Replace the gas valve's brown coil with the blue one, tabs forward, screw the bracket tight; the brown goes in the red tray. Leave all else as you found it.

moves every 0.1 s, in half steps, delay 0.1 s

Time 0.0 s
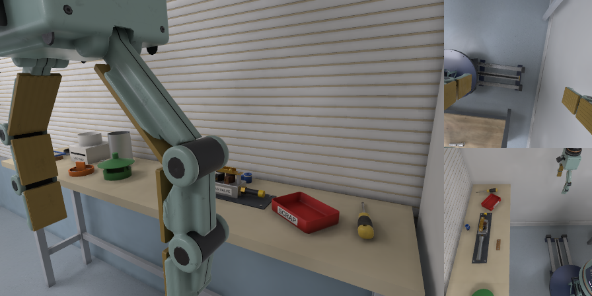C514 R472536297500600500584500446176e408354314

hold
B500505500
B500517500
B500532500
B500540500
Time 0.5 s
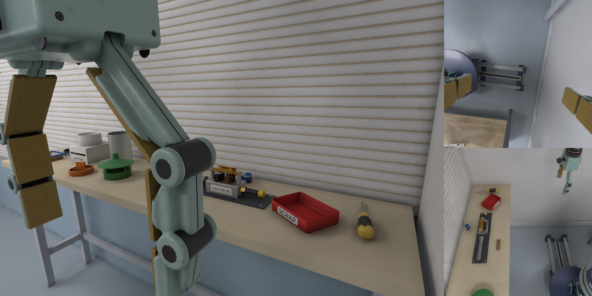C514 R467536301499600500584501446176e402354317

B499539500
B499527500
B500512500
hold
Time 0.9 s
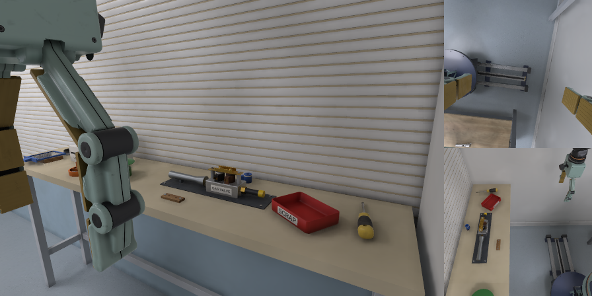C514 R456535308501600500584499446176e391353324

hold
hold
hold
hold
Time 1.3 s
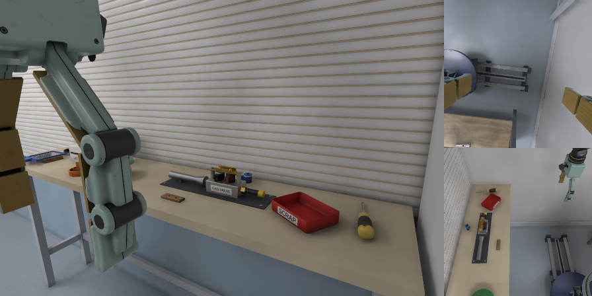C514 R457536307500600500584500446176e392354324

hold
R516500545500520500500
R531502590500542500500
R538502611498550501500
R538502607500550500500
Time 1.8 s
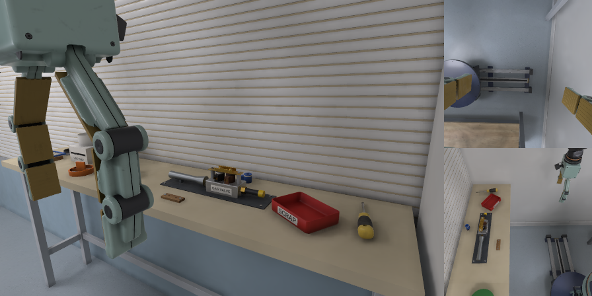C514 R461536319500600500571500430176e395354333

R535502606502550499500
R536504608502550499500
R538504607503548498500
R538502607503548498500
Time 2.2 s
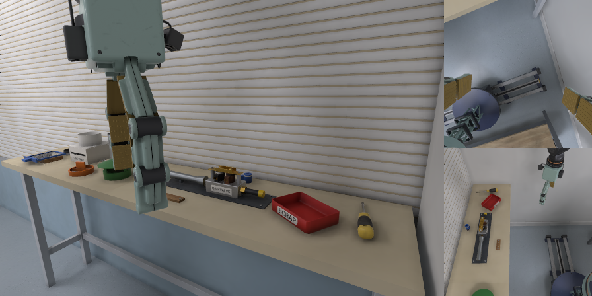C514 R469536342499600498540499408176e400357347

R536502608503550498500
R536502608504550499500
R539504609504548499500
R538502607503548498500
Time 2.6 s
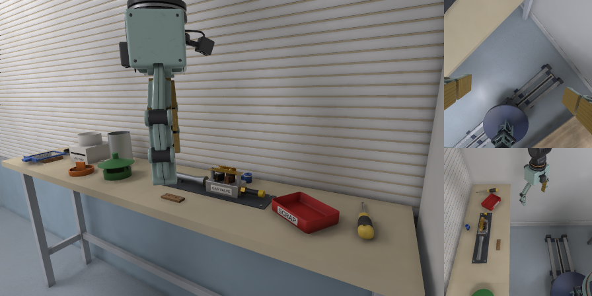C514 R477537365499600498503498400176e404361360

R536502608503548498500
R536502608503548498500
R538504607505548497500
R533504600503546498500
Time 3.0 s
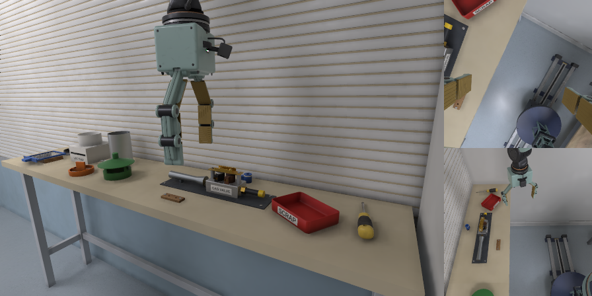C514 R484537388499600498466498406176e407366374

R522502562503528498500
hold
hold
hold
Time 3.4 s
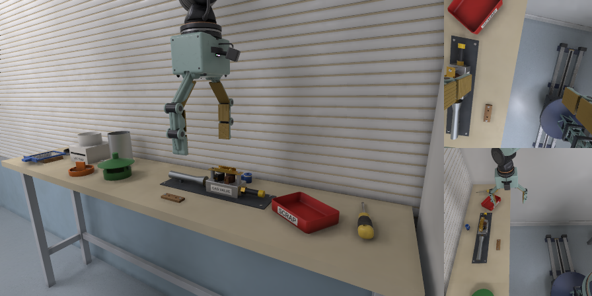C514 R488537399499600498450498413176e409369378

R500500500
hold
hold
R502500499
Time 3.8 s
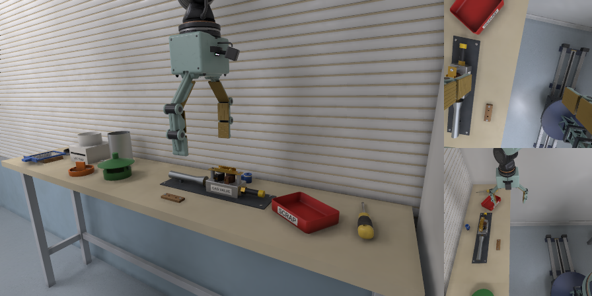C514 R488537399500600500451500413176e408368378

hold
hold
hold
R543518493517524493485
R589534486534544487469
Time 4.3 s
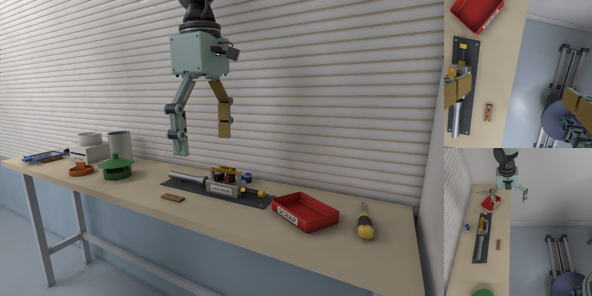C514 R489537399501600501449501414176e410369376

R604538476540548488500
R592530482538544489500
R585526484538540489465
R585530484538538492500
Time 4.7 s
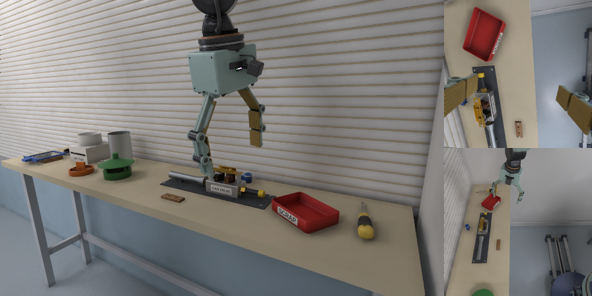C514 R509545396512596524424525439143e421378363

R587530483539538493500
R588530484543540496484
R598532481548542497500
R608536481553542501478
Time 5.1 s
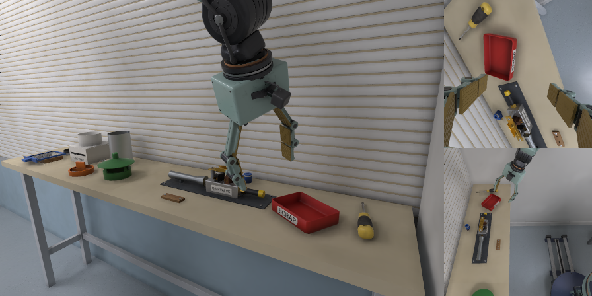C514 R527551393523586545412538472114e432392350

R612538480557542503500
R613536478559540506478
R608534478560538508500
R602534480559534509478
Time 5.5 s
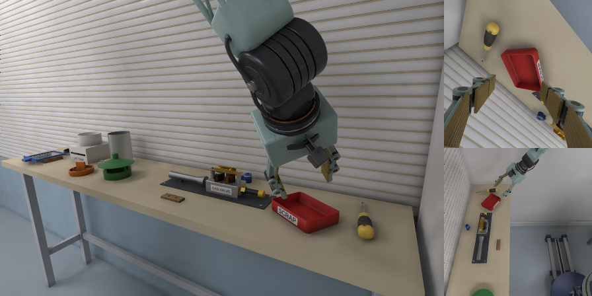C514 R550559389533567566407533513083e446417336

R594532483556528508500
R587530483552524509500
R583530483550522510494
R570534489543520507500
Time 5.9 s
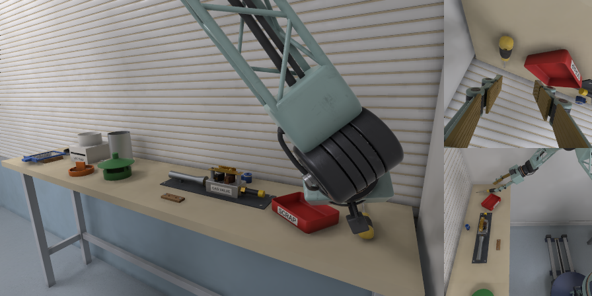C514 R570566385540545580408513538065e455447327

R554542495534516504500
R532532501522510500500
R514516500
hold
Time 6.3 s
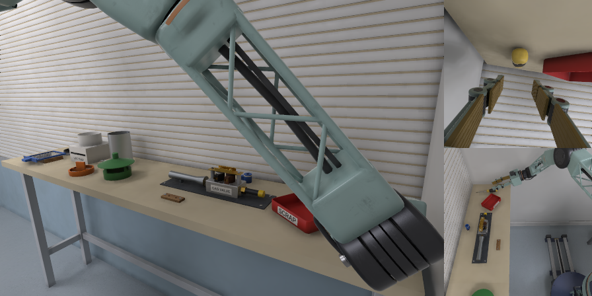C514 R579573384543531585411499546062e458466325

hold
hold
hold
hold
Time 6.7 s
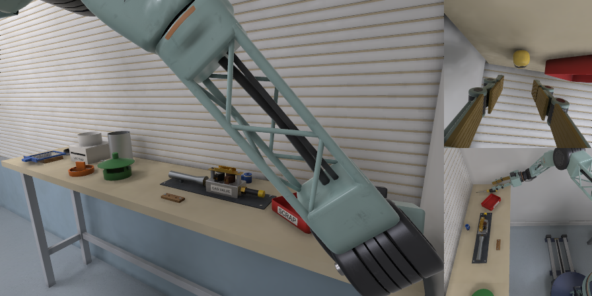C514 R580573384545529584412500547062e458465325

R501500502
hold
hold
hold
R507514510
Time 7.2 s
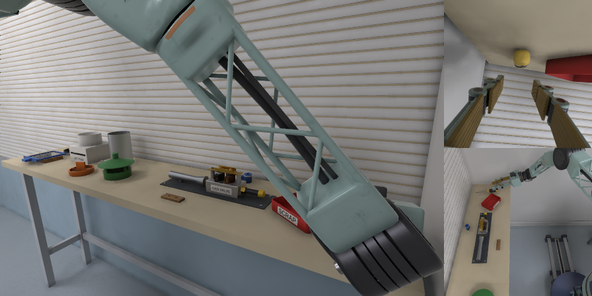C514 R580573385545529584412500547062e458465325

R511528519
R513538523501502502500
R509534518
R509530513
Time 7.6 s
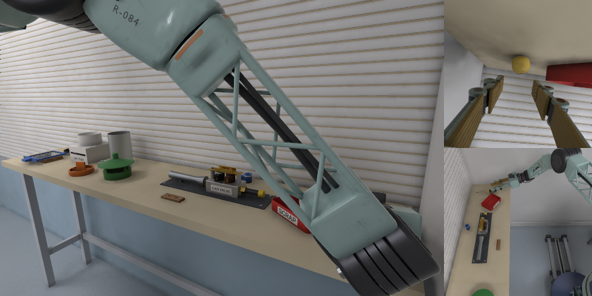C514 R582579388545530584412499547062e459473328

R505530511
R504524507
R502518503
hold
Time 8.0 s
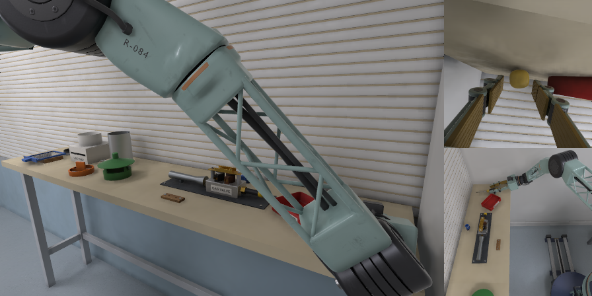C514 R583584390545529584412499548062e460479329

hold
R500498500
R500500500500500500460
R500502500500500500460
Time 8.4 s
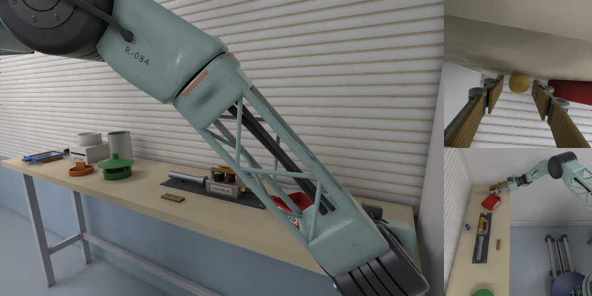C514 R583585390546529584412500548062e460479329

R500500500500500500460
R501500502500500500460
R500500500500500500460
R500500500500500500465
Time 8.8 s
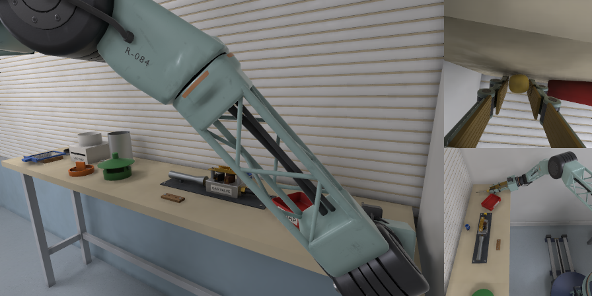C514 R583585391546529584412500548032e460479329

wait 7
R499502498
hold
hold
R497474499499500498500
R491444501496496498500
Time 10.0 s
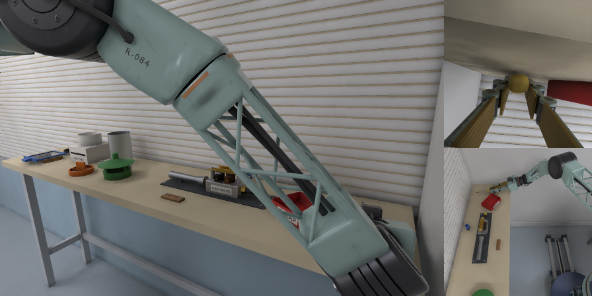C514 R583585391546529584412500548031e460477329

R471422507487488494500
R452418515479480490500
R435414524473472484500
R423416529469466482500
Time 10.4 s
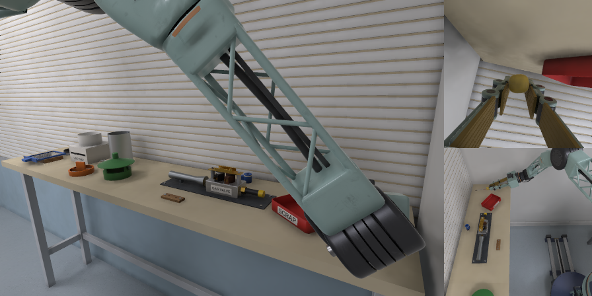C514 R576569392542534584409511541031e457453331

R420424534466466484500
R422432538464472486500
R421438541463474484500
R421442543461476485500
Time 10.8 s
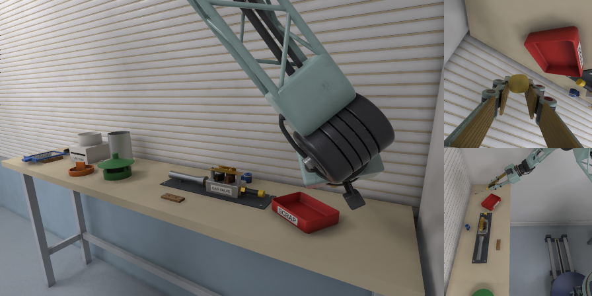C514 R559554399533549581407532518031e449423338

R420444546461476488500
R416442554456474488500
R414440558456472488500
R412440563455470489500
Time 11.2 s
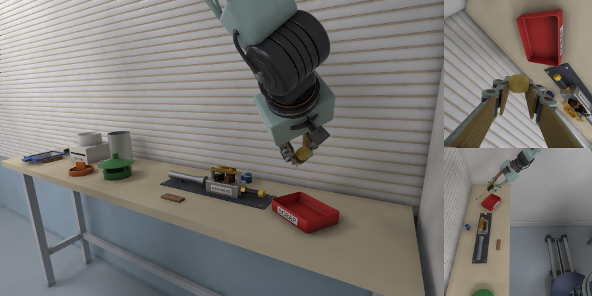C514 R542542410528567569411545493031e435396352

R414444565456468491500
R416448568456468491500
R420454568457472493500
R426460569458474494500
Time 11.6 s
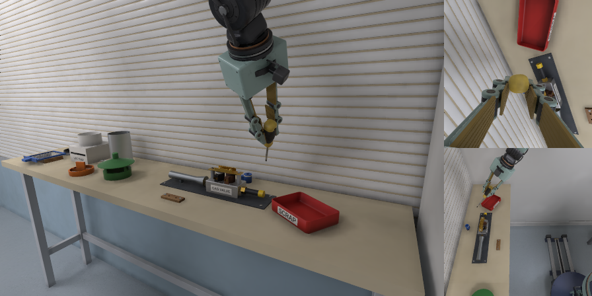C514 R523531423522583551420545460031e418377369

R428468569459474496500
R435476568461476495500
R440480564463480496500
R442484565463482496500
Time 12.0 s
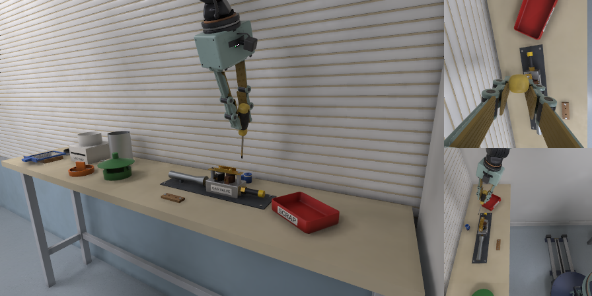C514 R508525437519594529431534436031e405368386

R443490567462482497500
R445496568462484497500
R439502574457484497500
R436508577457482497500
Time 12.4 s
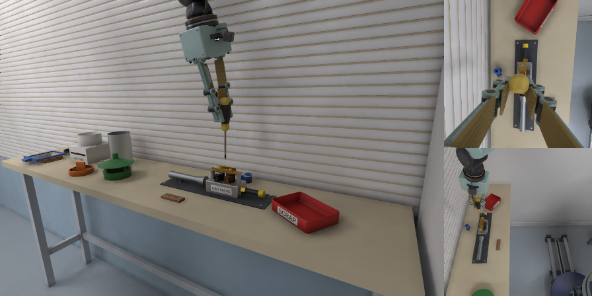C514 R496523451519598505441516421031e397368405

R455520559467486498500
R477530530483492499500
R495524511
hold
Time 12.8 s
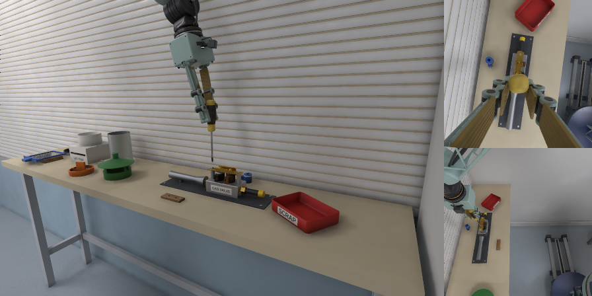C514 R487528461520597487448499415031e395373418

hold
R500498500500500500500
hold
R498500501499504498500
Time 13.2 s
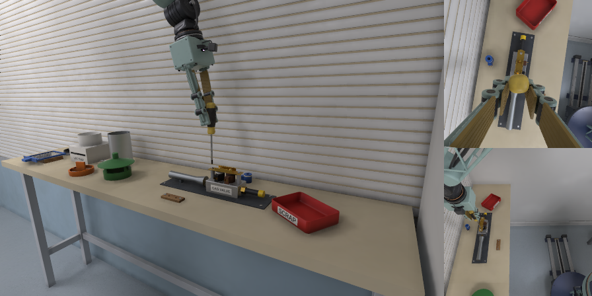C514 R487528461520597488448500415031e395373417

R501504502502524499500
R502508503505546497500
R503512505503546498500
R501510504503532498500
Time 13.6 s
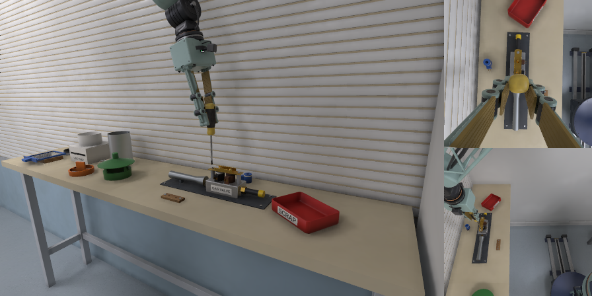C514 R488529462518597485430502429031e396376419

R499510503501516497500
R498508501501506497500
R498508501
R500510500
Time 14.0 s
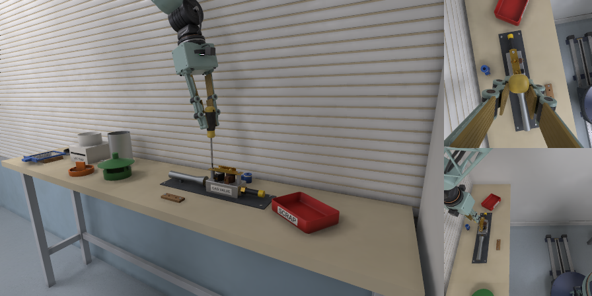C514 R487531463518597484422504437031e397377421

hold
R500506500501500502500
hold
hold
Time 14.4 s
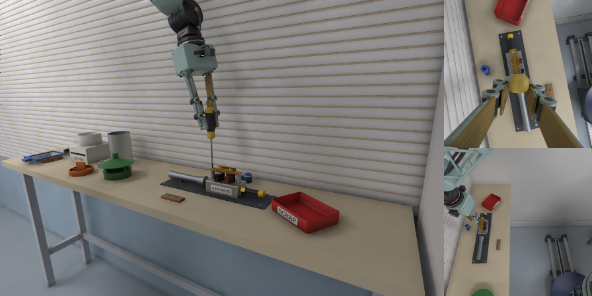C514 R487532462518597484423504437031e397377421

R500508500
R500508500501500502500
R500508500507500507500
R500508500513500513500
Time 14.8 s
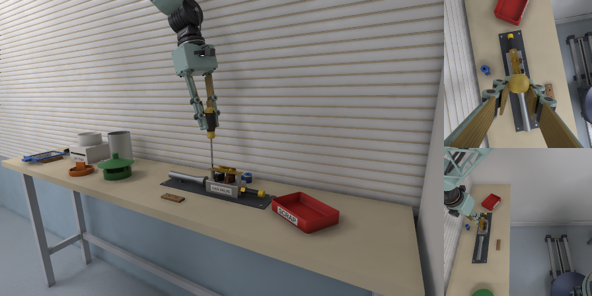C514 R487532462517597484423504437031e398377420

R501508497518500519500
R500508500519500521500
R500508500519500521500
R497508499518500519500
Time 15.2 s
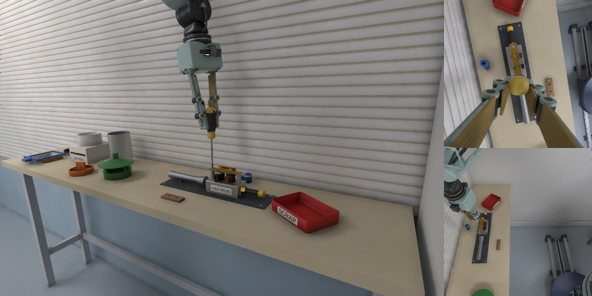C514 R488531462507600494422502437031e402378414

R497508499
hold
hold
R500510500499510503500
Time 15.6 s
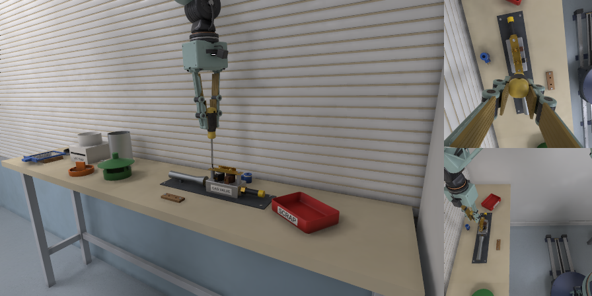C514 R488531462502600500422501437030e404379412

R504510499499512503500
R503510501499482503500
R499510498499444503500
R493508497500424500500
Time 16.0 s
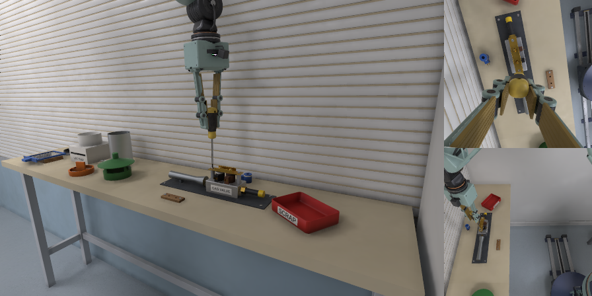C514 R489531462500600500427500431030e405380412

R493508497500420500500
R495508496500420500500
R498508497498418501500
R497508495500418500500
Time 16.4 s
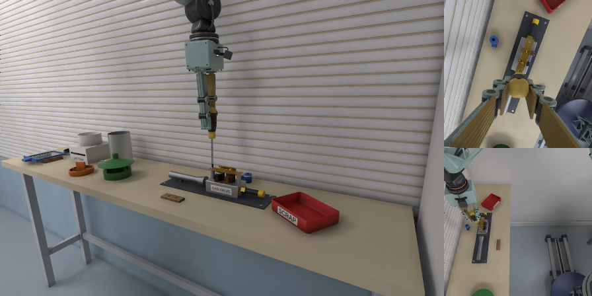C514 R487531462500600500478500402030e404379412

R497508495500420500500
R498508494500420500500
R499508496498420501500
R501508494498420501500
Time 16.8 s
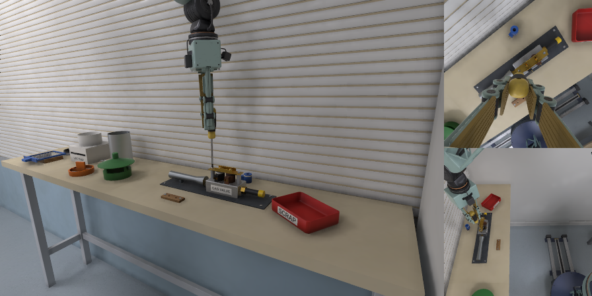C514 R487531460501600500537500407030e404378411

R501508494498420501500
R501508494500420500500
R502508496498420501500
R504508495498420501500
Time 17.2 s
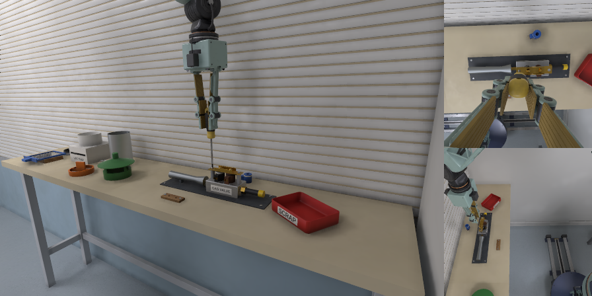C514 R487531459500600501583500444030e405378410

R504508495498420501500
R504508495500420500500
R503508498499420498500
R504508499497420499500
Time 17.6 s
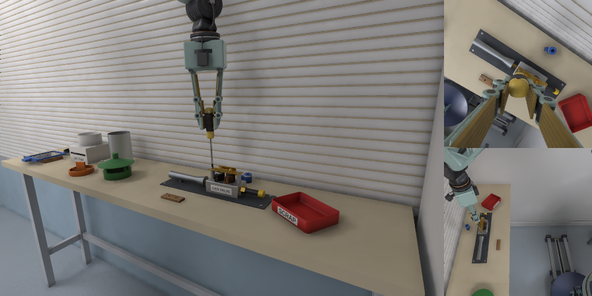C514 R488531458500600501600500500030e405378410

R504508499497418499500
R507508500499418498500
R504508499500420500500
R506508501499420498500
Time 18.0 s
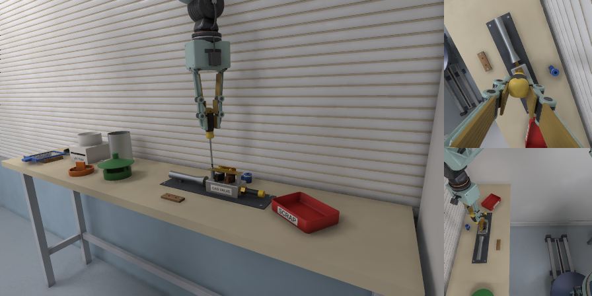C514 R489531458500600501582500557030e406379410

R504508502499420498500
R504508502499420498500
R505508504499420498500
R503508505499420498500
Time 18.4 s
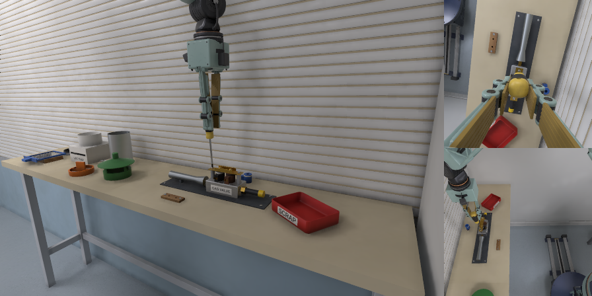C514 R490531459499600500536500593030e407380410

R502508506499420498500
R502508506499420498500
R502508506501424497500
R501508502502452499500
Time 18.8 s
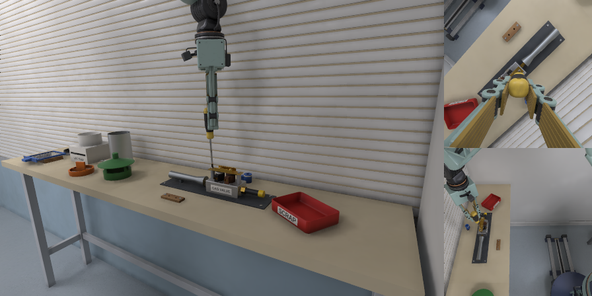C514 R491531460499600500478500598030e407381411

hold
hold
R499508503499498498500
hold
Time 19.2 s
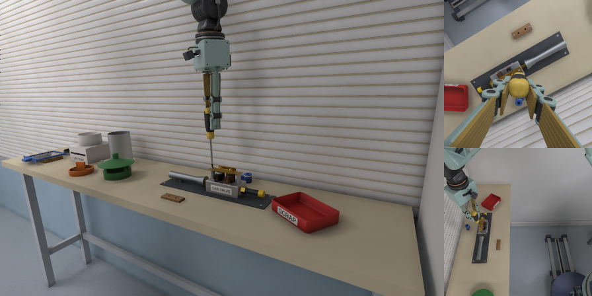C514 R491531460499600500465499594030e407381411

hold
R500496500
R501488497502506499500
R501486497502534499500
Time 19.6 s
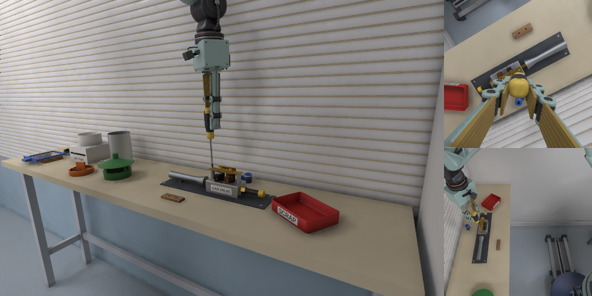C514 R491531460500600500464500593030e406380411

R499492496500564500500
R497500495498578501500
R497500495498580501500
R497498495500580500500
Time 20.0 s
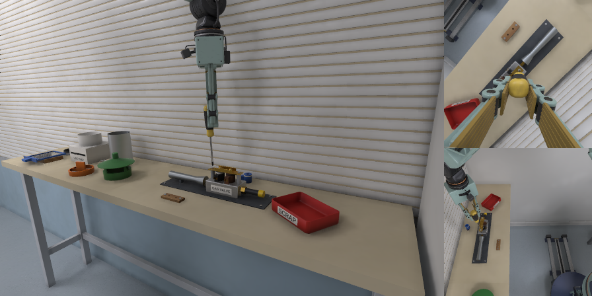C514 R491529459500600500511500599030e406379410

R496500498500578500500
R495500496500578500500
R494500499500580500500
R494498499500580500500
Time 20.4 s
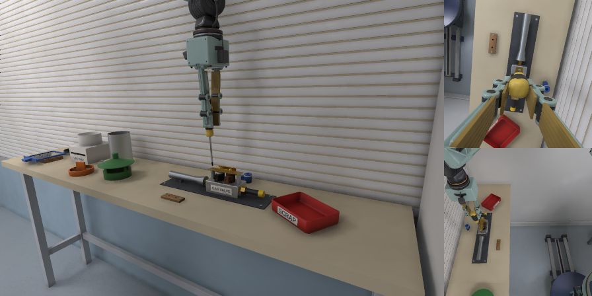C514 R490530458500600500565500576030e405378410

R494500499500580500500
R494500499500580500500
R493500500500580500500
R494498502500580500500
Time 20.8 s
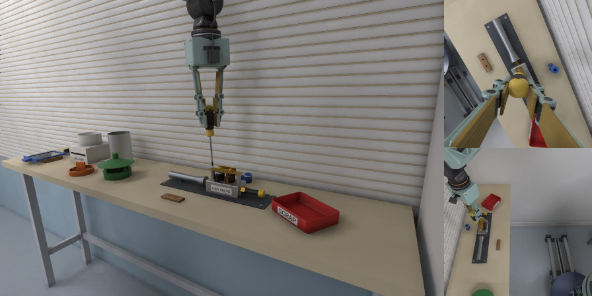C514 R489530458500600500597500525030e404378410

R495498503500580500500
R497498502501580502500
R498500504501580502500
R498500504500580500500
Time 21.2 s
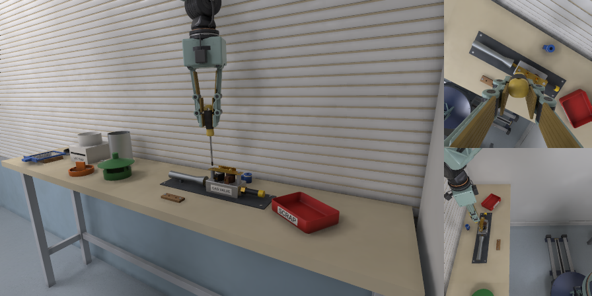C514 R488529459500600500594500466030e404377410

R496500505500580500500
R496500505500580500500
R499498506500580500500
R500500507500580500500
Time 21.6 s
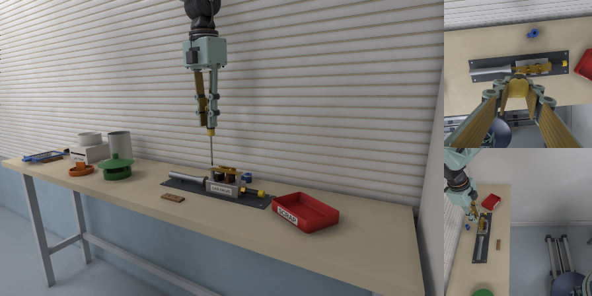C514 R487529460500600500558500418030e404377411

R501500504500580500500
R501500504500580500500
R502500506500580500500
R502500506500580500500
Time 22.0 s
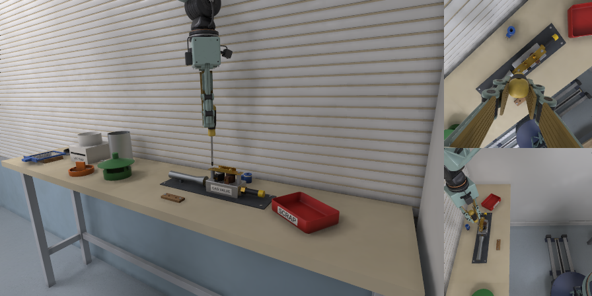C514 R487529461500600500501500400030e404378411

R503500505500580500500
R505498504502580499500
R505500504502580499500
R506500501502580499500
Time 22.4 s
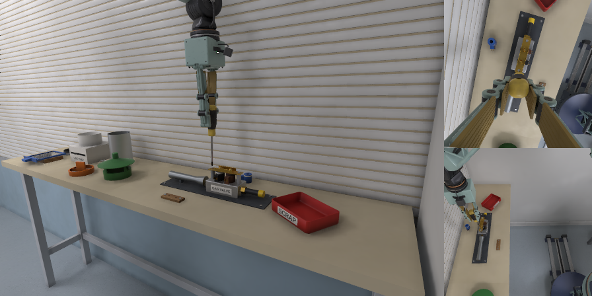C514 R488529462500600500444500417030e404379412

R506500501500582500500
R506500501500580500500
R506502501500574500500
R503506498500546500500
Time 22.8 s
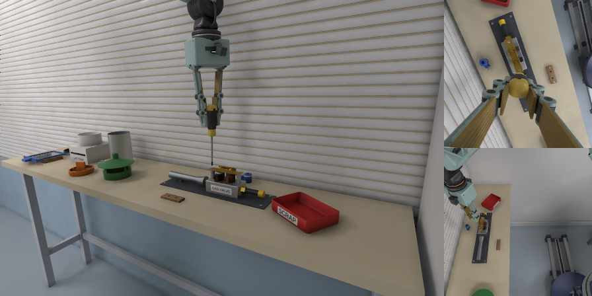C514 R489530462500600500407500464030e405380412

R501512497500516500500
hold
hold
hold
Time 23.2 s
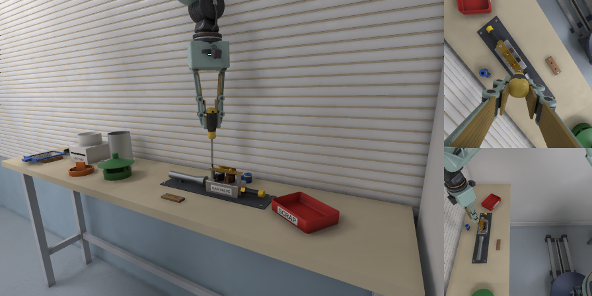C514 R489531462500600500403500477030e406380412

R500504500
R499506503500496500500
R498506501500468500500
R496506501500436500500
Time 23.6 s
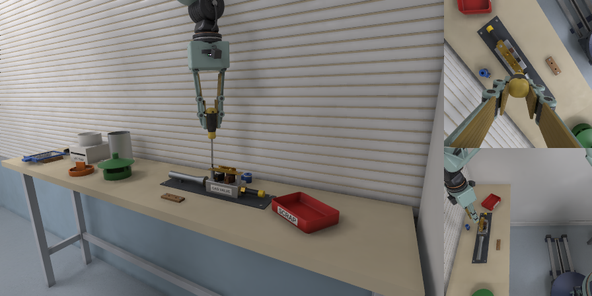C514 R489531462500600500404500474030e406380412

R494506499500420500500
R494506499500418500500
R494506499500420500500
R496506498501418502500
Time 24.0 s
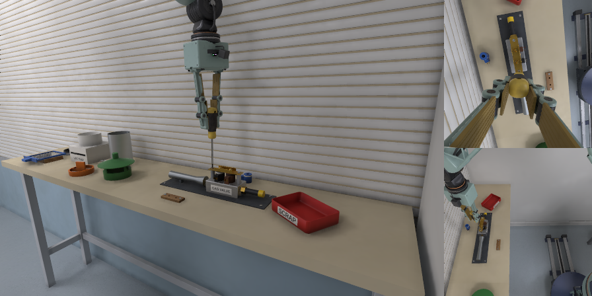C514 R488531462500600500434500425030e405379412

R496506498501418502500
R495506496500418500500
R495506496500420500500
R497506495500418500500
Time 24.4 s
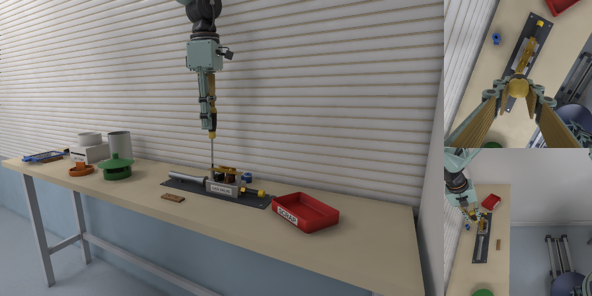C514 R487531461501600500488500401030e404378411

R499506496499418503500
R499506496499418503500
R501506494498418501500
R501506494500418500500
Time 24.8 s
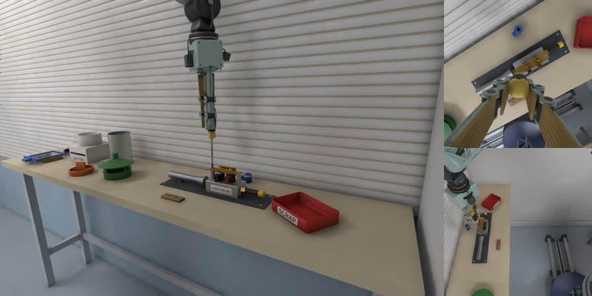C514 R487531460500600500547500412030e404378411

R501506494500418500500
R501506494500420500500
R502506496498420501500
R504506495498418501500
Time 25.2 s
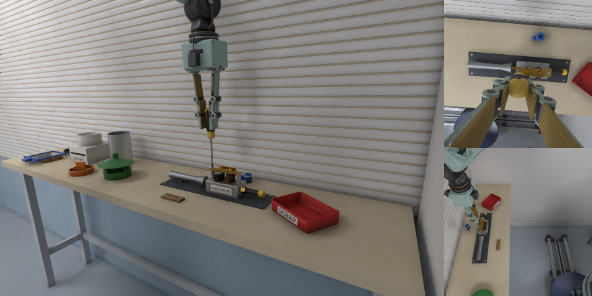C514 R487531459501600501589500454030e404378410

R505506497498418501500
R505506497498418501500
R503506498497418499500
R504506499499418498500
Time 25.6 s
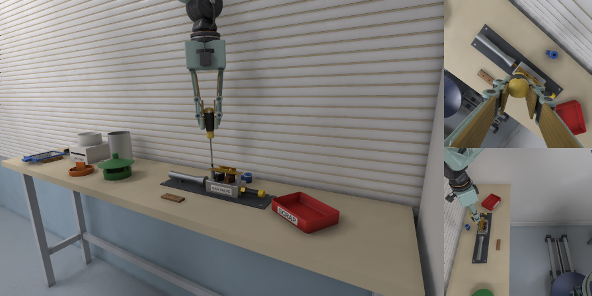C514 R489531458500600501599500513030e405379410

R504506499499418498500
R507506500498418501500
R506506501498420501500
R504506502499420498500
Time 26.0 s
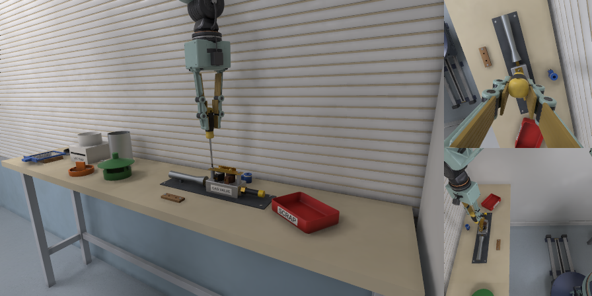C514 R490531458499600500574500567030e406380410

R502506503499418498500
R503506505499416498500
R503506505500418500500
R502506503500420500500
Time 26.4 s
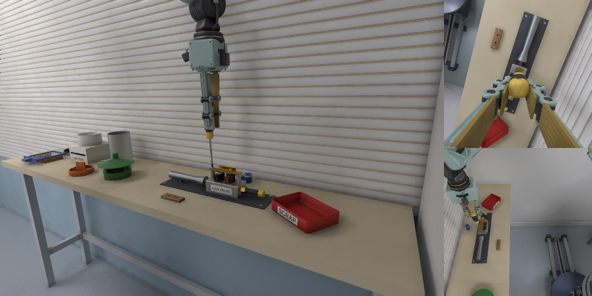C514 R491531459500600500522500597030e406380410

R503506505500418500500
R502506506499424498500
R499506503499452498500
hold
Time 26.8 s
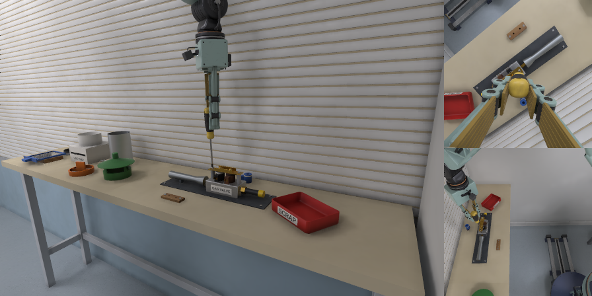C514 R491531460500600500468500595030e407381411

R500506500500496500500
hold
hold
R500496500
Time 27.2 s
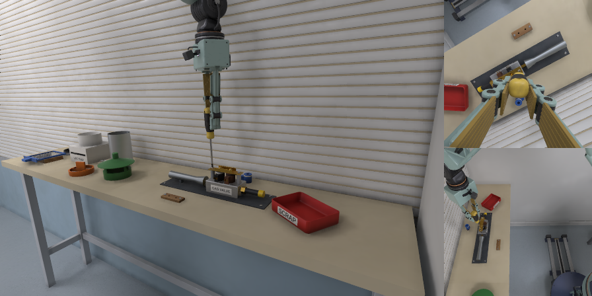C514 R491531460500600500465500593030e407381411

R500486500499504498500
R499486498500534500500
R498492497500564500500
R499502496500578500500
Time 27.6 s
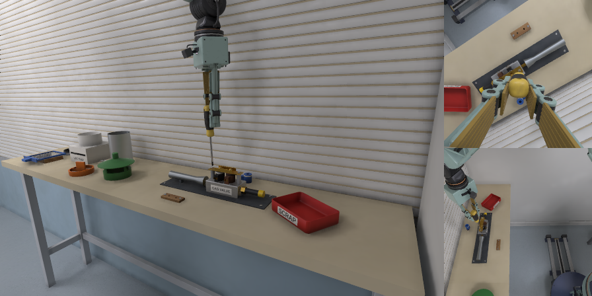C514 R491529460500600500481500598030e406379410

R498500494500580500500
R497500495500578500500
R495500496500578500500
R496498498500580500500
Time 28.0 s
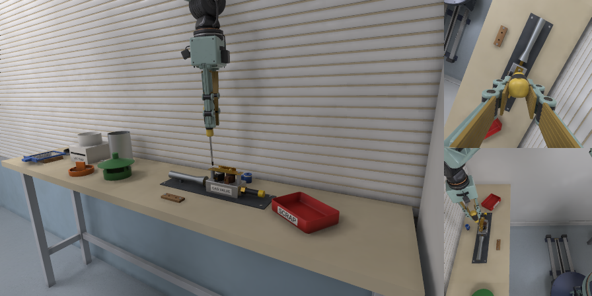C514 R490529459500600500540500592030e405379410

R496498498500580500500
R494498499498580501500
R494500499498580501500
R494500499500580500500
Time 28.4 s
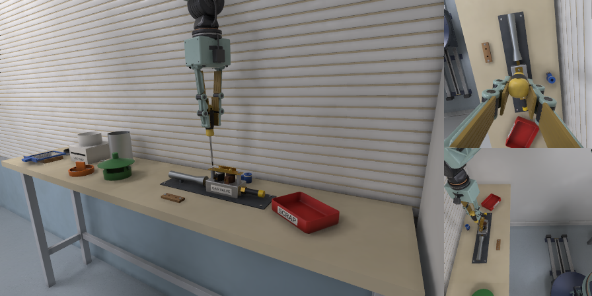C514 R489529458500600500585500553030e405378410

R494500499500580500500
R494498502500580500500
R495500503500580500500
R495500503500580500500
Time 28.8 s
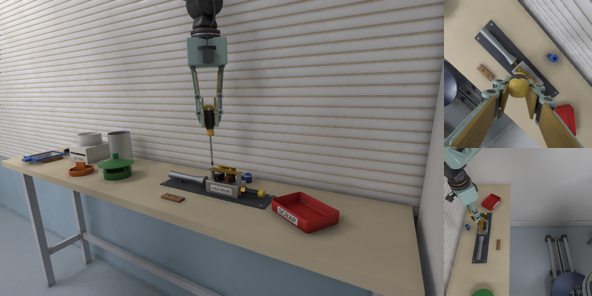C514 R488529459500600500600500495030e404378410

R495500503500580500500
R495498503500580500500
R498498504500580500500
R499500506500580500500
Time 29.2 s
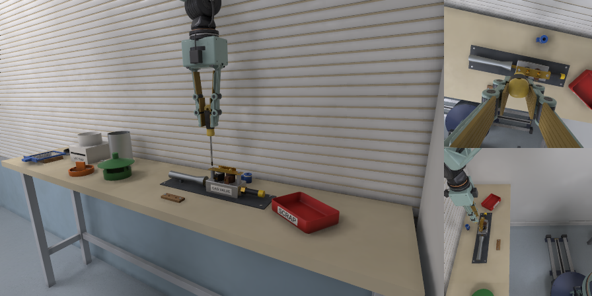C514 R487529459500600499579500439030e404377410

R499500506501580502500
R499500506502580499500
R501498504502580499500
R501500504500580500500
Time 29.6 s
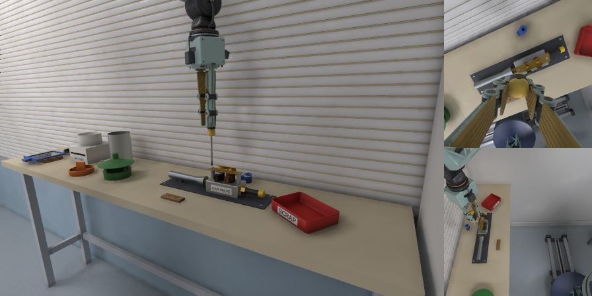C514 R487529460500600500530500405030e404377411

R503500505500580500500
R503500505500580500500
R503500505500580500500
R503500505500580500500
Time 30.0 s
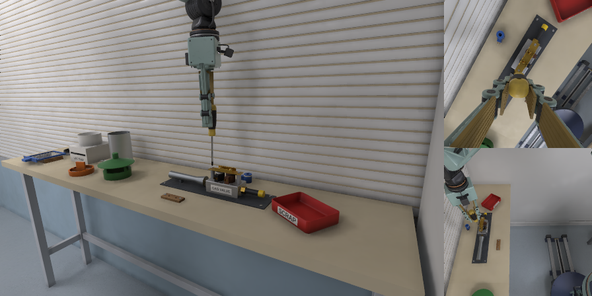C514 R488529461500600500470500404030e404378411

R505500504500580500500
R504498502502580499500
R506500501502580499500
R506500501500580500500
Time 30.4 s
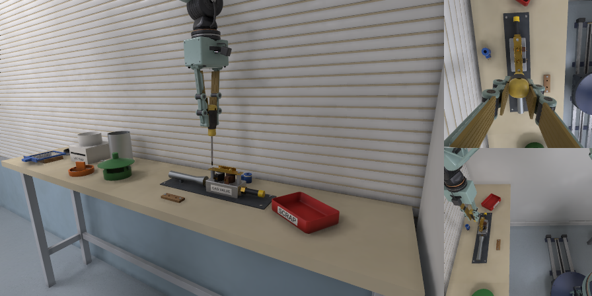C514 R488529462500600500421500438030e404379412

R506502501500574500500
R503508498500546500500
R501512497
hold
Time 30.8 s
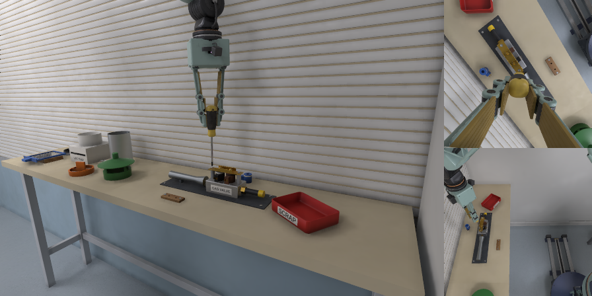C514 R489530462500600500403500477030e405380412

R500502500499500498500
hold
R500500500500502500500
hold
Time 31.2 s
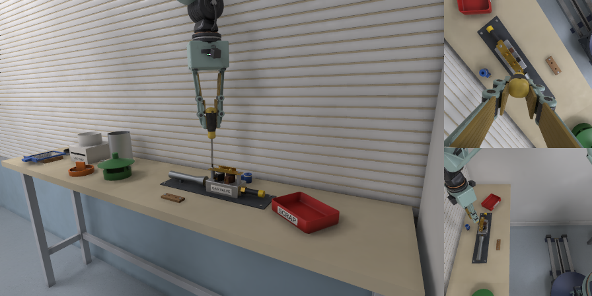C514 R489531462500600500403500477030e405380412

hold
R500502500
R501506502500494500500
R498506501500466500500
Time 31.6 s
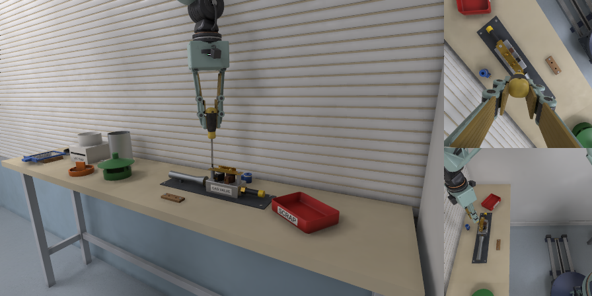C514 R489531462500600500403500478030e406380412

R496506501500436500500
R493506500499420498500
R494506499500418500500
R494506499500418500500
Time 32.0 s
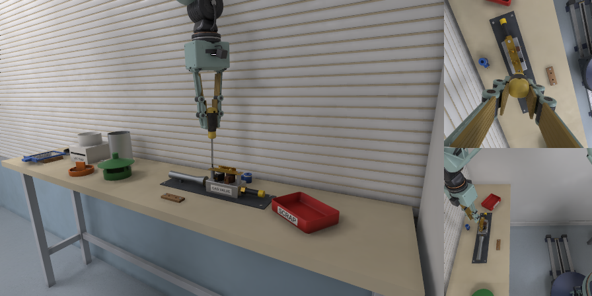C514 R488531462501600500423500436030e405380412

R496506498500418500500
R495506496500418500500
R498506497498420501500
R497506495500420500500
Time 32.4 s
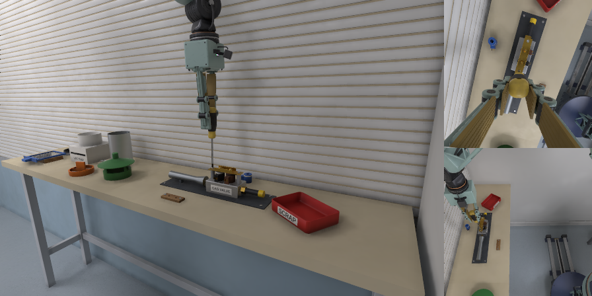C514 R487531461501600500473500404030e404379412

R497506495500418500500
R498506494500418500500
R499506496498418501500
R501506494498418501500
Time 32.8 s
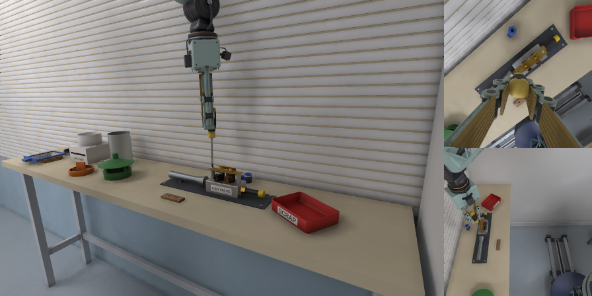C514 R487531460501600500533500406030e404378411

R501506494498420501500
R501506494498418501500
R502506496498418501500
R501506494500420500500
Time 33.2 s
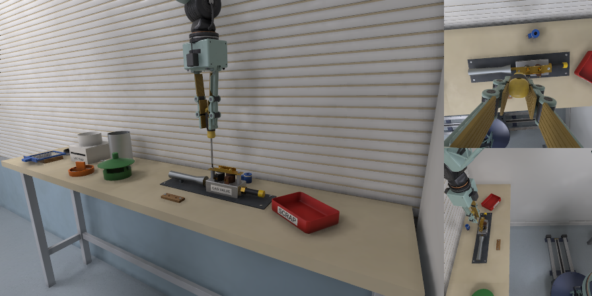C514 R487531459500600500581500441030e404378410

R504506495498420501500
R505506497497418499500
R503506498497418499500
R504506499497418499500
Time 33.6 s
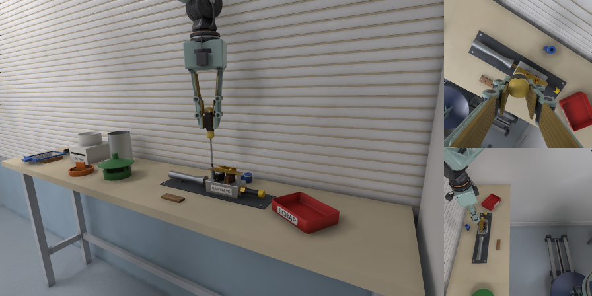C514 R488531458500600501600500498030e405378410

R506506498497418499500
R506506498497418499500
R504506499499420498500
R504506502499418498500
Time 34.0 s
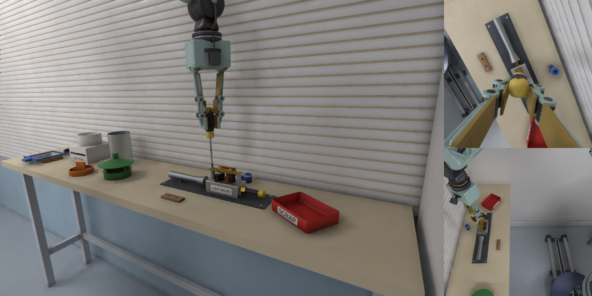C514 R490531458500600501583500555030e406379410

R504506502499418498500
R505506504499420498500
R504506502499418498500
R503506505499418498500
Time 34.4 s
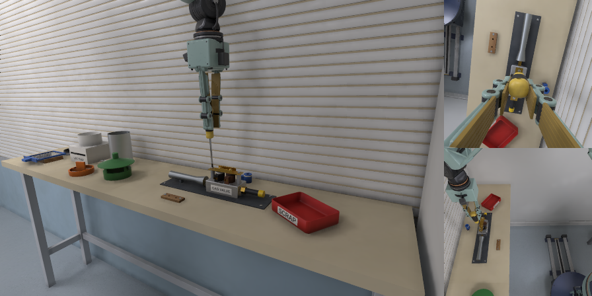C514 R490531459500600501538500593030e406380410

R503506505499418498500
R502506506499420498500
R501506504499424498500
R499506503499452498500
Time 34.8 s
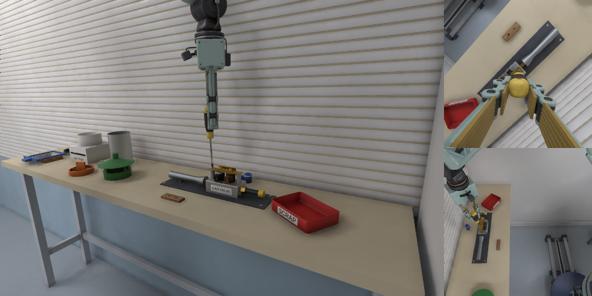C514 R491531460499600500478500598030e407381411

hold
hold
hold
R500496500
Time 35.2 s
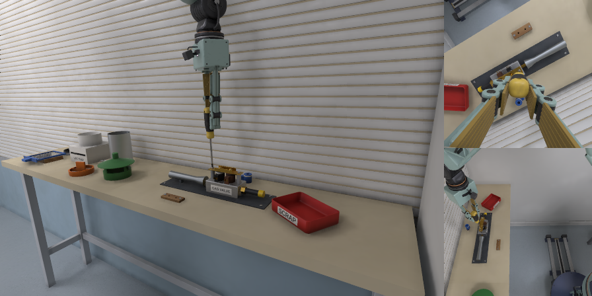C514 R491531460500600500465500594030e407381411

R500486500499504498500
R499486498500532500500
R499494496500564500500
R499502496500578500500
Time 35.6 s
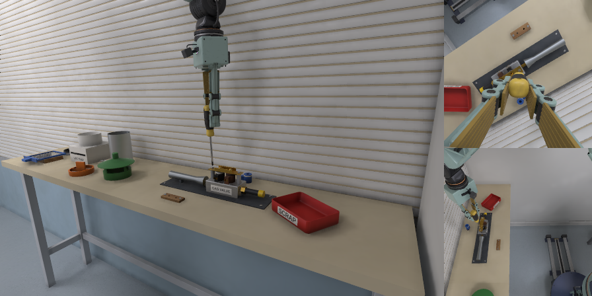C514 R491529460500600500481500598030e406379410

R497500495500578500500
R497498495500578500500
R497498495500580500500
R495500496500580500500
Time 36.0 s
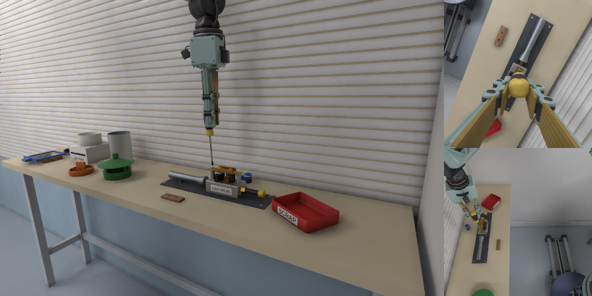C514 R490529459500600500540500592030e405379410

R496498498500580500500
R494500499500580500500
R494500499499580503500
R494500499500580500500
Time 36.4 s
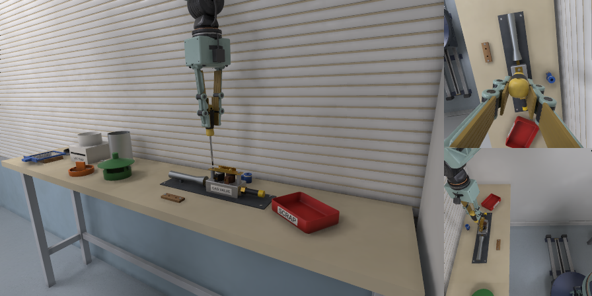C514 R489529458500600500585500553030e405378410

R496498501500580500500
R494498502500580500500
R494500502500580500500
R494500502500580500500
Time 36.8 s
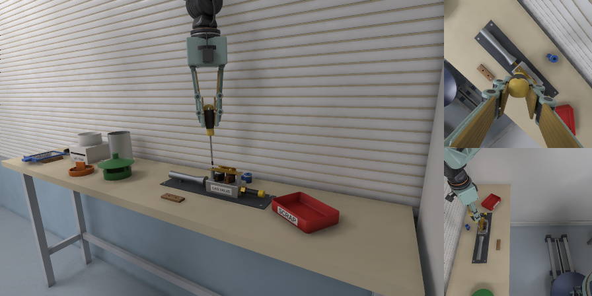C514 R488529458500600500600500495030e404377410

R495498503500580500500
R498498504500580500500
R499500506501580502500
R499500506501580502500
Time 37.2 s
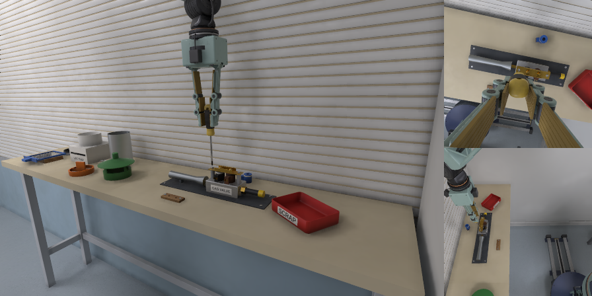C514 R487529459500600500579500439030e404377410

R499500506500580500500
R499500506500580500500
R499500506500580500500
R501500504500580500500
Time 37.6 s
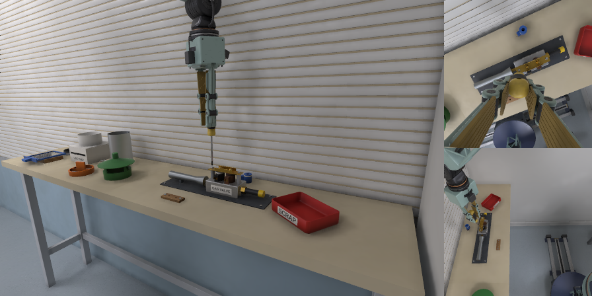C514 R487529460500600500530500405030e404378411

R501500504500580500500
R502500503500580500500
R503500505502580499500
R503500505502580499500
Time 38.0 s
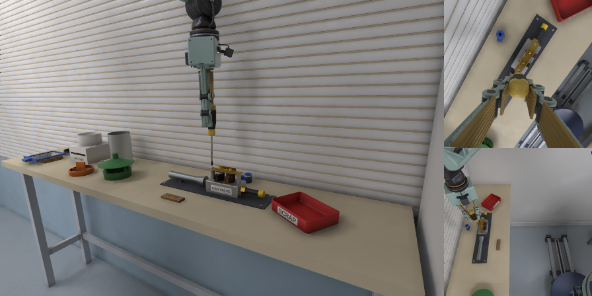C514 R487529461500600500470500404030e404378411

R505498504500580500500
R507498503500580500500
R506500501500580500500
R506500501500580500500
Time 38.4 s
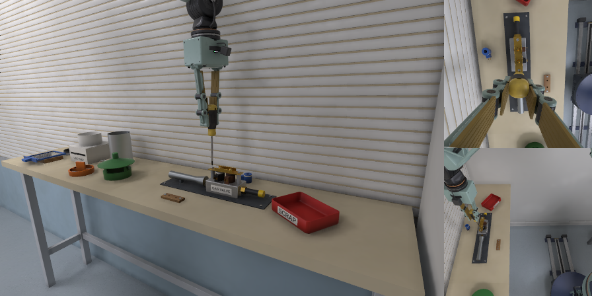C514 R489529462500600500421500438030e405379412

R506502501500574500500
R503508498500546500500
R501512497
R499508498
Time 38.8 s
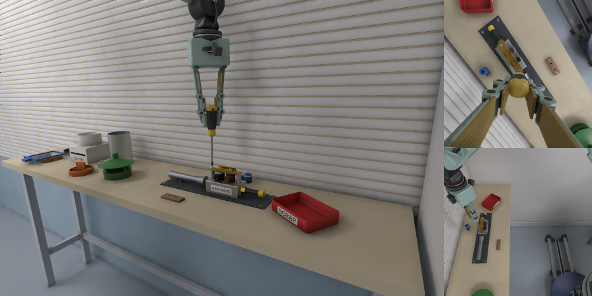C514 R489530462500600500403500477030e405380412

R500502500499500498500
hold
R500500500498502501500
hold
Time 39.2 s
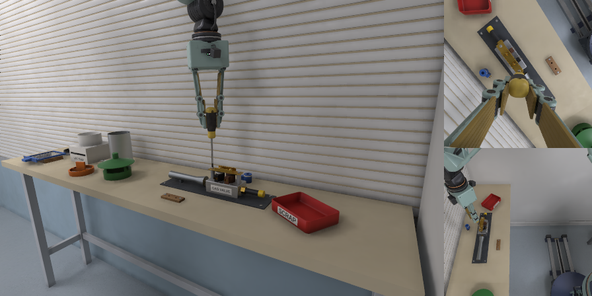C514 R489531462500600500403500477030e405380412

hold
R500504500
R499506503498494501500
R498506501500466500500
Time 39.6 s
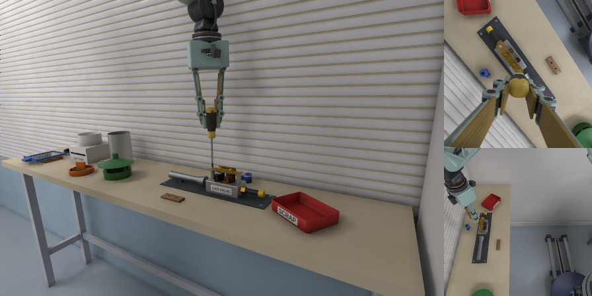C514 R489531462500600500403500478030e406380412

R496506501500436500500
R494506499500420500500
R494506499500418500500
R493506497500420500500
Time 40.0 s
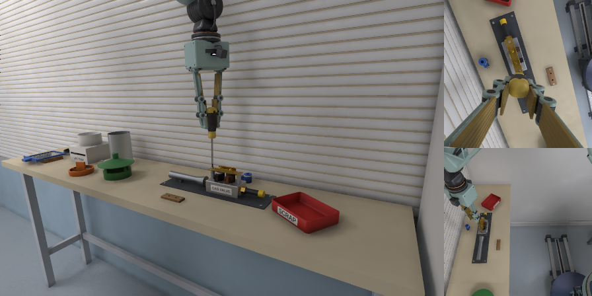C514 R489531462500600499423500436030e405379412

R495506496501420502500
R496506498499418503500
R498506497498418501500
R495506496498418501500
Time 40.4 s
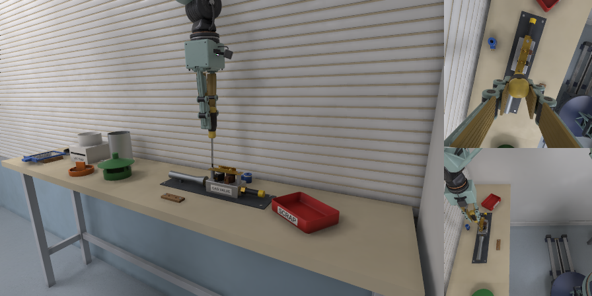C514 R488531461500600500474500404030e404379411

R497506495498420501500
R498506494499418503500
R498506494499418503500
R501506494498418501500
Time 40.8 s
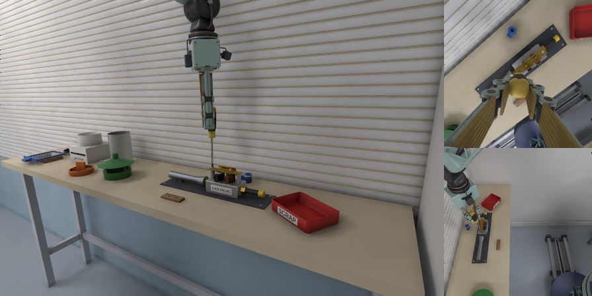C514 R487531460501600501533500406030e404378411

R501506494498420501500
R501506494498420501500
R502506496498418501500
R502506496498418501500
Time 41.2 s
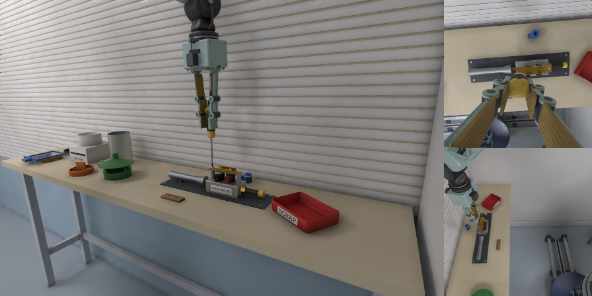C514 R488531459500600501581500441030e404378410

R504506495498418501500
R505506497498420501500
R503506498497420499500
R504506499497418499500
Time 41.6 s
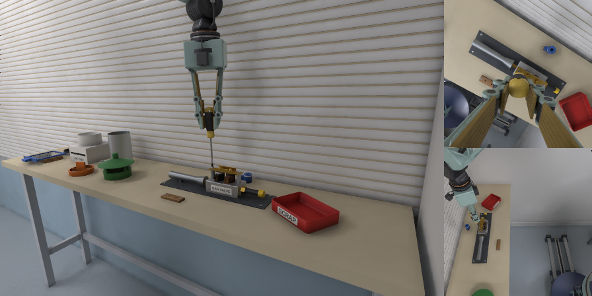C514 R488531458500600501600500497030e405378409

R504506499497418499500
R506506498498418501500
R504506499497418499500
R504506502499418498500
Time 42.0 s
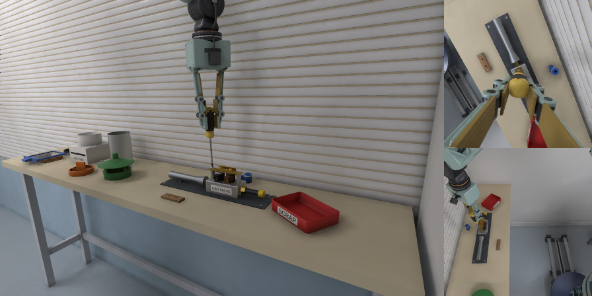C514 R490531458499600501583500555030e406379410

R504506502499418498500
R504506502497418499500
R503506505497418499500
R502506503499418498500
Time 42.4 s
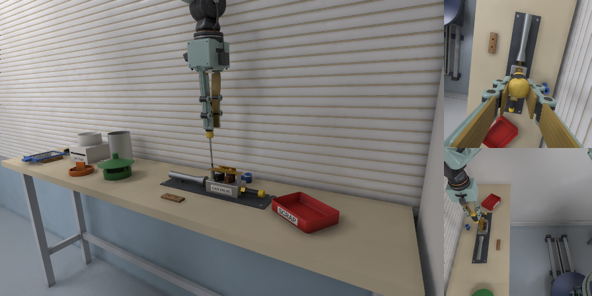C514 R491531459499600500537500593030e406380410

R502506503499418498500
R502506503500420500500
R502506506497426499500
R501506504499452498500
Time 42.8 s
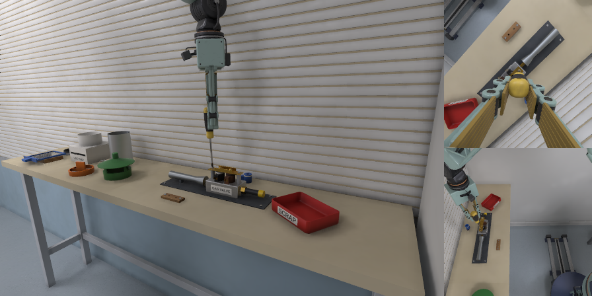C514 R491531460499600500478499598030e407381411

R498506501499482498500
hold
hold
R500496500
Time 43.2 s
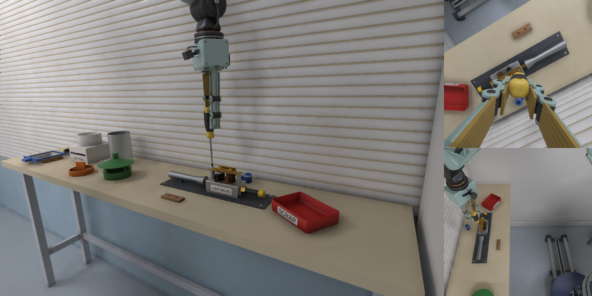C514 R491531460500600500465500594030e407381411

R500486500499504498500
R501486497500532500500
R499492496500564500500
R499500496500578500500
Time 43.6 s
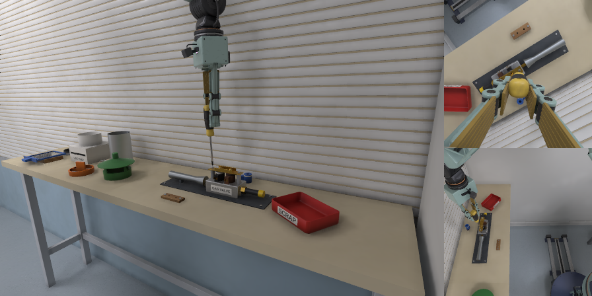C514 R491529460500600500481500598030e406379410

R497500495500580500500
R497500495500580500500
R498500497500580500500
R496498498500580500500
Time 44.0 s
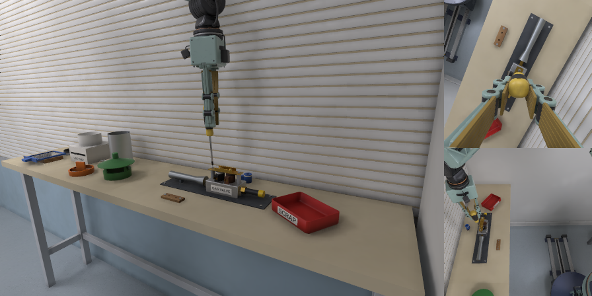C514 R490529459500600500540500592030e405379410

R496498498500578500500
R493500497500580500500
R494500499500580500500
R494500499500580500500
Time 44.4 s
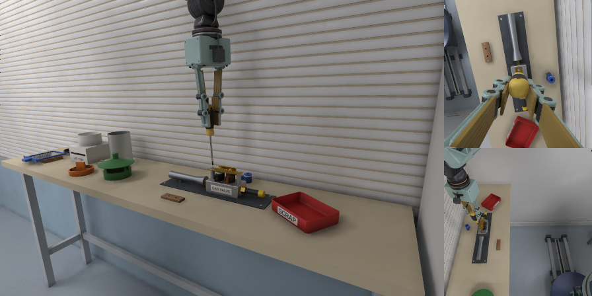C514 R489529458500600500585500553030e405378409

R494498499499580503500
R494500502501580502500
R495500503500580500500
R495500503500580500500
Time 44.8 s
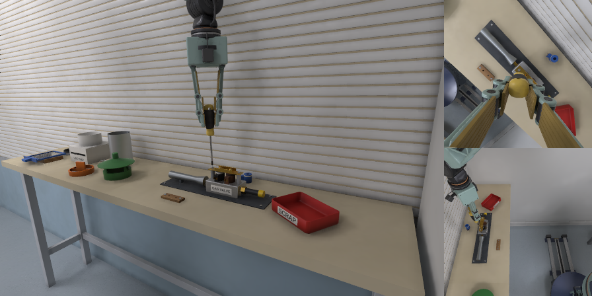C514 R488529458500600500600500495030e404377410

R495498503500580500500
R495498503500580500500
R496498505500580500500
R499500506500580500500
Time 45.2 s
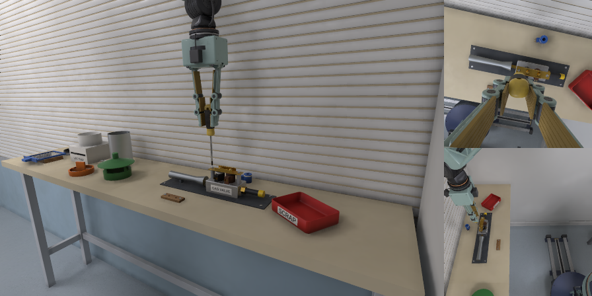C514 R487529459500600500579500439030e403377410

R501500504500580500500
R501500504500580500500
R499500506500580500500
R499500506500580500500
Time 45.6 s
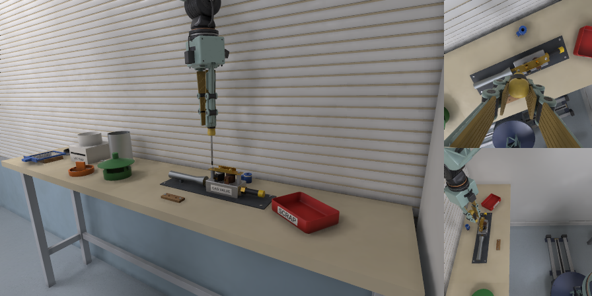C514 R487529460500600500530500405030e404378411

R501500504500580500500
R503500505502580499500
R503500505502580499500
R502498503500580500500
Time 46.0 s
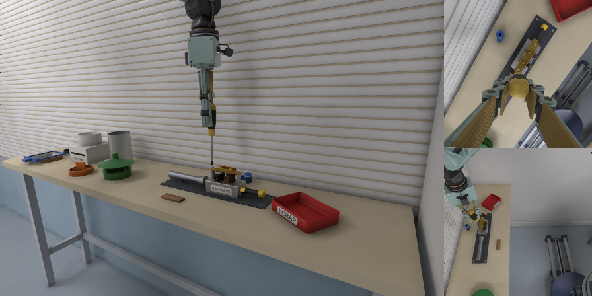C514 R488529461500600500471500404030e404378411

R505500504500580500500
R507500503500580500500
R507500503502580499500
R506500501502580499500
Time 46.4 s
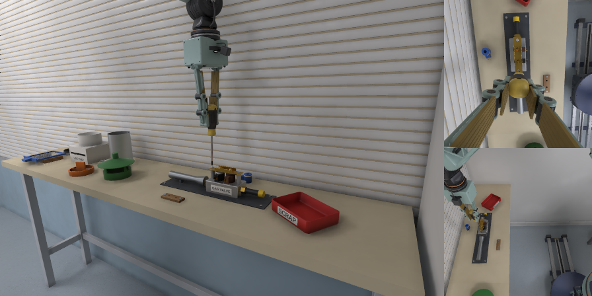C514 R489529462500600500421500438030e404379412

R504502499500574500500
R503506498500546500500
R502512499
R500510500500502500500
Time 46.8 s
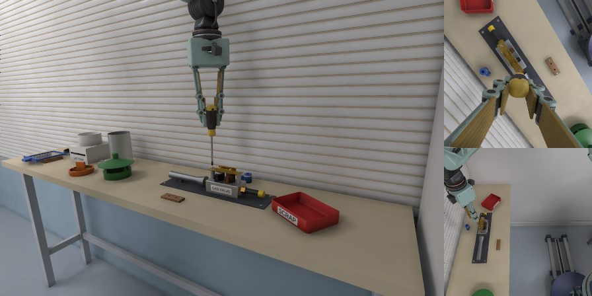C514 R489530462500600500403500477030e405380412

hold
hold
hold
R500502500
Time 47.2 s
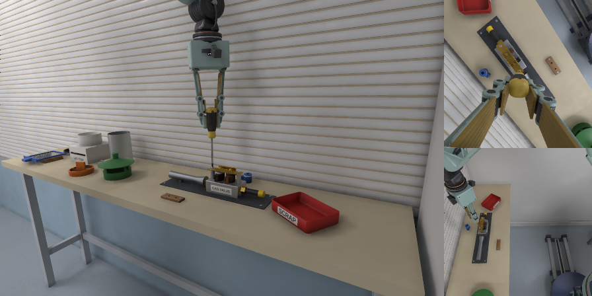C514 R489531462500600500403500477030e405380412

R498506501500496500500
R497506502500468500500
R496506501500436500500
R494506499500420500500
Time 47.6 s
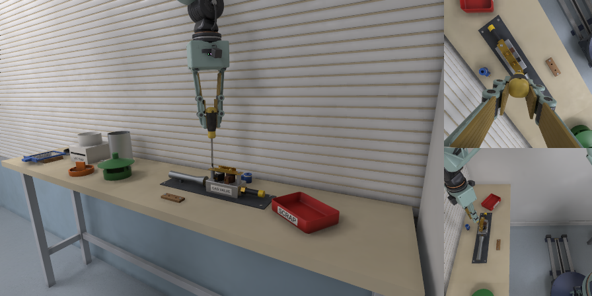C514 R489531462500600500408500462030e405380412

R493506497500418500500
R495506496500418500500
R496506498498420501500
R498506497498420501500
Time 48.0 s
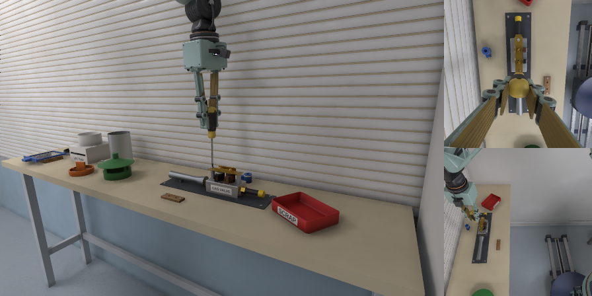C514 R488531462501600500446501416030e404379412

R497506495498418501500
R497506495500418500500
R497506495500418500500
R498506494498418501500
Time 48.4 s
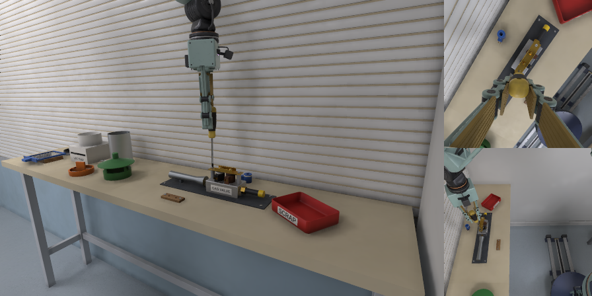C514 R487531461501600501503501400030e404378411

R501506494498418501500
R501506494498418501500
R501506494498418501500
R501506494498420501500
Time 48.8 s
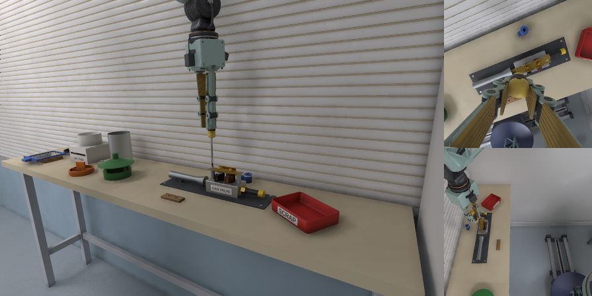C514 R487531460500600501560500420030e404378410

R501506494498420501500
R502506496498418501500
R505506497497418499500
R505506497497418499500
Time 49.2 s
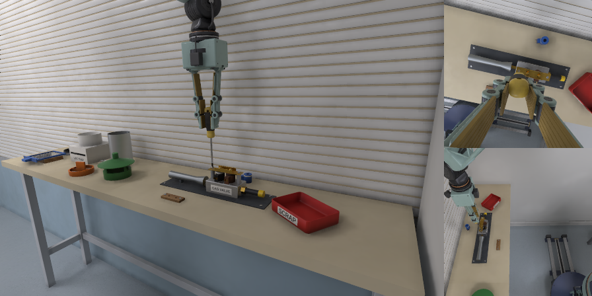C514 R488531459500600501595500468030e405378410

R505506497500418500500
R506506498498418501500
R504506499497418499500
R503506501498418497500
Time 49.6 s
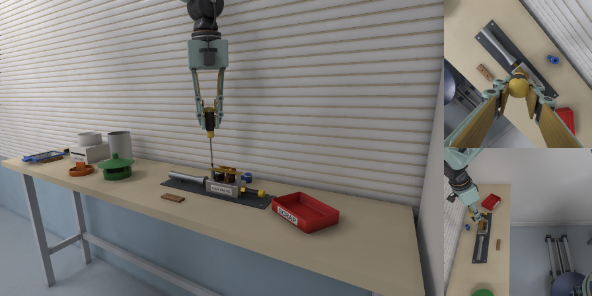C514 R489531458499600501596501528030e406379409

R503506501499418498500
R506506501498418501500
R507506503498420501500
R504506502499418498500
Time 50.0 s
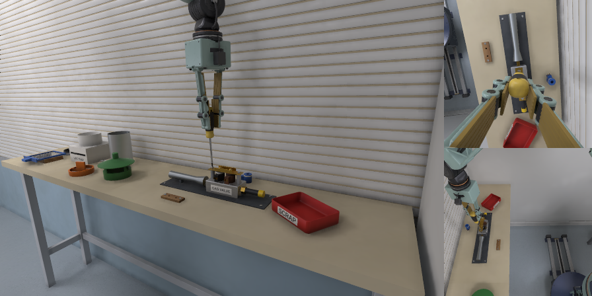C514 R490531459499600500563500578030e407380410

R502506503499418498500
R503506505499418498500
R503506505499418498500
R501506504499418498500
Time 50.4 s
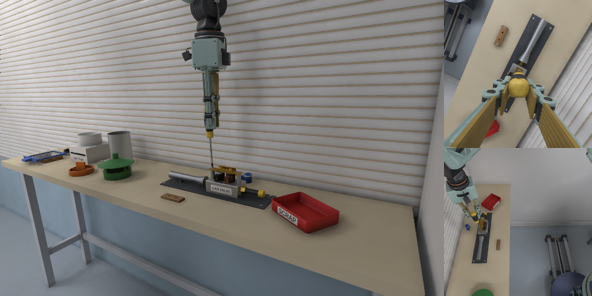C514 R491531459499600500508500600030e407380410

R501506504499424498500
R499506503499452498500
hold
hold
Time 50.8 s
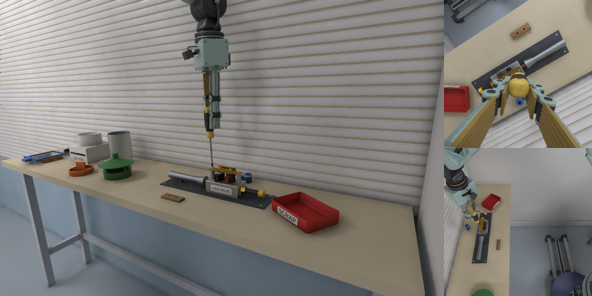C514 R491531460500600500465500594030e406380411

hold
R500496500
R500486500500504500500
R501486497500532500500
R499492496500564500500
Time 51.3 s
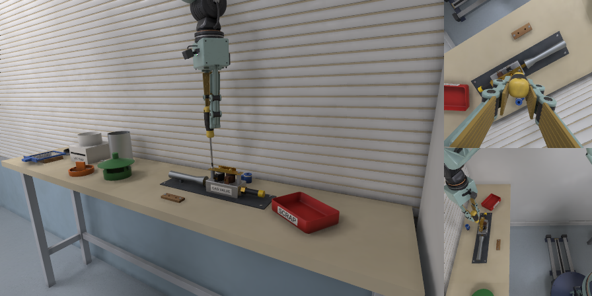C514 R491529460500600500469500595030e406379410

R499500496500578500500
R497500495500580500500
R497500495500580500500
R497500495500580500500
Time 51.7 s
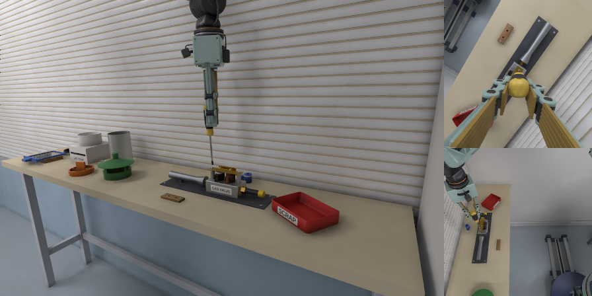C514 R491529459500600500526500597030e405379410

R496498498498578501500
R496498498498578501500
R494500499500580500500
R494500499500580500500
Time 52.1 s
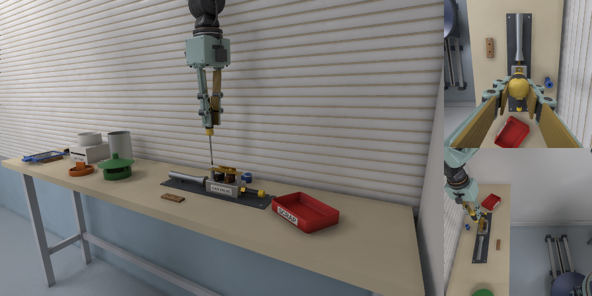C514 R490529458500600500576500565030e405378410

R494498499500580500500
R496500501500580500500
R494500502500580500500
R494500502500580500500
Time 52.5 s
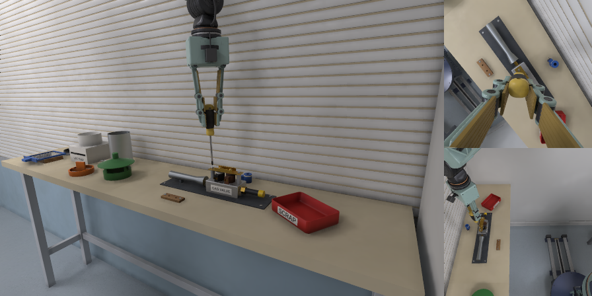C514 R489529458500600500600500510030e404377409

R494500502500580500500
R495498503500580500500
R498498504500580500500
R498500504500580500500
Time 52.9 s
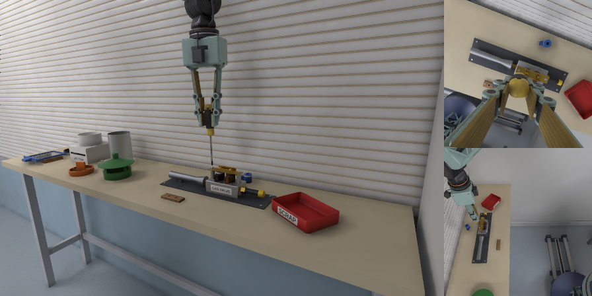C514 R487529459500600500588500452030e403377410

R498500504501580502500
R499500506501580502500
R499498506500580500500
R499500506500580500500
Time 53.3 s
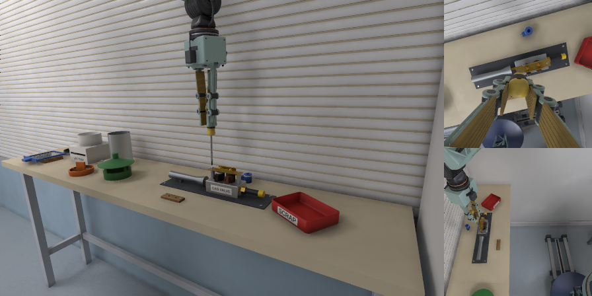C514 R487529460500600500544500410030e404377410

R501500504500580500500
R503500505500580500500
R502500506500580500500
R502500506500580500500
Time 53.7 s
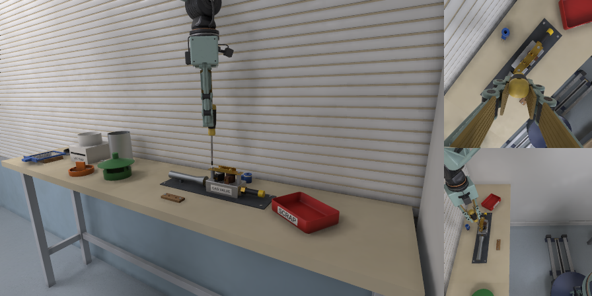C514 R487529461500600500485500401030e404378411

R503500505502580499500
R505500504502580499500
R506498501500580500500
R506498501500580500500
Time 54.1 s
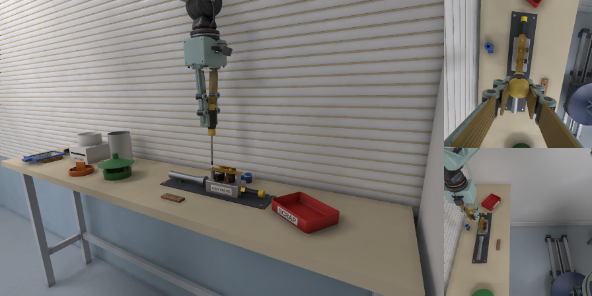C514 R488529462500600500432500427030e404378411

R506500501500580500500
R504500499500574500500
R503500501500546500500
R500500500500516500500
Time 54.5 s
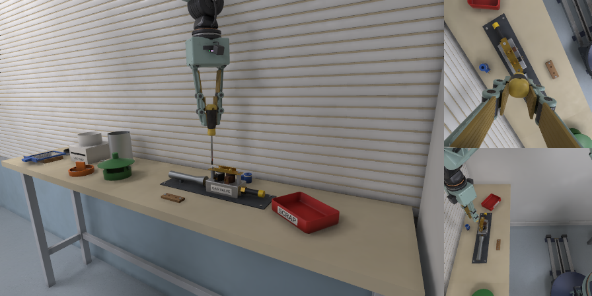C514 R489529462500600500403500475030e405379411

R500500500
hold
hold
R500506500500502500500
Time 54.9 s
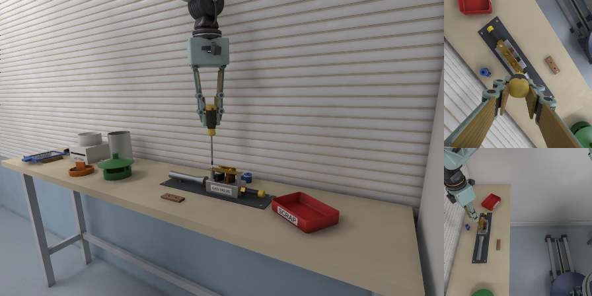C514 R489529462500600500403500477030e405379411

R501512497
R500514500
R498510501500494500500
R497506502500468500500
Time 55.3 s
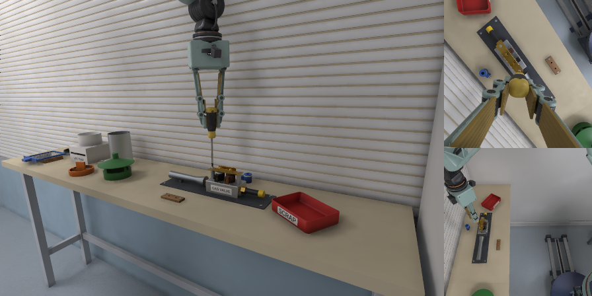C514 R489531462500600500403500476030e405380412

R496506501500438500500
R494506499500424500500
R494506499500420500500
R496506498500420500500
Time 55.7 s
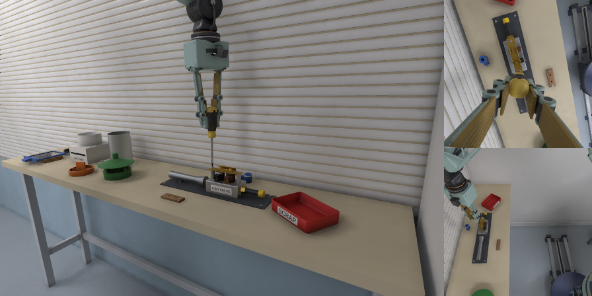C514 R488531462501600500427500432030e405379412

R496506498501422502500
R495506496500422500500
R495506496500420500500
R497506495498422501500
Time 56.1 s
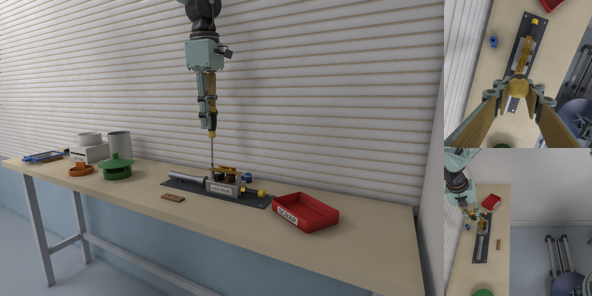C514 R487531461501600500477501403030e404378411

R499506496498422501500
R498506494498422501500
R498506494500420500500
R501506494498420501500
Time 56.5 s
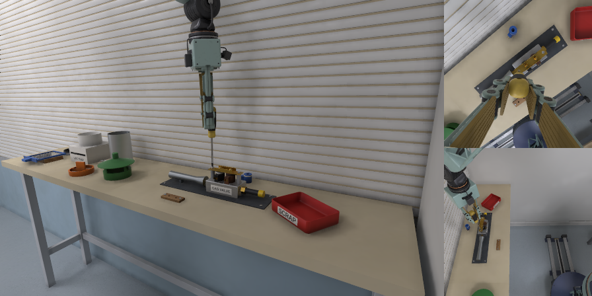C514 R487531460501600501534500406030e404378411

R501506494498420501500
R501506494498422501500
R501506494498422501500
R502506496498422501500
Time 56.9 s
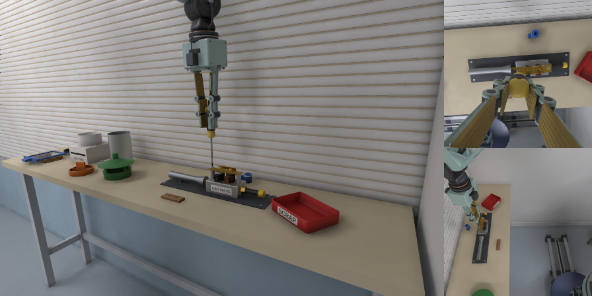C514 R487531459500600501581500441030e404378410

R503506498497422499500
R505506497497420499500
R505506497498420501500
R505506497500422500500
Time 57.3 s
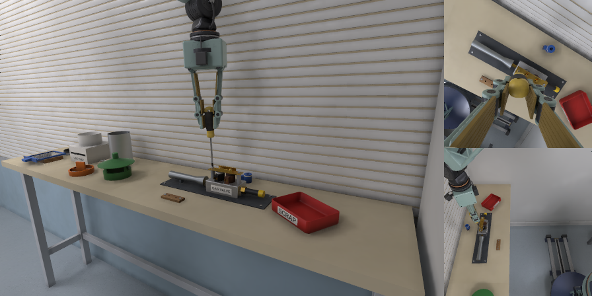C514 R488531459500600500600500496030e405378410

R503506498500422500500
R504506499497420499500
R506506501497420499500
R506506501499422498500
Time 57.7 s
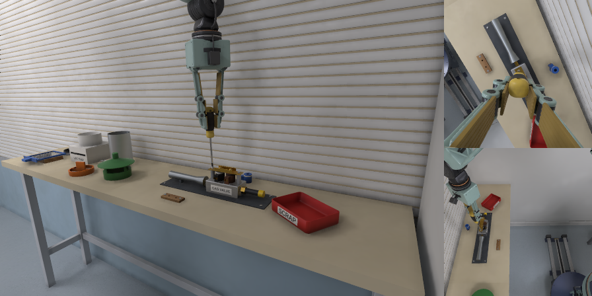C514 R490531458500600500586500552030e406379410

R504506502499422498500
R504506502499422498500
R504506502499426498500
R501506502499452498500
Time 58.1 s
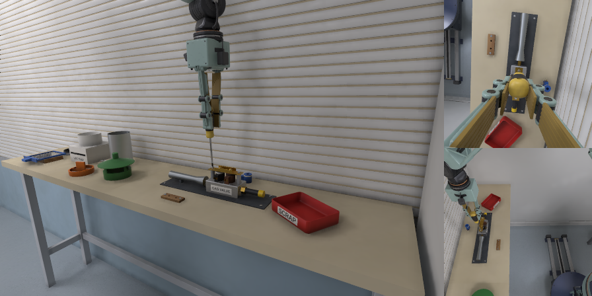C514 R490531459500600501544500590030e406379410

R501506502
hold
hold
R500500500
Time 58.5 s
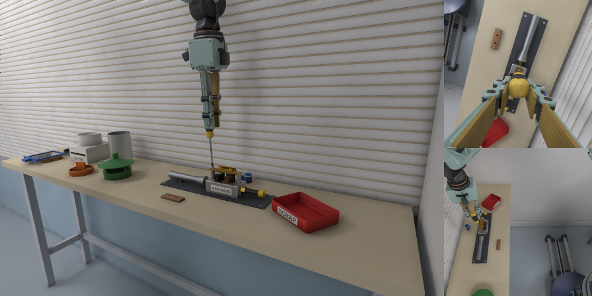C514 R491531459500600500538500593030e406380410

R500492500499502498500
R500486500500512500500
R499482498500526500500
R502488496500546500500
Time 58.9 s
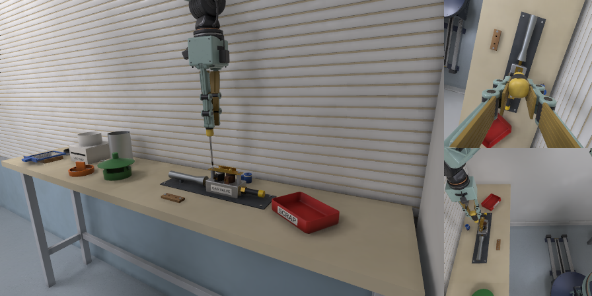C514 R490529459500600500547500588030e405378409

R504492492498564501500
R509496489498574501500
R514498488500576500500
R514500488500576500500
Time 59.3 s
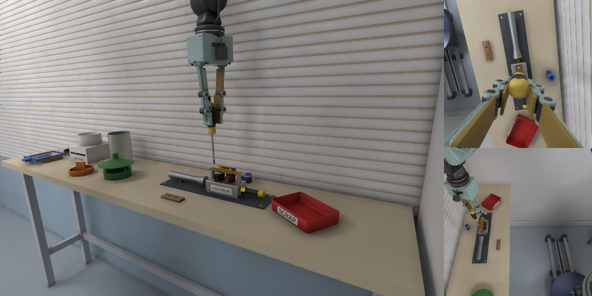C514 R492527457500600500585500553030e406379408

R511500488500576500500
R511500488500576500500
R514500488499578498500
R515500490499578498500
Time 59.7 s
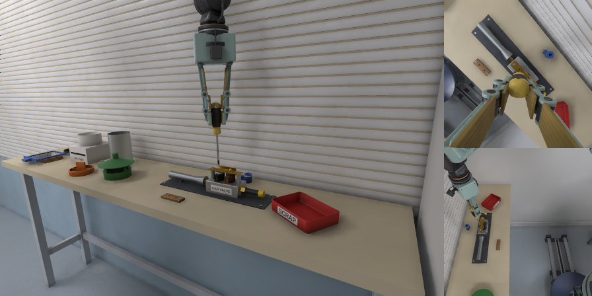C514 R495527454500600500600500498030e408379407

R513500491500576500500
R513500491500576500500
R514502493502576499500
R516502494500576500500
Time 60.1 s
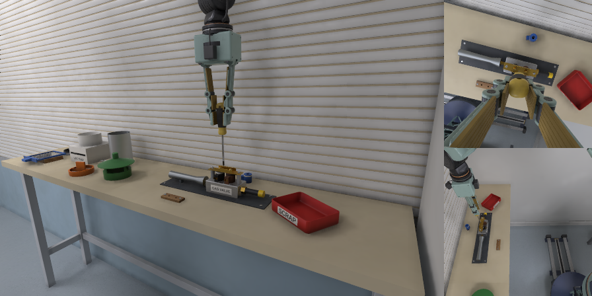C514 R498528452500600500583500444030e409381406

R514498493500578500500
R517500493499578498500
R517498493499576498500
R517500493502576499500
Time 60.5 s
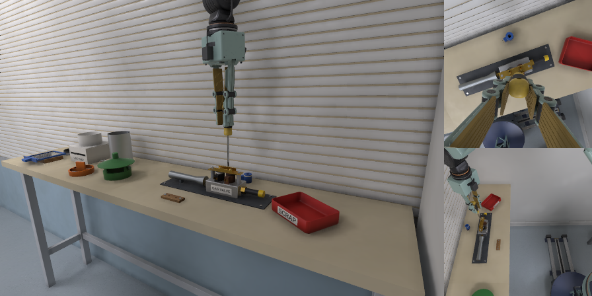C514 R502528451500600500538500407030e411382405

R517500493502576499500
R519500492502576499500
R520500494500578500500
R519502492500578500500
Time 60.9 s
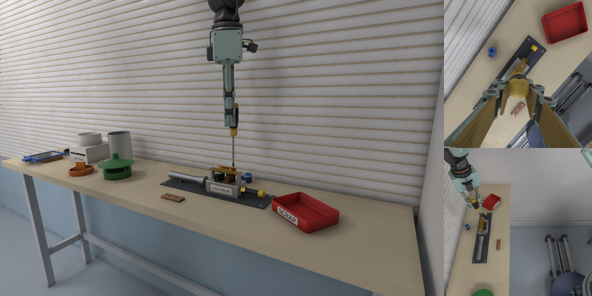C514 R506528449500600500480500402030e414384404

R520502494499576498500
R521500491499576498500
R521498491500572500500
R513500494502544499500
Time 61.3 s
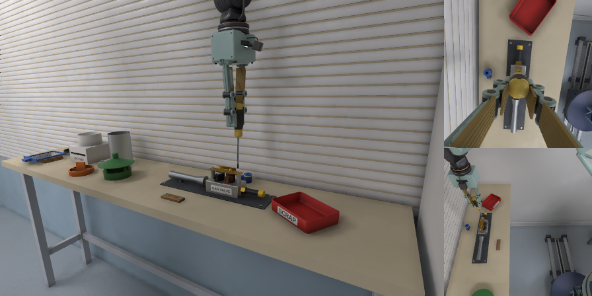C514 R510528448500600500431500428030e416387404

R504500499502514499500
hold
R500498500499500498500
hold
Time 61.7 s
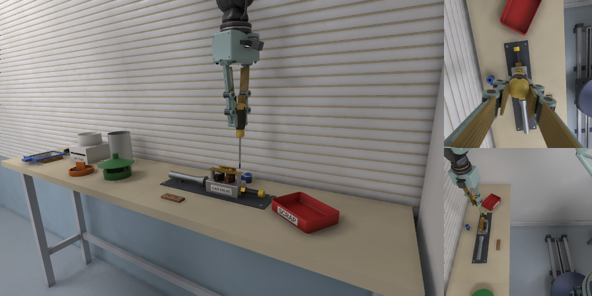C514 R511528448501600500426501433030e416387403

hold
R497508502
R495516503499498503500
R495516503
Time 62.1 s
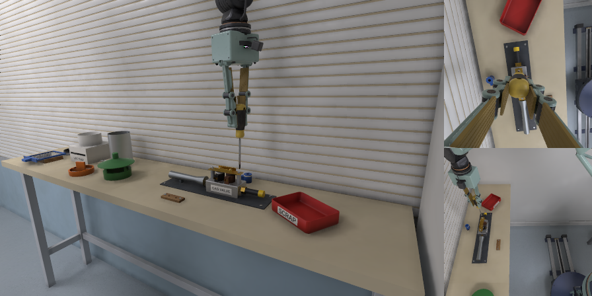C514 R510529448500600500426500432030e417388404

R498512501
R500510500
R500510500
R500512500
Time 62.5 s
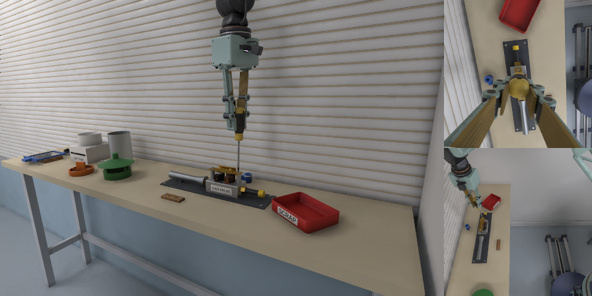C514 R510531448499600499427499432030e417389404

R500512500
R500512500502500499500
hold
hold
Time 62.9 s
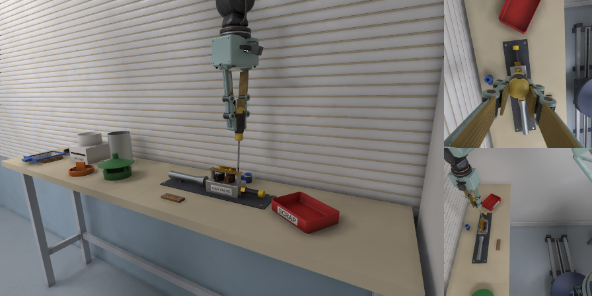C514 R510531448499600500427499432030e417389404

R500504500
R500498500
R500488500502504499500
R502480499502512499500
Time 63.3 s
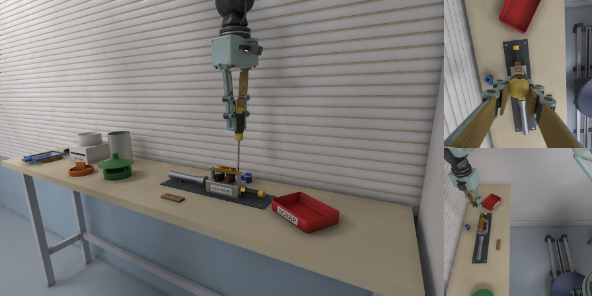C514 R510530448500600500426500433030e416388404

R504482499500534500500
R504492499498556501500
R504498499498572501500
R505500497500578500500
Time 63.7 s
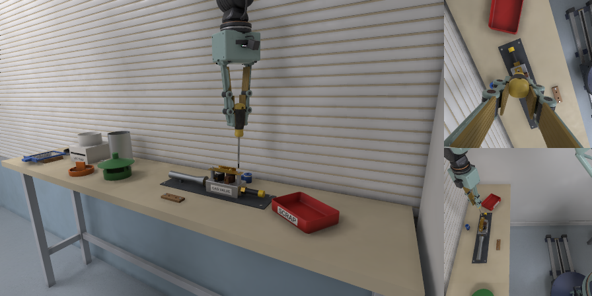C514 R510528448500600500406499465030e416388404

R505502497502580499500
R505502497500576500500
R503500498499548498500
R502500499
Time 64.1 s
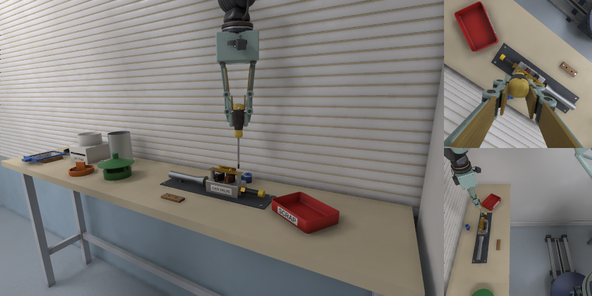C514 R511528447500600500401500515030e417388403

hold
R500500500500500500500
R500500500500506500500
R500504500500534500500
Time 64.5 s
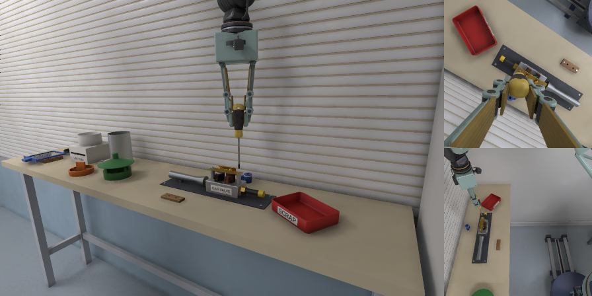C514 R511528447500600500402500518030e417388403

R503506501500564500500
R504508502500574500500
R503508501501566502500
R500508500500540500500
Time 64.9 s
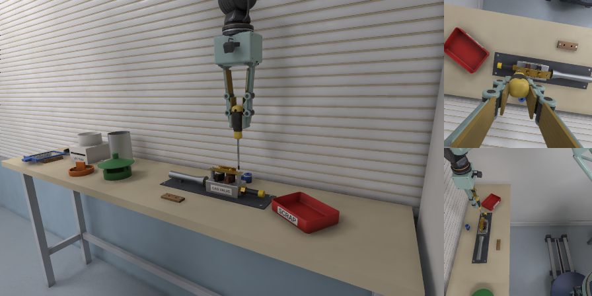C514 R512530447500600500422500562030e418389404

R500510500500516500500
R500510500
R500510500
R500508500500500500500
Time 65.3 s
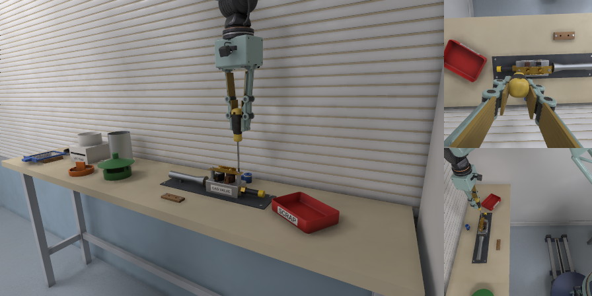C514 R512531447500600500426500567030e418390404

hold
R500506500
hold
R500506500500502500500
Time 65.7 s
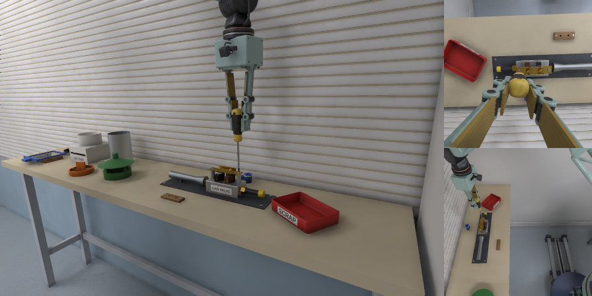C514 R512532447500600500426500568030e418390404

R500508500500510500500
R500508500500512500500
R498508501500480500500
R498508504500440500500
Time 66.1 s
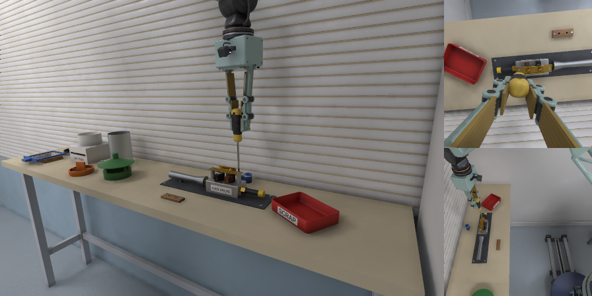C514 R512532448500600500425500566030e418390404

R496508505500420500500
R495508503500418500500
R497508502501418502500
R496508501501418502500
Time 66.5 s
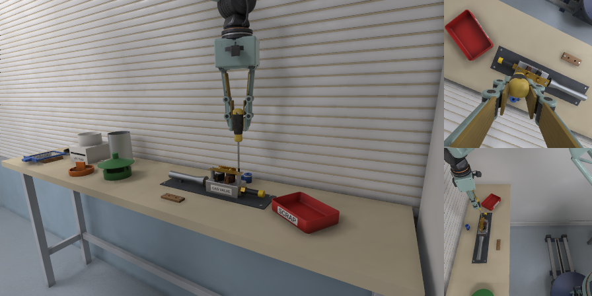C514 R511532448500600499401500513030e418390405

R496508501501416502500
R494508502500416500500
R493508500500418500500
R494508499501418502500
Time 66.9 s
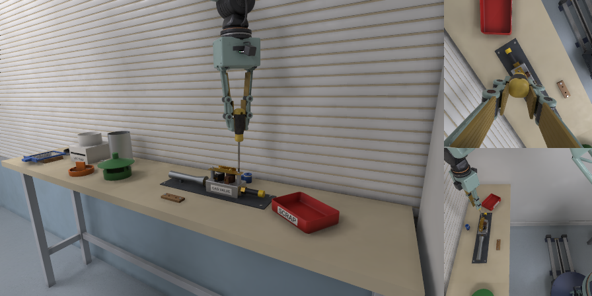C514 R510532449501600499411500454030e417389405

R496508498501418502500
R496508498501418502500
R495508496500418500500
R495508496500416500500
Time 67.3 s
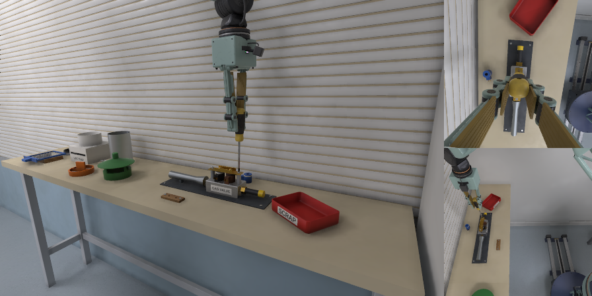C514 R509531448501600500454500411030e417388404

R497508495499416503500
R497508495501418502500
R498508494500418500500
R498508494500418500500
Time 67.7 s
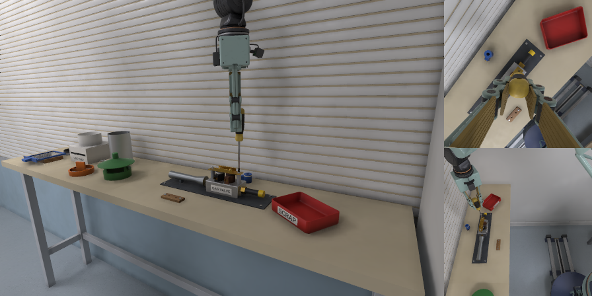C514 R509531447501600501513500401030e416387403

R499508496498418501500
R501508494498418501500
R501508494498418501500
R502508496498418501500
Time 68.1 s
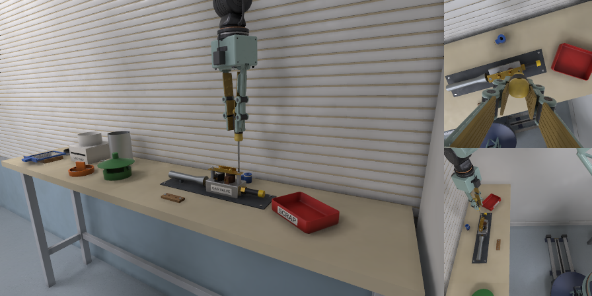C514 R509531446500600500568500426030e416387403

R502508496498416501500
R502508496500416500500
R504508495500418500500
R505508497498418501500
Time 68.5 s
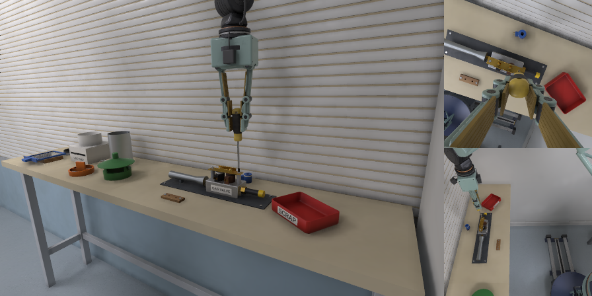C514 R510531445500600501598500479030e417387402

R504508499497418499500
R504508499499418498500
R504508499499418498500
R504508499499416498500
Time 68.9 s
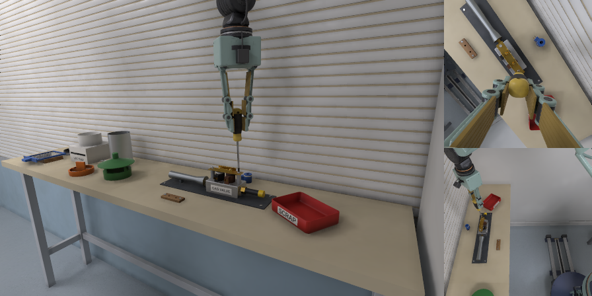C514 R511531445500600501592500539030e418388402

R504508502499418498500
R504508502499418498500
R505508504497416499500
R505508504499416498500
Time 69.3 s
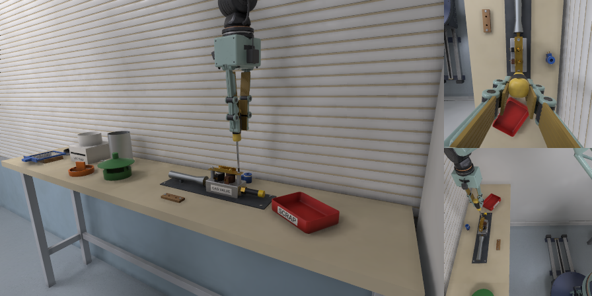C514 R512531445499600500553500585030e418389402

R502508503499418498500
R502510503499418498500
R502510506499418498500
R501510504499422498500
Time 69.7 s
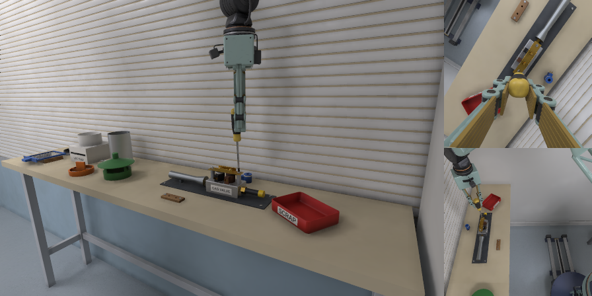C514 R512531446500600500495500600030e419390403

R502510503500450500500
R501510502500482500500
hold
hold
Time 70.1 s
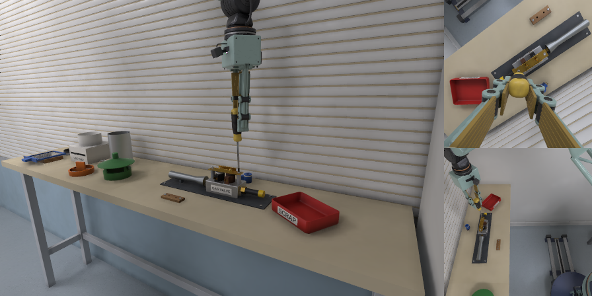C514 R512531446499600500474500597030e419390403

R500498500
R500486500500504500500
R498484497502532499500
R498490497501564497500
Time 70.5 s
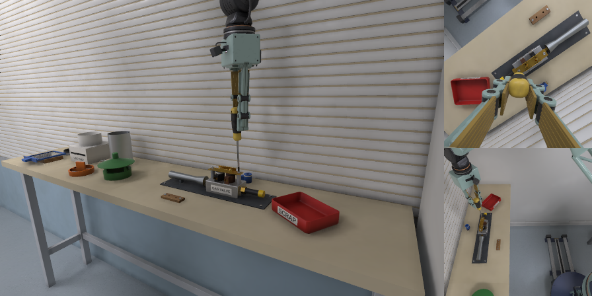C514 R512529446500600500484500599030e418389403

R499500496500578500500
R498502497498580501500
R497500495498580501500
R495500496500580500500
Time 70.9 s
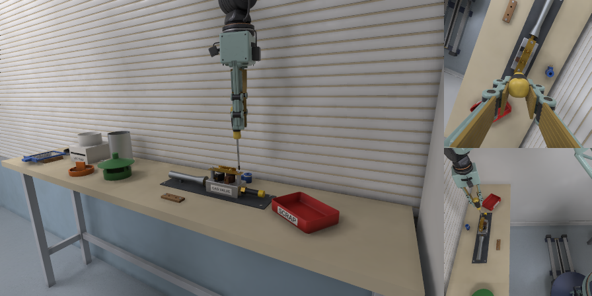C514 R512529445500600500542500591030e418388402

R495500496500578500500
R496500498500578500500
R496500501500580500500
R496498501500580500500
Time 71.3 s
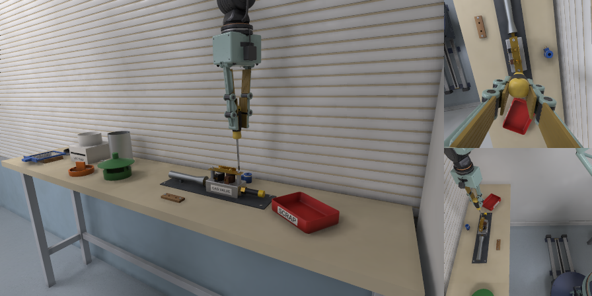C514 R511530445500600500586500551030e417387402

R494498499500580500500
R494500499501580502500
R496500501501580502500
R497500502500580500500
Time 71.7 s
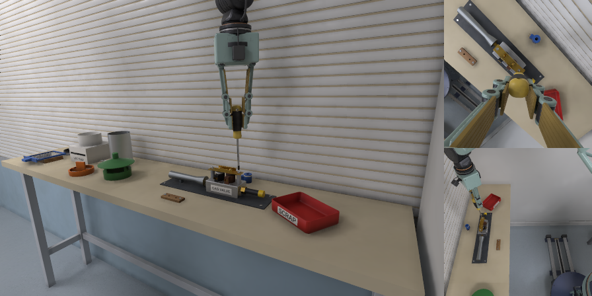C514 R510529445500600500600500493030e416386402

R495500503498580501500
R495500503500580500500
R498500504500580500500
R498498504500580500500
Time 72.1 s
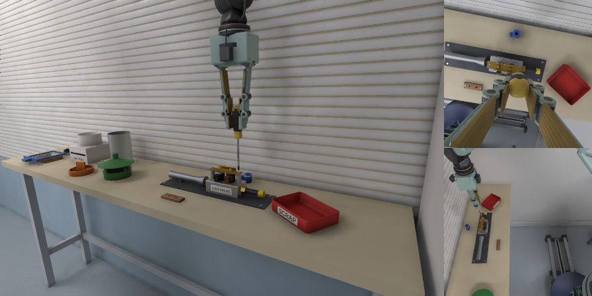C514 R509530446500600500578500437030e416386403

R499498506500580500500
R499500506500580500500
R499500506500580500500
R501500504500580500500
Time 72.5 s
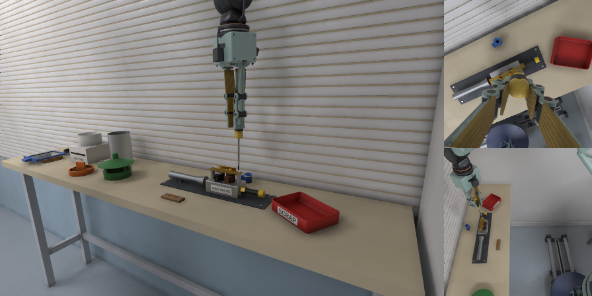C514 R509529447500600500528500404030e416387403

R501500504500580500500
R501500504502580499500
R502500503502580499500
R502498503500580500500
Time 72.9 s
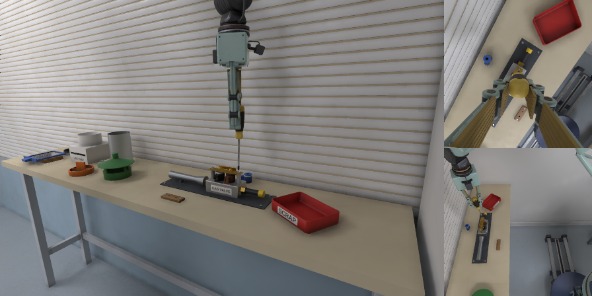C514 R509529448500600500469500405030e416387404

R505500504500580500500
R505502504500580500500
R504500502500580500500
R506498501500580500500
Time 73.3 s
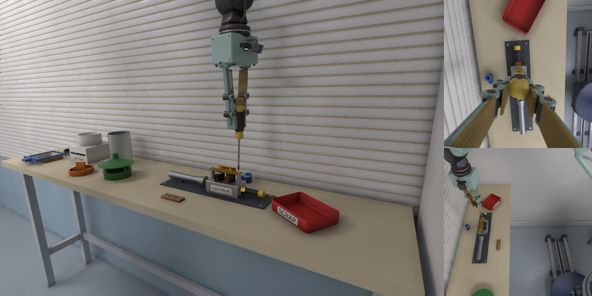C514 R510530448500600500420500440030e417388404

R504498499500580500500
R504500499502574499500
R503508498502546499500
R501512497500516500500
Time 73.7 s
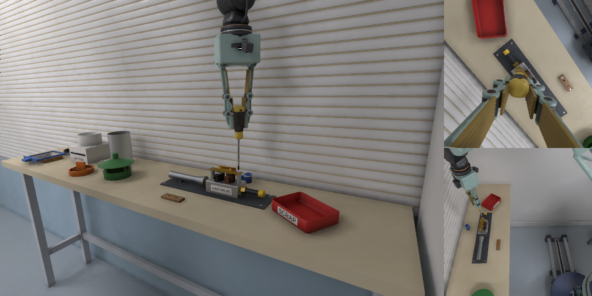C514 R511530448500600500401500486030e417388404

R500510500
R500502500
R500498500500502500500
hold
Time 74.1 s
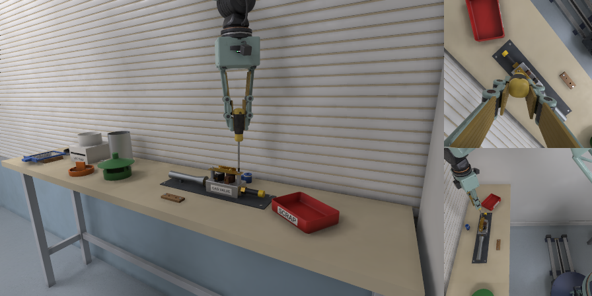C514 R511531448500600500401500487030e418389404

hold
R500504500
R499506503500494500500
R497506502500466500500
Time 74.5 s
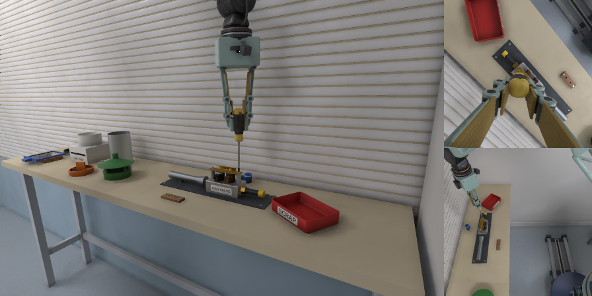C514 R511531448500600500401500486030e418389404

R496506501500436500500
R494506499500422500500
R494506499501418502500
R497506499501418502500
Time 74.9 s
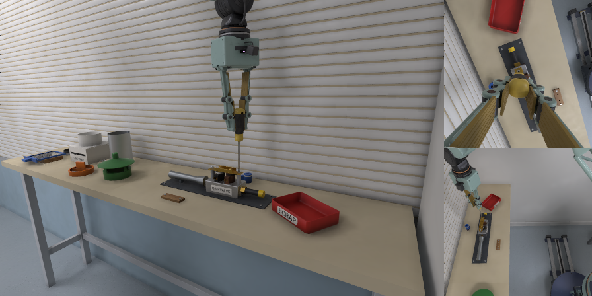C514 R510531448501600500422500438030e417388404

R496506498501418502500
R496506498500418500500
R496506498500418500500
R498506497498420501500
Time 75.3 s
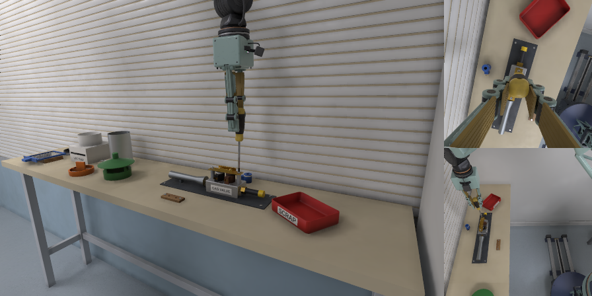C514 R509531448501600500471500404030e416388404

R498506497499418503500
R497506495501418502500
R498506494500418500500
R499506496500420500500
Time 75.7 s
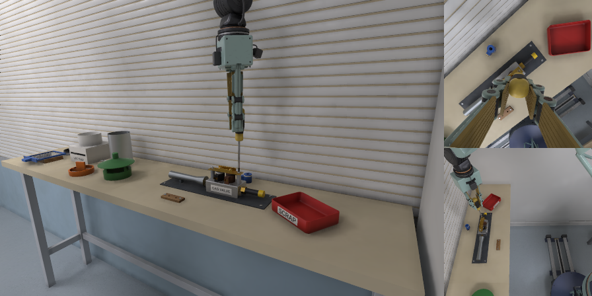C514 R509531446501600501531500405030e416387403

R502506496498418501500
R501506494498418501500
R501506494500418500500
R502506496500420500500
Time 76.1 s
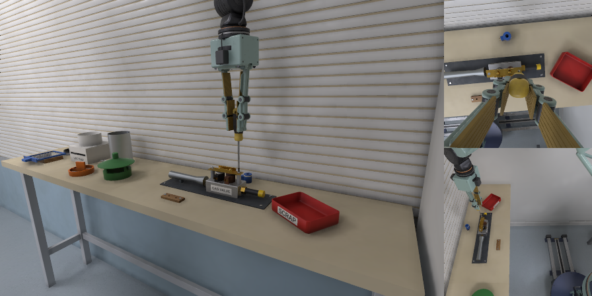C514 R509531445501600501580500439030e416387402

R503506498498418501500
R503506498497418499500
R503506498497418499500
R503506498498418501500
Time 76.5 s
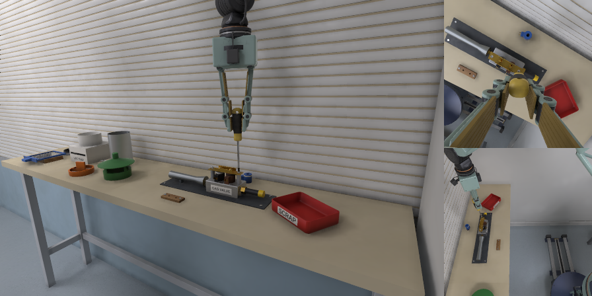C514 R510531445500600501600500495030e417387402

R504506499498418501500
R503506501499418498500
R503506501499420498500
R506506501497418499500
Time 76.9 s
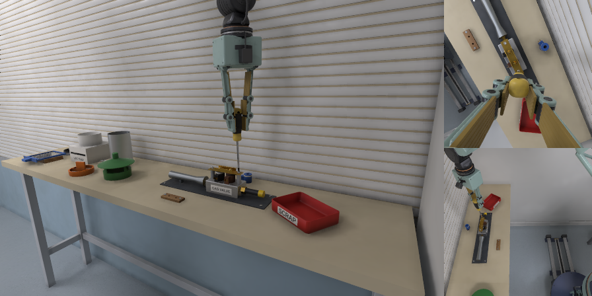C514 R511531445500600501585500553030e418388402

R506506501498418501500
R504506502499418498500
R502506503499418498500
R501506504499418498500
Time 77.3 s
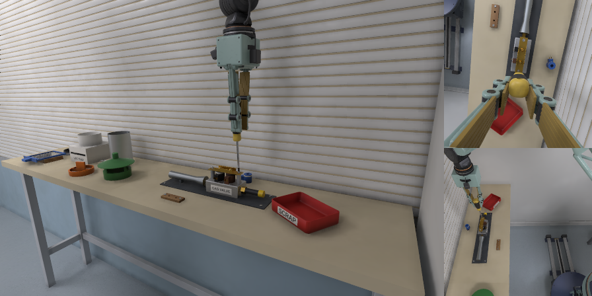C514 R512531445500600501539500592030e418389402

R503506505499418498500
R501506504500420500500
R501506504500424500500
R499506503499452498500
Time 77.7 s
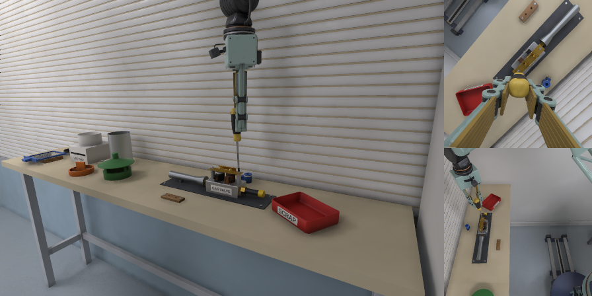C514 R512531446499600500481500598030e419390403

R499506503499482498500
R500506500
hold
R500504500
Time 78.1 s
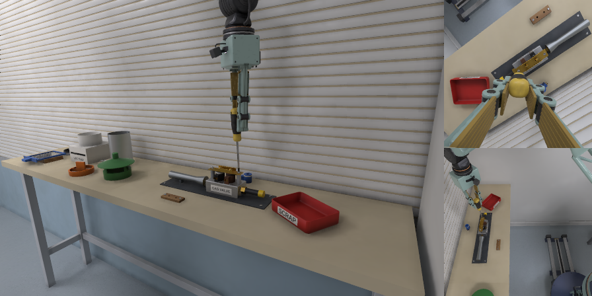C514 R512531446500600500474500597030e419390403

R500496500
R500486500500506500500
R499484498500534500500
R498492497500564500500
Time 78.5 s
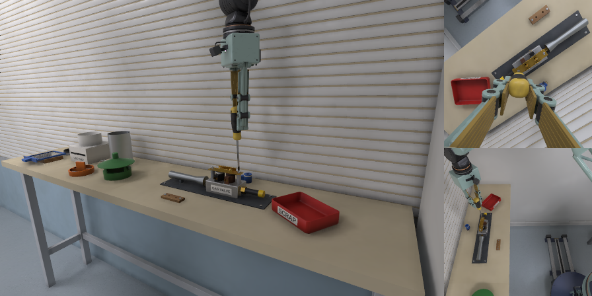C514 R512529446500600500484500599030e418389403

R498502497500576500500
R499502496500578500500
R498498497500580500500
R496498498498580501500
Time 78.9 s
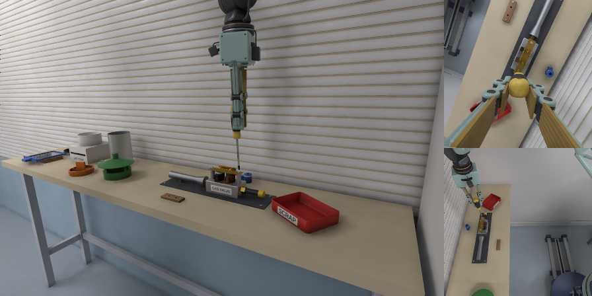C514 R512529445500600500542500591030e417388402

R496500498498580501500
R496502498500580500500
R496500498500580500500
R494498499500580500500
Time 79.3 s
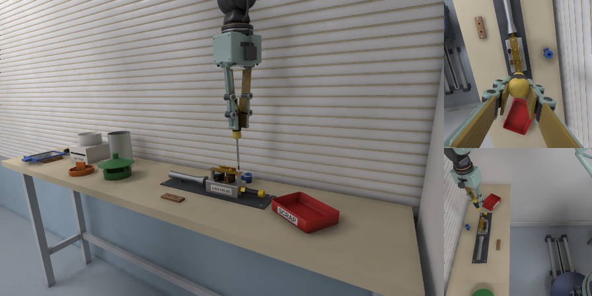C514 R511529445500600500586500551030e417387402

R496500501500578500500
R496500501500578500500
R496498501500580500500
R494500502500582500500
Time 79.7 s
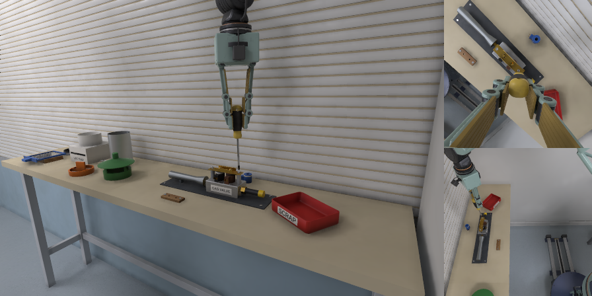C514 R510529445500600500600500493030e416386402

R495500503500580500500
R498500504500580500500
R498498504501580502500
R498500504501580502500
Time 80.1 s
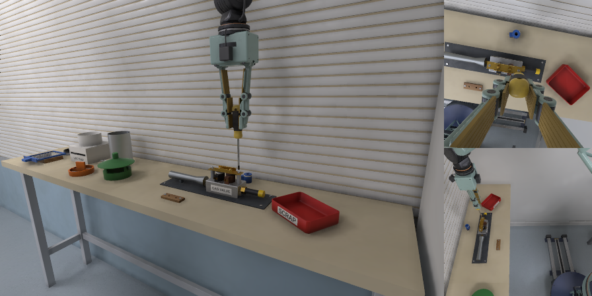C514 R509529446500600500578500437030e416386403

R498500504500580500500
R498500504500580500500
R499498503500580500500
R501498504500580500500
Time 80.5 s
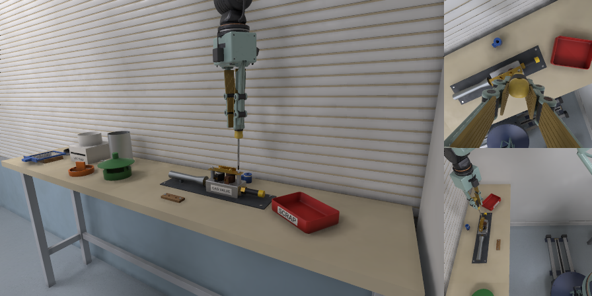C514 R509529447500600500528500404030e416386403

R502500506500580500500
R502500503500580500500
R502500503500580500500
R502500503500578500500
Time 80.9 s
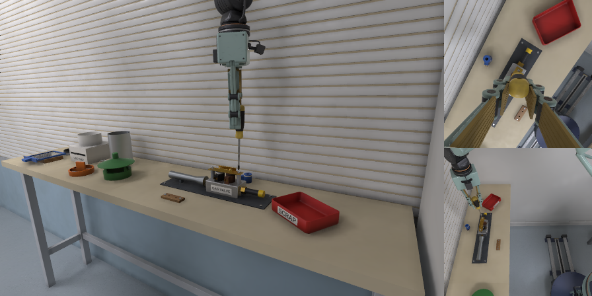C514 R509529448500600500468500405030e416387404

R502500503500578500500
R504500502500580500500
R504500502502580499500
R506500501502580499500
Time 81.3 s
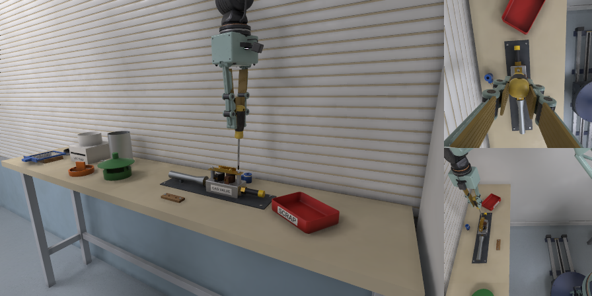C514 R510529448500600500420500440030e417388404

R504498499500580500500
R504500499500576500500
R503508501500548500500
R502512499
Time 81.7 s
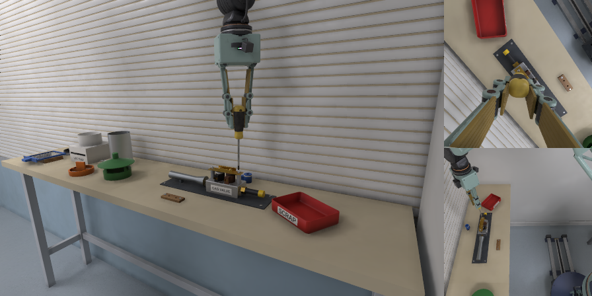C514 R511530448500600500401500486030e417389404

hold
R499502498
hold
R500500500500502500500
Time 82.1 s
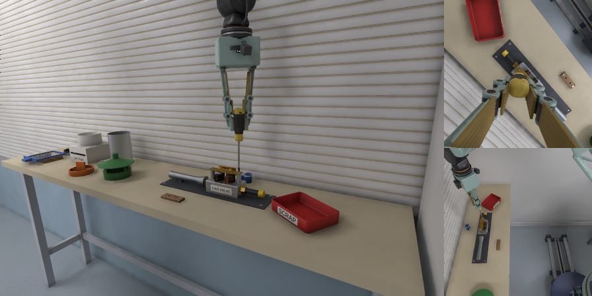C514 R511531448500600501401500487030e417389404

R501498502498502501500
hold
R500500500
hold
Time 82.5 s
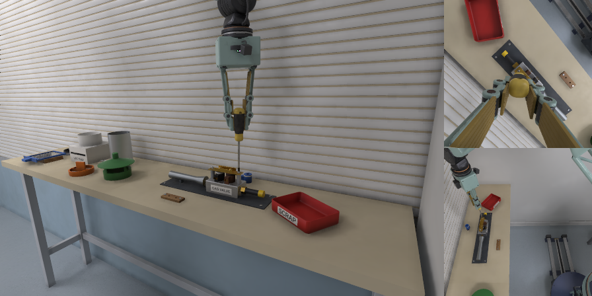C514 R511531448500600500401500488030e418389404

R500504500
R498506501500494500500
R497506502500466500500
R496506501500436500500
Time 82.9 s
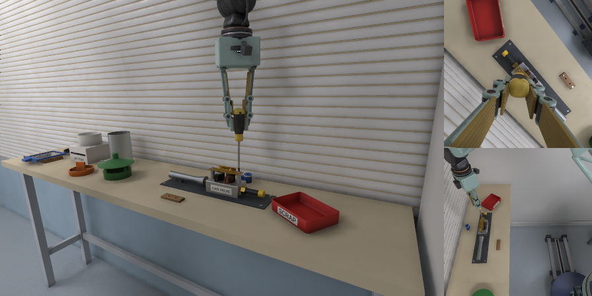C514 R511531448500600500403500477030e417389404

R496506501500422500500
R496506498501420502500
R496506498501418502500
R496506498500418500500
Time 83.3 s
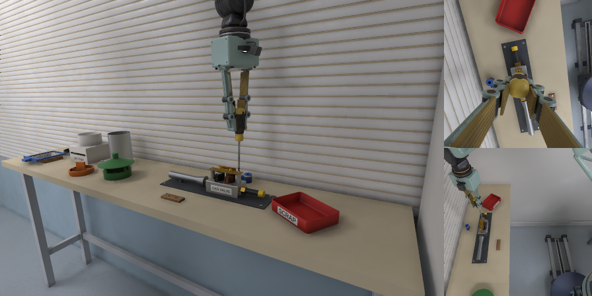C514 R510531448500600500432500427030e417388404

R496506498500418500500
R496506498498420501500
R498506497498420501500
R498506497500418500500
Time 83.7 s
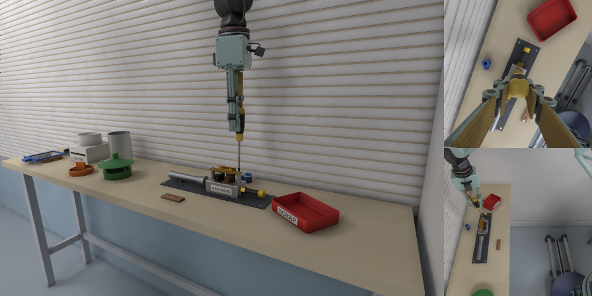C514 R509531447500600500485500401030e416387404

R498506494501418502500
R499506496499418503500
R499506496498418501500
R499506496500418500500
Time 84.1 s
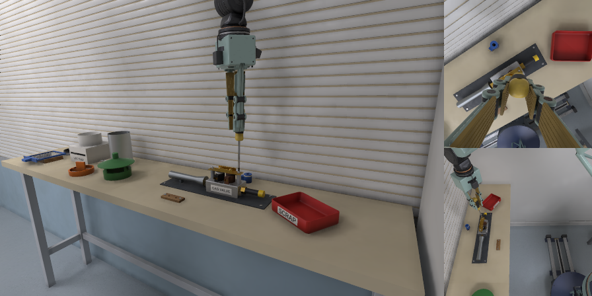C514 R509531446500600500545500411030e416387403

R499506496500420500500
R502506496498420501500
R503506498498418501500
R503506498498418501500
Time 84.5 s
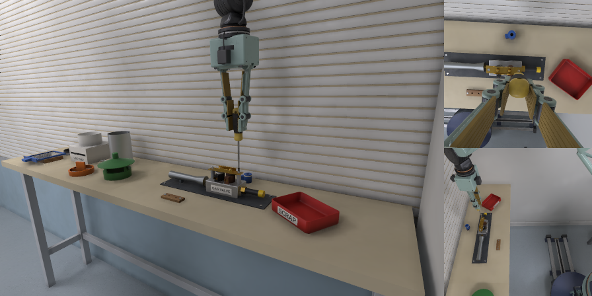C514 R509531445500600500588500452030e417387402

R502506496500418500500
R502506499500418500500
R504506499497418499500
R503506501497418499500
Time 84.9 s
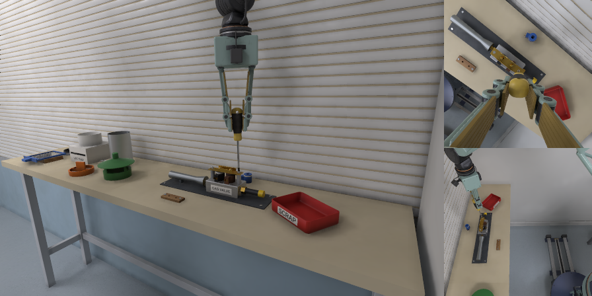C514 R510531445500600500599500511030e417388402

R503506501500418500500
R503506501500420500500
R506506501498420501500
R504506502497418499500
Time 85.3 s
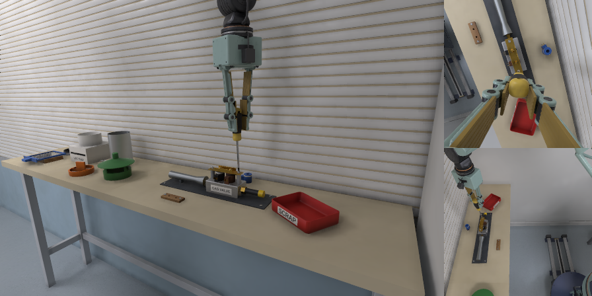C514 R511531445500600500576500565030e418389402

R504506502499418498500
R502506503499418498500
R502506503500418500500
R503506505499418498500
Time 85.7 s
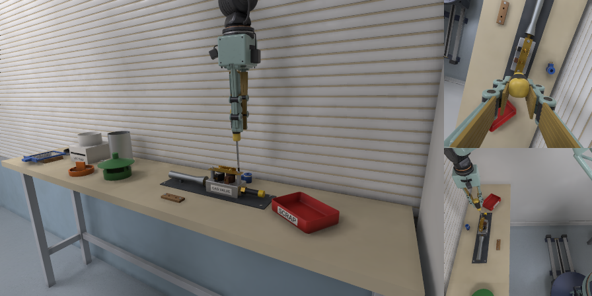C514 R512531446499600500525500597030e418389403

R501506504499418498500
R501506504499424498500
R499506503500452500500
hold
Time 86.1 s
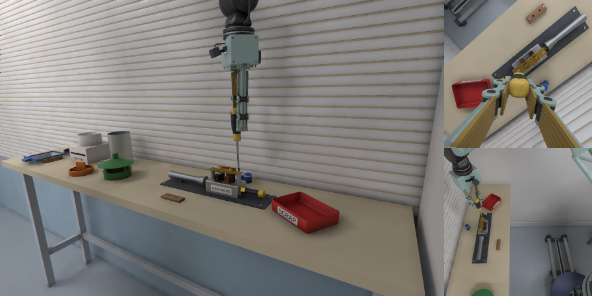C514 R512531446500600500475500597030e418390403

hold
hold
R498496501
R498486501499504498500
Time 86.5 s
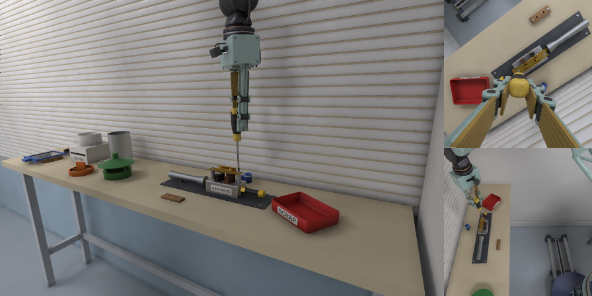C514 R512531446500600500474500597030e418389403

R499486498500532500500
R501492497500564500500
R499502496500578500500
R498500497498580501500
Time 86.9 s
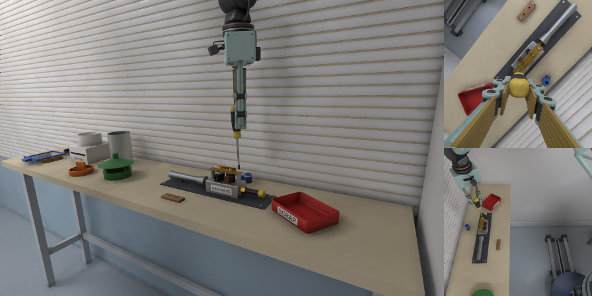C514 R512529446500600500513500599030e418388403

R498498497500580500500
R498500497500580500500
R495500496500578500500
R496500498500580500500
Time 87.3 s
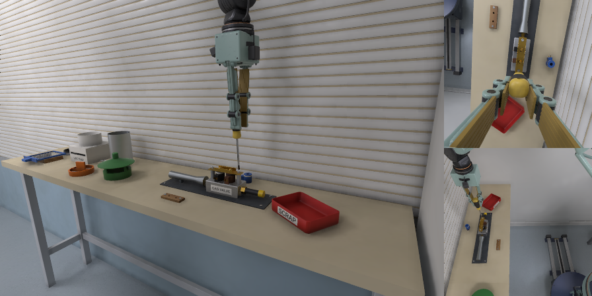C514 R511529445500600500567500574030e417387402

R494500499500580500500
R496498501500580500500
R496498501500580500500
R496500501498580501500
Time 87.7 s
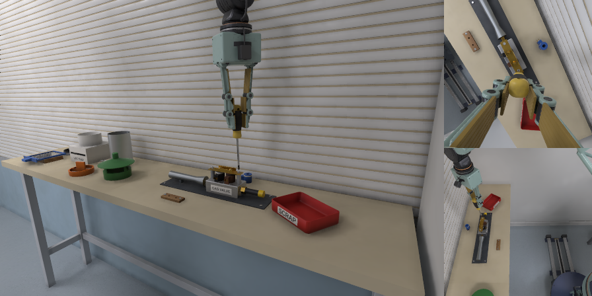C514 R510529445500600500597500522030e416387402

R496500501501578502500
R497500502500580500500
R496500501500580500500
R495500503500580500500
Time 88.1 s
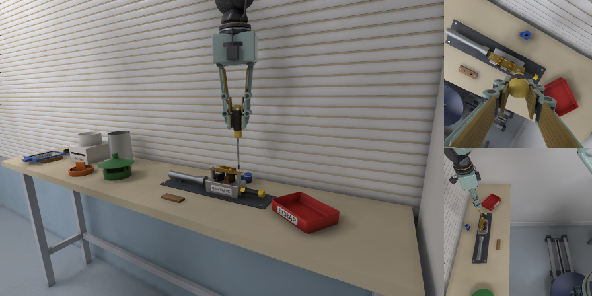C514 R510529445500600500593500463030e416386402

R497500502500580500500
R498498504500580500500
R499500506500580500500
R499500506500580500500
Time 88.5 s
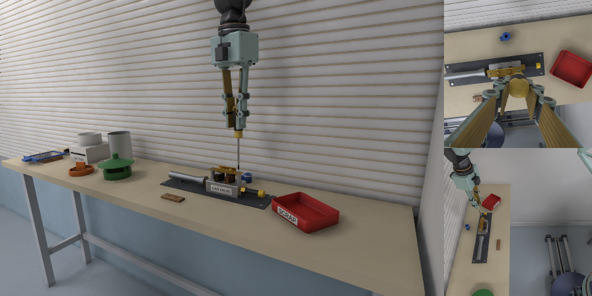C514 R509529446500600500555500417030e416386403

R499500503500580500500
R499500503500580500500
R501498504502580499500
R502500506502580499500
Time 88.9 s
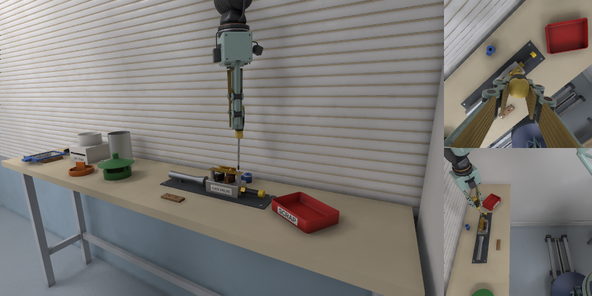C514 R509529447500600500498500400030e416386403

R502500503500580500500
R504500502500580500500
R504500502500580500500
R504498502500580500500
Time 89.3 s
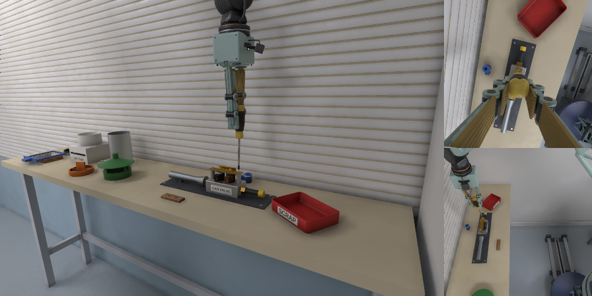C514 R509529448500600500441500419030e416387404

R504500502500580500500
R504500502500580500500
R504500502502580499500
R504500499502574499500
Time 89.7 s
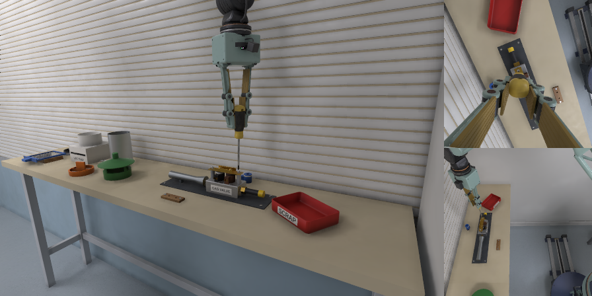C514 R510529448500600500406500467030e417388404

R503506498500546500500
R502512499500516500500
R500510500
hold
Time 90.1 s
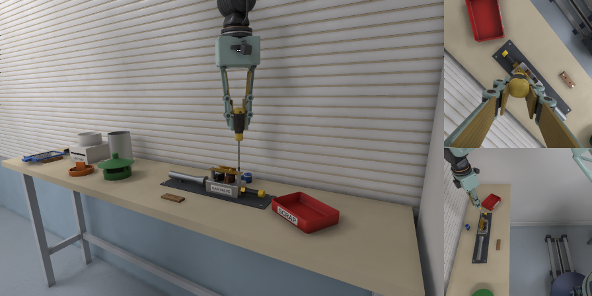C514 R511531448500600500401500487030e417389404

hold
R500500500
hold
R500502500500502500500
R498506501500496500500
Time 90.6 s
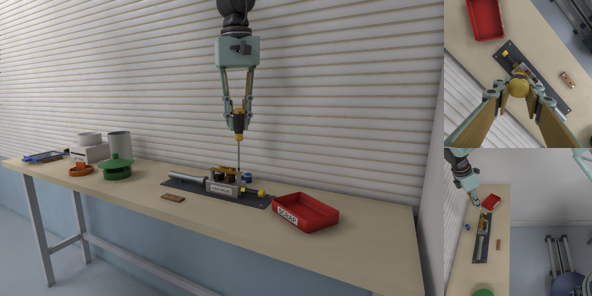C514 R511531448500600500401500487030e417389404

R498506501498466501500
R497506502498436501500
R496506501500422500500
R494506499501418502500
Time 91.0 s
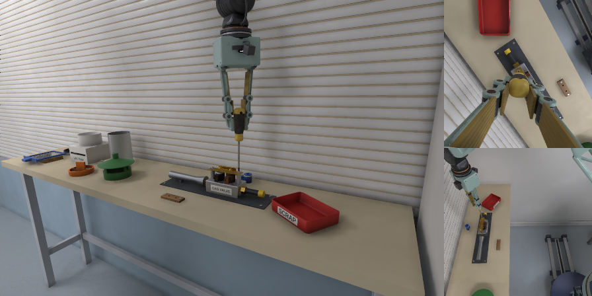C514 R510531448500600499410500457030e417389404

R496506498501418502500
R496506498501420502500
R495506496500418500500
R495506496500418500500
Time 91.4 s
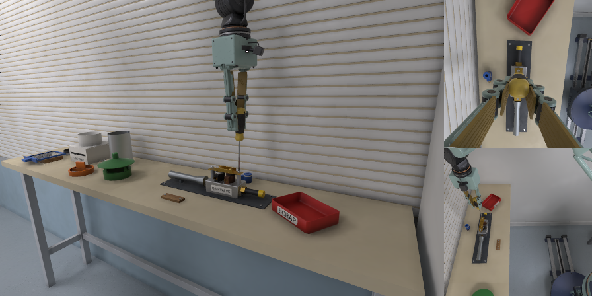C514 R509531448500600500450500414030e416387404

R498506497498418501500
R499506496499420503500
R499506496499418503500
R499506496500418500500
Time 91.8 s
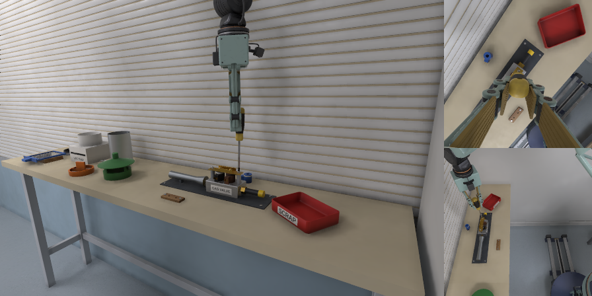C514 R509531447500600500508500400030e417388403

R497506495500418500500
R499506496500420500500
R502506496498418501500
R502506496498418501500
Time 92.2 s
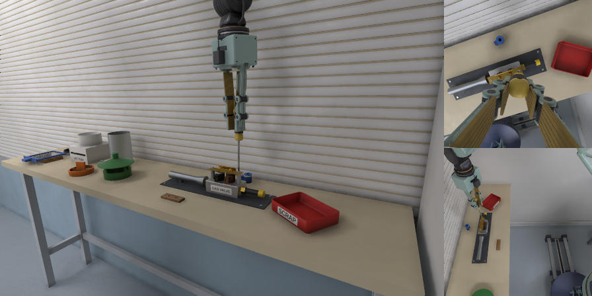C514 R509531446500600500563500423030e417387403

R502506496500418500500
R502506496500420500500
R503506498498418501500
R502506499497418499500
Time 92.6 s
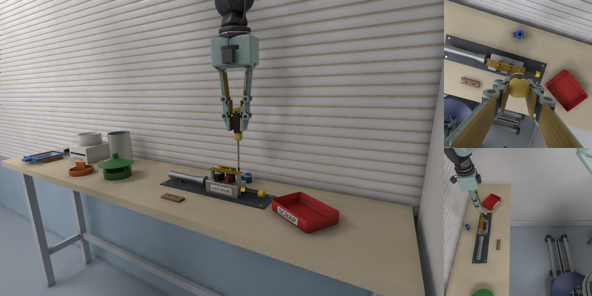C514 R510531445500600501596500473030e417387402

R502506499499418498500
R503506498500418500500
R506506501498418501500
R504506502497420499500
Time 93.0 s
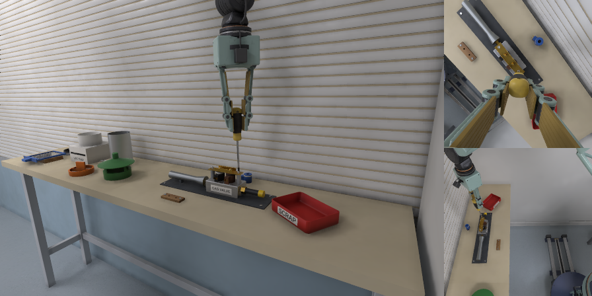C514 R511531445500600501594500533030e418388402

R501506502499418498500
R503506501499418498500
R504506502500418500500
R503506505498418501500
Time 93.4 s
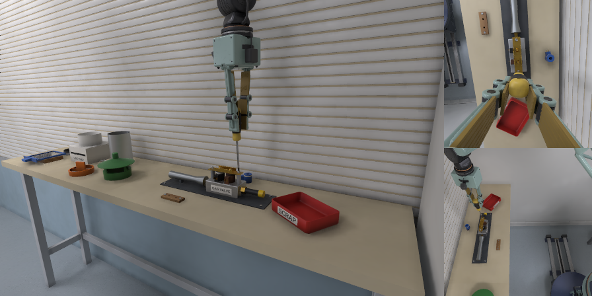C514 R511531445500600501559500581030e418389402

R503506505499420498500
R501506504499418498500
R501506504500418500500
R501506504500424500500
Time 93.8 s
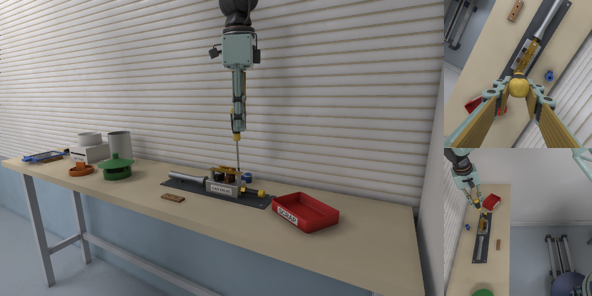C514 R512531446500600500502500600030e418390403

R499506503500452500500
hold
hold
hold
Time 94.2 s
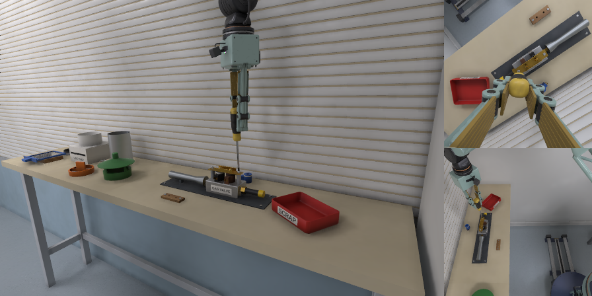C514 R512531447500600500474500597030e418390403

R500496500
R500486500500504500500
R499486498500532500500
R498492497500564500500
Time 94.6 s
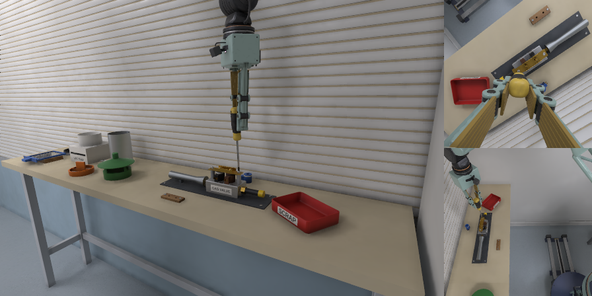C514 R512529446500600500478500598030e418389403

R499500496500578500500
R499500496500580500500
R498500497500580500500
R496500498500580500500
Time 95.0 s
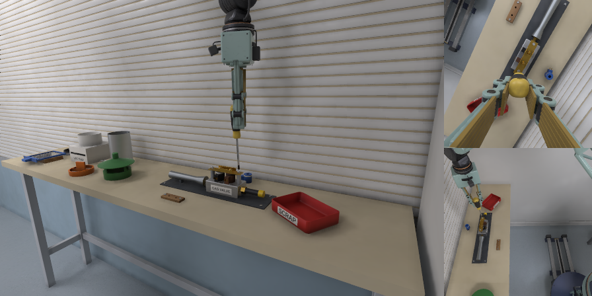C514 R512529446500600500535500594030e417388402

R496500498498578501500
R496498498498580501500
R497500499500580500500
R494500499500580500500
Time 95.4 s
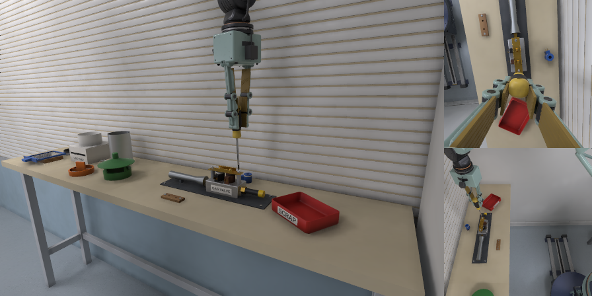C514 R511529445500600500582500557030e417387402

R494500499500580500500
R496500501500580500500
R497498502500580500500
R497498502500580500500
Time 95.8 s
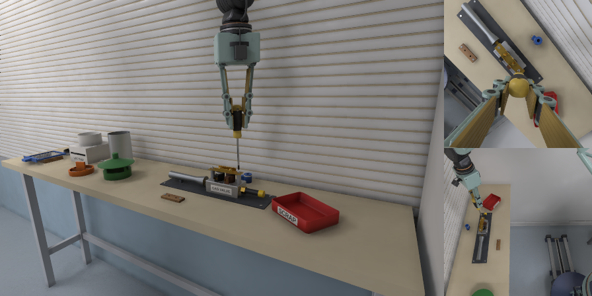C514 R510529445500600500600500500030e416386402

R497500502500580500500
R497500502500580500500
R497500502500578500500
R497498502500578500500
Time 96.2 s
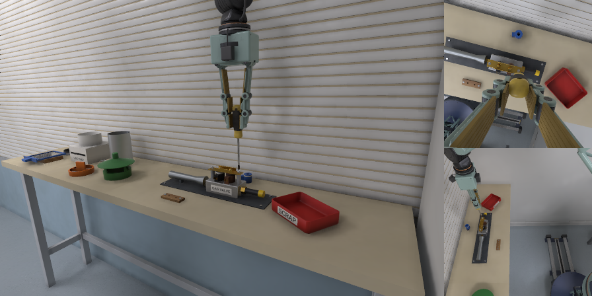C514 R509529446500600500582500443030e416386403

R498500504501580502500
R499500506501580502500
R501500504500580500500
R499498503500580500500
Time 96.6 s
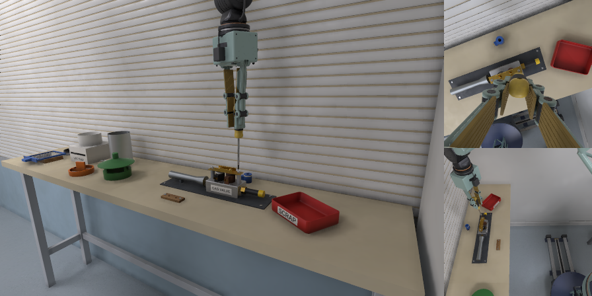C514 R509529447500600500536500407030e416386403

R499498503500580500500
R502500503500580500500
R503502505500580500500
R502500503500582500500
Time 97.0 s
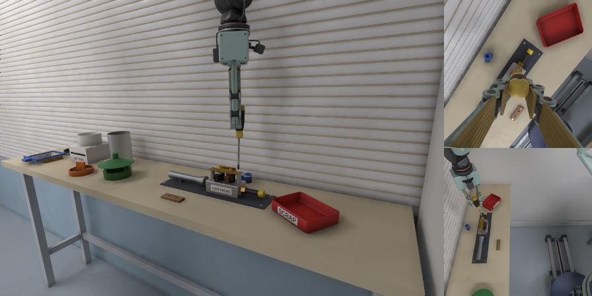C514 R509529447500600500476500403030e416387403

R502500503500580500500
R504498502500580500500
R504500502500580500500
R504500502500580500500
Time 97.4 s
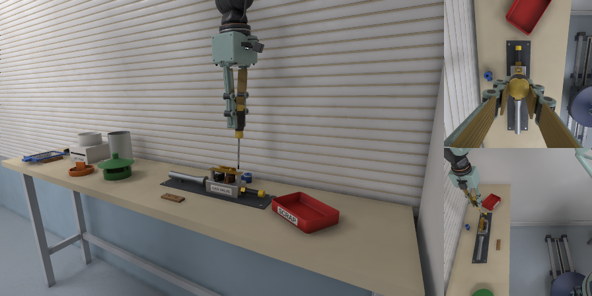C514 R510529448500600500425500434030e417388404

R506500501502580499500
R504502499499574498500
R501506497500546500500
R500512500
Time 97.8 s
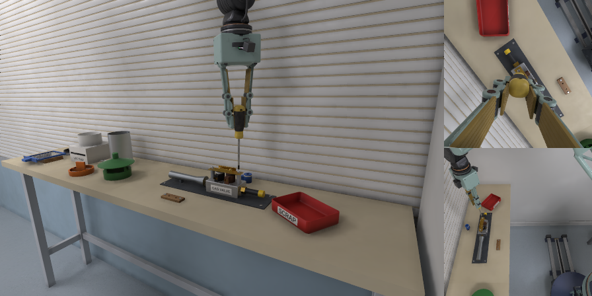C514 R511529448500600500401500484030e417388404

R501508497500502500500
R500502500
hold
hold
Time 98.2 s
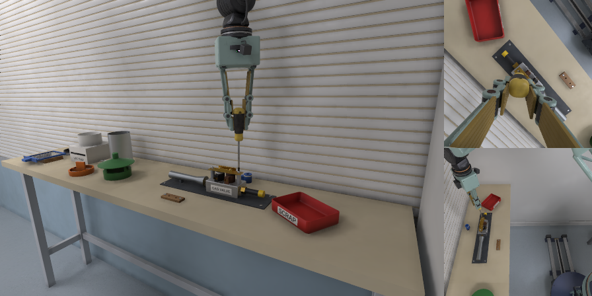C514 R511531448500600500401500487030e417389404

R500504500
R498506501500496500500
R498506501500468500500
R496506501500436500500
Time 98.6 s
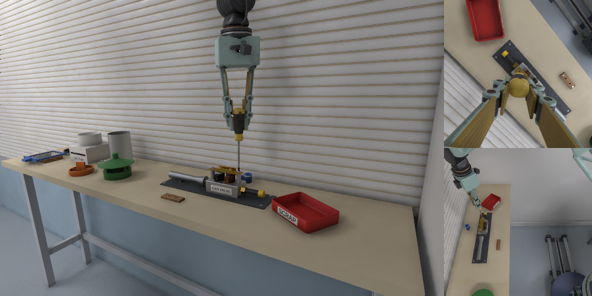C514 R511531448500600500401500483030e417389404

R496506501501422502500
R494506499501418502500
R496506498501418502500
R496506498501418502500
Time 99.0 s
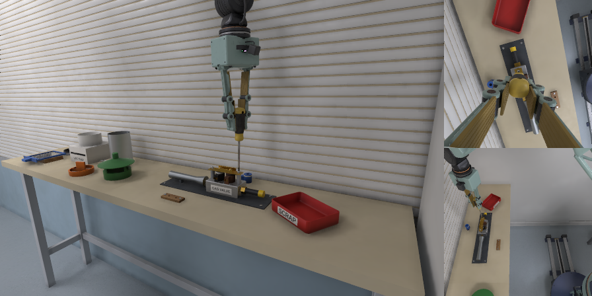C514 R510531448501600500427500432030e417388404

R496506498499418503500
R496506498498420501500
R498506497500420500500
R497506495501418502500
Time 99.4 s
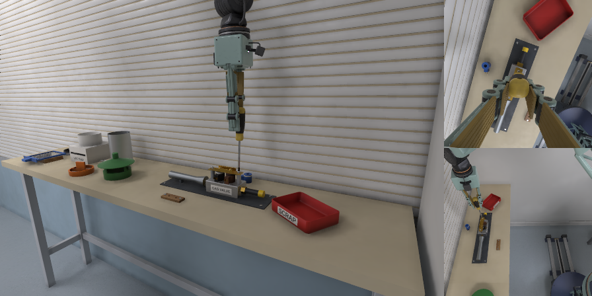C514 R509531447501600500478500402030e416387404

R499506496499418503500
R499506496498418501500
R499506496498418501500
R499506496498418501500
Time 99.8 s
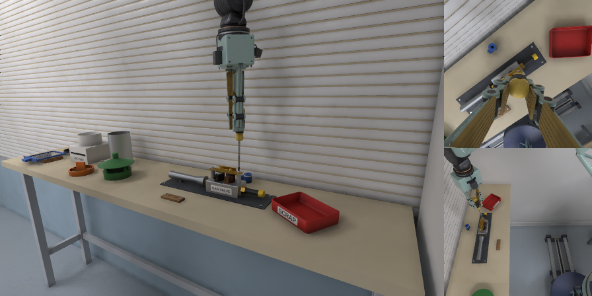C514 R509531446500600500538500408030e416387403

R501506494498418501500
R502506496500418500500
R502506496498420501500
R503506498498420501500
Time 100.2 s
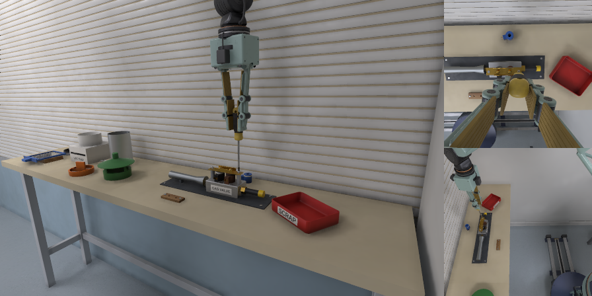C514 R509531445500600501584500446030e417387402

R502506499498418501500
R502506499500418500500
R502506499500418500500
R503506498500418500500
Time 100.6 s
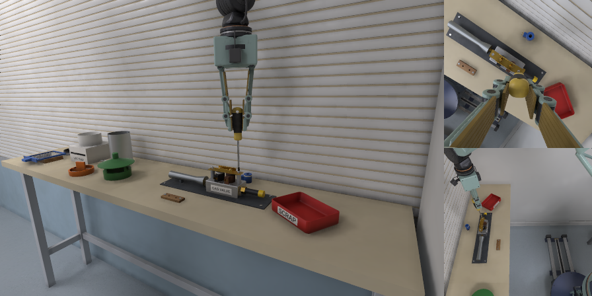C514 R510531445500600501600500503030e417388402

R503506501498418501500
R503506501498418501500
R504506502499418498500
R503506501500418500500
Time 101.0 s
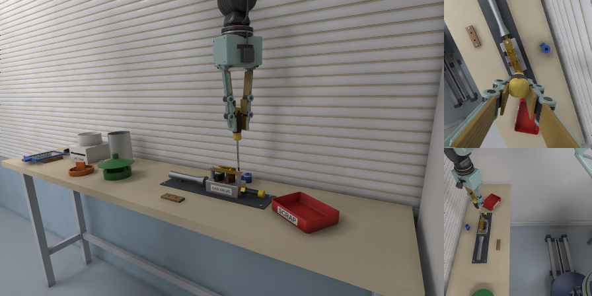C514 R511531445500600500580500560030e418388402

R502506503500420500500
R502506503499420498500
R501506504499418498500
R501506504500416500500
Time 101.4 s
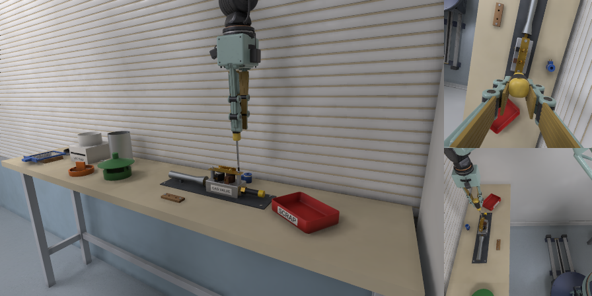C514 R512531446500600500533500595030e418389403

R501506504500418500500
R501506504500424500500
R499506503500452500500
hold
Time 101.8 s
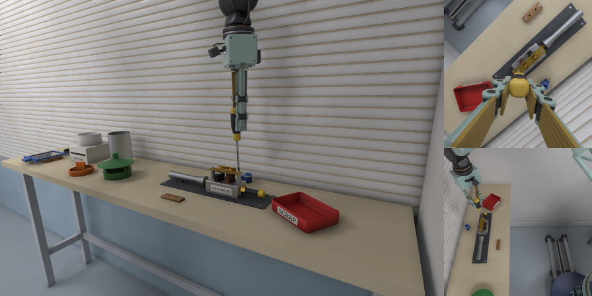C514 R512531446500600500477500597030e418390403

hold
hold
R500496500
R498486501500504500500
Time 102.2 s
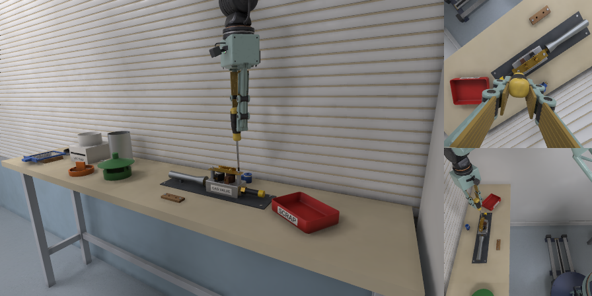C514 R512531446499600500474500597030e418389403

R499486498500534500500
R499492498499566498500
R501500497500580500500
R498500497500582500500
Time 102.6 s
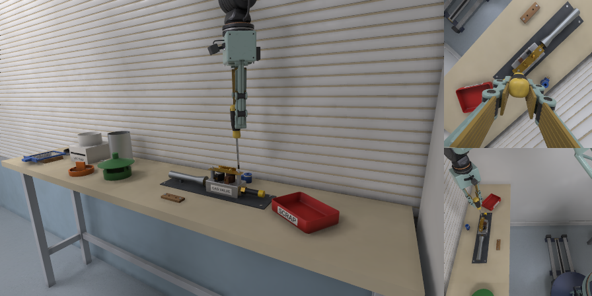C514 R512529446500600500507500600030e417388403

R498500497500582500500
R496500498498582501500
R496498498498582501500
R496500498500582500500
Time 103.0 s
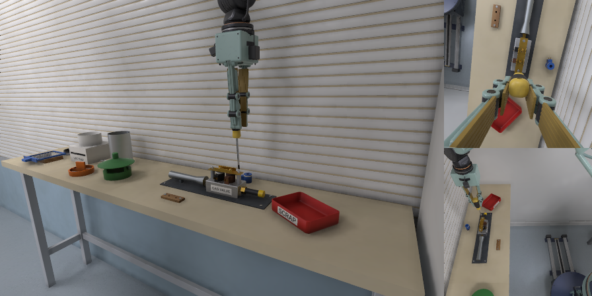C514 R511529446500600500564500577030e417388402

R496500498500582500500
R496500498500582500500
R497500499500582500500
R496500501500582500500
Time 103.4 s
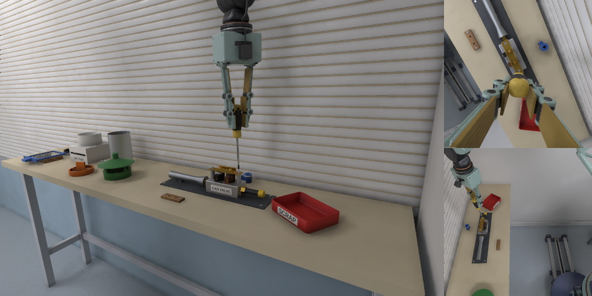C514 R510529445500600500597500526030e417387402

R497498502500582500500
R497500502500584500500
R497500502500582500500
R497500502500582500500
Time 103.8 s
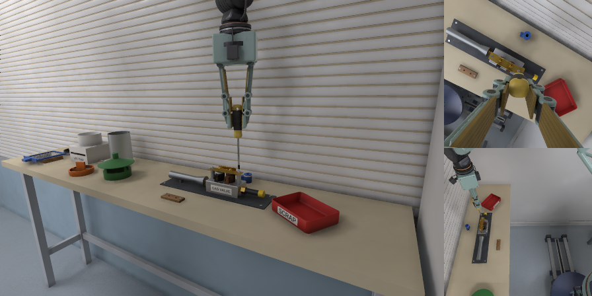C514 R510529445500600500593500464030e416386402

R497498502500582500500
R498498504501582502500
R498500504501584502500
R499500503500582500500
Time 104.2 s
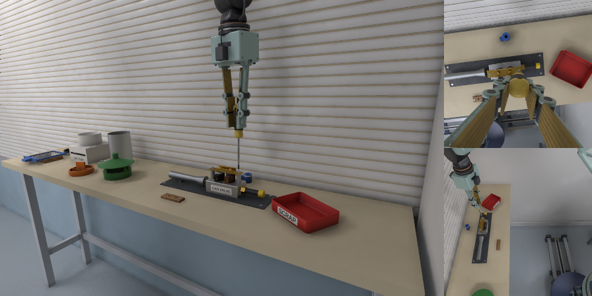C514 R509529446500600500555500416030e416386403

R499502503500576500500
R499506503500548500500
R501514502
R500512500500502500500
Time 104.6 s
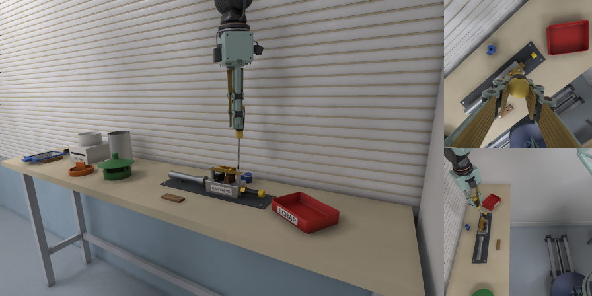C514 R509530447500600500513500401030e416387403

R500508500500494500500
R499506498500466500500
R501506497500434500500
R499506496500420500500
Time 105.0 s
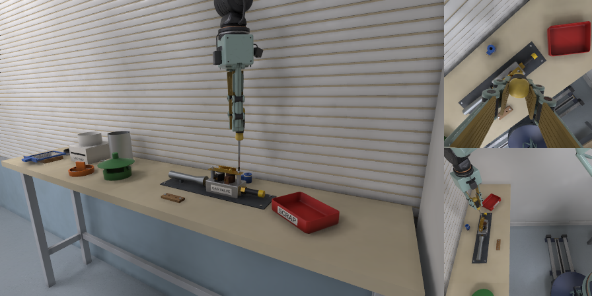C514 R509531447500600500530500405030e416387403

R501506494500418500500
R502506496498416501500
R503506498498416501500
R503506498498418501500
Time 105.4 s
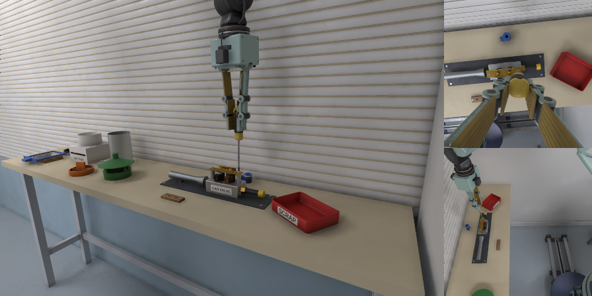C514 R509531446500600500579500439030e417387403

R502506496500418500500
R503506498500416500500
R502506499500416500500
R503506501500418500500
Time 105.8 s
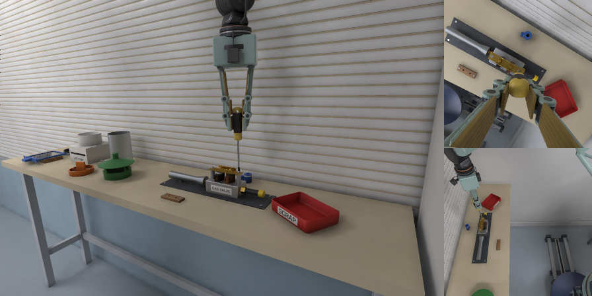C514 R510531445500600501600500496030e417388402

R503506501500418500500
R503506501500416500500
R504506502500416500500
R504506502500416500500
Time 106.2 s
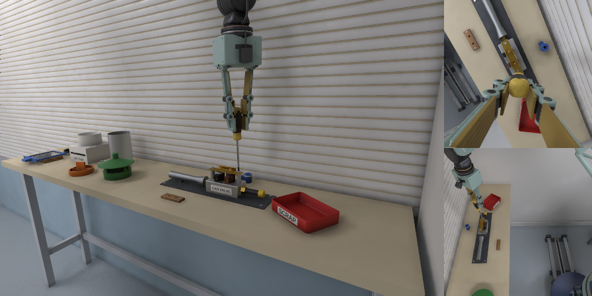C514 R511531445500600501584500555030e418388402

R504506502500416500500
R502506503499416498500
R502506503499422498500
R501506502500452500500
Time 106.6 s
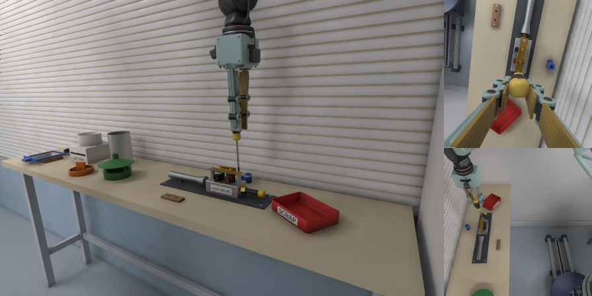C514 R512531446500600500537500593030e418389403

R501506502500482500500
hold
hold
R500498500
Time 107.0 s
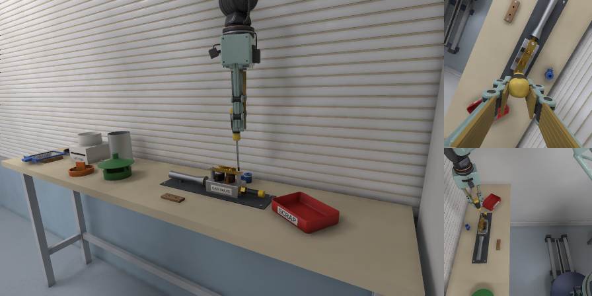C514 R512531446500600500523500597030e418389403

R500488500
R500474500
R501462497500504500500
R504464488504522499500
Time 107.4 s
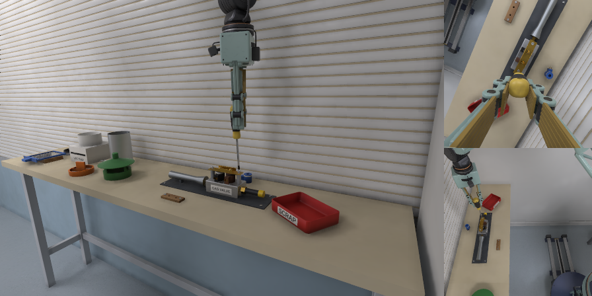C514 R512527446500600500523499597030e416386402

R512470478512542497500
R517478467518560495500
R517486460524570496500
R518494459525574498500
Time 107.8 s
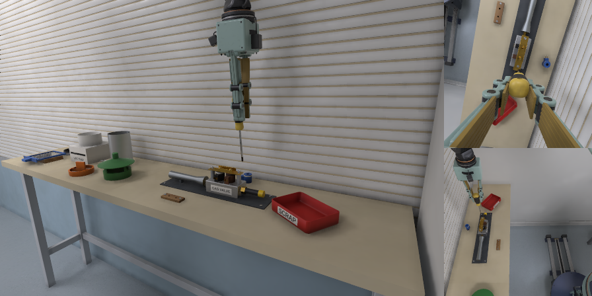C514 R514522441505599509556490583030e414379393

R518494459527574501500
R519498461528572503500
R521502459529572507500
R521506459530570509500
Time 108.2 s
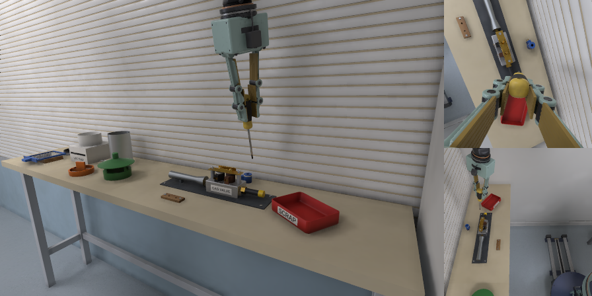C514 R518521432513596524590478537030e413374381

R524510460532570512500
R525512462533568514500
R526516463536568517500
R529522464537566519500
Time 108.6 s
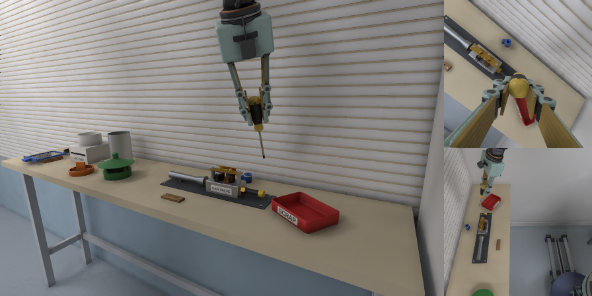C514 R523524424520590538597486482030e416375371

R529524464539564522500
R532526464540562524500
R532528464541560525500
R533528466542560527500
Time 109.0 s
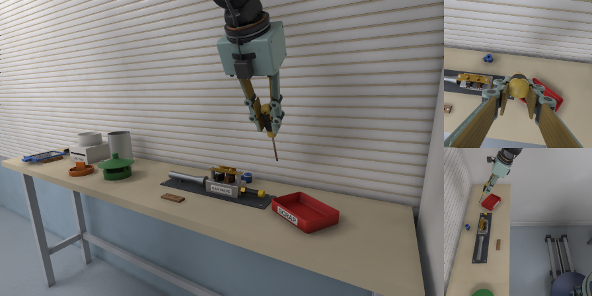C514 R530529416527582551577514438030e422380361

R534530468544558530500
R535530469546556532500
R535530469547552534500
R536530471548550535500
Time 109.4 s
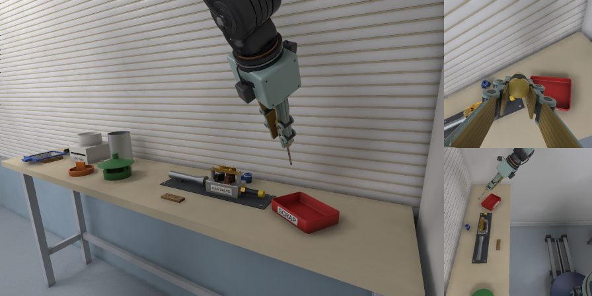C514 R537535409533571563537551423030e431390352

R538532470549548537500
R539532472548546540500
R539534472549544542500
R540536473552542542500
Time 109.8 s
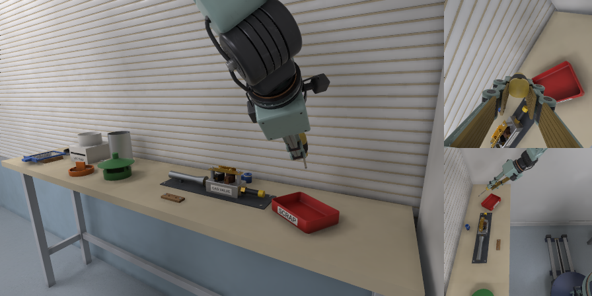C514 R546542403538558572491580441030e440404343

R540536473552540542500
R542540472553536544500
R543544474553534547500
R544548476556532547500
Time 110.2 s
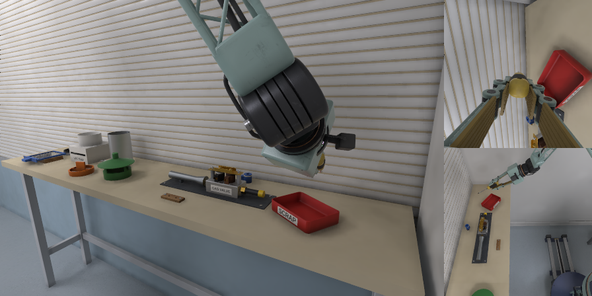C514 R554550396542543580449584481030e448423334

R544550476556528547500
R547556473555526550500
R549560477556522552500
R549562479558520550500
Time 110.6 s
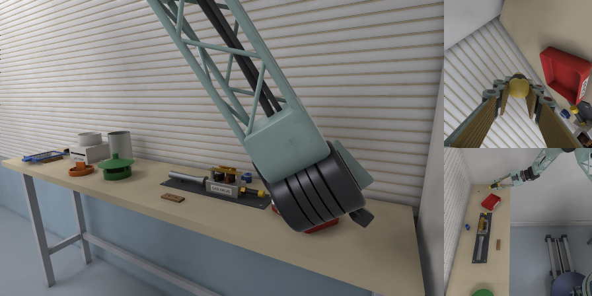C514 R565561391544527586421557523030e456449327

R548564478557520549500
R543564481552516545500
R537564487543512539500
R524558493528508524500
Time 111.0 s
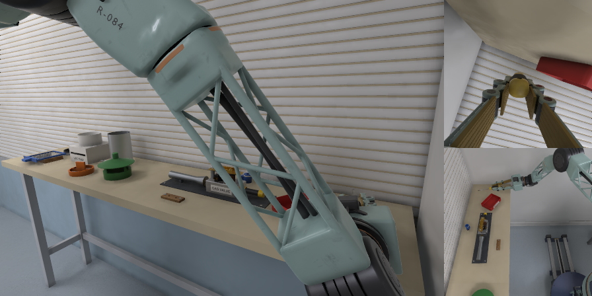C514 R575575386545511589411511544030e459481323

R509552499514506510500
R501538502
R499528503
hold
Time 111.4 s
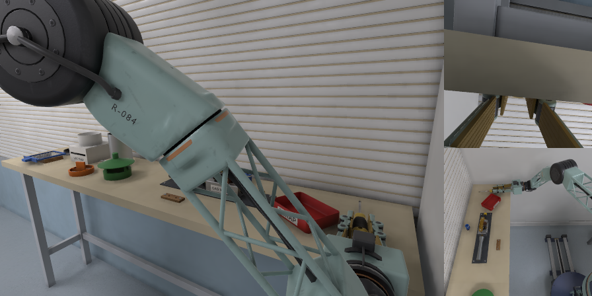C514 R577585386547505588412500547030e459492323

R498504501
hold
hold
R498504501500500500520
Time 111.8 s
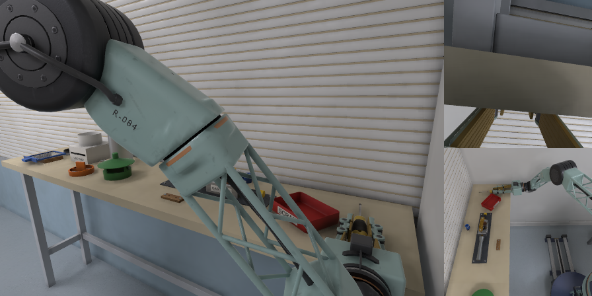C514 R577585386548506588412500548030e459492323

hold
hold
hold
hold
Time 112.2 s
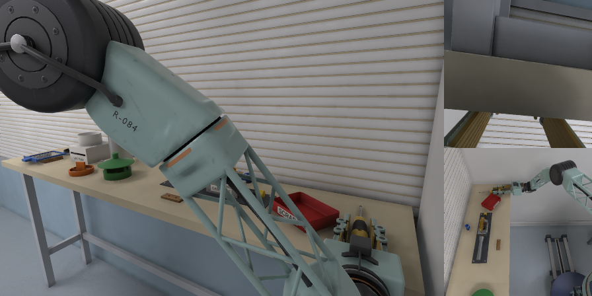C514 R577586386548506588412500548050e459492323

hold
hold
hold
R500476500
R498454501
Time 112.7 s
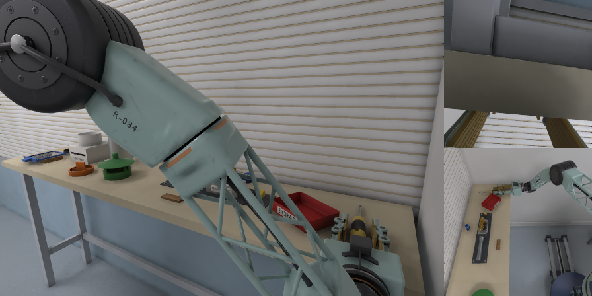C514 R577586386548506588412500548050e459491323

R488442511493496497500
R473452525485490496500
R452462547474480491500
R433474566465472487494
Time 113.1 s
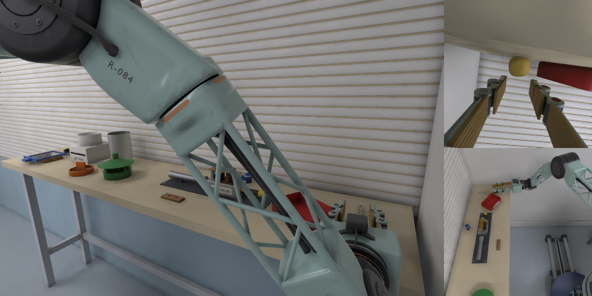C514 R573574389545510589411506545050e459473326

R426480573457470486500
R424480573451472485486
R424480573445472486500
R424482573442472488492
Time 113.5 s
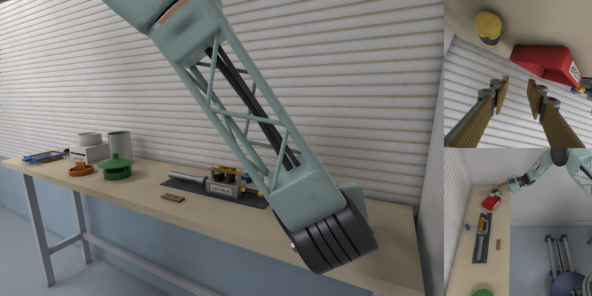C514 R557570404532533589407528524036e456446337

R422480574440468490500
R417480574438464491493
R420480575441462494500
R422480571442462496500
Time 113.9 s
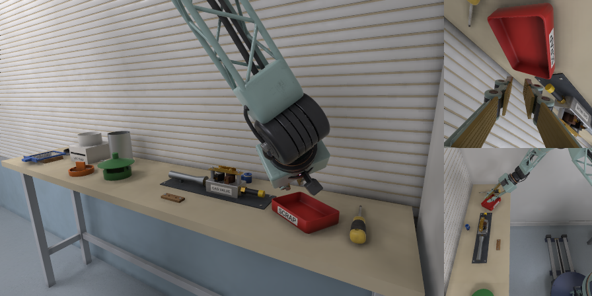C514 R540566419520564574409540490021e447419356

R431482563443466497497
R441484556447468499500
R450486551451472499500
R455488544452474501500
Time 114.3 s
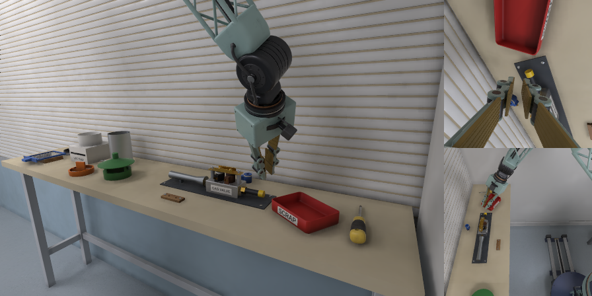C514 R526563432508587549417533456018e437404377

R456488542455476501500
R459490539453478502500
R459490539453478502500
R466496535458480502500
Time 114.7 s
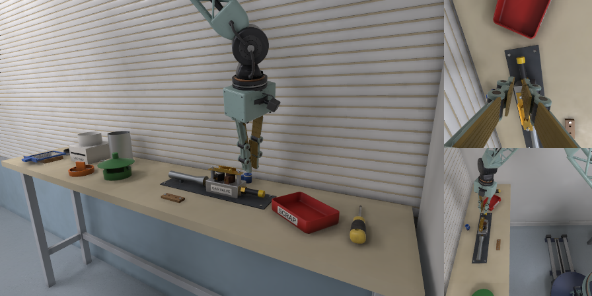C514 R517560441502598521426516435018e429401396

R476512526465486502500
R484520516477490501500
hold
R498502501
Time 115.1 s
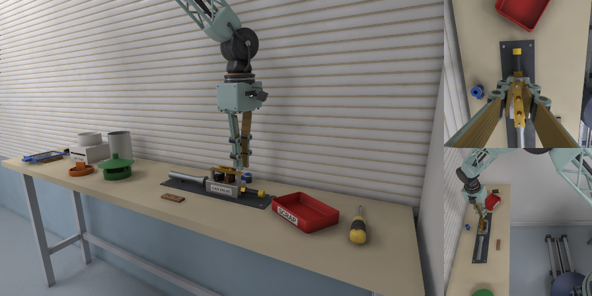C514 R512562445500600501433501426018e427404406

hold
R501502502498500501500
R500500500
hold
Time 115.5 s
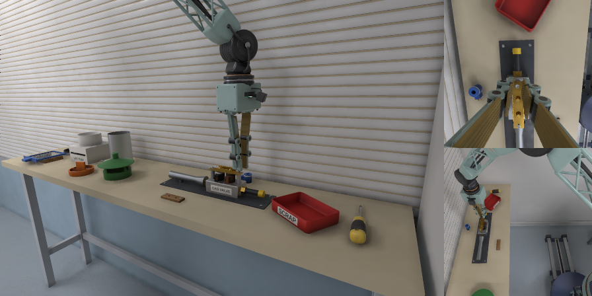C514 R512562445500600500433500426018e427405407

hold
R498506501
R498514501
R498518501
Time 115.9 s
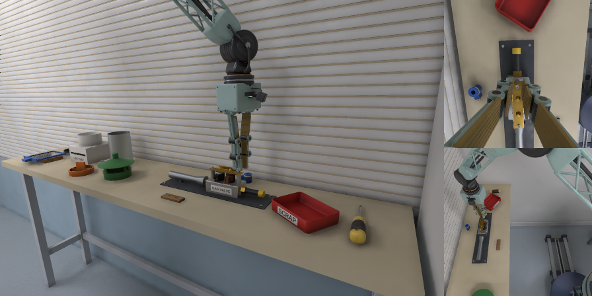C514 R512563445500600500433500426018e428406407

R500514500
R500508500
hold
hold
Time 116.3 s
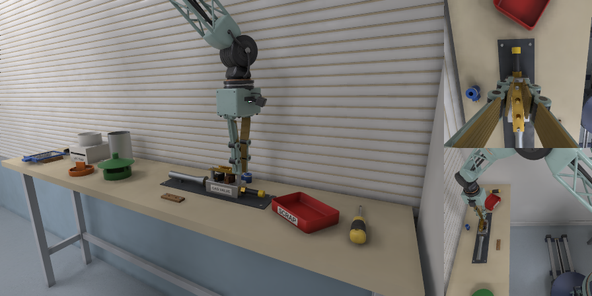C514 R511566446500600500433500426018e428407408

R500500500502500499482
R500500500
R500500500500500500500
hold
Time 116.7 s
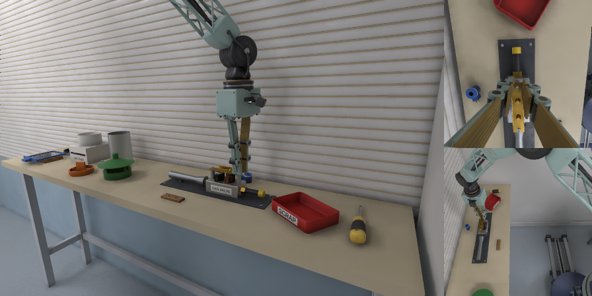C514 R512566446500600500433501426008e428406407

R500500500
hold
hold
hold
R501500502500470500500
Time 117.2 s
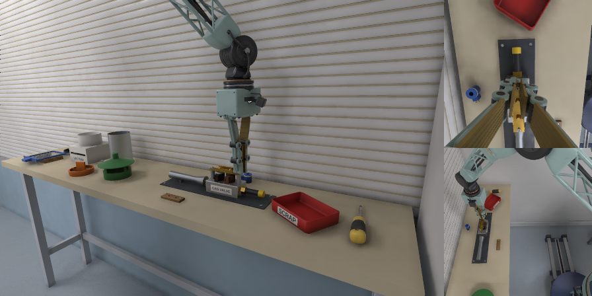C514 R512566446500600500433500426007e428407407

R502500503500444500500
R502498503500450500500
R501496502500470500500
R500494500
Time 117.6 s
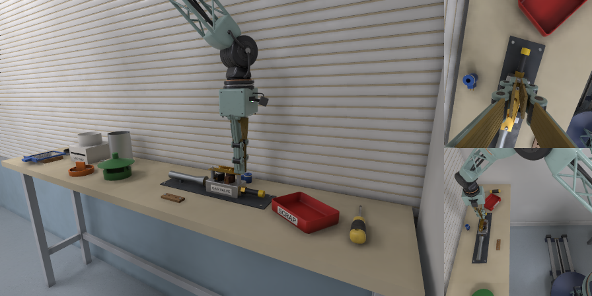C514 R512565446500600500461500408007e428407408

R500494500500496500500
R500486500
R500478500
R493466500500502500500
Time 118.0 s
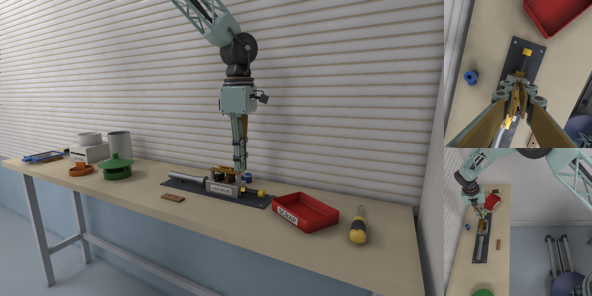C514 R512562446500600500462500407007e427405407

R480464499
R446476495498506501500
R411496492499510503500
R391518491499512503500
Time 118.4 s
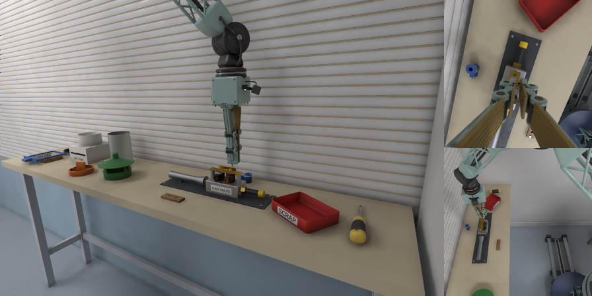C514 R501558445501600500458501409007e421395407

R388530491499512503500
R389540492499512503500
R389544492498510504500
R393548492498508504500
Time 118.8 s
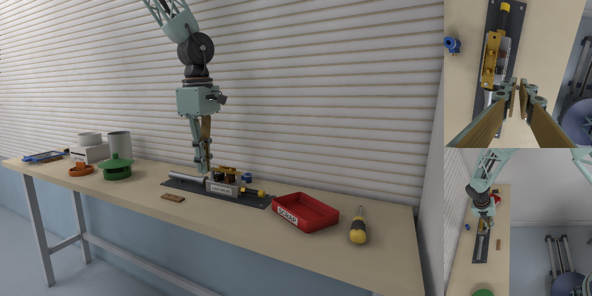C514 R477566443502600501451501413007e413387409

R403556492499508506500
R431556493499506506500
R460548498501504504500
R486530500
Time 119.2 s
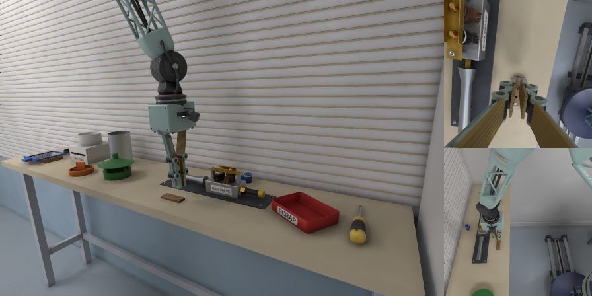C514 R461577442501600500447500415007e412388414

R497510499
R500498500500500500500
hold
hold
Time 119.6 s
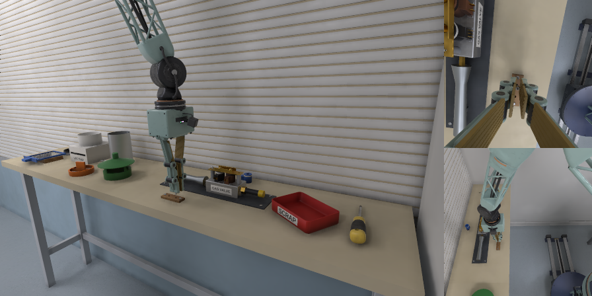C514 R461578442500600500446500416007e413390414

R499506503
R499512506
R499514506
R499512503
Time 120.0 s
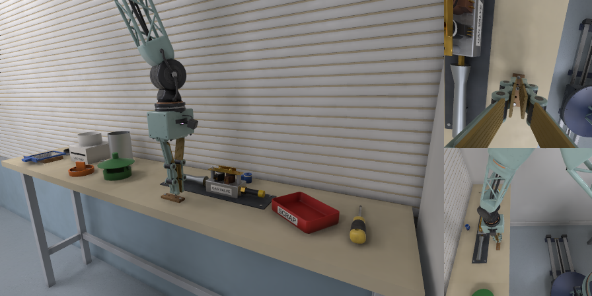C514 R461580443500600500446500416007e413391415

R500512500
R500512500
hold
R500502500
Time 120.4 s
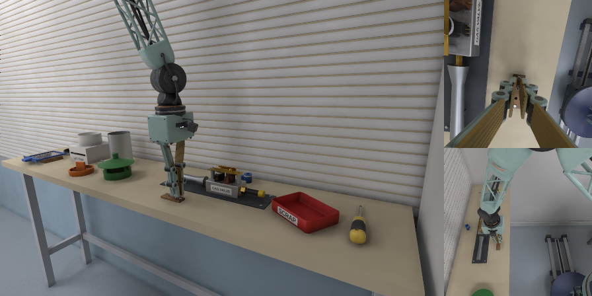C514 R461582443500600500446500416007e414393416

hold
hold
R500502500
R500506500500500500511
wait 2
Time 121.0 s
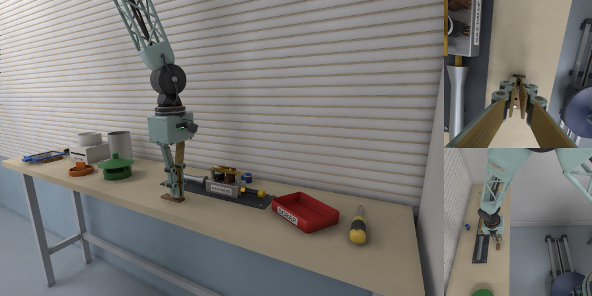C514 R461583443500600500446500416007e414393416

hold
hold
hold
hold
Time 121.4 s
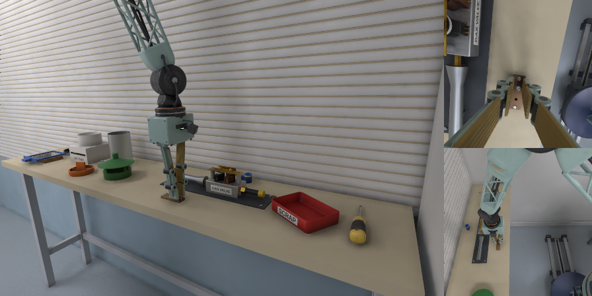C514 R461583443500600500446500416018e415393416

hold
hold
hold
hold
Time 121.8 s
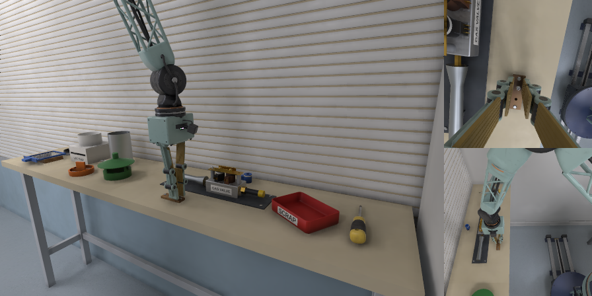C514 R461583443500600500446500416018e414393416

hold
hold
hold
hold
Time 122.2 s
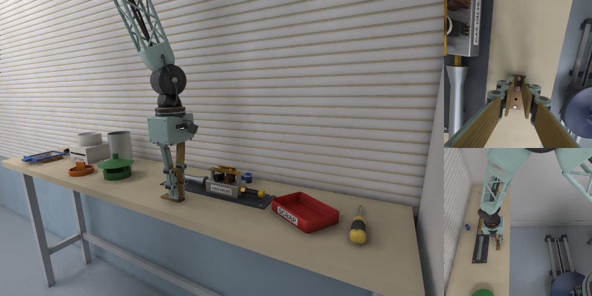C514 R461583443500600500446500416018e414393416

hold
hold
hold
hold
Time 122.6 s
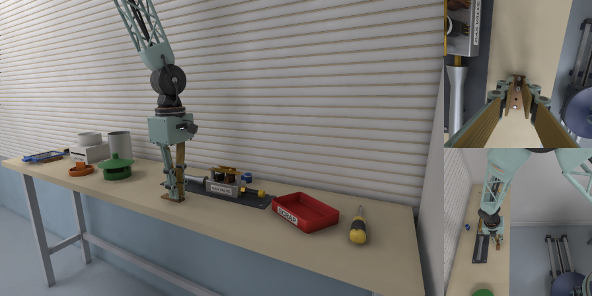C514 R461583443500600500446500416018e414393416

R500472500
R505444504
R522420514500504500500
R542416527500510500500
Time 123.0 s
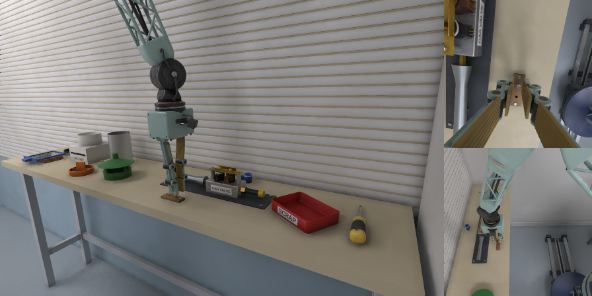C514 R461575444501600500446501416018e410386414

R561424541499512503500
R574434549498514501500
R585458556500516500500
R584476557500514500500
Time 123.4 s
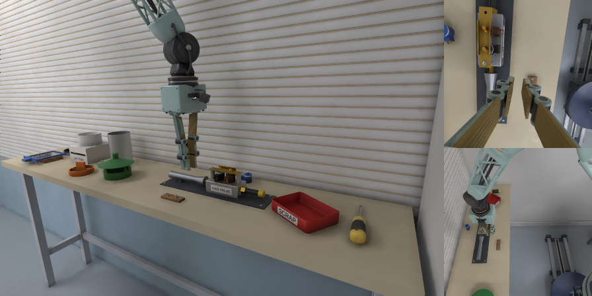C514 R475559453500600499438499421018e410386414

R569508545502510499500
R546538532501508497500
R523532513502504496500
hold
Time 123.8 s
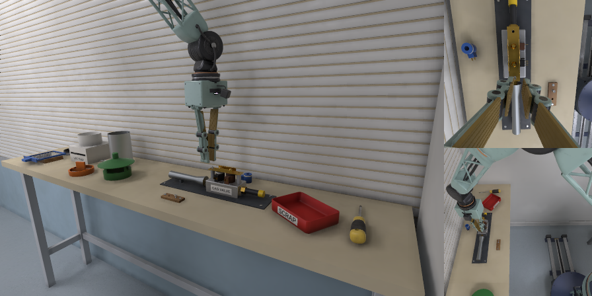C514 R487562461498600499433498426018e415396418

hold
hold
hold
hold
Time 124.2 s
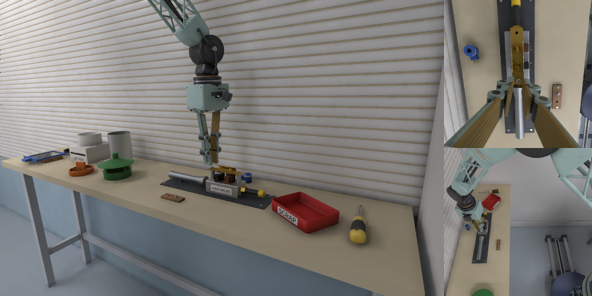C514 R488562461500600500433500426018e415395418

R498508501
R498514501
R499518503
R500516500
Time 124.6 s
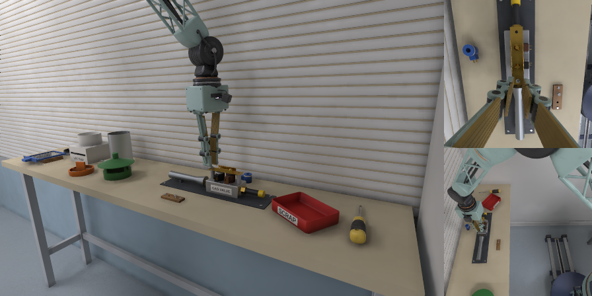C514 R488564461500600500433500426018e416397418

R500510500
hold
hold
R500500500500500500482
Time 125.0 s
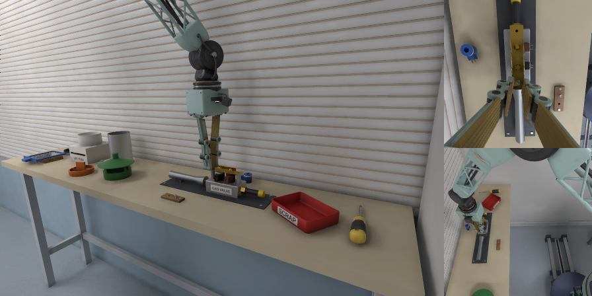C514 R488566462500600500433500426018e416397419

R500500500
hold
hold
hold
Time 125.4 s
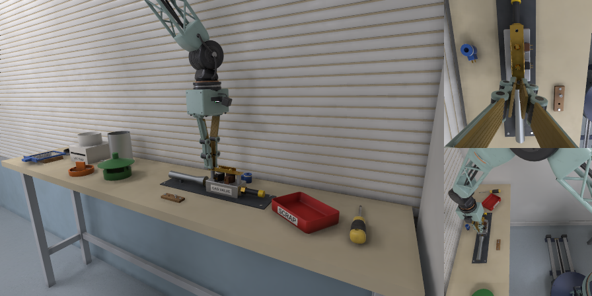C514 R488566462500600500433500426007e416397419

hold
hold
hold
R499500498500470500500
R498500497500444500500
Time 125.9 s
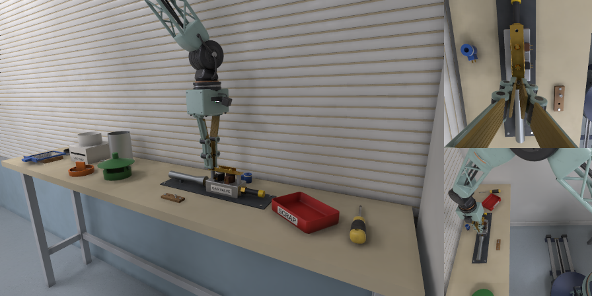C514 R488566461500600500439500421007e416397419

R498498497500450500500
R499496498500470500500
R500494500500486500500
R500494500
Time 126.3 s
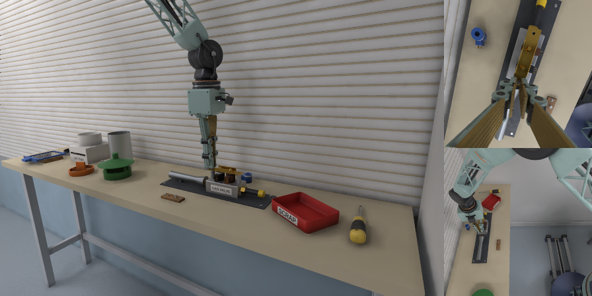C514 R487565461500600500462500407007e416397418

R500488500
R500480500
R494470499500502500500
R484470494
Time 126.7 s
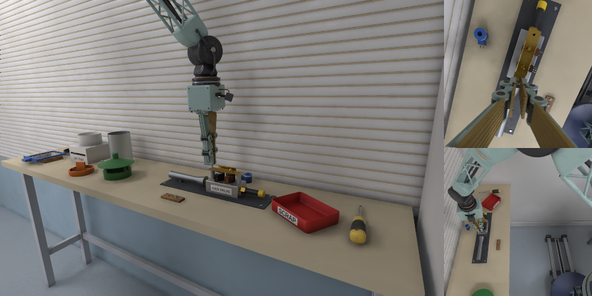C514 R487561461500600500462500408007e414394417

R456494484498506501500
R425524473498512501500
R407546468498514501500
R399548464501514502500
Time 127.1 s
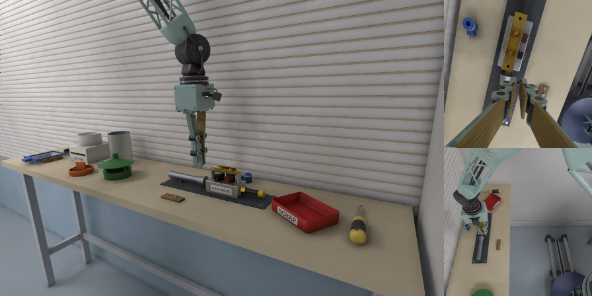C514 R473564456501600500455501411007e409387417

R399550464499514503500
R405550465498512504500
R431546476498508504500
R459542486498506504500
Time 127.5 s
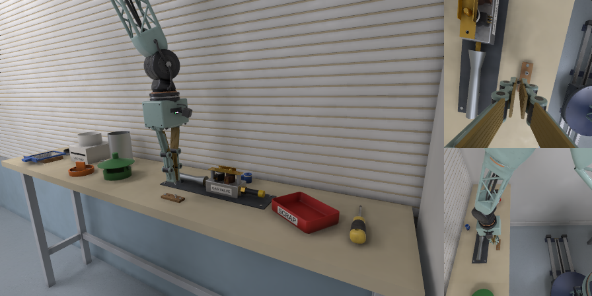C514 R454575449502600501448502415007e406386419

R484528494
hold
hold
hold
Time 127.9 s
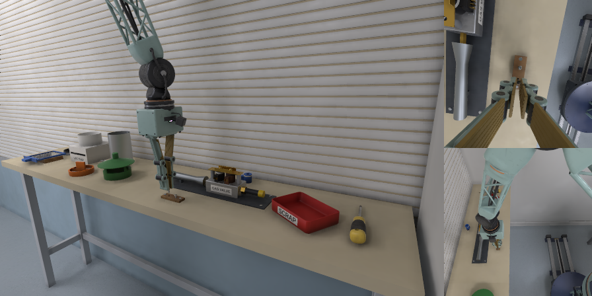C514 R452578448500600500446500416007e408388420

R499508503
R499514503
R499514503
R498510501
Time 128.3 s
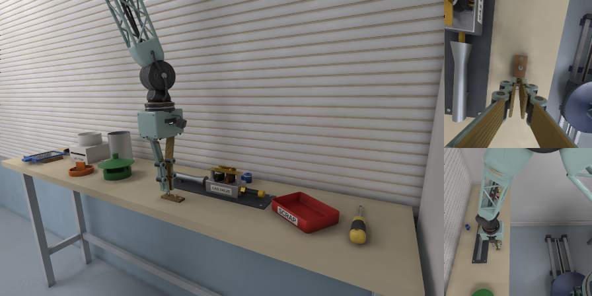C514 R452580449500600499446499416007e409390421

R500510500
R500512500
hold
R500502500
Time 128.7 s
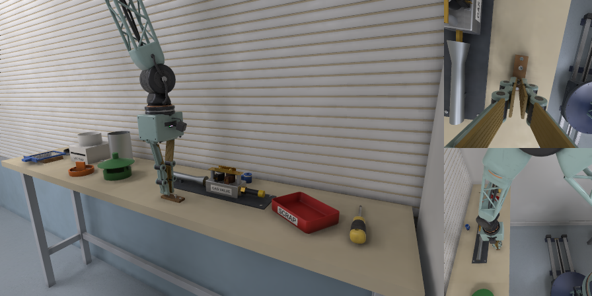C514 R452582449500600500447500416007e409391421

hold
hold
R500504500
R500506500500500500511
hold
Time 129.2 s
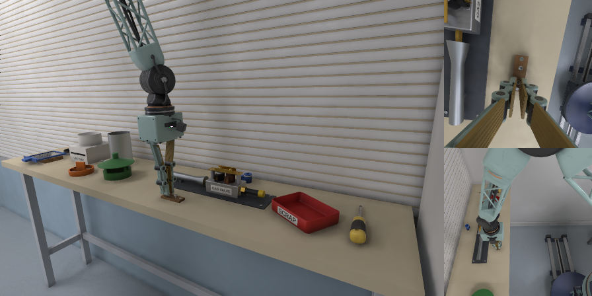C514 R452583449500600500446500416007e410391421

hold
hold
hold
hold
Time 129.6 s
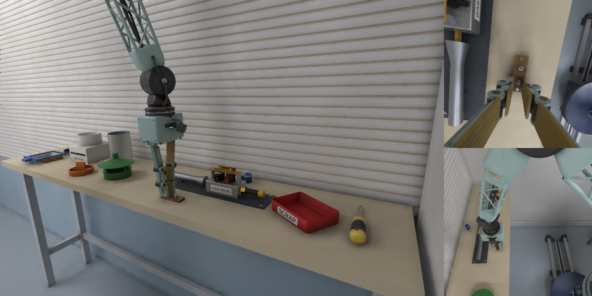C514 R452583449500600500446500416018e410392421

hold
hold
hold
hold
R503470501
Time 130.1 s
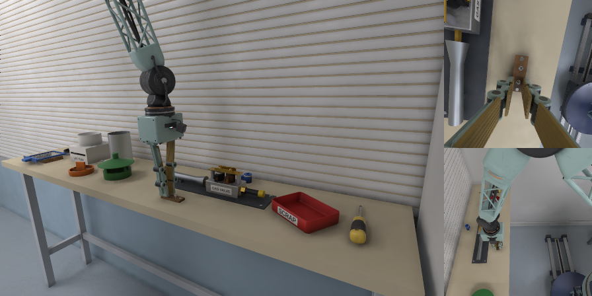C514 R452583449500600500447500416018e410392421

R513438501
R541422504
R572430507500500500510
R592442508
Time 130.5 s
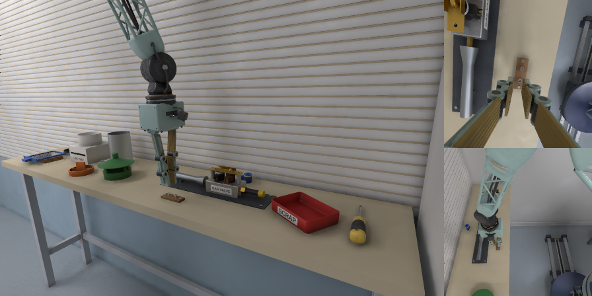C514 R457571449501600500447500415018e407384416

R602448509501500502520
R608456510
R610460510500500500505
R610466510
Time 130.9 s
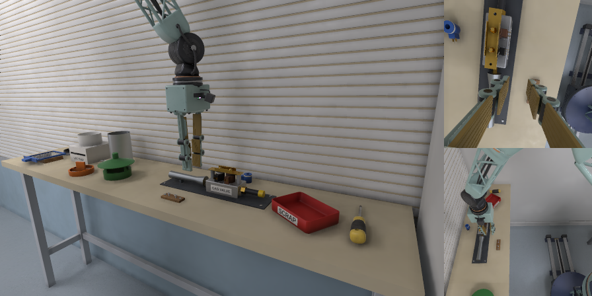C514 R479560451499600500446499416041e413388412

R606480511
R581504506
R548522504501500494500
R521522503
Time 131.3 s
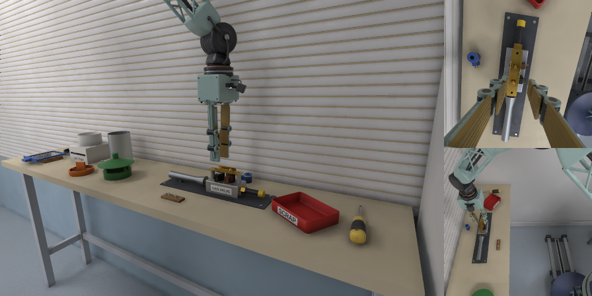C514 R498557453498600500447498416042e420398412

hold
hold
hold
hold
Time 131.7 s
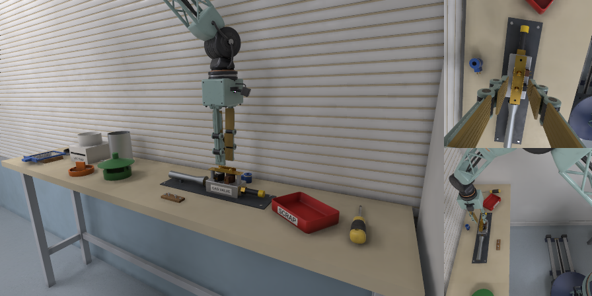C514 R500559453500600500447500415042e420398412

hold
R501514502
R500526500500502500500
R500532500
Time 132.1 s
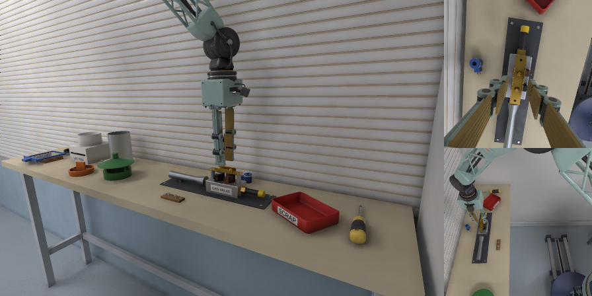C514 R500560453500600500446500416042e421399412

R500528500
R498518501
hold
R500498500
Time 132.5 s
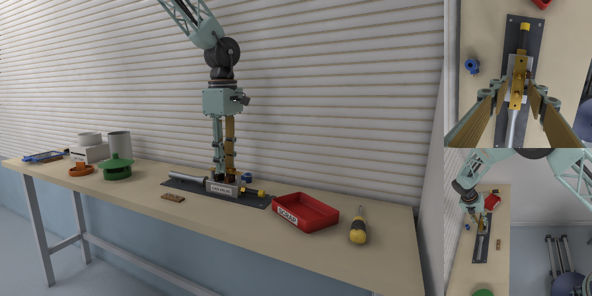C514 R500566454500600500446500416042e422402413

R502498499500500500460
R500502500500500500460
R500500500500500500460
R500500500500500500466
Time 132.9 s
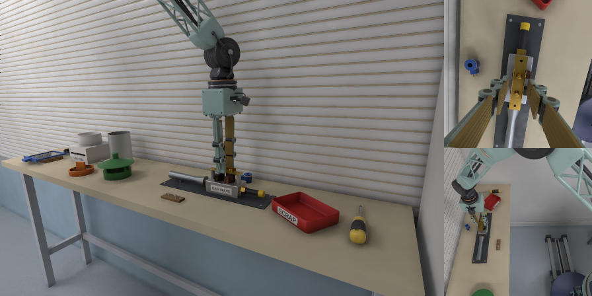C514 R500565453500600500446500416027e422401413

hold
hold
hold
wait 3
R500480500
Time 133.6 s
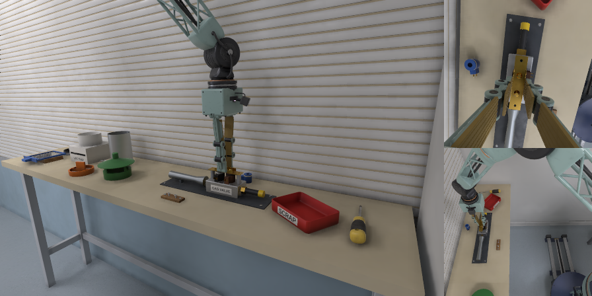C514 R500565453500600500446500416024e422401413

R499464498
R491466487
R482492473
R469530451
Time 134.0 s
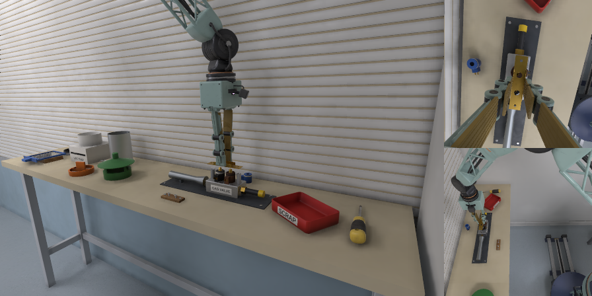C514 R498560451500600500446500416024e420396411

R460558433
R456574426
R454568432
R468560452498498501500
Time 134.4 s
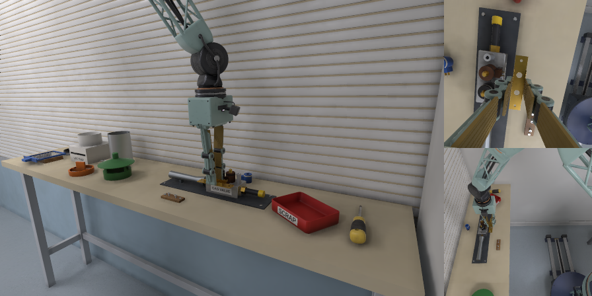C514 R489574436501600501446501416024e422396405

R481550472
R492528488
hold
hold
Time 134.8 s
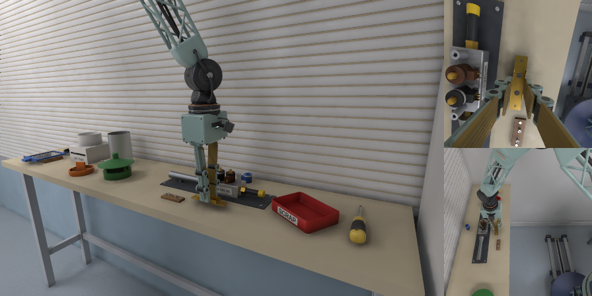C514 R486581432500600500447500415024e425399404

R501500502
hold
hold
R500502500
R500506500
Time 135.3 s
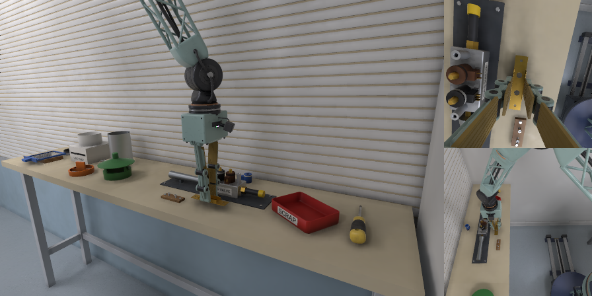C514 R487581432500600500447500415024e425400405

R500512500
R500514500
R500514500
R500512500
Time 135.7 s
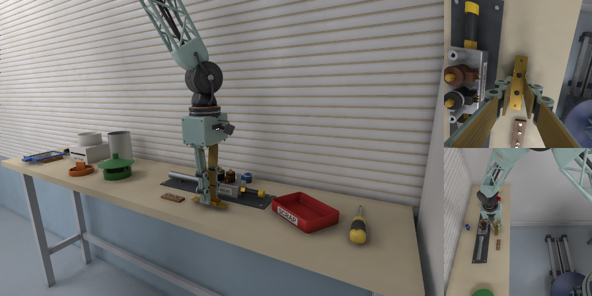C514 R487583432500600500447500415024e426402405

R500508500
hold
hold
R498500501500500500515
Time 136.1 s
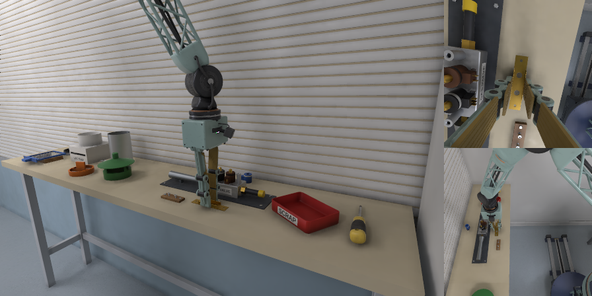C514 R487585432500600500447500415024e426402405

hold
hold
hold
hold
hold
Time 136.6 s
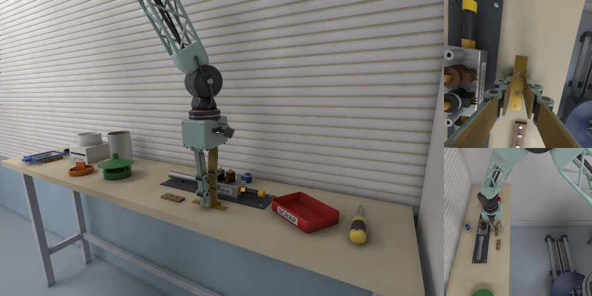C514 R486585433500600500447500415025e426402405

hold
hold
hold
hold
R500470500
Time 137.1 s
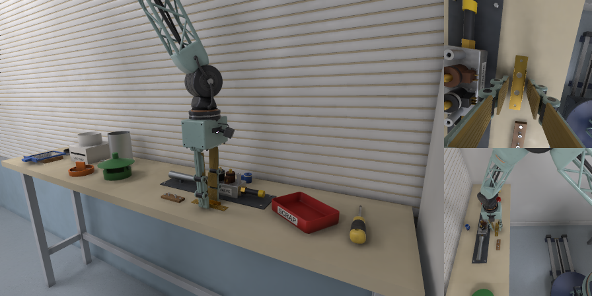C514 R486585433500600500447500415040e426402405

R504438502
R512414511
R525414527500500500503
R539418541
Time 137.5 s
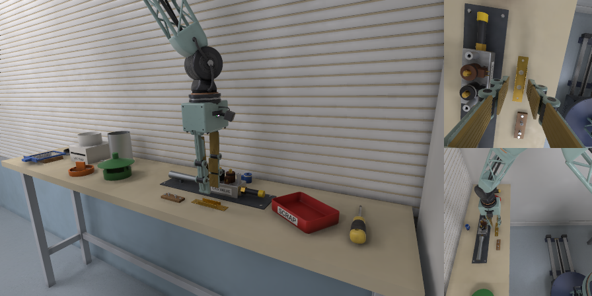C514 R489569435501600500447501415040e421393404

R552424552498500501506
R559450559
R560474561
R546508547
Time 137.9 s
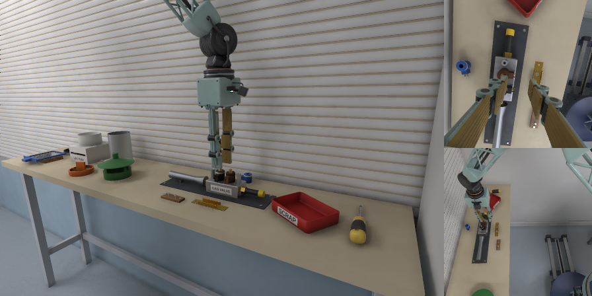C514 R501557447499600499447499415046e421396408

R526534528
R511532512
hold
hold
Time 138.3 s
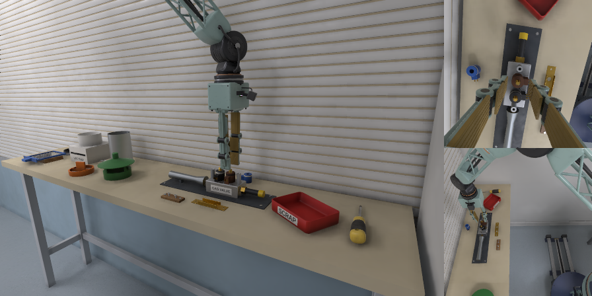C514 R504561451499600499447499415046e423402411

R500514500
R500528500
R500532500
R500526500
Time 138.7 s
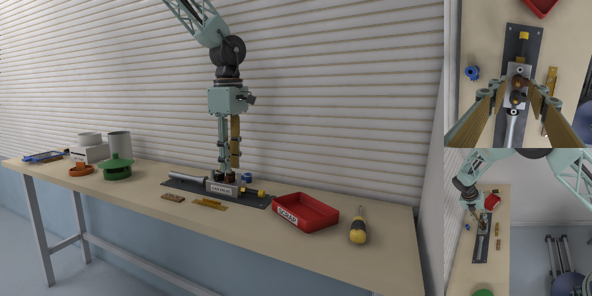C514 R504566451500600499447499415046e424404411

R500516500
R500508500
hold
R500500500502500499460
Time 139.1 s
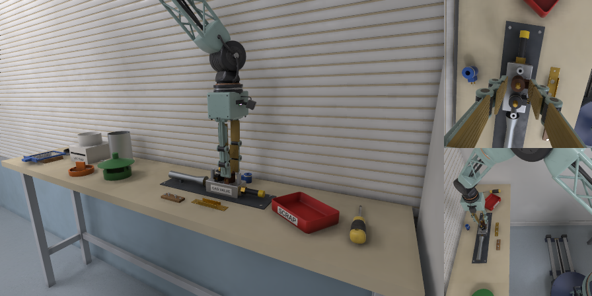C514 R504568451500600500447500415046e425405412

R500500500500500500460
R500500500500500500460
R501500502500500500460
R500500500500500500470
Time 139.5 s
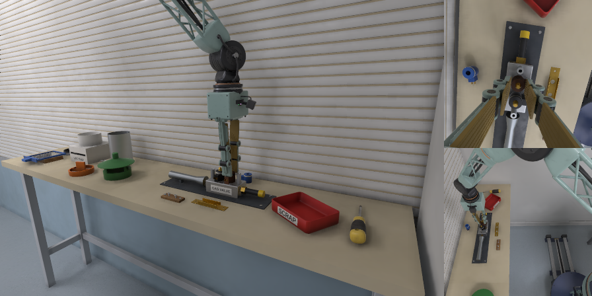C514 R504568451500600500447500415029e425405411

hold
hold
hold
R500472500
R500442500
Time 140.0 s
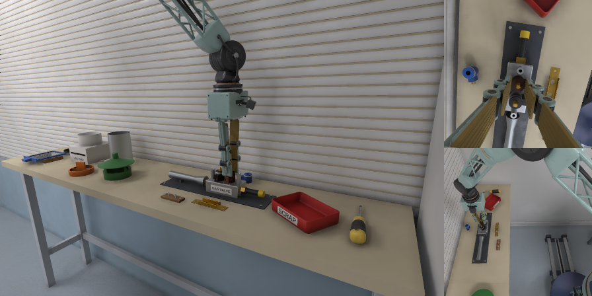C514 R504566451500600500447500415028e424403411

R500424500
R503432498
R521450481
R545470463
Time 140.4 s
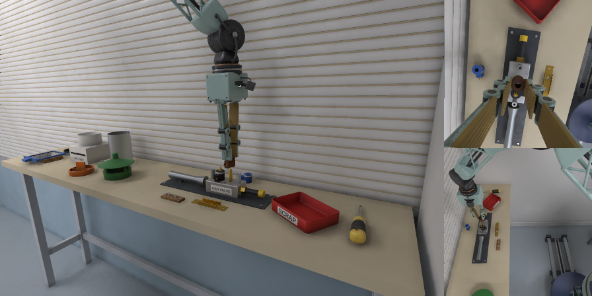C514 R505552450501600500447500415028e421396408

R569500442
R584522427
R592532422
R594532421501500497500
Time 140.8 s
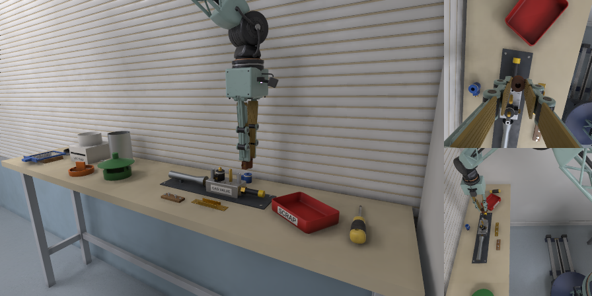C514 R522554435498600500447499415028e431405399

R594530421
R593530419
R593532419
R589532424
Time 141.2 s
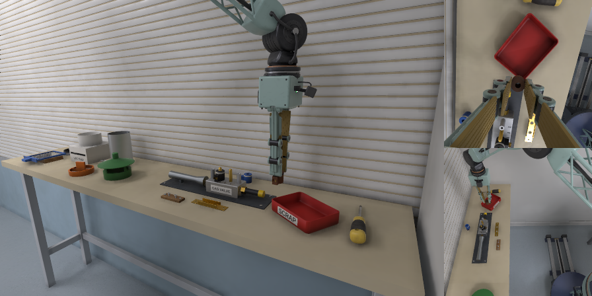C514 R542560418498600500447499415028e443422389

R566536444
R539538469
R517526486
hold
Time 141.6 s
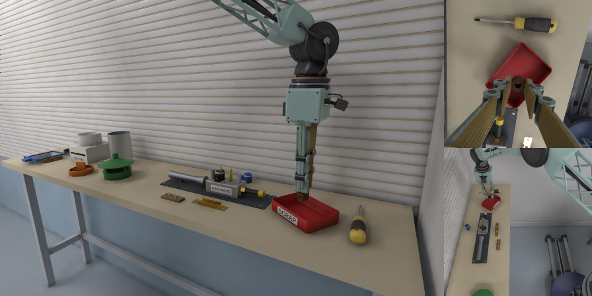C514 R552567410499600501447500415028e448433384

R498500501
hold
hold
hold
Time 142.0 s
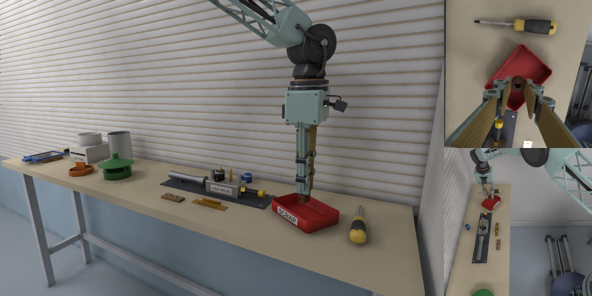C514 R552567410500600500447500415028e448432385

R500504500
R500510500
R500522500
R498532501
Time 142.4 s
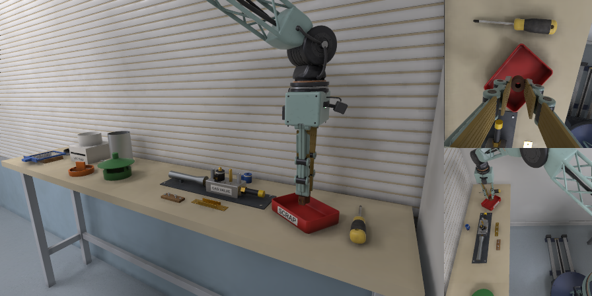C514 R552569410500600500447500415028e448434385

R500540500
R500536500
R500528500
R500520500
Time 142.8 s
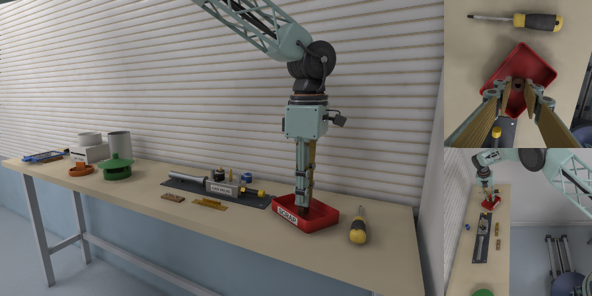C514 R551577410500600500447500415028e450438385

R500510500
hold
hold
R500500500500500500517
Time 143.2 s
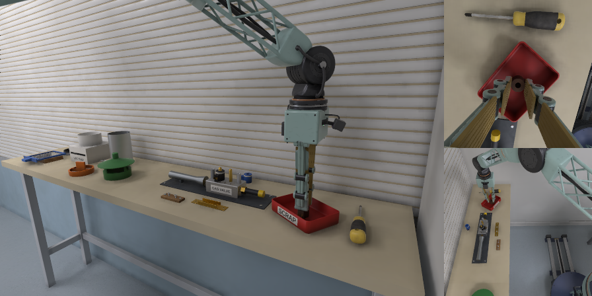C514 R551578410500600500447500415028e450439385

hold
hold
hold
hold
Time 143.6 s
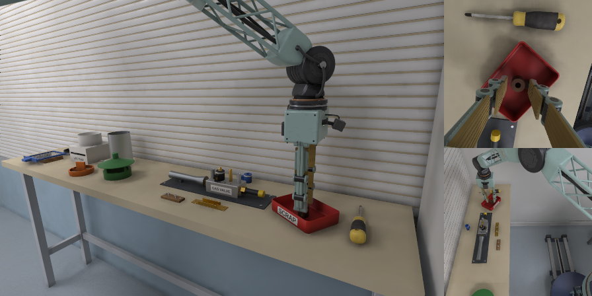C514 R551578410500600500447500415045e450439385

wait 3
R499470503500498500500
R497442509500492500500
R484440534503468498500
R471464560506442498500
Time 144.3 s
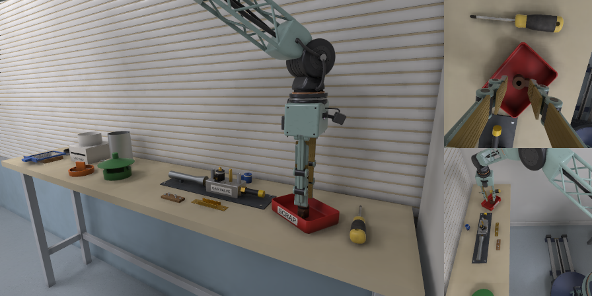C514 R551570412501600501451501413045e447431386

R461480579505428497500
R460482587504424495500
R456490597504424495500
R454496600506424494500
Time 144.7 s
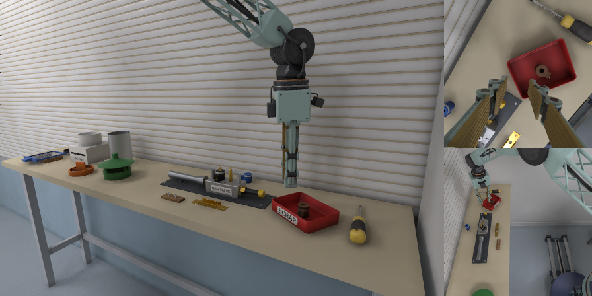C514 R543566429503600505503505400045e441423395

R452498602506422494500
R451498603507424493500
R452502604506424491500
R452504604505426489500
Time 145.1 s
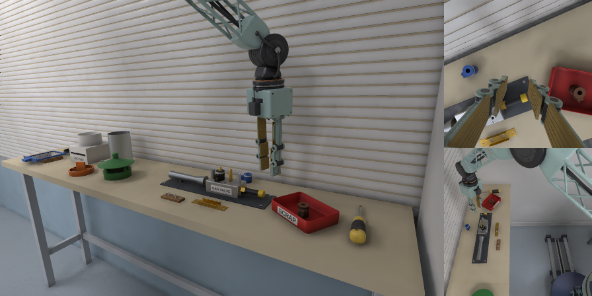C514 R532566451504599510558506419045e435418406

R452512604505426489500
R453520599505432489500
R465528574504450492500
R480536545502470496500
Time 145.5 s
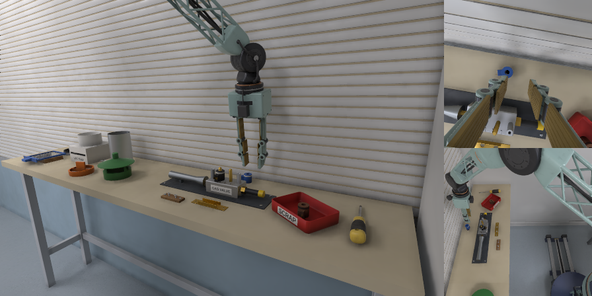C514 R522569473506599515591500459045e430419417

R492526517
R498508504504496499500
hold
R502500499
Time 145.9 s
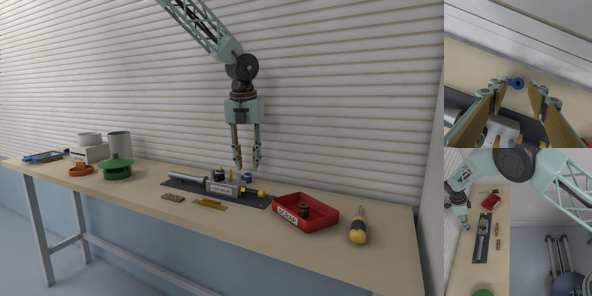C514 R520573477506598516595499468045e430420418

hold
hold
R502512499500504500500
R501524497
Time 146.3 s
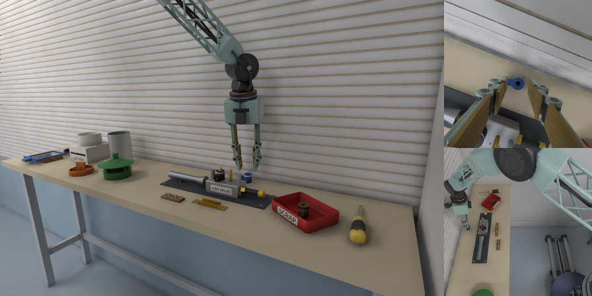C514 R520573477506598517594500467045e431421418

R499532498500502500500
R499528498500502500500
R500518500
hold
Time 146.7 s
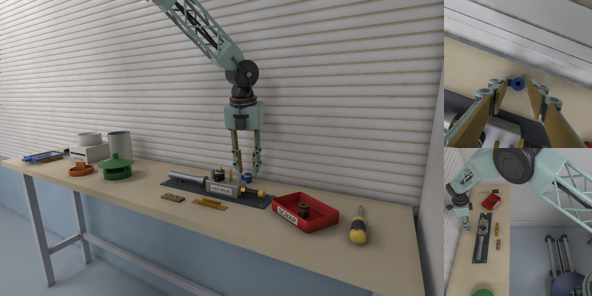C514 R520579476506598516594500465045e432425418

hold
R501500502500500500460
R500502500500500500460
R500500500500500500460
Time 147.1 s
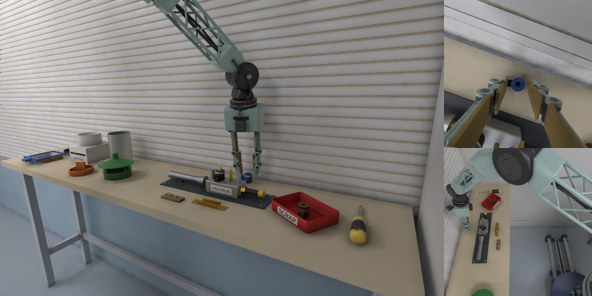C514 R520579476506598516594500465045e432425419

R500500500500500500460
R500500500500500500469
hold
hold
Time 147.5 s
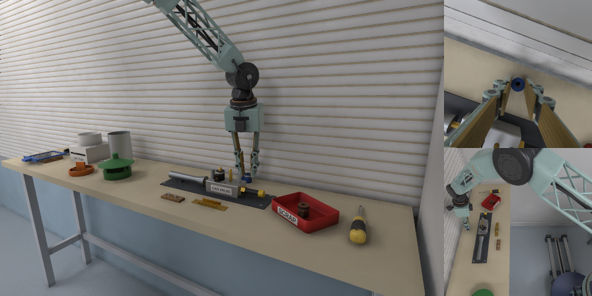C514 R520579476506598516594500465028e432425419

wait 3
R500470500
R498440497500494500500
R492418484497472499500
R484422472494450502500
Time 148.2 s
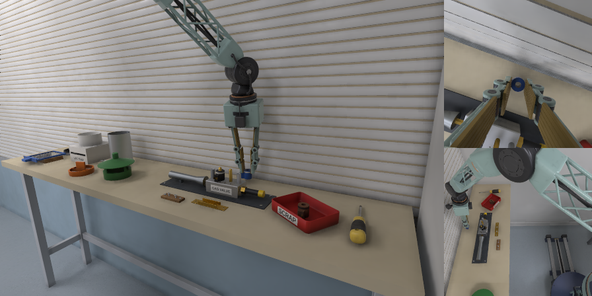C514 R520571476506598517595499469028e429417416

R477432462492436503500
R476440456495430503500
R472454451496428505500
R470460448496428505500
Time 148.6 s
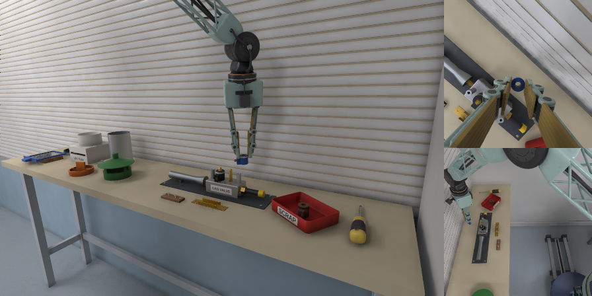C514 R515557468500599515599498516028e427407411

R469466451498428504500
R469472451499428506500
R469488446502428506500
R471508450502434506500
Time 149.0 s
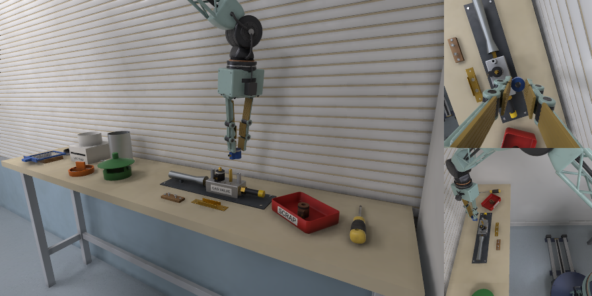C514 R509550457491599512577499564028e426402405

R478522464502454506500
R489530481499474503500
R496524491
hold
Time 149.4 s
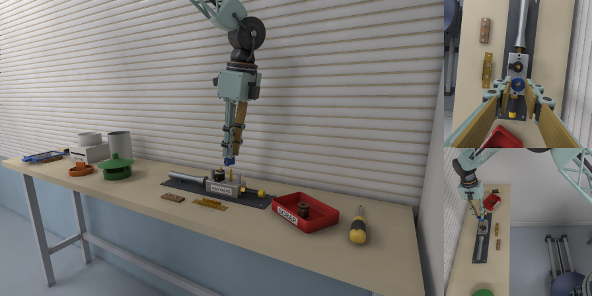C514 R505555450485598509554500584028e428404404

R500500500500500500500
hold
hold
R499504498
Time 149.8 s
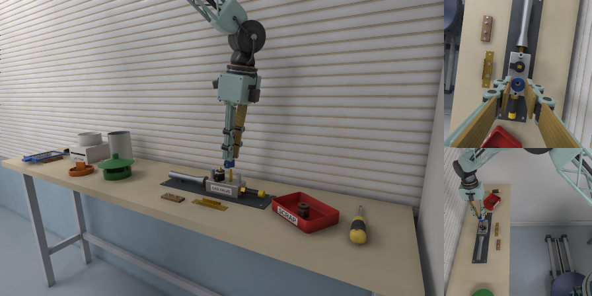C514 R505555450485598509554500584028e428404404

R501510497
R502520499
R500526500
R500530500
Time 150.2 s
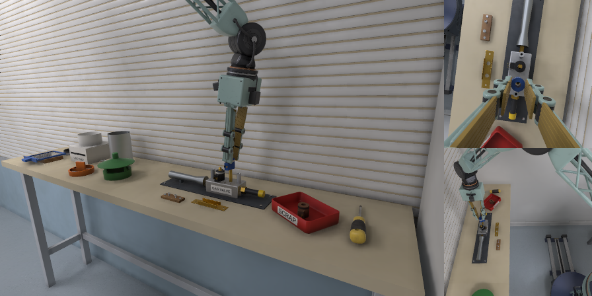C514 R505558450485598509554500584028e430407404

R500528500
R500528500
R500530500
R500526500
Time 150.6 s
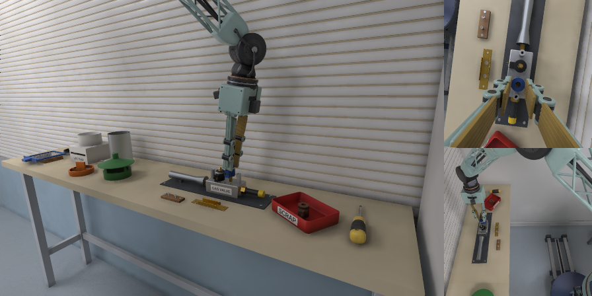C514 R505564450485598509554500584028e431410405

R500520500
hold
R500502500
hold
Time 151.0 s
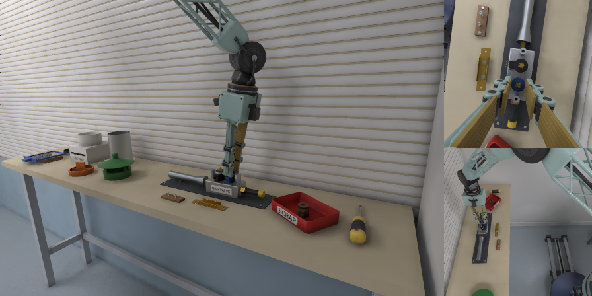C514 R505568450485598509554500584028e432412405

hold
R500500500500500500517
hold
hold
hold
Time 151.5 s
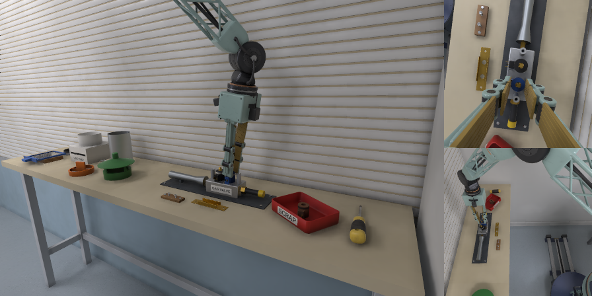C514 R505568450485598509554500584043e432412405

hold
hold
R500474500
R498450497
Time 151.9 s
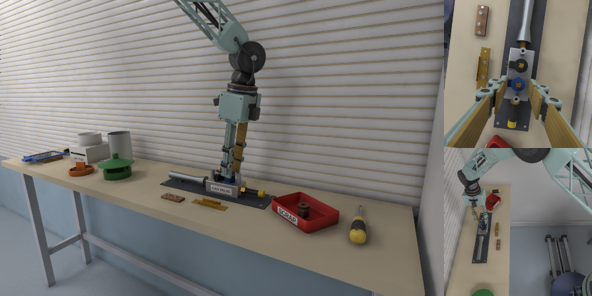C514 R505566450485598509554500584045e431411405

R482446483497500495500
R466470467494500492497
R449506452492500488500
R439540442489500488500
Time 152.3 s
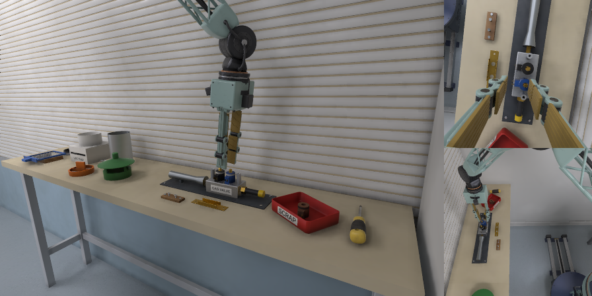C514 R499560444492599507554499584044e425398403

R438566443489500488500
R445570450491500489500
R462566465493498493500
R481556482
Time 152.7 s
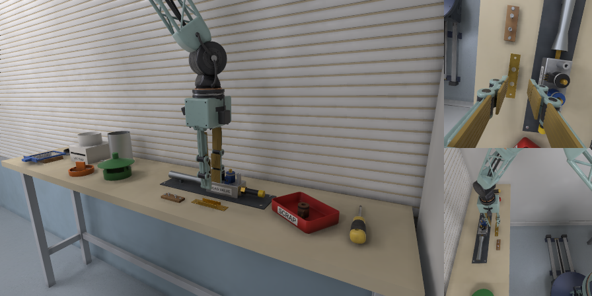C514 R487574433500600502554498584042e423395403

R493534493496500501500
hold
hold
hold
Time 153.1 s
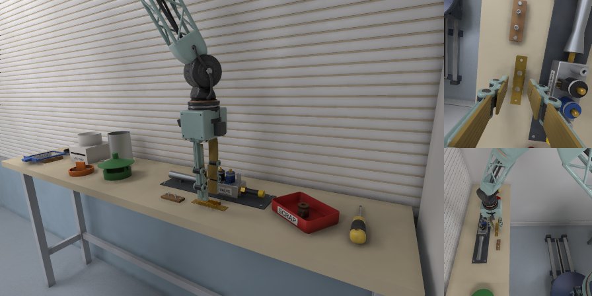C514 R486578432500600500554500584042e424397404

R501514502
R501526502
R501532502
R500528500
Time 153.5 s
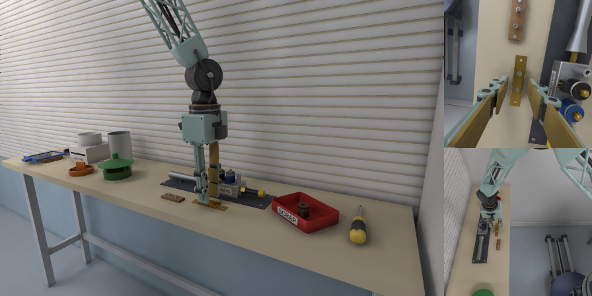C514 R487583432500600500554500584042e426401405

R500518500
hold
hold
R500498500500500500460
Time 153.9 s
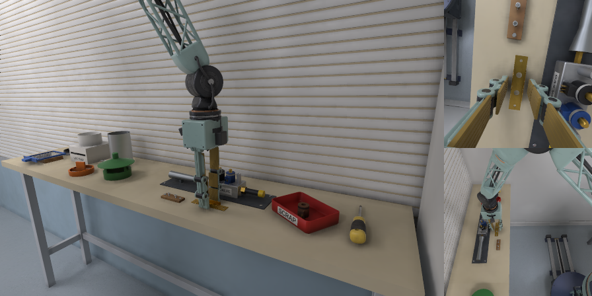C514 R487585432500600500554500584042e426402405

R500500500500500500460
R500500500500500500460
R500500500500500500460
hold
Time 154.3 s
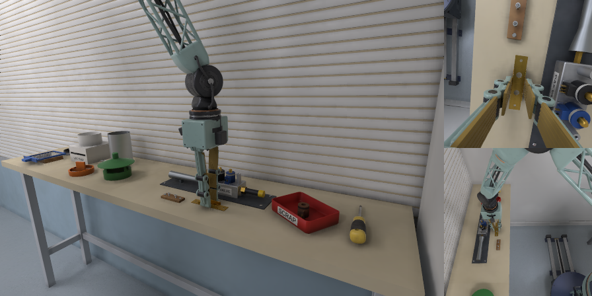C514 R487585432500600500554500584025e426402405

hold
hold
hold
R500474500
R502446503
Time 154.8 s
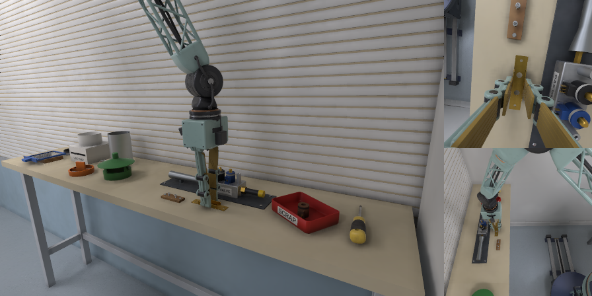C514 R487583433500600500554500584024e426401405

R513422523
R527418544
R537414559
R539416563
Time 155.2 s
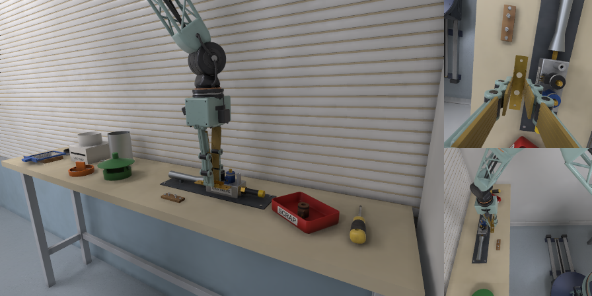C514 R491565440500600500554500584024e420394406

R532452548
R519488528
R509506513
hold
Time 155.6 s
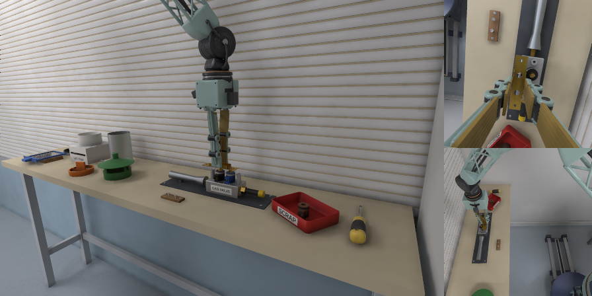C514 R496560448499600499554501584024e419395409

hold
hold
R507502507
R513504516
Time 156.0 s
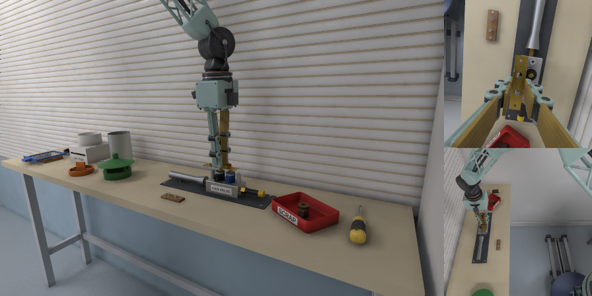C514 R497560448500600500554500584024e419395409

R513506520
R512506518
R511504517
R509508513
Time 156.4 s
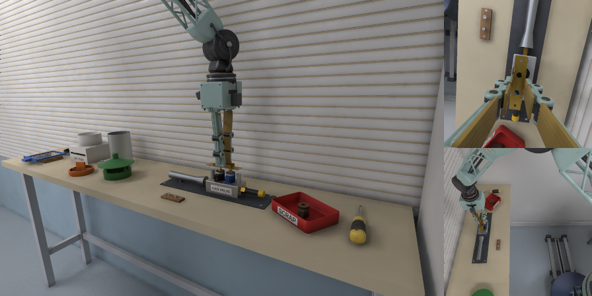C514 R499561452499600500554501584024e421398412

R506512508
R502516503
R500518500
R500516500
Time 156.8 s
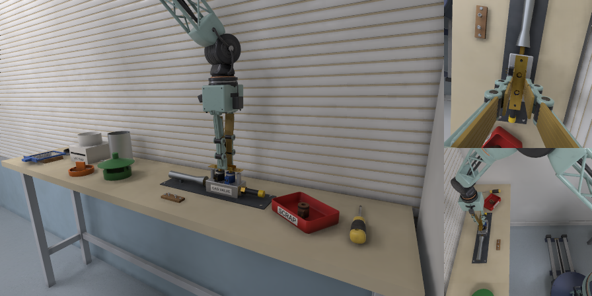C514 R500564453500600500554500584024e422401412

R500510500
hold
hold
hold
R500500500500502500517
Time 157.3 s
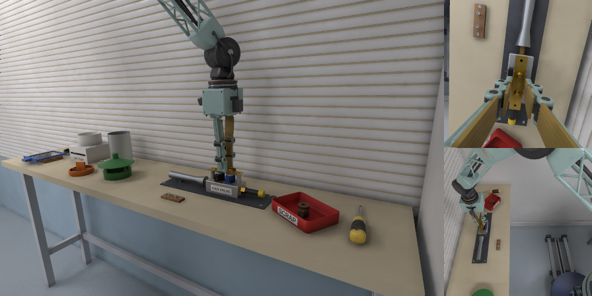C514 R500565453500600500554500584024e422402413

hold
hold
hold
hold
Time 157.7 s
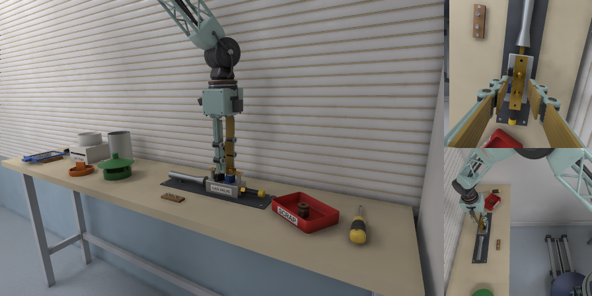C514 R500565453500600500554500584042e422402413

hold
R498474501
R493454500500498500496
R466466496500496500500
R435502493500494500490
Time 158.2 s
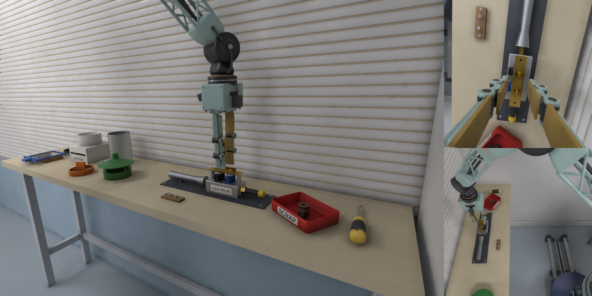C514 R499559453500600500553500585040e419396412

R408528492500492500500
R395536491498492501494
R391542488498492501500
R391544488499490503495
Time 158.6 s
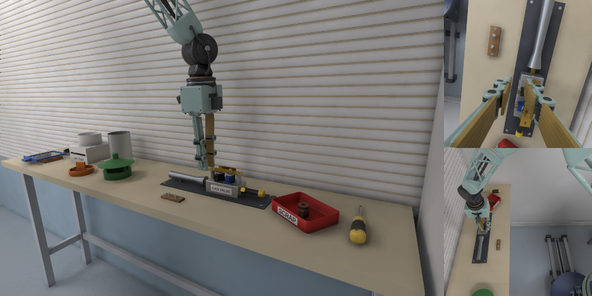C514 R479565451501600500549499587025e412389414

R390540487499490503500
R396544488498492504500
R418546492498494504500
R448544494499496506500
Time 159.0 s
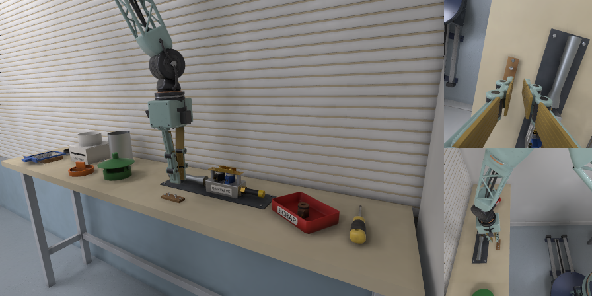C514 R456575449502600500543499590020e407386419

R476528497
R494512499499498503497
R500500500
hold
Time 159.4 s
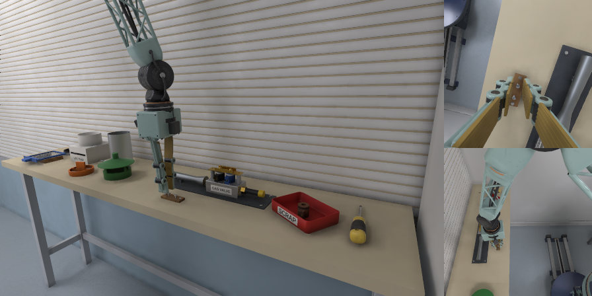C514 R451579448501600500541500591017e408388420

hold
hold
R501506502
R503512501
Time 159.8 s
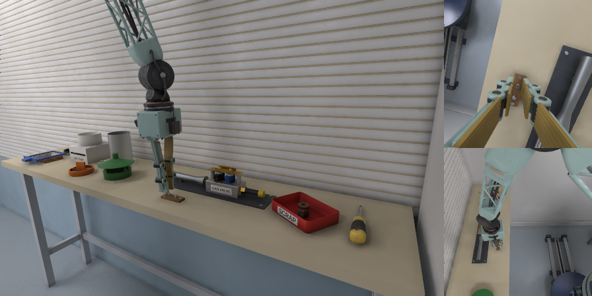C514 R451580448500600500541500591017e408389420

R503518501
R503516501
R500510500
hold
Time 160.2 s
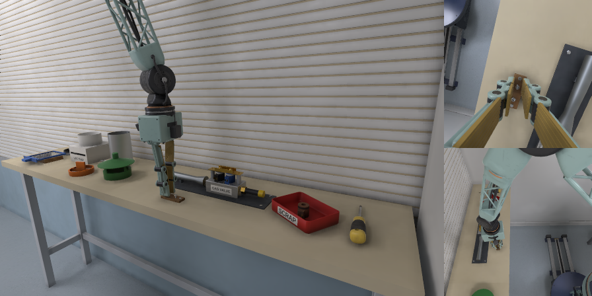C514 R452583448500600500541500591017e410391421

hold
R500500500500500500483
hold
hold
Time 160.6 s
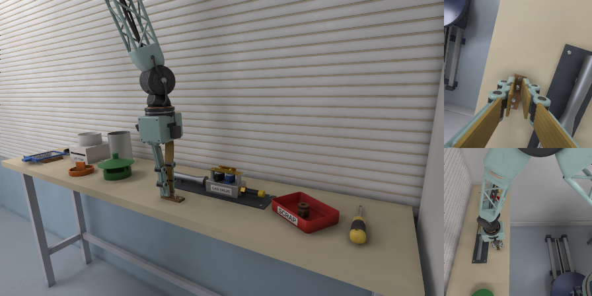C514 R452583448500600500541500591008e410391421

hold
hold
hold
R500484500
R501466502
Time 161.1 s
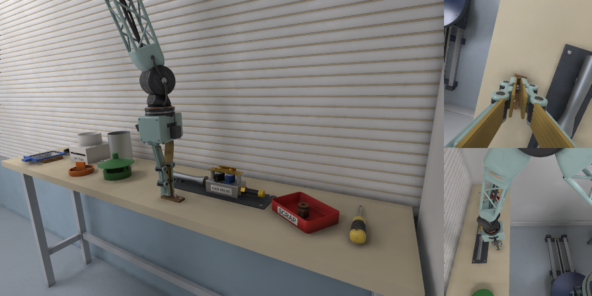C514 R452583448500600500541500591007e409391421

R509454503
R526452509
R554452519
R579452529
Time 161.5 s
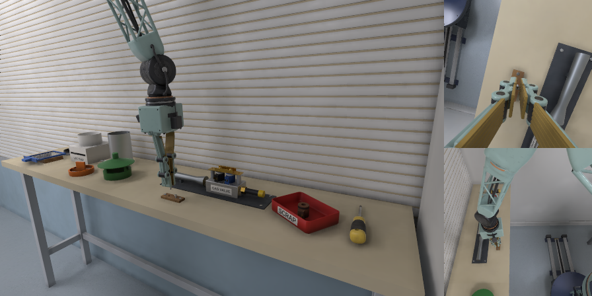C514 R456573450500600500541500591007e407385418

R594452533
R599454533
R597454534
R592460533
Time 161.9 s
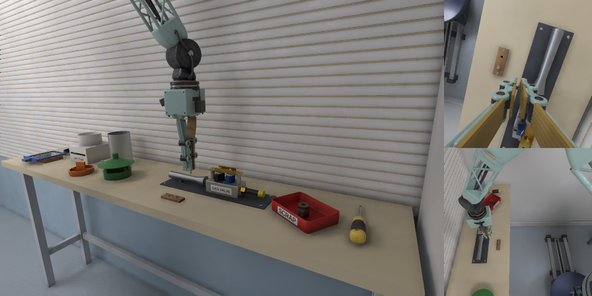C514 R475562457499600499541501591007e411389417

R566482523
R538506513
R516516506
hold
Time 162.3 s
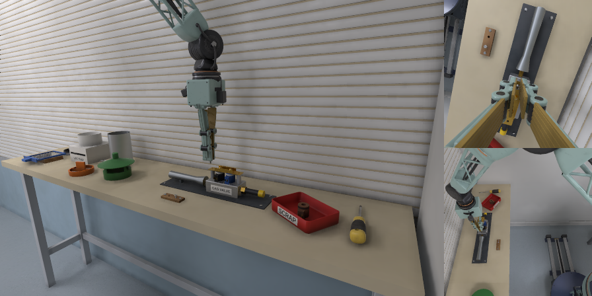C514 R487560461499600499541501591007e414394417

hold
hold
R502506499
R502512499
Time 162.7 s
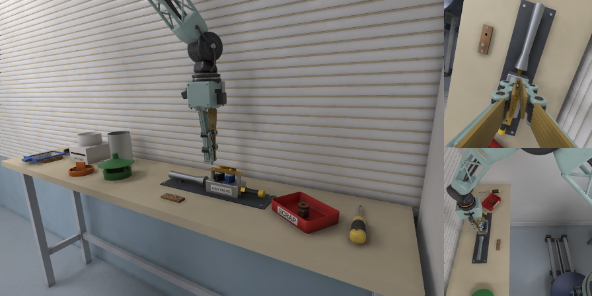C514 R488560461500600500541500591007e414394417

R502516499
R501512497
R499512498
R500512500
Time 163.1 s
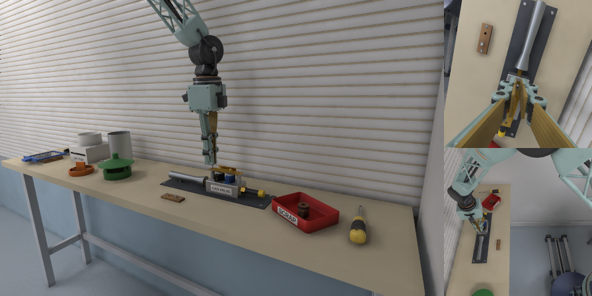C514 R488563461500600500541500591007e415396418

hold
R500502500
hold
hold
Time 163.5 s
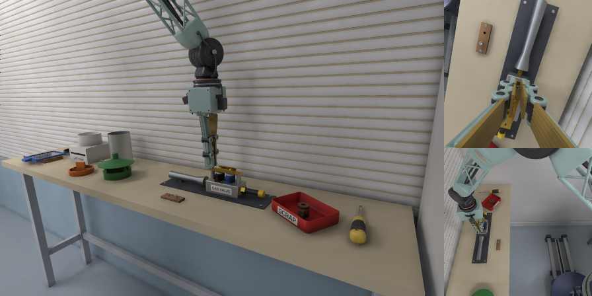C514 R488564461500600500541500591007e416396418

R500504500
R500510500
R500510500
R500506500500502500500
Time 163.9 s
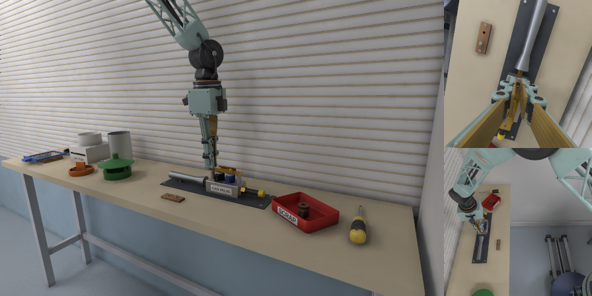C514 R488566461500600500541500591007e416397418

R500502500500514500500
R500502500500528500500
R500500500500536500500
R500500500500536500510
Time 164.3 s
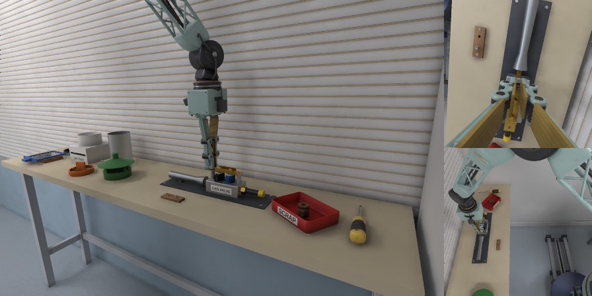C514 R488566461500600500556500583007e416397418

R500500500500524500507
hold
hold
hold
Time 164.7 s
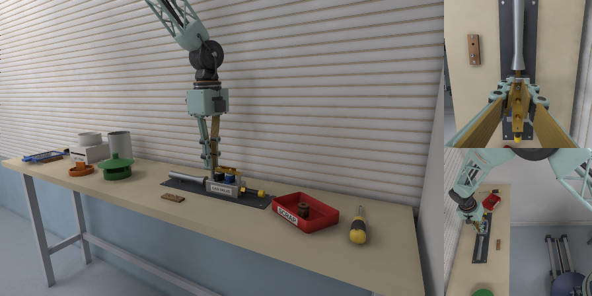C514 R488566461500600500565500576014e416397418

hold
R500476500
R493460497
R471476481500492500500
R448514465500484500503
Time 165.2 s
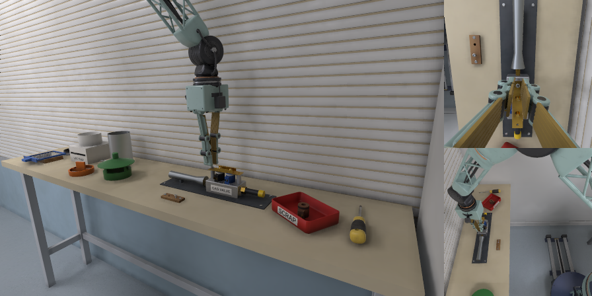C514 R487560460500600500564500577014e414392417

R430540453500480500500
R420546448498478501500
R418552446499476503500
R422552448499478503500
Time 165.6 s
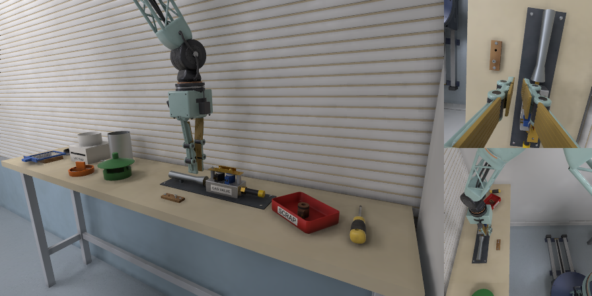C514 R471569450501600500551499586017e411388414

R442550460499484503500
R463546477497490502500
R484530491497494502500
hold
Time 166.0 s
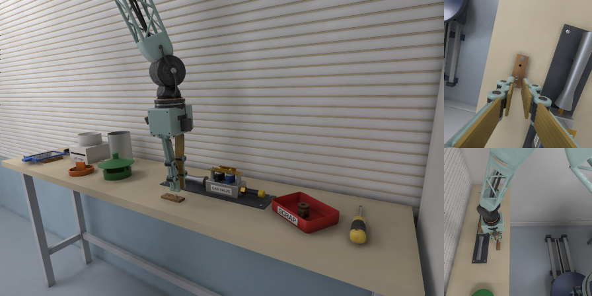C514 R460579443501600500541499591017e413390415

R500498500
hold
R500502500
R503506501
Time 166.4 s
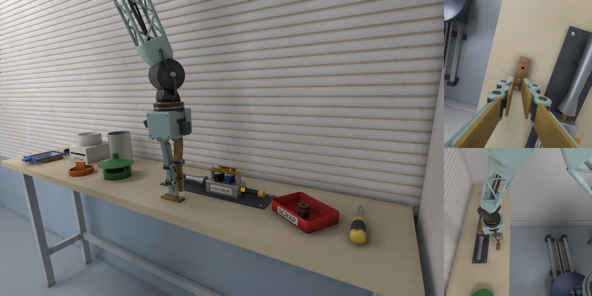C514 R460579443500600500541500591017e413390415

R503512501
R503516501
R500518500
hold
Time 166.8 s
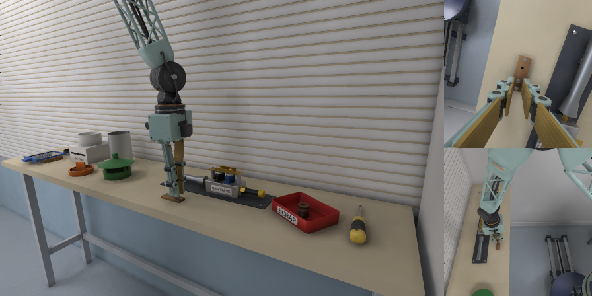C514 R461582443500600500541500591017e414393416

hold
R500498500
R500500500500500500483
hold
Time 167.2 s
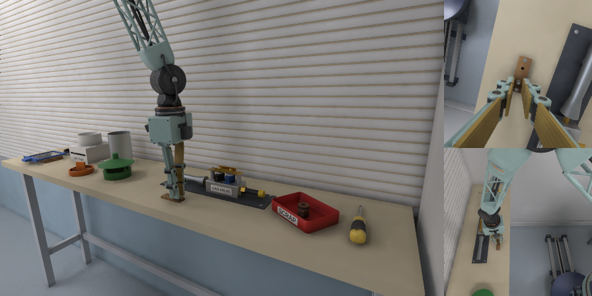C514 R461583443500600500541500591017e414393416

hold
hold
hold
hold
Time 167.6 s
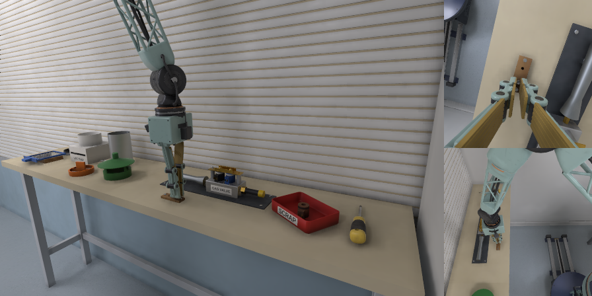C514 R461583443500600500541500591007e414393416

hold
hold
R500484500
R503466501
R510452501
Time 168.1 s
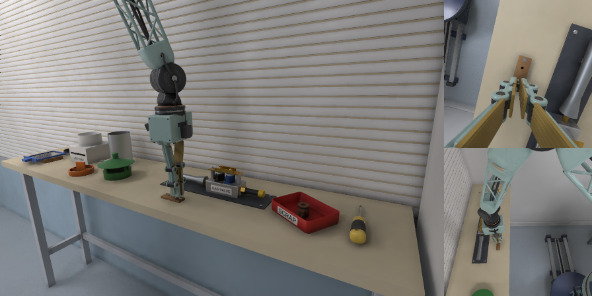C514 R461579443500600500541500591007e413390415

R526450502
R554444502
R583444505
R598452507
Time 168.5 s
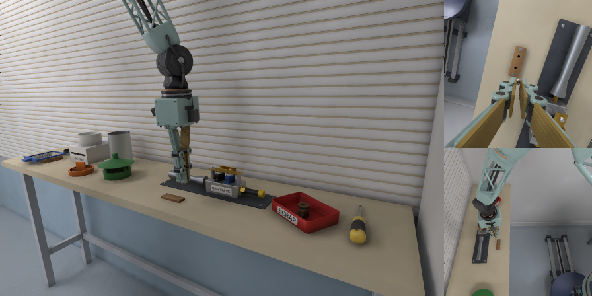C514 R471567444500600500541500591007e412387411

R607458508
R608462507
R610468506
R613476507
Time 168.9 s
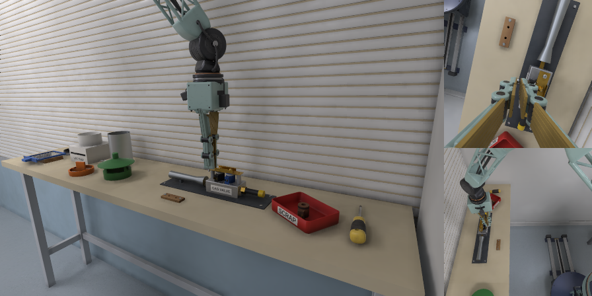C514 R494559445498600499541501591007e419393408

R607488508
R578506505
R545522503
R520520501
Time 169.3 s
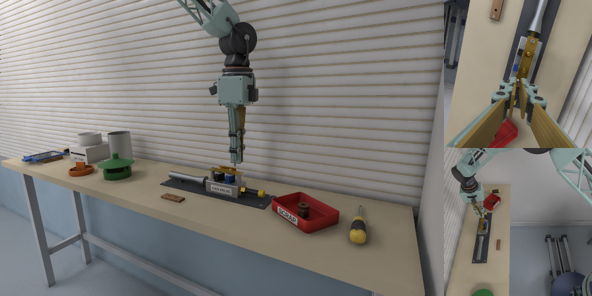C514 R511559446498600499541501591007e426404407

hold
R498502501
R498502501
hold
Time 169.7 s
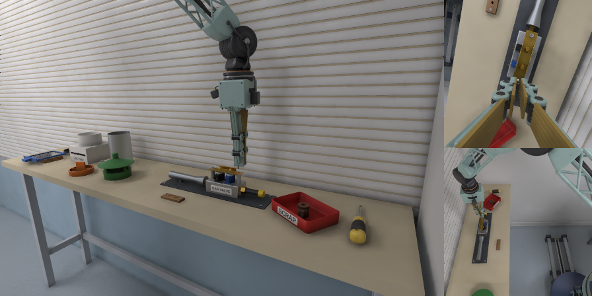C514 R512560446500600500541500591007e426403407

hold
R502506499
R503512498
R503514498
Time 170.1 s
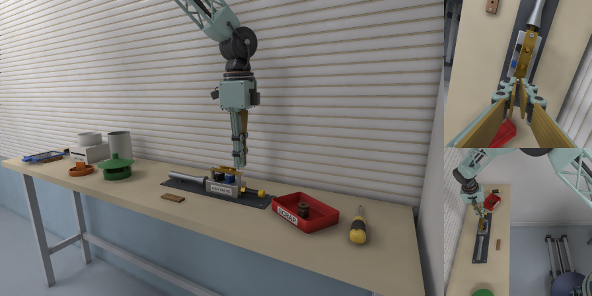C514 R512561446500600500541500591007e427404407

R502512499
R500512500
R500512500
R500508500
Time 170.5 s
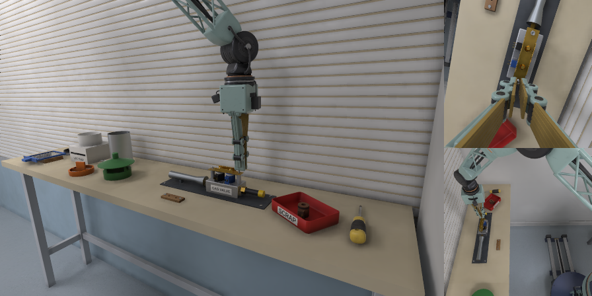C514 R512564446500600500541500591007e428406407

hold
hold
R500504500
R498508501
R498508501
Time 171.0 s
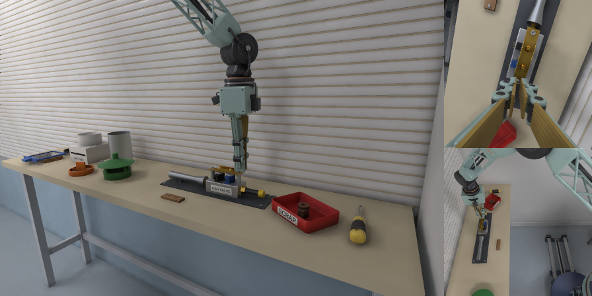C514 R512565446500600500541500591007e428407407

R500506500500502500500
R502502499500514500500
R499500498500528500500
R499500498500536500500
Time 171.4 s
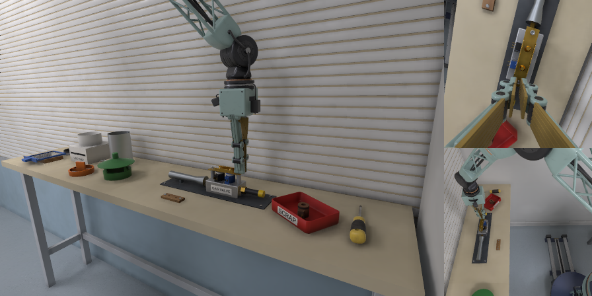C514 R512566446500600500547500588007e428407408

R499498498500536500510
R500498500500524500507
R500498500
hold
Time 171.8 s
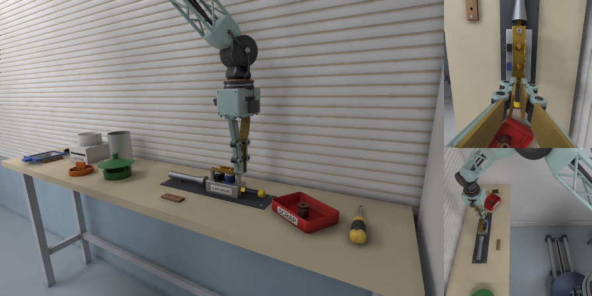C514 R512565446500600500565500576014e428406407

hold
hold
R503474498502504499500
R507450493504512499503
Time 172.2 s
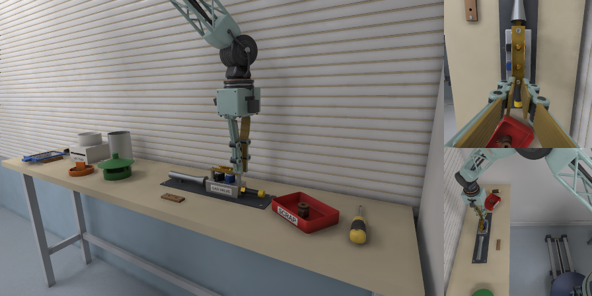C514 R512564446501600500566500575014e428405407

R516458480512536497500
R528492469518558495506
R534510461524570496500
R534508461528572498503
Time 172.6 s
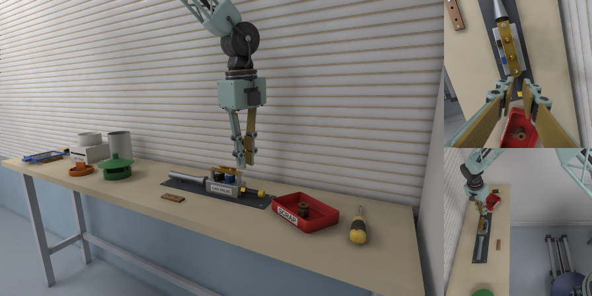C514 R517559440506599511588490546020e428400398

R534508461531572499500
R534508461530570502503
R534506461532570505500
R535506459534570508500
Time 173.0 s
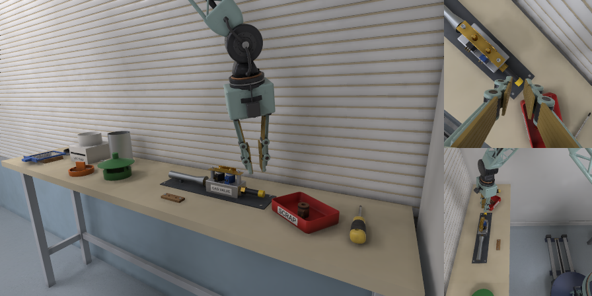C514 R524561432514595527599488491026e431398386

R535508459536568510500
R534508461535566513505
R534508461537564516500
R537508461541564518503
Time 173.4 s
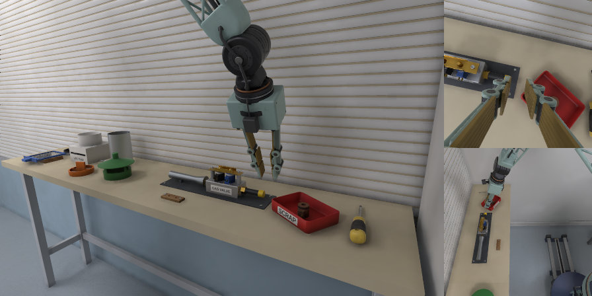C514 R532562424522588541582506443031e435400374

R534508461542562520500
R533508463542560523503
R535506462544558526500
R537508461545556528500
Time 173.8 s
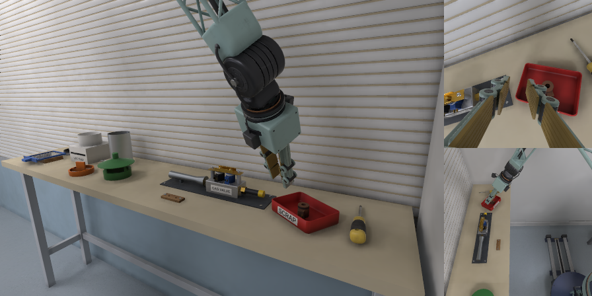C514 R539564415530578555545539420037e440406362

R535508462546554529500
R533506463547550531505
R534508461548548533500
R534508461552548535503
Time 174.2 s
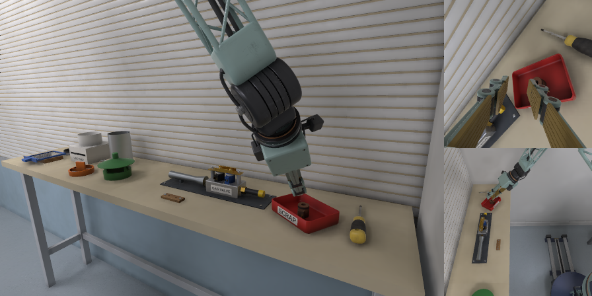C514 R547565407535566566500570429042e445415350

R532508462553544537500
R534508461552540538503
R535508462551538540500
R533508463554536541500
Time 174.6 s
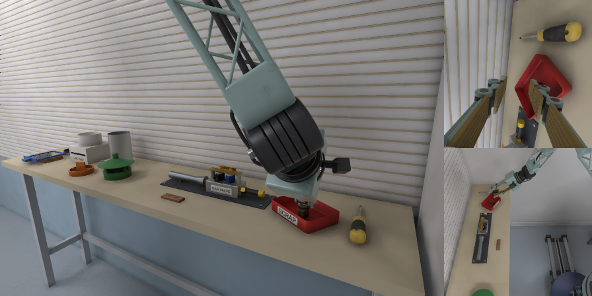C514 R554567398540551576458584465048e451428339

R532508462555534543500
R532508462556532544505
R532508462556528544500
R533508463557524546503
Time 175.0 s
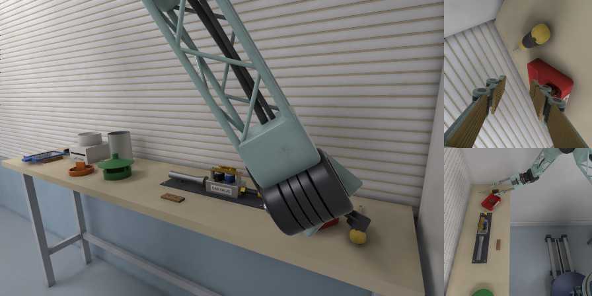C514 R562568390544534583428569510053e455444329

R535508462556522547500
R532508462557518549503
R530508463558516548500
R532512464557514546500
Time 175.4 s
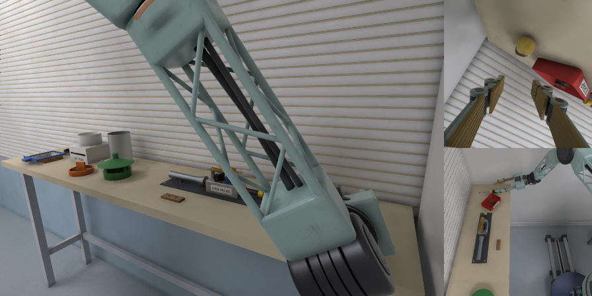C514 R569570382546517587413526541059e457463321

R525522476544508533500
R518530491527506518500
R507522500513504508500
hold
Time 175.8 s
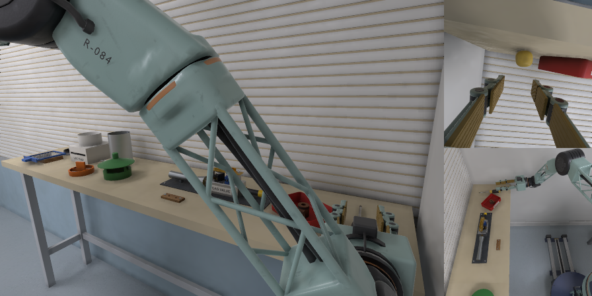C514 R573574378547507588412499547059e458479318

hold
hold
hold
R500502500
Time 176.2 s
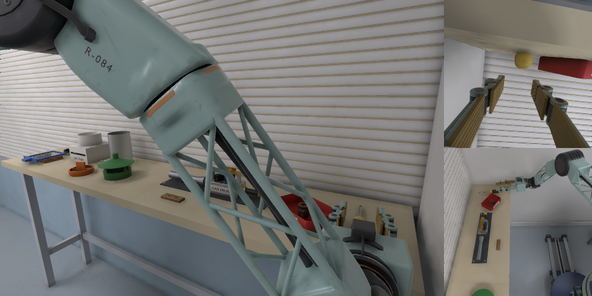C514 R573574379548506588412500548059e458478318

hold
R500502500
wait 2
R506514513500502500500
R511528524
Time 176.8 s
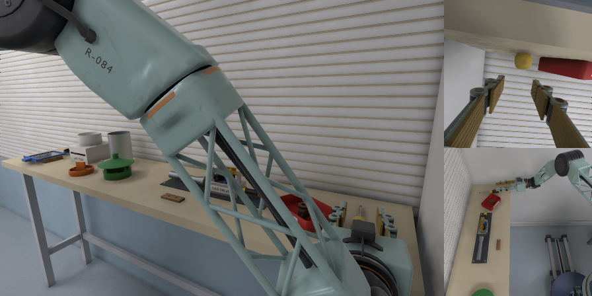C514 R573575379548506588412500548059e458479319

R512536528500504500500
R510532522
R507532517
R508532512
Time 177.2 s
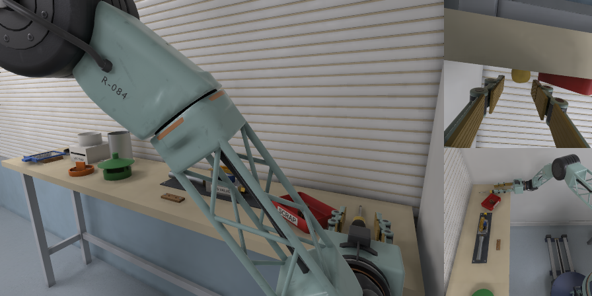C514 R575582384549506587413500549059e459487323

R506524508
R503520505
R501510502
hold
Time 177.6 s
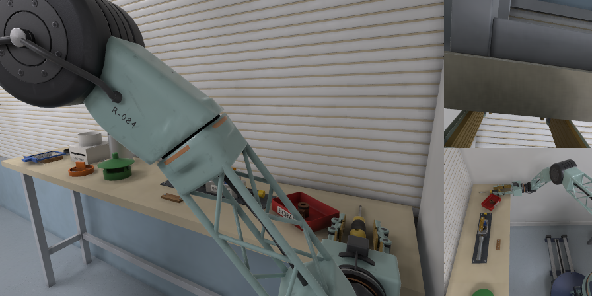C514 R576587386549506587413500549059e459492324

hold
R500500500500500500460
R500500500500500500460
R500500500500500500460
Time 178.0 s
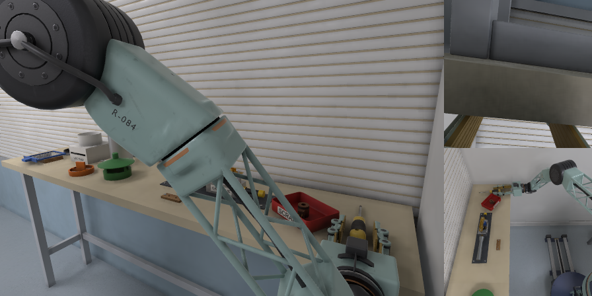C514 R576587386549506587413500549059e459492324

R500500500500500500460
R500500500500500500460
R500500500500500500468
hold
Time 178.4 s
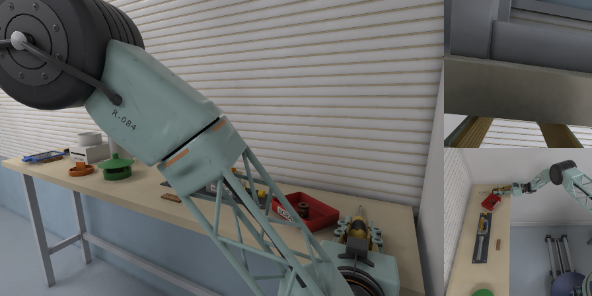C514 R576587386549506587413500549031e459492324

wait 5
R500498500
hold
hold
R498470501499500498500
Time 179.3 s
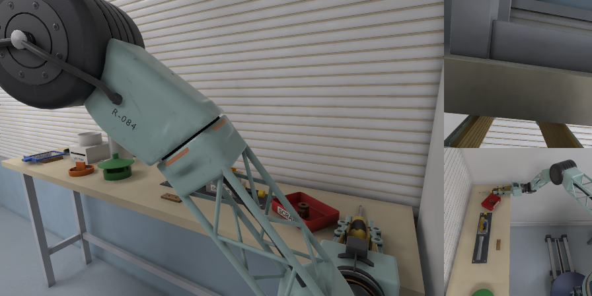C514 R576587386549506587413500549031e459491324

R495444503494500494500
R482430509478496481500
R471434514462492468500
R461438521451488458500
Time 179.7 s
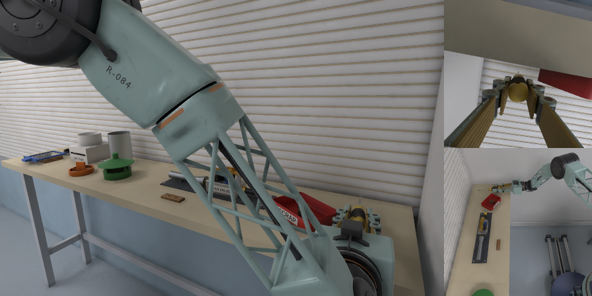C514 R574576387551510586414514549031e459471325

R455440526444484453500
R454440528441478451500
R454442528441476451500
R455444530441472451500
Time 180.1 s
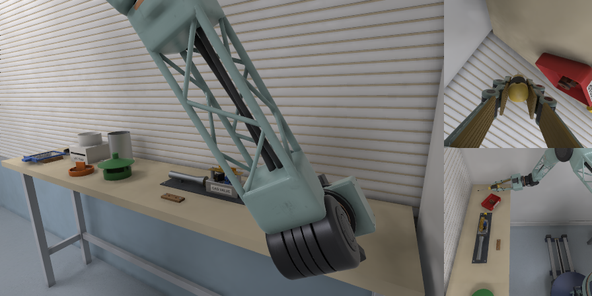C514 R565563392549525583425560526031e454441330

R452446532442470452500
R452450532441468455500
R450452533443466454500
R451454535444462456500
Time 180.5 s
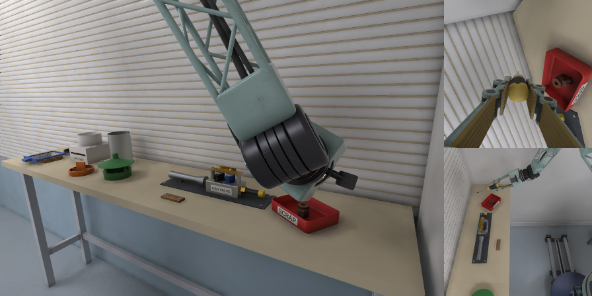C514 R554552398546542578452586482031e446417338

R451458538445460457500
R448460537446456459500
R449462539446454459500
R449464539446452462500
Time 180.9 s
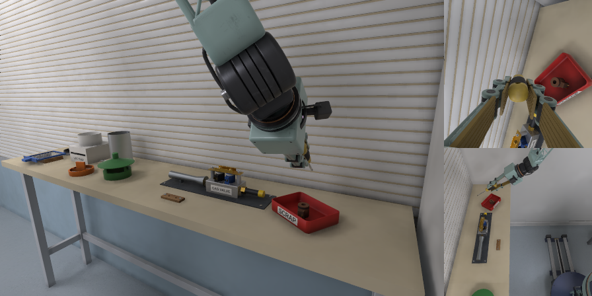C514 R543543406541558571492580440031e436398348

R448466542448450465500
R450466541451446466500
R451466542452444467500
R452468544453442469500
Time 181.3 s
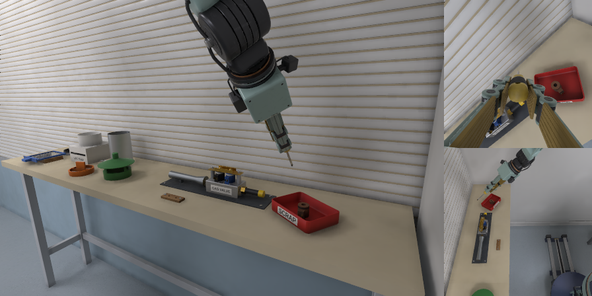C514 R532536414535571561537549421031e426384359

R452468544452440472500
R455468544453438473500
R455468544457438476500
R456470546458436477500
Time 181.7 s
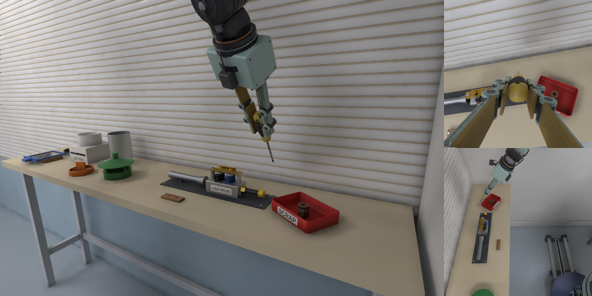C514 R522529424527583548576512437031e416374370

R457472548459432479500
R458476549462430482500
R457480551462430487500
R457482551465430487500
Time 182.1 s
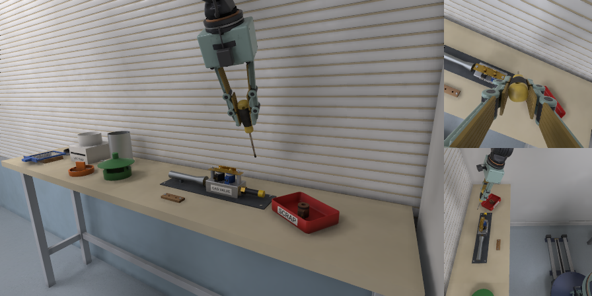C514 R512523434519592535597486482031e408369381

R456486553466428489500
R456492556468426492500
R456498556469428497500
R453500556471426500500
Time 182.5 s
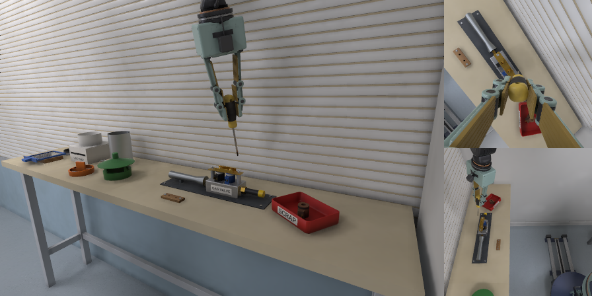C514 R502521445511597520590482538031e404370393

R453504556473426503500
R455506554477428506500
R458512552480434506500
R471524536487456506500
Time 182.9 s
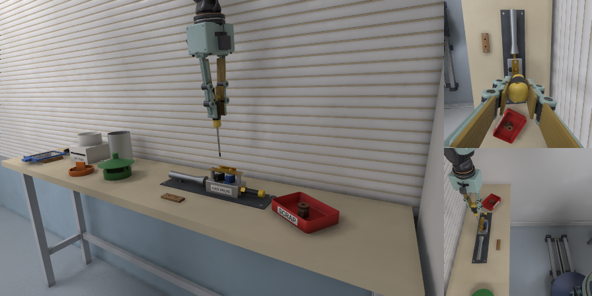C514 R493522457502600504557495582031e403374407

R486532519495478503500
R496524505
R499508498503498501500
R499498498
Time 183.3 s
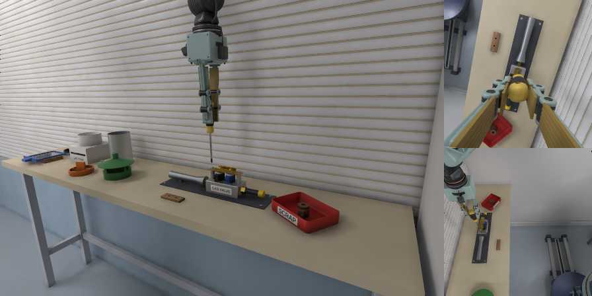C514 R490527460500600500543500590031e404378410

hold
hold
hold
R503506498500506500500
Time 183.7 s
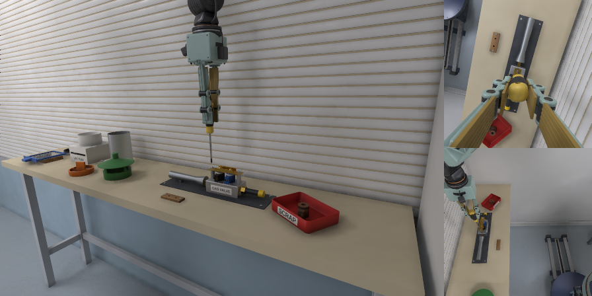C514 R489527460500600500543500590031e404378410

R504514495500512500500
R502516496
R499512498
R500510500
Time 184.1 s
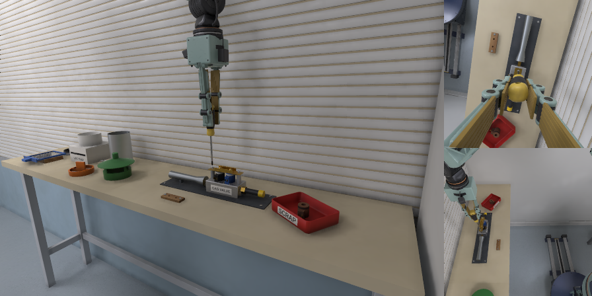C514 R490529460500600500548500588031e405379410

R500512500
hold
R500504500500502500500
hold
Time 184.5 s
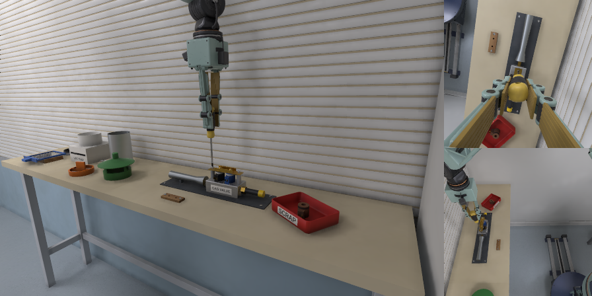C514 R490530459500600500548500588031e406379410

hold
R500506500
R500508500500506500500
R501508497500534500500
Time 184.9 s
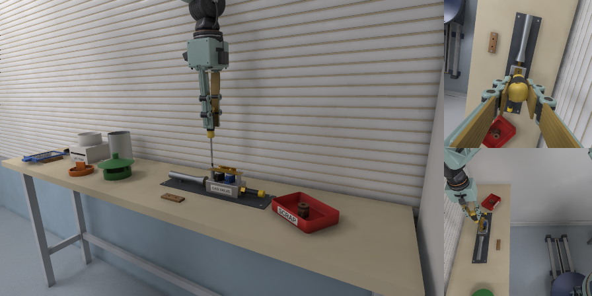C514 R490530460500600500549500587031e406380410

R498508497500564500500
R498508497499580498500
R497508499497584499500
R497508499497584499500
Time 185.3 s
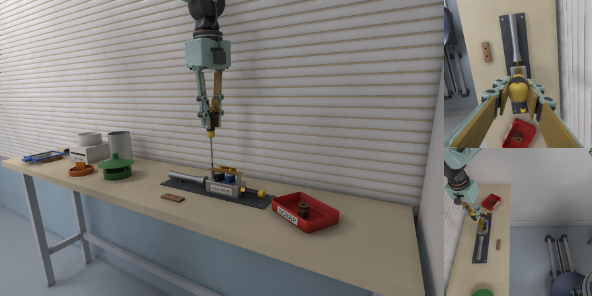C514 R490530459500600500583500555031e406379410

R496508498500582500500
R496508498500582500500
R497508499500582500500
R497506502499580498500
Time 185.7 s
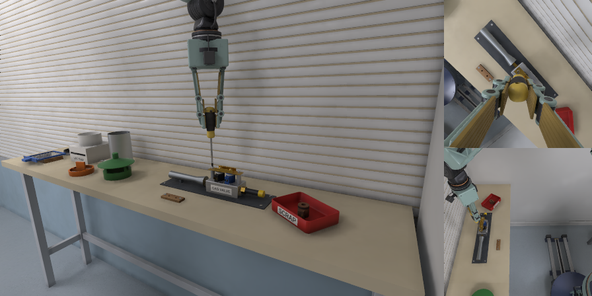C514 R489530459499600501600501497031e405379410

R496506501499580498500
R498506501500580500500
R498506501500580500500
R498506501500582500500
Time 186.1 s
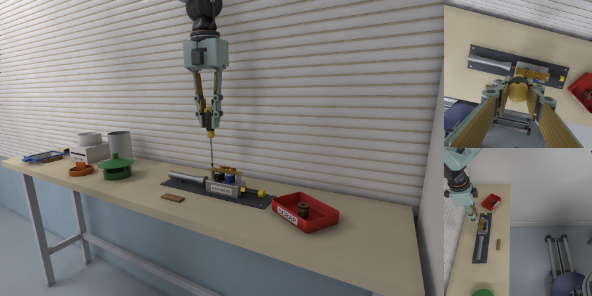C514 R488530459500600500581500441031e405378410

R498506501499582498500
R499506503500580500500
R499506503500580500500
R499506503500580500500
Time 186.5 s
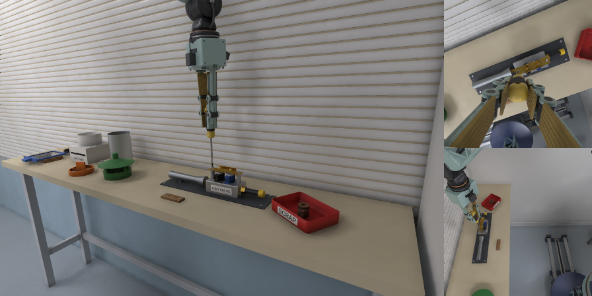C514 R488530460500600500533500406031e405378411

R499506503500580500500
R501506502500582500500
R501506502500582500500
R501506502500582500500
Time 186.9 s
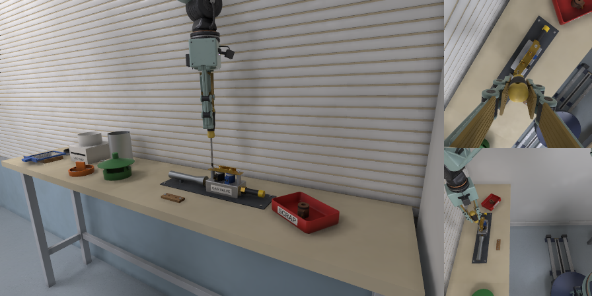C514 R488530461500600500474500403031e405379411

R501506502500582500500
R504506502500584500500
R503506501500584500500
R503506501500584500500
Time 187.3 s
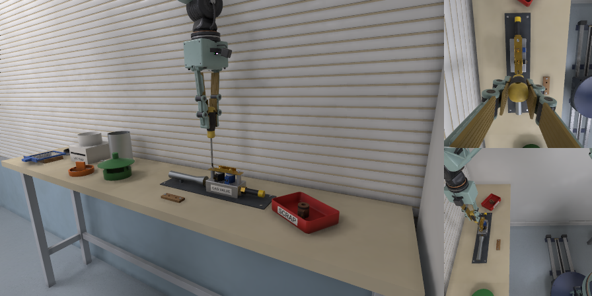C514 R488530461500600500423500436031e405379411

R503506501500584500500
R504506499500584500500
R504506499500584500500
R503506498500584500500
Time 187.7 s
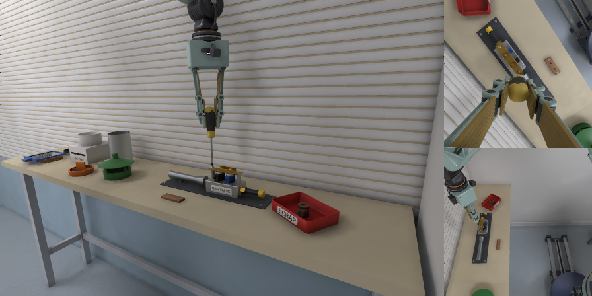C514 R489530462500600500400500493031e406380412

R503506498502584499500
R503506498500584500500
R503506498500584500500
R502506496499580498500
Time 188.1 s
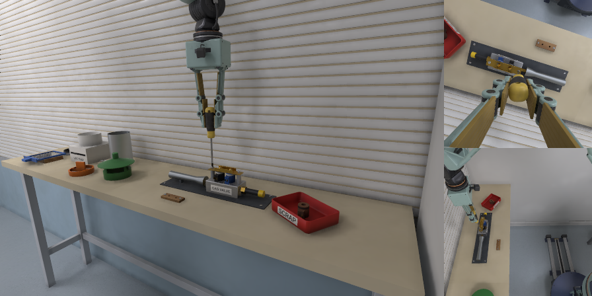C514 R490531461499600500415499553031e406380411

R501506497501552497500
R502506499500520500500
hold
hold
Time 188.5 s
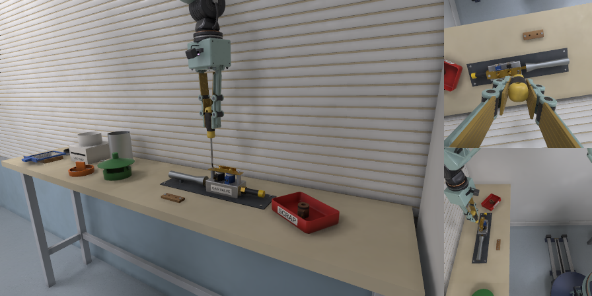C514 R490531461499600500435500576031e406381411

R499496498
R499486498499494498500
R498484501500466500500
R498492504500436500500
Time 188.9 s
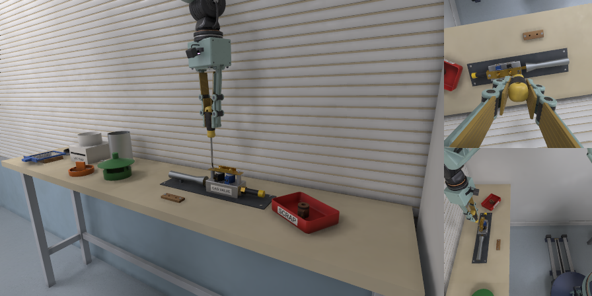C514 R490529461500600500432500573031e405379411

R499502503500420500500
R498500501500418500500
R496498501500420500500
R496500501500420500500
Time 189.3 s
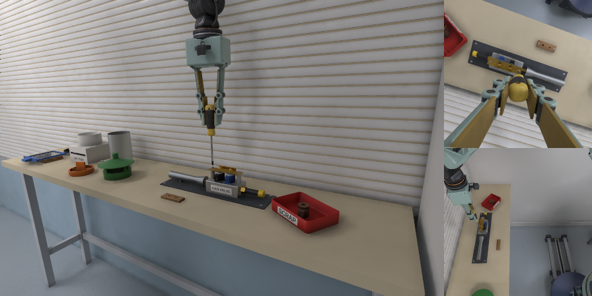C514 R490528461500600500403500523031e405379411

R496500501500418500500
R497500499500418500500
R497498499500418500500
R497500499500418500500
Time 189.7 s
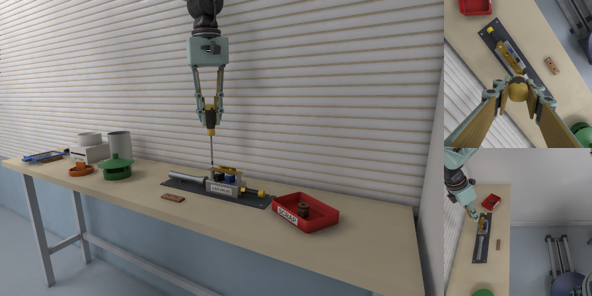C514 R489529461500600500407500462031e404378411

R496498498500418500500
R498498497500418500500
R498498497498418501500
R498500497498418501500
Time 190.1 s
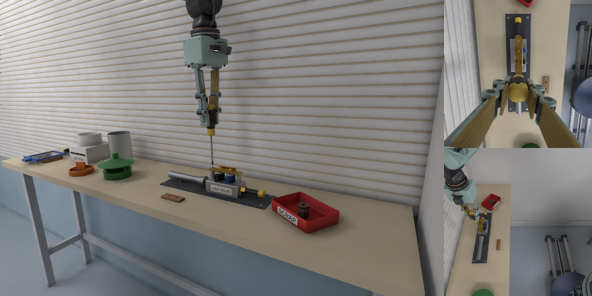C514 R488528461500600500447500415031e404378411

R498500497500418500500
R499500496500418500500
R499500496500418500500
R501500497500418500500
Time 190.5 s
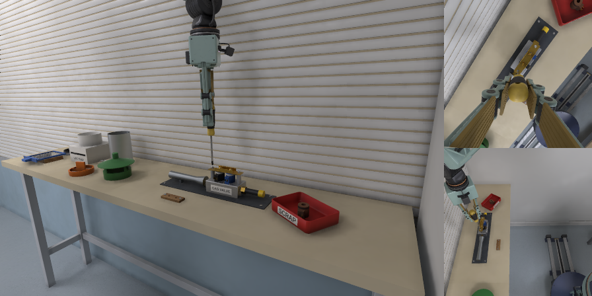C514 R488528460500600500506500400031e404378410

R501498497500418500500
R501498497500418500500
R502500496500418500500
R502500496500418500500
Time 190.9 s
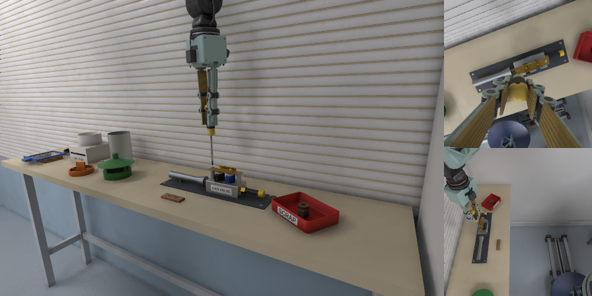C514 R488528460500600500563500422031e404377410

R503500498500418500500
R503500498500418500500
R503500498500418500500
R503500501500418500500
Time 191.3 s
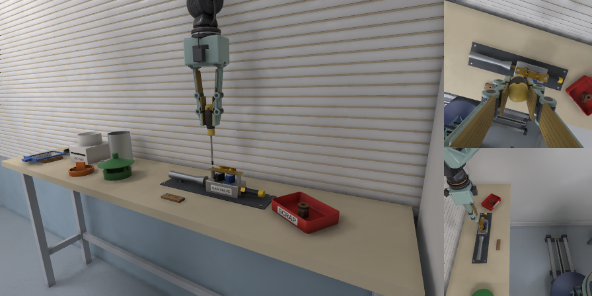C514 R489529459500600500596500473031e405378410

R503500501499418498500
R503500501499418498500
R503498501500418500500
R504498502500418500500
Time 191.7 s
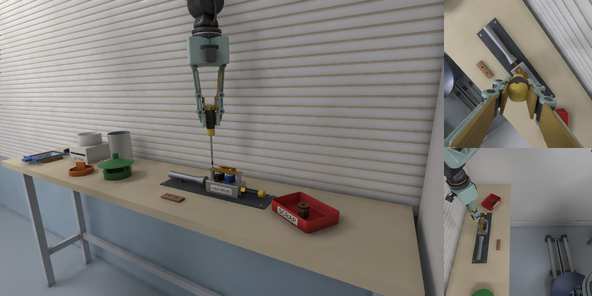C514 R489529459500600500594500534031e405378410

R504500502500420500500
R501506502502446499500
R500512500502478499500
R500514500
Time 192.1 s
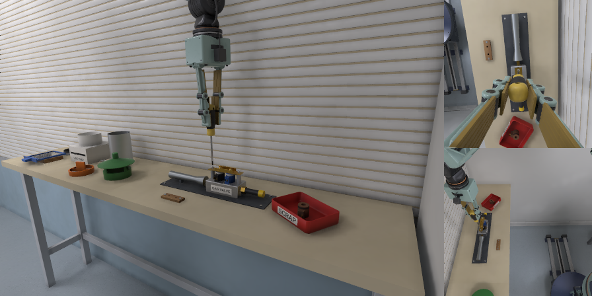C514 R490529459500600500568500574031e405379410

R500510500
R502508499500528500500
R499506498500562500500
R498506497500578500500
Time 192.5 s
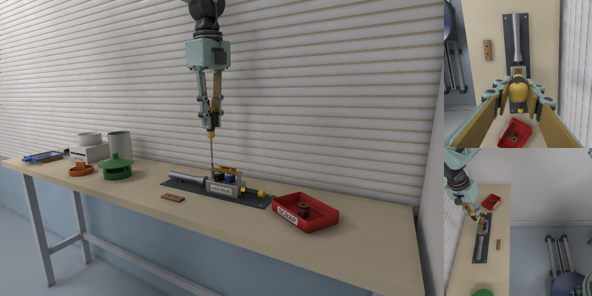C514 R490531459500600500577500563031e406379410

R496506498499582498500
R497506499499584498500
R497506499499584498500
R498506501500584500500
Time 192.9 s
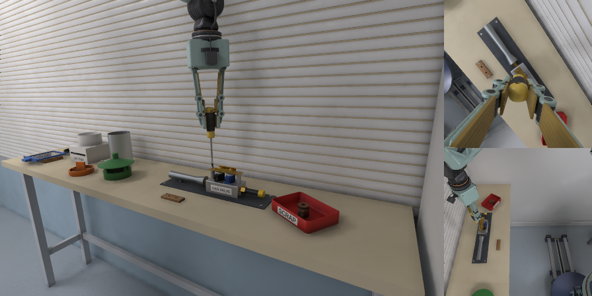C514 R489531459500600500600500508031e405379410

R497506499500584500500
R497506502499584498500
R497506502499584498500
R497506502499584498500
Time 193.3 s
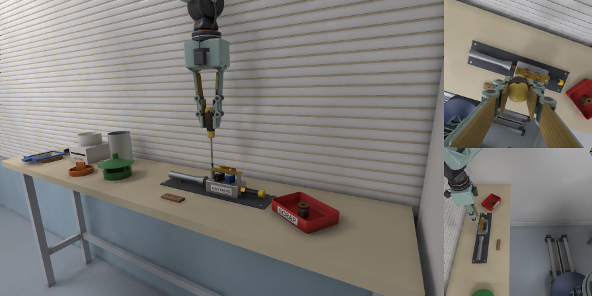C514 R488531459500600500585500448031e405378410

R498506501500584500500
R498506501500584500500
R499506503500584500500
R499506503500584500500
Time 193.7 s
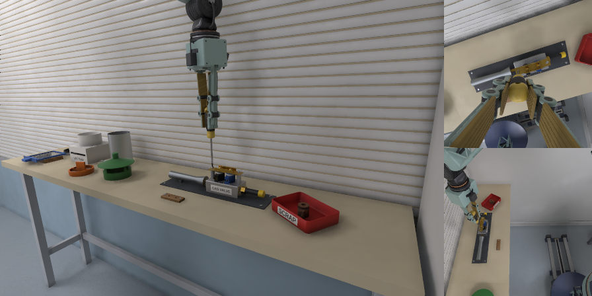C514 R488531460500600501539500408031e405378410

R501506502500584500500
R501506502500584500500
R501506502500584500500
R502506503500584500500
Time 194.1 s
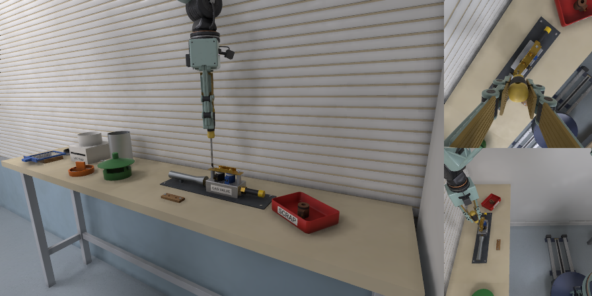C514 R488531461500600500478500402031e405379411

R501506502500584500500
R503506501500584500500
R503506501500584500500
R503506501500584500500
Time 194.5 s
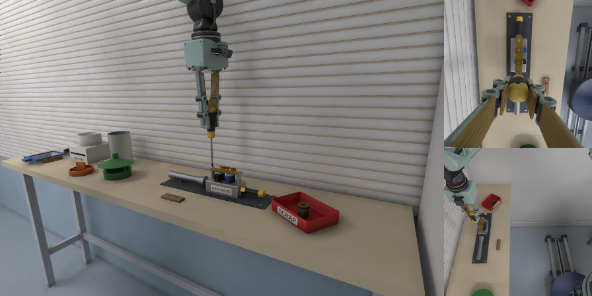C514 R488531461500600500426500433031e405379411

R503506501500584500500
R503506501500584500500
R504506499500584500500
R504506499500584500500
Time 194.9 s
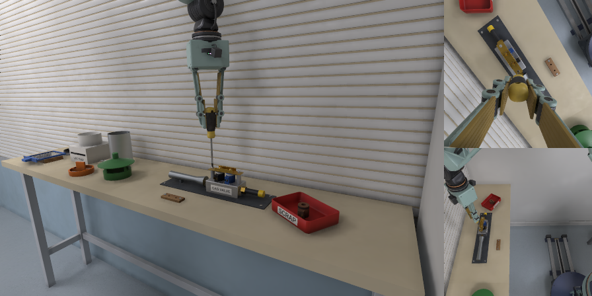C514 R489531461500600500401500489031e406380411

R503504498500584500500
R503504498501586497500
R503504498499584498500
R503504498500582500500
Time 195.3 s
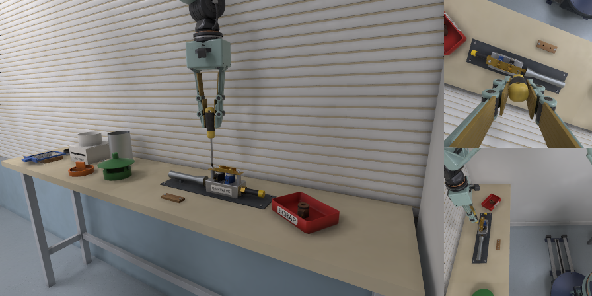C514 R490531461500600500413500550031e406380411

R502504496500562500500
R501504497502530499500
hold
hold
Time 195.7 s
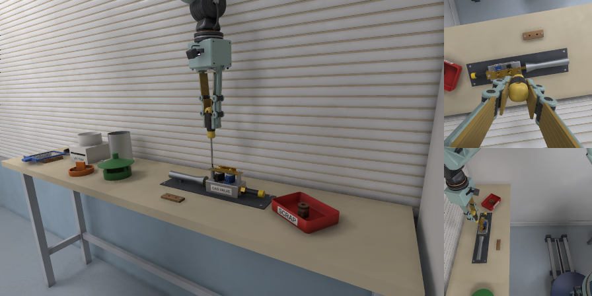C514 R490531461500600501436499577031e406380411

R500494500499500498500
R500486500499494498500
R498484501500466500500
R497494502500436500500
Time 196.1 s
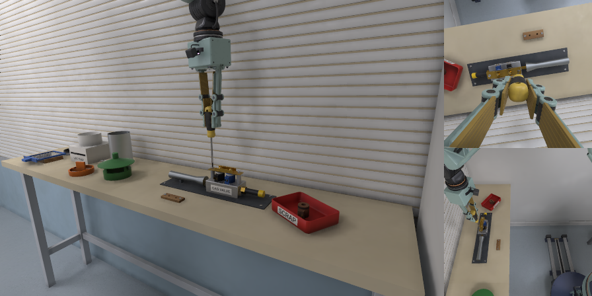C514 R490529461500600500432500573031e405379411

R497502502500420500500
R497500502500418500500
R498498501500418500500
R498498501500418500500
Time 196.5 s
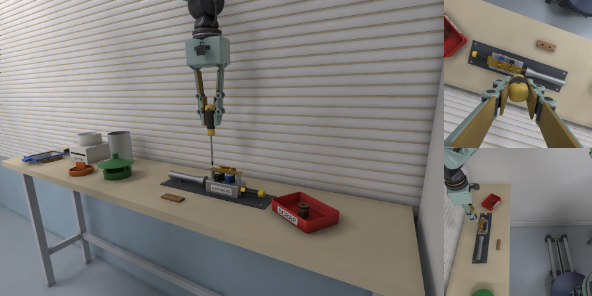C514 R490529461500600500403500523031e405379411

R496500501500418500500
R496500501500418500500
R497500499500418500500
R496498498498418501500
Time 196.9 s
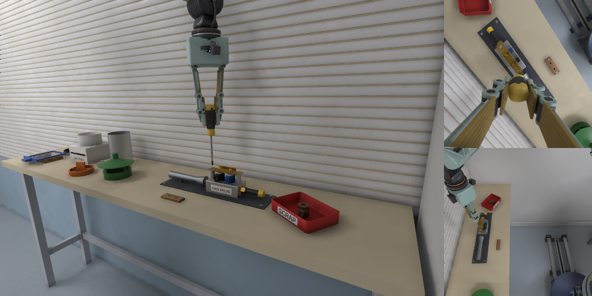C514 R489529461500600500407500462031e404378411

R496500498498418501500
R498500497500418500500
R498500497500418500500
R498498497500418500500
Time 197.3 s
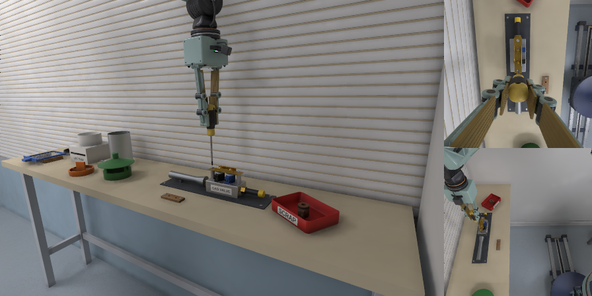C514 R488529461500600500447500415031e404378411

R498498497500418500500
R499500496500418500500
R499500496500418500500
R501500497500418500500
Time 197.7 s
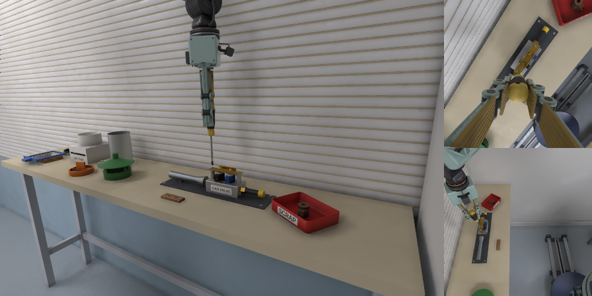C514 R488529460500600500506500400031e404377410

R501498497500418500500
R502500496500418500500
R502500496500418500500
R502500496500418500500
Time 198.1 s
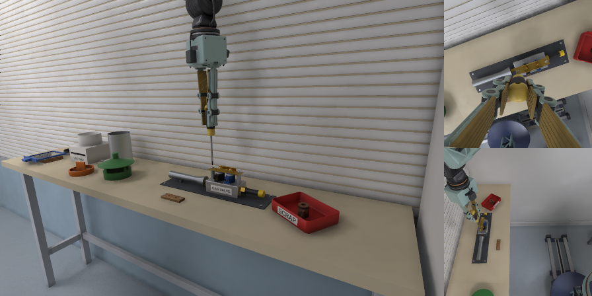C514 R488529459500600500563500422031e404378410

R502498496500418500500
R503498498499418498500
R503500501499418498500
R503500501500418500500
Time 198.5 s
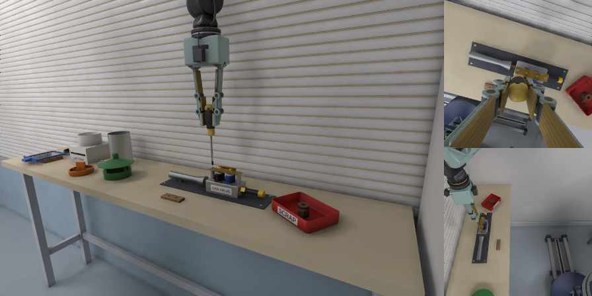C514 R489529459500600500596500474031e404378410

R504500499500418500500
R504500499500418500500
R503500501500418500500
R504500502500418500500
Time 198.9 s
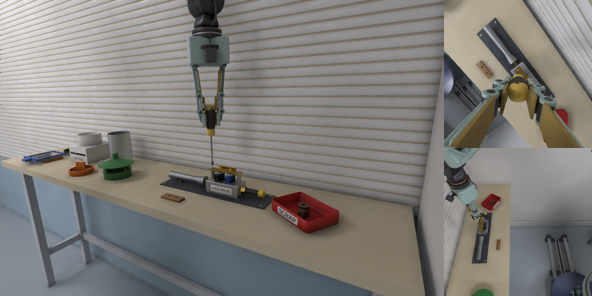C514 R490529459500600500594500535031e405378410

R504500502500420500500
R502504503500446500500
R499512503
R500514500502496499500
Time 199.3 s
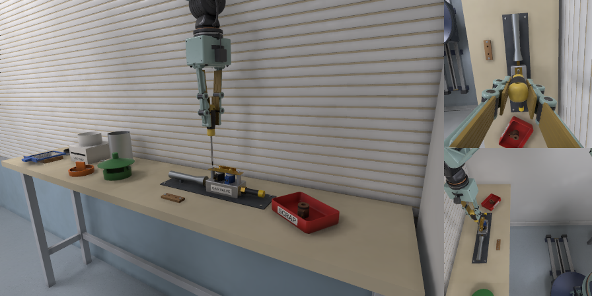C514 R490529459500600500568500574031e406379410

R499512498502502499500
R499506498502528499500
R499506498500560500500
R499506498500578500500
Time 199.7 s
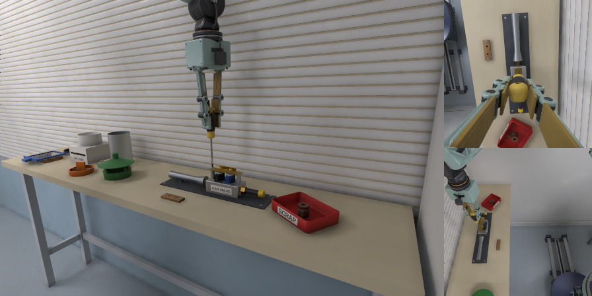C514 R490531459500600501577500564031e406379410

R497506499500584500500
R497506499499584498500
R496506501499584498500
R496506501500584500500
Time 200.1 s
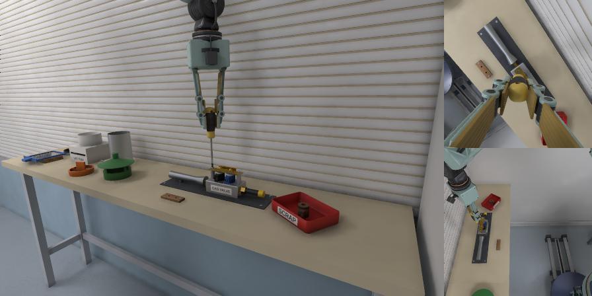C514 R489531459500600500600500508031e405379410

R497506499502584499500
R498506501500584500500
R498506501500584500500
R497506502500584500500
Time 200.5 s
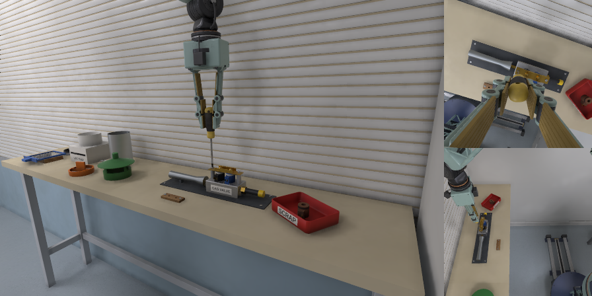C514 R488531459500600500586500448031e405379410

R498506501500584500500
R499506503499584498500
R499506503500584500500
R499506503500584500500
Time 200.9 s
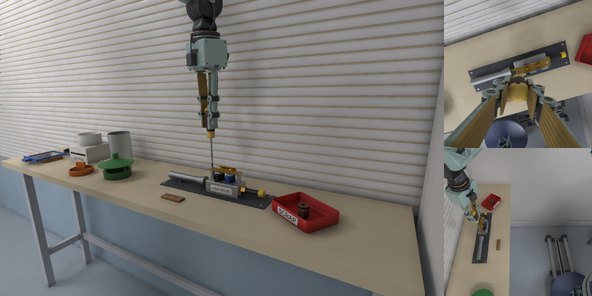C514 R488531460500600500540500408031e405379411

R499506503500584500500
R499506503500584500500
R501506502500584500500
R501506502502584499500
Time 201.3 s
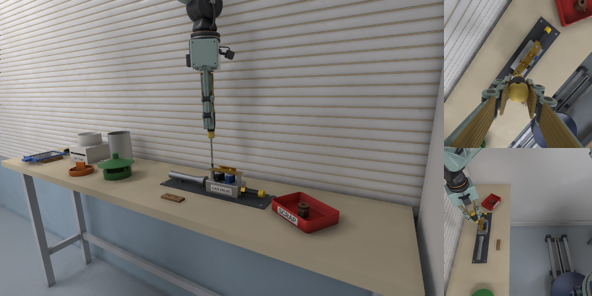C514 R488531461500600500479500402031e405379411

R501506502500584500500
R502506503500584500500
R504506502500584500500
R503504501502584499500
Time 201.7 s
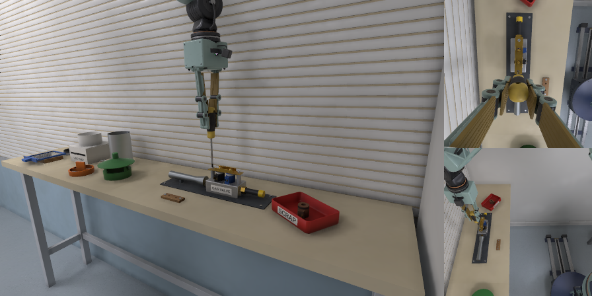C514 R488531461500600500426500433031e405380412

R504504499502584499500
R504504499502584499500
R504504499500584500500
R504504499500584500500
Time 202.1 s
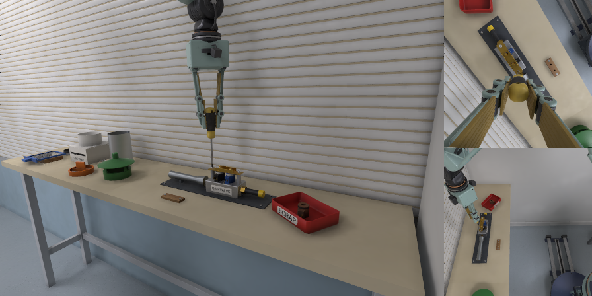C514 R489531461500600500401500489031e406380412

R503504498502584499500
R503504498502584499500
R503504498501584497500
R503504498499582498500
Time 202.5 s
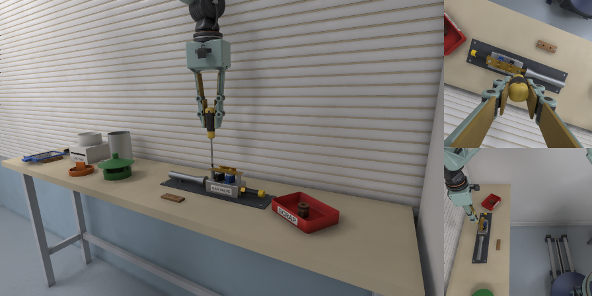C514 R490531461500600501413500549031e406380411

R503504498500562500500
hold
R502504499500508500500
R500504500499502498500
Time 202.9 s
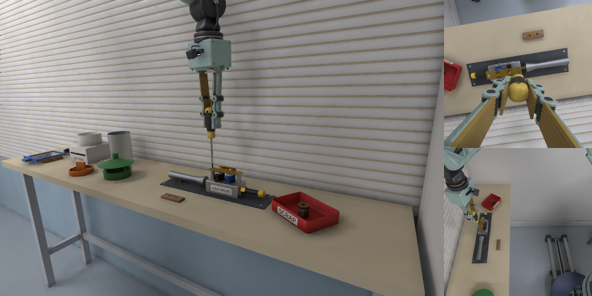C514 R490531461499600501435499576031e406380411

hold
hold
R502498499
R502488499
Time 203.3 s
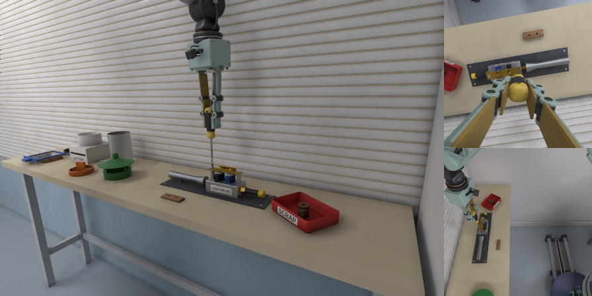C514 R490531461500600500436500577031e406380411

R500484500500478500500
R497490502499444498500
R497500502500424500500
R497500502500420500500
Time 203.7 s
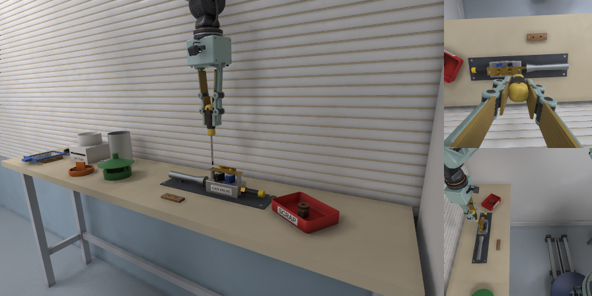C514 R490529461500600500418500557031e405379411

R497498499500418500500
R496500501500418500500
R496500501500418500500
R496498501500418500500
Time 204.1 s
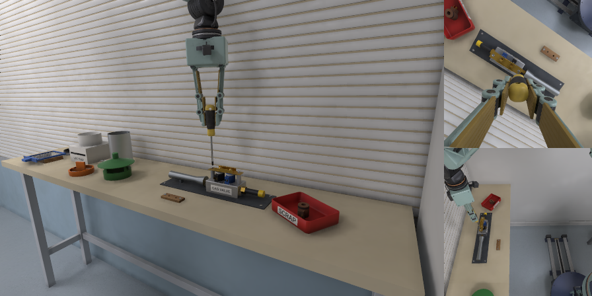C514 R489529461500600500400500498031e404379411

R497498499500420500500
R497500499498418501500
R496500498498418501500
R498500497500418500500
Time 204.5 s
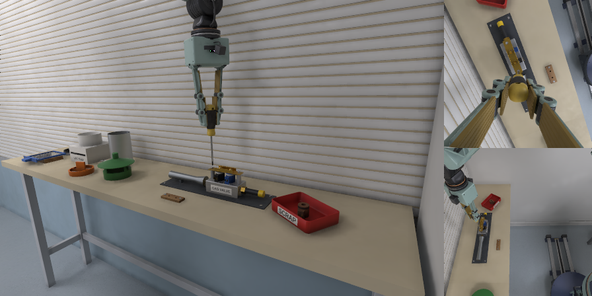C514 R488529461500600500420500440031e404378411

R498498497500418500500
R498500497500418500500
R498500497500418500500
R499498496500418500500
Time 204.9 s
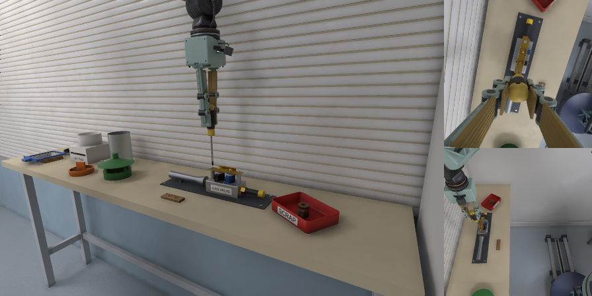C514 R488529461500600500469500405031e404378411

R499498496500418500500
R501500497498418501500
R501500497500418500500
R501500497500418500500
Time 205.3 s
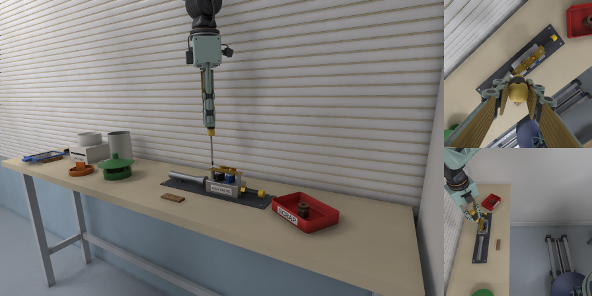C514 R488529460500600500531500405031e404378410

R501498494500418500500
R502500496500418500500
R503500498500418500500
R503500498500418500500
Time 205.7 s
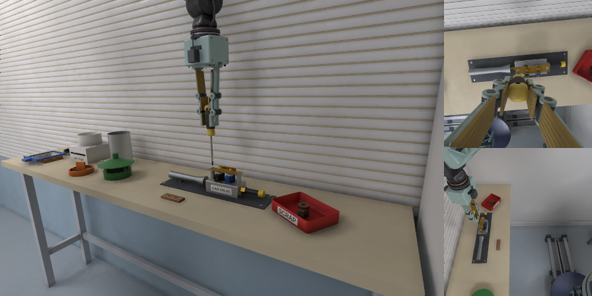C514 R488529459500600500580500440031e404378410

R502500499500418500500
R503500501500418500500
R504498499499418498500
R504498499499418498500
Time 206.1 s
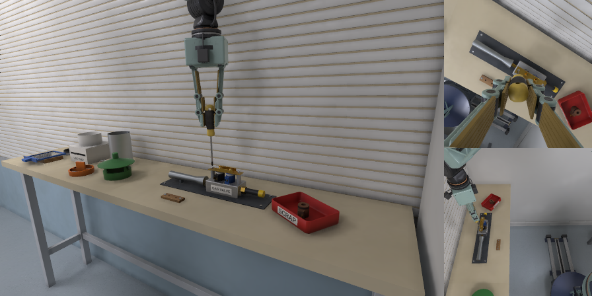C514 R489529459500600500600500498031e405378410

R504500502500418500500
R504500502500418500500
R504500502500418500500
R501502502502434499500
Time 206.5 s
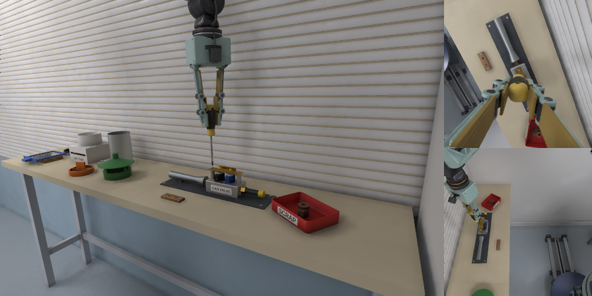C514 R490529459500600500582500557031e405379410

R501510502502466499500
R500514500
R500512500
R502508499500516500500
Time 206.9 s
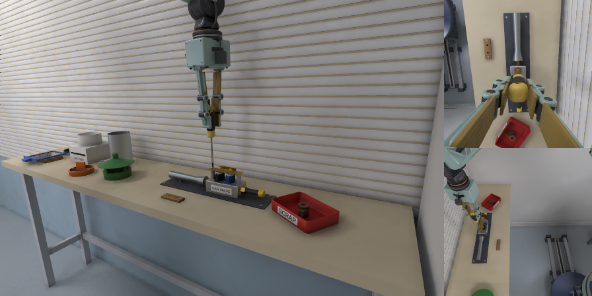C514 R490531459500600500567500574031e406379410

R499506498500548500500
R498506497500572500500
R496506498500582500500
R497506499500584500500
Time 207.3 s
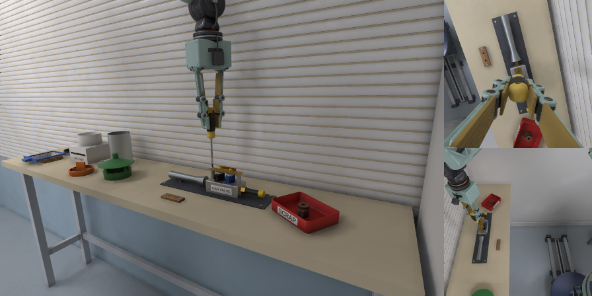C514 R490531459500600501590500544031e406379410

R496506501500584500500
R496506501499584498500
R496506501500584500500
R498506501500584500500
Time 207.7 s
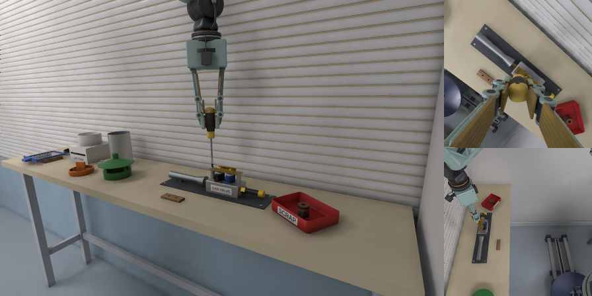C514 R489531459500600500599500483031e405379410

R498506501500584500500
R497506502500586500500
R497506502499584498500
R499506503500584500500
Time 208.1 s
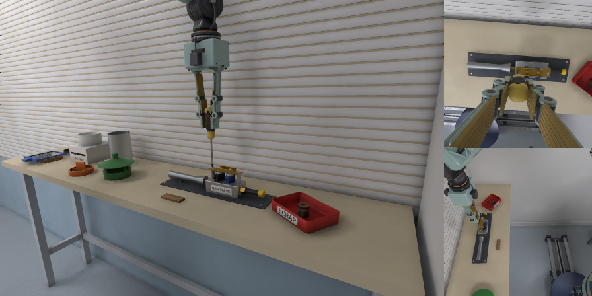C514 R488531459500600500570500428031e405379411

R499506503500584500500
R499506503500584500500
R499506503501584497500
R499506503500584500500
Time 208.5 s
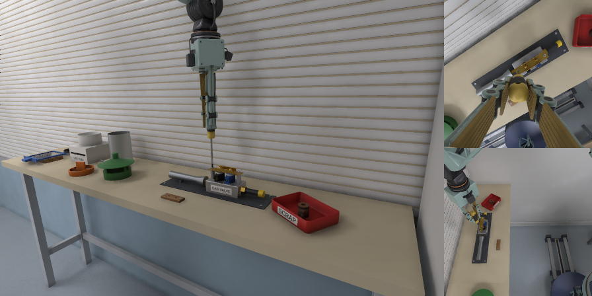C514 R488531460500600500515500401031e405379411

R501506502500584500500
R501506502500584500500
R501506502502584499500
R502506503500584500500
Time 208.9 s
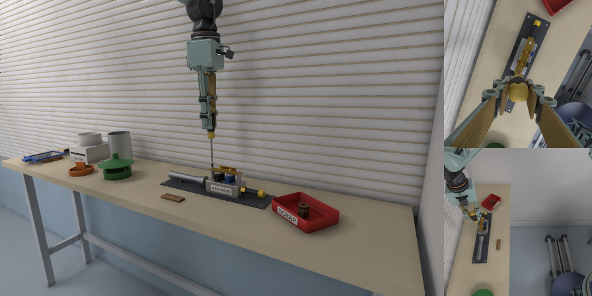C514 R488531461500600500455500411031e405379411

R504506502500584500500
R504506502500584500500
R503504501502584499500
R503504501502584499500
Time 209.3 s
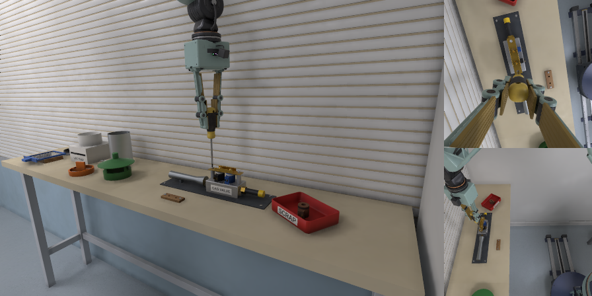C514 R489531461500600500411500454031e405380412

R504504499502584499500
R504504499502584499500
R504504499500584500500
R504504499499584498500
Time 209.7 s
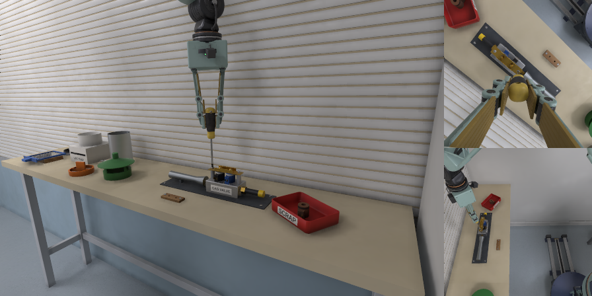C514 R489531461499600500401499514031e406380412

R503504498499584498500
R502504496501584497500
R504504495502574499500
R503504498500544500500
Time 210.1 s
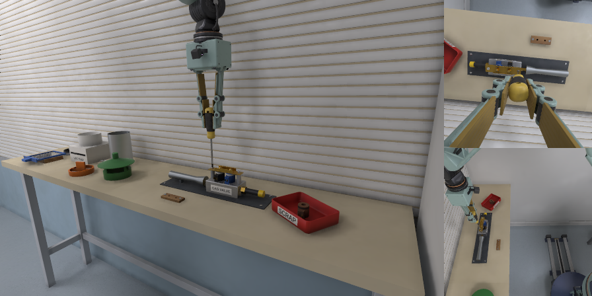C514 R490531461500600500427500568031e406380411

hold
hold
hold
R500494500
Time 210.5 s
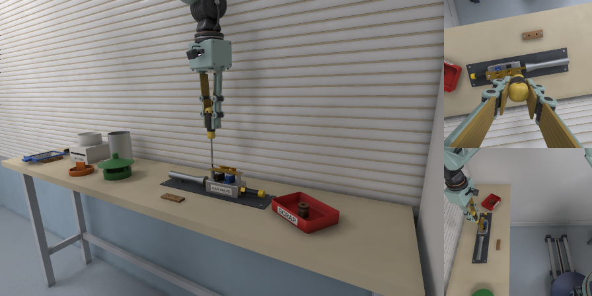C514 R490531461499600500436500577031e406381411

R500486500499496498500
R497486499501466497500
R497494502500434500500
R497500502500420500500
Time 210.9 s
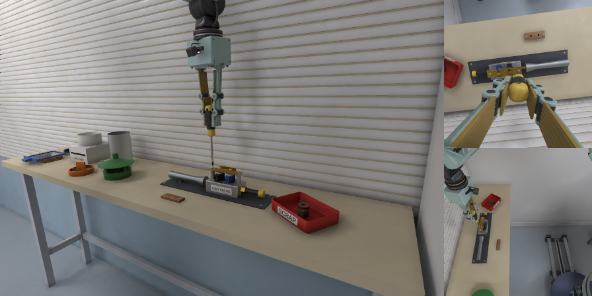C514 R490529461501600500423500564031e405379411

R498500501498418501500
R497498499500418500500
R497500502500420500500
R496500501500420500500
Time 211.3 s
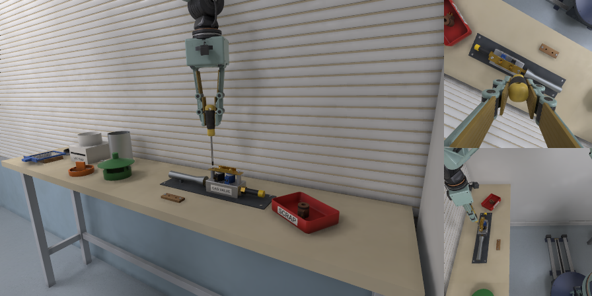C514 R489529461500600500400500508031e405379411

R497498499500418500500
R496500498500418500500
R496500498500418500500
R496500498498418501500
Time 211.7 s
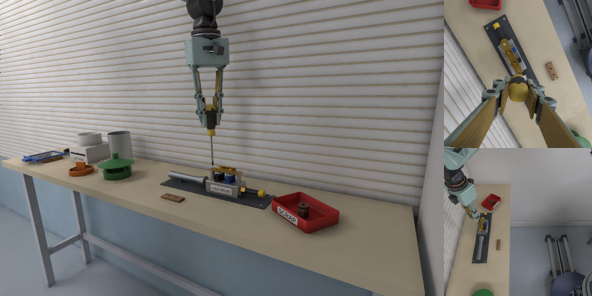C514 R489529461500600500414501449031e404378411

R498498497498418501500
R498500497500418500500
R498498497500418500500
R499498496500418500500
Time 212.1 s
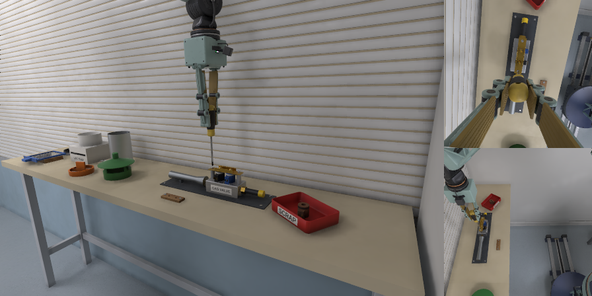C514 R488529461500600500460500408031e404378411

R499500496498418501500
R499500496500418500500
R501500497500418500500
R501498497500418500500
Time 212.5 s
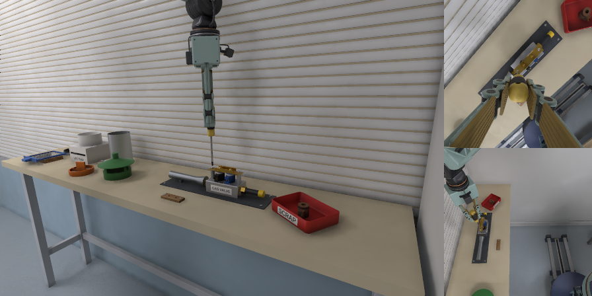C514 R488529460500600500521500402031e404378410

R502500496500418500500
R502500496500418500500
R503500498500418500500
R503500498500418500500
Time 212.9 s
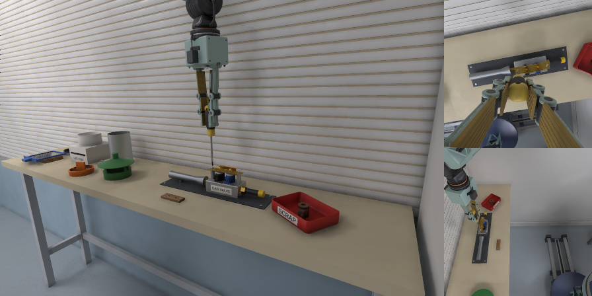C514 R488529459500600500574500433031e404378410

R503500498500418500500
R502498499500418500500
R503500501500416500500
R503500501499418498500
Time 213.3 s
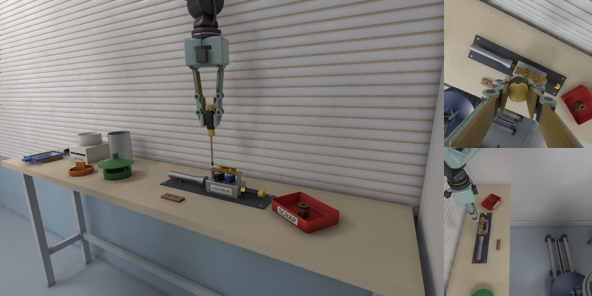C514 R489529459500600500599500489031e405378410

R506500501500418500500
R504498502500418500500
R504500502500418500500
R503500501502420499500
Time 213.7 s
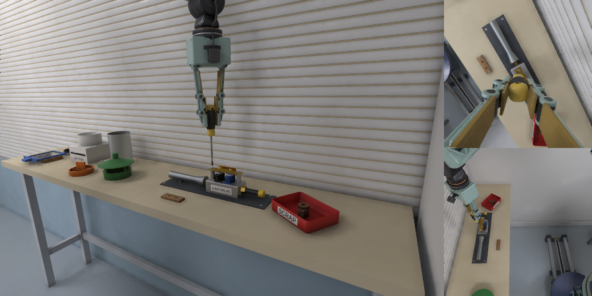C514 R490529459500600500587500549031e405379410

R501506502502446499500
R499512503500478500500
R499514503
R502510499500502500500
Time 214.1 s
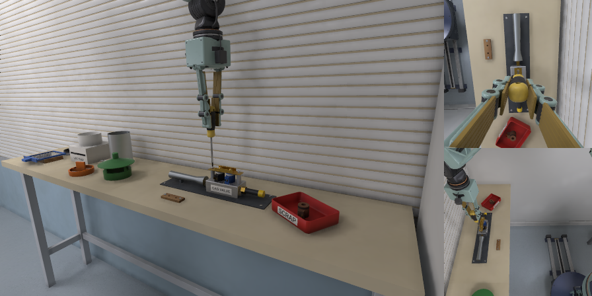C514 R490531460500600500567500574031e406380411

R499506496500528500500
R498506497500562500500
R496506498499580498500
R496506498499582498500
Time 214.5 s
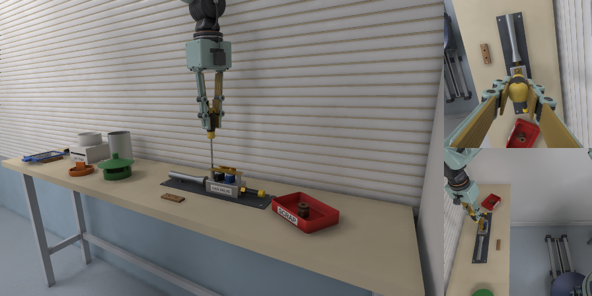C514 R490531459500600501586500551031e406379410

R497506499500584500500
R497506499500584500500
R497506499500584500500
R497506499500584500500
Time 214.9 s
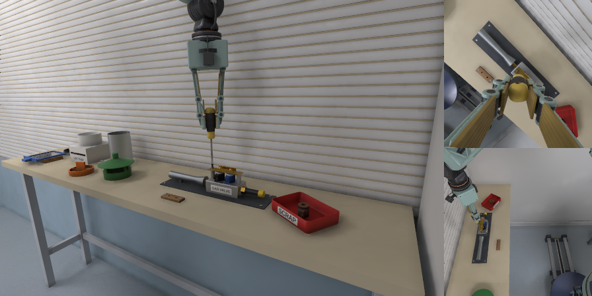C514 R489531459500600500600500492031e405379410

R498506501500584500500
R498506501500586500500
R497506502499584498500
R497506502499584498500
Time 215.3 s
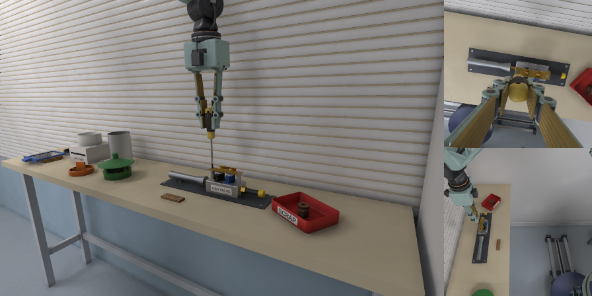C514 R488531459500600500576500435031e405379410

R499506503500584500500
R501506502500584500500
R501506502500584500500
R499506503500584500500
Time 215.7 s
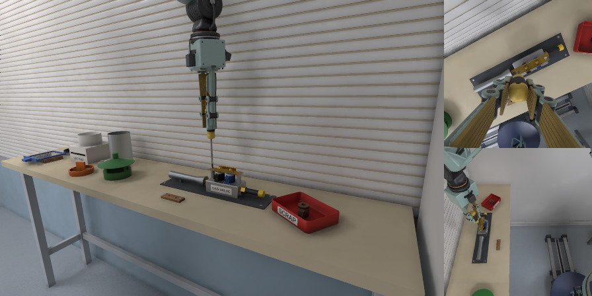C514 R488531460500600500524500403031e405379411

R499506503500584500500
R501506502500584500500
R501506502500584500500
R501506502502584499500
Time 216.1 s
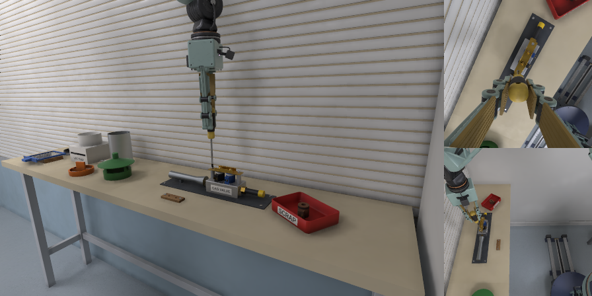C514 R488531461500600500463500407031e405379411

R501506502502584499500
R503506501500584500500
R504506502500584500500
R504506502500584500500
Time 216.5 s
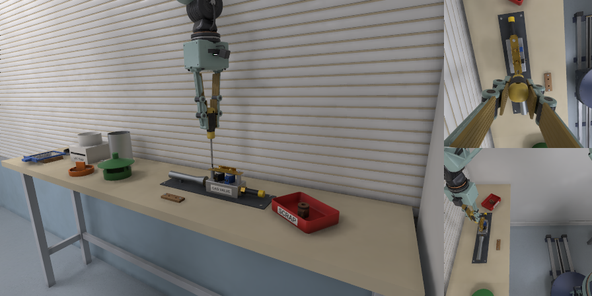C514 R489531461500600500416500446031e405380412

R503504501502584499500
R504504499502584499500
R504504499502584499500
R504504499500584500500
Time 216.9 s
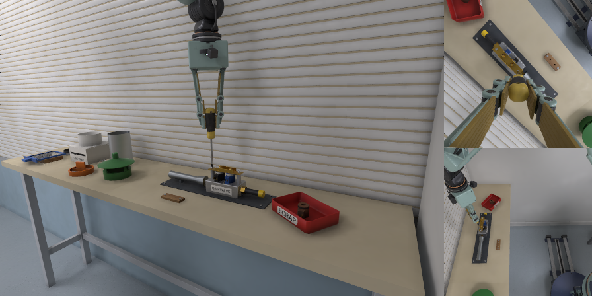C514 R489531461500600500400500505031e406380412

R503504498500584500500
R503504498501584497500
R502504496501584497500
R503504498500562500500
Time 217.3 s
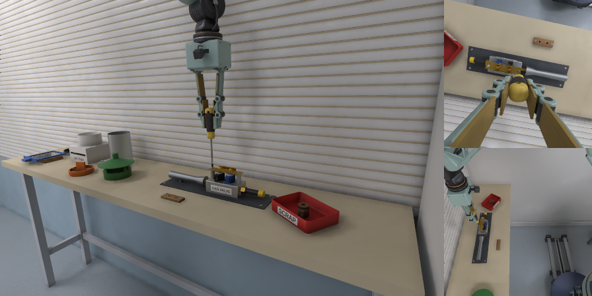C514 R490531461500600500421500562031e406380411

R503504498500530500500
hold
hold
R499494498
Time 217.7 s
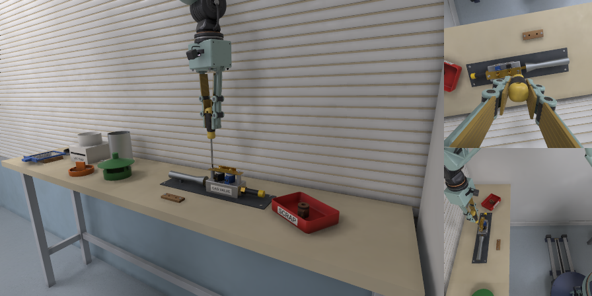C514 R490531461500600500436500576031e406381411

R500486500499496498500
R498484501500466500500
R498494501500434500500
R498502501500420500500
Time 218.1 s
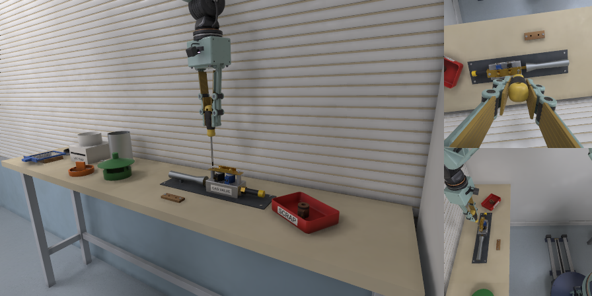C514 R490529461500600500423500564031e405379411

R496500501500418500500
R496498501500418500500
R496500501500420500500
R497500499500418500500
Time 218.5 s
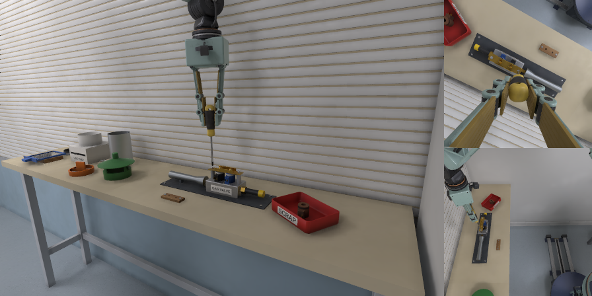C514 R489529461500600500400500508031e405379411

R497500499500418500500
R497498499500418500500
R497498499498418501500
R496498498498418501500
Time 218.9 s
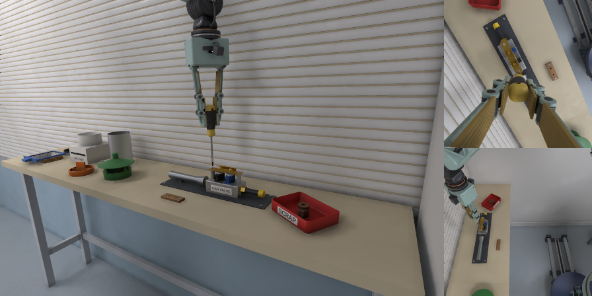C514 R489529461500600500414500448031e404378411

R498500497500418500500
R498500497500418500500
R498500497500418500500
R499500496500418500500
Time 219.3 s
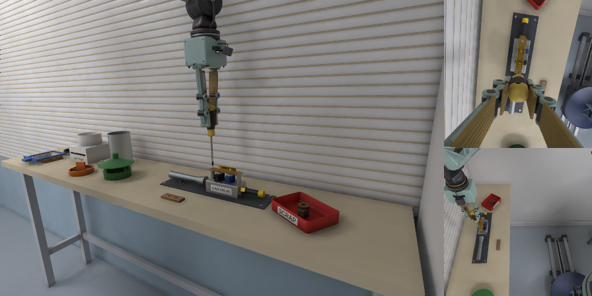C514 R488529461500600500461500408031e404378411

R499500496500418500500
R499498496500418500500
R501500497500420500500
R502498496500418500500
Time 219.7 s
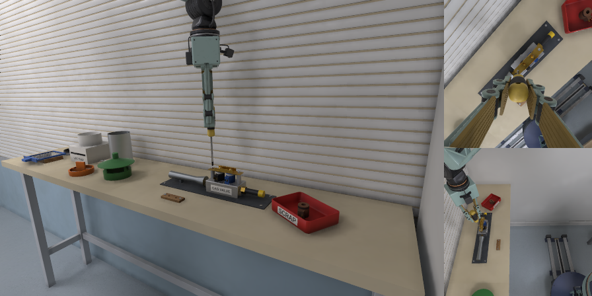C514 R488529460500600500521500402031e404378410

R502500496500418500500
R502500496500418500500
R502500499500418500500
R502500499500418500500
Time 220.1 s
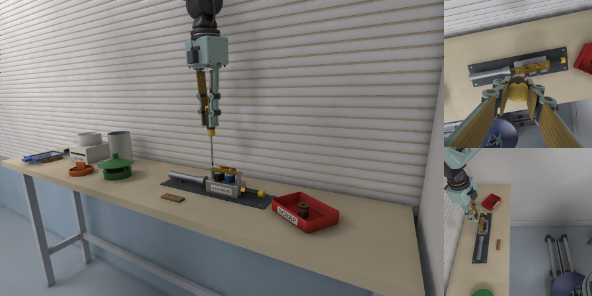C514 R488529459500600501574500433031e405378410

R503498498499418498500
R503500498499418498500
R503500501500418500500
R503500501500418500500
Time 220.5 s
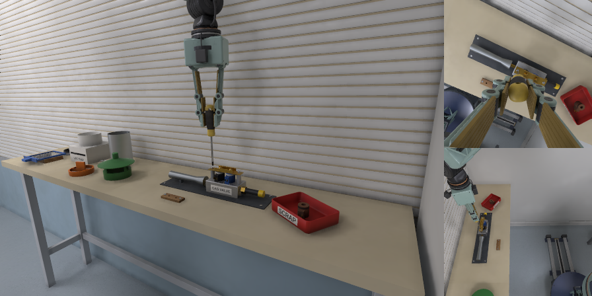C514 R489529459500600500599500489031e405378410

R504498499500418500500
R504498502500418500500
R504500502500418500500
R504502502500420500500
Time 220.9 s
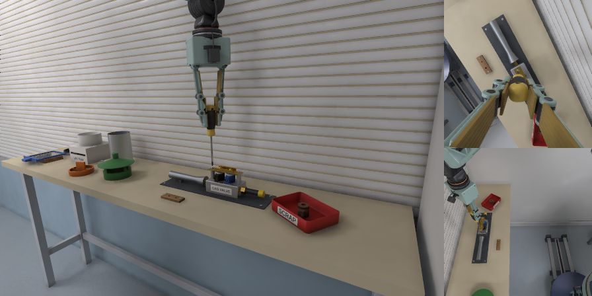C514 R490529459500600500587500549031e405379410

R501506502500446500500
R501512502
R500514500502496499500
R500510500502502499500
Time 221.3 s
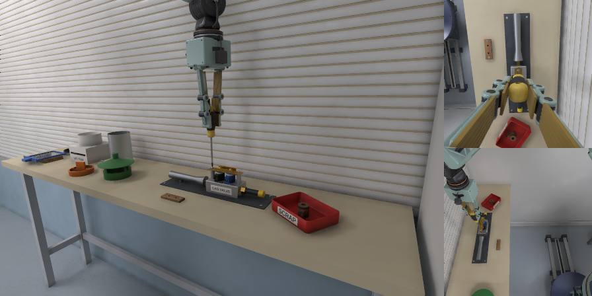C514 R490531459500600500567500574031e406380410

R499506498500528500500
R499506498497560499500
R499506498499578498500
R496506498500584500500
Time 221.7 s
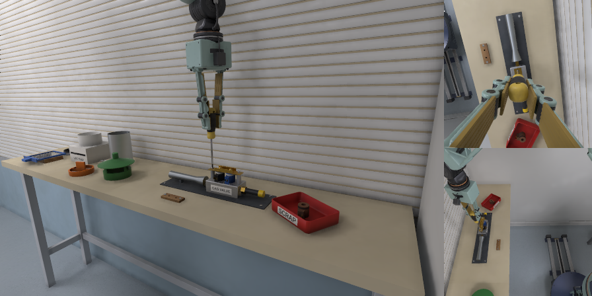C514 R490531459500600500586500552031e406379410

R497506499500584500500
R497506499500584500500
R496506501499582498500
R497506499500582500500
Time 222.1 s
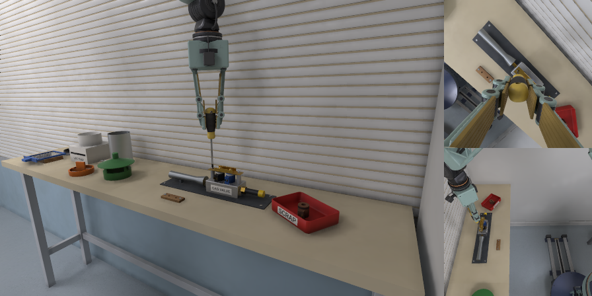C514 R489531459500600500600500492031e405379410

R498506501500584500500
R498506501500584500500
R497506502499584498500
R497506502499584498500
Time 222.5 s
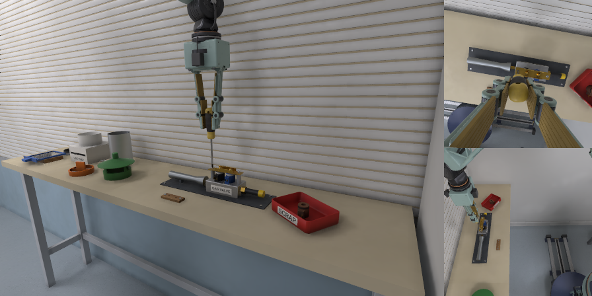C514 R488531459499600500577501437031e405379411

R498506501500584500500
R498506501500586500500
R499506503500586500500
R499506503499586498500
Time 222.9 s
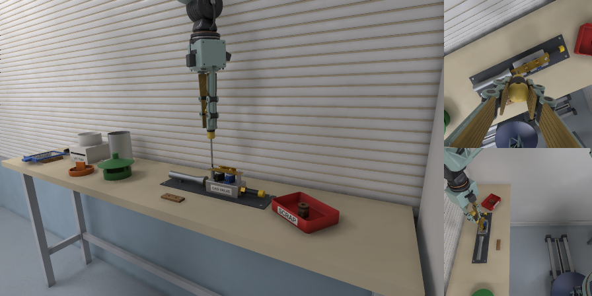C514 R488531460500600500527500404031e405379411

R501506502500588500500
R501506502500578500500
R500506500502548499500
hold
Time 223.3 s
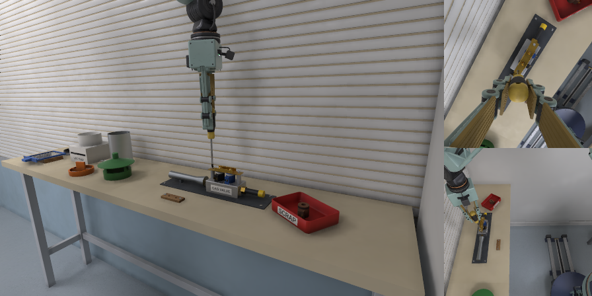C514 R488531461500600500474500403031e405379411

hold
hold
R502498499
R500492500500504500500
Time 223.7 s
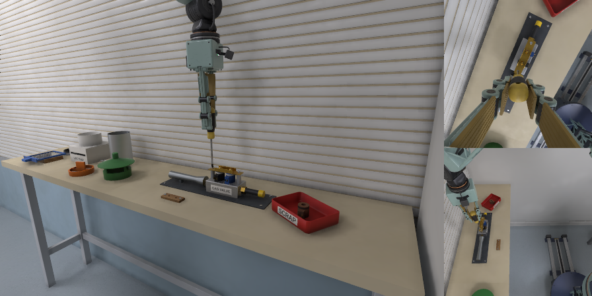C514 R488531461500600500472500404031e405379411

R500480500500494500500
R502472499500480500500
R506472494500454500500
R512488489500434500500
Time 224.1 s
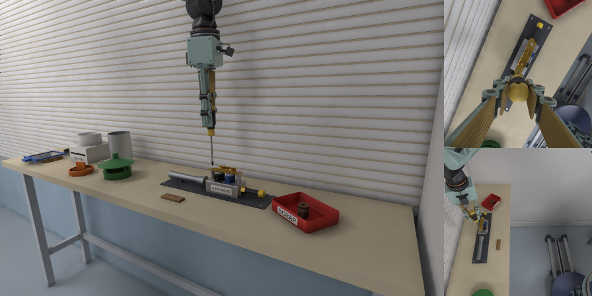C514 R488527460500600500483500402031e403377410

R517494486500424500500
R521498484500422500500
R522500486500420500500
R522502486499420498500
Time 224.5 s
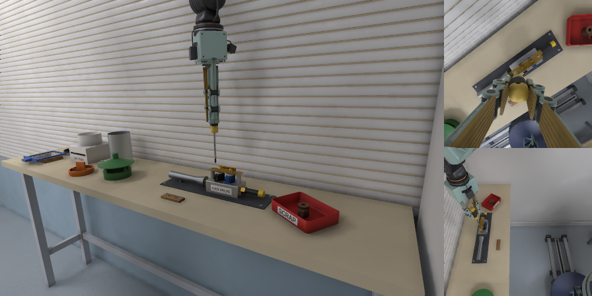C514 R492526457500600500539501408031e406378408

R521500484499422498500
R522500486499422498500
R522500486500420500500
R523502487500420500500
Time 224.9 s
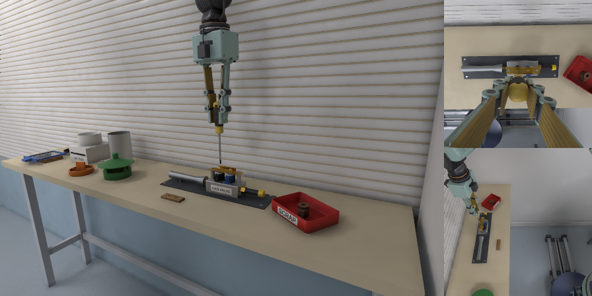C514 R497526454500600500584500446031e409380406

R523502487499420498500
R523500487501422497500
R523498487501420497500
R524500486500420500500
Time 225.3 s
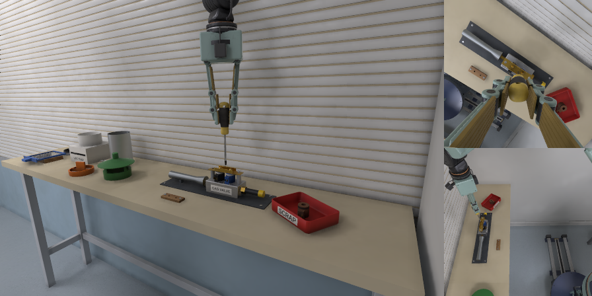C514 R502527451500600500600500503031e411382405

R523500487500420500500
R524502489500422500500
R521500491499422498500
R522500490499420498500
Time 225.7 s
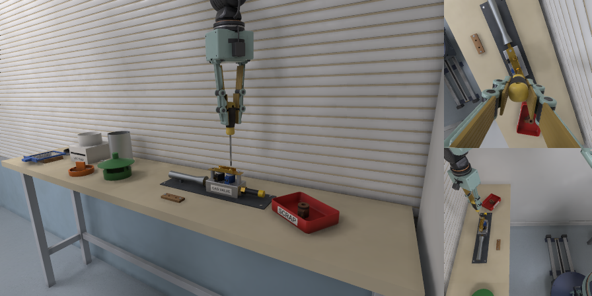C514 R507527449500600500581500559031e414385404

R521500488499420498500
R521500491502426499500
R514500496502454499500
hold
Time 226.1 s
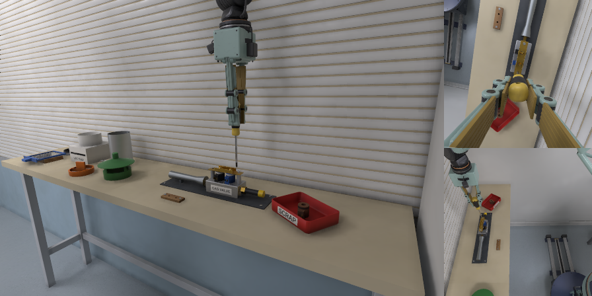C514 R511527447500600500537500593031e416387403

R499500498499498498500
hold
R500500500500498500500
hold
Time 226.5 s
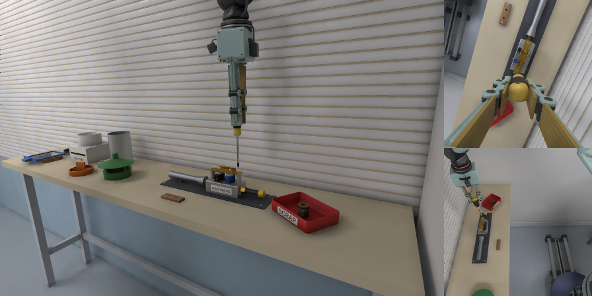C514 R511527447501600500534500594031e416386403

hold
R500506500500504500500
R502512499500508500500
R502510499
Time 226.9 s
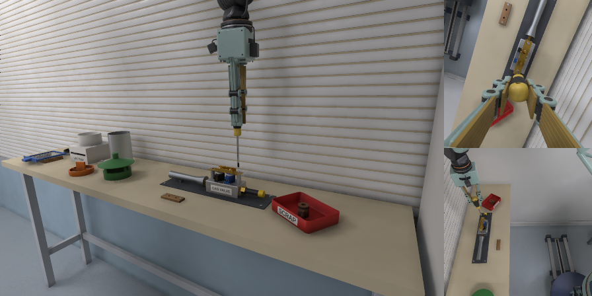C514 R511528447501600500536500593031e417387403

hold
hold
hold
R500502500
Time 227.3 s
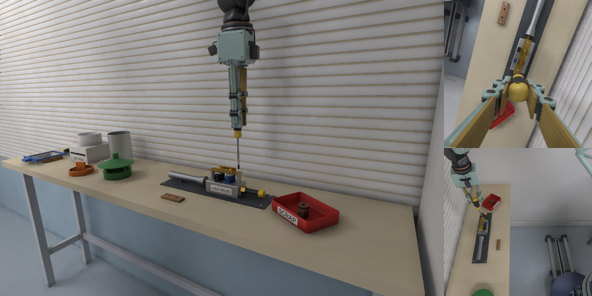C514 R511528446501600500537500593031e417387403

R500504500
R502506499
R499506498
R500508500
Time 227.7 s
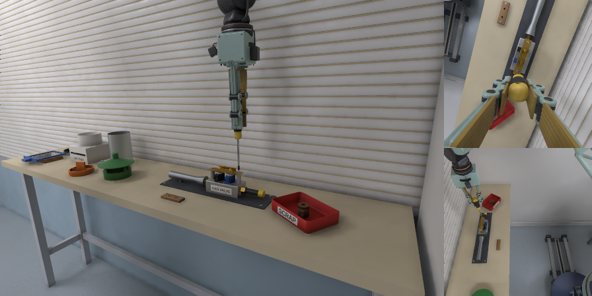C514 R511530446500600500537500593031e417388403

R500510500
R500508500
hold
hold
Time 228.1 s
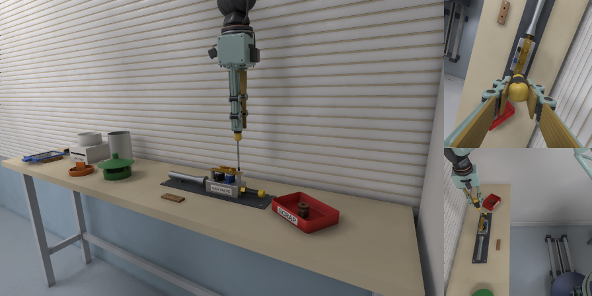C514 R511530446501600500537500593031e417388403

hold
R502508499499506503500
R502508499499534503500
R501508497500564500500
R497508495499578498500
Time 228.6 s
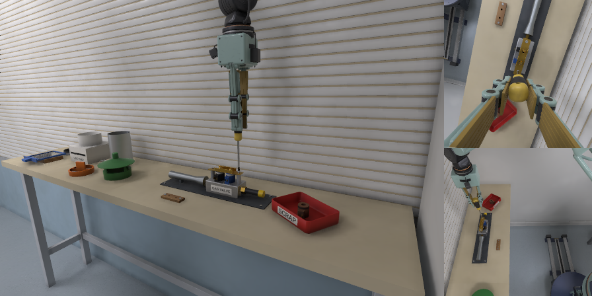C514 R512530446499600500552500585031e418389403

R498508497499580498500
R499508498498580501500
R497508499498580501500
R496508498500582500500
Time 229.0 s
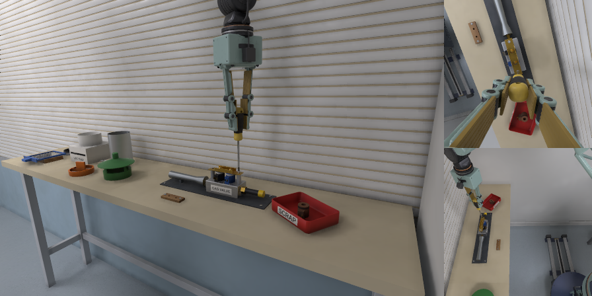C514 R511530446500600500591500541031e418388402

R494508499499582498500
R497506499498580501500
R497506499498580501500
R497506499500582500500
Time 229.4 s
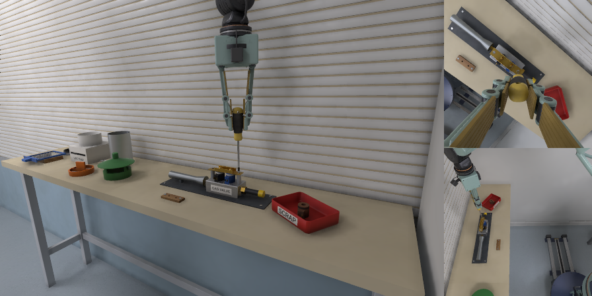C514 R510530445500600500598500482031e417388402

R496506501500582500500
R497506502498582501500
R497506502498582501500
R497506502500582500500
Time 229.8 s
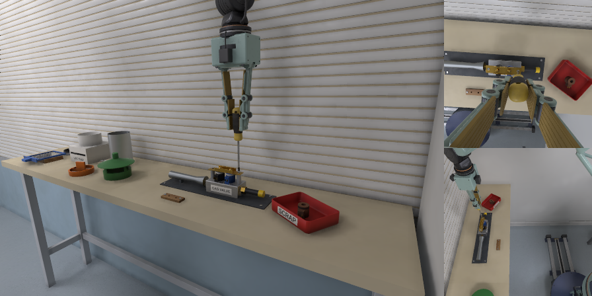C514 R510531446500600500570500429031e417387403

R498506501500580500500
R498506501500580500500
R499506503500582500500
R499506503500582500500
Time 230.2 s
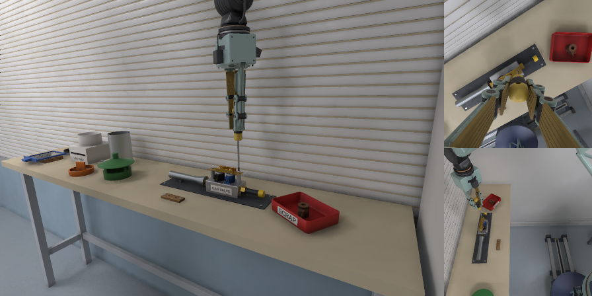C514 R509531446501600500517500402031e416387403

R499506503499580503500
R499506503500582500500
R499506503500582500500
R501506502500582500500
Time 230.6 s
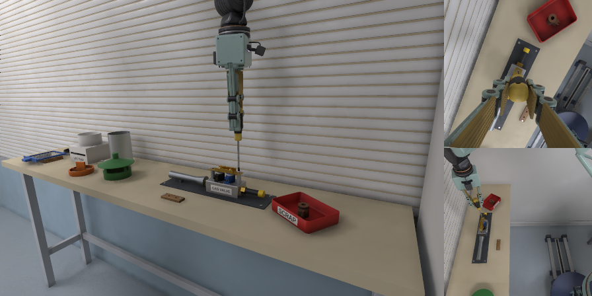C514 R509531447501600500458500409031e416387403

R503506501501580502500
R503506501501580502500
R503506501500582500500
R502506503498582501500
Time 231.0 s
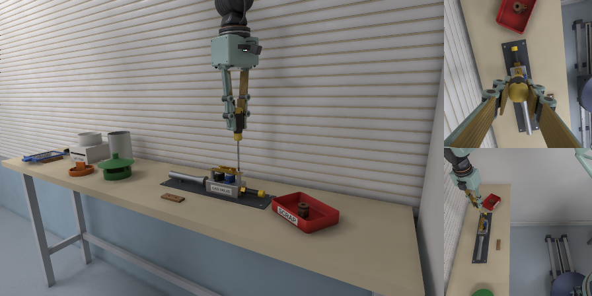C514 R510531447500600500414500449031e417388404

R503506501500582500500
R503506501500582500500
R502506499500582500500
R504506499500580500500
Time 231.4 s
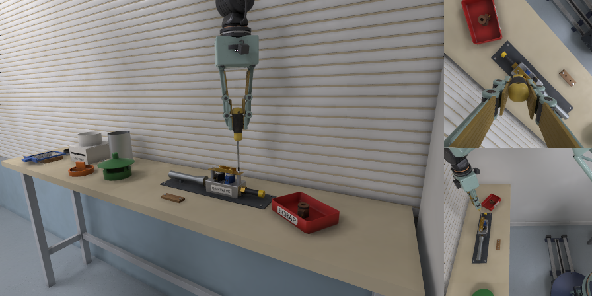C514 R510531448500600500400500508031e417389404

R503506498500580500500
R503506498502582499500
R502506496502582499500
R503506498500576500500
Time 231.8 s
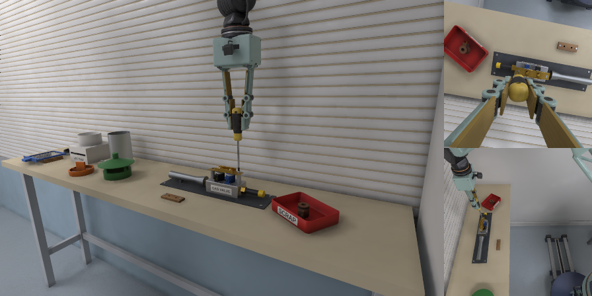C514 R511531448500600500422500563031e418389404

R502506499500548500500
hold
hold
hold
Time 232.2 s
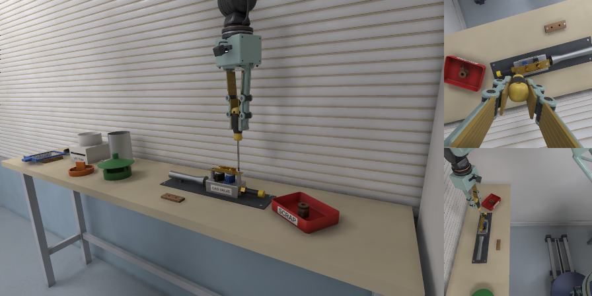C514 R511531447500600500443500582031e418389404

R500496500
R500486500500496500500
R498484501500466500500
R498492501500434500500
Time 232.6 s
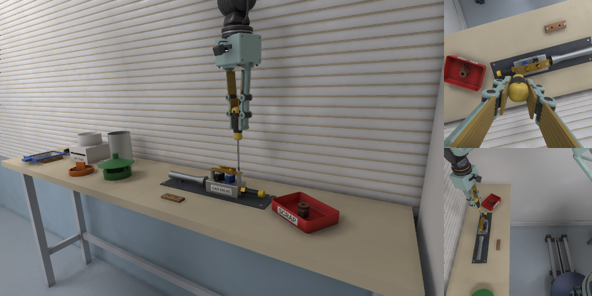C514 R511529447500600500440500580031e417388403

R498500501500420500500
R497500502500418500500
R496500501500420500500
R496500501500420500500
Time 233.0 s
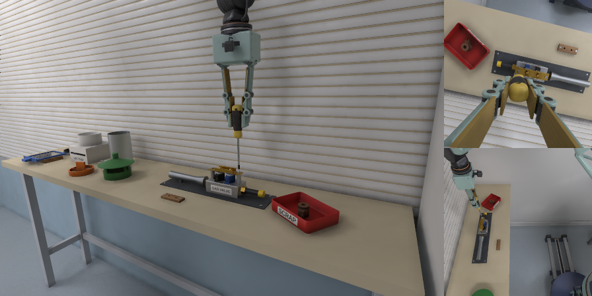C514 R511529448500600500405500532031e416387403

R497500499500418500500
R497498499498418501500
R496500498498418501500
R496500498500418500500
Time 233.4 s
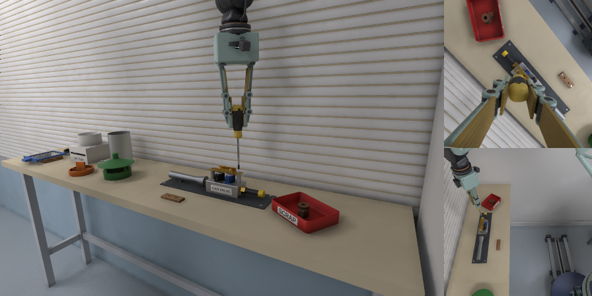C514 R510529448500600500404500471031e416387404

R498500497500418500500
R498498497500418500500
R498500497500418500500
R498500497500418500500
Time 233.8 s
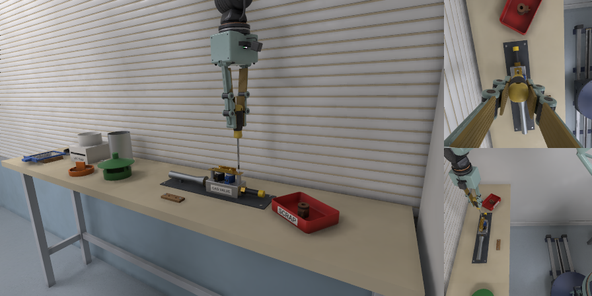C514 R509529447500600500439500421031e416386403

R499500496500420500500
R501500497498418501500
R501498497498418501500
R501500497500418500500
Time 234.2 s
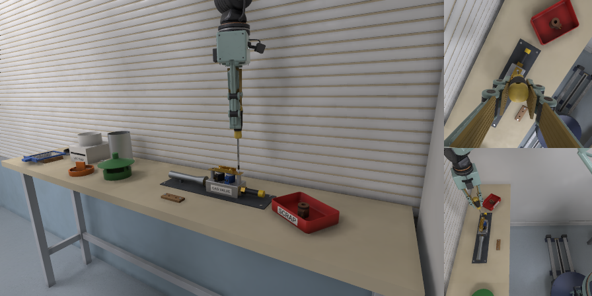C514 R509529446500600500496500400031e416386403

R499500496500418500500
R502498496500418500500
R503498498500418500500
R503500498500418500500
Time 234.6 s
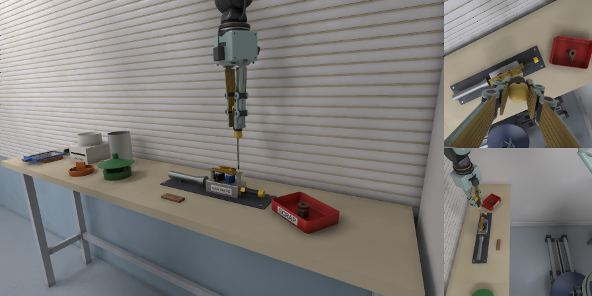C514 R510529446500600500555500417031e416386402

R503500498500418500500
R502500499500418500500
R502500499500418500500
R504500499500418500500
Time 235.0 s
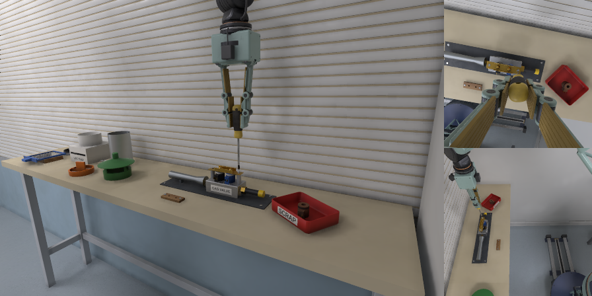C514 R510529445500600500593500464031e416387402

R504500499500418500500
R503500501500418500500
R504498502502418499500
R504498502502418499500
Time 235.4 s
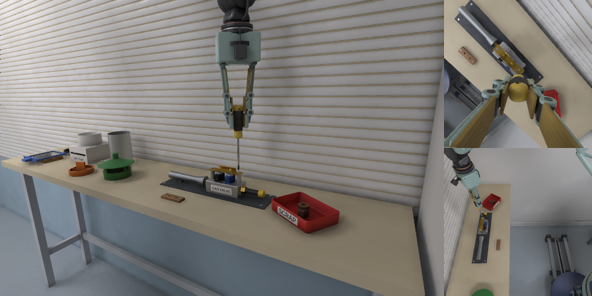C514 R511529445500600500597500526031e417387402

R504500502500420500500
R501506502500446500500
R499512503500480500500
R498514501499496498500
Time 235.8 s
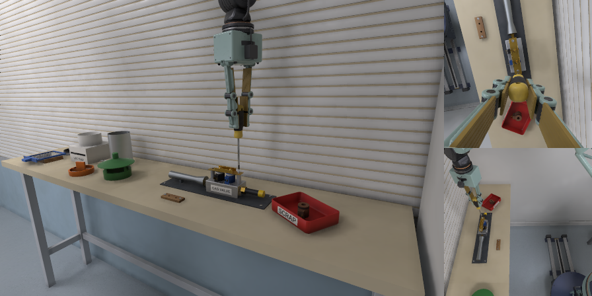C514 R511529446500600500574500567031e418388402

R500512500499502498500
R499506498500528500500
R499506496500560500500
R498506497500580500500
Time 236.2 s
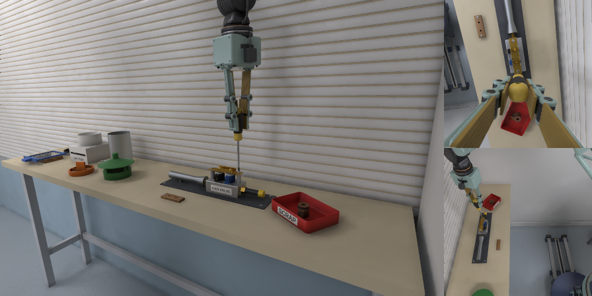C514 R511531446500600500583500556031e418388402

R496506498500584500500
R497506499500584500500
R497506499498584501500
R497506499500584500500
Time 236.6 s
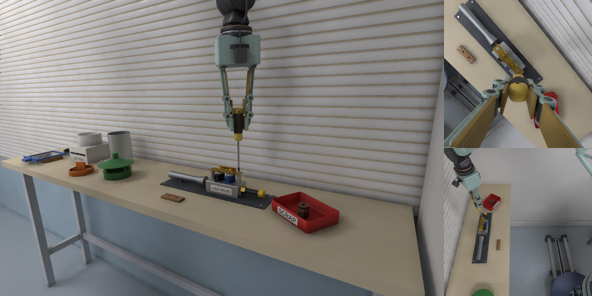C514 R511531445500600500600500498031e417388402

R497506499500584500500
R497506499500584500500
R497506502498584501500
R497506502500584500500
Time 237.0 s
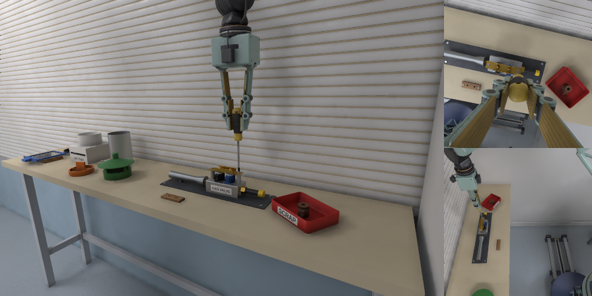C514 R510531445500600500580500440031e417387402

R497506502500584500500
R498506501500584500500
R499506503500584500500
R499506503500584500500
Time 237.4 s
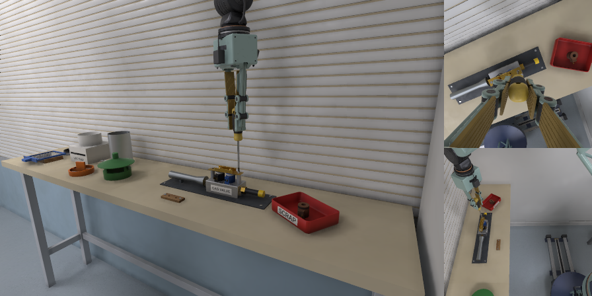C514 R509531446501600500530500405031e416387403

R499506503501584502500
R499506503501584502500
R499506503500584500500
R499506503500584500500
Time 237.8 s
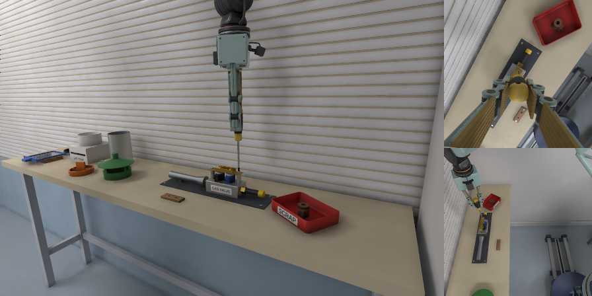C514 R509531447500600500469500405031e416387403

R501506502501584502500
R503506501501584502500
R503506501501584502500
R503506501500584500500
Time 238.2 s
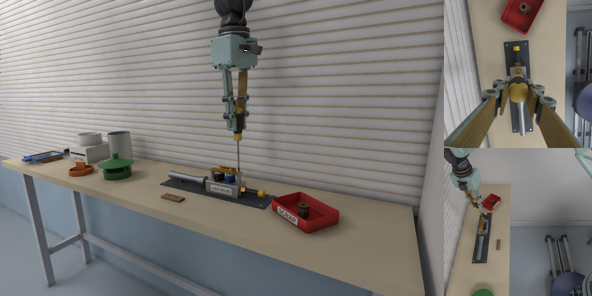C514 R510531448500600500419500441031e417388404

R503506501500584500500
R503506501500584500500
R504504499501584502500
R504504499503584501500
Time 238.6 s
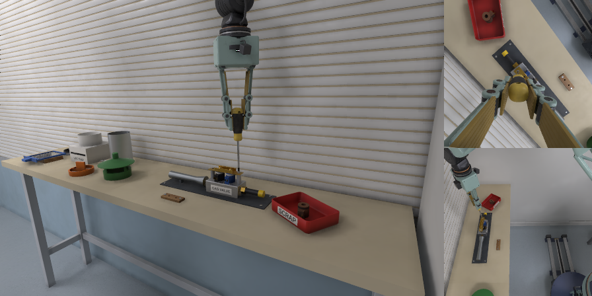C514 R510531448500600499400500499031e417389404

R503504498502584499500
R502504499500584500500
R503504498500584500500
R503504498500584500500
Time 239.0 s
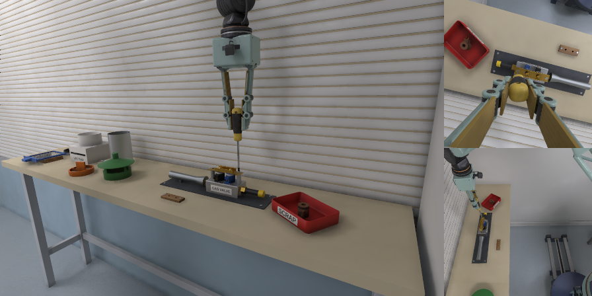C514 R511531448500600500418500557031e418389404

R502504496502562499500
R501504497502530499500
hold
hold
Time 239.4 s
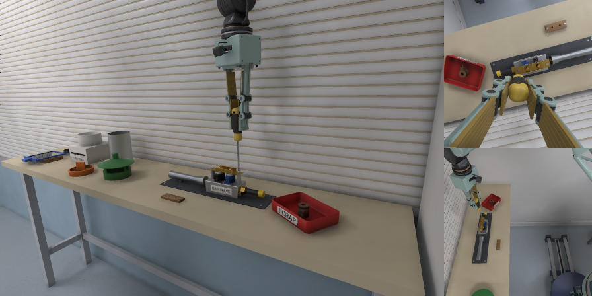C514 R511531447500600500443500582031e418389403

hold
R500494500
R500486500500494500500
R500484500500466500500
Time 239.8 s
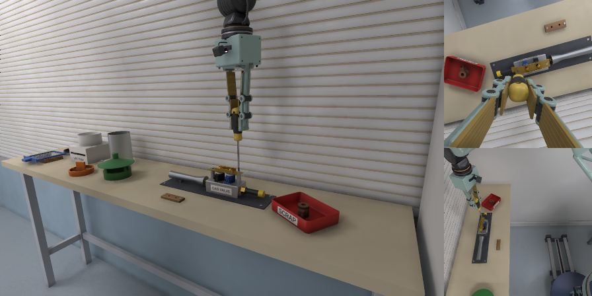C514 R511530447500600500443500582031e417388403

R498494501500436500500
R497500502500420500500
R497500502500418500500
R496498501500418500500
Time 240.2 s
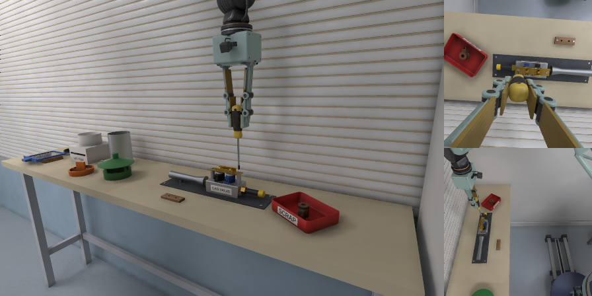C514 R511529448500600500411500546031e417388403

R497500499498418501500
R497500499498418501500
R497500499500420500500
R496500498500420500500
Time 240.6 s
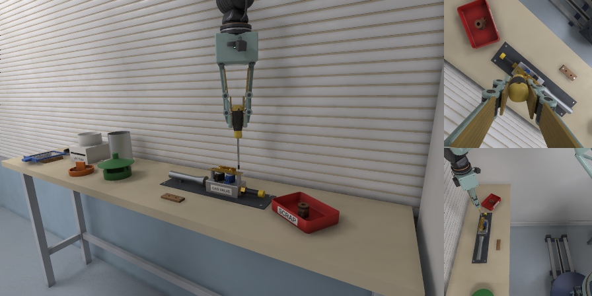C514 R510529448500600500401500486031e416387404

R496500498500418500500
R496500498500418500500
R498500497500418500500
R498498497500418500500
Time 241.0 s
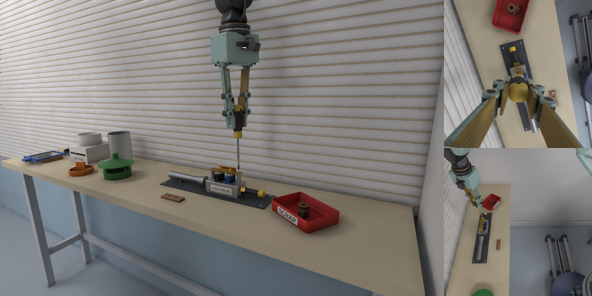C514 R509529447500600500427500431031e416387403

R498498497500418500500
R499500496498418501500
R501500497498418501500
R501500497500418500500
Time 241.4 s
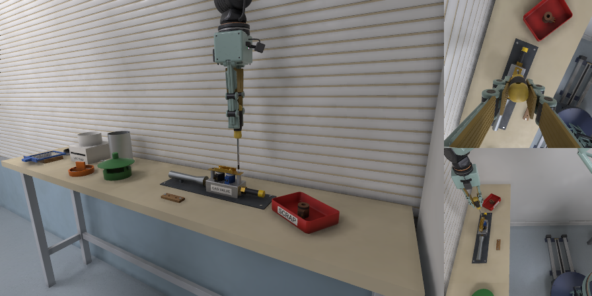C514 R509529446500600500481500402031e416387403

R499498496500418500500
R501498494500418500500
R503500498500418500500
R503500498500418500500
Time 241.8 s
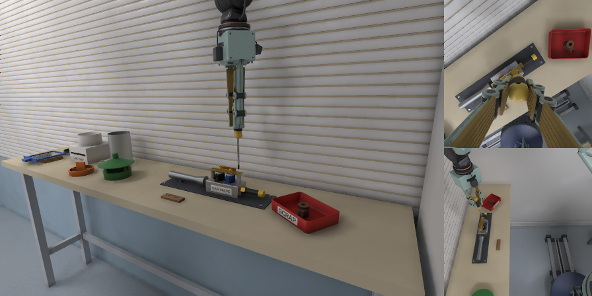C514 R509529446500600500541500409031e416386402

R502500499500418500500
R502500499500418500500
R503500498500418500500
R503500498500418500500
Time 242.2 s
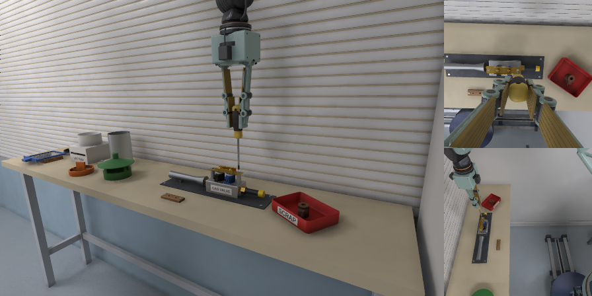C514 R510529445500600500587500450031e417387402

R504500499500418500500
R503498501500418500500
R503500501500418500500
R504500502502418499500
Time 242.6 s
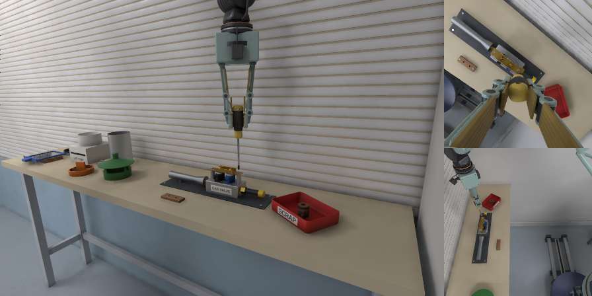C514 R511529445500600500600501510031e417387402

R504500502502418499500
R504500502500420500500
R501506502499446498500
R499512503500478500500
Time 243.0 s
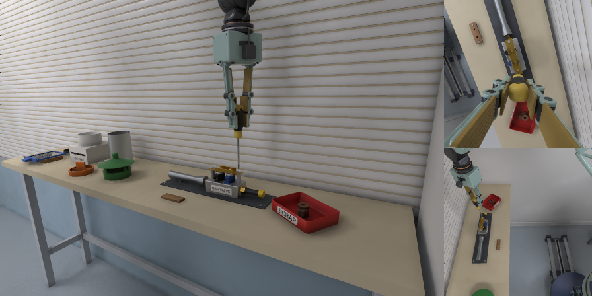C514 R512529446500600500577500564031e417388402

R498512501
R502510499500502500500
R499506498500528500500
R498506497500560500500
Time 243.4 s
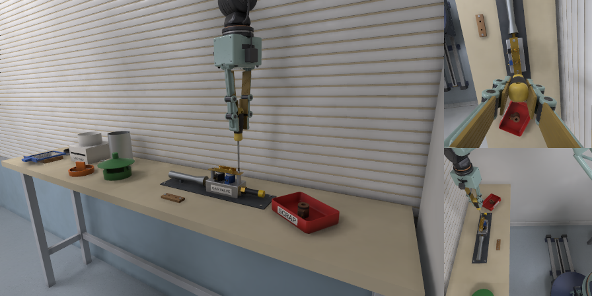C514 R511531446500600500576500565031e418389403

R498506497500580500500
R496506498500584500500
R497506499498584501500
R497506499498584501500
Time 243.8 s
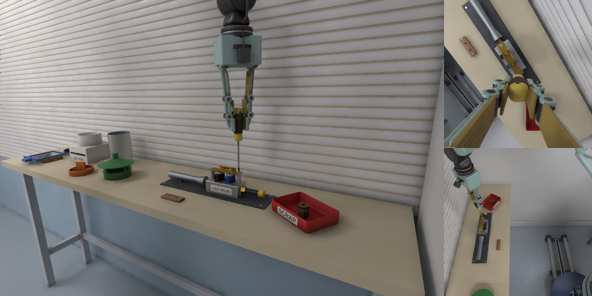C514 R511531445500600501599500513031e417388402

R497506499500582500500
R496506501500584500500
R496506501500584500500
R497506502498584501500
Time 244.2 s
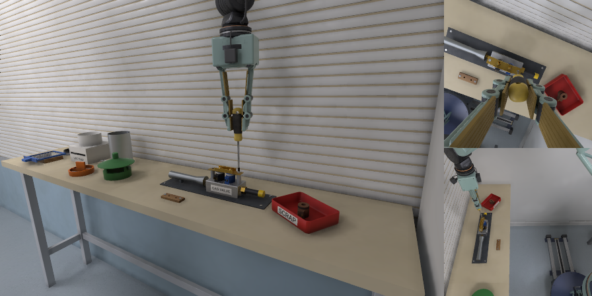C514 R510531445500600501588500453031e417387402

R498506501500584500500
R498506501500584500500
R498506501500584500500
R498506501500584500500
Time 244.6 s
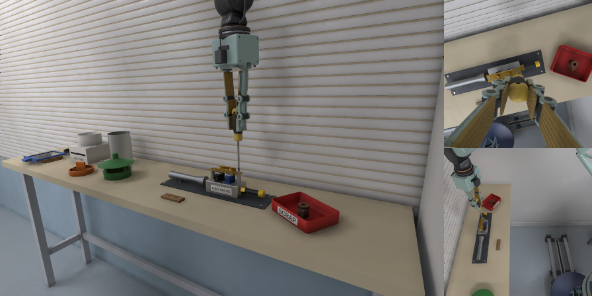C514 R509531446500600500544500410031e416387403

R499506503500584500500
R499506503500584500500
R499506503500584500500
R499506503501584502500
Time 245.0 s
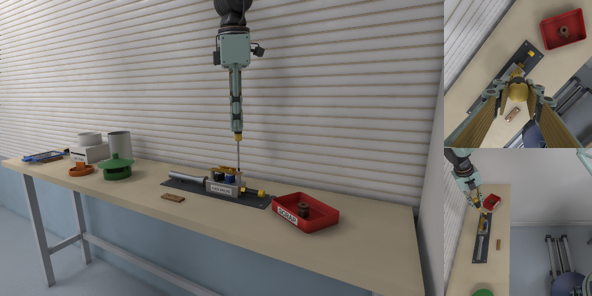C514 R509531447501600500484500401031e416387403

R501506502501584502500
R502506503501584502500
R502506503500584500500
R501506502500584500500
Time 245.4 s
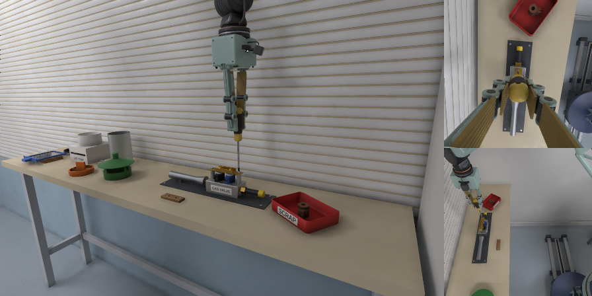C514 R510531447500600500429500429031e417388404

R503504501501584502500
R504504499501584502500
R504504499501584502500
R503504501500584500500
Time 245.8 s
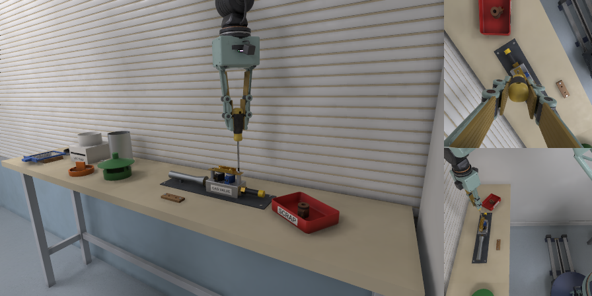C514 R510531448500600500401500483031e417389404

R503504501500584500500
R504504499500584500500
R503504498502584499500
R502504496502584499500
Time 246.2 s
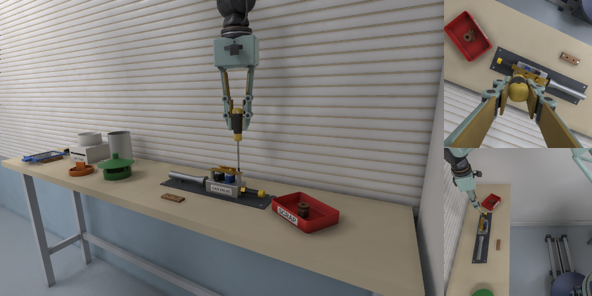C514 R511531448500600500410500544031e418389404

R502504496502584499500
R503504498500564500500
R502504499500530500500
hold
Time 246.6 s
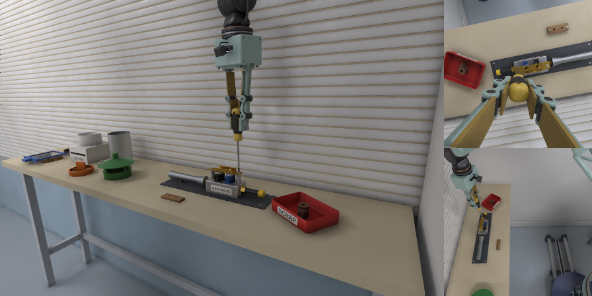C514 R511531447500600500443500582031e418389404

hold
R500494500
R500486500500496500500
R498484501500466500500
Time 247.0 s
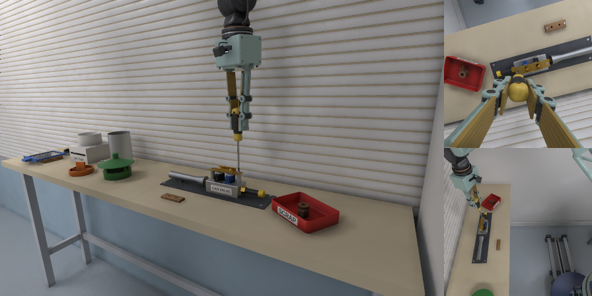C514 R512530447500600500443500582031e417389403

R498492501500434500500
R497500502500420500500
R497502502500418500500
R496500501500418500500
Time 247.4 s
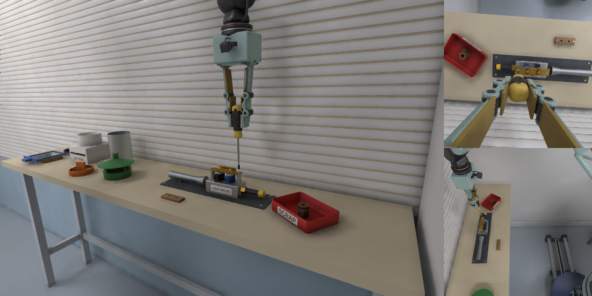C514 R511529448500600500412500547031e417388403

R497500499500418500500
R497500499500418500500
R497500499500418500500
R496500498498418501500
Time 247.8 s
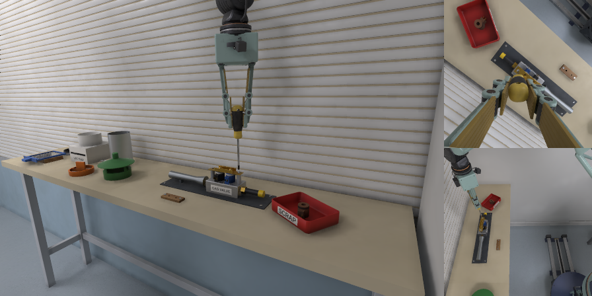C514 R510529448500600500401500486031e416387403

R496498498498418501500
R496498498500418500500
R498500497500418500500
R498500497500418500500
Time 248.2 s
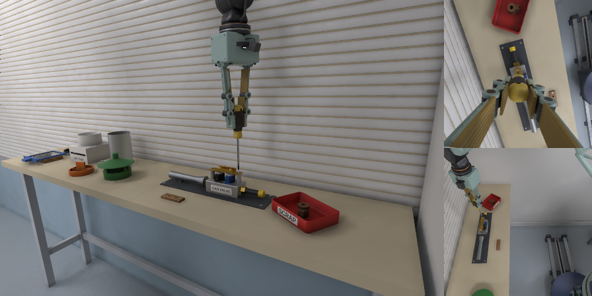C514 R509529447500600500427500431031e416387403

R499500496500418500500
R499498496500418500500
R499498496500418500500
R501500497500418500500
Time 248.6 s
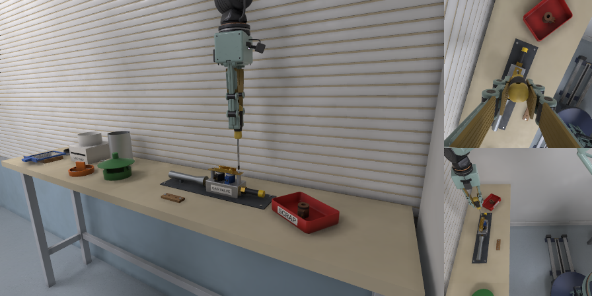C514 R509529446500600500481500402031e416386403

R501500497500418500500
R501500497500418500500
R501500497500418500500
R502500496500418500500
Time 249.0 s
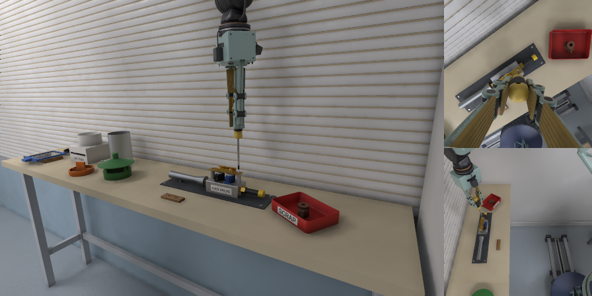C514 R509529446500600500542500409031e416386402

R503500498500420500500
R503500498500418500500
R503500498499418498500
R504500499499418498500
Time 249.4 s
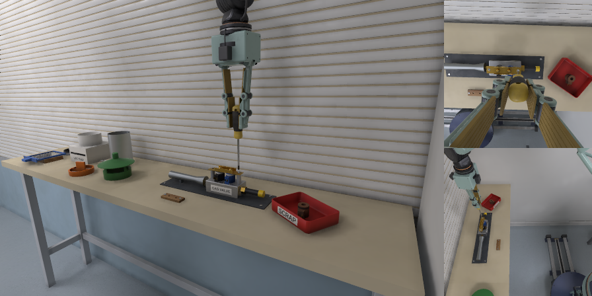C514 R510529445500600500587500450031e417387402

R503498501500418500500
R503498501500418500500
R503500501500418500500
R504500502500418500500
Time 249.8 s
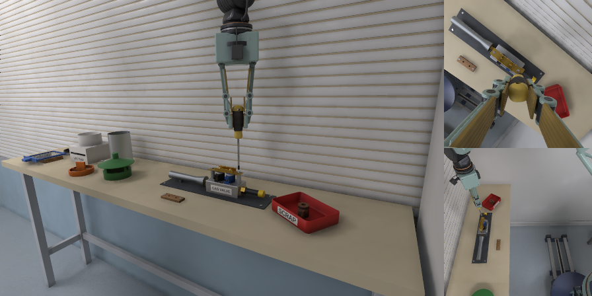C514 R511529445500600500599500510031e417387402

R504500502500418500500
R504500502500420500500
R502506503502446499500
R499512503500478500500
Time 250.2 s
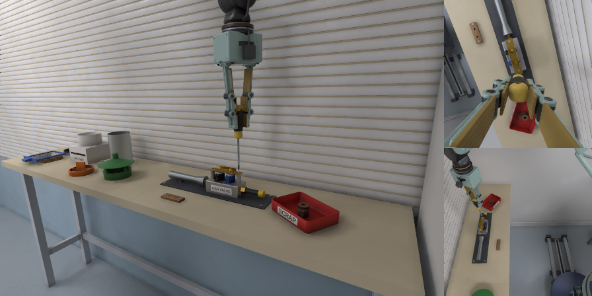C514 R512529446500600500577500564031e417388402

R498512501
R500510500500502500500
R501506497500528500500
R499506496500560500500
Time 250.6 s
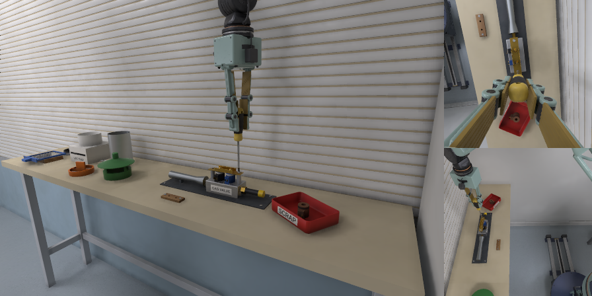C514 R511531446500600500576500565031e418389403

R498506497500580500500
R496506498499584498500
R496506498499584498500
R497506499500584500500
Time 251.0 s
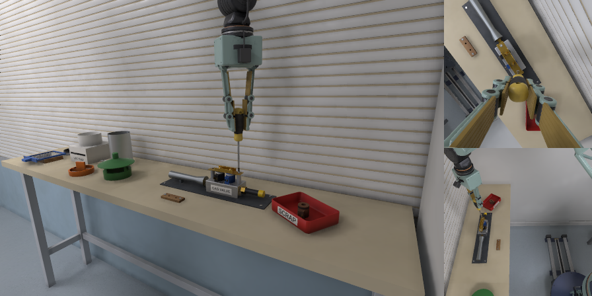C514 R511531445500600500599500514031e417388402

R497506499500584500500
R497506499500584500500
R496506501498584501500
R497506502498584501500
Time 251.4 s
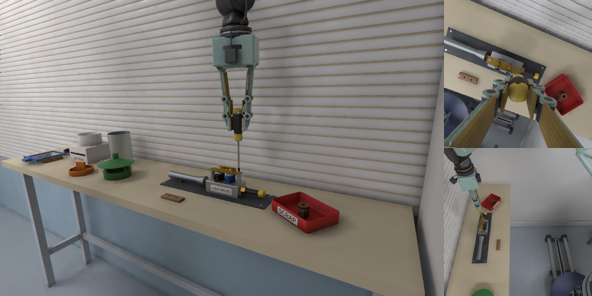C514 R510531445500600501588500453031e417387402

R497506502500584500500
R498506501500584500500
R498506501500584500500
R499506503500584500500
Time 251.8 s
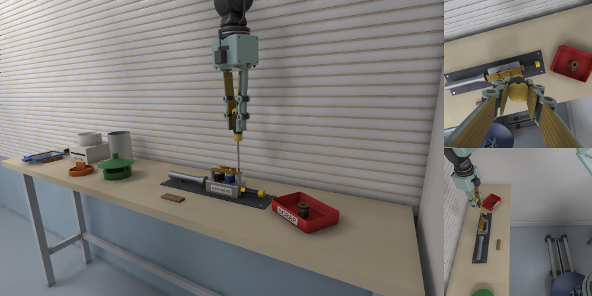C514 R509531446500600500545500410031e417387403

R498506501500584500500
R499506503500584500500
R499506503501584502500
R499506503500584500500
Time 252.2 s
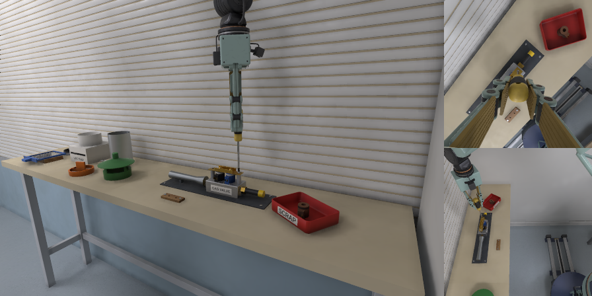C514 R509531447500600500484500401031e416387403

R501506502500584500500
R502506503501584502500
R504506502501584502500
R501506502502584499500
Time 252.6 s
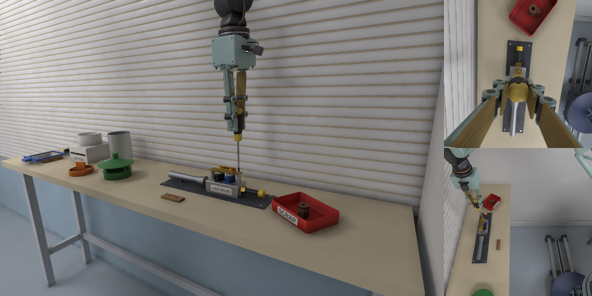C514 R510531447500600500430500429031e417388404

R503506501500584500500
R503506501501584502500
R504506499501584502500
R503504501502584499500
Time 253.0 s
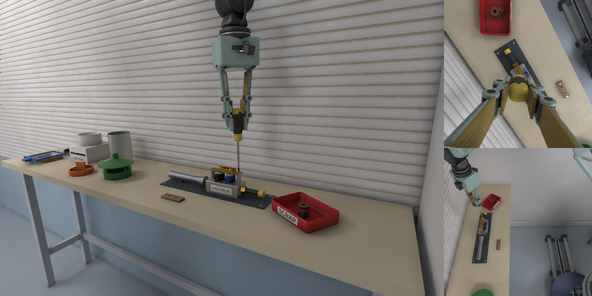C514 R510531448500600500401500483031e417389404

R503506501500584500500
R504504499500584500500
R503504498502586499500
R503504498502584499500
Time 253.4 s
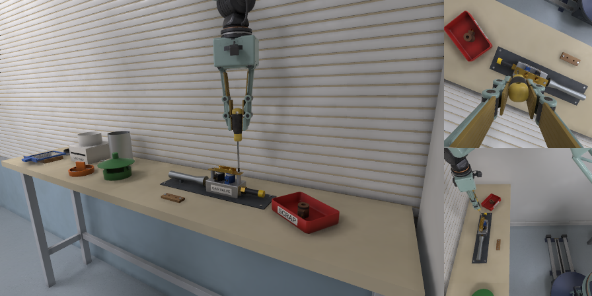C514 R511531448500600499410500544031e418389404

R505504497502584499500
R503504498500562500500
R501504497502530499500
hold
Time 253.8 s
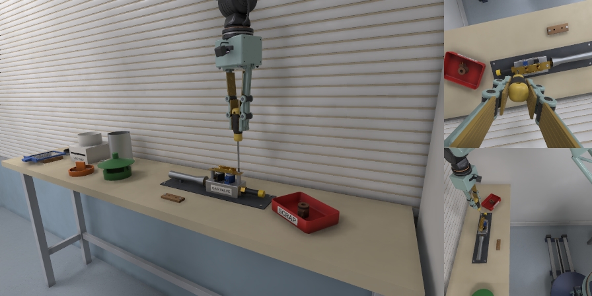C514 R511531447500600500442500582031e418389404

hold
hold
R500494500
R500486500500494500500
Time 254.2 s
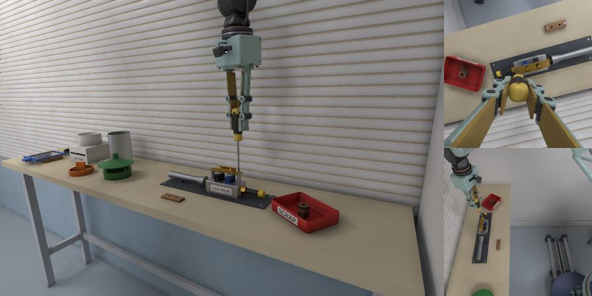C514 R511531447500600500443500582031e418389404

R498484501500466500500
R498494501500436500500
R497500502500420500500
R497500502500418500500
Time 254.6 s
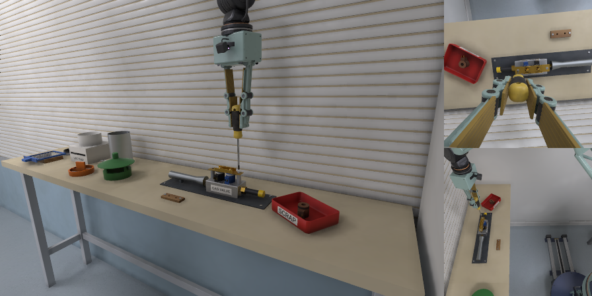C514 R511529448500600500420500560031e417388403

R496498501500418500500
R497500499500418500500
R497500499498418501500
R497500499498420501500
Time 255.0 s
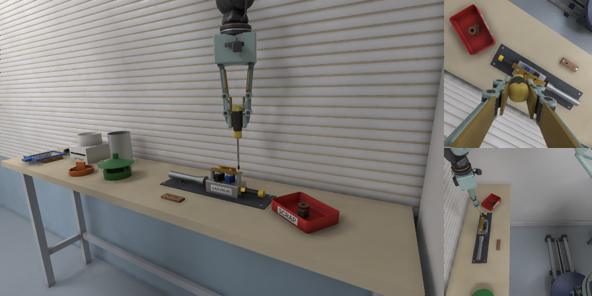C514 R510529448500600500400500502031e417388404

R496500498500420500500
R496500498500418500500
R498498497500418500500
R498500497500418500500
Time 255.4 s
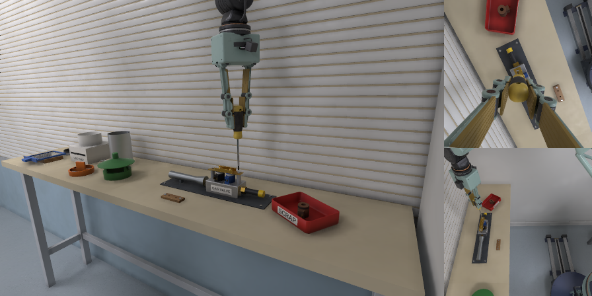C514 R510529447500600500417500444031e416387403

R498500497500418500500
R498500497500418500500
R499500496500418500500
R499500496500418500500
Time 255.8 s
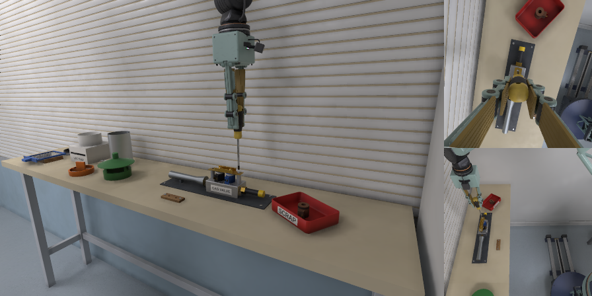C514 R509529447500600500466500406031e416386403

R501498497500418500500
R501498497500418500500
R502500496498418501500
R502500496500418500500
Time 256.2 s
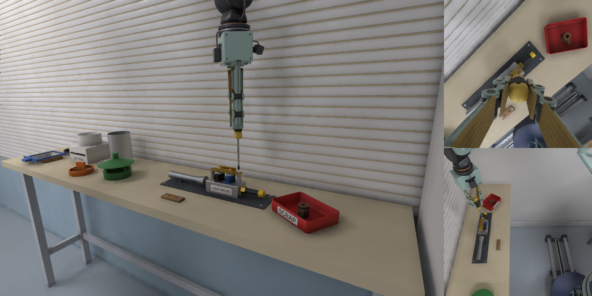C514 R509529446500600500527500404031e416386402

R502500499500418500500
R501498497500418500500
R503500498499418498500
R503500498500416500500
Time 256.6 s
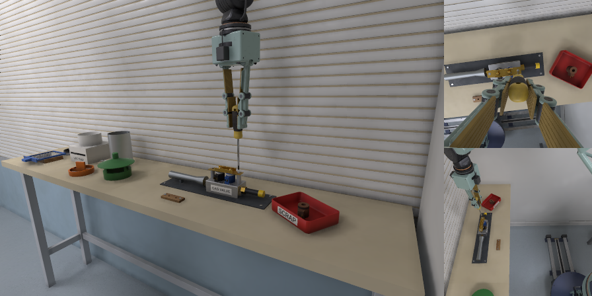C514 R510529445500600500578500437031e416387402

R504500499500418500500
R504500499500418500500
R503500501500418500500
R503498501500418500500
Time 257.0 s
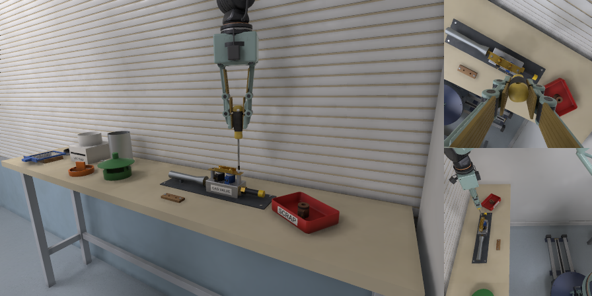C514 R511529445500600500600500495031e417387402

R504500502500418500500
R504500502500418500500
R504500502502420499500
R501504502502446499500
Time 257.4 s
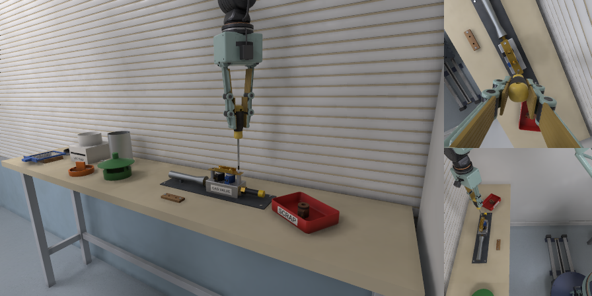C514 R511529445500600500584500554031e417388402

R499512503500478500500
R498514501
R500512500500502500500
R501506497500528500500
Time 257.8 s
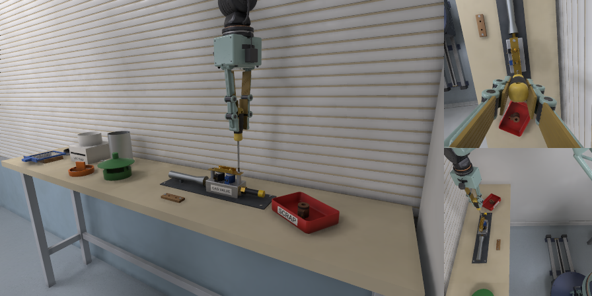C514 R511531446500600500574500567031e418389403

R499506498500560500500
R498506497500580500500
R496506498499584498500
R496506498500584500500
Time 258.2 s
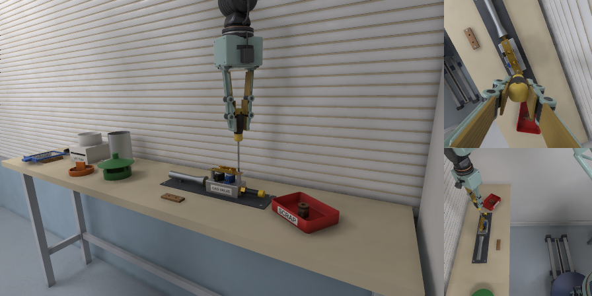C514 R511531445500600501596500529031e417388402

R497506499498584501500
R497506499500584500500
R497506499498584501500
R497506499498584501500
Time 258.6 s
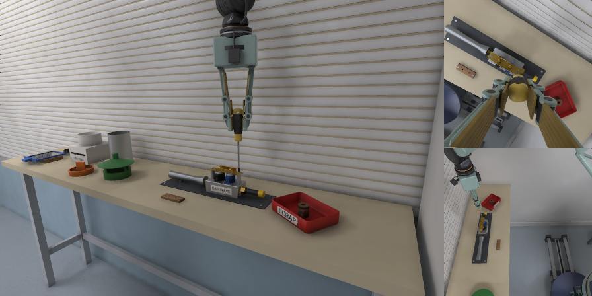C514 R510531445500600501594500467031e417388402

R496506501500584500500
R496506501500584500500
R497506502498584501500
R498506504498584501500
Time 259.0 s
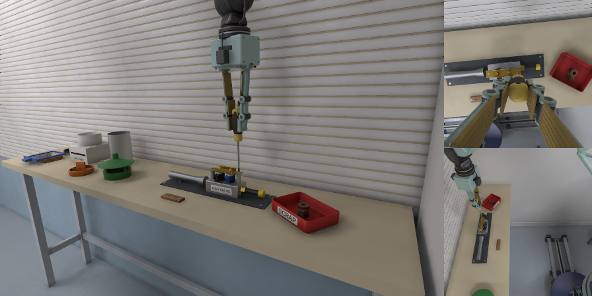C514 R510531446501600501558500418031e417387402

R498506504498584501500
R498506501500584500500
R501506502501584502500
R501506502501584502500
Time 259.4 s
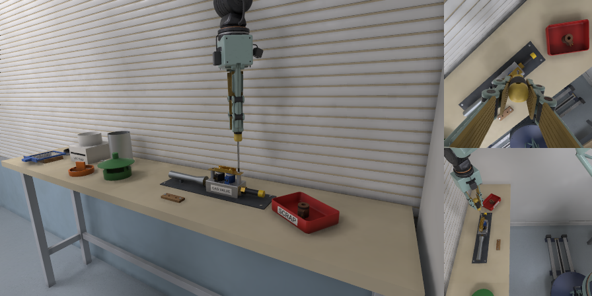C514 R509531447501600500499500400031e416387403

R501506502500584500500
R499506503500584500500
R499506503500584500500
R502504503501584502500
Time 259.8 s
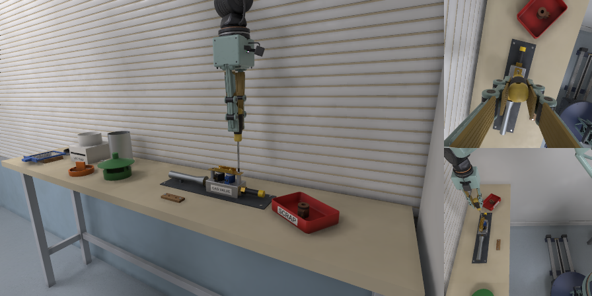C514 R509531447501600500441500419031e416388404

R503504501501584502500
R503504501500584500500
R503504501500584500500
R503504501500584500500
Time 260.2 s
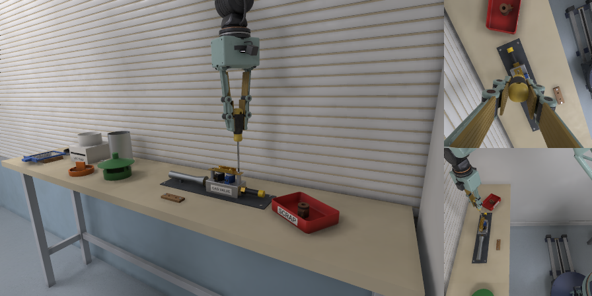C514 R510531448500600500405500469031e417388404

R504504499503584501500
R504504499501584502500
R504504499500584500500
R503504501500584500500
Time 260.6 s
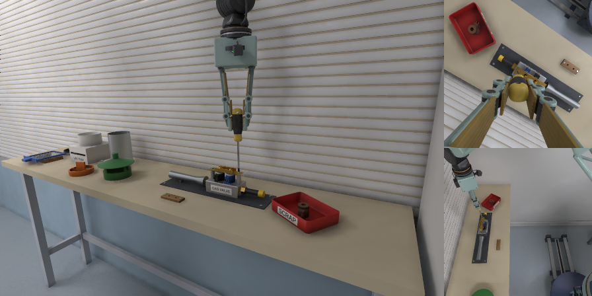C514 R511531448500600500404500530031e418389404

R503504498502584499500
R505504497502584499500
R503504498502562499500
R502504499502530499500
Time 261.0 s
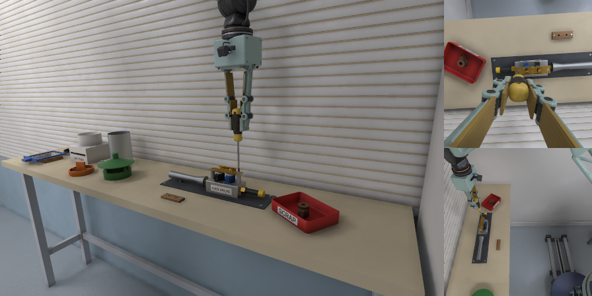C514 R511531447500600500438500579031e418390404

hold
R500504500
hold
R500498500
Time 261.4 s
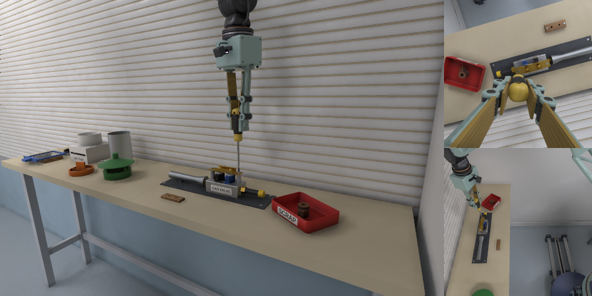C514 R511531447500600500444500583031e418389404

R500488500500500500500
R500484500500478500500
R498488501500446500500
R497498502500424500500
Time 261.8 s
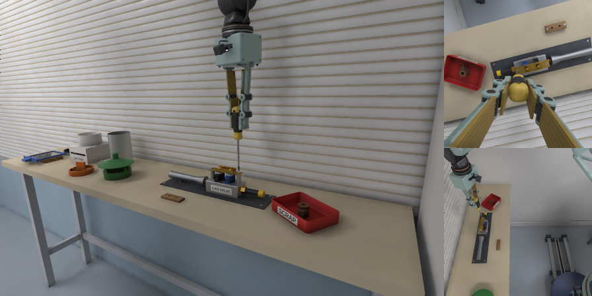C514 R511529447500600500434500575031e417388403

R497502502500418500500
R496500501500418500500
R497500499500418500500
R497500499500418500500
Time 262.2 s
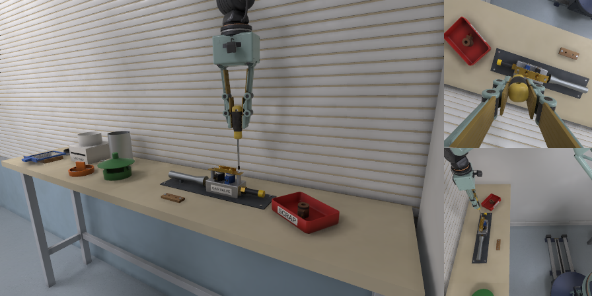C514 R511529448500600500403500523031e417388404

R497500499500420500500
R496498498500418500500
R496498498500418500500
R496500498500418500500
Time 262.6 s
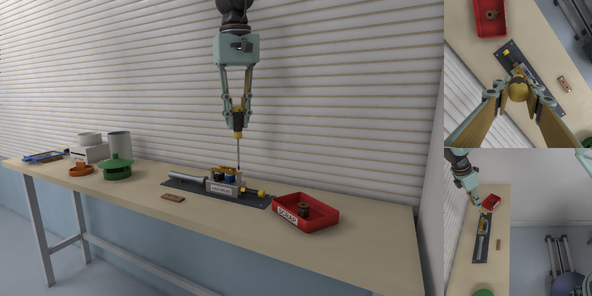C514 R510529448500600500407500463031e416387403

R498500497498418501500
R498500497498418501500
R499500498500418500500
R498500497500418500500
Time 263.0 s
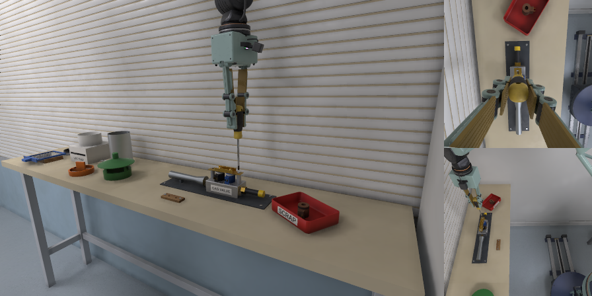C514 R509529447500600500446500416031e416387403

R499498496500418500500
R499500496500418500500
R501500497500418500500
R501500497500418500500
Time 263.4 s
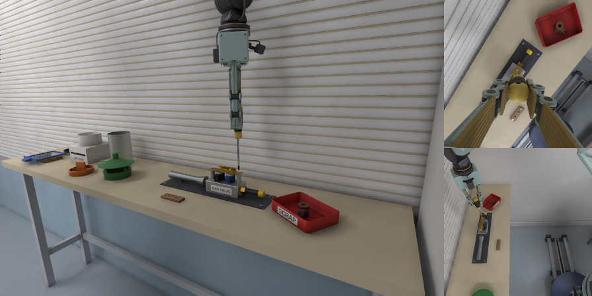C514 R509529446500600500505500400031e416386403

R502498496500418500500
R502500496500418500500
R503500498500418500500
R503500498500418500500
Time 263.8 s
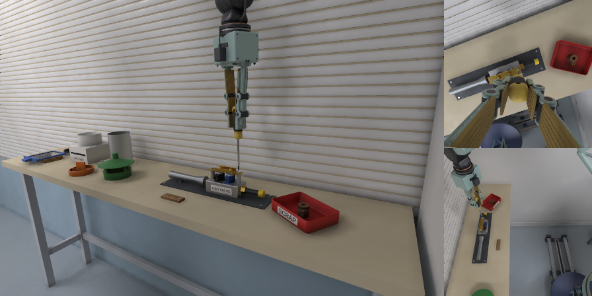C514 R510529445500600500563500422031e416387402

R503500498499418498500
R502500499499416498500
R503498501500418500500
R506498501500418500500
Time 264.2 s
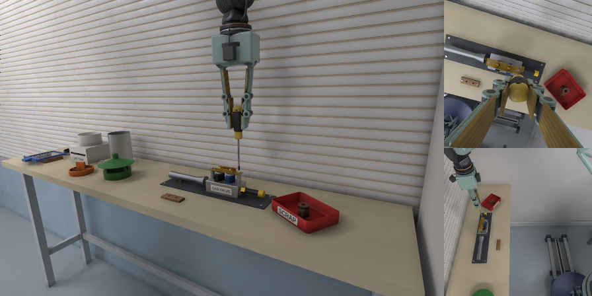C514 R510529445500600500596500473031e417387402

R504500499500418500500
R503500501500418500500
R504500502500418500500
R502500503500418500500
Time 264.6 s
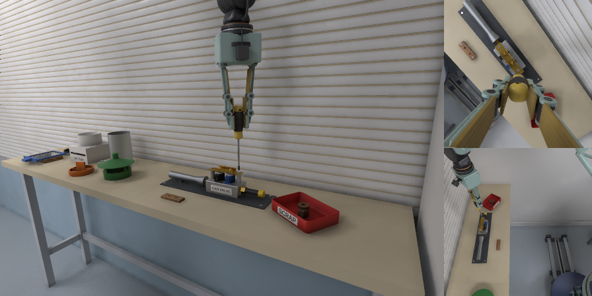C514 R511529445500600500594500535031e417388402

R502504503500434500500
R499508503500466500500
R498512501
R500512500
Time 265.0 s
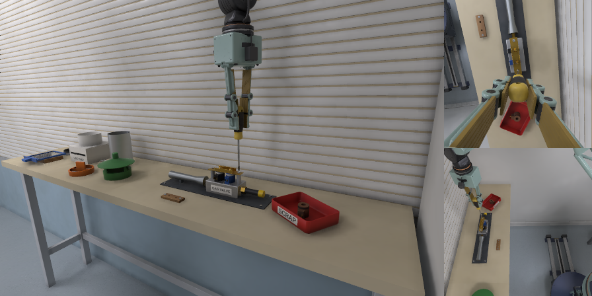C514 R511531446500600500574500567031e418389403

R501508497500514500500
R501506497500548500500
R498506497500574500500
R496506498499582498500
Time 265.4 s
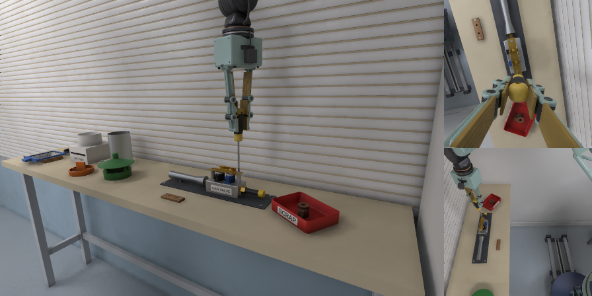C514 R511531446499600500588500548031e418389402

R496506498499584498500
R497506499498584501500
R497506499498584501500
R497506499500584500500
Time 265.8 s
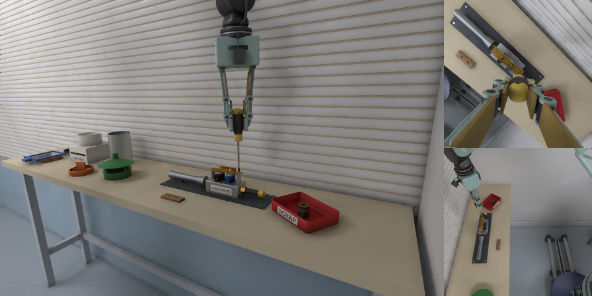C514 R511531445500600500599500489031e417388402

R497506499500584500500
R497506499500584500500
R497506502498584501500
R497506502498586501500
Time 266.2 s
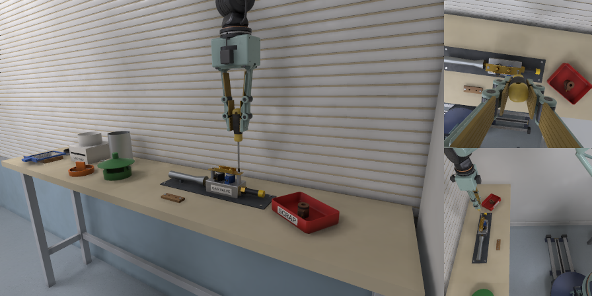C514 R510531445500600501575500434031e417387403

R498506501498586501500
R498506501500586500500
R498506501500588500500
R499506503500588500500
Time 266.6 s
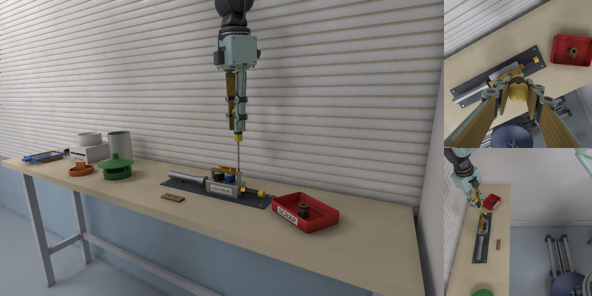C514 R509531446501600500523500403031e417387403

R499506503498574501500
R498506501500544500500
hold
hold
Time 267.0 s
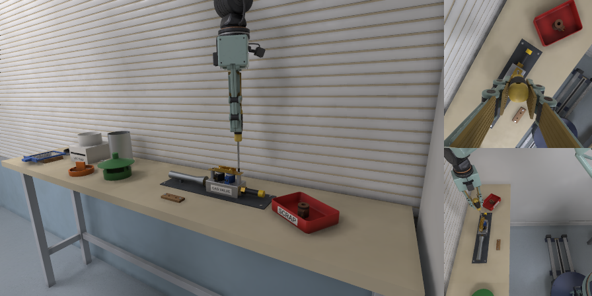C514 R509531447501600500484500401031e416387403

hold
R502498499
R501490497
R499474498
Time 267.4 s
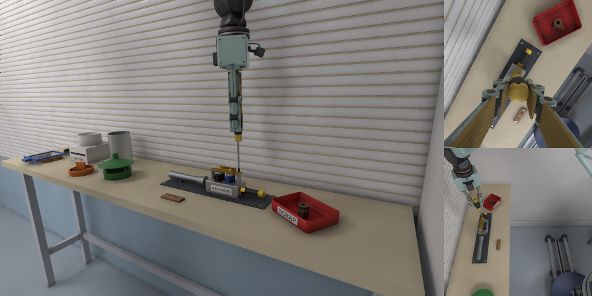C514 R509531447500600500484500401031e416387403

R501458494503508501500
R512444475514516500500
R524434450528528498500
R531456431543534500500
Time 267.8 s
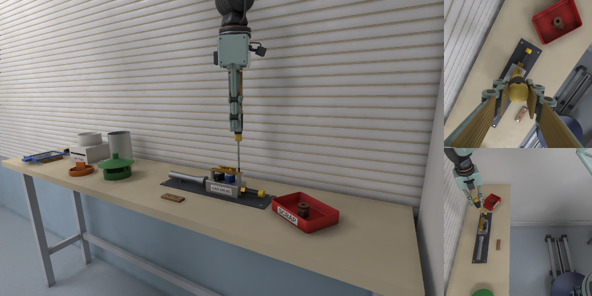C514 R511525443501600506476506403031e415381395

R538500424552534502500
R540510420552536506500
R542512419552538506500
R545526424549538508500
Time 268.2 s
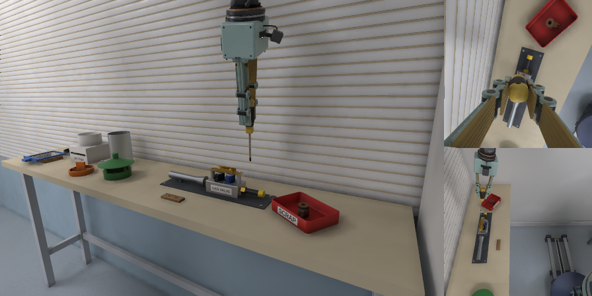C514 R519523428505592539452537420031e420379371

R551534425551540512500
R559542427552542513500
R565554428553544515500
R570562432554544517500
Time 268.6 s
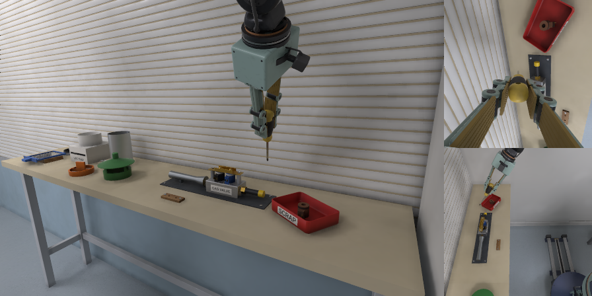C514 R530531413513574566429554455031e433393351

R570564436554540519500
R570566443552536520500
R564564452549530520500
R562562456548528521500
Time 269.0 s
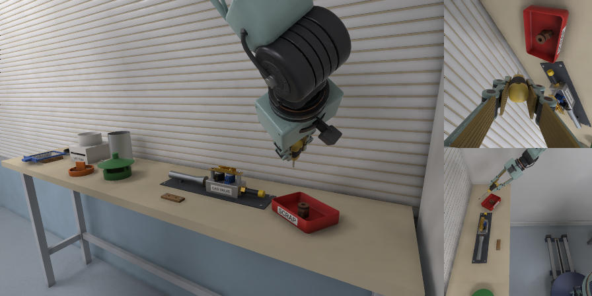C514 R545544400523549584413549495031e447420334

R563562461546526522500
R562562466545524520500
R561566469542524520500
R567572470541526521500
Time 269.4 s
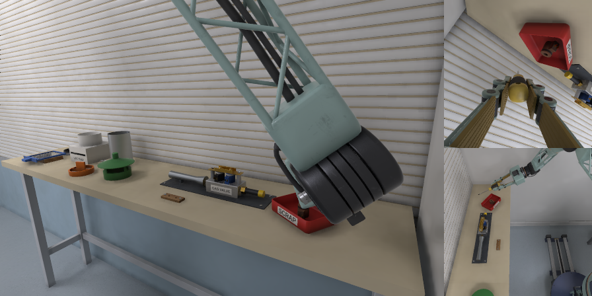C514 R558557392530526592407530522031e456450325

R572582474537530523500
R569586478533530521500
R560584482528528517500
R542574487519520511500
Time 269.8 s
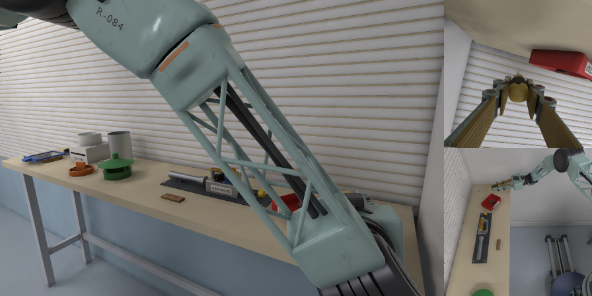C514 R573574387542510590409507541031e459481323

R518562495511512505500
R504544499504508502500
R501530502
R500516500
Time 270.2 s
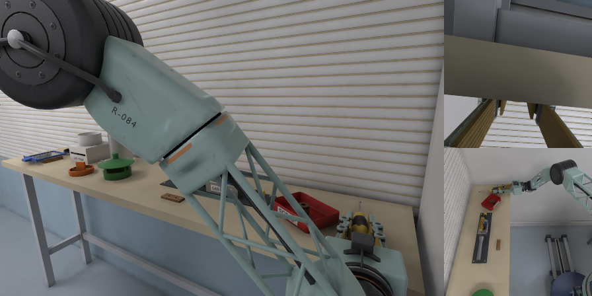C514 R577585386548505588412500548031e459493323

hold
hold
hold
R498500501500498500519
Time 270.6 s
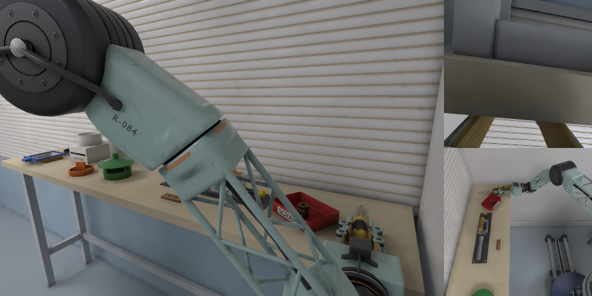C514 R577587385548506587412500548031e459493323

hold
R500500500500500500500
hold
hold
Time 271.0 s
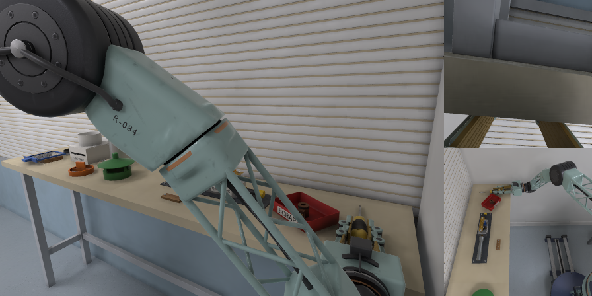C514 R577587385548506588412500548031e459493323

hold
hold
hold
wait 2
R500472500
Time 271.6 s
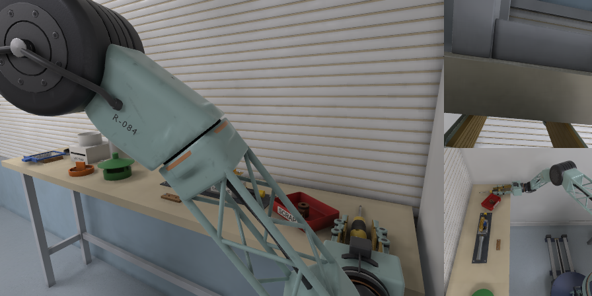C514 R577587385548506588412500548050e459493323

R500442500497500502500
R500424500487500506500
R500426500479498512500
R501430502472498516500
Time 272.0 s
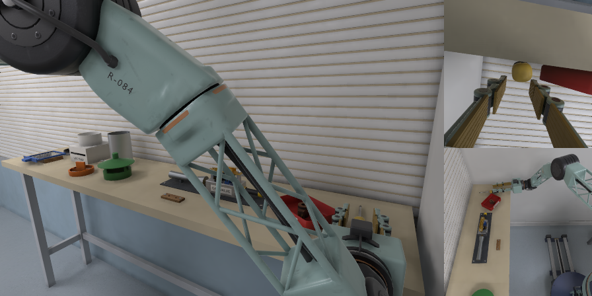C514 R577575385549511587413500549050e459473324

R501434502467498519500
R499432503461496521500
R498428501458496523500
R499440498465498519500
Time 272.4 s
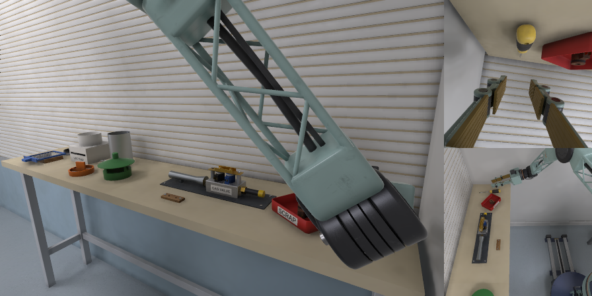C514 R577561386545537582412500548050e454443328

R501468497
hold
hold
hold
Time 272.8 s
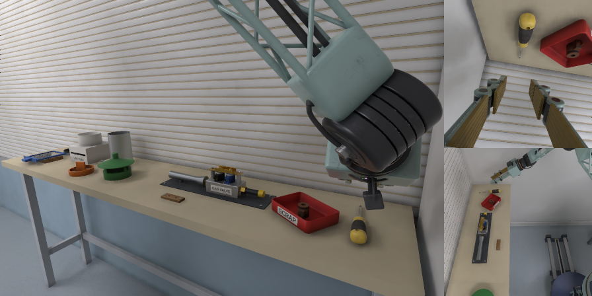C514 R577555385542549577412500548050e453436330

hold
hold
hold
hold
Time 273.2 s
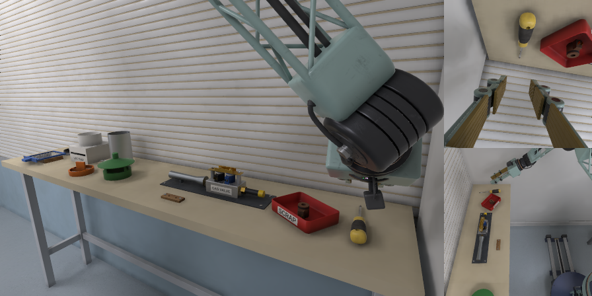C514 R577555385542549577412500548050e453436330

hold
hold
hold
hold
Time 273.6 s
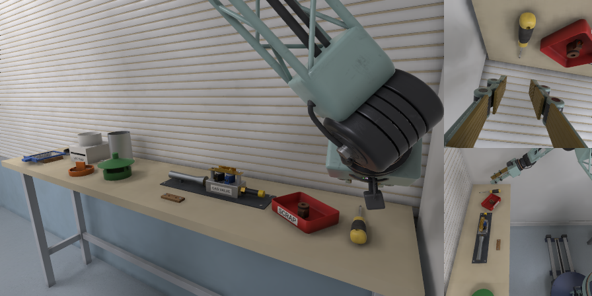C514 R577555385542549577412500548050e453436330

done
